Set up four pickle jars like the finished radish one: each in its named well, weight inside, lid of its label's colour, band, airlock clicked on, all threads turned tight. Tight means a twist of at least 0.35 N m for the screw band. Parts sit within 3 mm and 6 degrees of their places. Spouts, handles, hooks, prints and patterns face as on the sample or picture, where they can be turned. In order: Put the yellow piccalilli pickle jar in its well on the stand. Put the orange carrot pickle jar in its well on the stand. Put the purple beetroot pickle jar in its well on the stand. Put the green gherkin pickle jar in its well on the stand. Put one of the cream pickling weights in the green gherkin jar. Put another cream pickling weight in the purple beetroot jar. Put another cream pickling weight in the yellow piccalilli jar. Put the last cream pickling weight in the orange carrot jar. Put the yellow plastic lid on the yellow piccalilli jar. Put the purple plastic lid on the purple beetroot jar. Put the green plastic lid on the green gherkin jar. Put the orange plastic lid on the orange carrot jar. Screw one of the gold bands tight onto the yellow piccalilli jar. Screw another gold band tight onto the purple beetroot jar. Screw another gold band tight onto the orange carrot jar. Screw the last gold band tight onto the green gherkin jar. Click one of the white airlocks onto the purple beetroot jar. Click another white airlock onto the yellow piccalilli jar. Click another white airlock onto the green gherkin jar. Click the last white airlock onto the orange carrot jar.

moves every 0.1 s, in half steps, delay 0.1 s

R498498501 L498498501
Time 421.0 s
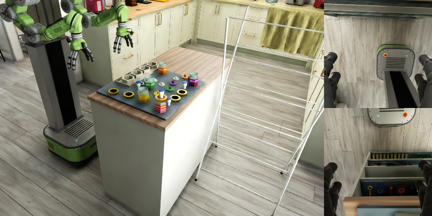C534 R382644574500600500550500587126t518426647i518574647m482574647r482426647e313609596 L435644646500600500450500413126t518574647i518426647m482426647r482574647e369607678

R498494501 L498494501
R498480501e500482500 L498480501e500482500
R498464501e500466500 L498464501e500466500
R498454501e500456500 L498452501e500456500
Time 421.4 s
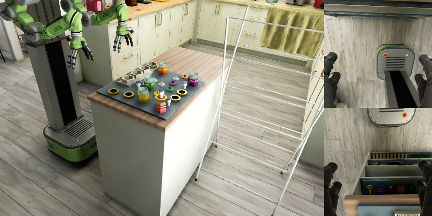C534 R382641574500600500550500587126t518426647i518574647m482574647r482426647e313607596 L435641646500600500450500413126t518574647i518426647m482426647r482574647e369605678

R496452502e500452500 L496450502e500452500
R498454501e500456500 L498454501e498456501
R498466501e500466500 L498468501e498466501
R498482501e497480499 L498484501e497480499
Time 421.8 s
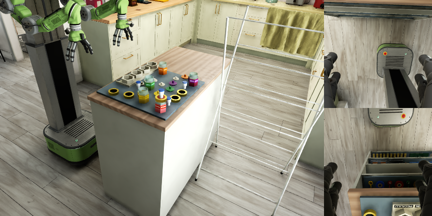C534 R382631574500600500550500587126t518426647i518574647m482574647r482426647e313597596 L435631646500600500450500413126t518574647i518426647m482426647r482574647e369595678

Le498496501
R498500501e497500499 Le497500499
Re500502500
hold
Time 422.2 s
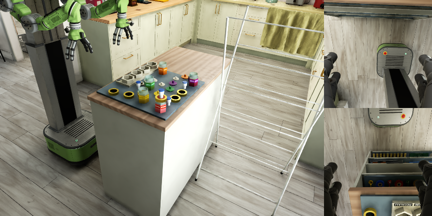C534 R382630574500600500550500587126t518426647i518574647m482574647r482426647e313594596 L435630646500600500450500414126t518574647i518426647m482426647r482574647e369593678

hold
B504502500
B512505500
B522509500
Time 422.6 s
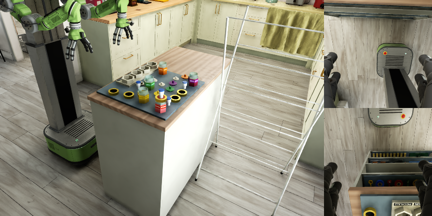C534 R382630574500600500550500587126t518426647i518574647m482574647r482426647e314595596 L435630646500600500450500413126t518574647i518426647m482426647r482574647e370593678

B532513501
B540517501
B546519501
B551521500
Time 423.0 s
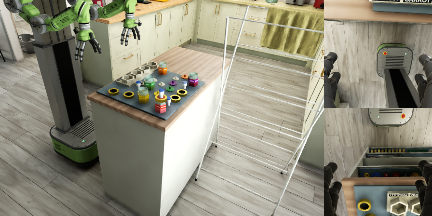C534 R399630572500600500550500587126t518426647i518574647m482574647r482426647e328595594 L451630644500600500450500413126t518574647i518426647m482426647r482574647e384593676

B554522500
B554523501
B552522501
B549521501
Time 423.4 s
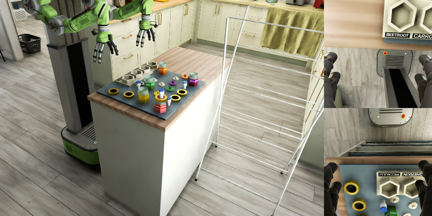C534 R425630569500600500550500587126t518426647i518574647m482574647r482426647e353595591 L477630641500600500450500413126t518574647i518426647m482426647r482574647e409593673

B545519501
B539516500
B531513500
B522509500
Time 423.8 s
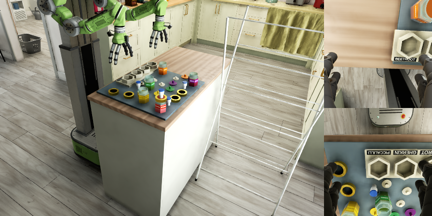C534 R446630566499600500550500587126t518426647i518574647m482574647r482426647e374594588 L498630639499600500450500413126t518574647i518426647m482426647r482574647e430593671

B512505500
hold
hold
hold
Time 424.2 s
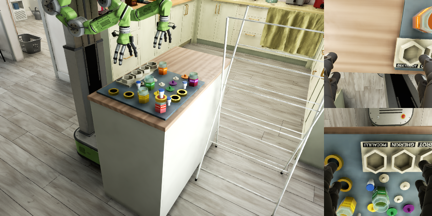C534 R450630566500600500550500587126t518426647i518574647m482574647r482426647e381594587 L503630638500600500450500413126t518574647i518426647m482426647r482574647e436593670

hold
hold
hold
hold
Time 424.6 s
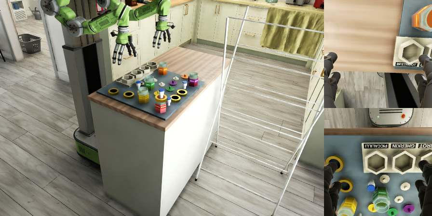C534 R450630566500600500550500587126t518426647i518574647m482574647r482426647e381594587 L502630638500600500450500413126t518574647i518426647m482426647r482574647e437593670

hold
hold
R501502493500496500500t500502500i500498500m500498500r500502500 L495500496500496500500t500498500i500502500m500502500r500498500
R509506479500492500500t500508500i500492500m500492500r500508500 L499506485500492500500t500492500i500508500m500508500r500492500
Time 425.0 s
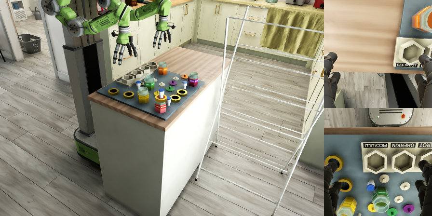C534 R450630566500600500549500587126t518426647i518574647m482574647r482426647e381594587 L502630638500600500451500413126t518574647i518426647m482426647r482574647e437593670

R521510462500484500500t500512500i500488500m500488500r500512500 L501512472500486500500t500488500i500512500m500512500r500488500
R532512445500476500500t500511500i500489500m500489500r500511500 L504514461500480500500t500489500i500511500m500511500r500489500
R538512430499468498500t500508499i500489499m500489499r500511499 L504514452500476500500t500492500i500511500m500511500r500489500
R542514421499466498500t500506500i500489500m500489500r500511500 L502516444499472498500t500494500i500511500m500511500r500489500
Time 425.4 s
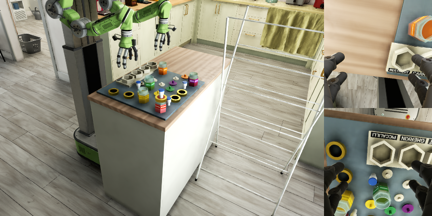C534 R455633556499600500536500593106t518439647i518561647m482561647r482439647e387595585 L503633631500600500462500408106t518561647i518439647m482439647r482561647e439595668

R543516418499464498500t500505500i500489500m500489500r500511500 L501516443499470498500t500495500i500511500m500511500r500489500e520512478
R542516417499464498500t500506500i500488500m500488500r500512500 L501516443499470498500t500495500i500511500m500511500r500489500e517500477
R542516417499464498500t500507500i500489500m500489500r500511500 L502518444499470498500t500493500i500511500m500511500r500489500e517500477
R543516418498464496500t500508500i500489500m500489500r500511500e532498474 L502518444498470501500t500492500i500511500m500511500r500489500e520504474
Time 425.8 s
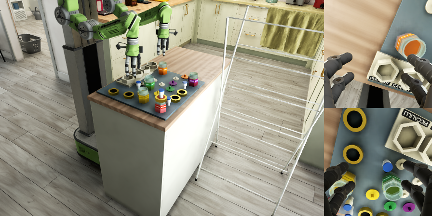C534 R465637538499600501509499600084t518447647i518547647m482547647r482453647e400594576 L504637618500600501484501401086t518554647i518452647m482452647r482548647e444597663

R543516418496464497500t500509500i500495500m500495500r500505500e521494480 L502516444498470501500t500491500i500505500m500505500r500495500e521504471
R545516419497464499500t500509500i500495500m500495500r500505500 L500516445499470498500t500491500i500505500m500505500r500495500
R542514426500468500500t500509500 L501516450499474498500t500491500i500504500m500504500r500496500
R534514437499472498500t500501500i500493499m500493499r500507499 L503512458499478498500t500502500i500502500m500502500r500498500
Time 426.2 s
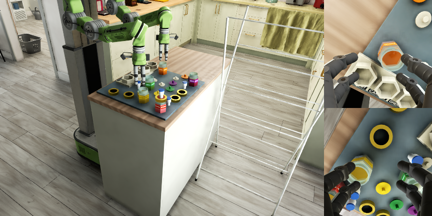C534 R475641520500600501482499598066t518457647i518539647m482539647r482461647e412591565 L504641606500600501506501400067t518543647i518460647m482460647r482540647e449598656

R523514458499480498500t500513498i500476495m500476495r500524495 L501510472497484499500t500492499i500517497m500517497r500483497
R512508476497488499500t500501500i500498500m500498500r500502500 L499506485497490499500t500498500i500501500m500501500r500499500
R502504492496494497500t500502500i500506501m500506501r500494501 L497502495t500495500
L496498502500498500500
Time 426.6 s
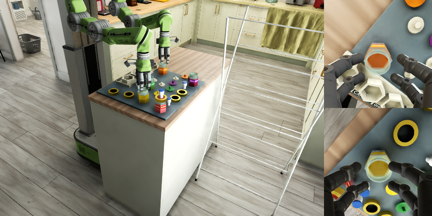C534 R480644511499600501470499595047t518465646i518527645m482527645r482473645e419589558 L505643600500600500517500401053t518538647i518468646m482468646r482532646e451600652

L497498504
hold
hold
hold
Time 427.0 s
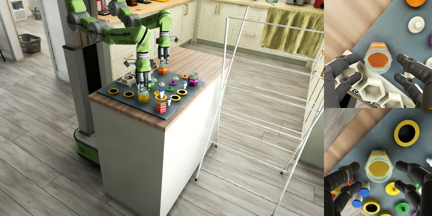C534 R480644511500600500469500595057t518463646i518536647m482536647r482464647e418589558 L505643600500600500517500402057t518537647i518463647m482463647r482537647e451600652

R499504503 L499506503
R498512505 L497514504
R498520505 L495520503498498501500
R497524504 L496524502
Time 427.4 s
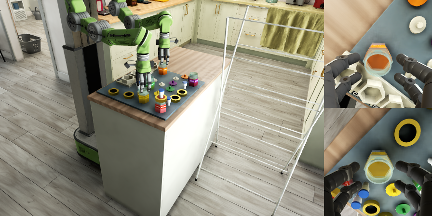C534 R480646511500600500469500595057t518463646i518536647m482536647r482464647e418590558 L505646600500600500518500402057t518537647i518463647m482463647r482537647e451601652

R497528504 L499528503
R499530503t500503500i500497500m500497500r500503500 L499532503t500497500i500503500m500503500r500497500
R498528501501500502500t500508500i500492500m500492500r500508500 L498528501t500491500i500509500m500509500r500491500
R498522501t500505500i500496500m500496500r500504500 L498522501t500497500i500502500m500502500r500498500
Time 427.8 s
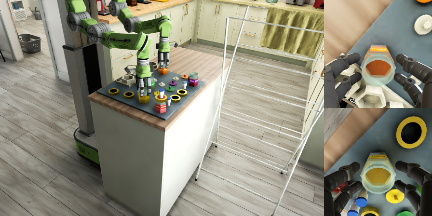C534 R480652512500600500469500595055t518465647i518535647m482535647r482465647e418593559 L505652600499600500518500402055t518535647i518464647m482464647r482536647e450605653

R499512503t500510498i500486497m500486497r500514497 L498512501t500489498i500516497m500516497r500484497
Rt500502500i500498500m500498500r500502500 L499506503t500497500i500503500m500503500r500497500
R498498501t500504500r500504500 L499500503t500495500i500505500m500505500r500495500
Rt500510498i500486497m500486497r500515497 Lt500490497i500515496m500515496r500484496
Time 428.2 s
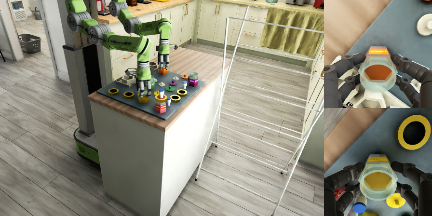C534 R480655512500600501469499595042t518471646i518529646m482529646r482471646e418594558 L505655600500600500518500402040t518528647i518472646m482471647r482529647e450606653

Rt500523491i500465486m500466486r500534486 Lt500476491i500534486m500534486r500465486
Rt500534484i500451473m500451473r500547474 Lt500466484i500546474m500547474r500453474
Rt500532485i500453474m500454474r500545475 Lt500469486i500543477m500544477r500456477
Rt499530486i500455475m500455476r500544476 Lt499472487i500541479m500541479r500459479
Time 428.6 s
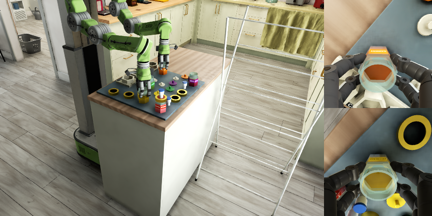C534 R480655512500600501469499595036t519475645i518526646m482526646r482475646e418594558 L505655600500600500518500402035t519525646i518474646m482474646r482526646e450606653

R497494504t499529487i500457478m500458478r500542478 L496496502t499474489i500539481m500539481r500461481
Rt499528488i500458479m500459479r500541479 Li500538482m500538482r500462482
Ri500459479 Lt499475490
Rt499527488m500460480r500540480
hold
Li500537483m500537483
R497486504 L495486503499498498500r500463483
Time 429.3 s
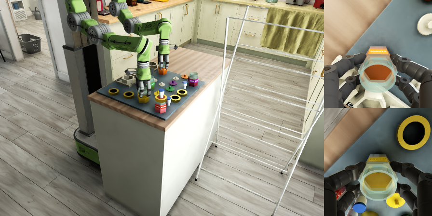C534 R480655512500600501469499595036t519475645i518526646m482526646r482474646e418594558 L505655600500600500518500402035t519525646i518474646m482474646r482526646e450606653

R496470505499498498500 L490464503499494498500
R491460516499494498500 L483452502500486500500
R483456532500488500500 L473452501500478500500
R472458549501480502500 L462460502500472500500
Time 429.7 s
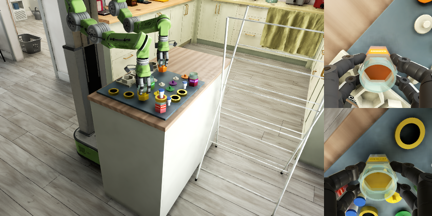C534 R479649514500600500466500594036t519475645i518526646m482526646r482474646e416593561 L502648600500600500526499403035t519525646i518474646m482474646r482526646e448604654

R463462567500474500500 L457466500500468500500
R458470579500470500500e476502527 L455474501501464502500e483484507
R455476585501466502500t499527489i500460480e482508521 L454482499501464502500e481480510
R453482586500466500500e480510522 L454488499500464500500e480486513
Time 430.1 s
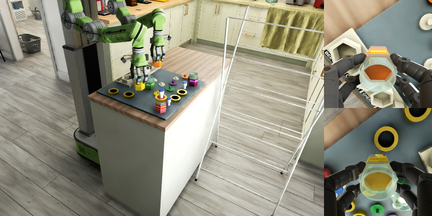C534 R472642526500600500451500587036t519475645i518526646m482526646r482474646e409593568 L494642600501600500546500411035t519525646i518474646m482474646r482526646e445602655

R453490586500466500500 L454494499500464500500
R453494586499466498500 L457496500500464500500
R452498584500466500500 L455500501501464502500
R455502581501466502500e445508534 L457502500501466502500
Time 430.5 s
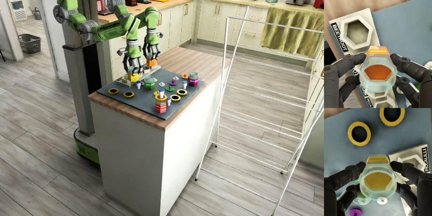C534 R462639544501600499430501572036t519475645i518526646m482526646r482474646e396596579 L485640599501600500569499427035t519525646i518474646m482474646r482526646e440601658

R461506572503470501500 L461504498500470500500
R469510557503478501500 L470506500500476500500
R478512536501486502500 L482506500500484500500
R488510520501492502500 L488506499498492501500
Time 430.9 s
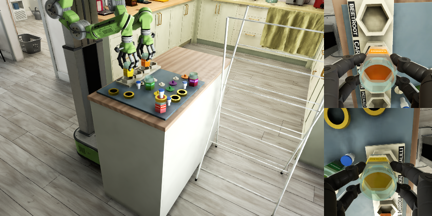C534 R454641559501600500416501555036t519475645i518526646m482526646r482474646e384598586 L476641599501600500584500445035t519525646i518474646m482474646r482526646e437604661

hold
R497500504
L499496503
Le498470505
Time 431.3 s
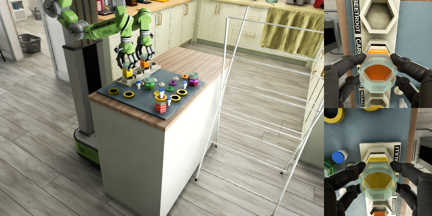C534 R453642562500600500415500552036t519475645i518526646m482526646r482474646e382599587 L475642599500600500586500448035t519525646i518474646m482474646r482526646e437605661

Le497470504
hold
R499500503
hold
hold
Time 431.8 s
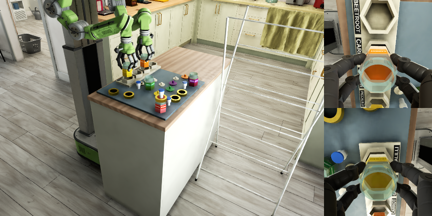C534 R453643562500600500415500552036t519475645i518526646m482526646r482474646e382599587 L475642599500600500585500448035t519525646i518474646m482474646r482526646e437605661

Le497472504
Le497472504
Le497472504
Le497472504
hold
R498500501 L498500501t499476490i501537483m501537483r501463482
R498504501500498500500 L498504501
R498506501 L500506500500502500500
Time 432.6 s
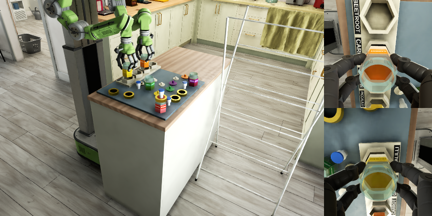C534 R453643562500600500414500552036t519475645i518526646m482526646r482474646e382599587 L475643599500600500585500448035t519525646i518474646m482474646r482526646e437605661

R498510501 L500510500t499475490i501538482m501538482r501462482e498498501
R498518501 L499518503i501538482m501538482r501462481e497496504
R498524501 L497524504e497498506
R499522503 L496524502500500500500i501538482m501538482r501462481
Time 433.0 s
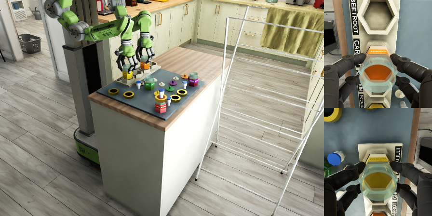C534 R453647562500600500414499551036t519475645i518526646m482526646r482474646e382601587 L475646599500600500585500447035t519525646i518474646m482474646r482526646e437605662

R499520503 L498520501i501538482m501538482r501462482
R498516501 L499516503i501538482m501538482r501462482
R496510502 L499510503i501538482m501538482r501462482
Li501538482m501538482r501462482
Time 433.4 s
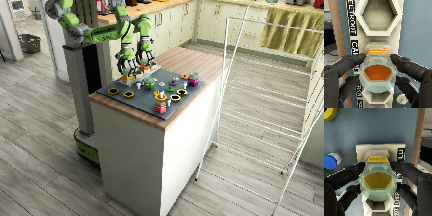C534 R453651562500600500414500551036t519475645i518526646m482526646r482474646e382603587 L475651599500600500585500447035t519525646i518474646m482474646r482526646e436607662

Li501538482m501538482r501462482
Li501538482m501538482r501462482
Ri501460480m501460481r501539481 Li501538482m501538482r501462482
R498500501t499520492i501468486m501469487r501531487 L498500501t499481493i501529488m501529488r501470488
Rt500507498i500488497m500489497r500511497 Lt500493498i500511497m500511497r500489497
R496502502t500499500i500500501m500500501r500500501 L498502501t500501500i500500501m500500501r500501500
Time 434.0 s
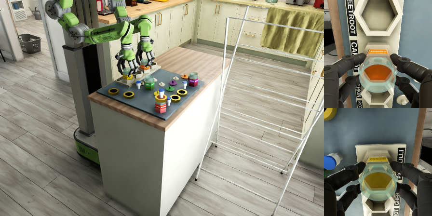C534 R453652562500600500414500551036t519475645i518526646m482526646r482474646e381604587 L475651599500600500585500447035t519525646i518474646m482474646r482526646e436607662

Rt500499500i500501500m500501500r500499500 Lt500501500i500499500m500499500r500501500
R498502501t500499500i500502500m500502500r500499500 Lt500501500i500499500m500499500r500501500
Rt500499500i500502500m500502500 L499502503t500502500i500498500m500498500r500501500
Rt500495500i500506500m500506500r500495500 Lt500506500i500495500m500495500r500505500
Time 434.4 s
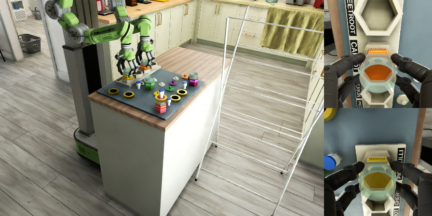C534 R453652562500600500414500551041t519471646i518528646m482528646r482471646e382604587 L475652599500600500585500447040t519528646i518471646m482471646r482528646e436607662

Rt500492500i500508500m500508500r500492500 Lt499509500i500492500m500492500r500508500
Ri500506500 Lt499506500i500494500
Rt499497500m500503500r500496500 Lm500497500r500504500
R499488503r500499500 L496484502
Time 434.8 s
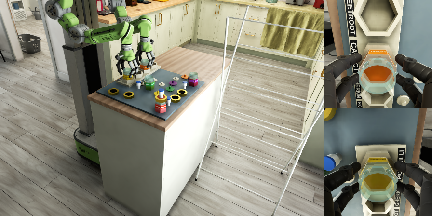C534 R453652562500600500414500551055t519464646i518535646m482535646r482465646e382604587 L476652599500600500585500447054t518535646i518465646m482465646r482535646e436608662

R499470503t500500501 L498458501
R500456500 L504442498500498500500
R502448499500502500500 L513438495500494500500
R512450496500508500500e508486498 L534444487496484502500e523458474
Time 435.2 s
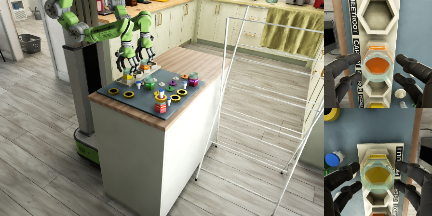C534 R453647562500600500414500551056t519464647i518536646m482536646r482464646e382601587 L476644599500600500585500448055t518536646i518464646m482464646r482536646e437604661

R527458488500514500500 L555456475495474503500
R548472479501524502500 L575470467493466504500
R566488472500534500500 L590482461492460502500e558484451
R579500465500540500500e577494470 L597490457492456502500
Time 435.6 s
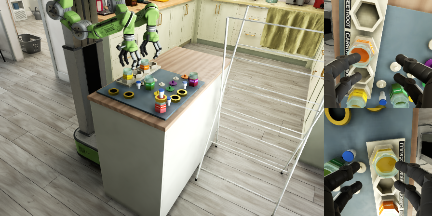C534 R459638559500600500420500560056t519464647i518536646m482536646r482464646e390598584 L487635593498600496593500464055t518536646i518464646m482464646r482536646e444597654

R582508463500542500500 L597498457489456501500
R579512465499540498500 L597502457488456499500
R568516471498536496500 L596508458489456497500
R552520479499528498500 L594512459489456497500
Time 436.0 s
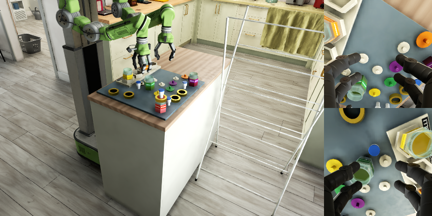C534 R477639551499600501442499582056t519464647i518536646m482536646r482464646e408597577 L509634583498599490600501496055t518536646i518464646m482464646r482536646e459596643

R533518485499520498500 L594516459488456495500
R517512493 L596518458488454495500
R504504498499504498500 L596520458488454495500
R498500501 L589520459489458492500
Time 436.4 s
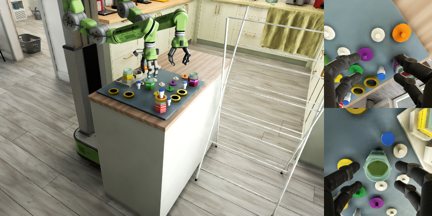C534 R486643547499600501456499590056t519464647i518536646m482536646r482464646e416599574 L531638574504599484595501530055t518536646i518464646m482464646r482536646e472594635

L578520463489462492500
L560516473492470493500
L538514482495482496500
L519510490496490497500
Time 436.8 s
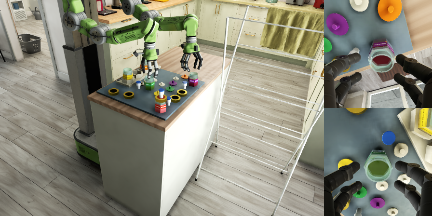C534 R486644547500600500456500590056t519464647i518536646m482536646r482464646e415599574 L550642565513597480583500556055t518536646i518464646m482464646r482536646e483586628

hold
L498500501
L496500502499500498500
hold
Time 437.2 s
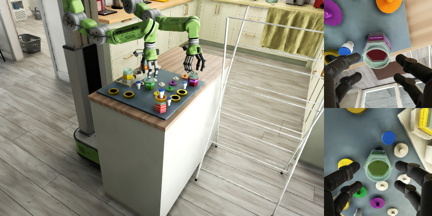C534 R486644547500600500456500590056t519464647i518536646m482536646r482464646e415599574 L552643564514597479581500559055t518536646i518464646m482464646r482536646e483586627

R498502501500502500500 L496502502499496498500
R498510501500508500500 L494508501499490498500
R496516502499512498500 L492516502500486500500
R497522504499510498500 L493522504500488500500
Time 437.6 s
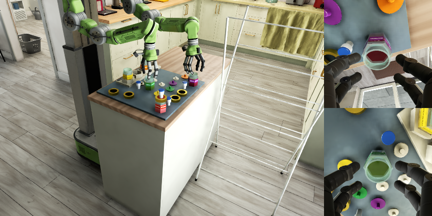C534 R486645547500600500459500591056t519464647i518536646m482536646r482464646e415600574 L551644564516597480579500562055t518536646i518464646m482464646r482536646e482587628

R499526503500506500500 L494526506500492500500
R498530501 L496530505
R498530501t500506500i500495500m500495500r500505500 L498530501t500495500i500505500m500505500r500495500
R498524501t500511500i500489500m500489500r500511500 L498526501t500490500i500511500m500511500r500489500
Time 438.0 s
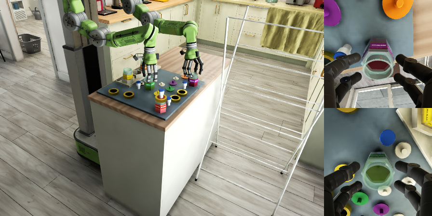C534 R486651547500600500463500593056t519464647i518536646m482536646r482464646e415603574 L551650565517597481575500567055t518536646i518464646m482464646r482536646e481589628

R498516501t500505499i500493499m500493499r500507499 L496516502t500496500i500507499m500507499r500493499
R496508502t500516496i500476494m500476494r500524494 L497506504t500485497i500523494m500523494r500477494
Rt500503500i500497500m500497500r500503500 Lt500473490i500538484m500537484r500463484
Rt500517496i500479494m500479494r500522494 Lt500465484i500546475m500546475r500454475
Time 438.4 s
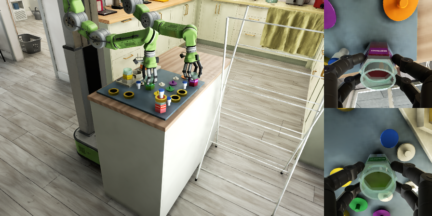C534 R485655547500600500464500593038t519473646i518526646m482527646r482472646e414605575 L551655564517597481575500567039t518528646i518473646m482473646r482527645e482590628

R498500501t499529488i500462483m500462483r500539482 Lr500455476
Rt499535483i500454474m500454474r500547474 Lt500468485m500544476
Rt499531485i500457478m500457478r500543478 L496500502
R497494504t499527489i500462483m500463483r500537483 L496494502
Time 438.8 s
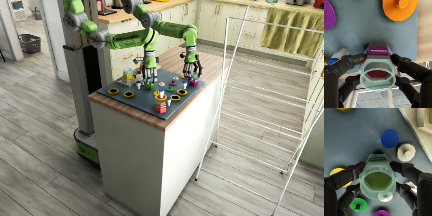C534 R486655547500600500463500593035t519475646i518526646m482526646r482474646e414605575 L551655565517597481575500567036t519526645i518474645m482474645r482526645e482590628

R497482504t499525489i500464484m500465484r500535484 L496482502
R498466501t499524490i500465485m500466485r500534485 L492470506
R496458502i500466486m500466486r500533486 L484462513499502498500
R493456508500498500500t499524491 L468464526
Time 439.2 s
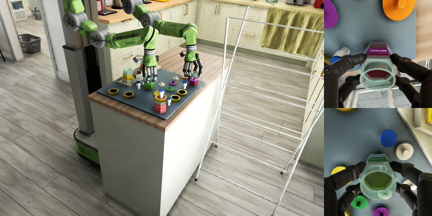C534 R486652547500600500463500593035t519475646i518526646m482526646r482474646e414604575 L550652565517597481575500567036t519526645i518473645m482474645r482526645e481590628

R491454516500492500500 L451464540500504500500
R484458525500486500500t499523491m500467486 L432470556500508500500
R477466533500482500500 L422474566500508500500
R472474542500478500500i500467486r500532486 L415480570500508500500
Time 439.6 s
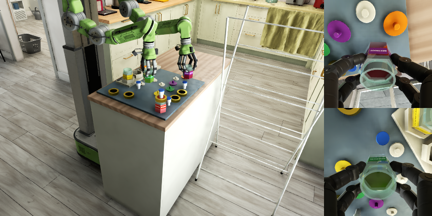C534 R484643550500600500458500591035t519475646i518526646m482526646r482474646e413600576 L541645573517596480577500564036t519526645i518473645m482474645r482526645e472600636

R467482549500474500500 L415482570501508502500
R465488550500472500500 L415486570503508501500
R466494552500470500500 L417488569503508501500
R465500553501470502500 L416490567501508502500
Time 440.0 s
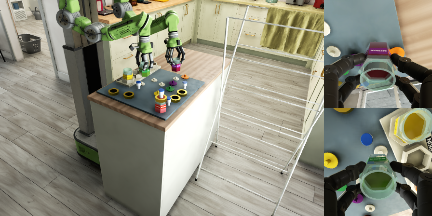C534 R477639560501600500442500581035t519475646i518526646m482526646r482474646e405599580 L522641588516596479581500559036t519526645i518473645m482474645r482526645e457609649

R465504553501470502500 L415492570501510502500
R465506550500472500500 L415496570501510502500e429508563
R467508549500472500500 L415500570501508502500e427504563
R471508543500474500500 L419502565501508502500e430504560
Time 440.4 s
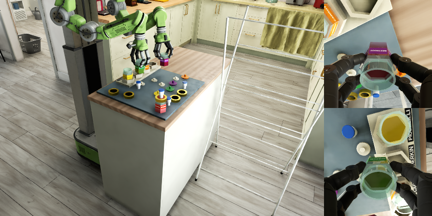C534 R470640571500600500425500566035t519475646i518526646m482526646r482474646e397599584 L504640603515596477584500554036t519526645i518473645m482474645r482526645e442613662

R476508535501480502500 L427506559503508501500e436504554
R482508525501486502500 L445510545e448502543
R488508515500492500500 L463512529501504502500e466502529
R493504508500496500500 L479510516e480500517
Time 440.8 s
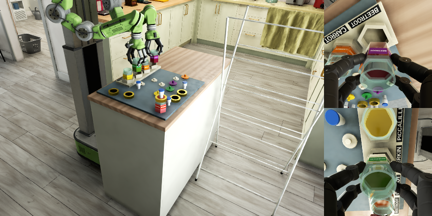C534 R465642579500600500415500553035t519475646i518526646m482526646r482474646e391600586 L489641616514596477587499550036t519526645i518473645m482474645r482526645e427614675

R497500504
L496500502i501545475m501544476r501457477
hold
Li501545475m501544476r501456477
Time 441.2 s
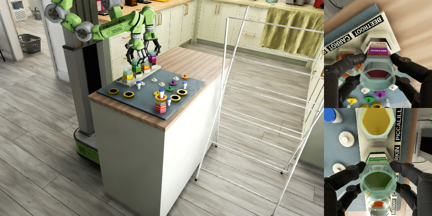C534 R464643580500600500414500552035t519475646i518526646m482526646r482474646e390601587 L486642617513597477587500548036t519526645i518474645m482474645r482526645e425614677

Li501545475m501544476r501456477
Li501545475m501544476r501456477
L496500500i501545475m501544476r501457477
Li501545475m501544476r501457477
L498498501i501545475m501544476r501457477
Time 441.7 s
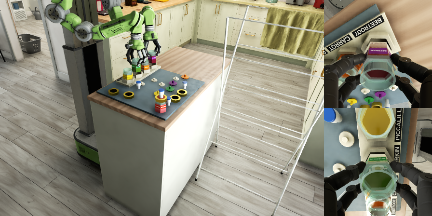C534 R464643580500600500414500552035t519475646i518526646m482526646r482474646e390601587 L486643617512597477587500548036t519526645i518474645m482474645r482526645e425614677

Li502545475m502544476r502456477
Li502545475m502544476r502456477
Li502545475m502544476r502457477
R498500501 L497500499503500501500i502545475m502544476r502457477
R498504501 L497504499504502503500i502545475m502544476r502457477
R498508501 L499506498504504503500i502545475m502544476r502457477
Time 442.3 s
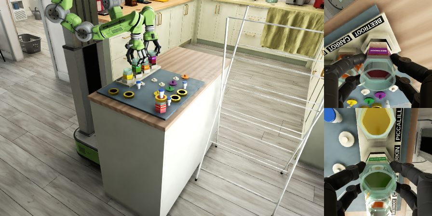C534 R464643580500600500414500552035t519475646i518526646m482526646r482474646e390601587 L486643617512597478588500548036t519526645i518474645m482474645r482526645e425614677

R498510501 L500508500t499469485i502545475m502544476r502457477
R498516501 L498516501i502545475m502544476r502457477
R496522500 L496522502i502545475m502544476r502457477
R496522502 L496522502i502545475m502544476r502457477
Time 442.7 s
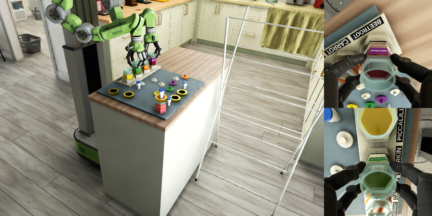C534 R464647580500600500414500552035t519475646i518526646m482526646r482474646e390603587 L486647617510597480588500547036t519526645i518473645m482474645r482526645e426614676

R498520501 L498520501i502545475m502544476r502457477
R498514501 L498514501i502545475m502544476r502457477
R498508501 L498508501i502545475m502544476r502457477
R498504501 L498504501i502545475m502544476r502457477
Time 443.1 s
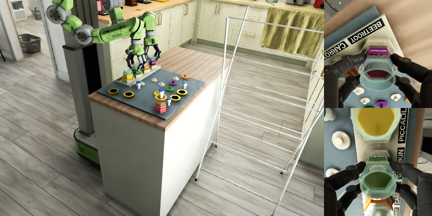C534 R464651580500600500414500552035t519475646i518526646m482526646r482474646e389605587 L486651617511597480588500547036t519526645i518473645m482474645r482526645e425616677

L496500502i502545475m502544476r502457477
R496500500 Li502545475m502544476r502457477
Li502545475m502544476r502457477
R496502502t499517494i500474490m500474490r500525491 L498500501t499476490i502536484m502535484r502466485
Rt500506499i500491498m500491498r500509498 L498502501t500491498i501513497m501513497r501487497
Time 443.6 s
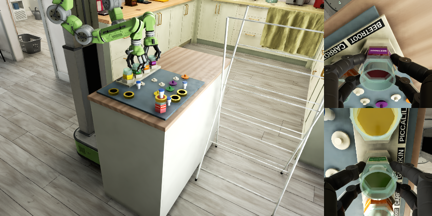C534 R464651580500600500414500552036t519475646i518526646m482526646r482474646e389605587 L486651617511597479588500547036t519526645i518473645m482474645r482526645e424616677

R498504501t500499500i500501500m500501500r500499500 Lt500501500i500500501m500500501r500500501
Rt500499500i500501500 Lt500501500i500499500m500499500r500501500
Rt500499500i500501500m500501500r500499500 L498504501t500501500i500499500m500499500r500501500
Rt500498500i500502500m500502500r500499500 Lt500501499i500498499m500499499r500501499
Rt500495500i500505500m500505500r500495500 Lt500505500i500494500m500494500r500505500
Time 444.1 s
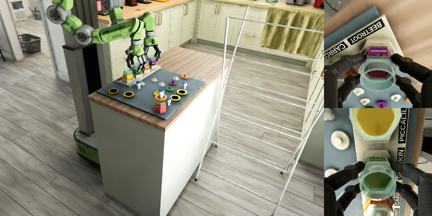C534 R464652580500600500414500552041t519472646i518528646m482529646r482471646e389606587 L486652617511597479588500547041t519528645i518471646m482472646r482529646e424616677

Rt499491500i500508500m500508500r500492500 Lt499508501i500493500m500492500r500507500
Rt499494500m500506500
R497498499i500504500r500496500 Lt499503501i500497501m500497501r500504501
hold
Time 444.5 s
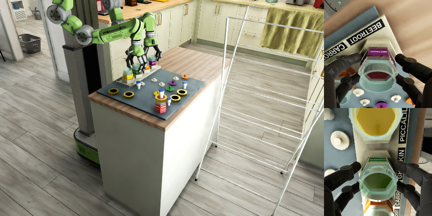C534 R464652580500600500414500552055t519464646i518535646m482535646r482465646e389606587 L486652617510597480588500547055t519536646i518465646m482465646r482534646e424616677

hold
hold
R498472501 L498484501
R500444500 L498470501
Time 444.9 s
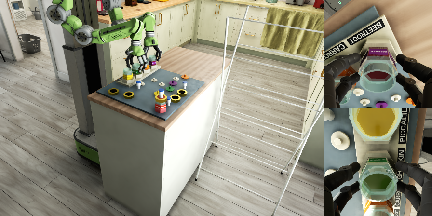C534 R464651580500600500414500552056t518464646i518536646m482536646r482464646e389606587 L486652617510597480588500547056t518536646i518464647m482464647r482536647e424616677

R507436496502496499500 L496464500
R519442492500494500500t500503500i500498500m500498500r500502500 L497468499
R541460483500490500500t500508500i500492500m500492500r500508500 L498480501
R561480474500484500500t500512500i500488500m500488500r500512500
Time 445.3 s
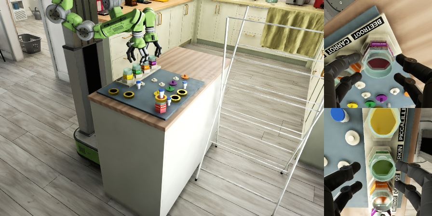C534 R467638579500600500413500549054t518466646i518535646m482535646r482465646e393599586 L486645617511597479588500547056t518536646i518464647m482464647r482536647e426614676

R578500468500480500500t500512500i500488500m500489500r500511500 L500498500
R590516464500478500500t500511500i500489500m500489500r500511500
R593528462499476498500t500505500i500496500m500496500r500505500 L500500500
R590536464498476496500t500504500i500496500m500496500r500504500
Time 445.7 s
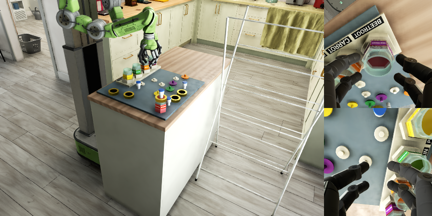C534 R485640571499600500406499535026t518480647i518522646m482522646r482478646e409595583 L486644617511597480588500547056t518536646i518464647m482464647r482536647e426614676

R580540467500478496500t501500500i500499500m500499500r500501500
R568540471500482496500t500504499i500495499m500495499r500504499
R548536479500488496500t500501500i500499500m500499500r500501500
R528528489499492498500t500501500i500499500m500499500r500501500
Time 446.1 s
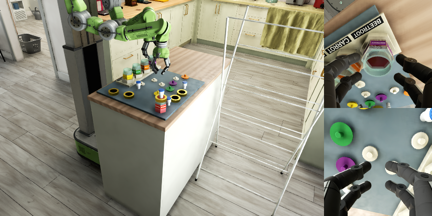C534 R502649564499600500402499520020t519483646i518519646m482519646r482481646e426595579 L486644617511597480588500547056t518536646i518464647m482464647r482536647e426614676

R512516496499496498500t500504499i500494499m500495499r500506499
Rt499500500i500501500m500501500r500499500
R496500500t500503499i500496499m500496499r500504499
Rt500497501i500502501m500501501r500499501
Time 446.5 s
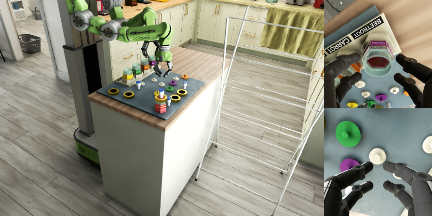C534 R505652563499600500402499517016t518485646i518517646m482517645r482483646e429595578 L486644617511597479588500547056t518536646i518464647m482464647r482536647e426614676

Ri500501501
hold
hold
hold
hold
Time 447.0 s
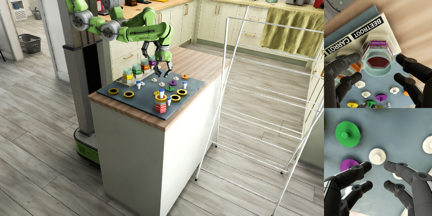C534 R505652563500600500402500517019t518483647i518517647m482517646r482483646e429595578 L486644617510597479588500547056t518536646i518464647m482464647r482536647e426614676

R498506501
R498514501
R498520501 L499500498
R498522501
R497528499
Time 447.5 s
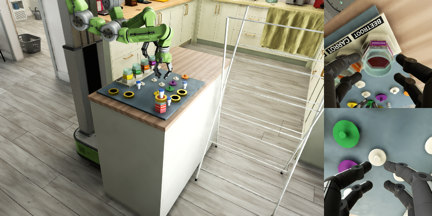C534 R505655564500600500402500517019t518483647i518517647m482517646r482483646e429596578 L486644617511597479588500547056t518536646i518464647m482464647r482536647e426614676

R498530501 L498498501
R498528501
R498522501t500503500i500497500m500498500r500502500
R497512499t500505500i500495500m500496500r500504500
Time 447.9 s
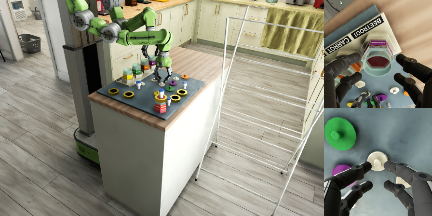C534 R505661564500600500402500517019t518483647i518517647m482517646r482483646e429598578 L486644617511597479588500547056t518536646i518464647m482464647r482536647e426614676

R497504499t500505500m500496500r500505500
Rt500504500i500496500m500496500r500505500
Rt500502499i500496499m500498499r500502499
Rt500505497i500491496m500494497r500506497
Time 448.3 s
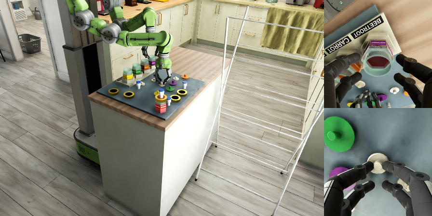C534 R505663563500600500402500517012t518487647i518514647m482514646r482487646e429599578 L486644617511597479588500547056t518536646i518464647m482464647r482536647e426614676

Rt500509496i500487494m500490495r500510495
Rt500509496m500490496
R496486502i500488495r500506498
R493472504500502500500t500509496 L499496498t500497500i500503500m500503500r500497500
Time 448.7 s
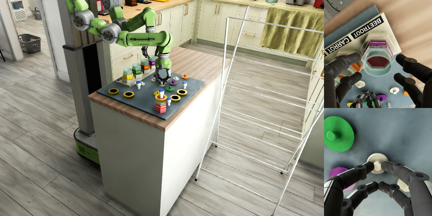C534 R505663563500600500402500517009t518487646i518513646m482506643r482494643e429599578 L487644617510597479588500547056t518536646i518464647m482464647r482536647e426614676

R481460508500508500500 L505474493503498501500t500492500i500508500m500509500r500492500
R469454514500516500500 L516456483t500488500i500512500m500512500r500488500
R455450522500522500500 L534458466505496502500t500488500i500512500m500513500r500488500
R445446529500528500500 L551470450507492505500t500489500i500512500m500511500r500488500
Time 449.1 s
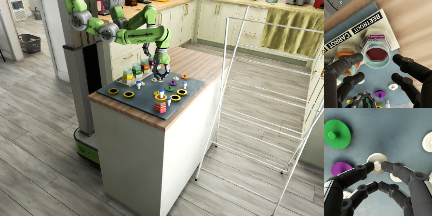C534 R501655565500600500403500524009t518488646i518513646m482506643r482494644e425599579 L488640615510598481588500548043t518529646i518470647m482471647r482530647e430612673

R440446532500532500500 L564488437509490504500t500497500i500505499m500505499r500495499
R438448533501534502500 L573506429509490504500t500494498i500510497m500510497r500490497
R438454533501534502500 L576518426509490504500t500498500i500503500m500502500r500497500
R436460534501534502500 L576526426509488504500t500497499i500504499m500504499r500496499
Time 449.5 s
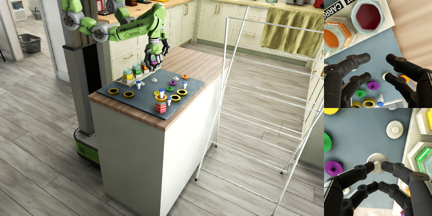C534 R489644572501600500411501545009t518488646i518513646m482506643r482494644e414599583 L502637602507599488585500553022t518519646i518481646m482482646r482519646e446607658

R436470534501534502500e447486512 L576532426507488505500t500501501i500499501m500498501r500501501
R436480534502532504500e446480513 L575532428507490505500t500499500i500502500m500503500r500498500
R442490531502530504500 L567534435506490503500t500496499i500507498m500507498r500494498
R451498526501526502500 L557536445505492502500t500499500i500501500m500501500r500499500
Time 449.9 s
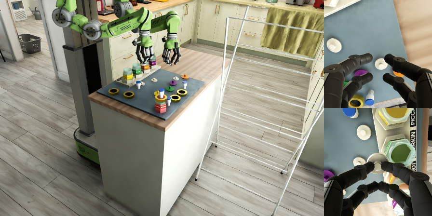C534 R475637579501600500425501566009t518488646i518513646m482506643r482494644e401597586 L519644586502600497580500560018t518517646i518484646m482484646r482516646e464601640

R465506519499518503500 L540534461503494501500t500501501i500497501m500496501r500503501
R477510512499510503500 L524528476500496500500
R489506508501504502500 L510516490
R496502505
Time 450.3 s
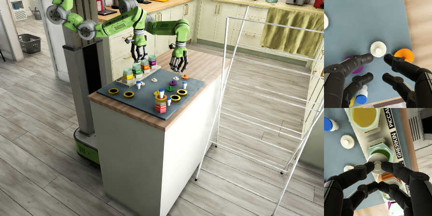C534 R468638583500600500435501576009t518488646i518513646m482506643r482494644e394598587 L529651577499600501577500564017t518517646i518484646m482484646r482516646e474595630

L497500504
hold
L498502501
R498502501 L498506501
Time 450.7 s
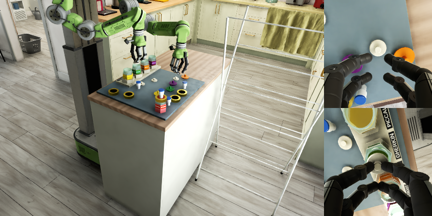C534 R467638583500600500435500576009t518488646i518513646m482506643r482494644e394598587 L529652577500600500577500564018t518517647i518483646m482482647r482517646e474595630

R498506501 L498512501
R499508503 L496520502
R499508503 L496524502
R496512502 L498528501
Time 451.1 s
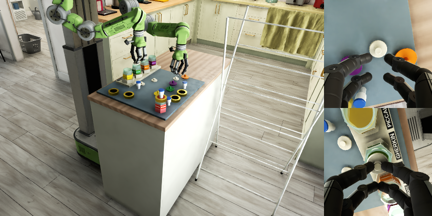C534 R467639583500600500435500576009t518488646i518513646m482506643r482494644e393599587 L529655577500600500577500564018t518517647i518483646m482482647r482517646e473596630

R496516502 L498530501
R498516501 L498526501
R498514501t500507498i500490497m500496499r500504499 L498522501t500497500i500502500m500503500r500498500
R498510501t500502499i500497499m500499499r500501499 L497512504t500495500i500504500m500505500r500496500
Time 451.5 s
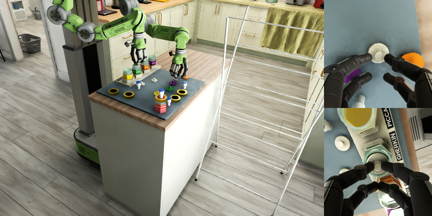C534 R467643583500600500435500576009t518488646i518513646m482506643r482494644e393601587 L529661577500600500577500564018t518517647i518483646m482482647r482517646e473597630

R498506501t500499500i500501500m500501500r500499500 L499504503t500495500i500505500
Rt500499500m500501500 Lt500501500i500505500m500505500r500496500
R498498501t500498500i500502500m500502500r500498500 Lt500498499i500503499m500502499r500499499
R498496501 Lt500494498i500507497m500506497r500494498
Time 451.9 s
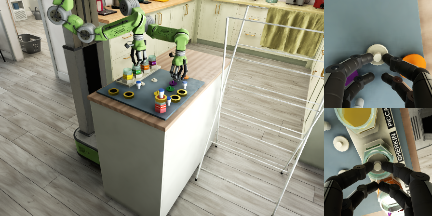C534 R467644583500600500435500576011t518486646i518513646m482508644r482493644e393602587 L529663577500600500577500564012t518514647i518485647m482487647r482514646e474598630

R498492501i500502500 Lt500492497i500509496m500508496r500492497
R498488501i500502500 Lt500492497i500510496m500508497r500492497
R498486501m500503501r500496501 L496500502t500491497i500513495m500507497r500493497
Rm500505502r500495502 Lm500506498r500494498
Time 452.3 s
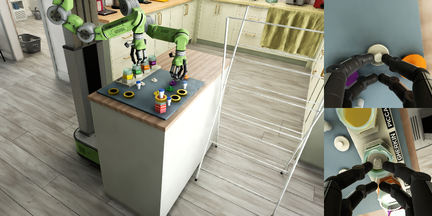C534 R467643583500600500435500576015t518485646i518515646m482509644r482491644e393601587 L529663577500600500577500564009t518512646i518487646m482494643r482507644e474598630

Rt500499500m500506502r500494502
Rm500505502
Rr500497501
R500496500500502500500 L498496501
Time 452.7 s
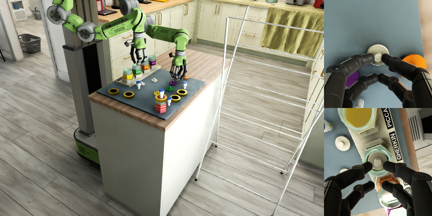C534 R467642583500600500435500576016t518484646i518516646m482514646r482486646e393601587 L529663577500600500577500564009t518512646i518487646m482495644r482507644e473598630

R502490495500504500500 L496474505
R504486486500506500500 L492448506
R511484474499512498500 L479434520
R515486460499518498500 L462428536
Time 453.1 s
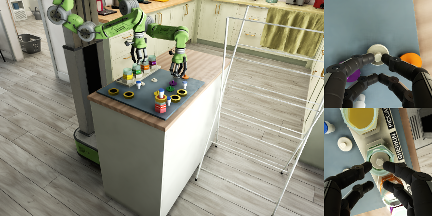C534 R468640582500600500437500578016t518484646i518516646m482516646r482484646e394600586 L529657577500600500577500564009t518512647i518487646m482495644r482507644e473598631

R519492451500522500500 L444436552
R523502445498524501500 L428448565
R525516444498524501500 L421462573
R524528447499524498500 L419470574
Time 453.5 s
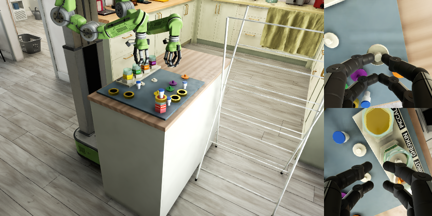C534 R473640569500600500453500588016t518484646i518516646m482516646r482484646e402600583 L515643590501600499577500564009t518512647i518487646m482495644r482507644e459603644

R519538454499520498500 L418474575
R512542467499514498500 L419476574
R507540483499508498500 L426482569
R502532495499504498500 L436488559
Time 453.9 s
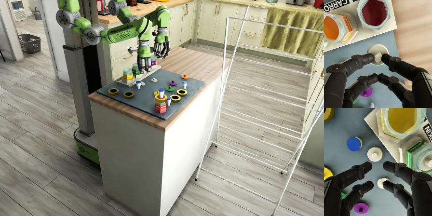C534 R477647561500600501464499593016t518484646i518516646m482516646r482484646e405603581 L500638604501600499577500564009t518512647i518487646m482495644r482507644e448603655

R499518498 L454500542
L473510526
L488510511
hold
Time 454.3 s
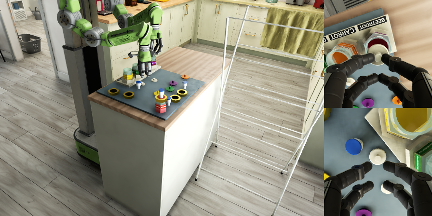C534 R477652560500600500466500594016t518484646i518516646m482516646r482484646e405606580 L490637613501600499577500564009t518512647i518487646m482495644r482507644e438603664

R498500501
hold
hold
hold
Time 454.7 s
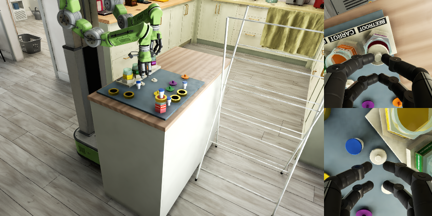C534 R478652560500600500466500594016t518484646i518516646m482516646r482484646e405606580 L489638613500600500577500564009t518512647i518487646m482495644r482507644e438603664

L497498504
hold
L496500502
Le492462506
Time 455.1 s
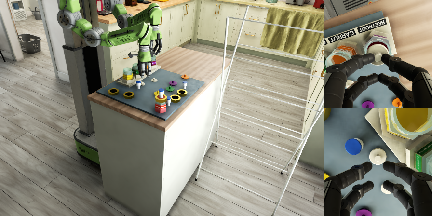C534 R478652560500600500466500594016t518484646i518516646m482516646r482484646e405606580 L489638614500600500577500564009t518512647i518487646m482495644r482507644e438603665

hold
L498498501
R498502501 L498500501
R498508501 L500504500
R499516503 L500506500
R499522503 L500508500
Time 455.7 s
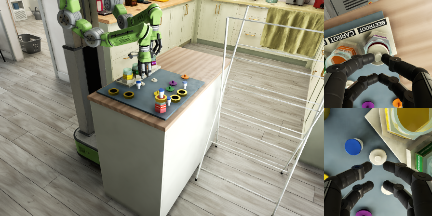C534 R478653560500600500466500594016t518484646i518516646m482516646r482484646e405606580 L489639614500600500577500564009t518512647i518487646m482495644r482507644e438603665

R498526501 L498512501e499500503
R498530501 L498514501e496498505
R498530501 L496516502
R498526501 L498514501
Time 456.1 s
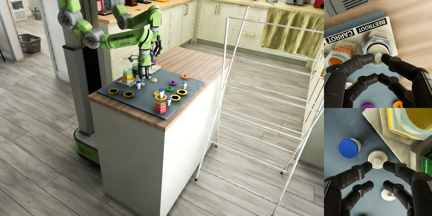C534 R478659560500600500466500594016t518484646i518516646m482516646r482484646e404609581 L489641614500600500577500564009t518512647i518487646m482495644r482507644e437604665

R498516501t500505500i500496500m500496500r500504500 L498510501t500495498i500506498m500503499r500497499
R498508501 L498508501t500501500i500501500m500501500r500499500e500500500
Rm500496500r500504500 L498504501i500499500m500499500r500501500e500494500
Rt500501499i500497499m500498499r500502499 Lt500502500i500498500m500498500r500502500e500494500
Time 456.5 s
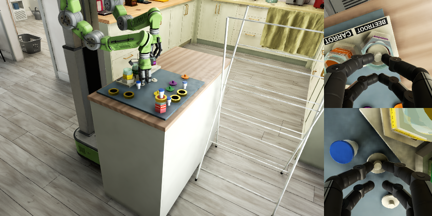C534 R478663560500600500466500594012t518487647i518514646m482513646r482487646e404610581 L489644614500600500577500564010t518513647i518486646m482494644r482507645e437605665

Rt500505497i500492496m500494497r500506497 L498498501t500502500i500497500m500498500r500502500
Rt500508496i500487494m500490495r500510495 L498494501t500503500i500496500m500497500r500503500
Ri500489495 L498490501
Rt500509497i500489496m500494498r500506498 L498486501
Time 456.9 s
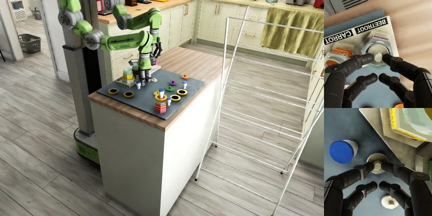C534 R478663560500600500466500594010t518487646i518513645m482507643r482493643e404610581 L489643614500600500577500564015t518515647i518484646m482491644r482510645e437604666

L498488501i500501500m500497500r500502500
Rt500508497 Lm500496501r500503501
Ri500488496 Lm500495502r500504502
Li500500501m500496502
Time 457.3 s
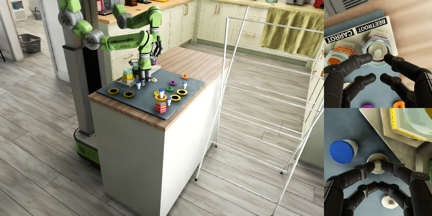C534 R478663560500600500466500594009t518488646i518513646m482506644r482494644e404610581 L489642614500600500577500564017t518516647i518484646m482489644r482512645e437603665

Lm500497502r500503501
R497486499 L498494496500498500500m500498501
R497460499 L501484486500496500500
R498436501 L505482466500492500500m500499500
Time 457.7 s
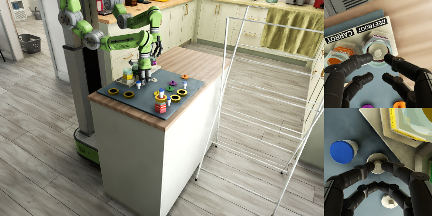C534 R478662560500600500466500594009t518488646i518513646m482506644r482494644e404610581 L489641613500600500576500565017t518516647i518483647m482485647r482516646e437603665

R496420502 L506488443500488500500
R486416503 L510502425500484500500
R473420505 L513512409499480498500
R456436507e470456507 L514522402499476498500
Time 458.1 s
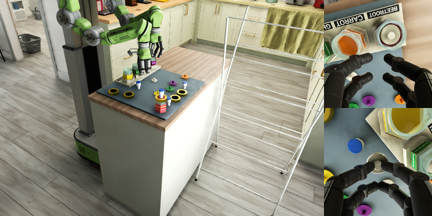C534 R476644560501600500466500594009t518488646i518513646m482506644r482494644e403601581 L492640599500600501569500572017t518516647i518483647m482484647r482516647e446602653

R439454509e450462513 L513528400497476499500
R431476511 L511530406497478499500
R436494511 L509532418497482499500
R448506509 L507528437497486499500
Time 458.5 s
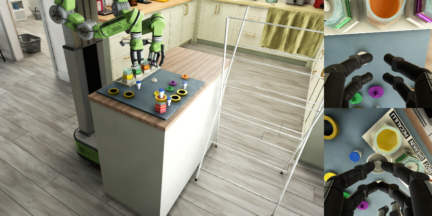C534 R465636562501600500466500594009t518488646i518513646m482506644r482494644e394597583 L495646580500600502557499582017t518516647i518483647m482484647r482516647e452604640

R465516507 L505526459497490499500
R480514506 L504518478496494497500
R494506506 L502508495
Le498470505
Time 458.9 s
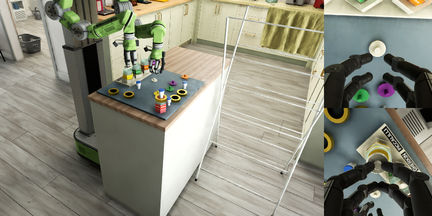C534 R457638563501600500466500594009t518488646i518513646m482506644r482494644e387598585 L496651570500600501550499586017t518516647i518483647m482484647r482516647e455604633

R497500504 L500500504498500501500
hold
hold
L498498501
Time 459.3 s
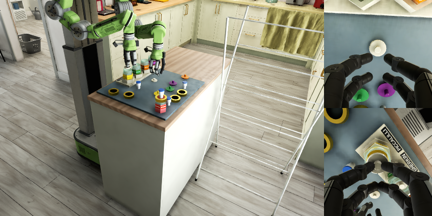C534 R457638563500600500466500594009t518488646i518513646m482506644r482494644e386598585 L496652570500600500550500587017t518516647i518483647m482484647r482516647e455605633

L498500501
R499502503 L496506502
R499506503 L496512502
R499508503 L499518503
R501510502 L499522503
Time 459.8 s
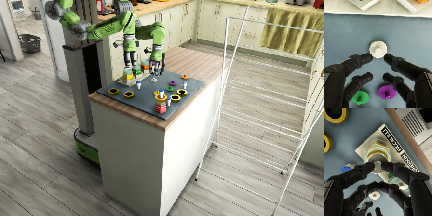C534 R457639563500600500466500594009t518488646i518513646m482506644r482494644e386599585 L496654569500600500550500587017t518516647i518483647m482484647r482516647e455605633

R501512502 L498528501
R498514501 L498532501
R498514501 L499528503
R499514503t500506498i500490496m500496498r500504498 L499522503t500497500i500504500m500503500r500497500
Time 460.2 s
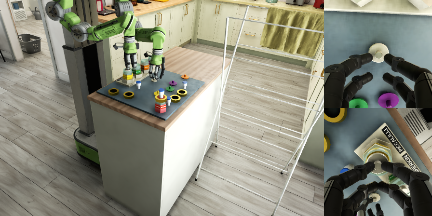C534 R457642563500600500466500594009t518488646i518513646m482506644r482494644e386601586 L496661569500600500550500587017t518516647i518483647m482484647r482516647e455607634

R499510503t500502500i500497499m500499500r500501500 L499512503t500495500i500506500m500505500r500495500
R498506501t500499500i500501500m500501500r500499500 Lt500495500m500505500
Rm500501500r500499500 Lt500497498i500505498m500504498r500496498
R499498503t500498499i500502500m500502500r500498500 Lt500494497i500509496m500508497r500493497
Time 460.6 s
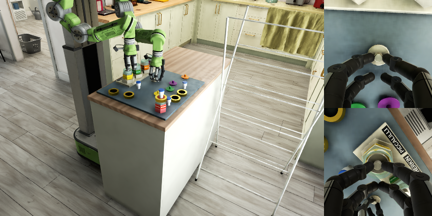C534 R457644563500600500466500594011t518487647i518513646m482507644r482493644e386602586 L496663569500600500550500587011t518514647i518487647m482488647r482512647e454608634

R499494503i500503500m500502500r500498500 L498502501t500491496i500514494m500511495r500489495
R496492502t500498500 L498500501i500512494r500491496
R496488502 Lt500490496i500513495m500507497r500493497
R499486503m500502500r500498500
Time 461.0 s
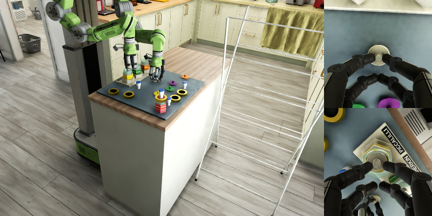C534 R457643563500600500466500594016t518484646i518516646m482509644r482491644e386601586 L496663570500600500550500587009t518513646i518488646m482494644r482506644e454608634

Rm500504501r500496501
Rm500505502r500495502
R498498501m500505502r500495502
hold
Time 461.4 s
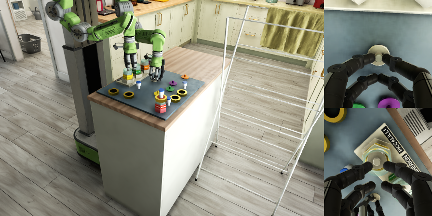C534 R457642563500600500466500594016t518484646i518516646m482513645r482487645e386601586 L496663569500600500550500587009t518513646i518488646m482494644r482506644e454608634

R500498500 L499496503
R509490495498502501500m500502500 L503478510
R519482488498506501500t500497500i500503500m500504500r500496500 L507456521
R538484473500508500500 L513444538
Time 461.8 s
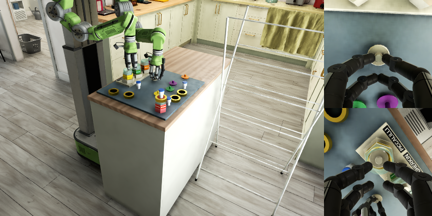C534 R459640562500600500467500594016t518484646i518516646m482516646r482485646e387600585 L496660571500600500550500587009t518513646i518488646m482494644r482506644e454608635

R556490461500512500500 L516438552
R571500451499516498500 L512438566
R581510443499518498500 L504442572
R584516440499518498500 L486448568
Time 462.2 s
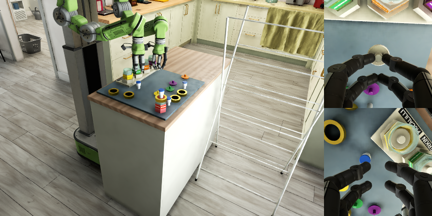C534 R472640553500600500476500597022t518481646i518519646m482519646r482481646e400599580 L499647583500600499550501587009t518513646i518488646m482494644r482506644e454606641

R584520440499518498500 L468454560
R581522439499518498500 L450464547
R581524439498518496500 L436474534
R575524445498518496500 L433486522
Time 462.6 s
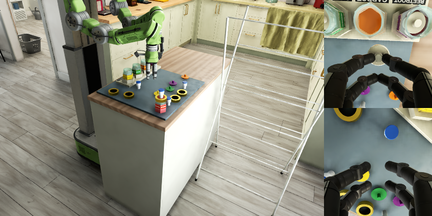C534 R490645539498600501490499599022t518481646i518519646m482519646r482481646e420598570 L492638594500600499550501587009t518513646i518488646m482494644r482506644e448603650

R563524453498516496500 L439498512
R544520468498510496500 L454506506
R526516481498506496500 L471510504
R511508492 L483506502
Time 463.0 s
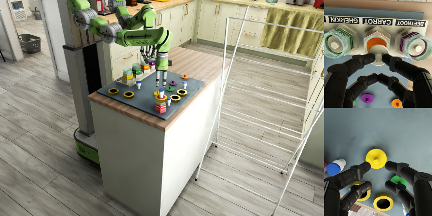C534 R503650530499600501499499600022t518481646i518519646m482519646r482481646e433594563 L480637596500600500550500587009t518513646i518488646m482494644r482506644e441603656

R502502499
hold
hold
hold
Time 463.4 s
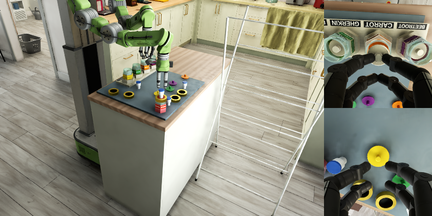C534 R504651529500600500500500600022t518481646i518519646m482519646r482481646e434594562 L479638596500600500550500587009t518513646i518488646m482494644r482506644e440603657

hold
L501500502
hold
hold
L498498501
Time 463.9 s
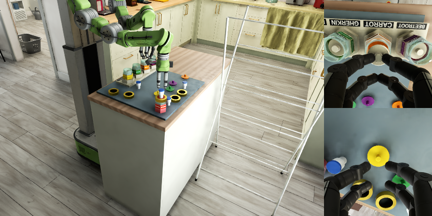C534 R504651529500600500500500600022t518481646i518519646m482519646r482481646e434594562 L479638596500600500550500587009t518513646i518488646m482494644r482506644e440603657

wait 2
R498504501 L498502501
R496512502 L498506501
R497520504 L498508501e502502499
R499524503 L498510501e498498501
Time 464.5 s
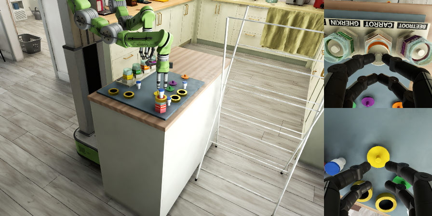C534 R504653530500600500500500600022t518481646i518519646m482519646r482481646e434594562 L479639596500600500550500587009t518513646i518488646m482494644r482506644e440604657

R498528501 L498514501e496500502
R498530501t500502500i500498500m500498500r500502500 L498514501
R496526502t500504500i500496500m500496500r500504500 L496514502
R499520503 L498512501t500493497i500510496m500504498r500495498
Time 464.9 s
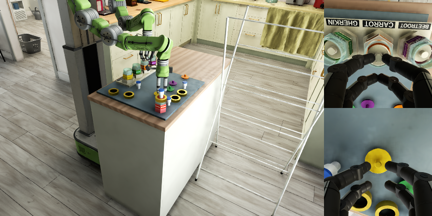C534 R504659530500600500500500600020t518482646i518518646m482518646r482482646e434597562 L479642596500600500550500587009t518513646i518488646m482494644r482506644e439604657

R498512501t500504500i500496500m500496500r500504500 L499510503t500498499i500503499m500502499r500498499
R498504501t500504500i500496500m500496500r500504500 L499506503t500501500i500499500m500499500r500501500e500498500
Rt500504500i500496500m500496500r500504500 L498502501t500501500i500499500m500499500e500492500
Rt500504500i500496500m500496500r500504500e502496499 Lt500502500i500498500m500498500r500502500e500490500
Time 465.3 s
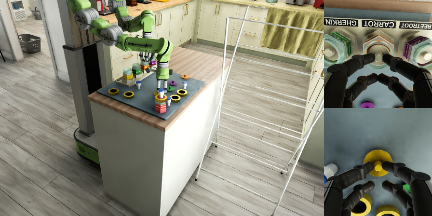C534 R504662530500600500500500600011t518487646i518514646m482513646r482486646e434597562 L479644596500600500550500587011t518514646i518487646m482493644r482507644e439606658

Rt500501500i500498500m500499500r500501500 L498496501t500502500i500497500m500498500r500502500
Rt500504498i500493497m500495498r500505498 L498492501t500502500
Rt500507496i500488494m500491495r500509495 L498488501t500502500i500497500
Rt500508496i500487494m500490495r500510495 L499486503m500497501r500503501
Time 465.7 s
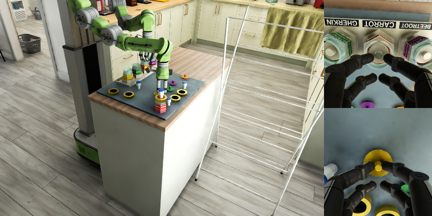C534 R504662530500600500500500600008t518488646i518513646m482509645r482491645e434597562 L479643596500600500550500587015t518516646i518485646m482491644r482509644e439604658

Rt500509497i500487495m500492497r500508497 L499490503m500495501r500505501
Rt500509497 Lm500494502r500505502
Lr500504502
Lm500497501r500503501
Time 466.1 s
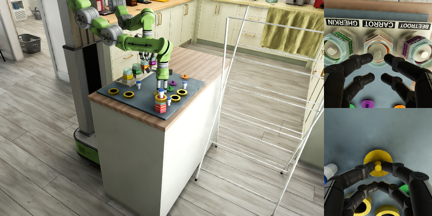C534 R504662530500600500500500600007t518489646i518512646m482506644r482494644e434597562 L479642596500600500550500587017t518517646i518484646m482486646r482514646e439603658

Lt500498501i500502501m500501501r500499501
L499504498t500496500i500504500m500504500r500496500
Re502500499 L501508497t500495500m500504500e501496497
Lt500495500i500505500m500505500r500495500
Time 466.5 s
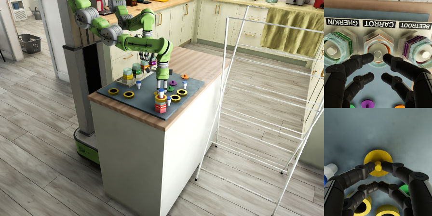C534 R504662530500600500500500600007t518489646i518512646m482506644r482494644e434597562 L479643596500600500550500587012t518514647i518486647m482487646r482513646e439603658

Lt500495500i500505500m500504500r500496500
L498500501t500495500i500505500m500505500r500496500
L498502501t500495500i500505500m500505500r500495500
L498504501t500496500i500505500m500505500
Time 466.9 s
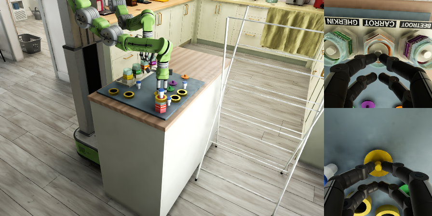C534 R504662530500600500500500600007t518489646i518512646m482506644r482494644e434597562 L480643596500600500550500587000t518508647i518491647m482492647r482508646e439602658

L498506501t500498499i500504499m500504499r500497499
L499506503t500493497i500510496m500509496r500491496
L499504503t500495498i500506497m500506497r500494497
L497504504t500494498i500508497m500508497r500492497
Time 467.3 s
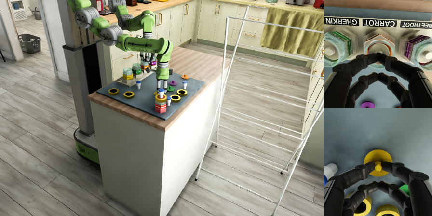C534 R504662530500600500500500600007t518489646i518512646m482506644r482494644e434597562 L480644596500600500550500587000t518506647i518493647m482494647r482506646e439603658

L496504505t500493497i500510496m500509496r500491496
hold
L497502504
L497496504
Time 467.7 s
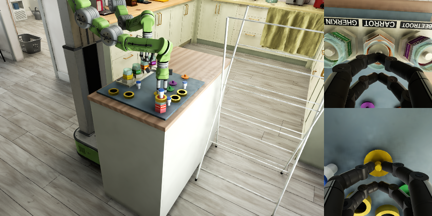C534 R504662530500600500500500600007t518489646i518512646m482506644r482494644e434597562 L479644596500600500550500587000t518506647i518493647m482494647r482506646e439603658

L497490504
L497486504i500510495m500510496r500490496
L497486504t500493497
L498488501t500497498i500505497m500505497r500495497
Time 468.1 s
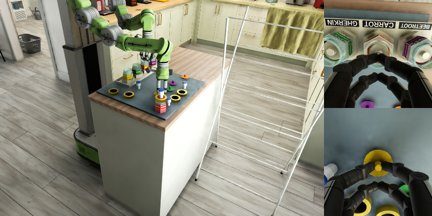C534 R504662530500600500500500600007t518489646i518512646m482506644r482494644e434597562 L479642596500600500550500587000t518505646i518494647m482495647r482506646e439602659

L498492501t500505499i500496499m500496499r500504499
Lt500510500i500491500m500490500r500509500
Lt500510501i500490501m500490501r500509501
Li500493501m500492501r500507501
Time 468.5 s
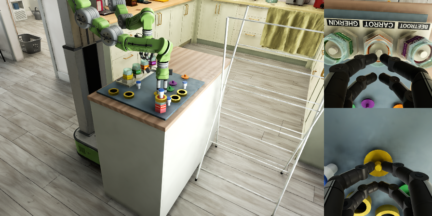C534 R504662530500600500500500600007t518489646i518512646m482506644r482494644e434597562 L479641596500600500550500587011t518514646i518487646m482487646r482513646e439601658

hold
R496496502 L500498500t500501500
R495484503 L506492494
R492468506 L514488488
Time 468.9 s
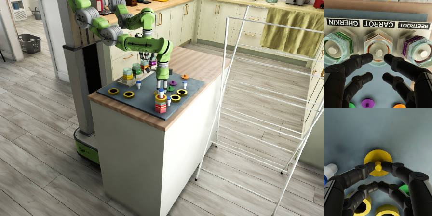C534 R504661530500600500500500600007t518489646i518512646m482506644r482494644e433597562 L480641596500600500550500587016t518516647i518484647m482484647r482516647e439601658

R479458516 L531490477
R464454526 L545494465t500502500i500497500m500498500r500502500
R447452537 L556500457r500503500
R432450547 L564506450t500502500
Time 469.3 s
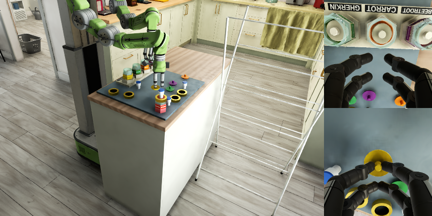C534 R496651535501600500500500600007t518489646i518512646m482506644r482494644e426600567 L490640588499600500550500587020t518518647i518482647m482482647r482518647e447599649

R423452552 L568510448
R423452555 L568514448
R421456556 L568516448
R421460556 L567518447
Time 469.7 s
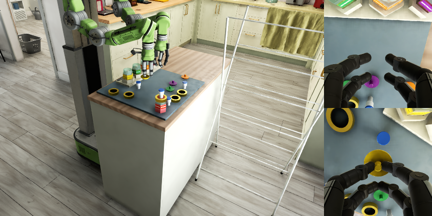C534 R482642545502600499500501600007t518489646i518512646m482506644r482494644e415601573 L503643578499600501550500587022t518519647i518481647m482482647r482519647e456597639

R423468555 L568520446
R424476554 L568522448
R429484549 L561520452
R438494542 L551518459
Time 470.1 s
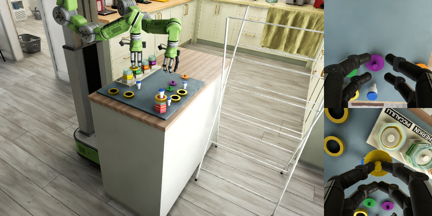C534 R466635556501600499500501600007t518489646i518512646m482506644r482494644e399600581 L518647566499600501550500587022t518519647i518481647m482482647r482519647e468591626

R456504532 L537514471
R473510521 L522512486
R485508510t500507497i500490496m500496498r500504498 L509506495
Rt500505498i500494498m500499500r500501500 L502502499
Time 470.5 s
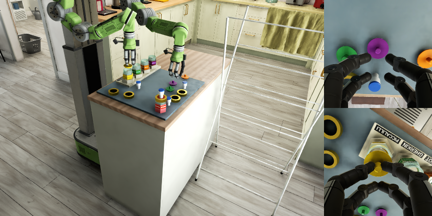C534 R457636562501600500500500600007t518489646i518512646m482506644r482494644e389600585 L525650561499600501550500587022t518519647i518481647m482482647r482519647e475584619

Rt500504498i500496498m500501500r500499500
hold
Ri500495498
Rt500503499
L497496504
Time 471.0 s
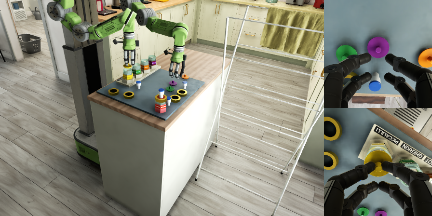C534 R457636562500600500500500600008t518489646i518513646m482507644r482493644e388600585 L525651560500600500550500587022t518519647i518481647m482482647r482519647e475584619

hold
hold
hold
R499502503 L497506504
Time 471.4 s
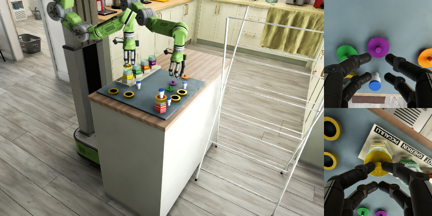C534 R457636562500600500500500600008t518489646i518513646m482507644r482492644e388600585 L525650560500600500550500587022t518519647i518481647m482482647r482519647e475584619

R499506503 L497514504
R498508501 L497518504
R498510501e500498500 L499522503
R498512501e496494502 L499528503
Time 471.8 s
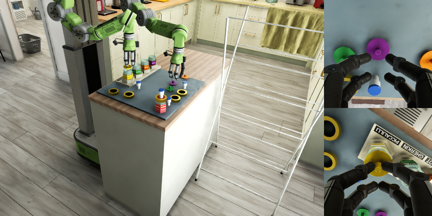C534 R457638561500600500500500600008t518489646i518513646m482507644r482492644e388601585 L525654561500600500550500587022t518519647i518481647m482482647r482519647e475585619

R499512503 L499530503t500497500i500504500m500504500r500497500
R499510503 L497528504t500494500i500506500m500506500r500495500
R499508503t500503499i500496499 L498520501r500495500
R498506501t500501500i500499500 L496512502t500494500i500506500m500506500r500494500
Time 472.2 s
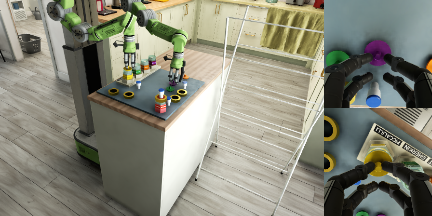C534 R457640561500600500500500600008t518489646i518513646m482507644r482492644e387601585 L525660561500600500550500587014t518515647i518485647m482485647r482516647e476585619

R496504502t500499500i500501500m500501500r500499500e500494500 L497504504t500496500i500505500r500494500
R497498504t500499500i500501500m500502500r500498500e500486500 Lt500497498i500505498m500504498r500496498e502496499
R499494503t500498500i500502500m500503500r500497500e502490499 Lt500494497i500509495m500508496r500493496
Rt500497500i500503500m500503500r500497500e502498499 Lt500491495i500514493m500512494r500490494
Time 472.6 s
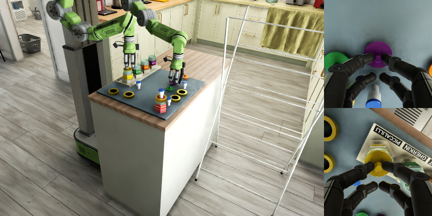C534 R457641562500600500500500600011t518488647i518514647m482509644r482491644e387600585 L525662561500600500550500587008t518512647i518488647m482491646r482510646e476585619

Rt500494500i500505500m500506501r500494501 Lt500491496r500492496
Ri500503500m500507502r500493502 Lt500491496r500493497
Ri500502500m500506502r500494502 Li500513495
Rm500505501r500495501 L497494504
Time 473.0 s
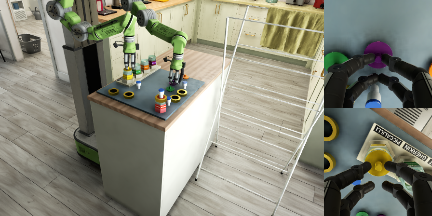C534 R457641561500600500500500600021t518482647i518518647m482516646r482484646e387600585 L525662561500600500550500587007t518511646i518489646m482495644r482507644e476585619

R501486502 L496482505
R507476501500498500500 L494468510
R523476497500492500500 L484456525
R544480493500484500500 L473450544
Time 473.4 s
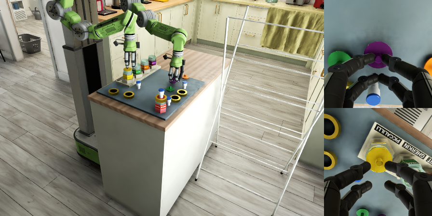C534 R460637561500600500497500600021t518481647i518519647m482519646r482481646e390597584 L523656563500600500550500587007t518511646i518489646m482495644r482507644e473588622

R568490487498476501500 L459450564
R588502483498472501500 L450450581
R598512480499470498500 L445456588
R601518478501468497500 L442462592503500501500
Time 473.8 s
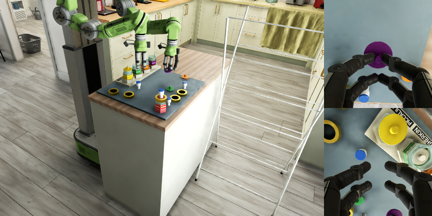C534 R475637557499600500480500598021t518481647i518519647m482519646r482481646e402595581 L515646576501600499550501587007t518511646i518489646m482495644r482507644e465596632

R601522478501466497500 L440464593
R601526478498466496500 L440464591
R601528478498466496500 L440466591
R600528479500466496500 L441472590
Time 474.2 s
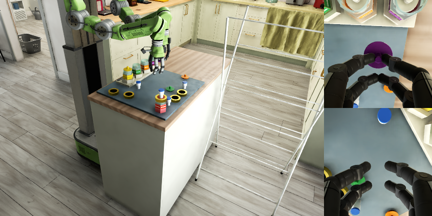C534 R498643552498600500456499590021t518481647i518519647m482519646r482481646e423593575 L502638596501600499550500587007t518511646i518489646m482495644r482507644e453600648

R591528479500470496500 L448480582
R578528481498476496500e541486487 L455490569e449468557
R554522487497482495500 L467502549
R532516492500488496500 L478510532
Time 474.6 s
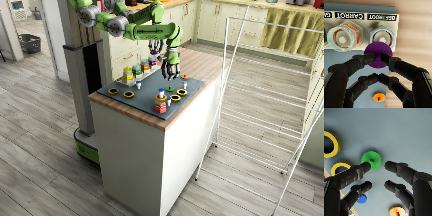C534 R516649548499600500439499579022t518481647i518519647m482519646r482481646e441587570 L492634612501600499550500587007t518511646i518489646m482495644r482507644e440597663

R514510497 L488508515
hold
hold
hold
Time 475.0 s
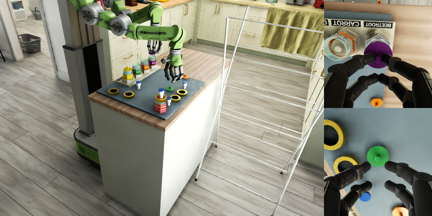C534 R520651547500600500436500577022t518481647i518519647m482519646r482481646e445585569 L490636615500600500550500587007t518511646i518489646m482495644r482507644e437596666

L498500501
hold
R498502501 L498502501
R498510501 L498504501
R498516501 L497506499
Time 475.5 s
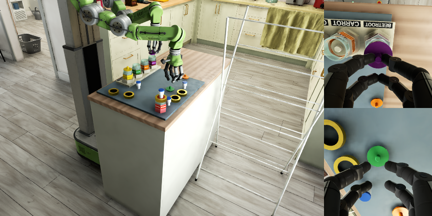C534 R520651547500600500436500577022t518481647i518519647m482519646r482481646e445585569 L490636615500600500550500587007t518511646i518489646m482495644r482507644e437597666

R496520502 L497508499
R496526502 L496510502
R498530501 L496512502
R498528501t500505500i500495500m500496500r500504500 L498512501
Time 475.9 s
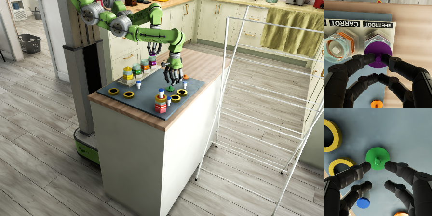C534 R520657547500600500436500577022t518481647i518519647m482519646r482481646e446586569 L490638615500600500550500587007t518511646i518489646m482495644r482507644e436598666

R496524502 L498510501
R497516499t500505500i500495500 L498508501t500496499i500507498m500504499r500496499
R497508499t500505500i500495500m500496500r500504500 L497506499t500499500i500501500m500501500r500499500
Rt500504500i500495500m500496500r500504500 Lt500501500i500499500m500499500r500501500
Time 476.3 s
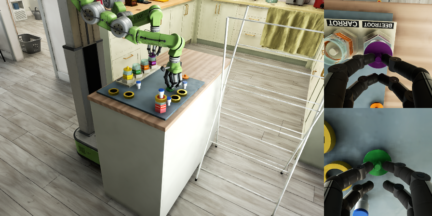C534 R520662547500600500436500577012t518486647i518514647m482515646r482485646e446587569 L490641615500600500550500587007t518511646i518488646m482495644r482507644e436600666

Rt500501500i500499500 L496498502t500502500i500499500m500498500r500502500
Rt500501499i500498499m500500501r500500501 Lt500502499i500498499m500498499r500502499
Rt500505498i500493497m500496498r500504498 L498496501t500503500i500498500m500497500r500503500
Rt500509496i500488495m500491496r500509496 Lt500505500i500495500m500492501r500506501
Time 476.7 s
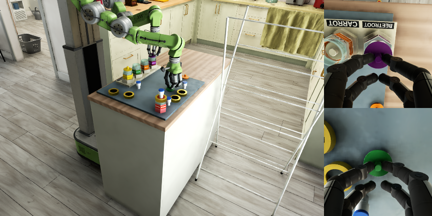C534 R520662547500600500436500577010t518488647i518513647m482512646r482488646e446587568 L490641615500600500550500587011t518514646i518486647m482493644r482509644e436600667

Rt500511496i500485494m500488495r500512495 Lm500491502r500507502
Rt500510496m500492496r500508496 Lm500492502r500507502
Lm500495501
Lm500497501r500503501
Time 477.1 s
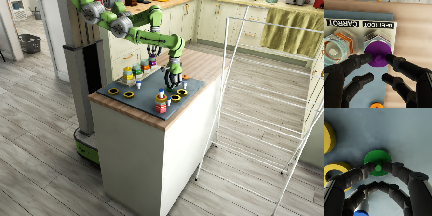C534 R520662547500600500436500577007t518489646i518512647m482506644r482494644e446587568 L490641615500600500550500587021t518519646i518482647m482485646r482516645e436600666

Rr500505498 L497500499
hold
Lm500499500
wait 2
R495482503 L507492496
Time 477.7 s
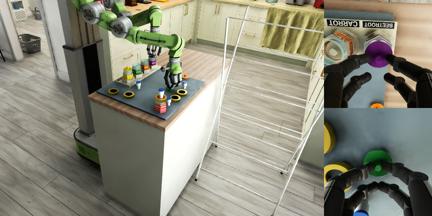C534 R520662547500600500436500577007t518489646i518512647m482506643r482494644e446587568 L490641615500600500550500587021t518519646i518481647m482481647r482518646e436600666

R490464507 L517486489
R477454517500498500500 L536486479
R458452527498496501500 L554492469
R438452542501494502500 L568498462
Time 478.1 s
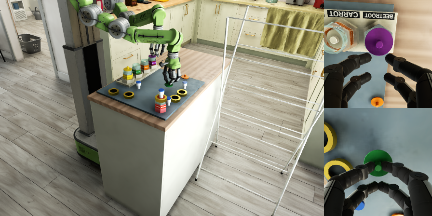C534 R516654550501600500435501576007t518489646i518512647m482506643r482494644e442589570 L496639611500600500550500587021t518519646i518481647m482481647r482518646e440598663

R422452553501492502500 L577504457
R414456559501492502500 L580510455
R410460561501492502500 L582514454
R410462561499492503500 L582518454
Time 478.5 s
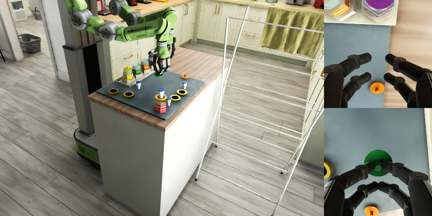C534 R500644561502600500431501573007t518489646i518512647m482506643r482494644e427596577 L514641602499600501550500587021t518519646i518481647m482481647r482518646e455596651

R410462561500490504500 L581522452
R410466561502490504500 L582524454
R412472560502492504500 L580522455
R421480556502494504500e426472519 L573520459e535488477
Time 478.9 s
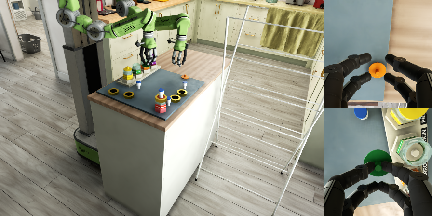C534 R478636576501600499426501567007t518489646i518512647m482506643r482494644e404597585 L534646590499600501550499587021t518519646i518481647m482481647r482518646e474591637

R432490547502494504500e462476509 L563520465e556462464
R450502533499494503500e459498508 L545518474
R468512521 L526512484
R483510511 L511508494
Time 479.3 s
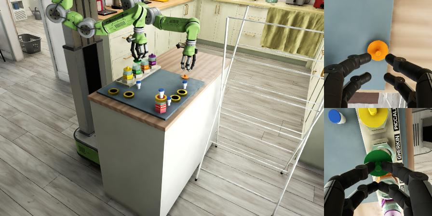C534 R468635583501600499424501565007t518489646i518512647m482506643r482494644e394595587 L544650585499600501550499587021t518519646i518481647m482481647r482518646e483585632

R494502506501500502500
R496500502
hold
R498500501 L496500502
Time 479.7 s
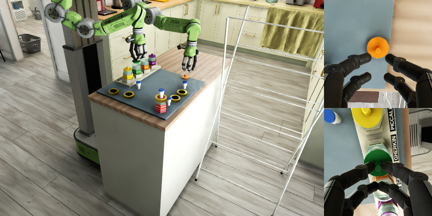C534 R467636584500600500424500564007t518489646i518512647m482506643r482494644e393595587 L545650584500600500550500587021t518519646i518481647m482481647r482518646e484584631

R498502501 L496506502
R498506501 L498512501
R500508500 L498518501
R500510500 L498524501
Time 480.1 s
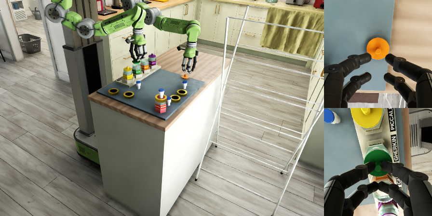C534 R467637584500600499424500565007t518489646i518512647m482506643r482494644e393596587 L545653584500600500550500587021t518519646i518481647m482481647r482518646e484585631

R498512501 L496528502
R496512502 L498528501t500498500i500503500m500503500r500498500
R498510501 L496526502t500496500i500505500m500505500r500496500
R497510499t500507497i500489496m500496498r500504498 L496520502t500496500i500505500r500496500
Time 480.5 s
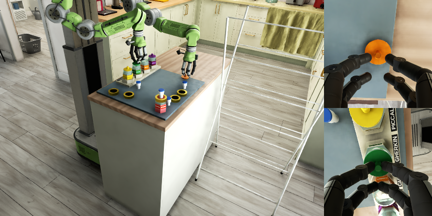C534 R467640584500600500424500564007t518489646i518512647m482506643r482494644e392598587 L545659584500600500550500587019t518518646i518483647m482482647r482518646e484586631

R498506501t500502499i500496499m500499500r500501500 L498512501t500496500i500506500m500505500r500496500
R496502502t500499500i500501500m500501500r500499500 L498504501t500496500i500505500m500505500r500496500
Rt500499500i500501500m500501500r500499500 Lt500496500m500505500r500496500
R498496501t500498500i500502500m500502500r500498500 Lt500499499i500503498m500502499r500498499
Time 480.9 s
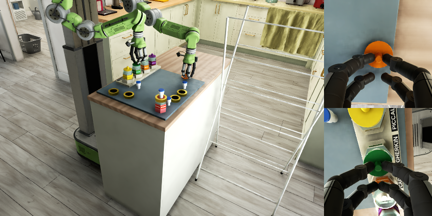C534 R467641584500600500424500565010t518488647i518514647m482507644r482493644e392599587 L545662584500600500550500587009t518513647i518488647m482488647r482513646e484586630

R498496501t500498500i500502500m500502500r500497500 Lt500496498i500508496m500506497r500495497
Rt500494500i500505500m500506501r500494501 Lt500493496i500513494m500510495r500490495
Rm500508502r500493502 Lt500491497i500513495r500490496
Rm500508502r500493502 Lt500491497m500507497
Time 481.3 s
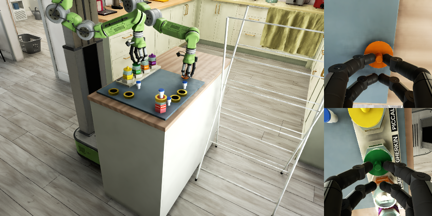C534 R467641584500600500424500564018t518484647i518517647m482511644r482489644e392598587 L545662584500600500550500587007t518513646i518489646m482494644r482507644e484587631

R498496501r500494502 L496494502
R497484499500498500500m500504501 L494472501
R496472493500494500500 L488448504
R494466476500484500500 L472430506
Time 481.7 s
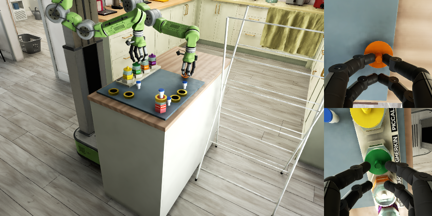C534 R467638583500600500422500563022t518481647i518519647m482518646r482482647e392596587 L544656584500600500550500587007t518512646i518489646m482494644r482506644e483587632

R493468456500470500500t500497500i500502499m500503500r500497500 L449428511
R489476431500456500500t500492500i500508499m500508500r500491500 L423436516
R485486413500444500500t500487500i500513500m500513501r500486500e509506484 L403450518e435520530
R483498405500436500500t500485500i500516500m500516500r500484500 L393466520
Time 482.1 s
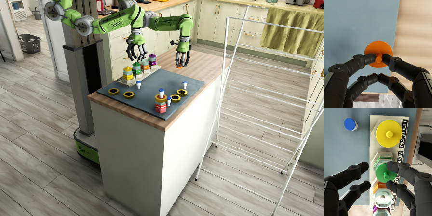C534 R465633571500600500409500541031t518476647i518523646m482523646r482477647e392592586 L532644587501600499550500587007t518512646i518489646m482494644r482506644e475591636

R486508401499434498500m500512500e514510479 L389476521
R488520400497434499500e515512476 L389480521e462510518
R488530400497432499500e516512475 L390482522
R486540401498432501500 L390482522
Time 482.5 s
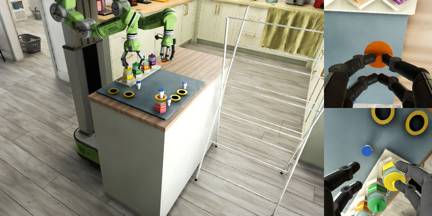C534 R462636549500600501400500492057t518463647i518536646m482536646r482464647e395594581 L508638591501600500550500587007t518512646i518489646m482494644r482506644e458596644

R484546402497434499500 L390482522
R487550412499440498500 L399484519
R489550424499448498500 L414490516
R492544447497464499500 L439502512
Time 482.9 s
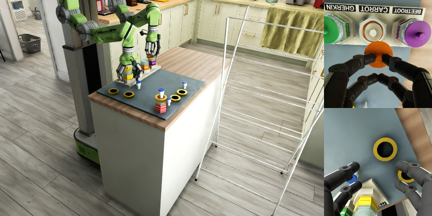C534 R459646529500600502415500448058t518463647i518537646m482537646r482463647e398596574 L486634595501600499550500587007t518512646i518489646m482494644r482506644e444598654

R497536468497478499500 L464512508
R500522487497490499500 L482510505
R500506500497496499500
hold
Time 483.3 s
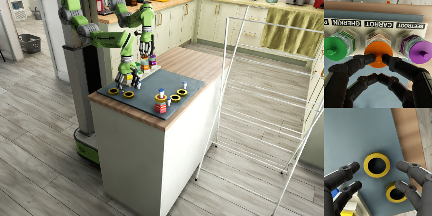C534 R459653522499600501423500436058t518463647i518537646m482537646r482463647e400598571 L479636596501600500550500587007t518512646i518489646m482494644r482506644e439599658

hold
hold
R498500501
hold
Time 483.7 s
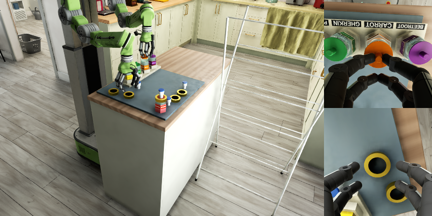C534 R459653522500600500424500436058t518463647i518537646m482537646r482463647e400598571 L479636596500600500550500587007t518512646i518489646m482494644r482506644e439599658

L501500502
hold
hold
hold
R499504503 L499502503
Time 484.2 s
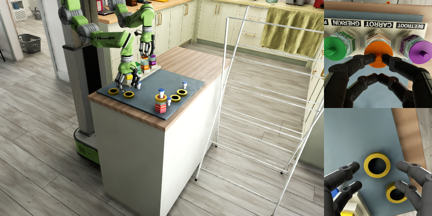C534 R459653522500600500423500436058t518463647i518537646m482537646r482463647e400598571 L479636596500600500550500587007t518512646i518489646m482494644r482506644e439599658

R501512502 L499506503
R501520502 L498508501
R499524503 L498508501e501500502
R499528503 L498510501e497496504
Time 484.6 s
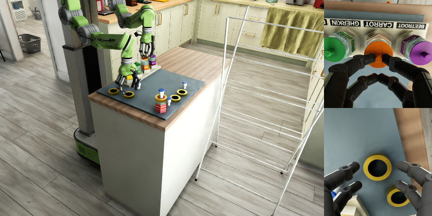C534 R459656522500600500423500436058t518463647i518537646m482537646r482463647e400599571 L479638596500600500550500587007t518512646i518489646m482494644r482506644e439600658

R499530503t500503500i500497500m500497500r500503500 L499512503e496498505
R498526501t500509500i500492500m500492500r500508500 L499512503
R498520501t500512500i500488500m500488500r500512500 L499510503t500494497i500509496m500505498r500495498
R498514501t500504499i500494499m500494499r500506499 L498506501t500498499i500503499m500502499r500498499
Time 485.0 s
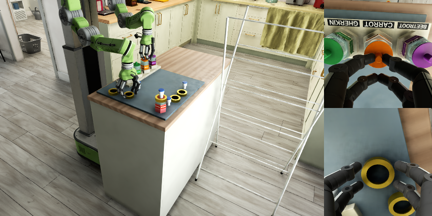C534 R459663522500600500423500436048t518469647i518533647m482533647r482468647e400602571 L479641596500600500550500587007t518512646i518489646m482494644r482506644e439600658

Rt500506498i500490498m500490498r500510498 L498502501t500501500i500499500m500499500r500501500
Rt500509497i500487496m500486496r500514496 Lt500501500i500499500m500499500
Ri500488497m500487497r500513497 L499496503t500502500i500498500m500498500r500502500
Lt500502500i500498500m500498500r500503500
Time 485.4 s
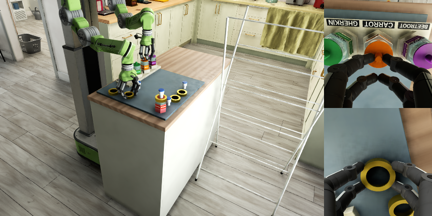C534 R459664522500600500423500436041t519472646i518529646m482529646r482471646e400602571 L479641596500600500550500587011t518514646i518487647m482493644r482508644e439600658

Lt500505500i500494500m500493501r500506501
Lt500504500m500492502r500508502
Lm500492502r500507502
R499498503t500510497i500486496m500485496r500516496 L498496501m500494501r500505501
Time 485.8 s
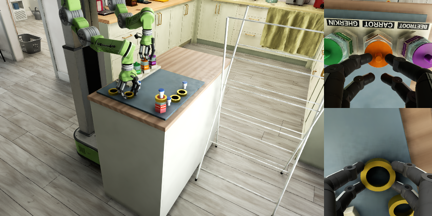C534 R459664522500600500423500436041t519472646i518529646m482529646r482471646e400602571 L479641597500600500550500587020t518519646i518482647m482486646r482514645e439600658

R500484504t500516496i500478494m500477493r500523493 L495480507r500503501
R505464509t500516495i500477493m500476493r500524492 L491466516
R518448525500496500500 L483466532
R531440545500490500500i500477493r500524492 L474472545r500501500
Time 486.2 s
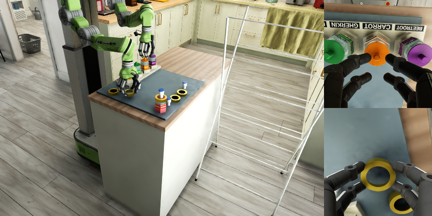C534 R461657525500600500424500435040t519473646i518528646m482528646r482472646e400600572 L477635600500600500550500587022t518519646i518481647m482482646r482518646e437597661

R536434564500486500500 L469484557
R535434579500482500500 L467494563
R520434585500480500500 L470502559
R501438583500480500500 L473508548
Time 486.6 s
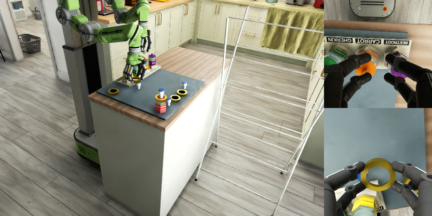C534 R468645538500600499432500427039t519473646i518528646m482528646r482472646e401596575 L472633611501600500550500587022t518519646i518481647m482482646r482519646e431596670

R478446577503480501500e469484528 L479510534
R459456572503480501500e459498529 L486510521
R445474563503482501500 L494506510
R441490552501484502500
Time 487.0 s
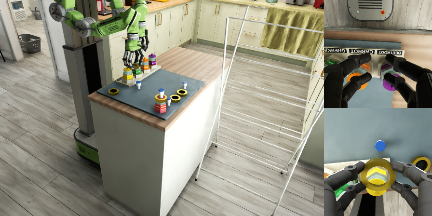C534 R462634555501600499444500417039t519473646i518528646m482528646r482472646e395593582 L468635617500600500550500587022t518519646i518481647m482482646r482519646e427597677

R452506537501490502500
R465518523503494501500 L498500501
R481514510
hold
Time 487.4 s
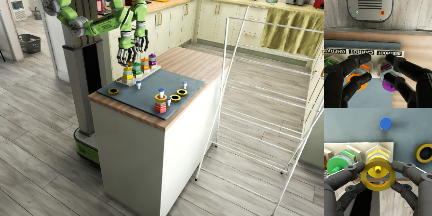C534 R453635562501600500450501414039t519473646i518528646m482528646r482472646e383594586 L468635617500600500550500587022t518519646i518481647m482482646r482519646e427597677

hold
hold
R498500501
R499502503
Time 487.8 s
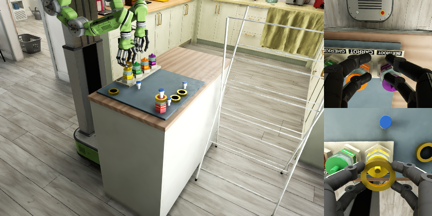C534 R453636562500600501450501414039t519473646i518528646m482528646r482472646e383594586 L468635617500600500550500587022t518519646i518481647m482482646r482519646e427597677

R499506503
R500510500
R500514500
R499514503
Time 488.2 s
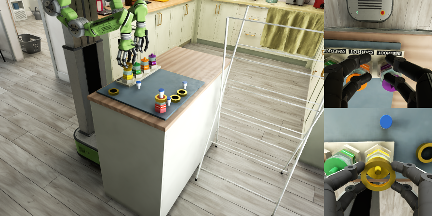C534 R453638562500600501450501414039t519473646i518528646m482528646r482472646e383595586 L468635617500600500550500587022t518519646i518481647m482482646r482519646e427597677

R498512501
R498512501t499515496i501477493m501476493r501524492
R498512501
R498510501
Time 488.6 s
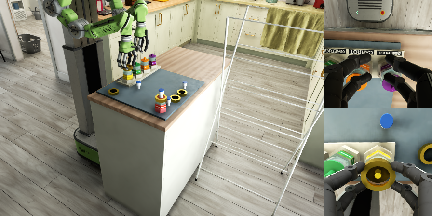C534 R453641562500600501450501414040t519473646i518528646m482528646r482472646e383597587 L468635617500600500550500587022t518519646i518481647m482482646r482519646e427597677

R498508501
R498508501i501477493m501476492r501524492
R498508501i501477493m501476492r501524492
Rt499516495i501477493m501477493r501524492
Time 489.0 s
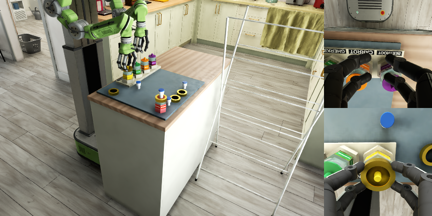C534 R453643562500600501450501414040t519472646i518528646m482528646r482472646e382598587 L468635617500600500550500587022t518519646i518481647m482482646r482519646e427597677

R498502501i501477493m501477493r501524492
Ri501477493m501477493r501524492
Ri501477493m501477493r501524492
Ri501477493m501477493r501524492
R498504501498508501500i501477493m501477493r501524492
R498506501498524501500i501477493m501477493r501524492
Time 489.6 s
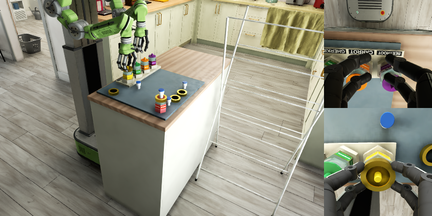C534 R453643562500600500449500414040t519472646i518528646m482528646r482472646e382598587 L468635617500600500550500587022t518519646i518481647m482482646r482519646e427597677

R498506501500550500500i501477493m501477493r501524492
R498508501500582500500i501477493m501477493r501524493
R498508501500602500500i501477493m501477493r501523493
R498506501501608502500i501477493m501476493r501523493
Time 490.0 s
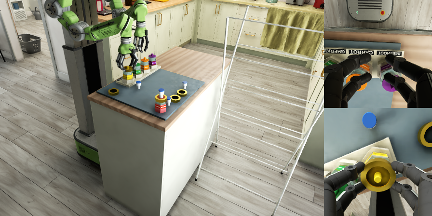C534 R453643562501600500416500446040t519473646i518528646m482528646r482472646e383601587 L468635617500600500550500587022t518519646i518481647m482482646r482519646e427597677

R498506501501610502500i501477493m501476493r501523493e504506498
R498506501500610500500i501477493m501477493r501523493
R498508501500610500500i501477493m501476493r501523493e500508500
R498506501500610500500i501477493m501476493r501523493e500502500
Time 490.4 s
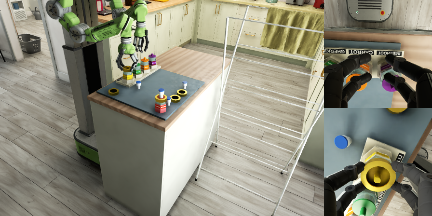C534 R453643562501600500406501535040t519473646i518528646m482528646r482472646e383603586 L468635617500600500550500587022t518519646i518481647m482482646r482519646e426597677

R498506501501610502500i502477493m502476493r502523493e500500500
R500508500501608502500i502477493m502477493r502524493e500502500
R498506501500608500500i502477493m502477493r502524493e500502500
R498506501500610500500i502477493m502476493r502523493e498504501
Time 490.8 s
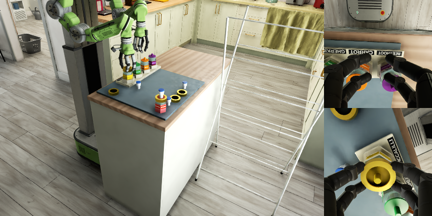C534 R453643562500600500461500592040t519473646i518528646m482528646r482472646e383603586 L468635617500600500550500587022t518519646i518481647m482482646r482519646e426597677

R498508501500610500500i502477493m502477493r502524492e500502500
R498506501501610502500i502477493m502477493r502524492e500502500
R498506501501608502500i502477493m502477493r502524492e502504499
R498508501500608500500i502477493m502477493r502524492e500504500
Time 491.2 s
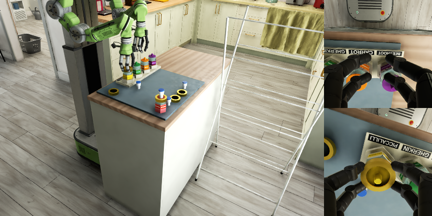C534 R453643562500600500532500595040t519473646i518528646m482528646r482472646e384603586 L468635617500600500550500587022t518519646i518481647m482482646r482519646e426597677

R498506501500610500500t499515496i502477493m502476493r502523493e498502501
R498506501502610499500i502477493m502477493r502524493e500500500
R500508500502610499500i502477493m502477493r502524492e500502500
R498506501500608500500i502477493m502477493r502524492e500504500
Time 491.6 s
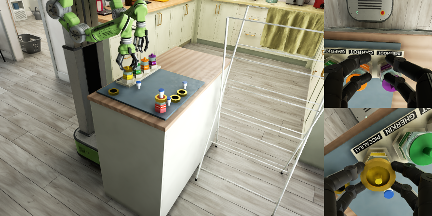C534 R453644562500600500591500541040t519472646i518528646m482528646r482472646e383603586 L468635617500600500550500587022t518519646i518481647m482482646r482519646e426597677

R498506501500608500500i502477493m502477493r502524493e500504500
R499508498500610500500i502477493m502476493r502524493e500504500
R497506499500610500500t500508498i501488497m501488497r501512497e502506499
R497506499500608500500t500501500i500500501m500500501r500501500
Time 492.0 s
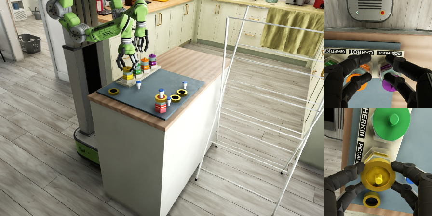C534 R453644562500600500588500452040t519472646i518528646m482528646r482472646e384604586 L468635618500600500550500587022t518519646i518481647m482482646r482519646e427597677

R498508501502596499500t500499500i500501500m500501500r500499500
R498506501502576499500t500498500i500501500m500501500r500499500
R497504499500550500500t500498500i500501500m500501500r500498500
Rt500498500i500502500m500502500r500498500
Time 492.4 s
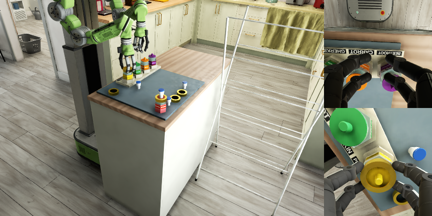C534 R453644562500600500551500414045t519470646i518531646m482531646r482470646e384607586 L468635617500600500550500587022t518519646i518481647m482482646r482519646e427597677

R498500501500496500500t500497500i500503500m500503500r500497500
R498496501500476500500i500503500m500502500
R498496501500450500500r500498500
R498496501500420500500t500499500m500501500
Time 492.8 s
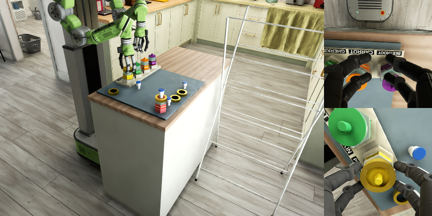C534 R453644562500600500558500418050t519467646i518533646m482533646r482467646e384607586 L468635617500600500550500587022t518519646i518481647m482482646r482519646e427597677

R498498501500404500500r500499500
R498500501500398500500t500499500e495476503 Le500502500
R499498503500396500500m500501500
R498498501500396500500
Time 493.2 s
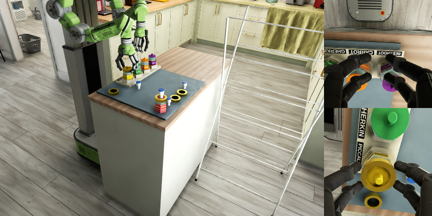C534 R453644562500600500597500478052t519466646i518534646m482534646r482466646e383603586 L468635617500600500550500587022t518519646i518481647m482482646r482519646e427597677

R498500501500398500500
R500500500500398500500
R498500501500398500500
R498498501500398500500
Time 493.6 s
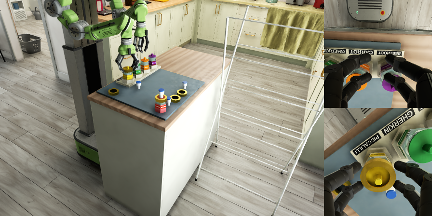C534 R453644562499600500585500553052t519466646i518534646m482534646r482466646e383599587 L468635617500600500550500587022t518519646i518481647m482482646r482519646e427597677

R498498501500396500500e498498501
R498500501500396500500
R500500500500398500500e498500501
R499498503500398500500e500502500
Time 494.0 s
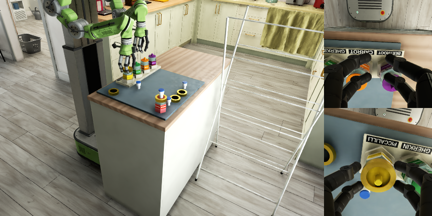C534 R453644562499600500522500598052t519466646i518534646m482534646r482466646e382597587 L468635617500600500550500587022t518519646i518481647m482482646r482519646e427598677

R499498503500396500500e500502500
R498500501500396500500e498500501
R498500501500398500500e500500500
R498500501500398500500e500502500
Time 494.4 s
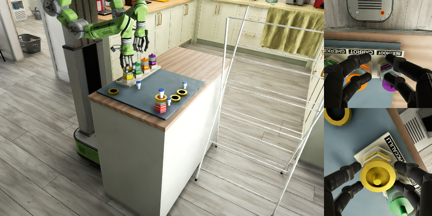C534 R453644562500600500447500585052t519466646i518534646m482534646r482466646e382597587 L468635617500600500550500587022t518519646i518481647m482482646r482519646e427598677

R498498501500396500500e500500500
R498498501500396500500e500500500
R498500501500398500500
R498500501500398500500e500500500
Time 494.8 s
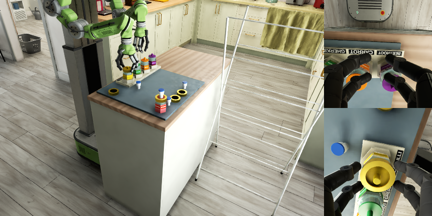C534 R453644562500600500402500522052t519466646i518534646m482534646r482466646e382597587 L468635617500600500550500587022t518519646i518481647m482482646r482519646e427598677

R498498501500396500500e502506499 Le499492503
R500498500500396500500
R500498500502396499500t500505500i500495500m500495500r500504500e500500500
R498500501502396499500t500509500
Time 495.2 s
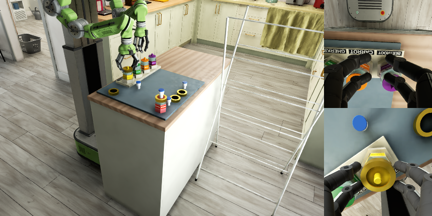C534 R453644562500600500416500446052t519466646i518534646m482534646r482466646e382597587 L468635617500600500550500587022t518519646i518481647m482482646r482519646e426597677

R498500501500410500500t500504500r500504500
R498500501500430500500t500499500i500501500m500496500r500504500
R498500501500456500500t500502500i500496500
R498498501500482500500t500511498i500487497m500488497r500512497
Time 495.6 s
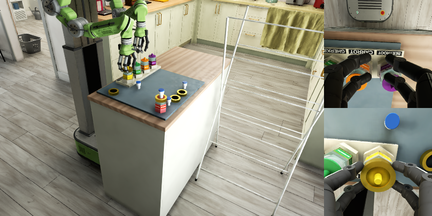C534 R453644562500600500462500408045t519470646i518531646m482530646r482470646e382595587 L468635617500600500550500587022t518519646i518481647m482482646r482519646e426597677

Rt500518495i500477493m500479494r500521494
Rt499519494i500475491m500476492r500524492
R498498501499500498500i500475492r500522493
hold
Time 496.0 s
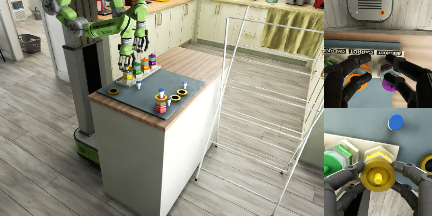C534 R453644562500600500466500406040t519473646i518529646m482528646r482472646e382595587 L468635617500600500550500587022t518519646i518481647m482482646r482519646e426597677

hold
R498502501500516500500
R498506501500536500500
R498506501500566500500
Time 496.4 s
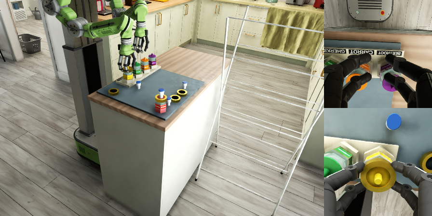C534 R453644562500600500458500409040t519473646i518528646m482528646r482472646e381595587 L468635617500600500550500587022t518519646i518481647m482482646r482519646e426597677

R497504499500592500500
R498504501501604502500
R498506501501606502500
R498506501500606500500
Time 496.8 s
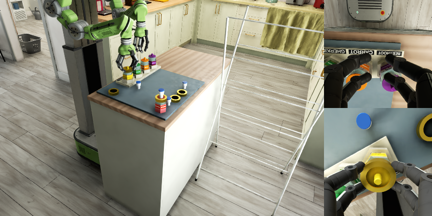C534 R453644562500600500406500465040t519473646i518528646m482528646r482472646e382600587 L468635617500600500550500587022t518519646i518481647m482482646r482519646e426597677

R498504501500606500500
R498506501501604502500
R498506501501604502500
R498504501500606500500e502506499
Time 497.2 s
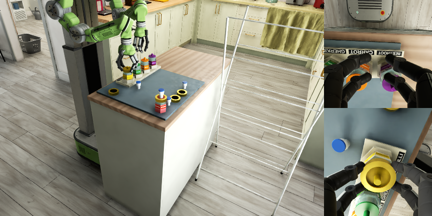C534 R453645562500600500405500533040t519473646i518528646m482528646r482472646e383603586 L468635617500600500550500587022t518519646i518481647m482482646r482519646e426597677

R498506501500606500500
R498506501501606502500e500504500
R498504501501606502500e500500500
R498506501501606502500e498500501
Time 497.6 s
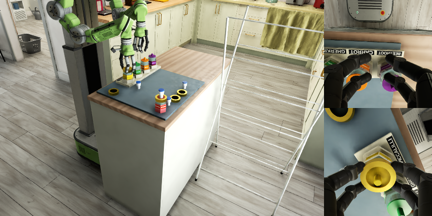C534 R453645562500600500467500594040t519473646i518528646m482528646r482472646e384604586 L468635617500600500550500587022t518519646i518481647m482482646r482519646e426597677

R498504501500606500500e498502501
R498504501500604500500e498504501
R498506501500604500500e500504500
R498506501500606500500e500502500
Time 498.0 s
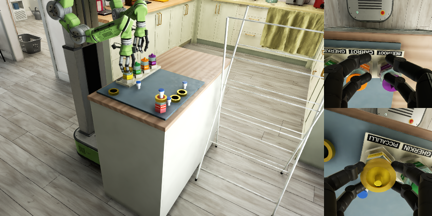C534 R453645562500600500544500590040t519473646i518528646m482528646r482473646e384605586 L468635617500600500550500587022t518519646i518481647m482482646r482519646e426597677

R498504501500602500500e500500500
R498504501503576501500
R498506501502550499500
R498504501500540500500e498504501
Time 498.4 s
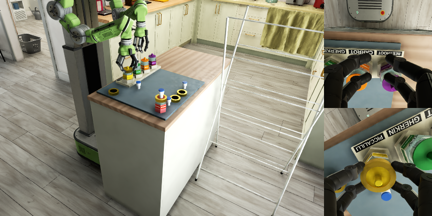C534 R453645562500600500584500554040t519473646i518528646m482528646r482472646e384605586 L468635617500600500550500587022t518519646i518481647m482482646r482519646e426597677

R498504501500538500500
R498504501500536500500
R498504501500536500500
R498504501501536502500
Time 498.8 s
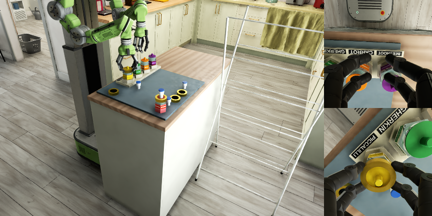C534 R453645562500600500596500528040t519473646i518528646m482528646r482473646e384606586 L468635617500600500550500587022t518519646i518481647m482482646r482519646e426596677

R498504501500538500500
R498504501500538500500
R498504501500536500500
R498504501500536500500
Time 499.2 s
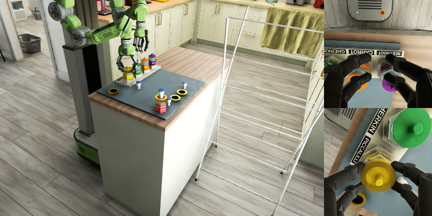C534 R453645562500600500600500501040t519473646i518528646m482528646r482472646e384607586 L468635617500600500550500587022t518519646i518481647m482482646r482519646e426596677

R498504501500538500500
R498504501500538500500
R498504501500536500500
R498504501500536500500
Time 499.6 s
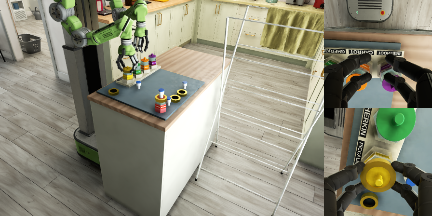C534 R453645562500600500596500473040t519473646i518528646m482528646r482472646e385609586 L468635617500600500550500587022t518519646i518481647m482482646r482519646e426596677

R498504501500538500500
R498504501500538500500
R498504501500538500500
R498504501500538500500
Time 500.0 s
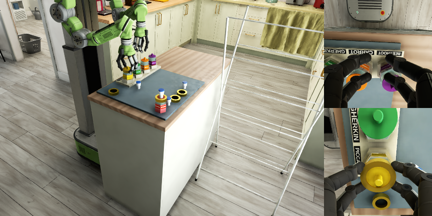C534 R453645562500600500586500448040t518472646i518528646m482528646r482473646e385610586 L468635617500600500550500587022t518519646i518481647m482482646r482519646e426596677

R498504501500536500500
R500500500500494500500
hold
hold
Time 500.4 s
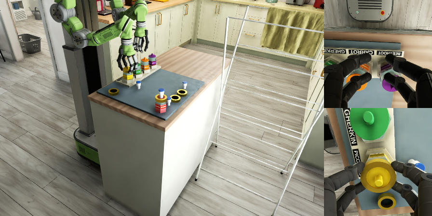C534 R453645562500600500582500443039t519473646i518528646m482529646r482472646e385610586 L468635617500600500550500587022t518519646i518481647m482482646r482519646e426596677

hold
hold
R498502501500510500500
R498506501500518500500
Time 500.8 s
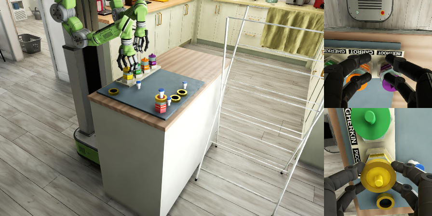C534 R453645562500600500581500442039t519473646i518528646m482529646r482472646e385610586 L468635617500600500550500587022t518519646i518481647m482482646r482519646e426596677

R498506501500518500500
R498506501500516500500
R500506500500512500500
Ri500477493
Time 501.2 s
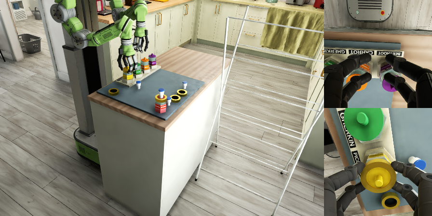C534 R453645562501600500575499433040t518472646i518528646m482529646r482472646e385611586 L468635617500600500550500587022t518519646i518481647m482482646r482519646e426596677

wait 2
R500504500t500509498i500488498m500488498r500511498
Rt500499500i500499500m500499500r500501500
R500502500i500501500m500501500r500499500
Rt500499500i500501500m500501500r500499500e496490502 Le500502500
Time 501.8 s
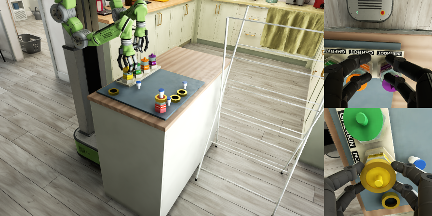C534 R453645562500600500574499433043t518471646i518529646m482530646r482470646e385611586 L468635617500600500550500587022t518519646i518481647m482482646r482519646e426596677

R498502501t500499500i500502500m500502500r500499500
Rt500498500i500502500m500502500r500499500
Rt500497500i500503500m500503500r500498500
R497496499i500503500r500498500
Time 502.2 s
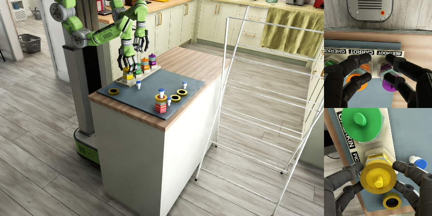C534 R453646562500600500573500432047t518469646i518532646m482532646r482468646e385610586 L468635617500600500550500587022t518519646i518481647m482482646r482519646e426597677

R498482501i500502500m500501500
R499466498t500499500
R501456488t500499500r500499500
R501454472m500501500 L497498499t500503500i500497500m500496500r500503500
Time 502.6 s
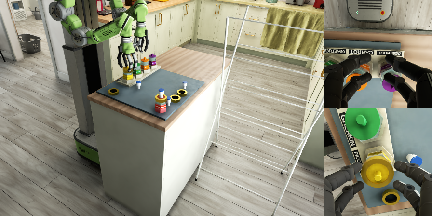C534 R453641561500600500573500432051t518467646i518534646m482534646r482467646e385607586 L468635617500600500550500587022t518519646i518481647m482482646r482519646e426597677

R502456444 L494496489t500509500i500491500m500491500r500509500
R502460422 L491494478500502500500t500514500i500486500m500486500r500514500
R498468406 L483490455t500515500i500485500m500485500r500515500
R492478400 L475490432500504500500r500511500
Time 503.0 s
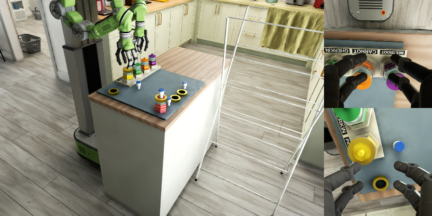C534 R454632548500600500573500432052t518466646i518534646m482534646r482466646e390598583 L467634614500600500551500586043t518530646i518471647m482472646r482529647e427596676

R484484402 L468490415500506500500
R476490408 L466488405498506501500
R468496418 L465488403498506501500
R459500427 L462490402498506501500
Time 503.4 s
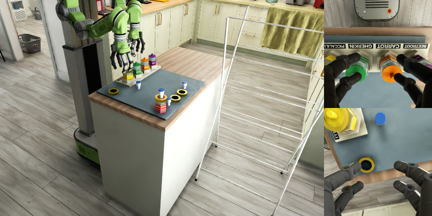C534 R450629527500600501573500432052t518466646i518534646m482534646r482466646e395594575 L460632594500600501554499584057t518537646i518464647m482464646r482537646e433595664

R450504436i500501500 L462492402497506499500
R443506444 L465496403497506499500
R436510452 L465502403
R429512461 L465508403498504501500
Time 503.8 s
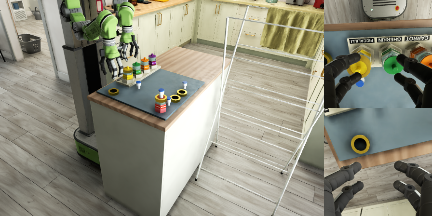C534 R439630512501600500573500432052t518466646i518534646m482534646r482466646e395594570 L452631572501600501558499582057t518537646i518464647m482464646r482537646e436594645

R421514467 L465516403496506502500
R412514474 L465522403496508500500
R406514484 L465530403496506500500
R400514492 L466538405496506500500
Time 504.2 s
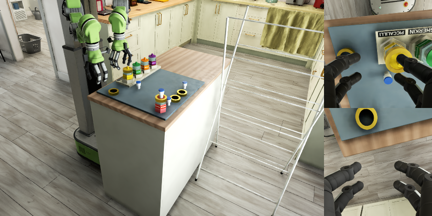C534 R421634505501600500573499432052t518466646i518534646m482534646r482466646e389596570 L445636550500600502561498579057t518537646i518464647m482464646r482537646e436594626

R402514500 L468550415
R412514504 L473558428496504500500
R436512507 L483558450
R461510507 L491550471496502502500
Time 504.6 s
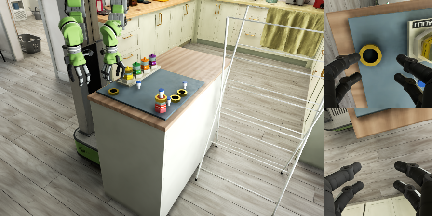C534 R401637504501600500573499432052t518466646i518534646m482534646r482466646e383598575 L438647532501600502564498577057t518537646i518464647m482464646r482537646e433590610

R482504505 L496530488
R496500505 L499510498
L500502504497500499500
L500500504
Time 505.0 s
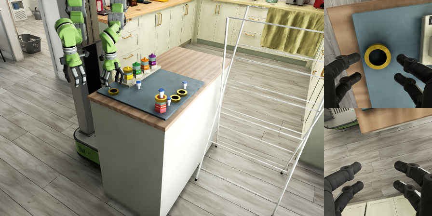C534 R397638504501600500573499432052t518466646i518534646m482534646r482466646e382599577 L437652529500600501564499577057t518537646i518464647m482464646r482537646e433589606

hold
hold
hold
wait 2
L499506503
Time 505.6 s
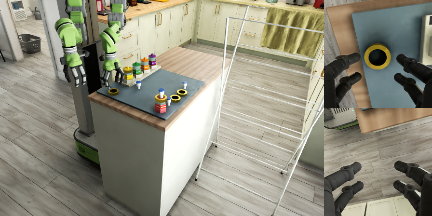C534 R397638504500600500573500432052t518466646i518534646m482534646r482466646e382599577 L437653529500600500564500577057t518537646i518464647m482464646r482537646e433589607

L499514503
L497518504
L496522502
L499528503
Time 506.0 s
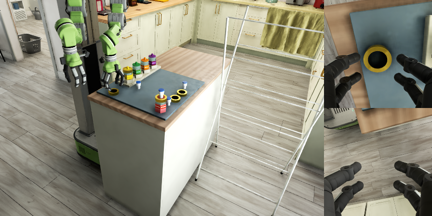C534 R397638504500600500573500432052t518466646i518534646m482534646r482466646e382599577 L437657529500600501564499577057t518537646i518464647m482464646r482537646e433589606

L499530503t500497500i500503500m500503500r500497500
L500526504t500492500i500509500m500508500r500492500
L499520503t500488500i500511500m500511500r500488500
L499512503t500496499i500507498m500506499r500494499
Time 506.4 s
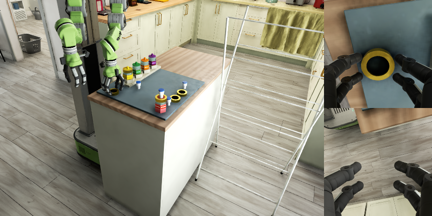C534 R397638504500600500573500432052t518466646i518534646m482534646r482466646e382599577 L437663529500600501564499577048t518532646i518468647m482468646r482532647e433590606

L499504503t500491498i500514496m500514497r500486497
Lt500485495i500523492m500523493r500478493
L500502504t500483495i500524492m500524492r500476492
Li500523493m500523493
hold
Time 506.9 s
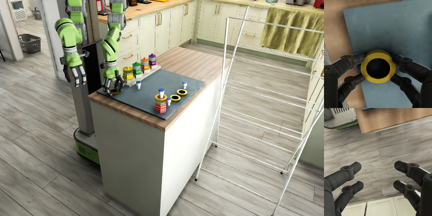C534 R397638505500600500573500432052t518466646i518534646m482534646r482466646e382599577 L437664529500600500564500577040t519528646i518472646m482472646r482528646e433589606

L500496504t500486496i500521494m500521494r500479494
L500478504t500488497i500518495m500518495r500481495
R502500504t500497500i500503500m500503500r500496500 L500454504t500490498i500516496m500516496r500483496
R510504506500494500500t500492500i500507500m500507500r500492500 L505432513500494500500t499491498i500515496m500515496r500485496
R524508510498488501500t500493500 L511422526500486500500i500514497m500513497r500485496
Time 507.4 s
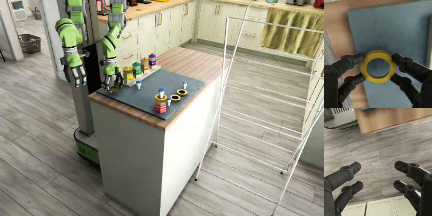C534 R398639505500600500573500432055t518464646i518536646m482536646r482465646e382599577 L437657530500600500564500577040t519529646i518472646m482472646r482529646e433590607

R549512515496478502500 L522420545500472500500t499491498i500513497r500486497
R571514519496468502500 L534422564500458500500t500492498i500512497m500512497r500487497
R588512521496460502500 L544434579502448499500
R601510524495454503500 L549446587503442501500
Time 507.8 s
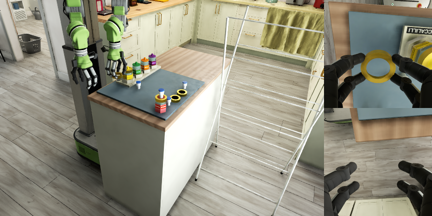C534 R410642507499600498585500448066t518459646i518541646m482541646r482459646e384601578 L443640540500600499543501590041t519529646i518472646m482472646r482529646e435594615

R604506526494452501500 L550454589503438501500
R604502526496450500500 L550458591503438501500m500512497r500488497
R603500524496450500500 L549464592503438501500i500511497
R603498524493452499500 L549472592503438501500
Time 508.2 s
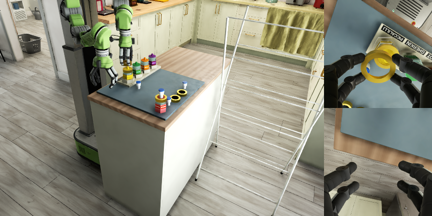C534 R433643512498600494598501482066t518459646i518541646m482541646r482459646e389602576 L454630559500600499499501600041t519529646i518472646m482472646r482529646e438597628

R603498524494452497500 L550478594504438500500m500511497
R603496524494452497500 L551482593504438498500
R603496524494452497500 L551488593502438499500
R603496524494450497500e526502493 L551492593503438501500e497478567
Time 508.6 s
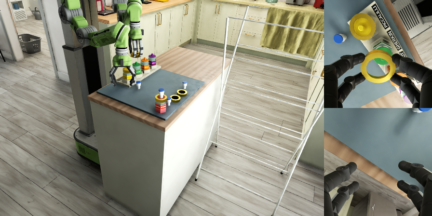C534 R456643517501599489598501519067t518459646i518541646m482541646r482459646e397602572 L465626579500600499454501589041t519529646i518472646m482471646r482529646e439592645

R605494523495450496500 L551496593503438501500e493484560
R605492523496452497500 L549500592502438499500
R603494523495452496500 L549506592502438499500
R602494521494450494500 L550508589503438501500
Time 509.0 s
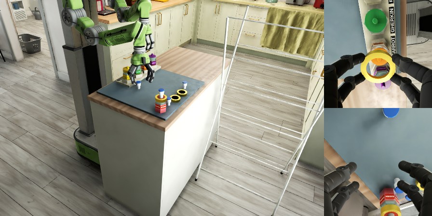C534 R480643522507599487585501553067t518459646i518541646m482541646r482459646e410600569 L476625599500600499419501559041t519529646i518472646m482472646r482529646e438591659

R602494521494450494500 L544510583503444501500
R604494522496452493500e562470490 L538510572504452498500
R604496522496452493500e564466489 L525512552504466498500
R602498521496450493500e562464490 L514514531502480499500
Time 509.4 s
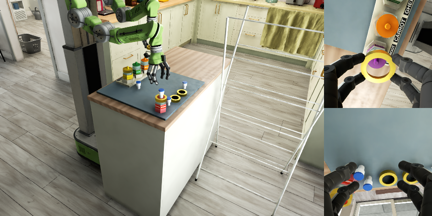C534 R503642527515598488559501580067t518459646i518541646m482541646r482459646e423595567 L485627615500600500403500524041t519529646i518472646m482472646r482529646e436593666

R601500519498450492500 L506508515
R600500517498452492500 L500502504502498499500
R593502517498458492500 L498500501
R577506513499464494500
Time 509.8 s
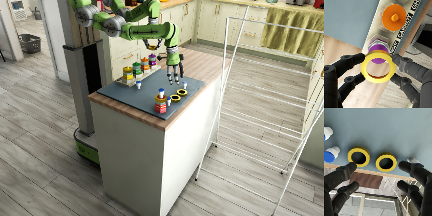C534 R526643532522597494527501596067t518459646i518541646m482541646r482459646e438585564 L487629618500600500402500518041t519529646i518472646m482472646r482529646e435594668

R553508510501472493500
R530508505499484494500 Lt499493498i501511498m501512497r501488497
R510506502500494496500
R499500498
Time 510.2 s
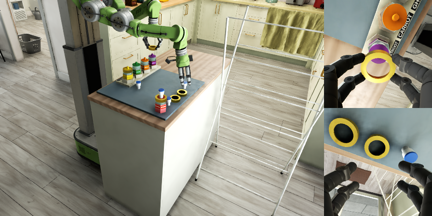C534 R537645534525597497509500600067t518459646i518541646m482541646r482459646e448577563 L487629618500600500402500518041t518529646i518472646m482472646r482529646e435594668

R496498497500500500500
hold
hold
hold
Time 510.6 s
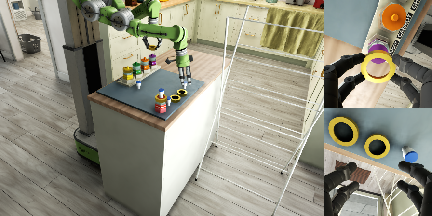C534 R537645534525597498509500600067t518459646i518541646m482541646r482459646e449577562 L487629618500600501402500518041t518529646i518472646m482472646r482529646e435594668

hold
R496496500
R495496498
hold
hold
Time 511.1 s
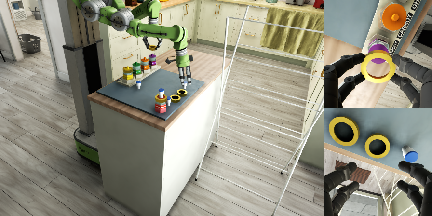C534 R537645534526597498509500600067t518459646i518541646m482541646r482459646e449577562 L487629618500600500402500518041t518529646i518472646m482472646r482529646e435594668

hold
R496504502 L498504501
R496516502e502514499 L498516501e502514499
R496528502e502528499 L498528501e502526499
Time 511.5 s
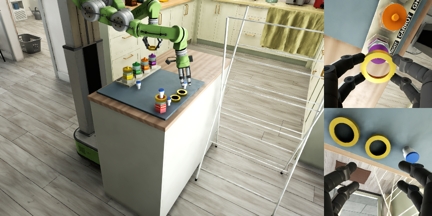C534 R537646534525597498509500600067t518459646i518541646m482541646r482459646e449577562 L487630618500600501402500518041t518529646i518472646m482472646r482529646e435595668

R498530501e502532499 L498532501e502532499
R498522501e502524499 L498522501e504524498
Re504510498
hold
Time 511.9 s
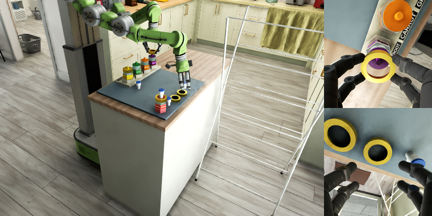C534 R537652534525597498509500600067t518459646i518541646m482541646r482459646e449584562 L487636618500600500402500518041t518529646i518472646m482472646r482529646e435601668

hold
hold
hold
R497506499 L497504499
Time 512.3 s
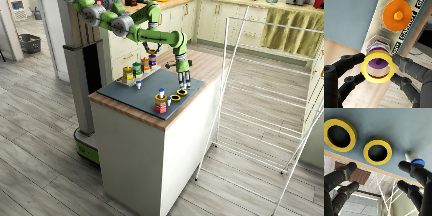C534 R537652534525597498509500600067t518459646i518541646m482541646r482459646e449584562 L487636618500600500402500518041t518529646i518472646m482472646r482529646e435600668

R496514500 L497508499
R496518502 L498512501
R496522502 L498514501
R496528502 L498514501
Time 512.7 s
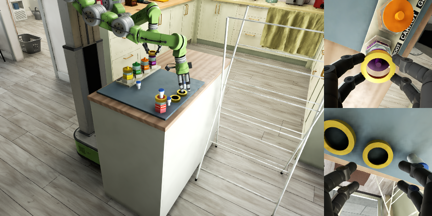C534 R537655534525597498509500600067t518459646i518541646m482541646r482459646e449584562 L487638618500600501402500518041t518529646i518472646m482472646r482529646e435602668

R497530499t500503500i500497500m500497500r500503500 L496514502
R498528501t500509500i500491500m500491500r500509500 L496512502e498504501
R496522502t500501500i500498500m500498500r500502500 L497512499e498498501
R496512502t500505500i500493500m500493500r500507500 L497510499
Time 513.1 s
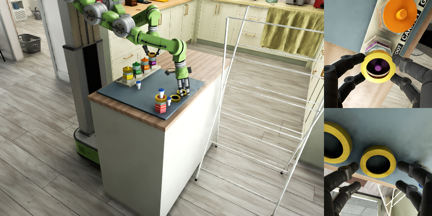C534 R537662534525597498509500600057t518464646i518536646m482536646r482463646e450584562 L487641618500600500402500518041t518529646i518472646m482471646r482529646e434604668

Rt500508499i500488499m500488499r500512499 L496510502500498500500
Rt500511498i500485498m500485498r500515498 L498510501
L498512501
R497500499t500512498i500483497m500491498r500509498
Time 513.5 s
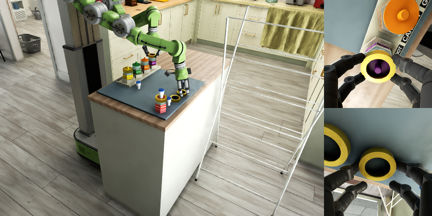C534 R537663534525597498509500600053t518466646i518534646m482525645r482475645e450584561 L487642617500600500401500517041t518529646i518472646m482471646r482529646e434605668

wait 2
Rm500499500r500501500
L498506501
hold
L500508500
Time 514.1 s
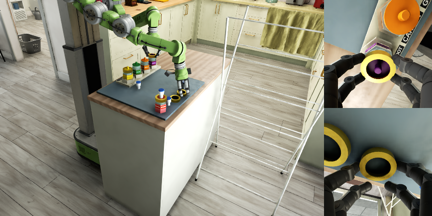C534 R537663534525597498509500600052t518466646i518534646m482518644r482481644e450584561 L487643617500600500401500517041t518529646i518472646m482471646r482529646e434605668

L499508503
hold
L497506504
L496506505
L495508503
L494508501
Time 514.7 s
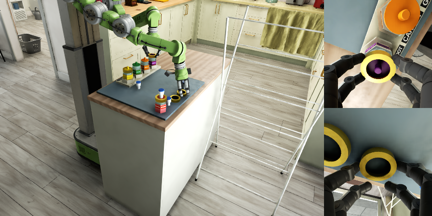C534 R537663534525597498509500600052t518466646i518535646m482518644r482481644e450584561 L487643617500600500401500517041t518529646i518472646m482471646r482529646e434605668

L496506500
L497506499
L499506498
L502502499
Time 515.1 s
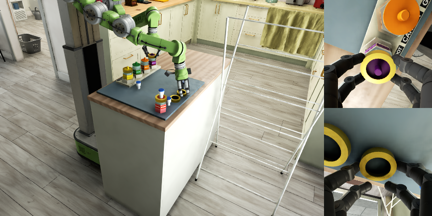C534 R537663534525597498509500600052t518466646i518535646m482518644r482481644e450584561 L486643617500600500401500517041t518529646i518472646m482472646r482529646e434605668

hold
L499500503
hold
L499502503
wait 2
L499504503500516500500t500487497i501518496m501518495r501481495
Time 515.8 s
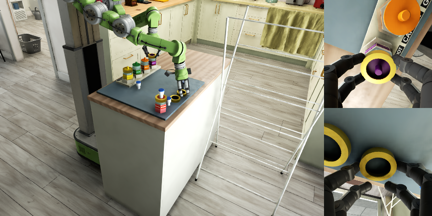C534 R537663534525597498509500600052t518467646i518535646m482518644r482481644e450584561 L486643617500600500401500517041t518529646i518472646m482472646r482529646e434605668

L499508503500538500500t500484496i501522494m501522493r501477493
L499508503500566500500i501522494m501522493r501477493
L497508504500592500500i501522493m501522493r501477493e495482503
Re504490498 L499508503500604500500i501522493m501522493r501477493e496478505
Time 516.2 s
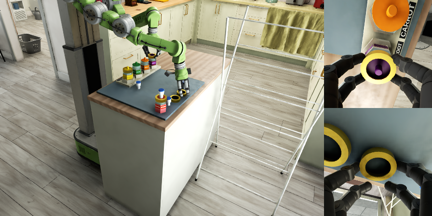C534 R537663534525597498509500600052t518467646i518535646m482518644r482481644e450584561 L487643617500600500410500544040t519528646i518472646m482473645r482528645e434604669

L499508503500606500500e498488501
L497506504500606500500e501502497
L497508504502604499500
L499508503502604499500e500504500
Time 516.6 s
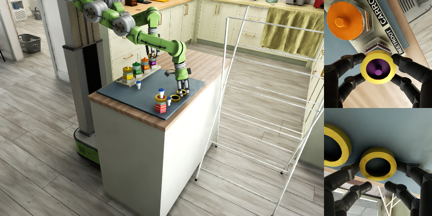C534 R537663534526597498509500600052t518466646i518534646m482518644r482481644e451583561 L486644617500600499467501595040t519528646i518472646m482473645r482528645e433601670

L499506503501606502500e502508499
L499506503501606502500i501522493m501522493r501477493
L499508503500606500500i501522493m501522493r501477493e500502500
Re498500501 L497508504500606500500i501522493m501522493r501477493e500506500
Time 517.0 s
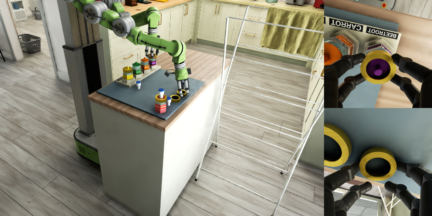C534 R537663534525597498509500600052t518466646i518534646m482518644r482481644e450584561 L487644617500600500544500590040t519528646i518472646m482473645r482528645e433601669

L497506504500606500500i501522493m501522493r501477493e500506500
L499508503502606499500i501522493m501522493r501477493e500506500
L499508503502604499500i501522493m501522493r501477493e500504500
L497506504500604500500i502522493m501522493r501477493e500502500
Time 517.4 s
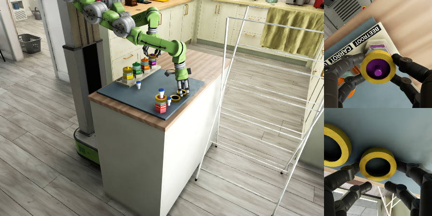C534 R537663534525597498509500600052t518466647i518534646m482518644r482481644e450584561 L486644617500600500595500531040t519528646i518472646m482473645r482528645e433601669

L497506504500606500500i502522493m502522493r502477493e500502500
L499508503500606500500i502522493m502522493r502477493e500502500
L499508503500606500500i502522493m502522493r502477493e502502499
L499506503500606500500i502522493m502522493r502477493e502504499
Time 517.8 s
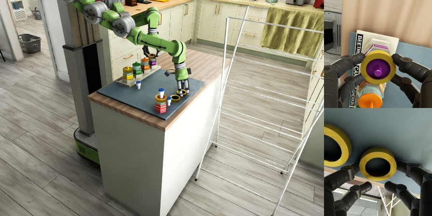C534 R537663534525597498509500600052t518466647i518534646m482518644r482481644e450584561 L486644617500600499584500446040t519528646i518472646m482473645r482528645e433601670

L499506503502606499500i502522493m502522493r502477493e502506499
L499506503502606499500i502522493m502522493r502477493
L499506503500604500500i502522493m502522493r502477493e500500500
Re500498500 L499506503500604500500i502522493m502522493r502477493e502510499
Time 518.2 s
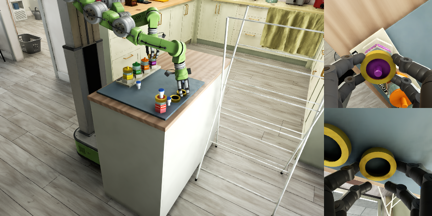C534 R537663534525597498509500600052t518466647i518534646m482518644r482481644e450584561 L486644617500600500530500405040t519528646i518472646m482473645r482528645e433601670

L499506503500606500500t499488497i501517496m501517496r501483496
L499508503501606502500t500496499i500506499m500506499r500494499e502502499
Re500498500 L499506503501602502500t500501500i500499500m500499500r500501500e502504499
L498506501500584500500t500501500i500499500m500499500r500501500
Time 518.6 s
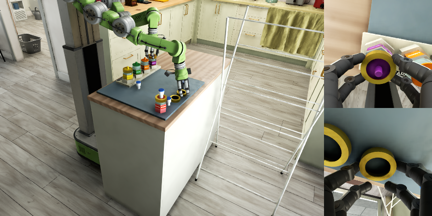C534 R537663534525597498509500600052t518466647i518534646m482518644r482481644e450584561 L487644617500600500453500412041t519529646i518472646m482472645r482529646e433601670

L498508501500560500500t500501500i500498500m500498500r500501500
L496504502500532500500t500502500i500498500m500498500r500501500
R498500501499500498500 Lt500503500i500497500m500497500r500502500
L498498501500486500500i500498500m500498500r500502500
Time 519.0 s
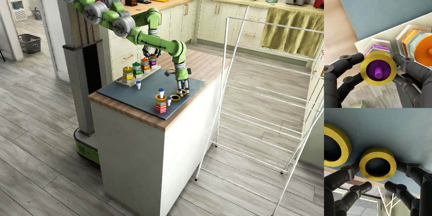C534 R537663534525597498509500600052t518466647i518534646m482518644r482481644e450584561 L486645617500600500419500442046t519531646i518469646m482470646r482531646e433600670

L500496500500464500500r500501500
L500494500500434500500i500498500m500499500r500501500
L498496501500406500500m500498500
L498496501500394500500m500498501r500501501
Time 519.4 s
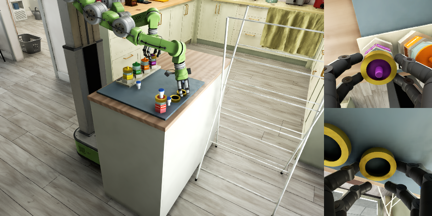C534 R537663534526597498509500600052t518466647i518534646m482518644r482481644e450584561 L486645617500600500438500422050t519533646i518467646m482468646r482533646e433601670

L498498501500392500500t499501501r500501501
L498500501500392500500r500501501e504506498
L498500501500392500500e500496500
L498500501500392500500e502498499
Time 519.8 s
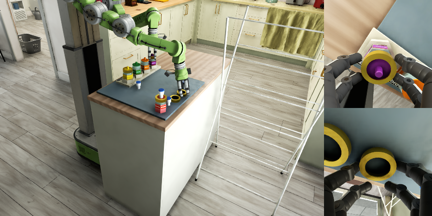C534 R537663534526597498509500600052t518466647i518534646m482518644r482481644e450584561 L486644617500600500514500401052t518534647i518466646m482466646r482534647e434604669

R496500502 L500498500502392499500e503502496
L500498500502392499500e503500496
L497500499500392500500e500498500
L496500502500392500500e500500500
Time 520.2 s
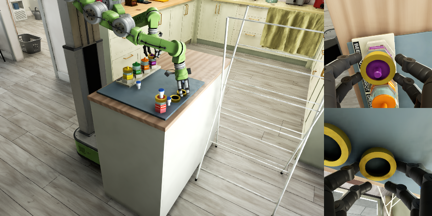C534 R537663534526597498509500600052t518466647i518534646m482518644r482481644e450584561 L487644617500600500582500443052t518534647i518466646m482466646r482534647e434604669

L498498501500392500500e502502499
L498500501500392500500e502500499
L498500501500392500500e502500499
L498500501500392500500e502500499
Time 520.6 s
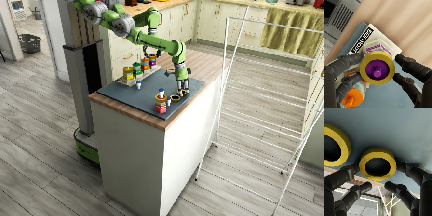C534 R537663534526597498509500600052t518466647i518534646m482518644r482481644e450584561 L487644617500600500598500522052t518534647i518466646m482466646r482534647e433604669

L498498501500392500500e502500499
L498498501500392500500e502498499
L498500501500392500500e502500499
L497500499500394500500e504502498
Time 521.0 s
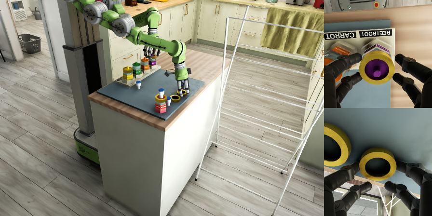C534 R537663534526597498509500600052t518466647i518534646m482518644r482481644e450584561 L486644618500600500550500586052t518534647i518466646m482466646r482534647e433604669

L499498498500392500500e504502498
L500498500500392500500e502502499
L499500503500392500500e500500500
L498500501500392500500e500500500
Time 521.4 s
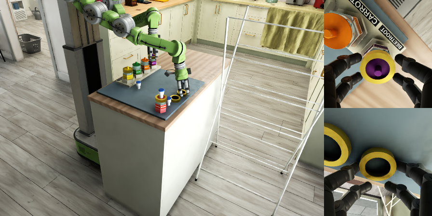C534 R537663534526597498509500600052t518466647i518534646m482518644r482481644e450584561 L487644617500600500471500596052t518534647i518466646m482466646r482534647e434604669

L498500501500392500500t500497500i500502501m500503500r500497500e502502499
L498500501500392500500t500494500i500504501m500505500r500495500e502502499
L498498501500396500500i500505500r500495500
L498498501500414500500t500494500i500505500m500505500r500495500
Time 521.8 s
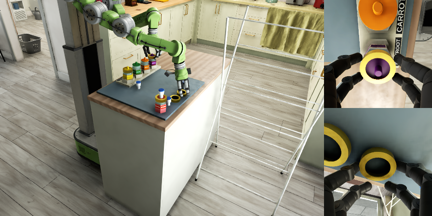C534 R537663534526597498509500600052t518466647i518534646m482518644r482481644e450584561 L487644617500600500410500544048t518532647i518468647m482468647r482532647e434604669

L498500501500440500500t500500499i500501500m500501500r500495500
L498500501502468499500t500495499i500506499m500505499r500494499
Lt500488497i500516496m500515496r500485496
Lt500481495i500525492m500524493r500477492
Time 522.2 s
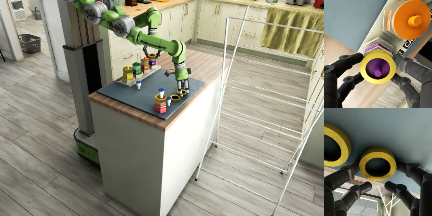C534 R537663534526597498509500600052t518466647i518534646m482518644r482481644e450584561 L486644617500600500400500498046t518530647i518469647m482470647r482529647e434607668

Lt500481494i500527491m500525492r500475491
L500498500499502498500r500477492
L500502500499516498500
Re502500499 L498504501500536500500e499490503
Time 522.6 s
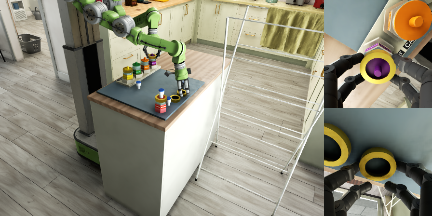C534 R537663534526597498509500600052t518466647i518534646m482518644r482481644e450584561 L486644617500600500400500500042t519529647i518470646m482472646r482527646e434607668

L498504501500564500500
L498504501500588500500
L498504501500598500500
L498504501500602500500
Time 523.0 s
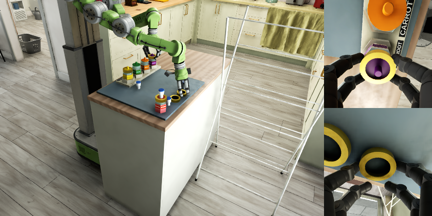C534 R537663534526597498509500600052t518466647i518534646m482518644r482481644e450584561 L487645617500600500413500550042t519528646i518470646m482472646r482527646e434604669

L496504502500602500500
L496504502500602500500e500496500
L496504502500602500500
L496504502500602500500e502500499
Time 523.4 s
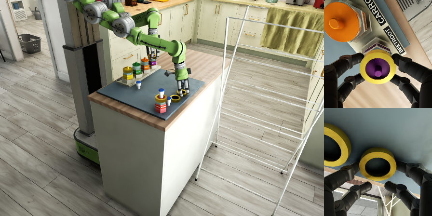C534 R537663534526597498509500600052t518466647i518534646m482518644r482481644e450585561 L487645617500600499482501598042t519528646i518470646m482472646r482527646e433601670

L496504502502600499500e502504499
L496504502502600499500
L496504502501602502500e502500499
Re504492498 L497504504501602502500e502508499
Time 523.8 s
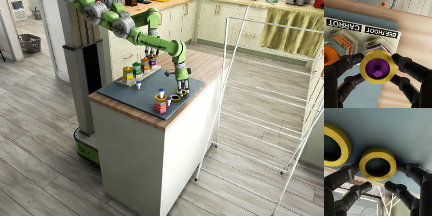C534 R537663534526597498509500600052t518466647i518534646m482518644r482481644e450585561 L487645617501600500546500589042t519528646i518470646m482472646r482527646e433601670

L497504504500602500500
L497506504500602500500e500500500
L496504505502600499500e502504499
L497504504502600499500
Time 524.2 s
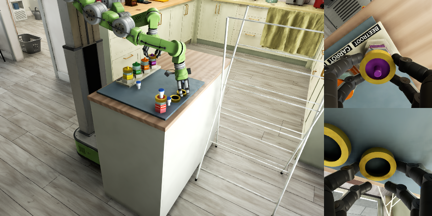C534 R537663534526597498509500600052t518466647i518534646m482518644r482481644e450584561 L487645617500600499595500532042t519528646i518470646m482472646r482527646e433601670

L497506504500602500500e502500499
Re500502500 L498504505500602500500e502510499
L498504505502602499500
Re502496499 L498506505502596499500e502500499
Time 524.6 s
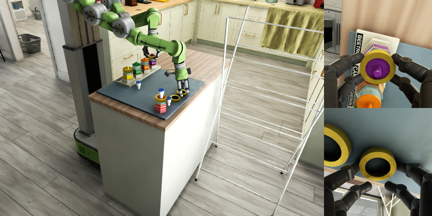C534 R537663534526597498509500600052t518466647i518534646m482518644r482481644e450585561 L486645617500600499590499457042t519528646i518470646m482472646r482527646e433602670

L498504505500574500500
Re502496499 L500504504500550500500e502504499
L500504504500540500500
L500504504502538499500
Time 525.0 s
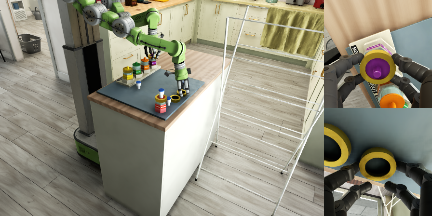C534 R537663534526597498509500600052t518466647i518534646m482518644r482481644e450584561 L486645617500600499558499419042t519528646i518470646m482472646r482527646e433601670

Re502498499 L500504504502538499500e502502499
L500504504500536500500
L500504504500536500500
L500504504502538499500
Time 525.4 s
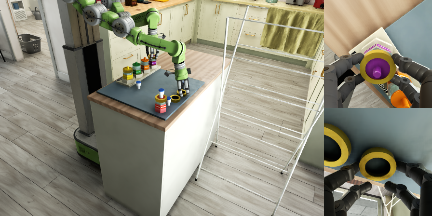C534 R537663534526597498509500600052t518466647i518534646m482518644r482481644e450584561 L486645617500600499534499406042t519528646i518470646m482472646r482527646e433601670

L500504504502538499500
L500504504500536500500
L500504504500536500500
L500504504502538499500
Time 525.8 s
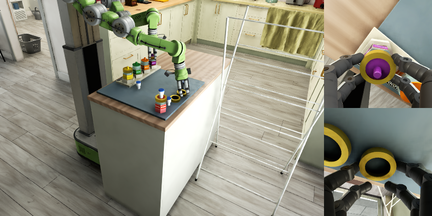C534 R537663534526597498509500600052t518466647i518534646m482518644r482481644e450584561 L486645617500600499507499400042t519528646i518470646m482472646r482527646e432600670

L502504504502538499500
L502504504500538500500i501526492m501523493r501477493
L499504503500530500500i501524492m501523492r501476492
L499504503500520500500i501524492m501523492r501475492
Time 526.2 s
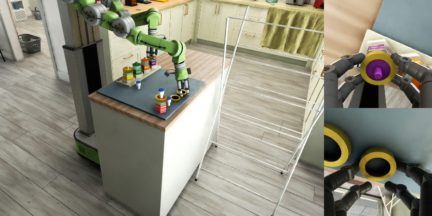C534 R537663534526597498509500600052t518466647i518534646m482518644r482481644e450584561 L486645617500600499480499402038t520527646i518472646m482473646r482528646e432598670

R498498501 L498500501500492500500i502523492m502523492r502474492
Li502523492m502523492r502474492
Li502523492m502523492r502475492
Li502523492m502524492r502476492
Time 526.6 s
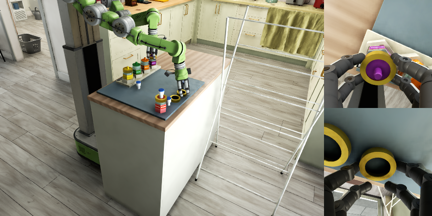C534 R537663534526597498509500600052t518466647i518534646m482518644r482481644e450584561 L486645617500600499484499401038t520527646i518472646m482472646r482528646e432598670

Li502523493m502524492r502476492
L499502503500506500500i502523493m502524492r502476492
L499504503500514500500t498484495i502523493m502524492r502476492e503508496
L498506501500518500500i502523493m502523492r502475492
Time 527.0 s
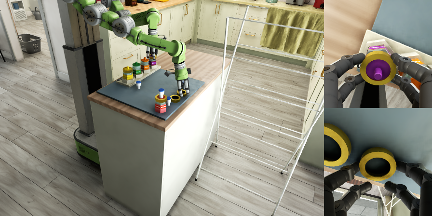C534 R537663534526597498509500600052t518466647i518534646m482518644r482481644e450585561 L486645617500600499479499402038t520527646i518472646m482473646r482528646e432599670

Re502498499 L498506501500520500500i502523492m502523492r502475492e503512496
L499506503500518500500i502523493m502523493r502474492
Li502523493m502523493r502474492
Li503523493m503523493r503475492
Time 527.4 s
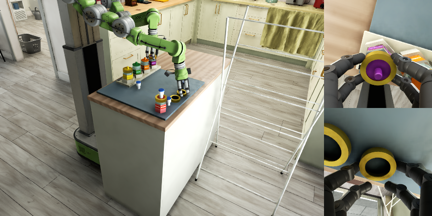C534 R537663534526597498509500600052t518466647i518534646m482518644r482481644e450584561 L487646617500600499472499404038t520527646i518472646m482473646r482529646e432600670

Li503523493m503523493r503474492
Li503523493m503523493r503474492
L498504501t499492498i501512497m501512497r501486497
Lt500499500i500501500m500501500r500499500
Re502496499 L498502501t500501500i500499500m500499500r500501500e503508496
Lt499502500i500499500m500499500r500501500
Lt499502500i500498500m500499500r500501500
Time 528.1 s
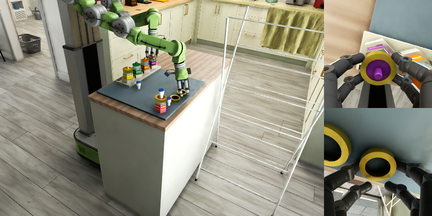C534 R537663534526597498509500600052t518466647i518534646m482518644r482481644e450584561 L487646617500600499471499404042t521529646i518470646m482471646r482531647e432601670

Lt500502500i500498500m500498500r500502500
Lt499505500i500496500m500496500r500504500
Lt499505500m500495500r500504500
Lt499503500m500497500r500502500
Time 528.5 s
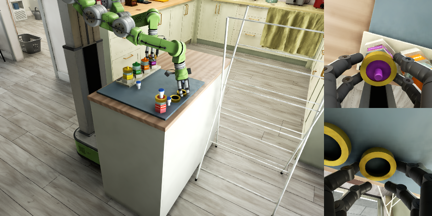C534 R537663534526597498509500600052t518466647i518534646m482518644r482481644e450584561 L487646617500600499469499405049t520533646i518468646m482468646r482534647e432601670

R495484503 L498490501
R494460506500498500500 L498476501e506496494
R485436515500492500500e480508509 L502464504e510496490
R472426528500482500500 L507458505
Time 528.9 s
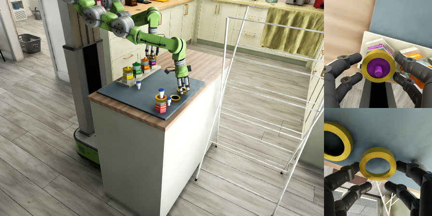C534 R536657534526597498508500600052t518466647i518534647m482518644r482481644e449584562 L487642617500600499469499405052t519535646i518466646m482466646r482535647e433600670

R454434549500470500500 L519460510
R440442566500460500500 L535464515
R430460578501452502500 L550474521e533502478
R426474582501448502500e473516517 L561488525e541510478
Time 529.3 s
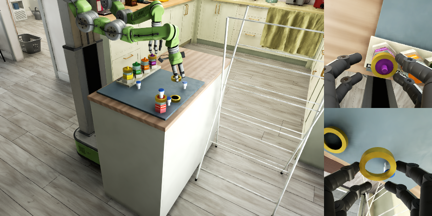C534 R526644546527596504483501599052t518466647i518534646m482518644r482481644e438591567 L493634620500600499469499405052t519535646i518466646m482466646r482535647e436596668

R426482582501448502500 L566498526
R427482584502448499500 L567506528502500499500
R423484586501446502500 L561512526
R423482586502446504500 L553514524
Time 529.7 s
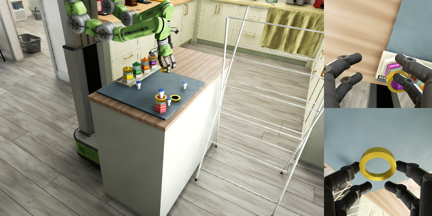C534 R508639566523596514443501582052t518466647i518534646m482518644r482481644e421597577 L509635626499600499469499405052t519535646i518466646m482466646r482535647e446597663

R424484583502448504500 L540516520
R424482583501446502500 L526516511
R425482585501446502500 L514510504
R425484585501446502500e459500522
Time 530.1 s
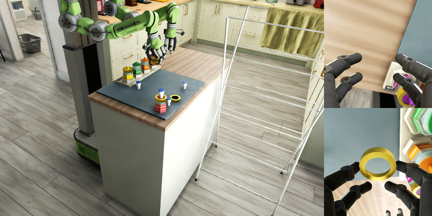C534 R494635582516596521418501558052t518466647i518534647m482518644r482481644e412597581 L516638629499600500469499405052t519535646i518466646m482466646r482535647e450598662

R429484579501450502500e467508520 L498498501
R435486570501456502500e473508517
R450498556501464502500e479506511
R468514537502476504500
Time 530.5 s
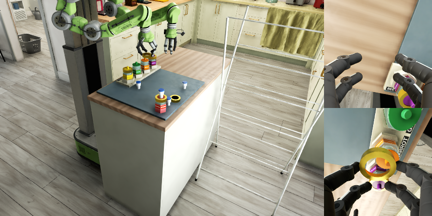C534 R479632599508597525404501526052t518466647i518534646m482518644r482481644e403598586 L516638629500600499469499405052t519535646i518466646m482466646r482535647e451599662

R482516521501486502500
hold
hold
R497500499501500502500
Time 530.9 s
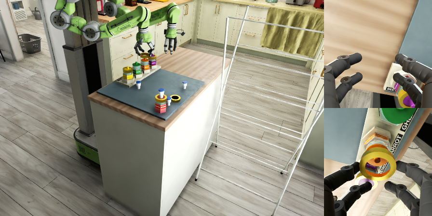C534 R476635603505597526402500518052t518466647i518534647m482518644r482481644e400600587 L517638629500600500469499405052t519535646i518466646m482466646r482535647e451599662

hold
hold
hold
R498504501
R499508503
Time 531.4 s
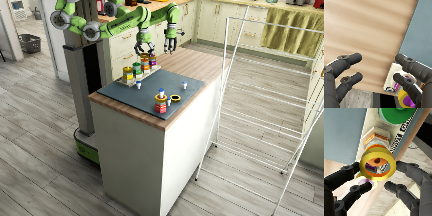C534 R476635603504596526402499518052t518466647i518534647m482518644r482481644e400599587 L516638629500600499469499405052t519535646i518466646m482466646r482535647e451599662

R499512503
R498514501
R498514501
R498512501
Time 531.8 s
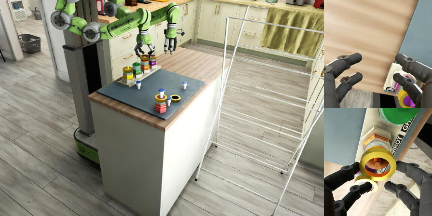C534 R476638603504597526402499517052t518466647i518534647m482518644r482481644e400601587 L516638629500600500469499405052t519535646i518466646m482466646r482535647e451599662

R497510499
R497512499
R497510499
R497508499499500498500
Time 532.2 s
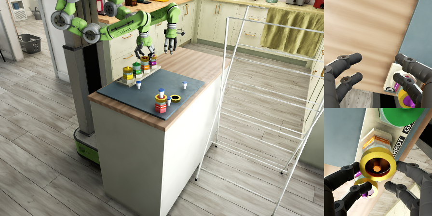C534 R476641603504597526402499518052t518466647i518534646m482518644r482481644e400603587 L516638629500600499469499405052t519535646i518466646m482466646r482535647e451599662

R497508499
hold
R498500501
hold
hold
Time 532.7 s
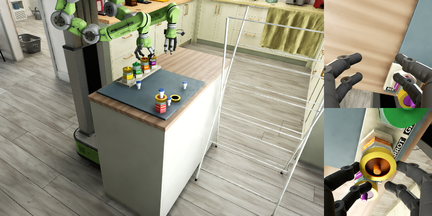C534 R476642603505597525402500518052t518466647i518534646m482518644r482481644e399604587 L516638629500600500469499405052t519535646i518466646m482466646r482535647e451599662

hold
hold
R498502501
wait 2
R498502501t500508499i500487497
R498504501t500503500i500495500
Rt500499500i500501500m500501500r500499500
Rt500499500i500501500m500502500r500498500
Rt500498500i500502500m500503500r500497500
Rt500498500i500502500m500503500r500497500
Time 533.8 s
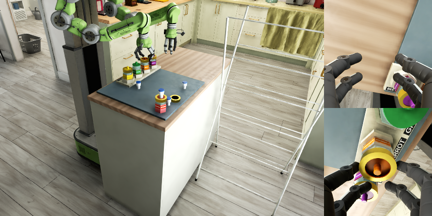C534 R476643603505597525402500518056t518465647i518536647m482519644r482481644e399604587 L516638629500600500469499405052t519535646i518466646m482466646r482535647e451599662

Rt500495500i500505500m500508501r500492501
Rt500494500i500507500m500516502r500484502
Rt500497500i500504500m500516502r500484502
Ri500501500m500512502r500488502
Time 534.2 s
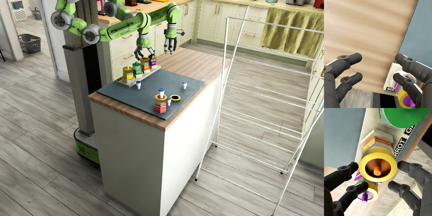C534 R476643603505597525402500518065t518460647i518540647m482527645r482473645e399604587 L516638629500600500469499405052t519535646i518466646m482466646r482535647e451599662

R497492499500496500500t500501500i500498500
R499482498498486501500
R498474496493470499500m500502500
R498472496488454499500m500499500r500501500
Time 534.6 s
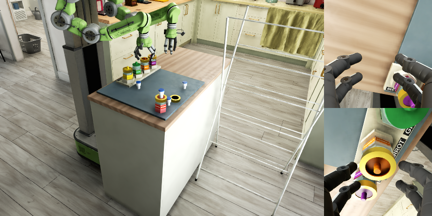C534 R476640602502597525400500510065t518459647i518541647m482539647r482461647e401601587 L516638629500600500469499405052t519535646i518466646m482466646r482535647e451599662

R497476495486438499500t500501500i500498500m500498500r500502500e523466506
R497482495485426497500t500506499i500491499m500491499r500509499e522476507
R497490495486422494500t500503500i500497500m500498500r500501500e514488509
R496498493485420492500t500506499i500492499m500493499r500507499e505498509
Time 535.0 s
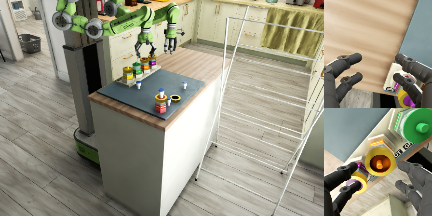C534 R476636601496599515405500469061t518461647i518538646m482536646r482464646e404595588 L516638629500600500469499405052t519535646i518466646m482466646r482535647e451599662

R496502493486426491500t500499500i500502500m500503500r500497500e495502507
R494502494490434490500t500499500e488508504
R495504496494448492500e488512502
R496506497495466496500
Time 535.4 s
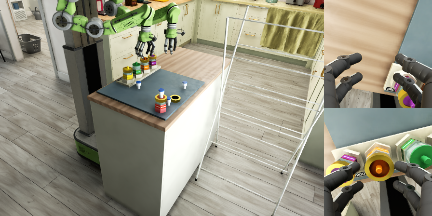C534 R476636599497600503436500423056t518464646i518535646m482535646r482465646e404596590 L516638629500600499469499405052t519535646i518466646m482466646r482535647e451599662

R497508499498484496500
R497516499499494498500
R497520499
R497520499
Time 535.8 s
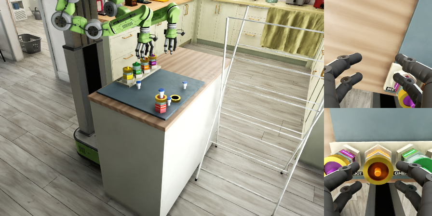C534 R475639599499600500450500413058t518463646i518537646m482537646r482463646e402598590 L516638629500600500469499405052t519535646i518466646m482466646r482535647e451599662

R498516501
R498512501
R497506499t500506500i500494500m500494500r500506500
R497502499t500512500i500489500m500489500r500511500
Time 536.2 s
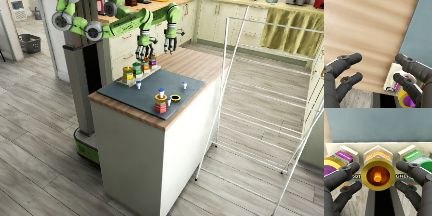C534 R475643599499600500450500414058t518463646i518537646m482537646r482463646e402600590 L516638629500600499469499405052t519535646i518466646m482466646r482535647e451599662

Rt500508500i500492500m500492500r500508500
R498500501t500505499i500492499m500492499r500508499
Rt500509497i500485496m500484496r500515496
Rt500516495i500476492m500475492r500524492
hold
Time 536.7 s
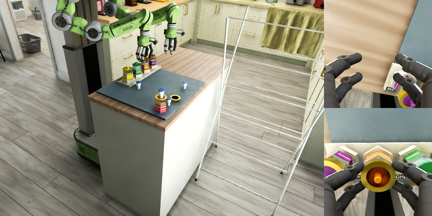C534 R475643599499600500450500414041t518472646i518529646m482529646r482471646e402601590 L516638629500600500469499405052t519535646i518466646m482466646r482535647e451599662

hold
R497502499500516500500
R497504499500538500500
R497504499500568500500i500478494
R497504499500594500500
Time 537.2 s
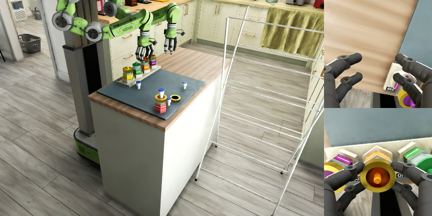C534 R475643599499600500438500421040t519472646i518528645m482528646r482472646e402601590 L516638629500600499469499405052t519535646i518466646m482466646r482535647e451599662

R498504501500606500500e500512500
R498504501500608500500e497502499
R497504499500608500500e497500499
R498504501500610500500e500504500
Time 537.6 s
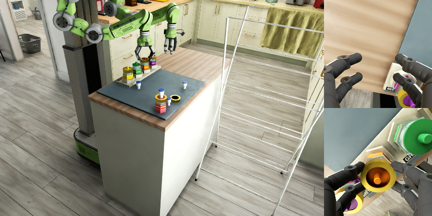C534 R475644599500600501401500484040t519472646i518528646m482528646r482472646e402604590 L516638629500600500469499405052t519535646i518466646m482466646r482535647e451599662

R498504501498610501500e500504500
R498504501500610500500e500502500
R498504501500610500500e500502500
R497504499500608500500e500504500
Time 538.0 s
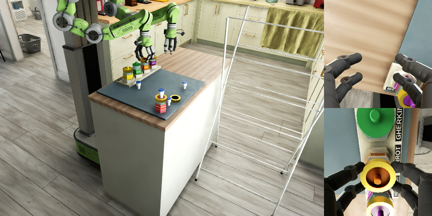C534 R475644599501600500422500562040t519472646i518528646m482528646r482472646e402604590 L516638629500600500469499405052t519535646i518466646m482466646r482535647e451599662

R498504501500608500500e500504500
R498504501500610500500e500502500
R498504501500610500500e500502500
R497504499500608500500e500504500
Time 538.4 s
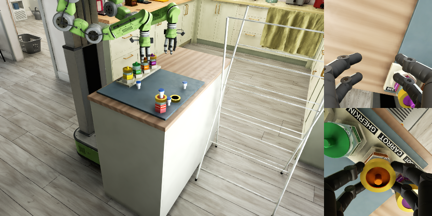C534 R475644599501600500503500600040t519472646i518528646m482528646r482472646e402604590 L516638629500600500469499405052t519535646i518466646m482466646r482535647e451599662

R497504499500608500500e502504499
R498504501500610500500e502502499
R498504501500610500500e500498500
R497504499500608500500e500500500
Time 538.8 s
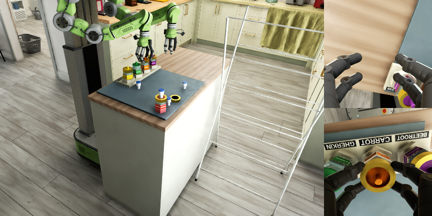C534 R475644599500600500568500573040t519472646i518528646m482528646r482472646e402604590 L516638629500600499469499405052t519535646i518466646m482466646r482535647e451599662

R497504499500608500500e502502499
R497504499500610500500t500511497i500484496m500483496r500517496e502504499
R497504499500610500500t500504499i500494499m500494499r500506499
R497504499500606500500t500499500i500501500m500501500r500499500
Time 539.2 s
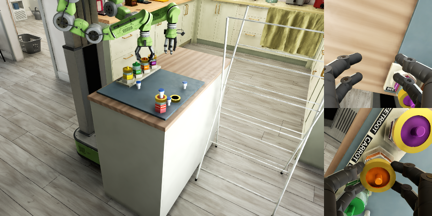C534 R475644599500600500600500490040t519472646i518528646m482528646r482471646e403605590 L516638629500600499469499405052t519535646i518466646m482466646r482535647e451599662

R497506499500586500500t500499500i500501500m500501500r500499500
R497506499500562500500t500499500i500502500m500502500r500499500
R497502499500534500500t500498500i500502500m500502500r500498500
R497500499500508500500t500497500i500503500m500503500r500497500
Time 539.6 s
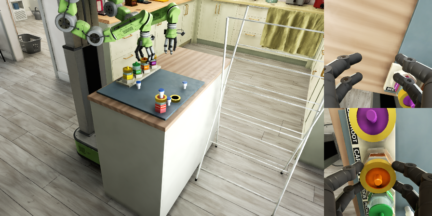C534 R476645599500600500580500440045t519470646i518530646m482530646r482469646e403608590 L516638629500600500469499405052t519535646i518466646m482466646r482535647e451599662

R497498499500486500500t500497500
R498496501500464500500t500499500m500501500
R498496501500436500500t500499500m500501500
R496496502500410500500i500501500
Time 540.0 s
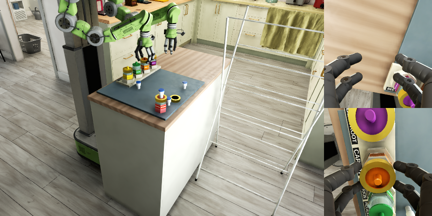C534 R476645599500600500585500447050t519467646i518533646m482533646r482467646e403607590 L516638629500600499469499405052t519535646i518466646m482466646r482535647e451599662

R497496499500400500500m500501501
R497496499500398500500t500499501i500501501m500501501r500499501
R498498501500398500500
R498500501500398500500
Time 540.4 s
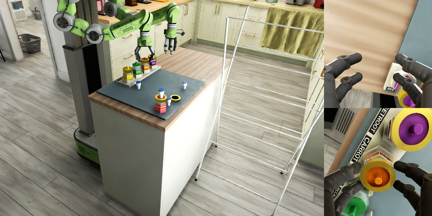C534 R475644599500600500599500517052t519466646i518534646m482534647r482466646e402604590 L516638629500600499469499405052t519535646i518466646m482466646r482535647e451599662

R497498499500398500500
R497498499500398500500
R498498501500398500500
R497500499500398500500
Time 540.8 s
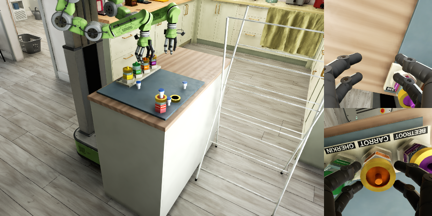C534 R475644599500600500558500581053t519466647i518534647m482534647r482465647e401600590 L516638629500600499469499405052t519535646i518466646m482466646r482535647e451599662

R497500499500398500500e499498498
R498498501502398499500e502508499 Le502500499
R498498501500398500500
R497498499500398500500
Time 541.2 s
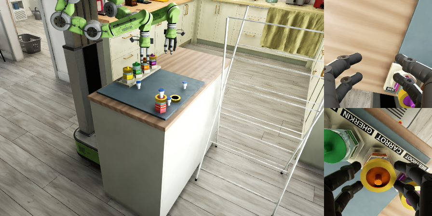C534 R475644599500600500484500599053t519466647i518534647m482534647r482465647e401599590 L516638629500600499469499405052t519535646i518466646m482466646r482535647e451599662

R496500500500398500500
R498500501500398500500
R498498501500398500500
R497498499500398500500
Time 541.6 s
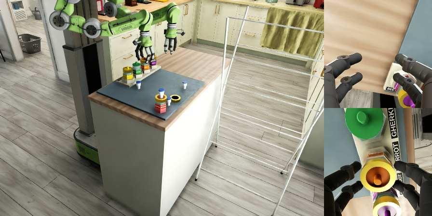C534 R475644599500600500420500559053t519466647i518534647m482534647r482465647e400596590 L516638629500600499469499405052t519535646i518466646m482466646r482535647e451599662

R497500499500398500500
R498500501502398499500
R498498501502398499500
R497498499499398498500
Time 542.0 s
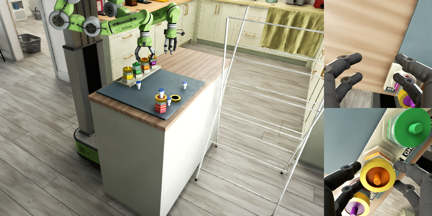C534 R475644599499600500401499486053t519466647i518534647m482534647r482465647e400594590 L516638629500600499469499405052t519535646i518466646m482466646r482535647e451599662

R497498499499398498500
R498498501500398500500
R498500501500398500500
R498500501500398500500t499504500i500497500m500497500r500503500
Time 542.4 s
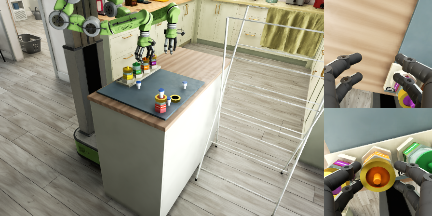C534 R475644599500600500440500420053t519466647i518534647m482534647r482465647e400594590 L516638629500600499469499405052t519535646i518466646m482466646r482535647e451599662

R497498499500398500500t499506500i500494500m500495500r500505500
R497498499500402500500m500495500r500505500
R497500499500420500500i500494500m500494500r500505500
R498500501500442500500t500504499i500495499m500496499r500505499
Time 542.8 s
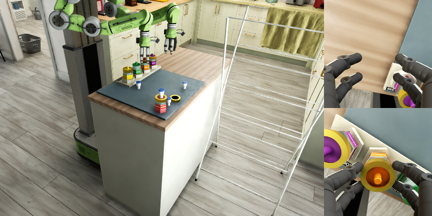C534 R475644599500600500511500401045t518470647i518531647m482531647r482469647e400594590 L516638629500600499469499405052t519535646i518466646m482466646r482535647e451599662

R497500499500468500500t500511497i500486496m500486496r500514496
Rt500517495i500477493m500477493r500523493
Rt500519494i500474491m500474491r500526491
Rm500475492r500525492
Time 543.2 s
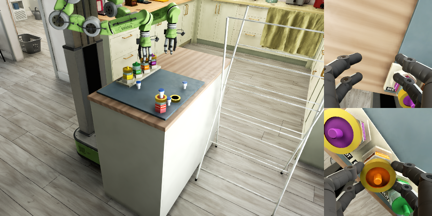C534 R475644599500600500538500408041t518472647i518529646m482529646r482471646e400594590 L516638629500600499469499405052t519535646i518466646m482466646r482535647e451599662

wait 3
R497496499
hold
hold
R497500499500516500500
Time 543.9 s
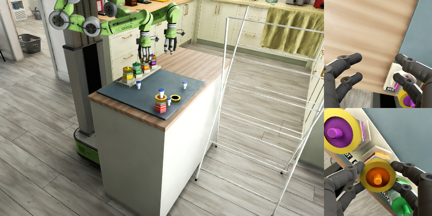C534 R475644599500600500538500408040t519472646i518528646m482528646r482471646e400594590 L516638629500600499469499405052t519535646i518466646m482466646r482535647e451599662

R497504499500536500500
R497504499500566500500
R496504500500592500500
R496504500500604500500
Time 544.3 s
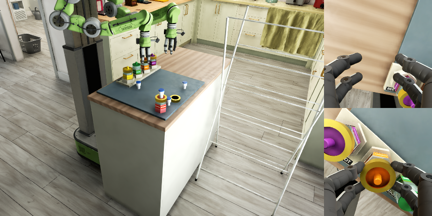C534 R475644599500600500511500401040t519472646i518528646m482528646r482471646e400596590 L516638629500600499469499405052t519535646i518466646m482466646r482535647e451599662

R497504499500606500500
R498504501500608500500
R496504500500608500500
R496504500500606500500
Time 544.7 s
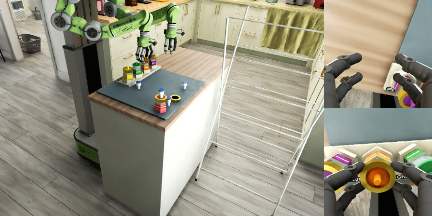C534 R475644599500600500429500430040t519472646i518528646m482528646r482471646e401602590 L516638629500600499469499405052t519535646i518466646m482466646r482535647e451599662

R497504499501606502500
R498502501500606500500e504512500
R496504502500606500500
R497504499500606500500e500506500
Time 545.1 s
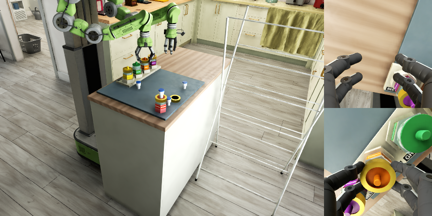C534 R475645599500600500400500492040t519472646i518528646m482528646r482471646e402604590 L516638629500600499469499405052t519535646i518466646m482466646r482535647e451599662

R497504499500606500500e500498500
R497504499500606500500e498500501
R497502499500606500500e500504500
R497502499500608500500e500504500
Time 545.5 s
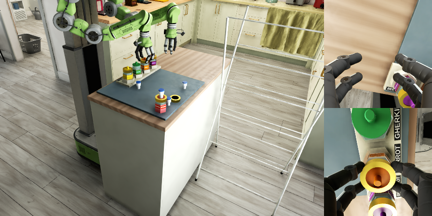C534 R475645599501600500425500566040t519472646i518528646m482528646r482471646e402605590 L516638629500600499469499405052t519535646i518466646m482466646r482535647e451599662

R497504499500606500500e500502500
R497504499500606500500e500500500
R497502499500606500500e500502500
R497504499500606500500e502502499
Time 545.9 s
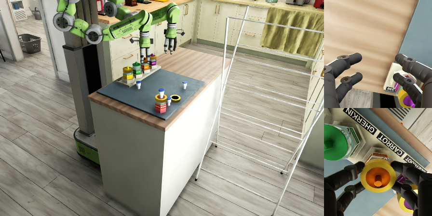C534 R475645599501600500496500600040t519472646i518528646m482528646r482471646e402605590 L516638629500600499469499405052t519535646i518466646m482466646r482535647e451599662

R497504499500606500500e500500500
R497504499500606500500e500500500
R497504499500602500500
R497502499500578500500
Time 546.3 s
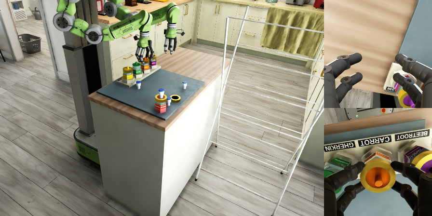C534 R475645599501600500569500572040t519472646i518528646m482528646r482471646e402605590 L516638629500600499469499405052t519535646i518466646m482466646r482535647e451599662

R497502499500550500500
R497502499500538500500
R497502499500536500500i501475491m501476492r501524492
R497502499500536500500i501475491m501476492r501524492
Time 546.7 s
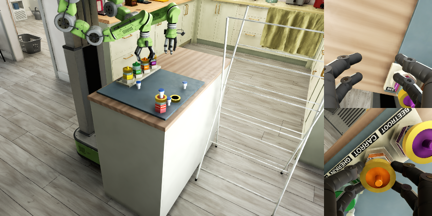C534 R475645599500600500594500533040t519472646i518528646m482528646r482471646e403607590 L516638629500600499469499405052t519535646i518466646m482466646r482535647e451599662

R497502499500536500500i501475491m501476492r501524492
R497502499500536500500i501475492m501476492r501524493
R497502499500536500500i501476492m501476492r501524492
R497502499500536500500i501476492m501476492r501524492
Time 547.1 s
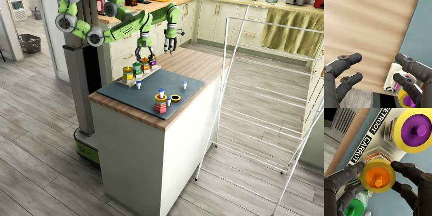C534 R475645599500600500600500506040t519472646i518528646m482528646r482471646e403609590 L516638629500600499469499405052t519535646i518466646m482466646r482535647e451599662

R497502499500538500500i501476492m501476492r501524492
R497502499500538500500i502475492m502476492r502524492
R497502499500534500500i502476492m502476492r502524492
R497502499500522500500i502476492m502476492r502524492
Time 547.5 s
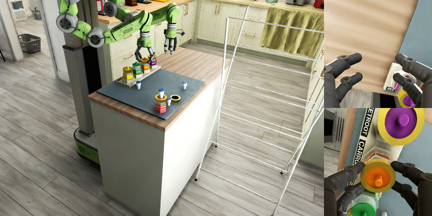C534 R475645599500600500597500476040t519472646i518528646m482529646r482471646e404610590 L516638629500600499469499405052t519535646i518466646m482466646r482535647e451599662

R496502497i502476492m502475492r502524493
R497500499500498500500i502477493m502474492r502525493
R497500499500498500500t499516495i502477493m502474492r502525493
Ri502477492m502474492r502525492
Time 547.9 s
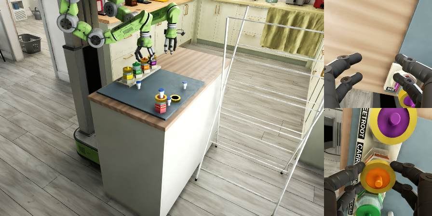C534 R476645599500600500596500473038t519473646i518527646m482529646r482471646e404610590 L516638629500600499469499405052t519535646i518466646m482466646r482535647e451599662

Ri502477492m502474492r502525492
Ri502477493m502474492r502525492
Ri502477493m502474492r502525492
R497502499500510500500i502477493m502474492r502525492
R497506499500518500500i502477493m502474492r502525492
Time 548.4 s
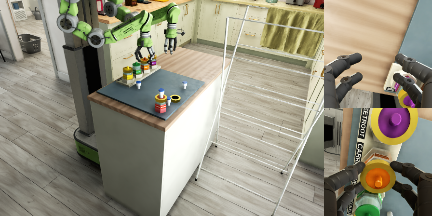C534 R476645599500600500596500472038t519473646i518527646m482529646r482471646e404610590 L516638629500600499469499405052t519535646i518466646m482466646r482535647e451599662

R496506497500520500500i502478493m502474492r502525492e499502498
R496506497500520500500i502478493m502475492r502525492
R496506497500516500500i502478493m502474492r502525492
Ri502478493m502474492r502525492
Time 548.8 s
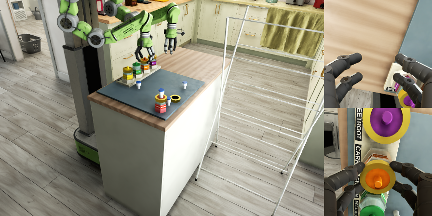C534 R476645599500600499592499461038t518473646i518526646m482529646r482471646e404610590 L516639629500600499469499405052t519535646i518466646m482466646r482535647e451599662

Ri502478493m502474492r502525493
Ri502478493m502474492r502525493
Ri502478493m502474492r502525493
R497504499500508500500i502478493m502474492r502525493
R497504499500512500500i502478493m502474492r502525493
R497504499500512500500i502478493m502474492r502525493
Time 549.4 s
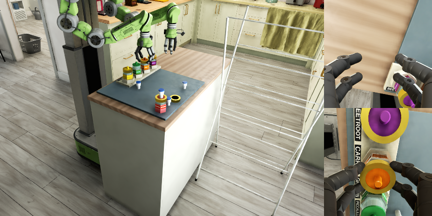C534 R476645599500600499591499459038t518473646i518526646m482529646r482471646e404611590 L516638629500600499469499405052t519535646i518466646m482466646r482535647e451599662

R497504499500512500500i502478493m502474492r502525492
Rt500517495i502478493m502474492r502525492
Ri502478493m502474492r502525492
R497504499500506500500i502478493m502474492r502525493
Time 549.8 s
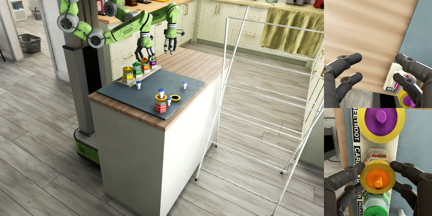C534 R476646599500600500589499454038t518473646i518526646m482529646r482471646e404611590 L516638629500600499469499405052t519535646i518466646m482466646r482535647e451599662

Ri502478493m502474492r502525493
Rt499519494i502475491m502471490r502528490
R497504499500510500500t500524491i502469487m502465486r502534486
R497506499500514500500i502468487m502464485r502535486
R497506499500516500500i502468487m502464485r502535486
R497506499500516500500t499524491i502468487m502464485r502535486
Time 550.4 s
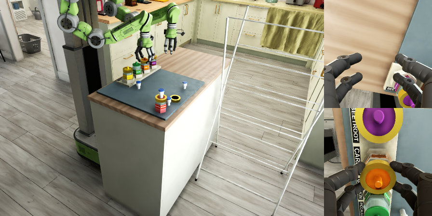C534 R476646599500600500587499451037t519473646i518526646m482528646r482471646e404611590 L516638629500600499469499405052t519535646i518466646m482466646r482535647e451599662

Ri502468486m502464485r502535486
R497504499501510502500i502468486m502464485r502535486
Ri502468486m502464485r502535486e493490499
R497504499500506500500i502468487m502464485r502535486
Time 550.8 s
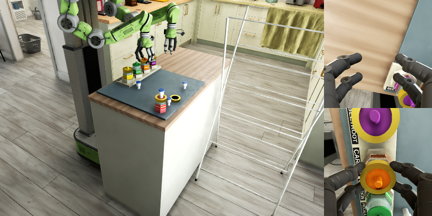C534 R476646599500600500585500447037t518473646i518526646m482528646r482471646e404611590 L516638629500600499469499405052t519535646i518466646m482466646r482535647e451599662

R496504500i502468487m502464485r502535486
Rt500520493i502474490m502471489r502529490
Rt500508498i501489497m501488497r501511497
R497502499t500499500i500500501m500500501r500500501
Rt500499500i500501500m500501500r500499500
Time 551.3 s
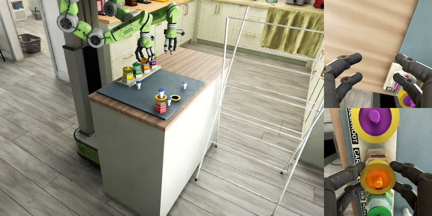C534 R476646599500600500585500447038t519473646i518526646m482529646r482471646e404610590 L516638629500600499469499405052t519535646i518466646m482466646r482535647e451599662

Rt500498500i500501500m500501500r500499500
Rt500498500i500501500m500501500r500499500
Rt500496500i500504500m500504500r500496500
Rt500495500i500505500m500504500r500495500
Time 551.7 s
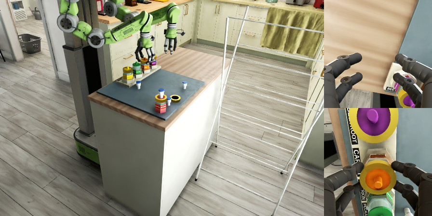C534 R476646599500600500584500445044t519470646i518529646m482531646r482469646e404611590 L516638629500600499469499405052t519535646i518466646m482466646r482535647e451599662

R497496499t500497500i500506500
R498480501i500503500m500501500r500499500
R497464499
R502454492500494500500
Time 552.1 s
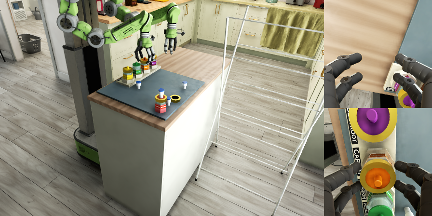C534 R476644599500600500583500445053t519466646i518535646m482535646r482464646e404609590 L516638629500600499469499405052t519535646i518466646m482466646r482535647e451599662

R510450481498484501500t500497500i500502500m500503500r500498500
R522458461496470502500t500493500i500507500m500507500r500494500
R536468440495454503500
R547480423494442501500
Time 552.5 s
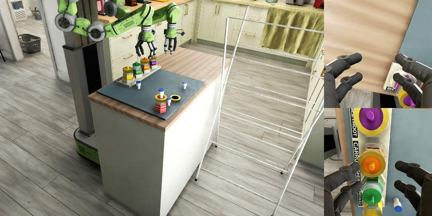C534 R480634592499600498592500460061t519461646i518538646m482539646r482462646e409597589 L516638629500600499469499405052t519535646i518466646m482466646r482535647e451599662

R553492413491434500500
R554506410491430500500
R554512410490430498500
R553520408491430496500
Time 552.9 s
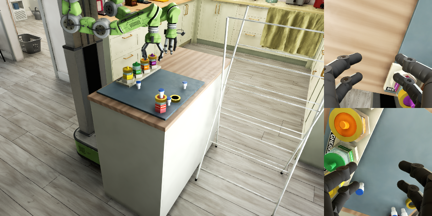C534 R490633576500600493600501503066t519459646i518541646m482541646r482459646e417594585 L517639629500600499469499405052t519535646i518466646m482466646r482535647e451599662

R553524408491430496500
R553526408492430493500
R553528408492430493500
R553530408494430492500
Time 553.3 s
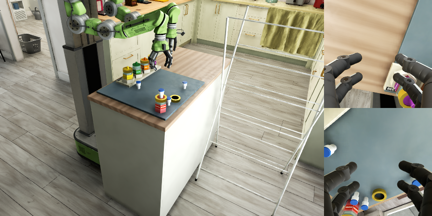C534 R503638556507599489585500553067t519459646i518541646m482541646r482459646e425594578 L516638629500600499469499405052t519535646i518466646m482466646r482535647e450599662

R555528407494430489500
R555528407494430489500
R553528408494430489500
R549528417496436488500
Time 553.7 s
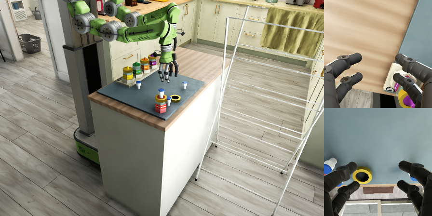C534 R515645535517598492546500589067t519459646i518541646m482541646r482459646e433592567 L516638629500600499469499405052t519535646i518466646m482466646r482535647e450599663

R543526427497444490500
R529522448498460492500
R517516468499476494500e521474471
R507510487
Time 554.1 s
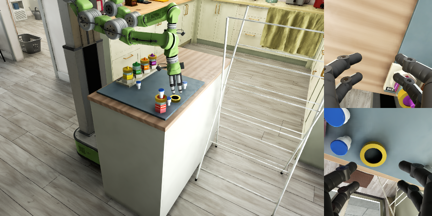C534 R525650519524597499506499600067t519459646i518541646m482541646r482459646e441585556 L517638629500600500469500405052t519535646i518466646m482466646r482535647e450599663

hold
R497500504499500498500
hold
hold
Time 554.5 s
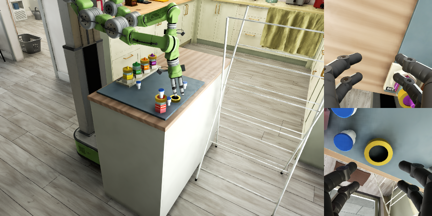C534 R526652518525597500501500600067t519459646i518541646m482541646r482459646e442584554 L516638629500600500469499405052t519535646i518466646m482466646r482535647e450599663

R499506503500498500500
R499512503
R497518504
R497522504499500498500
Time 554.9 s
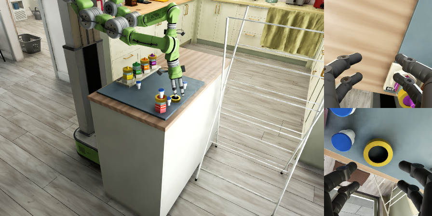C534 R527653518525597500500500600067t519459646i518541646m482541646r482459646e443584554 L516638629500600500469500405052t519535646i518466646m482466646r482535647e450599663

R496526502
R496530502t500502500i500498500m500498500r500502500
R498528501t500508500i500492500m500492500r500508500
R498522501t500504500i500496500m500496500r500504500
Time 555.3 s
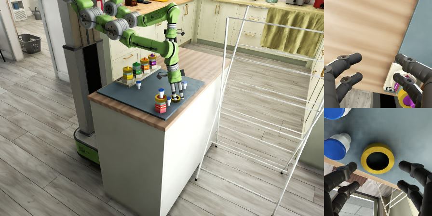C534 R527660518526597500500500600065t519460646i518541646m482541646r482460646e443586554 L516638629500600500469499405052t519535646i518466646m482466646r482535647e450599663

R496512502t500504500i500493500m500493500r500507500
R496504502t500508499i500488498m500488498r500512498
Rt500510499i500485498m500485498r500515498
Rm500489498r500511498
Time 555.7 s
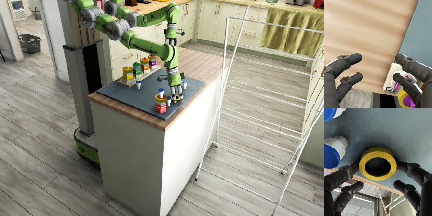C534 R527663518526597500500500600054t519465646i518535646m482533646r482468646e443586554 L516638629500600500469499405052t519535646i518466646m482466646r482535647e450599663

Rt500512498i500484497m500492498r500508498
Rm500495499r500505499
Lt499498500i500502500m500501500r500498500
R495482503500498500500 L500500491500492500500t499495500i500504500m500504500r500495500
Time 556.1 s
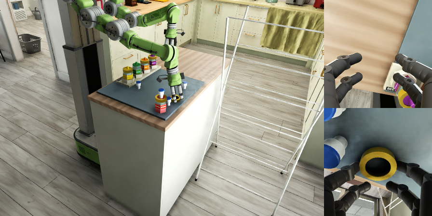C534 R527663518526597500500500600052t519467646i518534646m482520644r482480644e443586554 L516638629500600500469499405052t519535646i518466646m482466646r482535647e450599663

R492464506500496500500 L503500480501482502500
R481454519500492500500 L511500460500468504500t500495500i500504500m500504500r500495500
R464452535500484500500 L516500441500452504500t500496500i500504500m500504500r500496500
R448452552500476500500 L520500426501438506500t501500500i500500501m500501500r500499500
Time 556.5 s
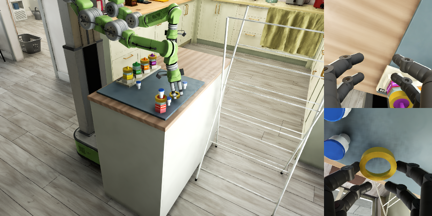C534 R525657520526597501497500600052t519467646i518534646m482519644r482482644e440588556 L518639624498600500483499401044t518530646i518470646m482469646r482530647e454599660

R436454568500470500500 L520502415499428507500t500497500i500505500m500505500r500494499
R428460577501464502500e437514540 L523502411497424506500t500499500i500501500m500501501r500499500
R425466581501462502500 L525502410497424506500t500498500i500503499m500502500r500497499
R425468581501462502500 L525504410494424506500t500501500i500499500r500501500
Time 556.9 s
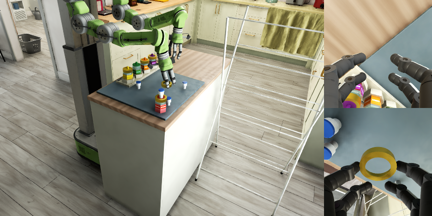C534 R512647533526596505476501597052t519467646i518534646m482519644r482482644e427594564 L523640606493600498534500406037t518527646i518473646m482473646r482526646e466600649

R425468581504462503500 L523504411493424504500i500499500m500501500
R425468581504462503500 L524504413491424505500
R425470581501462502500 L523504411490424503500
R425470581501462502500 L523506411489424501500
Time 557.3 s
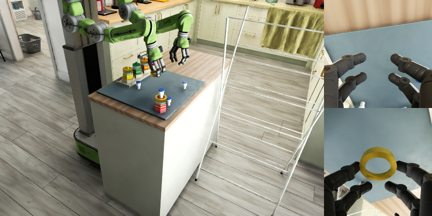C534 R496640551524596513450501586052t519467646i518534646m482519644r482482644e412596574 L529641586491599490580501440038t518527646i518473646m482473646r482527646e476601637

R426472582502462504500 L523506411489424501500
R426476582502464504500 L523508411490424498500
R425480581501464502500 L523510411489424497500
R432488572501466502500e467552520 L520510417489430497500e502462461
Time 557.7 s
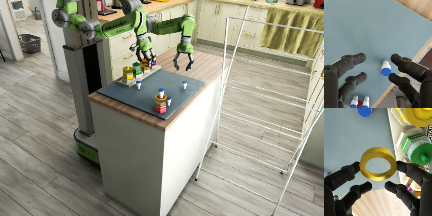C534 R480634568519596518428501570052t519467646i518534646m482519644r482482644e398595581 L534643566498598481600501493039t518528646i518473646m482473646r482527646e479597628

R441498563502470504500e477556512 L517510430489440497500e500474479
R460510548504478503500e478526509 L514512450492456498500e499472473
R474518532502484504500 L508514468496472497500
R486512516 L503506485496486497500
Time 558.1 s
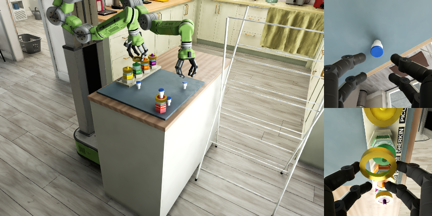C534 R467633582514596522415501553052t519467646i518534646m482519644r482482644e389603585 L539646550508597477593501536039t518528646i518473646m482473646r482527646e480589620

hold
R497500504
hold
hold
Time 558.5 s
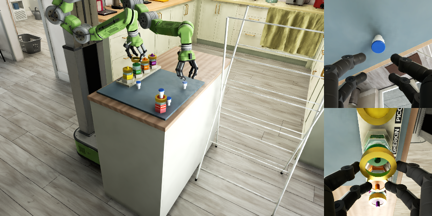C534 R466635584513597523413500550052t519467646i518534646m482519644r482482644e388603586 L539647548510597477591500542039t518528646i518473646m482473646r482527646e480588619

hold
R499500503
hold
R499500503
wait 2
R499504503 L497506504
R499508503499500498500 L496514502
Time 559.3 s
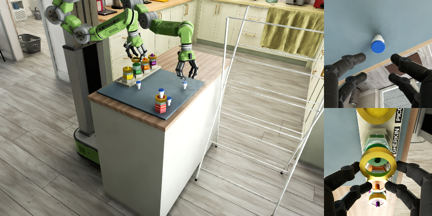C534 R466635584512597523413499550052t519467646i518534646m482519644r482482644e388604586 L539647548511597476591500542039t518528646i518473646m482473646r482527646e480589619

R498512501 L496520502
R500514500 L498522501
R500514500 L499526503
R498512501 L497530504t500498500i500502500m500502500r500498500
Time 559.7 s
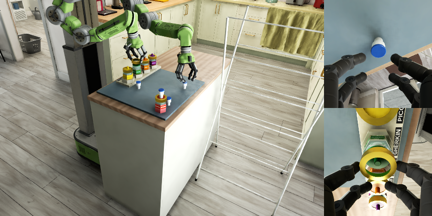C534 R466638584513597522413500550052t519467646i518534646m482519644r482482644e388605586 L539651548511597477591500542039t518528646i518473646m482473646r482527646e480589619

R496510502 L497528504t500492500i500508500m500508500r500493500
R497510504 L496520502t500489500i500511500m500512500r500489500
R499510503 L498510501t500489500i500511500m500512500r500489500
R498508501 Lt500498499i500503499m500503499r500497499
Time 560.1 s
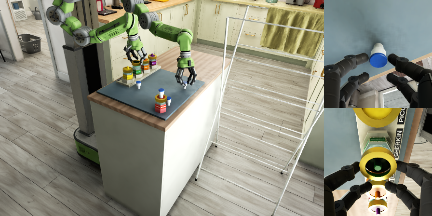C534 R466641584513597522413500550052t519467646i518534646m482519644r482482644e387607586 L539657548510597476591500542023t518519647i518480647m482482647r482519646e480588619

R498506501 L497502504t500497498i500507497m500504497r500496498
R499506503 Lt500493497i500512495m500507496r500493496
Lt500492497m500508497r500492497
Lt500491497i500512496m500507498r500493498
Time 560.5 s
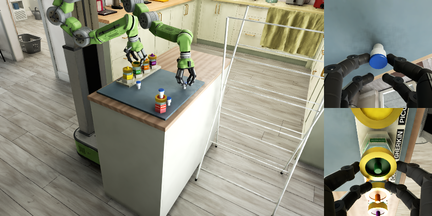C534 R466642584513597522413500550052t519467646i518534646m482519644r482482644e387608586 L539658548511597476591500542022t518519646i518481646m482487644r482514644e480588619

R498500501 Lt500491497
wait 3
R498502501t500509498i500488498
Rt500503500i500496500
Rt500499500i500501500m500501500r500499500
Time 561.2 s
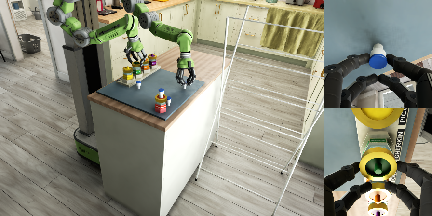C534 R466642584513597522413500550053t519466647i518535646m482519644r482482644e387608586 L539658548511597476591500542021t518518646i518481646m482493642r482508643e480588619

Rt500499500i500501500m500502500r500498500
Rt500498500i500502500m500503500r500497500
Rt500498500i500502500m500503500r500497500
Rt500494500i500505500m500508501r500492501
Rt500494500i500506500m500516502r500484502
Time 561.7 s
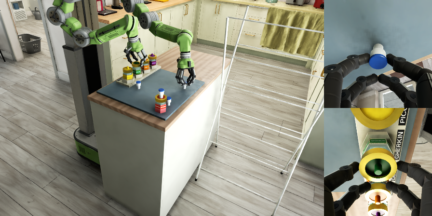C534 R466643584513597522413500550058t519464647i518537646m482522644r482479644e387608586 L539658548511597477591500542021t518518646i518481646m482493642r482508643e480588619

Rt500496500i500504500m500516502r500484502
Rt500501500i500501500m500512502r500488502
R499494503500496500500t500501500i500498500
R498482501498488501500r500497501
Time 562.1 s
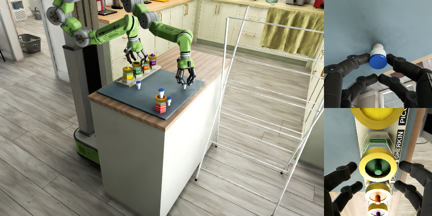C534 R466643584513597522413500550067t519459647i518542646m482537646r482463646e387608586 L539658548511597477591500542021t518518646i518481646m482493642r482508643e480588619

R497474499495474503500
R497472499490452503500m500501500
R496476497488432502500m500499500r500501500e529462496
R495482496485420501500t500505499i500493499m500493499r500507499e530472497 Le502494499
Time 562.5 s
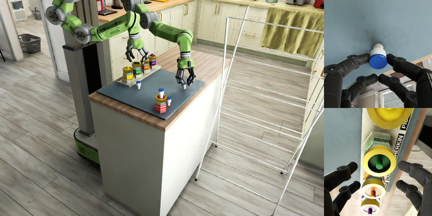C534 R466638583507598521405500530064t519460647i518540646m482539647r482461647e390602585 L539658548511597477591500542021t518518646i518481646m482493642r482508643e480588619

R497490495484412499500t500501500i500499500m500499500r500501500e523478501 Le502500499
R495496496483408498500t500504500i500495500m500495500r500505500e513488502
R494500497484412495500t500500501i500500501m500501500r500499500
R494504497487420493500t500501500m500501500r500499500e493506504
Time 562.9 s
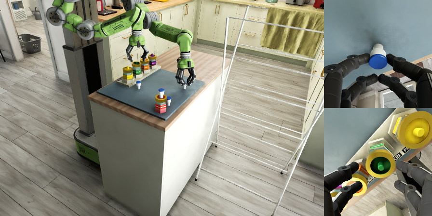C534 R465636581497599510406500467059t519462646i518537646m482536646r482464647e394597586 L539658548510597477591500542021t518518646i518481646m482493642r482508643e480588619

R495506498489434492500i500501500
R496506497493456495500
R497508499498476496500
R498514501499490498500
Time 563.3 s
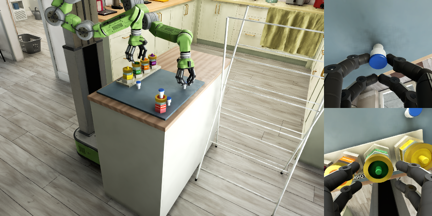C534 R464637580499600500432500426057t519463646i518536647m482537646r482463647e392598586 L539658548511597476591500542021t518518646i518481646m482493642r482508643e480589619

R498518501
R499520503
R499518503
R498512501
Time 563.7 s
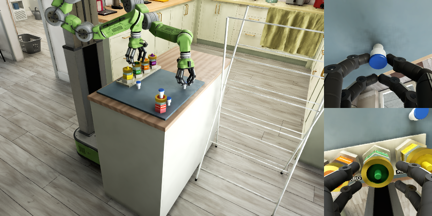C534 R464641580500600500436500423057t519463646i518537646m482537646r482463647e391601587 L539658548511597477591500542021t518518646i518481646m482493642r482508643e480589619

R498508501t500504500i500496500m500496500r500504500
Rt500510500i500490500m500490500r500510500
Rt500502500i500497500m500497500r500503500
R498500501t500507499i500489498m500489498r500511498
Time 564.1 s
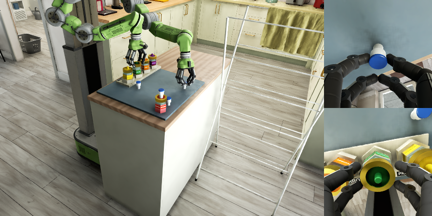C534 R464643580500600500436500423050t519467647i518533647m482533646r482467647e391603587 L539658548511597477591500542021t518518646i518481646m482493642r482508643e480589619

Rt500513497i500482495m500482495r500519495
Rt500518495i500475492m500475492r500526492
Ri500477493m500477493
hold
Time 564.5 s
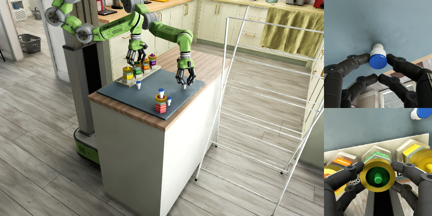C534 R464643580500600500436500423040t519472646i518528646m482528646r482472646e390603587 L539658548511597477591500542021t518518646i518481646m482493642r482508643e480589619

hold
R499502503500516500500
R499504503500536500500
R496504502500564500500e502506499
R496504502500590500500
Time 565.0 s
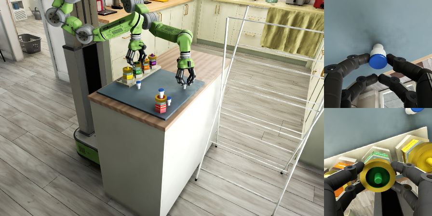C534 R464643580500600500422500437040t519472646i518528646m482528646r482472646e391604587 L539658548511597476591500542021t518518646i518481646m482493642r482508643e480589619

R498504501500600500500e502506499
R498504501500602500500e502500499
R498506501500602500500e500500500
R498504501500602500500e500502500
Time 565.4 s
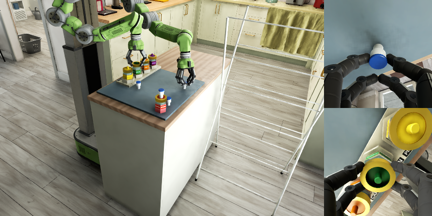C534 R464644580501600500400501507040t519472646i518528646m482528646r482472646e391604587 L539658548511597477591500542021t518518646i518481646m482493642r482508643e480588619

R498504501501602502500e502502499
R498506501501602502500e502504499
R498504501500602500500e500502500
R498504501500602500500e500502500
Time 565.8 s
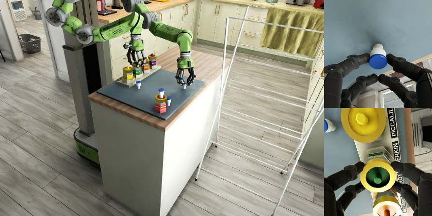C534 R464644580500600500433500574040t519472646i518528646m482528646r482472646e391604587 L539658548511597476591500542021t518518646i518481646m482493642r482508643e480588619

R498504501500602500500e500502500
R498504501500602500500e502502499
R498504501501602502500
R497504499501602502500e502504499
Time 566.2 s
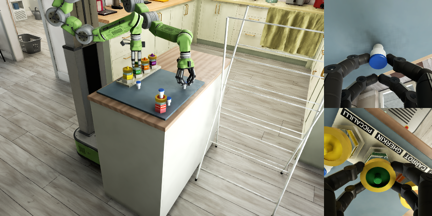C534 R464644580501600500503500600040t519472646i518528646m482528646r482472646e390604587 L539658548511597476591500542021t518518646i518481646m482493642r482508643e480588619

R497504499500604500500e500500500
R498504501498604501500e500502500
R498504501498602501500e502502499
R497504499500602500500e500500500
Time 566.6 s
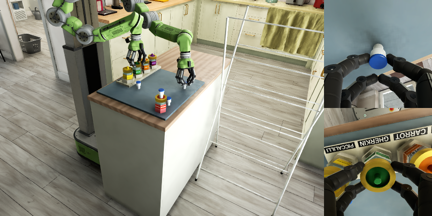C534 R464644580500600500572500569040t519472646i518528646m482528646r482472646e391605587 L539658548511597476591500542021t518518646i518481646m482493642r482508643e480588619

R497504499500602500500e500498500 Le502498499
R498504501500602500500e500502500
R496504502500602500500e500504500
R496504500500602500500t499511497i500483495m500483495r500518495e502504499
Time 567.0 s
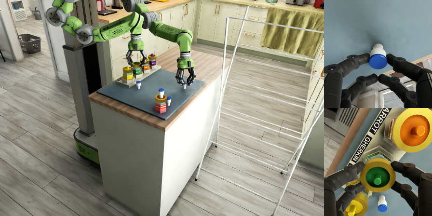C534 R464644580500600500600500500040t519472646i518528646m482528646r482472646e391604587 L539658548511597476591500542021t518518646i518481646m482493642r482508643e480588619

R497504499500602500500t500504499i500494499m500494499r500506499
R498504501500600500500t500499500i500501500m500501500r500499500
R498504501500582500500t500499500i500501500m500501500r500499500
R496504502500558500500t500499500i500501500m500501500r500499500
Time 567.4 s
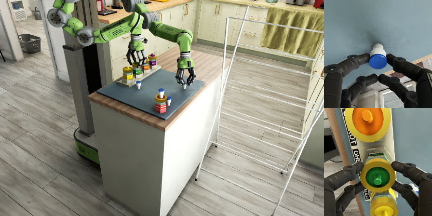C534 R464644580500600500574500432043t519470646i518529646m482530646r482470646e391607587 L539658548511597476591500542021t518518646i518481646m482493642r482508643e480589619

R496504502500532500500t500498500i500502500m500502500r500498500
R498502501500508500500t500497500i500503500m500503500r500497500
R498498501500484500500
R498496501500464500500m500501500e500482500 Le502498499
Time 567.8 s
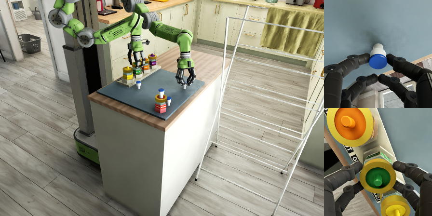C534 R464645580500600500561500420049t519468646i518532646m482532646r482468646e392609586 L539658548511597477591500542021t518518646i518481646m482493642r482508643e480589619

R498494501500436500500i500501500m500501500
R498496501500410500500t500499500r500499500
R498496501500400500500i500501501m500502501
R499498503500398500500
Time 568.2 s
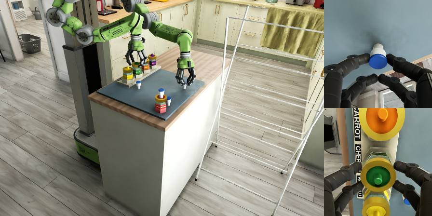C534 R464644580500600500593500463051t519467646i518533646m482533646r482467646e391605587 L539658548511597477591500542021t518518646i518481646m482493642r482508643e480589619

R499500503500398500500r500499501
R498498501500398500500e500494500
R498498501500398500500
R499498503500398500500e503498501
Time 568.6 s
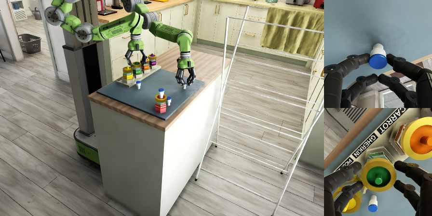C534 R464644580500600500592500539052t519466646i518534647m482535647r482466647e390602587 L539658548511597476591500542021t518518646i518481646m482493642r482508643e480589619

R498500501500398500500e504502500
R498500501500398500500e504506500 Le504492498
R499498503500398500500
R499500503500398500500e502498499
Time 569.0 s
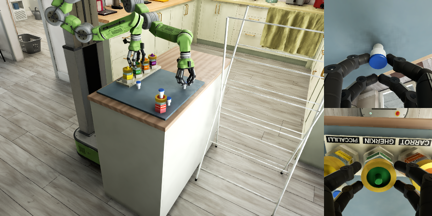C534 R464644580500600500538500593052t519466646i518534647m482535647r482466647e390602587 L539658548510597477591500542021t518518646i518481646m482493642r482508643e480589619

R498500501500398500500e502504499
R498498501499398498500e503502501
R498498501500398500500e502498499
R498500501500398500500e504500500
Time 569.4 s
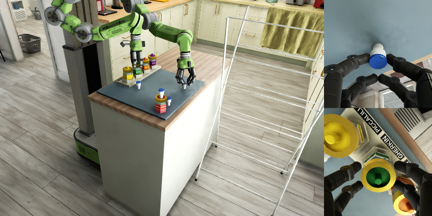C534 R464644580500600500462500592052t519466646i518534647m482535647r482466647e390602587 L539658548511597477591500542021t518518646i518481646m482493642r482508643e480589619

R499500503500398500500e504502500
R499498503500398500500e503502501
R498498501500398500500e502498499
R498500501499398498500e502498499
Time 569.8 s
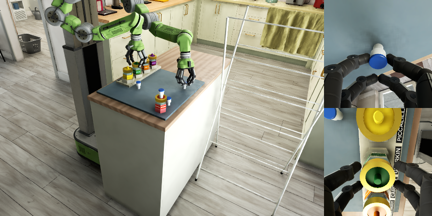C534 R464644580500600501408500539052t519466646i518534647m482535647r482466647e390602587 L539658548511597477591500542021t518518646i518481646m482493642r482508643e480589619

R498500501499398498500e502502499
R498498501500398500500e504502500
R499498503500398500500e504498500
R499500503500398500500e503498501
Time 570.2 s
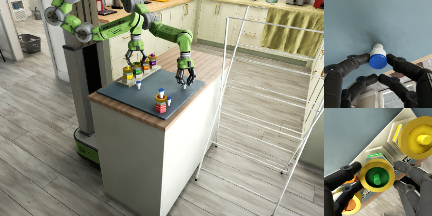C534 R464644580500600500407500463052t519466646i518534647m482535647r482466647e390602587 L539658548511597477591500542021t518518646i518481646m482493642r482508643e480589619

R498500501500398500500e502502499
R498498501500398500500t499502501i500497500m500497500r500503500e502500499
R498498501500398500500t499504501i500495500m500495500r500506500e502500499
R498500501500400500500i500495500m500495500
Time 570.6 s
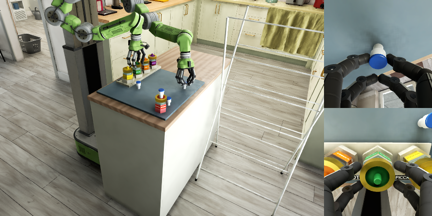C534 R464644580500600500459500409050t518467647i518533647m482534647r482467647e390602587 L539658548511597477591500542021t518518646i518481646m482493642r482508643e480589619

R499500503500418500500t500501500i500495500m500495500r500506500
R498498501500442500500t500499500i500499500m500495500r500500499e502496499
R498498501500470500500t500505499i500494499m500495499r500506499 Le502494499
Rt500513497i500485496m500487497r500515496
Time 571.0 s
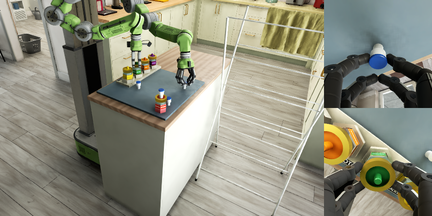C534 R464644580500600500513500401046t518468647i518530647m482529647r482469647e390600587 L539658548511597476591500542021t518518646i518481646m482493642r482508643e480589619

Rt500519494i500476492m500478493r500525492
Rt500519494i500474491m500476492r500526491
R498498501500502500500i500474491
R498502501500516500500r500524492
R498504501499536498500
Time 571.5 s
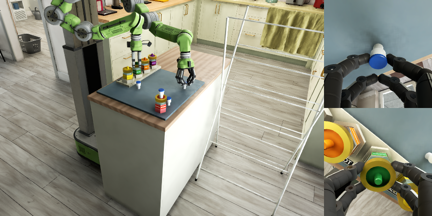C534 R464644580499600500513500401041t519472646i518529646m482528646r482473646e390600587 L539658548511597476591500542021t518518646i518481646m482493642r482508643e480589619

R498504501500564500500
R498504501500590500500
R498504501500604500500
R498504501500606500500e504512500
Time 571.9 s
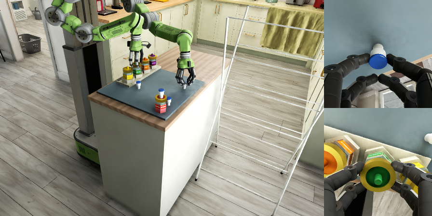C534 R464644580500600500468500405041t519472646i518528646m482527646r482472646e390603587 L539658548511597476591500542021t518518646i518481646m482493642r482508643e480589619

R498504501500606500500
R498504501500604500500e500502500 Le502498499
R498504501500604500500e500496500
R497504499500606500500e500498500
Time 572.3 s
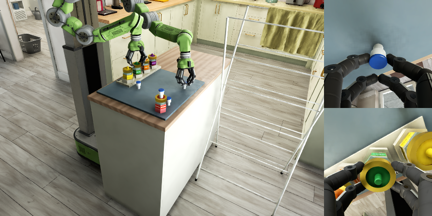C534 R464645580500600500410500456041t519472646i518528646m482527646r482472646e391605587 L539658548511597476591500542021t518518646i518481646m482493642r482508643e480589619

R497504499500606500500e500502500
R497504499500606500500
R496504500500606500500e502506499
R496504500501606502500e500498500
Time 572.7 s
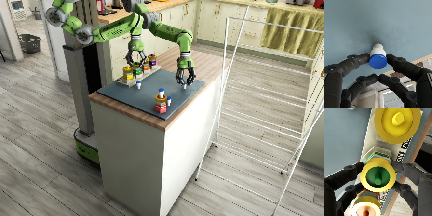C534 R464645580501600500406501533041t519472646i518528646m482527646r482472646e390605587 L539658548511597476591500542021t518518646i518481646m482493642r482508643e480589619

R498504501501604502500e502500499
R498504501498604501500e502504499
R496504502498606501500e500504500
R496504500500606500500e500502500
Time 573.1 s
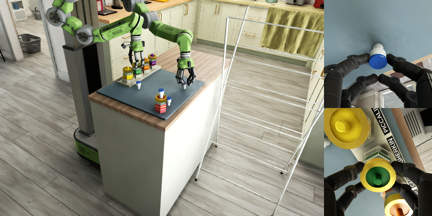C534 R464645580500600500457500590041t519472646i518528646m482527646r482472646e391605587 L539658548511597477591500542021t518518646i518481646m482493642r482508643e480588619

R496504500500606500500e500498500
R496504502500606500500e500498500
R496504502500606500500e502502499
R496504502501604502500e502504499
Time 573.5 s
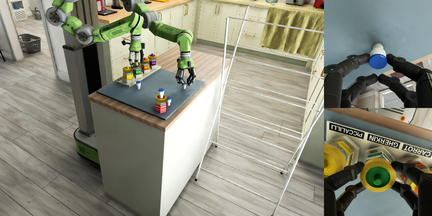C534 R464645580501600500544500590041t519472646i518528646m482527646r482472646e390605587 L539658548511597477591500542021t518518646i518481646m482493642r482508643e480588619

R496504502501604502500e502502499 Lt500491497i499512497
R496504502500602500500e502502499
R496504502500578500500
R496504502500552500500e502502499 Le502500499
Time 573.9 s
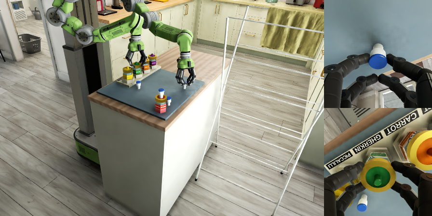C534 R464645580500600500593500536041t519472646i518528646m482527646r482472646e390605587 L539658548511597476591500542021t518518646i518481646m482493642r482508643e480588619

R498504501500540500500
R496504502501536502500
R496504502501536502500e500498500 Le502500499
R498504501500538500500
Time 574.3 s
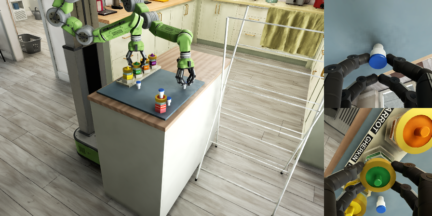C534 R464645580500600500600500506041t519472646i518528646m482527646r482472646e391605587 L539658548511597476591500542021t518518646i518481646m482493642r482508643e480589619

R496504502500538500500
R496504502500536500500e502504499 Li499512496
R498504501500536500500i501475492m501477492r501524493e500498500
R496504502500538500500i501475492m501477492r501524493
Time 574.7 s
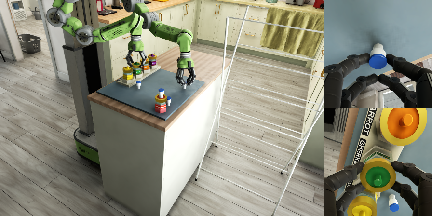C534 R464645580500600500598500482041t519472646i518528646m482527646r482473646e391606587 L539658548510597476591500542021t518518646i518481646m482493642r482508643e480589619

R496504502500538500500i501475492m501477492r501524493 Li499512496
R498504501501538502500i501475492m501476492r501523493 Li499512496
R498500501500494500500i501475492m501476492r501523493 Li499512496
Ri501475492m501476492r501524492 Li499512496
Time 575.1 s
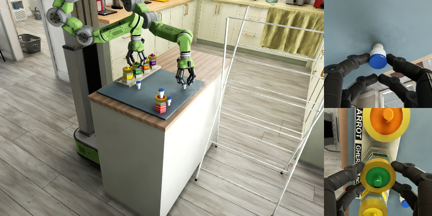C534 R464645580500600500591500458040t519472646i518528646m482528646r482473646e391606587 L539658548511597476591500542021t518518646i518481646m482493642r482508643e480588619

Ri501475492m501476492r501524492 Li499512496
Ri501475492m501476492r501524492 Li499512496
Ri501475492m501476492r501524492 Li499512496
R498500501500502500500i502475492m502476492r502524492 Li499512496
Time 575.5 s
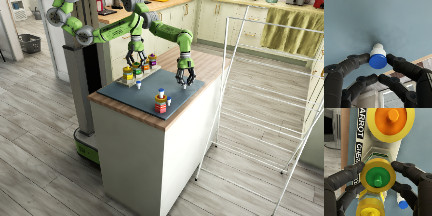C534 R464645580500600500594499466040t519472646i518528646m482528646r482472646e390606587 L539658548510597477591500542021t518518646i518481646m482493642r482508643e480588619

R498502501500510500500i502475492m502476492r502524492 Li499512496
R498506501500516500500i502475492m502476492r502524492 Li499512496
R498506501500518500500i502475492m502476492r502524492 Li499512496
R498506501500518500500i502475492m502476492r502524492 Li499512496
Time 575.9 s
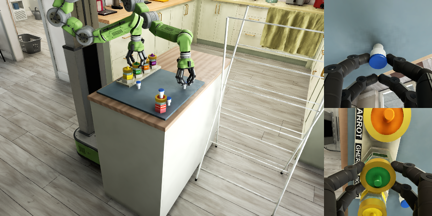C534 R464645580501600500591499459040t519472646i518528646m482528646r482473646e391607587 L539658548511597476591500542021t518518646i518481646m482493642r482508643e480588619

R498506501500512500500t499517495i502475492m502476492r502524492 Li499512496
Ri502475492m502476492r502524493 Li499512496
Ri502475492m502476492r502524493 Li499512496
Ri502475492m502476492r502524493 Li499512496
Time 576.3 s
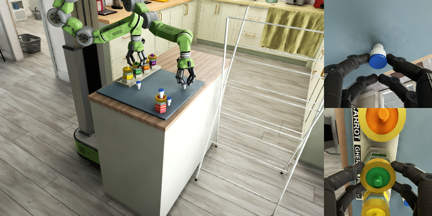C534 R464645580501600500589499455040t518472646i518528646m482528646r482473646e391607587 L539658548511597476591500542021t518518646i518481646m482493642r482508643e480588619

Ri502475492m502476492r502524493 Li499512496
R498506501500510500500i502475492m502476492r502524493 Li499513496
R498506501500514500500i502475492m502476492r502524493 Li499513496
R498506501500516500500i502475492m502476492r502524493 Li499512496
R498506501500514500500i502475492m502475492r502524493 Li499512496
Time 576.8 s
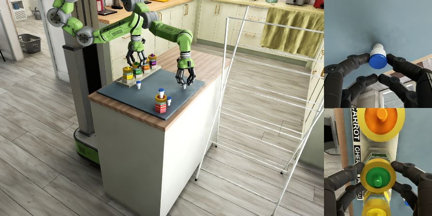C534 R464645580501600500588499452040t518472646i518528646m482528646r482473646e391607587 L539658548511597476591500542021t518518646i518481646m482493642r482508643e480588619

Ri502475492m502475492r502524493 Li499512496
Ri502475492m502475492r502524492 Li499513496
Ri502475492m502475492r502524492 Li499513496
Ri502475492m502475492r502524492 Li499513496
Rt500513497i502481495m502481495r502518495 Li499513496
R498504501t500504499i501493499m501493499r501506499 Li499512496
R498502501t500499500i500501500m500501500r500499500 Li499512496
R498502501500508500500t500499500i500501500m500501500r500499500 Li498513496
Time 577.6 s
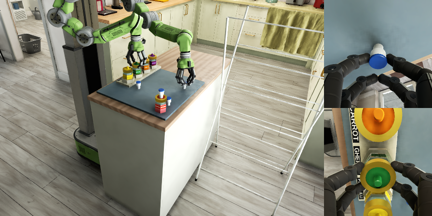C534 R464645580501600500587499450041t518471646i518528646m482529646r482472646e391607587 L539658548511597476591500542021t518518646i518481646m482493642r482508643e480588619

Rt500499500i500501500m500501500r500499500 Li498513496
Rt500498500i500501500m500502500r500499500 Li498513496
Rt500496500i500503500m500503500r500497500 Li498513496
Ri500503500m500503500r500497500 Li498513496
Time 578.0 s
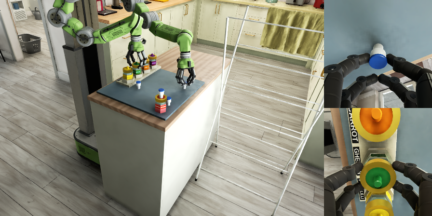C534 R464646580501600500585499448046t518469646i518531647m482531646r482469647e391608587 L539658548510597477591500542021t518518646i518481646m482493642r482508643e480588619

R498496501t500499500i500503500 L499496503t500488496i498517494m500506498r500494498
R498482501r500498500 L498482505t500477490i499532484m500519489r500481489
R500466500t501500500i500501500 L497466511t500467481i499545471m500532477r500468477
R505454493498492501500t500499500 L495456525i499545470m500531477
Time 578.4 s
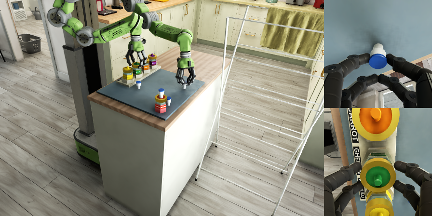C534 R464643580501600500585499447052t518466646i518534646m482534646r482466647e391605587 L539656548511597477591500542019t518517646i518482646m482495642r482506642e479590620

R511450483498482501500t500502500i500497500m500498500r500503500 L491454548500498500500t500466480i499547469m500532477r500468477
R527454465498464501500t500505500i500495500m500495500r500505500 L485456569500496500500i499547469
R540460447496448502500 L480458585500494500500i499547469
R549470431496434502500t500505500i500495500m500495500r500505500 L475460590501494502500
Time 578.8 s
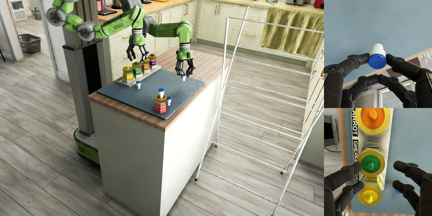C534 R468634576500600499592499461048t518468646i518532647m482532646r482468647e395598586 L537647557511596476590500543018t518516645i518482646m482496641r482505641e476599626

R555480421496426500500t500504499i500494499m500494499r500506499e566484472 L470460588501496502500
R560488416495422498500t500515496i500478494m500479494r500522494e563490469 L464462585503496501500e486518525
R560496416494422497500t500504499i500494499m500495499r500506499 L459466581503494501500
R558504417494422497500t500497501i500504501m500505501r500495501 L454468579501494502500
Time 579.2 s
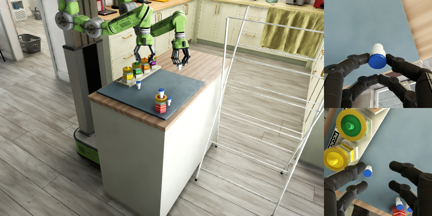C534 R482629556501600496598500521022t519480644i518518644m482518644r482482644e412591578 L530637579513596477588500548018t518516645i518482646m482496641r482505641e468610640

R556508418495422496500i500511503m500511503r500489503 L447468576501496502500i499547468
R556514418495422496500 L443470571503496501500i499547468
R558518417494422494500 L438474567503494501500i499547468
R560522416496422493500 L435478561501494502500t501467481i499547468
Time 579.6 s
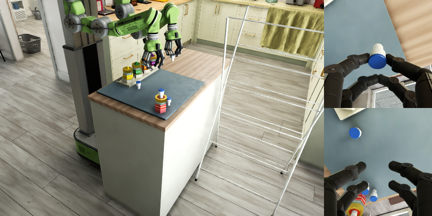C534 R493632540504600495575500566036t519474646i518526646m482526646r482474646e421588571 L520632593514596477586500551018t518516645i518482646m482496641r482505641e461614648

R560526416496422493500 L429482558501494502500i499547468
R560530416496422493500 L423486555i499547468
R558532417498422492500 L421490551504496503500i499547468
R551532425498430492500 L423496543504494503500t499467481i499547468
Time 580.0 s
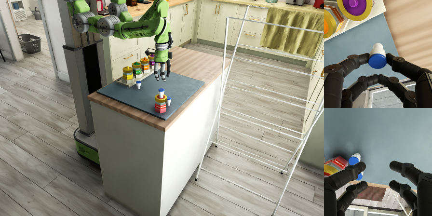C534 R506637522509600498524499597037t519473646i518527646m482527646r482473646e433583559 L505627606515596477584500554018t519516645i518482646m482496641r482505641e447613659

R545534435498440492500e547470443 L430502535501496502500i499547468
R532536454499458494500 L450508524
R520532474500476496500 L469512514
R510518490498488496500 L486508507
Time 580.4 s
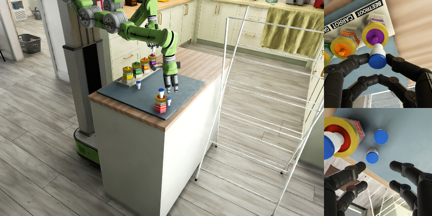C534 R516645508512599504480499598037t519473646i518527646m482527646r482473646e443575547 L491627613515596478582500557018t518516645i518482646m482496641r482505641e435613668

hold
hold
hold
hold
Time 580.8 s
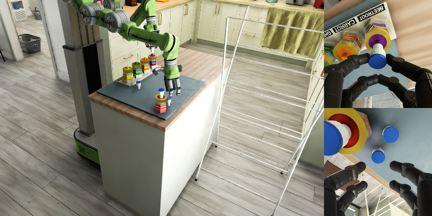C534 R518647506513599504475500597037t519473646i518527646m482527646r482473646e445574545 L489629614514597478582501557018t518516645i518482646m482496641r482505641e433613670

R496500502 L498500501500498500500
hold
R495500503 L498498501
R495498503
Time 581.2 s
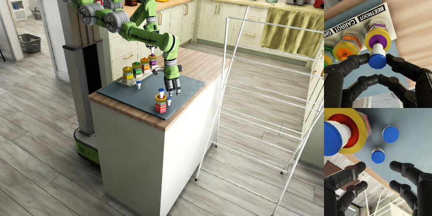C534 R518648506513599504475500597037t519473646i518527646m482527646r482473646e445574546 L489629614514597478582501557018t518516645i518482646m482496641r482505641e433613670

hold
hold
R497504504499494498500 L498502501
R497512504499488498500e502508499 L497506499
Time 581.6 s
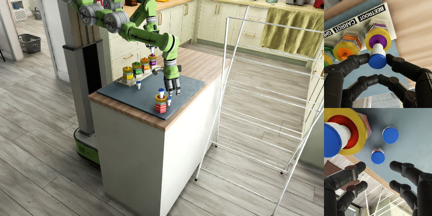C534 R517648506513599504475500597037t519473646i518527646m482527646r482473646e444575546 L489629614514597478582501557018t518516645i518482646m482496641r482505641e433613670

R497520504500488500500e503510496 L499508498e496498502
R497522504500490500500e505504497 L500510500e496500502
R496526502 L498518501
R496528502t500502500i500498500m500498500r500503500e503500496 L496524502i499547468e494512506
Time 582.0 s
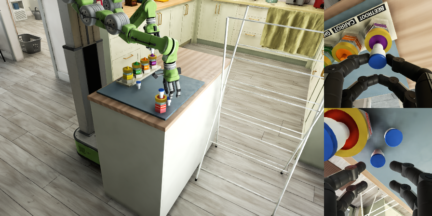C534 R517652507513599505467500594037t519473646i518527646m482527646r482473646e445576545 L489631614514597479582501557018t518516645i518482646m482496641r482505641e433614670

R496524502t500507500i500492500m500492500r500508500 L496524502i499547468
R496520505t500511500i500488500m500489500r500512500 L498522501i499547468
R497512504t500511500i500488500m500489500r500511500 L498516501i499547468e496502505
Rt500503499i500494498m500495498r500506498 L497516504i499547469
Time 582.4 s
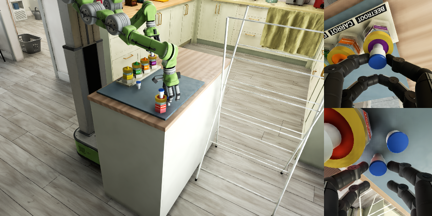C534 R517658507513599505466500594023t519481646i518520647m482519646r482482647e446577545 L489635613515596478582500557018t518516645i518482645m482496641r482505641e431615671

Rt500514493i500477489m500480490r500520490 L497518504i499547469
R498502501t500527485i500461476m500466479r500534478
Rt500533481i500456470m500464475r500536474
Ri500457471m500471480r500529479
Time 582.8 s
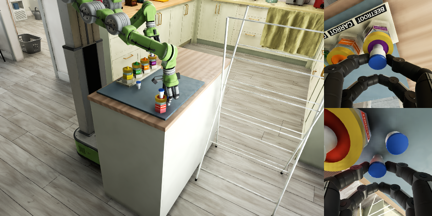C534 R517658507513599505466500594020t519482646i518517646m482506641r482495641e446577545 L489636614515597478582500557018t518516645i518482645m482496641r482505641e431615672

Rt500533481i500455470m500470480r500531479
hold
hold
R501496502
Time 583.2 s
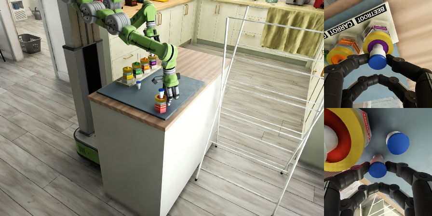C534 R517658507513599505466500594019t519483645i518517645m482505641r482496641e446577544 L489636614515597479582500557018t518516645i518482645m482496641r482505641e431615671

hold
hold
hold
Re496514502 L498510501t501474487i500537480m500525484r500475484e497506504
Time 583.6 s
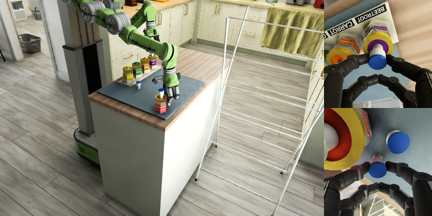C534 R517658507513599505466500594019t519483645i518517645m482506641r482496641e446576544 L489636614515597479582500557018t518516645i518482645m482496641r482505641e431615671

L498508501t500491497i500514496m500509496r500491496
L497504504t500501500i500500501m500500501r500500501
L497502504i500499500m500499500r500501500
L498502501t500501500i500499500m500499499r500501499
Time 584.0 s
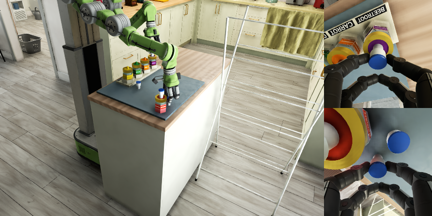C534 R517658506513599505466500594019t519483645i518517645m482506641r482496641e446578545 L489635614514597479582501557022t518518646i518480646m482494643r482507643e431615672

Lt500501500i500499500m500499499r500501499
Lt500505500i500495500m500492501r500507501
Lt500510500i500491500m500485503r500514503
Lt500508501i500493500m500484504r500515504
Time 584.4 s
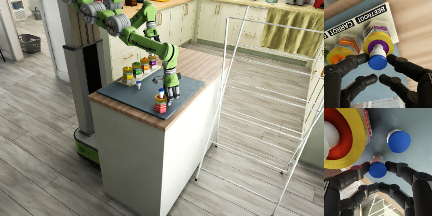C534 R518658506513599505466500594019t519483645i518517645m482506641r482496641e446578545 L489636614514597479582501557029t518522646i518477646m482490643r482511643e431615672

L499498503t500503501i500498500m500487503r500512503
R496494502 L499496503m500492502r500507502
R496476502 L498486501
R494456506e498500501 L498472501r500502500e504474498
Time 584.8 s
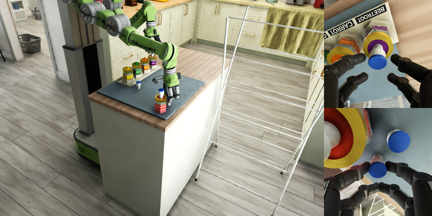C534 R518657506513599505466500594019t519483645i518517645m482506641r482496641e446578545 L489635614514597479582501557038t518527647i518473646m482475646r482525646e431615672

R488442511500502500500 L496466502
R477436521500506500500 L496468502m500499500r500501500
R458440536500512500500 L496480502
R445442550500518500500
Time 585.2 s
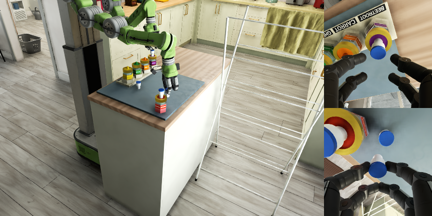C534 R515645509514599504470500595019t519483645i518517645m482506641r482496641e442582548 L489628614514597478582501557038t518527647i518473646m482474647r482526646e431610671

R431450562501522502500
R424454570501524502500 L499500503
R421462573501526502500
R421468573502526504500
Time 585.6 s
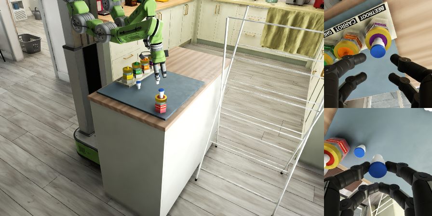C534 R499634523516599501486501599019t519483645i518517645m482506641r482496641e428592559 L489628614514597479582501557038t518527647i518473646m482473647r482527646e432609671

R420474572504526503500
R420478572504526503500
R420484572502526504500
R421488573502526504500e464506526 Le497490504
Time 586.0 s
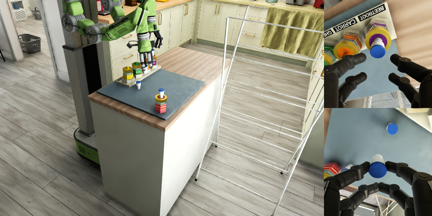C534 R482628538516599498506501600019t519483645i518517645m482506641r482496641e412597570 L489628614514597479582501557038t518527647i518473646m482473647r482527646e432609671

R420492572502526504500
R422498571500526500500
R429502563501524502500
R439506555502520504500
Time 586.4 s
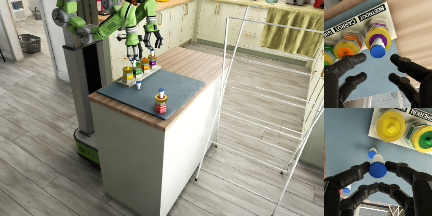C534 R464626555515599495528500596019t519483645i518517645m482506641r482496641e392603583 L489628614514597478582501557038t518527647i518473646m482473647r482527646e431608671

R455514540502514504500
R474516523501508502500
R488510511
R496504505
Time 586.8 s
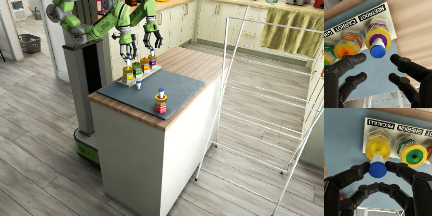C534 R457629560514599495534500594019t519483645i518517645m482506641r482496641e386605585 L489628614514597478582501557038t518527647i518473646m482473647r482527646e431608671

R498502501501500502500
R498500501
hold
hold
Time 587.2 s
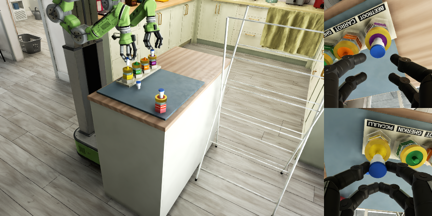C534 R457629561513599495534500594019t519483645i518517645m482506641r482496641e385605586 L489628614514597478582501557038t518527647i518473646m482473647r482527646e431608671

R498502501
R498506501
R498508501
R496512502e494504501
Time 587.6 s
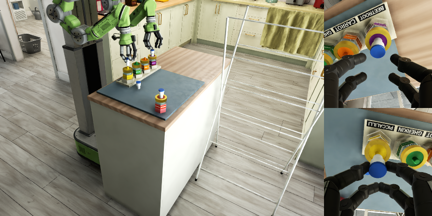C534 R457630560513599495534500594019t519483645i518517645m482506641r482496641e385605586 L489628614514597478582501557038t518527647i518473646m482473647r482527646e431608671

R496520502e490504503
R496524502e488506504
R498524501e490508503
R498522501
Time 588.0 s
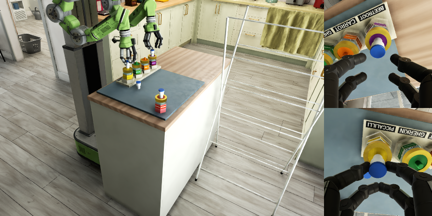C534 R457634561513599495534500594019t519483645i518517645m482506641r482496641e384606586 L489628614514597478582501557038t518527647i518473646m482473647r482527646e431608671

R498518501
R498516501
R498518501
hold
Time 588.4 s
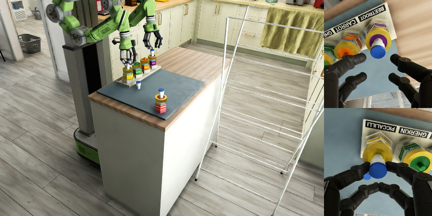C534 R457636561514599495534500594018t519483645i518517645m482506641r482496641e383607586 L489628614515597478582501557038t518527647i518473646m482473647r482527646e431608671

hold
R498520501
R498522501
R498524501
R497526499
R497526499
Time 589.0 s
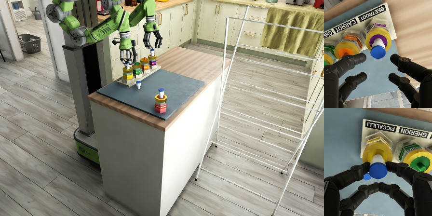C534 R457636561513599495534500594018t519483644i518518645m482506641r482496641e384607586 L489628614515597478582500557038t518527647i518473646m482473647r482527646e431608671

hold
hold
R498518501t500517493i500474489m500483491r500517490
R498512501t500501500i500499501m500499500r500501500
R498506501t500499500i500501500m500501500r500499500
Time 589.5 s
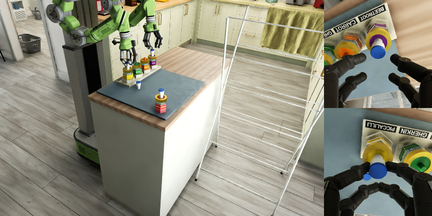C534 R457636561513599495534500594019t519483645i518517645m482506641r482496641e384607586 L489628614515597478582500557038t518527647i518473646m482473647r482527646e431608671

R498500501t500499500i500501500m500501500r500499500
R498494501t500499499i500501499m500501499r500499499
Rt500499500i500501500m500502500r500498500
Rt500493500i500506500m500512502r500487502
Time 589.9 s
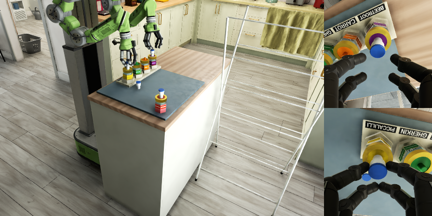C534 R457636561513599495534500594025t519480645i518520646m482508642r482493642e383607586 L489628614514597479582501557038t518527647i518473646m482473647r482527646e431608671

R498498501t500491502i500507501m500515504r500484504
Rt500494502i500505501m500514504r500484504
Rt500499501m500509503
Rm500505501r500494501
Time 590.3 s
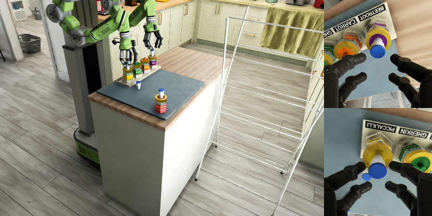C534 R457636561513599495534500594038t519472646i518526646m482521645r482479645e383607586 L489628614514597478582501557038t518527647i518473646m482473647r482527646e431608671

R499502498
Rm500502500
hold
hold
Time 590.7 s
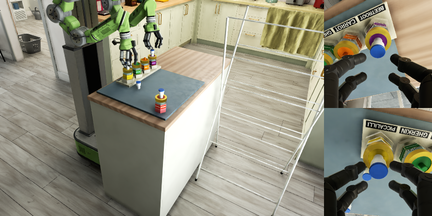C534 R457636560513599495534500594038t519473646i518527647m482526646r482474646e383608586 L489628614514597478582501557038t518527647i518473646m482473647r482527646e431608671

R499476498 L496494488502498499500
R502452492e505486497 L493488474503494501500e510480488
R513444473 L488490452504486503500
R523448449 L483500430505478504500
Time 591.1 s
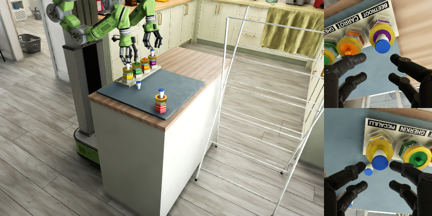C534 R458628557514599495534500594038t519473646i518527647m482527646r482473646e387603585 L488626608515597481579500562038t518527647i518473646m482473647r482527646e434605668

R527462427 L480512411506474508500
R527476406 L481520399508472507500
R518490398 L478526394506470508500
R505502398 L476532395505470509500
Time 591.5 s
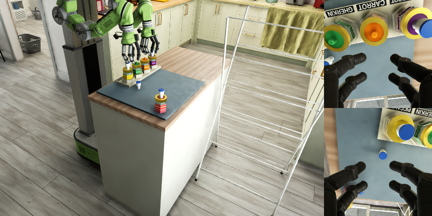C534 R464623541513599496534500594038t519473646i518527647m482527646r482473646e395597579 L484630590513599490566499575038t518527647i518473646m482473647r482527646e440604657

R488514400e518496461 L477534397505470509500
R473522406 L475534398505470509500
R458528409 L476534399503470510500
R447530413 L479534400501470511500
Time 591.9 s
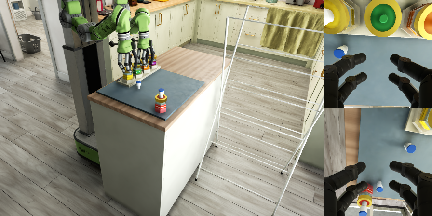C534 R461626519513599496534499594038t519473646i518527647m482527646r482473646e400596570 L479638567507600498547499588038t518527647i518473646m482473647r482527646e445604637

R441530423 L482534410500474509500
R443530435 L485532424499478507500
R454524456 L488528447498482505500
R470518477 L493520470497490504500
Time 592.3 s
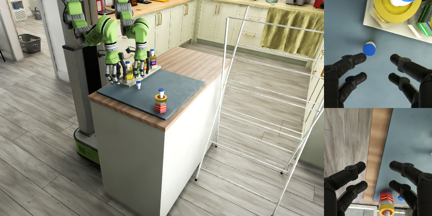C534 R449634502513599496534499594038t519473646i518527647m482527646r482473646e398599564 L475645548501600501529498596038t518527647i518473646m482473647r482527646e449601619

R484510495 L497512490496496502500
Le501474502
hold
hold
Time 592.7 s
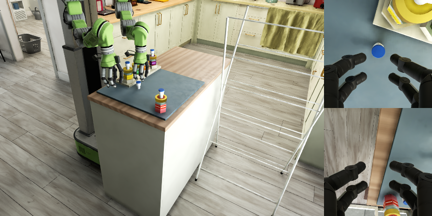C534 R446635500513599495534500594038t519473646i518527647m482527646r482473646e397601563 L474648545500600500526500597038t518527647i518473646m482473647r482527646e449601616

hold
hold
hold
R500496504
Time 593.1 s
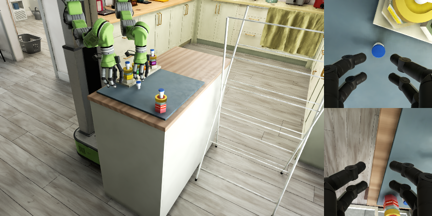C534 R446636500513599495534500594038t519473646i518527647m482527646r482473646e397601563 L474648545500600500526500596038t518527647i518473646m482473647r482527646e449601616

hold
hold
hold
hold
L499504503
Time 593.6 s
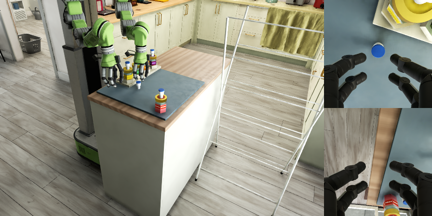C534 R446635501513599495534500594038t519473646i518527647m482527646r482473646e397601563 L474648545500600500526500596038t518527647i518473646m482473647r482527646e449601616

L499512503
L497520504
L497524504
L499528503
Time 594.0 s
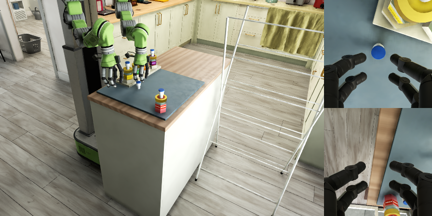C534 R446635500513599495534500594038t519473646i518527647m482527646r482473646e397601563 L474651545500600500526500596038t518527647i518473646m482473647r482527646e449602617

L499530503t500497500i500502500m500503500r500498500
L499526503t500491500i500508500m500508500r500492500
L499522503t500487500i500511500m500512500r500488500
L500512504i500511500m500511500r500488500
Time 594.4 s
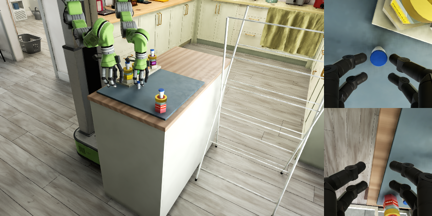C534 R446635500513599495534500594038t519473646i518527647m482527646r482473646e397601563 L474657545500600500526500596032t518523647i518475646m482476647r482525646e449604617

L498504505t501499500i500499500m500505500r500495500
Lt501497499i500502500
L499502503t500484493i500521491m500517492r500483492
Lt500472486i500538480m500533480r500467480
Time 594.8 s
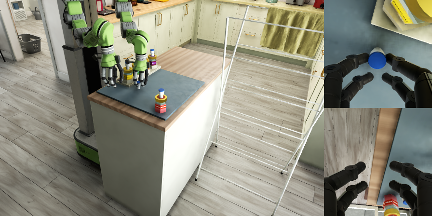C534 R446635500513599495534500594038t519473646i518527647m482527646r482473646e397601563 L474659545500600500526500596022t519517647i518479647m482485646r482515646e449604618

Lt500464478i500549467m500541469r500459469
L499494503t500466480i500548469m500533476r500467476
R510498506500492500500 L498478508i500548468r500468477
R525496509501482502500 L497460515
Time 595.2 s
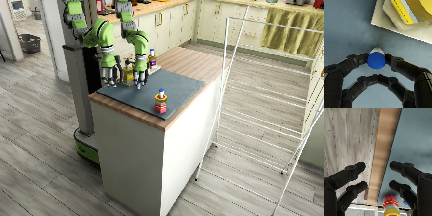C534 R446635500513599495534500594038t519473646i518527647m482527646r482473646e397601563 L474659545500600500526500596018t519515646i518480646m482495641r482505641e449604618

R549496512500466504500 L495446530
R571496514500452504500 L494436540
R589498518500438504500 L491430552
R600500522498430505500 L491428564
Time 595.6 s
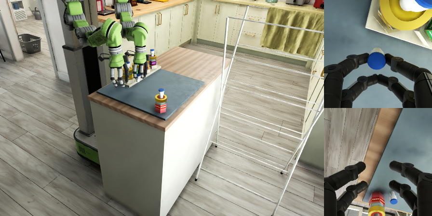C534 R456635502511599499511500599038t519473646i518527647m482527646r482473646e403597560 L473648550500600499526501596018t518515646i518480646m482495641r482505641e448604621

R605504523498428505500 L488432572
R606506525497428506500 L487438575
R606510525496426505500 L487448573
R603516524495428503500 L489460569
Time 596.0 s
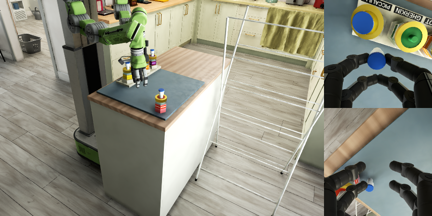C534 R482637507504600503452499588038t519473646i518527647m482527646r482473646e423588554 L471632566500600499526501596018t518515646i518480646m482495641r482505641e444597636

R594524520495434503500 L490478558
R580530519496444500500 L492494545
R557538513495460498500 L495506532
R533540507496476497500e517506502 L495512521e494488519
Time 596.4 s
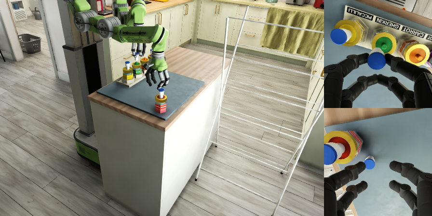C534 R501643512499600502418499557038t519473646i518527647m482527646r482473646e437583552 L469628577500600499526501596018t518515646i518480646m482495641r482505641e441595645

R514524504499488498500e512500498 Le497488511
hold
hold
R498498501
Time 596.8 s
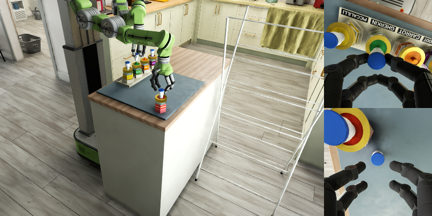C534 R504648512499600501413499550038t519473646i518527647m482527646r482473646e438583552 L469630579500600500526500596018t518515646i518480646m482495641r482505641e440593647

L499500503
R499506503 L500502504
R499512503 L500506504
R499518503 L497508504i501547469m500532478r500469478
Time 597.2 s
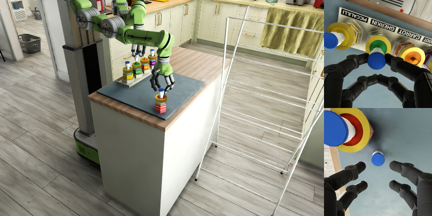C534 R504649512500600501413499550038t519473646i518527647m482527646r482473646e438583552 L469630579500600500526500596018t518515646i518480646m482495641r482505641e440593647

R498524501 L497512504i501547469
R498528501 L499520503i501547469
R497530504t500502500i500497500m500498500r500502500 L499530503t500468481i501547469
R497526504t500508500i500492500m500492500r500508500 L498530501i501547469m500531477
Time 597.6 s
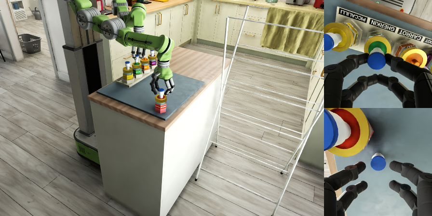C534 R504654512500600501413499550038t519473646i518527647m482527646r482473646e438585552 L469633579500600500526500596018t518515646i518480646m482496642r482505642e440596647

R499520503t500512500i500488500m500489500r500511500 L498526501i501547469
R498512501t500511500i500489500m500489500r500511500 L497524504i501547469
R498506501t500503499i500494498m500495499r500505499 L497526504t500466480m500532476r500468477
Rt500515492i500476488m500480490r500520490 L499526503
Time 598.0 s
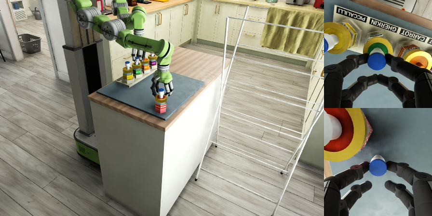C534 R504658512500600500413500550022t519482647i518520648m482517646r482483646e439586552 L468637579500600499526501596018t519515646i518481646m482496642r482505642e440599647

R499504498500500500500t500527484i500460475m500466478r500534478 L499526503
Rt500533481i500455470m500463474r500537474
Ri500456471m500471480r500529480
Rt500533481i500454469m500470480r500530479 Lt500473486i500538480m500526483r500474483
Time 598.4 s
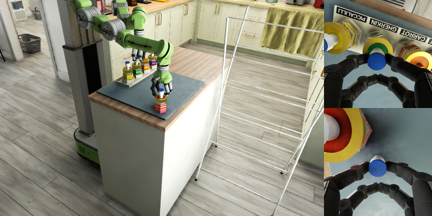C534 R504659512500600500413500550019t519483645i518517646m482505640r482495640e439587552 L469637579499600499526501596018t519515646i518481645m482496642r482505642e441599647

L497518504t500490497i500515496m500510496r500490496
L497510504t500501500i500500501m500500501r500500501
L496504502t500501500i500499500m500499500r500501500
R498500501 L498498501t500502500m500499499r500501499
Lt500502500i500499500m500499499r500501499
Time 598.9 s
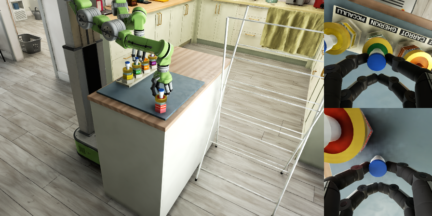C534 R504659512500600500413500550019t519483645i518518646m482505641r482495640e439587552 L468638579499600500526500596023t519517646i518478647m482494643r482507643e440599647

L497494504t500505500i500495500m500493501r500507501
L497496504t500509500i500490500m500485503r500515503
Lt500507500i500493500m500484503r500516503
Li500497500m500487502r500512502
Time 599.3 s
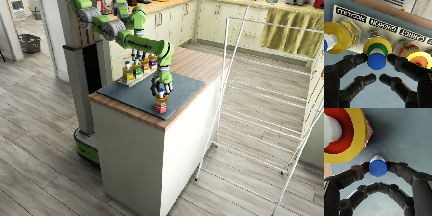C534 R504659512500600500413500550019t519483645i518517646m482505641r482495640e438587552 L468637579500600500526500596033t519523646i518474646m482487644r482513644e440599647

L498498501i500502500r500507501
R497490504 L498486501m500496501r500504501
R497478504500502500500 L501472502
R497466511499504498500 L507464505
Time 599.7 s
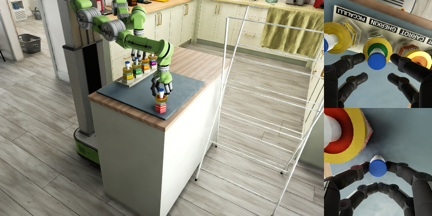C534 R504658512500600500413500550019t519483645i518517646m482505641r482495640e438587552 L468636579500600500526500597039t519527646i518472646m482475646r482525646e440598647

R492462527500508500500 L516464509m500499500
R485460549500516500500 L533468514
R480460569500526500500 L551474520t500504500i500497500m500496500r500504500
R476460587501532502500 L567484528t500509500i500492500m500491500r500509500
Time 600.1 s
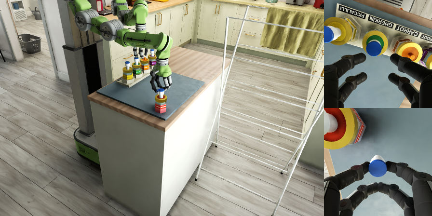C534 R503651517501600500417501556019t519483645i518517646m482505641r482495640e435588556 L473628580500600500526500596038t519527646i518473646m482473646r482526646e442592647

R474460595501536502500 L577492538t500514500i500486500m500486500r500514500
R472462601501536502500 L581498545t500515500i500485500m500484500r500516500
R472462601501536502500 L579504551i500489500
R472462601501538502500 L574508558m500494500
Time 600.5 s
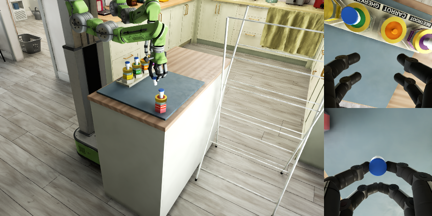C534 R497642537501600500434501575019t519483645i518517646m482505641r482495640e426593568 L489626588500600500526500596064t519540646i518461647m482461647r482539647e447589648

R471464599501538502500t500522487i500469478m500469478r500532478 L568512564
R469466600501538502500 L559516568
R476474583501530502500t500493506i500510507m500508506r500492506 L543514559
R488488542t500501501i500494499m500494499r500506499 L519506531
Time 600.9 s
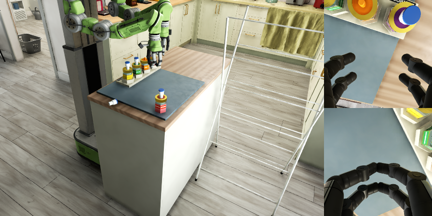C534 R490633561501600499461502592000t519494642i518504641m482505641r482495641e417594579 L506630603500600500526501596074t519545646i518455646m482455647r482545646e452591653

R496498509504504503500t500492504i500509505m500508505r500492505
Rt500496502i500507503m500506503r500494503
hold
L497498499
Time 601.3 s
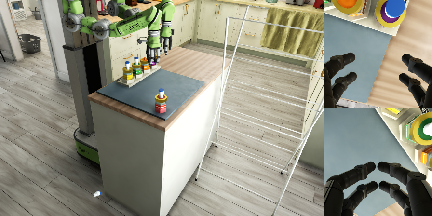C534 R490633564500600500464500593006t519488646i518509646m482510646r482490646e418594579 L507630605500600500526500596074t519545646i518455646m482455647r482545646e452591653

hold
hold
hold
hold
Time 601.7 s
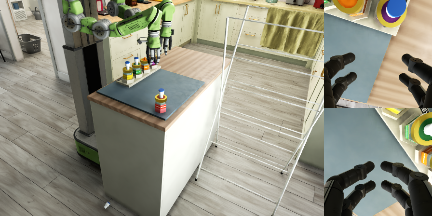C534 R490633564500600500464500593009t519487647i518512647m482513647r482488647e418594579 L507630605500600500526500596074t519545646i518455646m482455647r482545646e452591653

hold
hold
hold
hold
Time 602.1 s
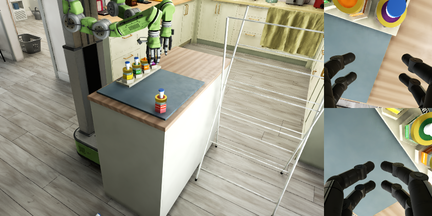C534 R490633564500600500464500593009t519487647i518512647m482513647r482488647e418594579 L507630605500600500526500596074t519545646i518455646m482455647r482545646e452591653

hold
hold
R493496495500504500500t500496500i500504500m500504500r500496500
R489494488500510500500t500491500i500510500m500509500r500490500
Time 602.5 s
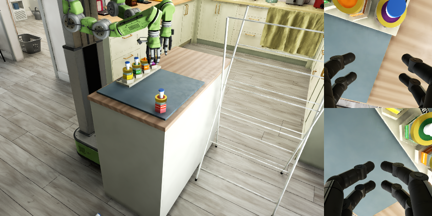C534 R490633564500600500464500593009t519487647i518512647m482513647r482488647e418594579 L507630605500600500526500596074t519545646i518455646m482455647r482545646e452591653

R481494476500518500500t500486500i500514500m500514500r500486500e486490494 Le502502499
R470492464500524500500
R460492455500530500500t500494500
R458494450500536500500
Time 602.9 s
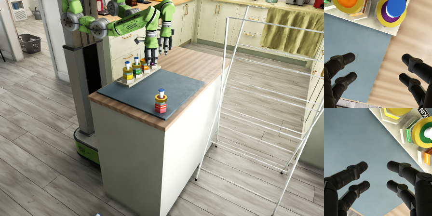C534 R485632557500600501479499598036t519474647i518525647m482525647r482475647e413592577 L507630605500600500526500596074t519545646i518455646m482455647r482545646e452592653

R457492448500538500500
R457494448498538501500
R459496449498536501500
R458500450498536501500
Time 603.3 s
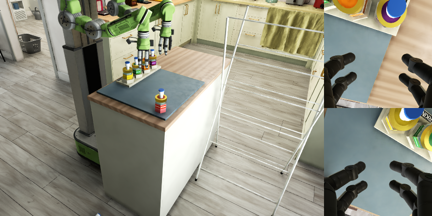C534 R477630547501600500504500600038t519473647i518527647m482527647r482473647e409593575 L507630605500600500526500596074t519545646i518455646m482455647r482545646e452592653

R462502454498534501500
R467504463500528500500
R477506474500520500500
R484508483498512501500
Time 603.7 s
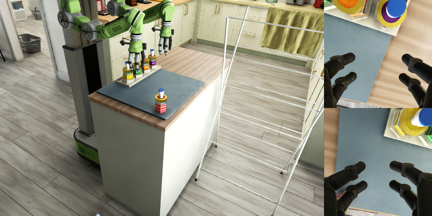C534 R469631537501600500529500596038t519473647i518527647m482527647r482473647e405595573 L507630605500600500526500596074t519545646i518455646m482455647r482545646e452592653

R492506493
hold
R499498503500500500500
hold
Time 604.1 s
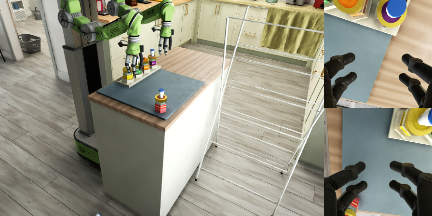C534 R467632534500600500534500594038t519473647i518527647m482527647r482473647e405596573 L507630605500600500526500596074t519545646i518455646m482455647r482545646e452592653

R497498499 Lt500497500i500503500m500503500r500497500
R490498494500498500500 L489498497500496500500t500491500i500509500m500508500r500491500
R482496487500494500500 L476496490500488500500t500488500i500512500m500512500r500488500
R467494472500490500500 L457494480500478500500t500488500i500512500m500512500r500488500
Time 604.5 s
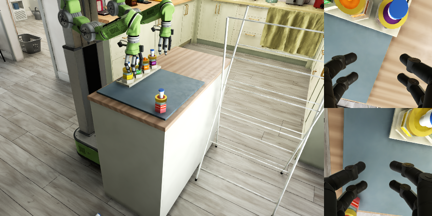C534 R466632533500600500533500594038t519473647i518527647m482527647r482473647e404596572 L506630604500600500524500597064t519540646i518460646m482460647r482540646e452592653

R452494457500484500500 L440494473500470500500t500489500i500511500m500511500r500489500
R440494446500480500500 L427496473500462500500t500491499i500513498m500513498r500487498
R431492439500478500500 L421498479500458500500t500499500i500501500m500502500r500499500
R430494435500478500500 L420498490500456500500t500498500i500503500m500503500r500497500
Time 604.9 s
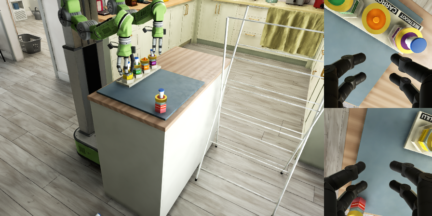C534 R455631523500600500521500598038t519473647i518527647m482527647r482473647e400594571 L493629599501600500499500600036t519527646i518474646m482474646r482526646e447593654

R431496437498478501500 L422500503498454501500t500500501i500498501m500499501r500501501
R431494439498478501500e487502480 L427506516498454501500
R431494439498478501500 L431510528501454502500
R432496436498478501500 L433516540501454502500
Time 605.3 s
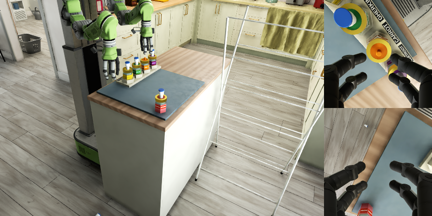C534 R440630509501600500504500600038t519473647i518527647m482527647r482473647e396592568 L476630600501600500465501594037t519527647i518473646m482473647r482527646e438596660

R433500438498478501500 L436520550501456502500
R439502444498480501500e492504472 L442528558501460502500e479506534
R448504453498482501500 L453536557501466502500
R463508468498486501500 L467538545498476501500
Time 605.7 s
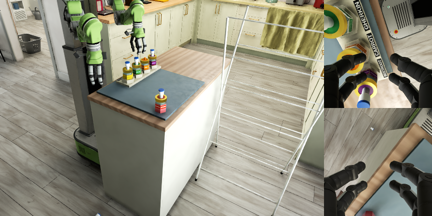C534 R426631495501600500488500599038t519473647i518527647m482527647r482473647e393591562 L463635610500600501437500578038t519527647i518473647m482473647r482527647e430599672

R477508483498492501500e497500495 L482534530498486501500e484520533
R490506494e498504496 L492522515501492502500e492500515
L497506506
hold
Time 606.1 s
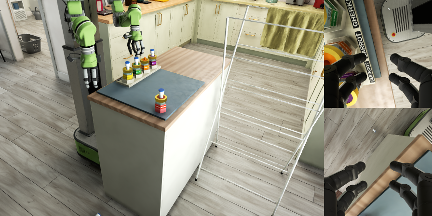C534 R421632491500600500483500598038t519473647i518527647m482527647r482473647e392592559 L459641615500600500429500571038t519527647i518473647m482473647r482527647e426604680

hold
hold
L499500503 B499496500
B496489500
B493480500
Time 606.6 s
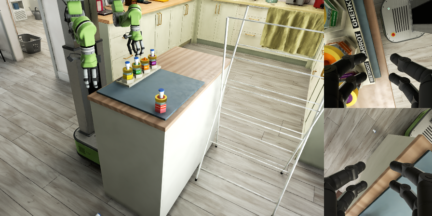C534 R421632491500600500483500599038t519473647i518527647m482527647r482473647e391592558 L459641615500600500429500571038t519527647i518473647m482473647r482527647e424604679

B491472500
B489465500
B487459501
B485454501
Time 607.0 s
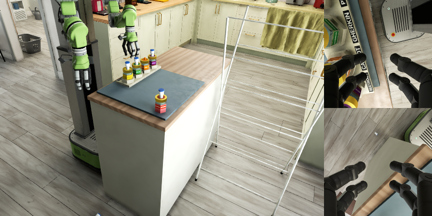C534 R413632484500600500483500599038t519473647i518527647m482527647r482473647e383592551 L450641608500600500429500571038t519527647i518473647m482473647r482527647e416604672

B484449500
B483446500
B482443501
B481442501
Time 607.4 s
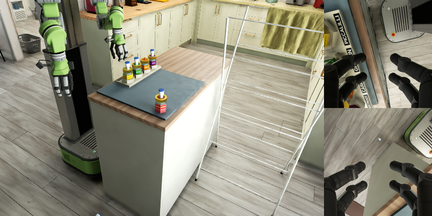C534 R396632468500600500483500598038t519473647i518527647m482527647r482473647e366592535 L433641592500600500429500571038t519527647i518473647m482473647r482527647e399604656

B481441500
B481442500
B481443501
B482446501
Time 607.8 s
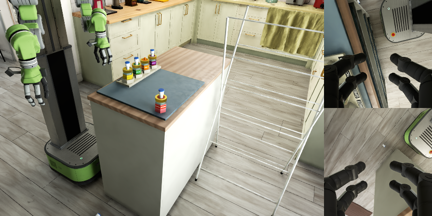C534 R375632449500600500483500598038t519473647i518527647m482527647r482473647e346592517 L413641573500600500429500571038t519527647i518473647m482473647r482527647e379604638

B484450500
B486456500
B487461500
B489468500
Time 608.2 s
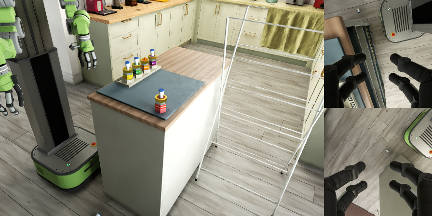C534 R358632433500600500482500598038t519473647i518527647m482527647r482473647e329592501 L395641557500600500429500570038t519527647i518473647m482473647r482527647e362604622

B492475500
B495483501
B497490501
hold
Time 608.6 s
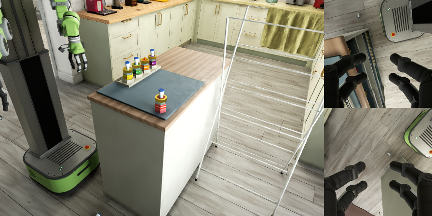C534 R349632425500600500482500598038t519473647i518527647m482527647r482473647e320592493 L386641549500600500429500570038t519527647i518473647m482473647r482527647e353604614

hold
hold
hold
hold
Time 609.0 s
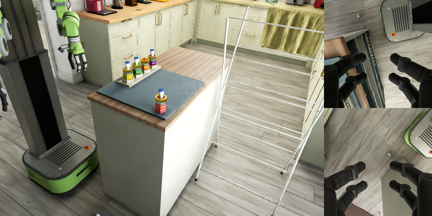C534 R350632425500600500482500598038t519473647i518527647m482527647r482473647e320592492 L386641549500600500429500570038t519527647i518473647m482473647r482527647e352604613

hold
hold
hold
hold
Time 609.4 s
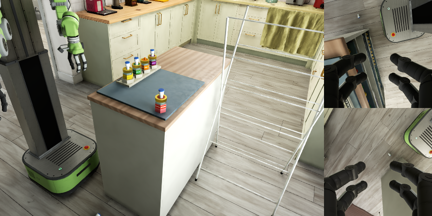C534 R349632424500600500482500598038t519473647i518527647m482527647r482473647e319592492 L386641549500600500429500570038t519527647i518473647m482473647r482527647e352604613

R505502509500506500500t500498500i500502500m500502500r500498500
R510510515500514500500
R519520524500528500500
R531530533500540500500
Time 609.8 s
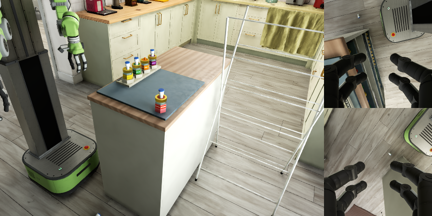C534 R350633426500600500487500599041t519471647i518528647m482528647r482472647e320594493 L386641549500600500429500570038t519527647i518473647m482473647r482527647e352604613

R540538542500550500500e504530525
R545542547500556500500
R546544548500558500500
R546544548499560498500
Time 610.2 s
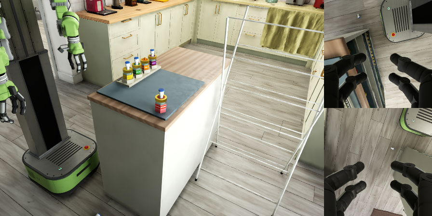C534 R359642434500600500523500597042t519471647i518529647m482529647r482471647e321601497 L386641549500600500429500570038t519527647i518473647m482473647r482527647e352604613

R546546548499560498500
R546546548500560500500
R546544548502560499500
R546544548501560497500
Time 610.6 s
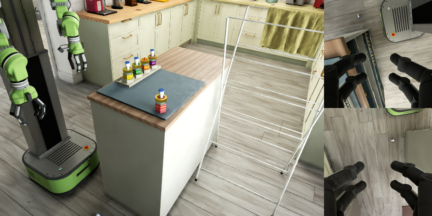C534 R369652444499600499564501577042t519471647i518529647m482529647r482471647e322610502 L386641549500600500429500570038t519527647i518473647m482473647r482527647e352604613

R544544549499560498500
R544544549500560500500
R546544548502560499500
R546544548501560497500
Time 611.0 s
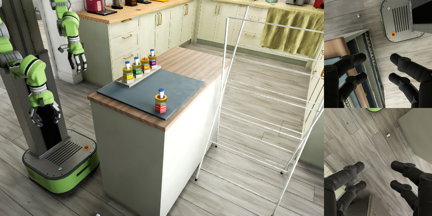C534 R381664456499600500593501536042t519471647i518529647m482529647r482471647e325619505 L386641549500600500429500570038t519527647i518473647m482473647r482527647e352604613

R545544547499560498500
R545544547499560498500
R546544548499560498500
R545544547499560498500
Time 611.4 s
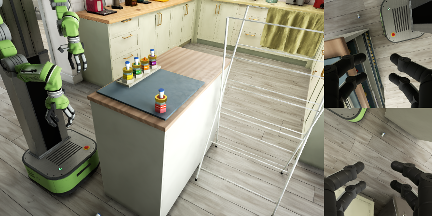C534 R391674466499600500600501492042t519471647i518529647m482529647r482471647e328623508 L386641549500600500429500570038t519527647i518473647m482473647r482527647e352604613

R540540542501554497500
R533532537501546497500
R523522526499532498500
R513514516500520500500
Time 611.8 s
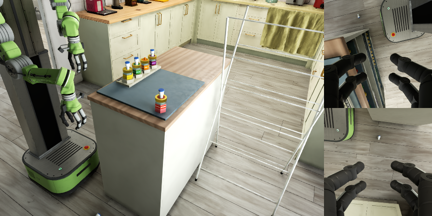C534 R399681474499600500591501458042t519471647i518529647m482529647r482471647e330624509 L386641549500600500429500570038t519527647i518473647m482473647r482527647e352604613

R505506506502510499500
hold
hold
hold
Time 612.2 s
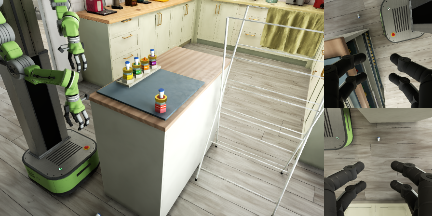C534 R401684476499600500586501450042t519471647i518529647m482529647r482471647e332624509 L386641549500600500429500570038t519527647i518473647m482473647r482527647e352604613

hold
R498498501
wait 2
L498500501
R498504501 L498506501
R498512501e500512500 L498512501e500512500
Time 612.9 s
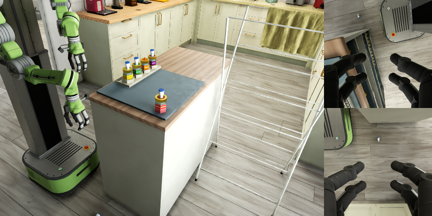C534 R401684476500600500586501450042t519471647i518529647m482529647r482471647e331624509 L386641549500600500429500570038t519527647i518473647m482473647r482527647e352604613

R498518501e500522500 L498518501e500520500
R500522500e500528500 L498524501e500526500
R500528500e500532500 L498528501e500530500
R498536501e500536500 L498536501e500538500
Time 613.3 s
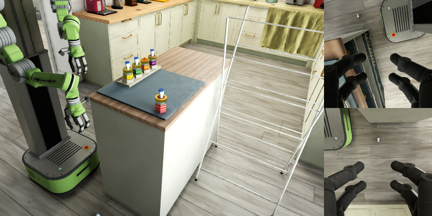C534 R401688476500600500587501450042t519471647i518529647m482529647r482471647e331628509 L386646549500600500429500570038t519527647i518473647m482473647r482527647e352608613

R498542501e500538500 L498542501e500542500
R498546501e500540500 L498546501e500546500
R498546501e500542500 L498546501e500546500
R498542501e500542500 L498544501e500544500
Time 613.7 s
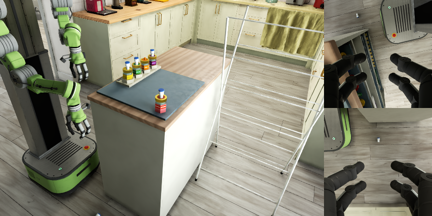C534 R401698476500600500586501450042t519471647i518529647m482529647r482471647e331637509 L386656549500600500429500570038t519527647i518473647m482473647r482527647e352617613

R498542501e500542500 L498542501e500542500
R498540501e500542500 L498540501e500542500
R498542501e500542500 L498542501e500544500
R500542500e500542500 L498542501e502544499
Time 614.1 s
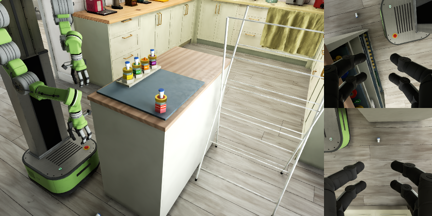C534 R401708476500600500586501450042t519471647i518529647m482529647r482471647e331646509 L386665549500600500429500570038t519527647i518473647m482473647r482527647e352627613

R498542501e500542500 L498542501e500542500
R498538501e500542500 L498538501e500538500
R498538501e500542500 L498538501e500540500
R500542500e500542500 L498542501e502544499
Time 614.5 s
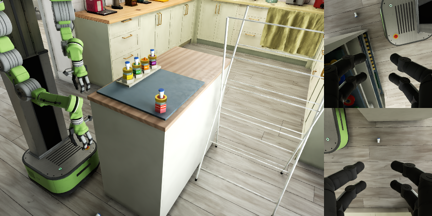C534 R401717476500600500586501450042t519471647i518529647m482529647r482471647e331655509 L386675549500600500429500570038t519527647i518473647m482473647r482527647e352636613

R500540500e500542500 L500542500e502542499
R498540501e500542500 L500542500e500542500
R498540501e500542500 L498540501e500542500
R498542501e500542500 L498542501e500544500
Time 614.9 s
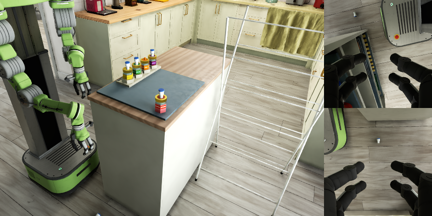C534 R401727476500600500586501450042t519471647i518529647m482529647r482471647e331665509 L386684549500600500429500570038t519527647i518473647m482473647r482527647e352646613

R500540500e500542500 L498540501e500542500
R498538501e500542500 L498538501e500540500
R498540501e500542500 L499542503e500542500
R498540501e500542500 L498542501e500542500
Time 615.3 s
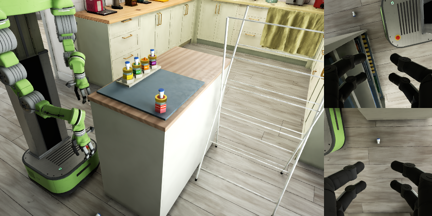C534 R401736476500600500586501450042t519471647i518529647m482529647r482471647e331674509 L386693549500600500429500570038t519527647i518473647m482473647r482527647e352655613

R500542500e500542500 L498542501e500544500
R500540500e500542500 L498540501e500542500
R500542500e500542500 L500540500e500542500
R498540501e500542500 L498540501e500540500
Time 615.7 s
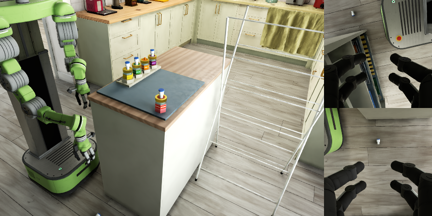C534 R401747476500600500587501450042t519471647i518529647m482529647r482471647e332686509 L386704549500600500429500570038t519527647i518473647m482473647r482527647e352667613

R498540501e498542501 L498540501e500542500
R498540501e500542500 L498542501e500542500
R500540500e500542500 L500542500e500542500
R500540500e500542500 L500540500e500542500
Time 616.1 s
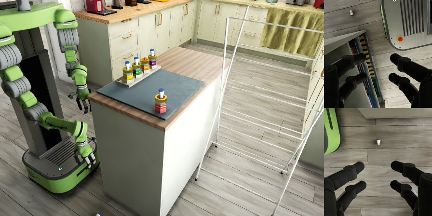C534 R401756476500600500586501450042t519471647i518529647m482529647r482471647e331695509 L386713549500600500429500570038t519527647i518473647m482473647r482527647e352676613

R498540501e500542500 L498538501e500542500
R498540501e500542500 L498540501e500542500
R500542500e500542500 L498544501e500544500
R500540500e500542500 L498542501e500542500
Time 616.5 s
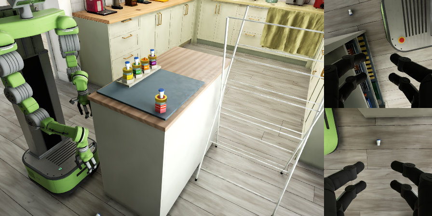C534 R401764476500600500586501450042t519471647i518529647m482529647r482471647e331702509 L386721549500600500429500570038t519527647i518473647m482473647r482527647e352683613

R500540500e500542500 L500540500e500542500
R498540501e500542500 L500540500e500542500
R498540501e498542501 L498540501e500542500
R500540500e500540500 L498540501e500542500
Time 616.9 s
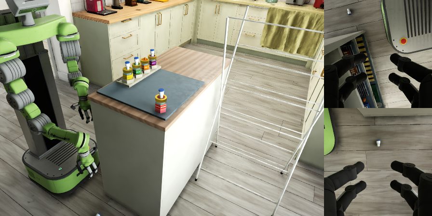C534 R401773476500600500586501450042t519471647i518529647m482529647r482471647e331712509 L386731549500600500429500570038t519527647i518473647m482473647r482527647e352692613

R500536500e500540500 L498538501e500538500
R498530501e500540500 L500532500e500534500
R498524501e500536500 L499526503e500528500
R500518500e500524500 L499518503e500522500
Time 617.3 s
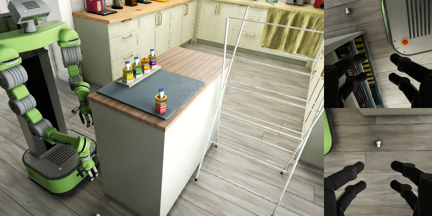C534 R401781476500600500587501450042t519471647i518529647m482529647r482471647e331720509 L386738549500600500429500570038t519527647i518473647m482473647r482527647e352701613

R500512500e500514500 L498512501
R500506500
hold
hold
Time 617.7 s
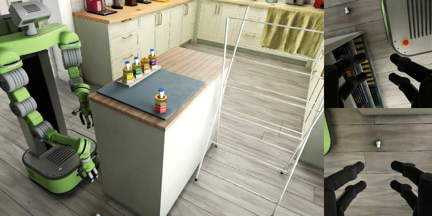C534 R401783476500600500586501450042t519471647i518529647m482529647r482471647e332724509 L386740549500600500429500570038t519527647i518473647m482473647r482527647e352704613

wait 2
R498504501 L500504500
R498510501e498510501 L500510500e500508500
R498516501e498518501 L498516501e500516500
R498524501e500526500 L498524501e500526500
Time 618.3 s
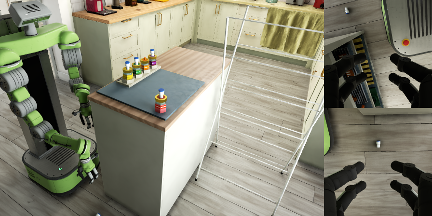C534 R401784476500600500586500450042t519471647i518529647m482529647r482471647e331725509 L386742549500600500429500570038t519527647i518473647m482473647r482527647e352705613

R501532502e500532500 L500532500e500532500
R501538502e500536500 L500540500e500538500
R498544501e498538501 L498544501e500544500
R497546499e498538501 L498546501e500546500
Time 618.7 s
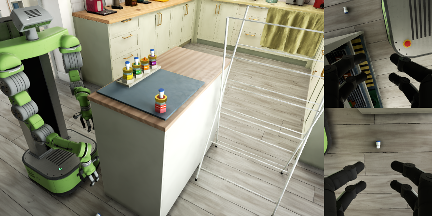C534 R401793476500600500586501450042t519471647i518529647m482529647r482471647e331734509 L386750549500600500429500570038t519527647i518473647m482473647r482527647e352714613

R499540498e500538500 L498540501e500542500
R500536500e500538500 L500536500e500538500
R500536500e500538500 L500538500e500538500
R500538500e500538500 L498540501e500540500
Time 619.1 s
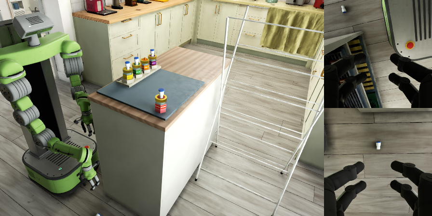C534 R401802476500600500586501450042t519471647i518529647m482529647r482471647e331742509 L386759549500600500429500570038t519527647i518473647m482473647r482527647e352723613

R500536500e500538500 L498536501e500538500
R498534501e498538501 L498534501e500536500
R498534501e498538501 L498536501e500536500
R500538500e500538500 L500538500e500540500
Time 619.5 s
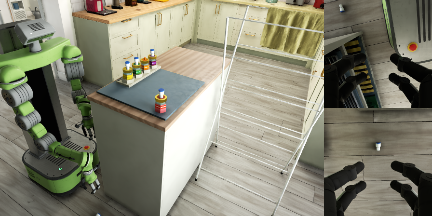C534 R401810476500600500586501450042t519471647i518529647m482529647r482471647e331751509 L386768549500600500429500570038t519527647i518473647m482473647r482527647e352731613

R500538500e500538500 L500538500e500540500
R500538500e500538500 L500538500e500538500
R500536500e500538500 L499538503e500538500
R500536500e500538500 L499538503e500538500
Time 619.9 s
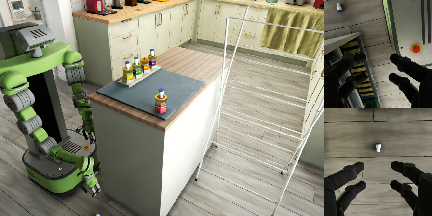C534 R401818476500600500587501450042t519471647i518529647m482529647r482471647e331757509 L386775549500600500429500570038t519527647i518473647m482473647r482527647e352738613

R498536501e498538501 L498536501e500538500
R498538501e498538501 L500536500e500538500
R500538500e500538500 L500538500e500538500
R501536502e500538500 L500538500e500538500
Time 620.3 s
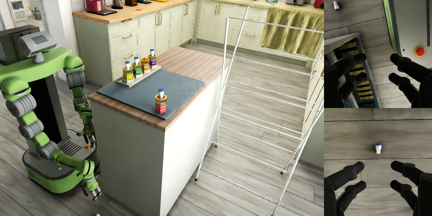C534 R401826476500600500586501450042t519471647i518529647m482529647r482471647e331765509 L386783549500600500429500570038t519527647i518473647m482473647r482527647e352746613

R501534502e500538500 L498536501e500536500
R500534500e500538500 L498534501e500536500
R499538498e500538500 L500538500e500540500
R498538501e498538501 L500538500e500538500
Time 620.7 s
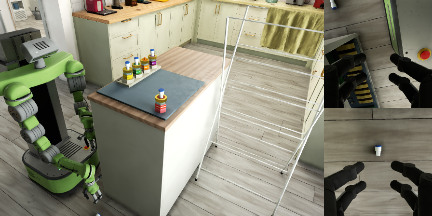C534 R401834476500600500587501450042t519471647i518529647m482529647r482471647e332774509 L386792549500600500429500570038t519527647i518473647m482473647r482527647e352754613

R498534501e498538501 L500534500e500536500
R500534500e500538500 L498534501e500536500
R500540500e500538500 L500540500e500540500
R500538500e500538500 L500538500e500540500
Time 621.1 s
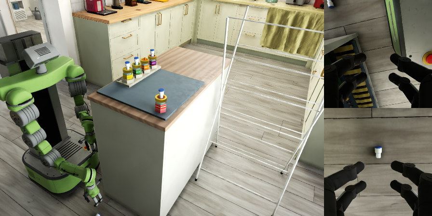C534 R401844476500600500586501450042t519471647i518529647m482529647r482471647e331784509 L386801549500600500429500570038t519527647i518473647m482473647r482527647e352765613

R500536500e500538500 L500536500e500538500
R500536500e500538500 L498536501e500538500
R500536500e498538501 L498536501e500538500
R500536500e498538501 L500538500e500538500
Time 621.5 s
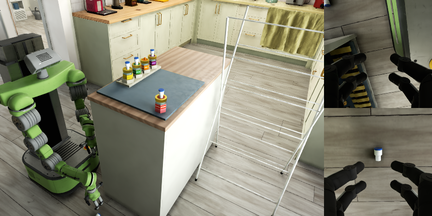C534 R401851476500600500586501450042t519471647i518529647m482529647r482471647e332791509 L386809549500600500429500570038t519527647i518473647m482473647r482527647e352771613

R500534500e498538501 L500536500e500536500
R500530500e500538500 L500530500e500532500
R500522500e500532500 L498522501e502526499
R500514500e498520501 L498514501e500516500
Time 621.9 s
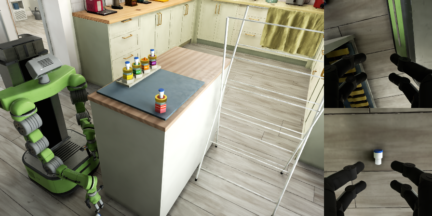C534 R401859476500600500586501450042t519471647i518529647m482529647r482471647e332799509 L386816549500600500429500570038t519527647i518473647m482473647r482527647e352779613

hold
L500500500
hold
hold
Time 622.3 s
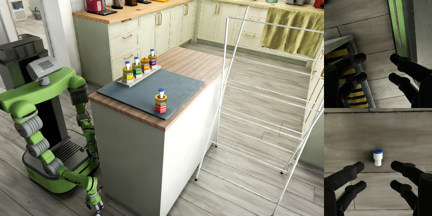C534 R401861476500600500587500450042t519471647i518529647m482529647r482471647e332802509 L386818549500600500429500570038t519527647i518473647m482473647r482527647e352781613

R500508504
R502518508498500501500
R506536512494500501500
R512548519492502502500
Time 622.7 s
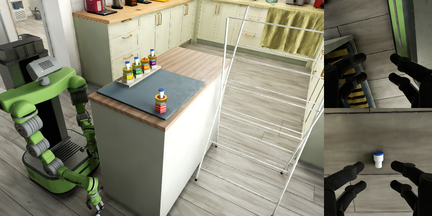C534 R401864477499600499586501450042t519471647i518529647m482529647r482471647e332802509 L386818549500600500429500570038t519527647i518473647m482473647r482527647e352781613

R511554521495502503500
R511552521495502503500
R508540516
R505524509497500499500
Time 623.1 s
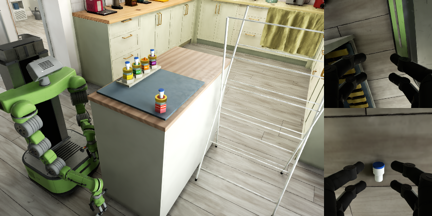C534 R404875482496600495586501449042t519471647i518529647m482529647r482471647e334802510 L386818549500600500429500570038t519527647i518473647m482473647r482527647e352781613

R502510504
hold
hold
hold
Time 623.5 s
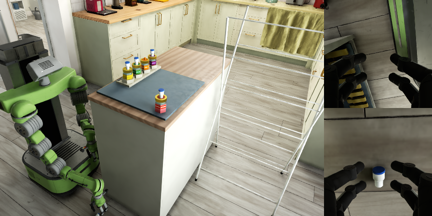C534 R404878482497600494586500449042t519471647i518529647m482529647r482471647e335802511 L386818549500600500429500570038t519527647i518473647m482473647r482527647e352781613

R500504500
R500510500
R500516500
R501520497
R501522497
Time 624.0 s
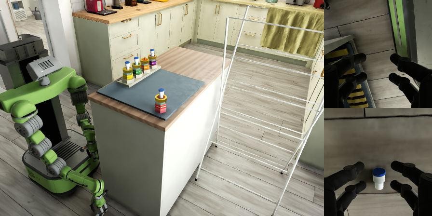C534 R404880482496600494586500449042t519471647i518529647m482529647r482471647e335802511 L386818549500600500429500570038t519527647i518473647m482473647r482527647e352781613

R500522500t500503500i500497500m500497500r500503500
R498522501t500509500i500491500m500491500r500509500
R500516500t500512500i500488500m500488500r500513500
R500510500i500491500m500491500r500509500
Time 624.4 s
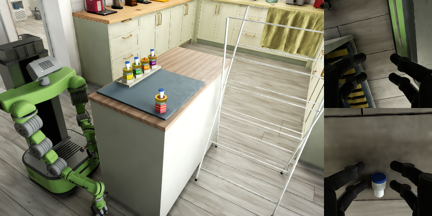C534 R404885482496600494586500449036t519474647i518526647m482526647r482474647e336802510 L386818549500600500429500570038t519527647i518473647m482473647r482527647e352781613

R500504500t500505499i500492498m500492498r500508498
Rt500509496i500486494m500485494r500515494
Rt500514493i500479490m500476489r500523489
Rt500513494i500482491m500476489r500524489
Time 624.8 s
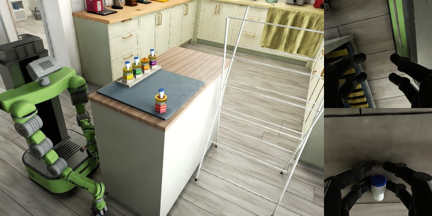C534 R404887482497600494586500449012t519485645i518513645m482519647r482482647e337802510 L386818549500600500429500570038t519527647i518473647m482473647r482527647e352781613

Rt500507497i500490496
Rt500499501i500501501m500485495r500514495
Rt500492503i500511505m500495499r500504499
Rt500491503i500512504m500496499r500503499
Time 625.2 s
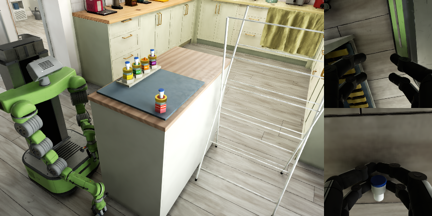C534 R404887482497600494586500449000t519491643i518505641m482519646r482482646e337802510 L386818549500600500429500570038t519527647i518473647m482473647r482527647e352781613

R502498499t500496501i500505502m500492497r500507497
Rt500507497i500491496m500483493r500517493
Rt500513494i500482491m500476489r500524489
R500500500i500485493
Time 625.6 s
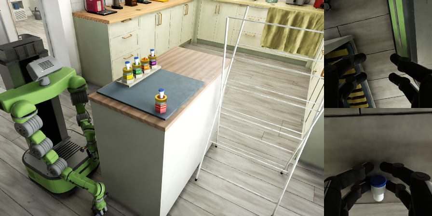C534 R404887482497600494586500449000t519492642i518505641m482518646r482482646e337802510 L386818549500600500429500570038t519527647i518473647m482473647r482527647e352781613

Rt500505498i500492496
Rt500498501i500502501m500487495r500514495
Rt500491504i500512505m500497500r500503500
Rm500497499
Rt500497501i500505502m500491497r500509497
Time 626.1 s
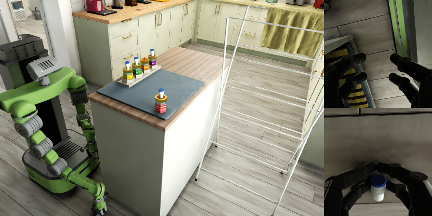C534 R404887482497600494586500449002t519489643i518507642m482519646r482482646e337802510 L386818549500600500429500570038t519527647i518473647m482473647r482527647e352781613

Rt500508497i500490496m500482493r500518493
Rt500513494i500482491m500476489r500525489
Ri500485493m500476490r500524490
Rt500505498i500492496
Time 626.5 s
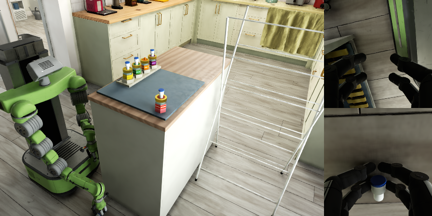C534 R404887482497600494586500449000t519492642i518505641m482518646r482482646e337802510 L386818549500600500429500570038t519527647i518473647m482473647r482527647e352781613

Rt500499501i500501501m500485495r500514495
Rt500491503i500511504m500496499r500504499
Rt500491503i500512504m500497499r500503499
Rt500496501i500506502m500492497r500508497
Rt500507498i500492497m500483494r500517494
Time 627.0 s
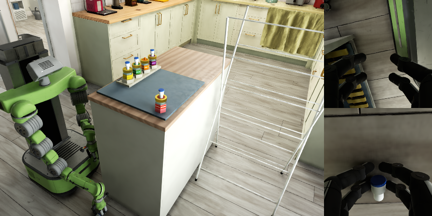C534 R404887482497600494586500449013t519484645i518513644m482519646r482481646e337802510 L386818549500600500429500570038t519527647i518473647m482473647r482527647e352781613

Rt500514494i500482492m500476489r500524489
Rm500476490r500524490
Rt500506498i500491496
Rt500499501i500501501m500485495r500514495
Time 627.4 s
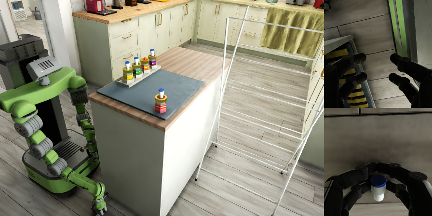C534 R404887482497600494586500449000t519492642i518504641m482518646r482482646e337802510 L386818549500600500429500570038t519527647i518473647m482473647r482527647e352781613

Rt500491503i500511504m500496499r500504499
Rt500491503i500512504m500497499r500503499
R500496500t500495501i500507502m500493498r500506498 L500496500
R500490500t500506498i500492497m500483494r500516494 L500492500
R500484500t500514495i500481492m500475490r500524490e500486500 L498484501e500486500
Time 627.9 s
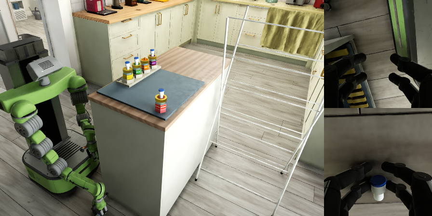C534 R404886482497600494586500449014t519484645i518514644m482519646r482481646e337802510 L386818549500600500429500570038t519527647i518473647m482473647r482527647e352781613

R500476500i500483493e502474499 L498478501e500478500
R500470500t500506497i500491496m500477490e502468499 L500472500e500472500
R498466501t500499500i500500501m500485494r500516494e500464500 L500466500e500466500
R500460500t500492503i500510504m500495499r500506499e500458500 L500460500e500460500
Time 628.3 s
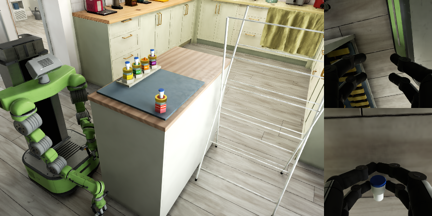C534 R404882482497600494586500449000t519492643i518504641m482518646r482482646e337797510 L386813549500600500429500570038t519527647i518473647m482473647r482527647e352776613

R500454500t500491503i500512504m500497499r500504499e500456500 L500454500e500456500
R500450500t500495501i500507502m500494498r500507498e500456500 L498450501e500452500
R500444500t500506498i500493497m500484494r500516494e498456501 L498444501e500448500
R500448500t500514494i500482492m500476489r500524489e498456501 L500448500e500450500
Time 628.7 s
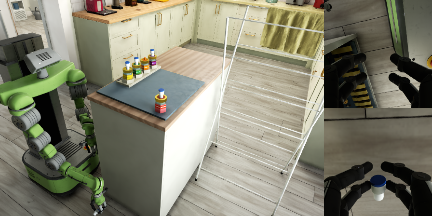C534 R404872482497600494586500449013t519484645i518513645m482519646r482481646e337788510 L386803549500600500429500570038t519527647i518473647m482473647r482527647e352767613

R498454501t500512495e500456500 L500454500e502454499
R500454500t500506497i500491496e500456500 L500454500e500456500
R500454500t500499501i500501501m500485495r500515495e502456499 L500454500e500456500
R500456500t500491503i500511504m500496499r500504499e502456499 L498458501e500458500
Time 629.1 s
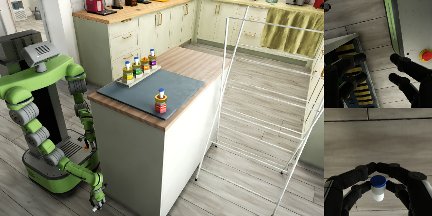C534 R404861482497600494586500449000t519492642i518504641m482518646r482482646e336778510 L386792549500600500429500570038t519527647i518473647m482473647r482527647e352756613

R500456500t500491503i500512504m500497499r500503499e502456499 L498458501e500458500
R500454500e502456499 L500456500e500456500
R500454500t500503499i500496499m500488496r500512496e500456500 L500454500e500456500
R500458500t500512496i500485494m500479492r500521492e502456499 L498456501e500458500
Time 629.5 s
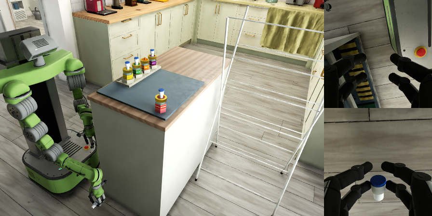C534 R404850482497600494586500449015t519483645i518515645m482519646r482481646e336766510 L386782549500600500429500570038t519527647i518473647m482473647r482527647e352744613

R500456500t500514494i500481491m500476489r500524489e502456499 L498456501e500458500
R500454500t500509496i500487494m500476490e500456500 L500454500e500456500
R498456501t500501499i500498499m500482493r500518493e500456500 L500456500e500456500
R498456501t500493502i500508503m500493498r500507498e500456500 L498458501e500456500
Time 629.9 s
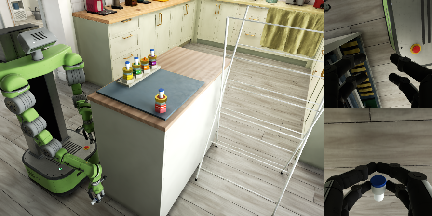C534 R405841482497600494586500449000t519492642i518504641m482518646r482482646e336759510 L386773549500600500429500570038t519527647i518473647m482473647r482527647e352736613

R500454500t500491503i500512504m500497499r500503499e500456500 L498454501e500456500
R500456500e502456499 L500456500e500458500
R500454500t500501500i500499500m500488496r500512496e502456499 L500456500e500456500
R500456500t500511496i500485494m500479492r500521492e502456499 L498458501e500458500
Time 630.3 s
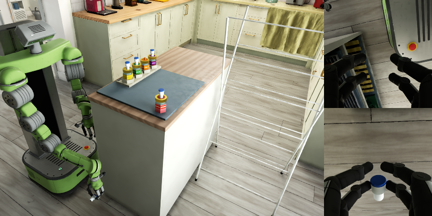C534 R404832482497600494586500449013t519484645i518514644m482519646r482481646e336749510 L386763549500600500429500570038t519527647i518473647m482473647r482527647e352727613

R500456500t500513495i500481492m500476490r500524490e502456499 L498456501e500458500
R500456500i500487494e500456500 L500456500e502456499
R500454500r500523490e500456500 L500454500e502456499
R498454501t500500499i500500499m500483494r500516494e500456500 L498456501e500456500
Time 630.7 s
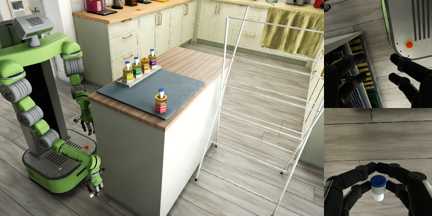C534 R405822482497600494586500449000t519492643i518504641m482518646r482482646e336739510 L386754549500600500429500570038t519527647i518473647m482473647r482527647e352717613

R498456501t500493502i500510503m500493498r500506498e500456500 L498456501e500456500
R500458500t500491503i500512504m500497499r500503499e502456499 L498458501e500458500
R500456500t500496502i500506503m500491498r500508498e502456499 L500456500e502458499
R500454500t500506498i500492497m500482493r500518493e500456500 L500454500e502456499
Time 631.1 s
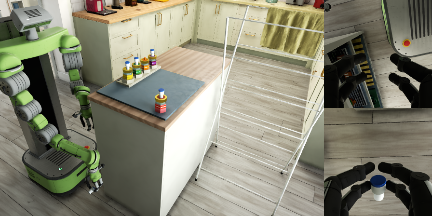C534 R404813482497600494586500449008t519486644i518511643m482519646r482481646e336730510 L386744549500600500429500570038t519527647i518473647m482473647r482527647e352708613

R498454501t500513494i500483492m500476489r500524489e500456500 L498454501e500456500
R498456501t500511495i500485493e500456500 L498456501e500456500
R500456500t500506498m500477490e502456499 L500456500e500456500
R500454500t500501500i500499500m500483493r500518493e502456499 L500456500e500456500
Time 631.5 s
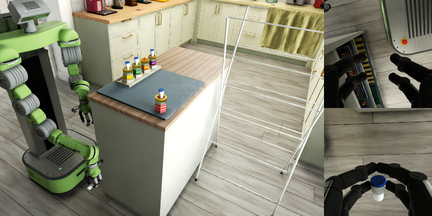C534 R404803482497600494586500449000t519492642i518504640m482518646r482482646e336720510 L386734549500600500429500570038t519527647i518473647m482473647r482527647e352698613

R500456500t500493503i500508504m500493498r500508498e502456499 L498456501e500458500
R498458501t500491503i500512505m500497499r500503499e502456499 L498458501e500460500
R498460501t500495502i500507503m500493498r500507498e502456499 L498462501e500460500
R500466500t500505498i500493497m500483494r500517494e504456500 L498466501e500464500
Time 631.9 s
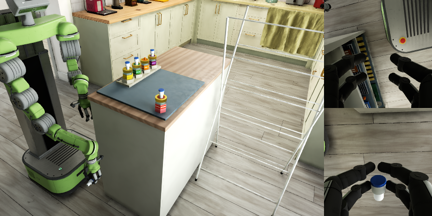C534 R404793482497600494586500449007t519487644i518510644m482519646r482482646e336710510 L386725549500600500429500570038t519527647i518473647m482473647r482527647e352688613

R500472500t500513494i500482491m500476489r500524489e504464500 L500472500e500472500
R500478500t500511495i500484492e502478499 L500480500e500480500
R498486501i500492496r500523490e500488500 L498486501
Rt500499501i500501501m500485495r500514495
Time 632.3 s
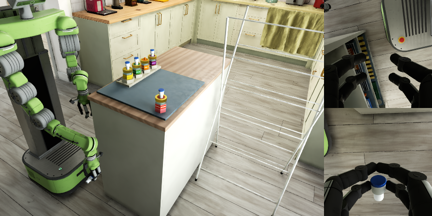C534 R405787482497600494586500449000t519492642i518504641m482518646r482482646e337703510 L386719549500600500429500570038t519527647i518473647m482473647r482527647e352682613

Rt500492503i500512504m500496499r500504499
Rt500491503i500512504m500497499r500503499
Rt500497501i500504502m500491497r500509497
Rt500508497i500490496m500481493r500519493
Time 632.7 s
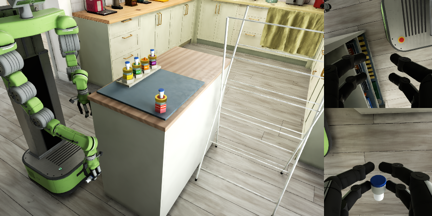C534 R404787482497600494586500449010t519486645i518512644m482519646r482481646e337702510 L386718549500600500429500570038t519527647i518473647m482473647r482527647e352681613

Rt500513495i500482492m500476490r500524490
hold
Rt500504498i500494497m500478491r500521491
Rt500496501i500504502m500488496r500511496
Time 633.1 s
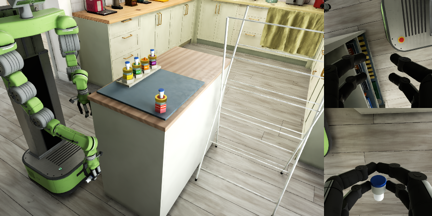C534 R404787482497600494586500449000t519492642i518504641m482518646r482482646e337702510 L386718549500600500429500570038t519527647i518473647m482473647r482527647e352681613

R500494500t500491503i500512504m500497499r500503499 L498496501
R500486500i500512504e500488500 L498488501e500488500
R498478501t500499501i500503501m500491497r500510497e502476499 L498478501e500478500
R500468500t500509497i500488496m500481493r500519493e502468499 L498468501e502470499
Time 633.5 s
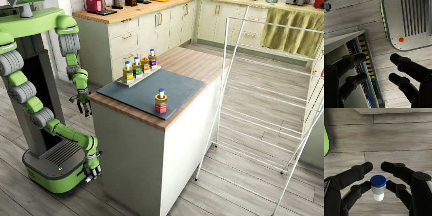C534 R404785482497600494586500449014t519484645i518514644m482519646r482481646e337701510 L386717549500600500429500570038t519527647i518473647m482473647r482527647e352680613

R500460500t500513495i500482492m500476490r500524490e500464500 L500460500e501464497
R500452500e498460501 L500452500e501456497
R498448501t500505497i500493496m500477490r500522490e498458501 L498450501e500450500
R498450501t500497501i500503502m500487496r500512496e500458500 L498452501e500452500
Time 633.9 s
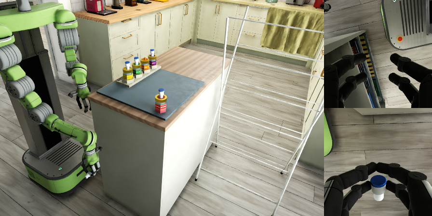C534 R405776482497600494586500449000t519492642i518504641m482518646r482482646e337694510 L386707549500600500429500570038t519527647i518473647m482473647r482527647e352672613

R498454501t500491503i500512504m500497499r500503499e500458500 L498454501e502456499
R498456501t500491503i500512504e502458499 L498456501e502458499
R500456500t500497501i500504501m500491497r500509497e502456499 L498456501e500458500
R500456500t500508497i500490496m500482493r500518493e502456499 L500456500e500458500
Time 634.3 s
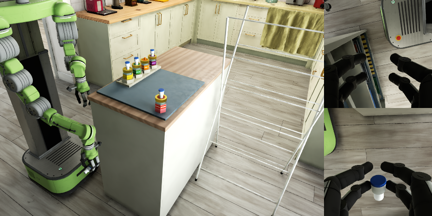C534 R404766482497600494586500449014t519484645i518514644m482519646r482481646e336684510 L386697549500600500429500570038t519527647i518473647m482473647r482527647e352662613

R498456501t500514495i500482492m500476490r500524490e502456499 L500456500e502456499
R498456501e500456500 L498456501e500456500
R498458501t500505498i500492497r500523490e502456499 L498460501e500460500
R498458501t500498501i500501501m500485495r500514495e502456499 L498458501e500460500
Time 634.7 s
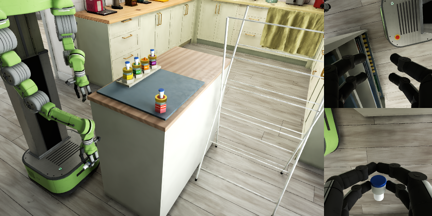C534 R404756482497600494586500449000t519492642i518504641m482518646r482482646e336675510 L386688549500600500429500570038t519527647i518473647m482473647r482527647e352652613

R500456500t500491503i500511504m500495499r500504499e502456499 L498456501e500456500
R500456500t500491503i500512504m500496499r500503499e502458499 L497456499e500456500
R498458501t500498500i500503501m500489496r500510496e500460500 L498458501e502458499
R498458501t500509496i500489495m500480492r500520492e500460500 L498458501e500460500
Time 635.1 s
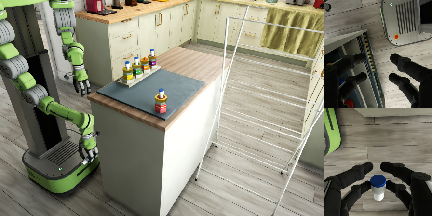C534 R405747482497600494586500449013t519484645i518513644m482519646r482481646e336665510 L386678549500600500429500570038t519527647i518473647m482473647r482527647e352643613

R498460501t500513494i500482491m500476489r500524489e502458499 L498460501e500460500
R498456501i500486494r500524490e502458499 L498456501e500458500
R498456501t500503499i500495498m500480492r500521492e500458500 L498456501e502458499
R500458500t500495502i500506503m500490497r500511497e502458499 L498458501e500460500
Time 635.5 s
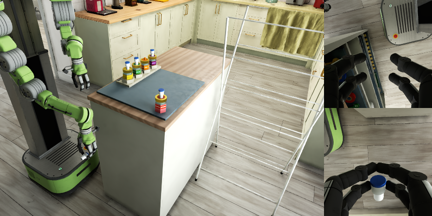C534 R405737482497600494586500449000t519492642i518504640m482518646r482482646e336656510 L386669549500600500429500570038t519527647i518473647m482473647r482527647e352634613

R498460501t500491503i500512504m500497499r500503499e502458499 L498460501e500460500
R498460501t500492503i500511504e502458499 L500462500e500462500
R498466501t500499500i500501500m500490496r500511496e504458500 L498468501e500466500
R500476500t500510496i500487495m500480492r500520492e506466499 L498476501e500474500
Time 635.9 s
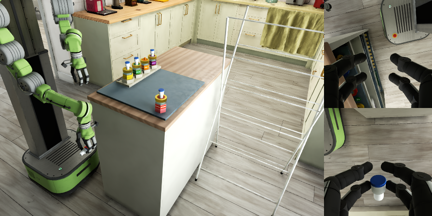C534 R404729482497600494586500449014t519484645i518514644m482519646r482481646e336647510 L386661549500600500429500570038t519527647i518473647m482473647r482527647e352625613

R500486500t500514495i500482492m500476490r500524490e504482498 L498486501
Rt500510496 L498494501
Rt500504498i500494497m500479491r500521491
Rt500496501i500504502m500489496r500512496
Rt500490503i500512504m500497499r500503499
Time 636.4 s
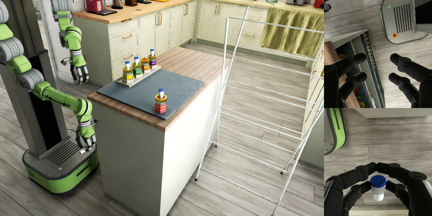C534 R405727482497600494586500449000t519492642i518504641m482518646r482482646e337642510 L386658549500600500429500570038t519527647i518473647m482473647r482527647e352621613

Ri500512504
Rt500497501i500506502m500493498r500507498
Rt500507498i500491497m500484495r500516494
Rt500514495i500481492m500476490r500524490
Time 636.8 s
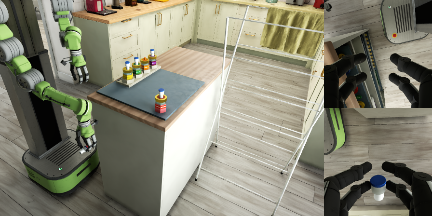C534 R405727482497600494586500449015t519484645i518514645m482519646r482481646e337642510 L386658549500600500429500570038t519527647i518473647m482473647r482527647e352621613

hold
Ri500491495
Rt500501499i500498499m500483493r500518493
Rt500494502i500508503m500493498r500508498
Rt500491503i500512504m500497499r500503499
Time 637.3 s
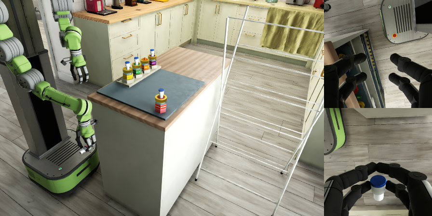C534 R405727482497600494586500449000t519491642i518504641m482518646r482482646e337642510 L386658549500600500429500570038t519527647i518473647m482473647r482527647e352621613

Rt500493503i500510504m500496499r500505499
Rt500503499i500496499m500486495r500514495
Rt500512495i500483493m500477491r500523490
Rt500513495i500482492m500476490r500524490
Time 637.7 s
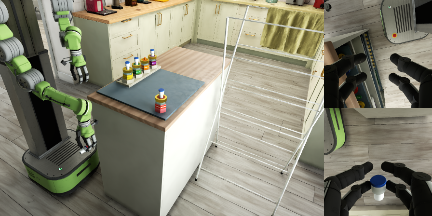C534 R405727482497600494586500449007t519487644i518510644m482519646r482482646e337642510 L386658549500600500429500570038t519527647i518473647m482473647r482527647e352621613

Rt500507497i500489495r500523490
Rt500502499i500496498m500481492r500520492
R498496501t500495502i500506502m500491497r500510497 L500498500
R497492499500494500500t500491503i500512504m500497499r500503499 L509496495500504500500
R496486497500488500500 L520492487500510500500
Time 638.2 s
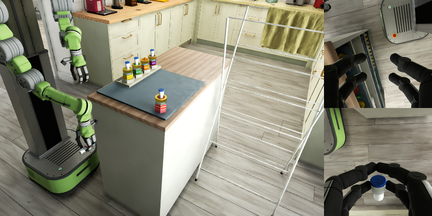C534 R405727482497600494586500449000t519491643i518505641m482518646r482482646e337642510 L386658549500600500429500570038t519527647i518473647m482473647r482527647e352621613

R495476496500476500500t500499500i500502501m500490497r500510497 L542488473500518500500
R494462492500464500500t500508497i500490496m500483494r500517493 L565484464500526500500
R494446488500450500500t500509497i500488495m500482493r500518493 L584480458499534498500
R492436489500438500500t500506498i500492497m500483494 L594478455499540498500
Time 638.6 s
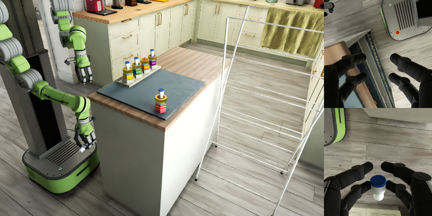C534 R404720480498600493595500469003t519489643i518508643m482518646r482482646e333643511 L398656543499600501441499581038t519527647i518473647m482473647r482527647e359617601

R493426490498428501500t500501500i500498499m500484494r500516494 L597476461499542498500
R493418490499420503500t500499501i500501501m500487496r500513496 L597474470497542499500
R495414494501418502500t500492503i500510504m500497499r500503499 L595474480497542499500
R496414497501418502500t500496501i500505502m500491497r500509497 L594472485498542496500
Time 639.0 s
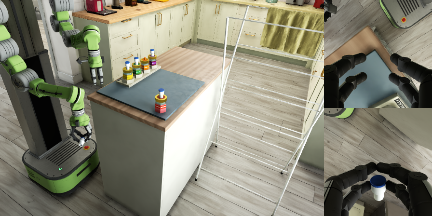C534 R402703478502600493597500525000t519490643i518506642m482519646r482482646e329642511 L419651535498600501469499595038t519527647i518473647m482473647r482527647e373610588

R497416499500418500500t500502499i500497499m500485495r500515495 L593472492498542496500
R497416499500418500500t500506498i500493497m500484494r500516494 L594472498498542496500
R498414501499418503500t500505498r500516494 L591472506499542498500
R500414500499416503500t500502499 L591474514499542498500
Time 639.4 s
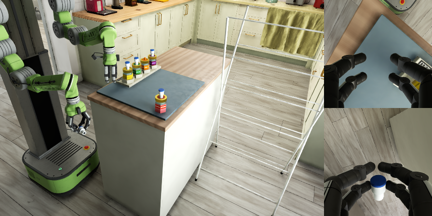C534 R402687478506600495570499572000t519490643i518506642m482518646r482482646e329640511 L437646533499600500497500600038t519527647i518473647m482473647r482527647e383605582

R500416500501416502500 L588476522499542498500
R498416501501418502500 L587476529498542496500
R498414501500418500500 L585478537498542496500
R498416501500418500500 L584480544499542498500
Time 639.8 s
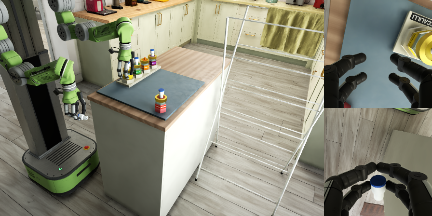C534 R402669478507600499514500599000t519491643i518505642m482518646r482482646e331632509 L457641537499600500528500596038t519527647i518473647m482473647r482527647e395597579

R500420500499418503500 L583482551499542498500
R504426498499416503500e512454494 L582484559499542498500e557478513
R507438501500416500500e516482492 L580488567499542498500e558490517
R514452502500416500500 L578492572499542498500
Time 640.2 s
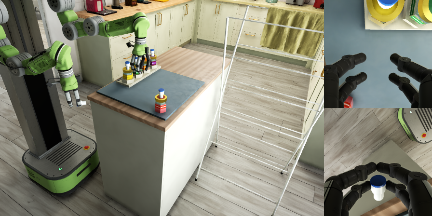C534 R402651477506600503454500589000t519491643i518505642m482518646r482482646e334619507 L476637548499600500557501582038t519527647i518473647m482473647r482527647e408590581

R522466507501416502500 L570498574501538497500e551492525
R528478515501418502500e518474495 L558502569501532497500e544498524
R535488520500418500500e521492496 L542506550499524498500e530498518
R542496525500418500500e523498497 L525512530499514498500e518500513
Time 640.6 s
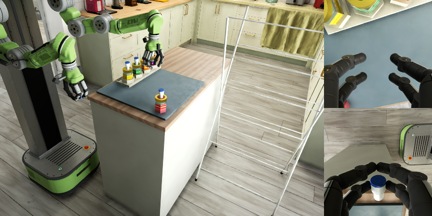C534 R407644479503600506410500544000t519491643i518505642m482518646r482482646e340609505 L492637563499600500578501563038t519527647i518473647m482473647r482527647e419587586

R550498530498418501500 L510508515501506497500
R553498533493418499500 L500500504501502497500
R553498533488418495500
R553498536482418491500
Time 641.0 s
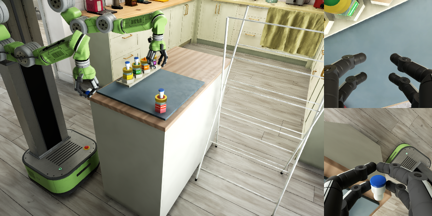C534 R418644485498600505401499483000t519491643i518505642m482518646r482482646e349605506 L496639568500600500582500557038t519527647i518473647m482473647r482527647e421587588

R551496537476418485500
R551498537475418477500
R550500535474424468500
R549500533476430463500
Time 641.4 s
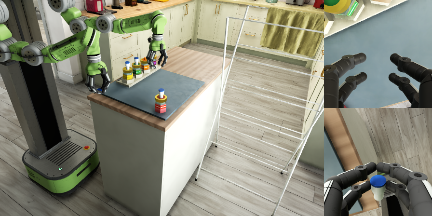C534 R430643493509599490430500428000t519491643i518505642m482518646r482482646e353607512 L496638568500600500582500557038t519527647i518473647m482473647r482527647e421588588

R547500534479442459500
R549500533482454457500
R549502533486468456500
R549502533488482455500
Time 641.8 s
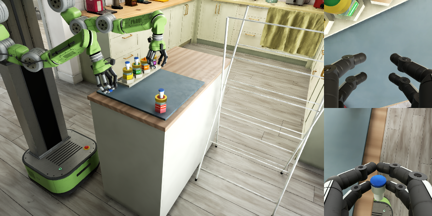C534 R443643500542590486469499405000t519491643i518505642m482518646r482482646e346618516 L495638568500600500582500557038t519527647i518473647m482473647r482527647e421588588

R549502533490492455500
R551500532492498455500
R549502533491500453500
R549502533489500454500
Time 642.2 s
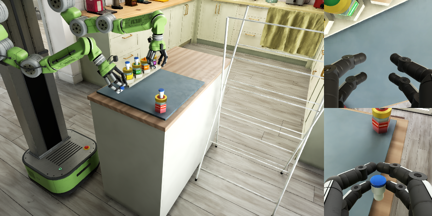C534 R457643509572567483477499403000t519491643i518505642m482518646r482482646e339629521 L495638568500600500582500557038t519527647i518473647m482473647r482527647e421588588

R548504536492500455500
R548504536492500455500
R544506536491500457500
R540510538493500461500
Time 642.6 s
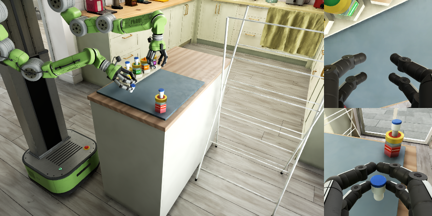C534 R469644516589540478477499403000t519491643i518505642m482518646r482482646e338635523 L495638568500600500582500557038t519527647i518473647m482473647r482527647e421588588

R536512538494500467500
R531514538495498473500
R524514533497498481500
R516512526500500487500
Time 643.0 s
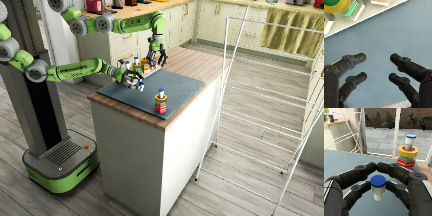C534 R477646524595520477477499403000t519491643i518505642m482518646r482482646e341637526 L495638568500600500582500557038t519527647i518473647m482473647r482527647e421588588

R509510518 L496498500
R503510510
R499504503
R497500499
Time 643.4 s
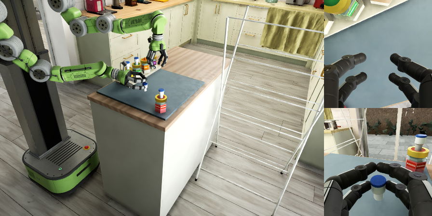C534 R480649528596515477477500403000t519491643i518505642m482518646r482482646e344637528 L495639568500600500582500557038t519527647i518473647m482473647r482527647e421588588

hold
hold
R497498499
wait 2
R497498499
L495496498
R495498498
L495498498
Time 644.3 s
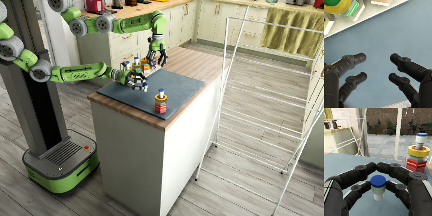C534 R480649528596515477477500403000t519491643i518505642m482518646r482482646e343637528 L495638568500600500582500557038t519527647i518473647m482473647r482527647e421588588

hold
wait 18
R497504499
R497512499
R497516499
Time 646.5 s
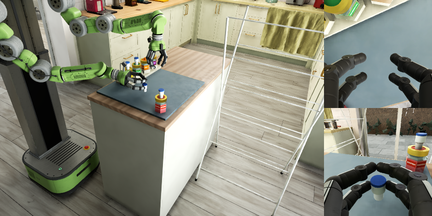C534 R480650528596515477477500403000t519491643i518505642m482518646r482482646e343637528 L495638567500600500582500557038t519527647i518473647m482473647r482527647e421588588

R497518499
R496516500501500502500
R496514500
R497508499
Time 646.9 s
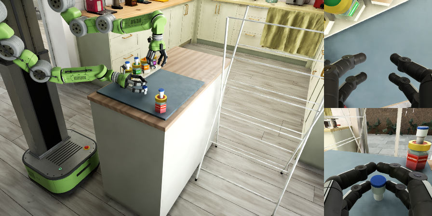C534 R480654528596516477477500403000t519491643i518505642m482518646r482482646e344638528 L495638567500600500582500557038t519527647i518473647m482473647r482527647e421588588

R497504499r500515494
R497500499t500495502i500505502m500491497r500509497
Rt500485503i500517504m500503499r500497499
Rt500480504i500524505m500511501r500488501
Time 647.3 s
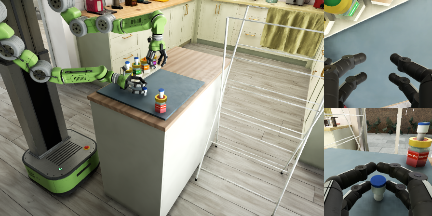C534 R480656528596516477477500403000t519490643i518506642m482519646r482482646e344638528 L495638567500600500582500557038t519527647i518473647m482473647r482527647e421588588

Rt500484502i500521503m500513501r500487501
Rt500491501r500489501
Rm500505500r500496500
Rm500501500
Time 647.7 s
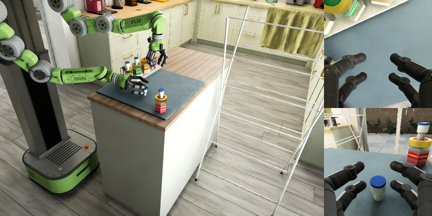C534 R480656528596516477477500403043t519470647i518529646m482530647r482470647e344638528 L495638567500600500582500557038t519527647i518473647m482473647r482527647e421588588

hold
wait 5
R497492499
R497484499
R497472499
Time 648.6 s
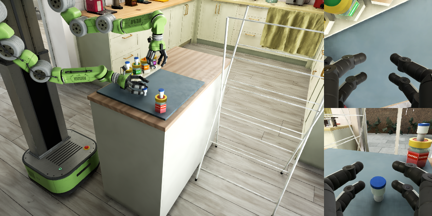C534 R480655528596516477477500403046t519469647i518531646m482531647r482469647e344638528 L495638567500600500582500557038t519527647i518473647m482473647r482527647e421588588

R497462499
R495456498
R493454495
R482456487499502503500
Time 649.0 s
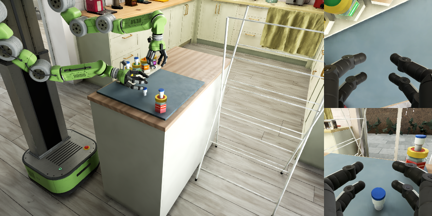C534 R479647528596516477477500403046t519469647i518531646m482531647r482469647e343637527 L495638567500600500582500557038t519527647i518473647m482473647r482527647e421588588

R471458479501504506500
R457468466502508508500
R446478456503510510500 L496496497
R436488450504512512500 L494498492500498500500
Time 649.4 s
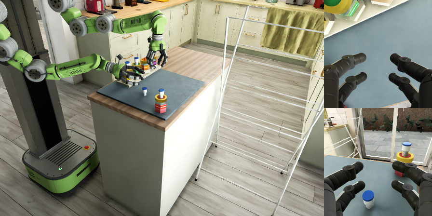C534 R472639522594521474473500404046t519469647i518531646m482531647r482469647e339636526 L495638567500600500582500557038t519527647i518473647m482473647r482527647e421588588

R428494445505512513500 L492502484500496500500
R427498441505514513500 L490506472500492500500
R427498441505514513500 L487506457500488500500
R427498441505514513500 L483508446500484500500
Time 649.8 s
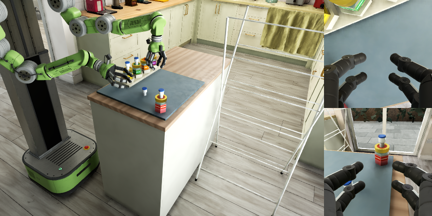C534 R457638510589531467465500406046t519469647i518531646m482531647r482469647e328637523 L494640563500600500579500561038t519527647i518473647m482473647r482527647e421588586

R427498441506514515500 L482512439500482500500
R428498440507514514500 L481512438499480498500
R427498441506514512500 L481512438499480498500
R427498441506514512500 L479512439500482500500
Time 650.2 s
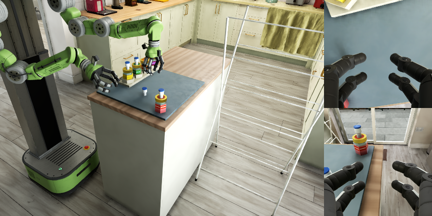C534 R441638498582542461456500410046t519469647i518531646m482531647r482469647e318637521 L490642549500600500570500572038t519527647i518473647m482473647r482527647e420591580

R427498441507516514500 L481512438500482500500
R429498442507514514500 L481510438499482498500
R432500443506514512500 L482512439499482498500
R441500452506512511500 L483510446500482500500
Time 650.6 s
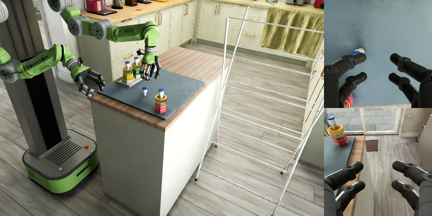C534 R426638485573552456448500414046t519469647i518531646m482531647r482469647e310635520 L487645536500600500559500581038t519527647i518473647m482473647r482527647e419592573

R452500464505510509500 L485508454500486500500
R466498475503508505500 L491506469499490498500
R481498485 L493504481497494499500
R490498494499502503500 L496500493
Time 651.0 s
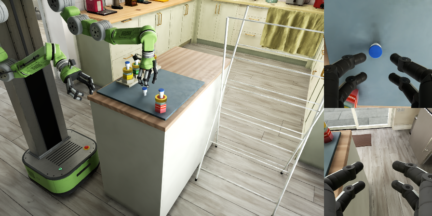C534 R417638477568557454443501418046t519469647i518531646m482531647r482469647e305634521 L484647526500600500551499586038t519527647i518473647m482473647r482527647e419592567

hold
L497498504500500500500
hold
hold
hold
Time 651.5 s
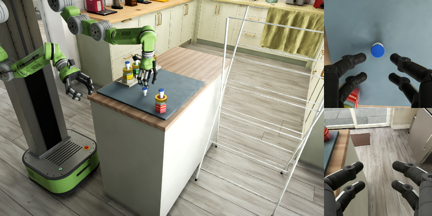C534 R416638477567558453443500418046t519469647i518531646m482531647r482469647e305634521 L484648526500600500550500586038t519527647i518473647m482473647r482527647e419592567

hold
R499500503 L499500503
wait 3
L496504502
L496512500
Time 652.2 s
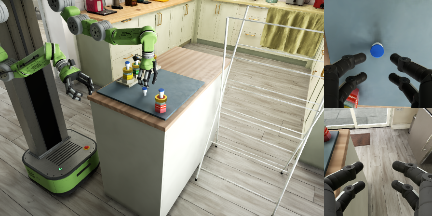C534 R416638477567558453443500418046t519469647i518531646m482531647r482469647e305634521 L485648526500600500550500586038t519527647i518473647m482473647r482527647e419592567

L496520500
L497522499
L496528502
L496530502t500497500i500503500m500503500r500497500
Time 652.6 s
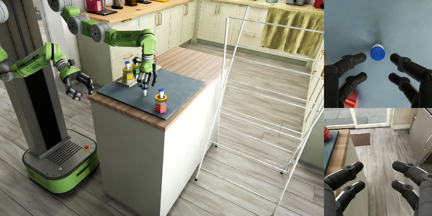C534 R416638477567558453443500418046t519469647i518531646m482531647r482469647e305634521 L484652526500600500550500586038t519527647i518473647m482473647r482527647e419594567

L496528502t500491500i500508500m500509500r500492500
L498518501t500487500i500512500m500512500r500488500
L498510501t500492500i500512500m500511500r500488500
L498504501t500492497i500512496m500512496r500488496
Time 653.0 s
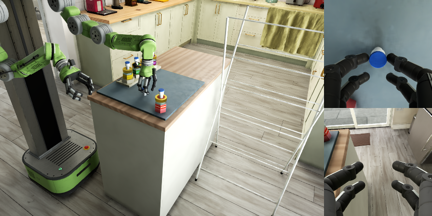C534 R416638477567558453443500418046t519469647i518531646m482531647r482469647e305634521 L484658526500600500550500586024t519519647i518479647m482480647r482521647e419597567

Lt500480490i500530485m500526486r500474486
Lt499469481i500543471m500537473r500464474
Lt499467480i500544470m500531477r500469478
Lt500465479i500547468m500532477r500469478
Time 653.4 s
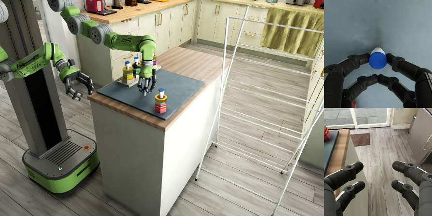C534 R416638477567558453443500418046t519469647i518531646m482531647r482469647e305634521 L484659526500600500550500586019t519517646i518482646m482495641r482505641e419597567

L496496502
R498498501 L497484504t500466480
L498470510
L496458527
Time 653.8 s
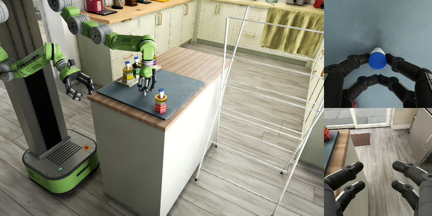C534 R416638477567558453443500418046t519469647i518531646m482531647r482469647e305634521 L484658526500600500550500586018t519516646i518482646m482496641r482505641e418597567

L495452546
Re502502499 L493452569e490494537
L492450588
L492450597
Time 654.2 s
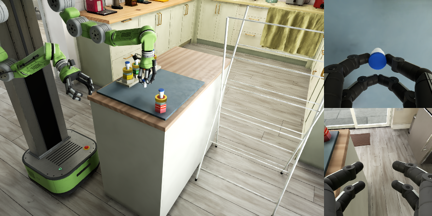C534 R416638477567558453443500418046t519469647i518531646m482531647r482469647e305634521 L484648535501600500550500586018t518516646i518482646m482496641r482505641e416597573

L491452599
L492454601
L491456599
L491460599
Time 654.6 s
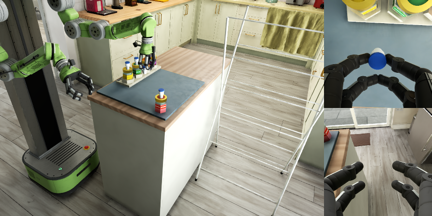C534 R416638477567558453443500418046t519469647i518531646m482531647r482469647e305634521 L482637559501600499550500586018t518516646i518482646m482496641r482505641e411595587

L490464602
L490470602
L491476599
L493486590
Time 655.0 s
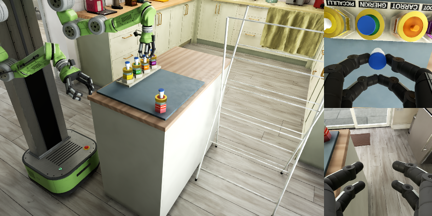C534 R416638477567558453443500418046t519469647i518531646m482531647r482469647e305634521 L480630581501600499550500586018t518516646i518482646m482496641r482505641e408591597

L494494575
L494502553
L494508532
L496506513
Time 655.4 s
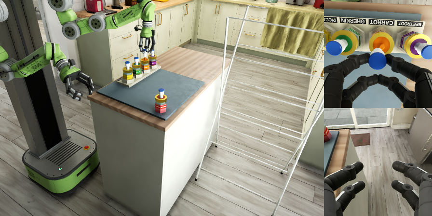C534 R416638477567558453443500418046t519469647i518531646m482531647r482469647e306634521 L480629595500600499550501586018t518516646i518482646m482496641r482505641e406590602

hold
Lt501466480i499547468
Li499547468
Li499547468
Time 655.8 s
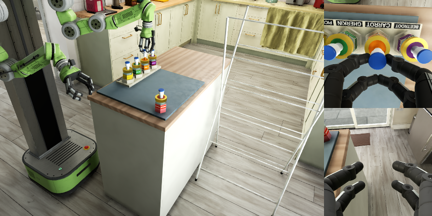C534 R416638477567558453443500418046t519469647i518531646m482531647r482469647e306634521 L479630597500600500550500586018t518516646i518482646m482496641r482505641e406591603

Li499547468
Li499547468
L499498498i499547468
Li499547468
Li499547468
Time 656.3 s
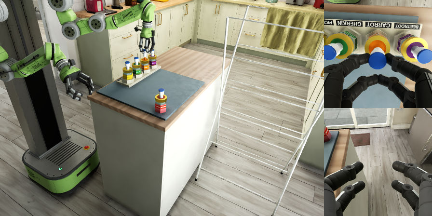C534 R416638477567558453443499418046t519469647i518531646m482531647r482469647e305634521 L480630597500600500550500586018t519516646i518482646m482496641r482505641e406591602

Li499547468
hold
L496498500
L496502500
L497506499
L497510499
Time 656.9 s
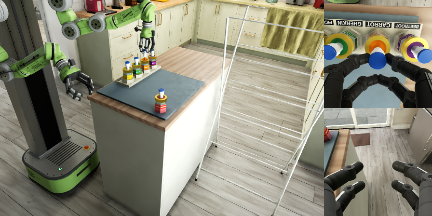C534 R416638477567558453443500418046t519469647i518531646m482531647r482469647e305634521 L479630597500600500550500586018t519516646i518482646m482496641r482505641e406591602

L497516499
Re502502499 L497524499e497512499
L497530499e497516499
L498528501e497518499
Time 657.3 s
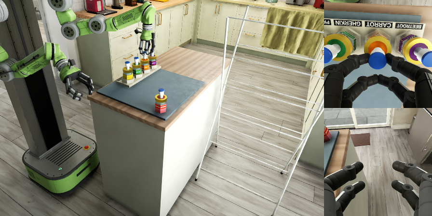C534 R416638477567558453443500418046t519469647i518531646m482531647r482469647e306634521 L479634596500600500550500586018t519516646i518482646m482496641r482505641e406593602

L497524499
L497528499
L498530501
hold
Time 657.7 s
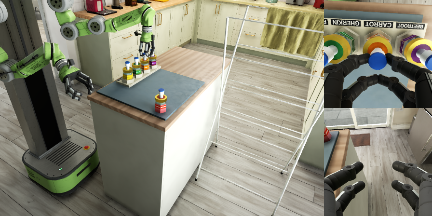C534 R416638477567557453443500418046t519469647i518531646m482531647r482469647e306635521 L479636596501600500550499586018t519516646i518482645m482496641r482505641e406595602

hold
L497532499
L497534499
L498536501t499466480i500547470
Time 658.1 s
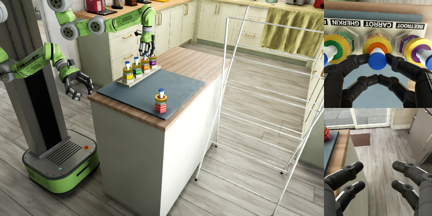C534 R416638477567558453443500418046t519469647i518531646m482531647r482469647e306635521 L480636596501600501550499586018t519516645i518482645m482496641r482505641e406595602

L498540501
hold
hold
hold
L497528499t500482492i500527489m500517490r500483491
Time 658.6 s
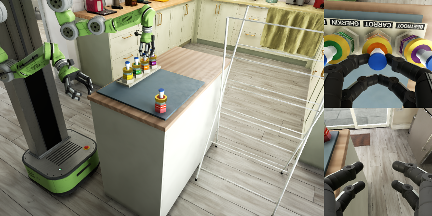C534 R415638477567557453443500418046t519469647i518531646m482531647r482469647e306635521 L480637597501600501550499587018t519516645i518482645m482496641r482505641e406595602

L497518499t500499500i500501501m500501500r500499500
L498510501t500501500i500499500m500499500r500501500
L498500501m500499500
L497490499t500501499i500499499m500499499r500501499
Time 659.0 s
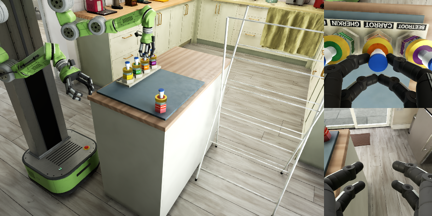C534 R416639477567558453443499418046t519469647i518531646m482531647r482469647e306636520 L480638596499600500550500586023t519519646i518480646m482494642r482507642e406595602

Lt500501500i500499500m500498500r500502500
Lt500508500i500493500m500487502r500512502
Lt500510501i500492501m500484504r500515504
Lt500507501i500495501m500485504r500514504
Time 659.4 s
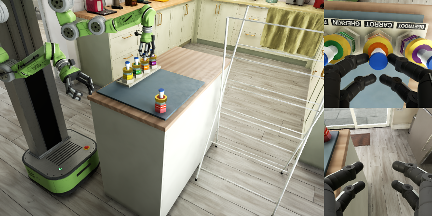C534 R416638477567558453443500418046t519469647i518531646m482531647r482469647e306635521 L479637596500600500550500586032t519524646i518476646m482487643r482513642e405595602

L498496501t500501501m500490503r500510503
L497472504
L496448509500498500500
L490444523500496500500
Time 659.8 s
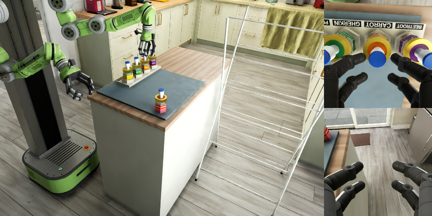C534 R416638477567558453443499418046t519469647i518531646m482531647r482469647e306635520 L479633597500600500550500587038t519527647i518473646m482474646r482525646e405593603

L484456542500496500500t499502499i500498500m500497500r500504500
Re502498499 L477472568500494500500t499508499i500492500m500491500r500509500e489492526
L473488586500492500500t500513500i500487500m500486500r500514500
L470500594500490500500t500516500i500484500m500483500r500516500
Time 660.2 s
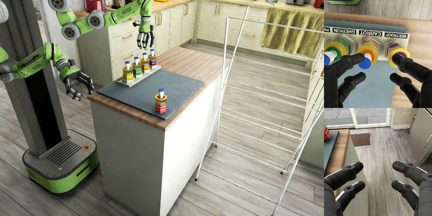C534 R416638477567558453443500418046t519469647i518531646m482531647r482469647e306635521 L475625611500600500546500589052t518534646i518466647m482467647r482533646e402588608

Re502498499 L469506597501490502500e482514534
L469512597503490501500t500506500m500493500
L469518595503490501500
L471520587500490500500
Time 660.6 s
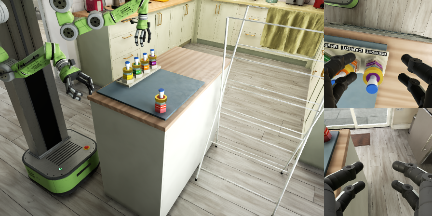C534 R416638477567558453443500418046t519469647i518531646m482531647r482469647e306635521 L470627630500600500539500592074t518545646i518455647m482455647r482544646e399591614

L474520572500492500500
L481518550
L489514531503496501500
L494506514
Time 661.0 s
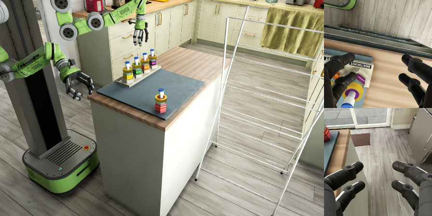C534 R416638478567558453443499418046t519469647i518531646m482531647r482469647e306635521 L465631644500600500535500594074t518545647i518455646m482455647r482545646e397594620

hold
hold
hold
hold
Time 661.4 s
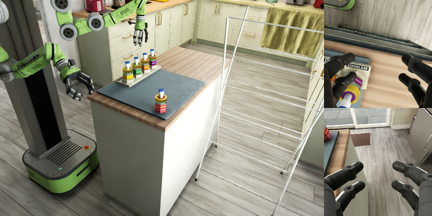C534 R416638477567558453443499418046t519469647i518531646m482531647r482469647e306635521 L465632646500600500534500594074t518545647i518455646m482455647r482545646e397595621

hold
hold
hold
hold
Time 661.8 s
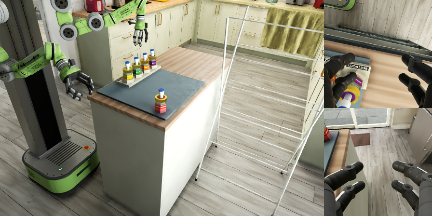C534 R416638477567558453443499418046t519469647i518531646m482531647r482469647e306635521 L465632646500600500534500594074t518545647i518455646m482455647r482545646e397595621

hold
hold
hold
hold
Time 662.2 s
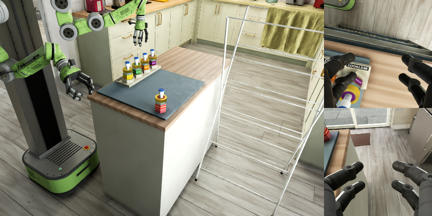C534 R416638477567558453443499418046t519469647i518531646m482531647r482469647e306635521 L465632646500600500534500594074t518545647i518455646m482455647r482545646e397595621

done
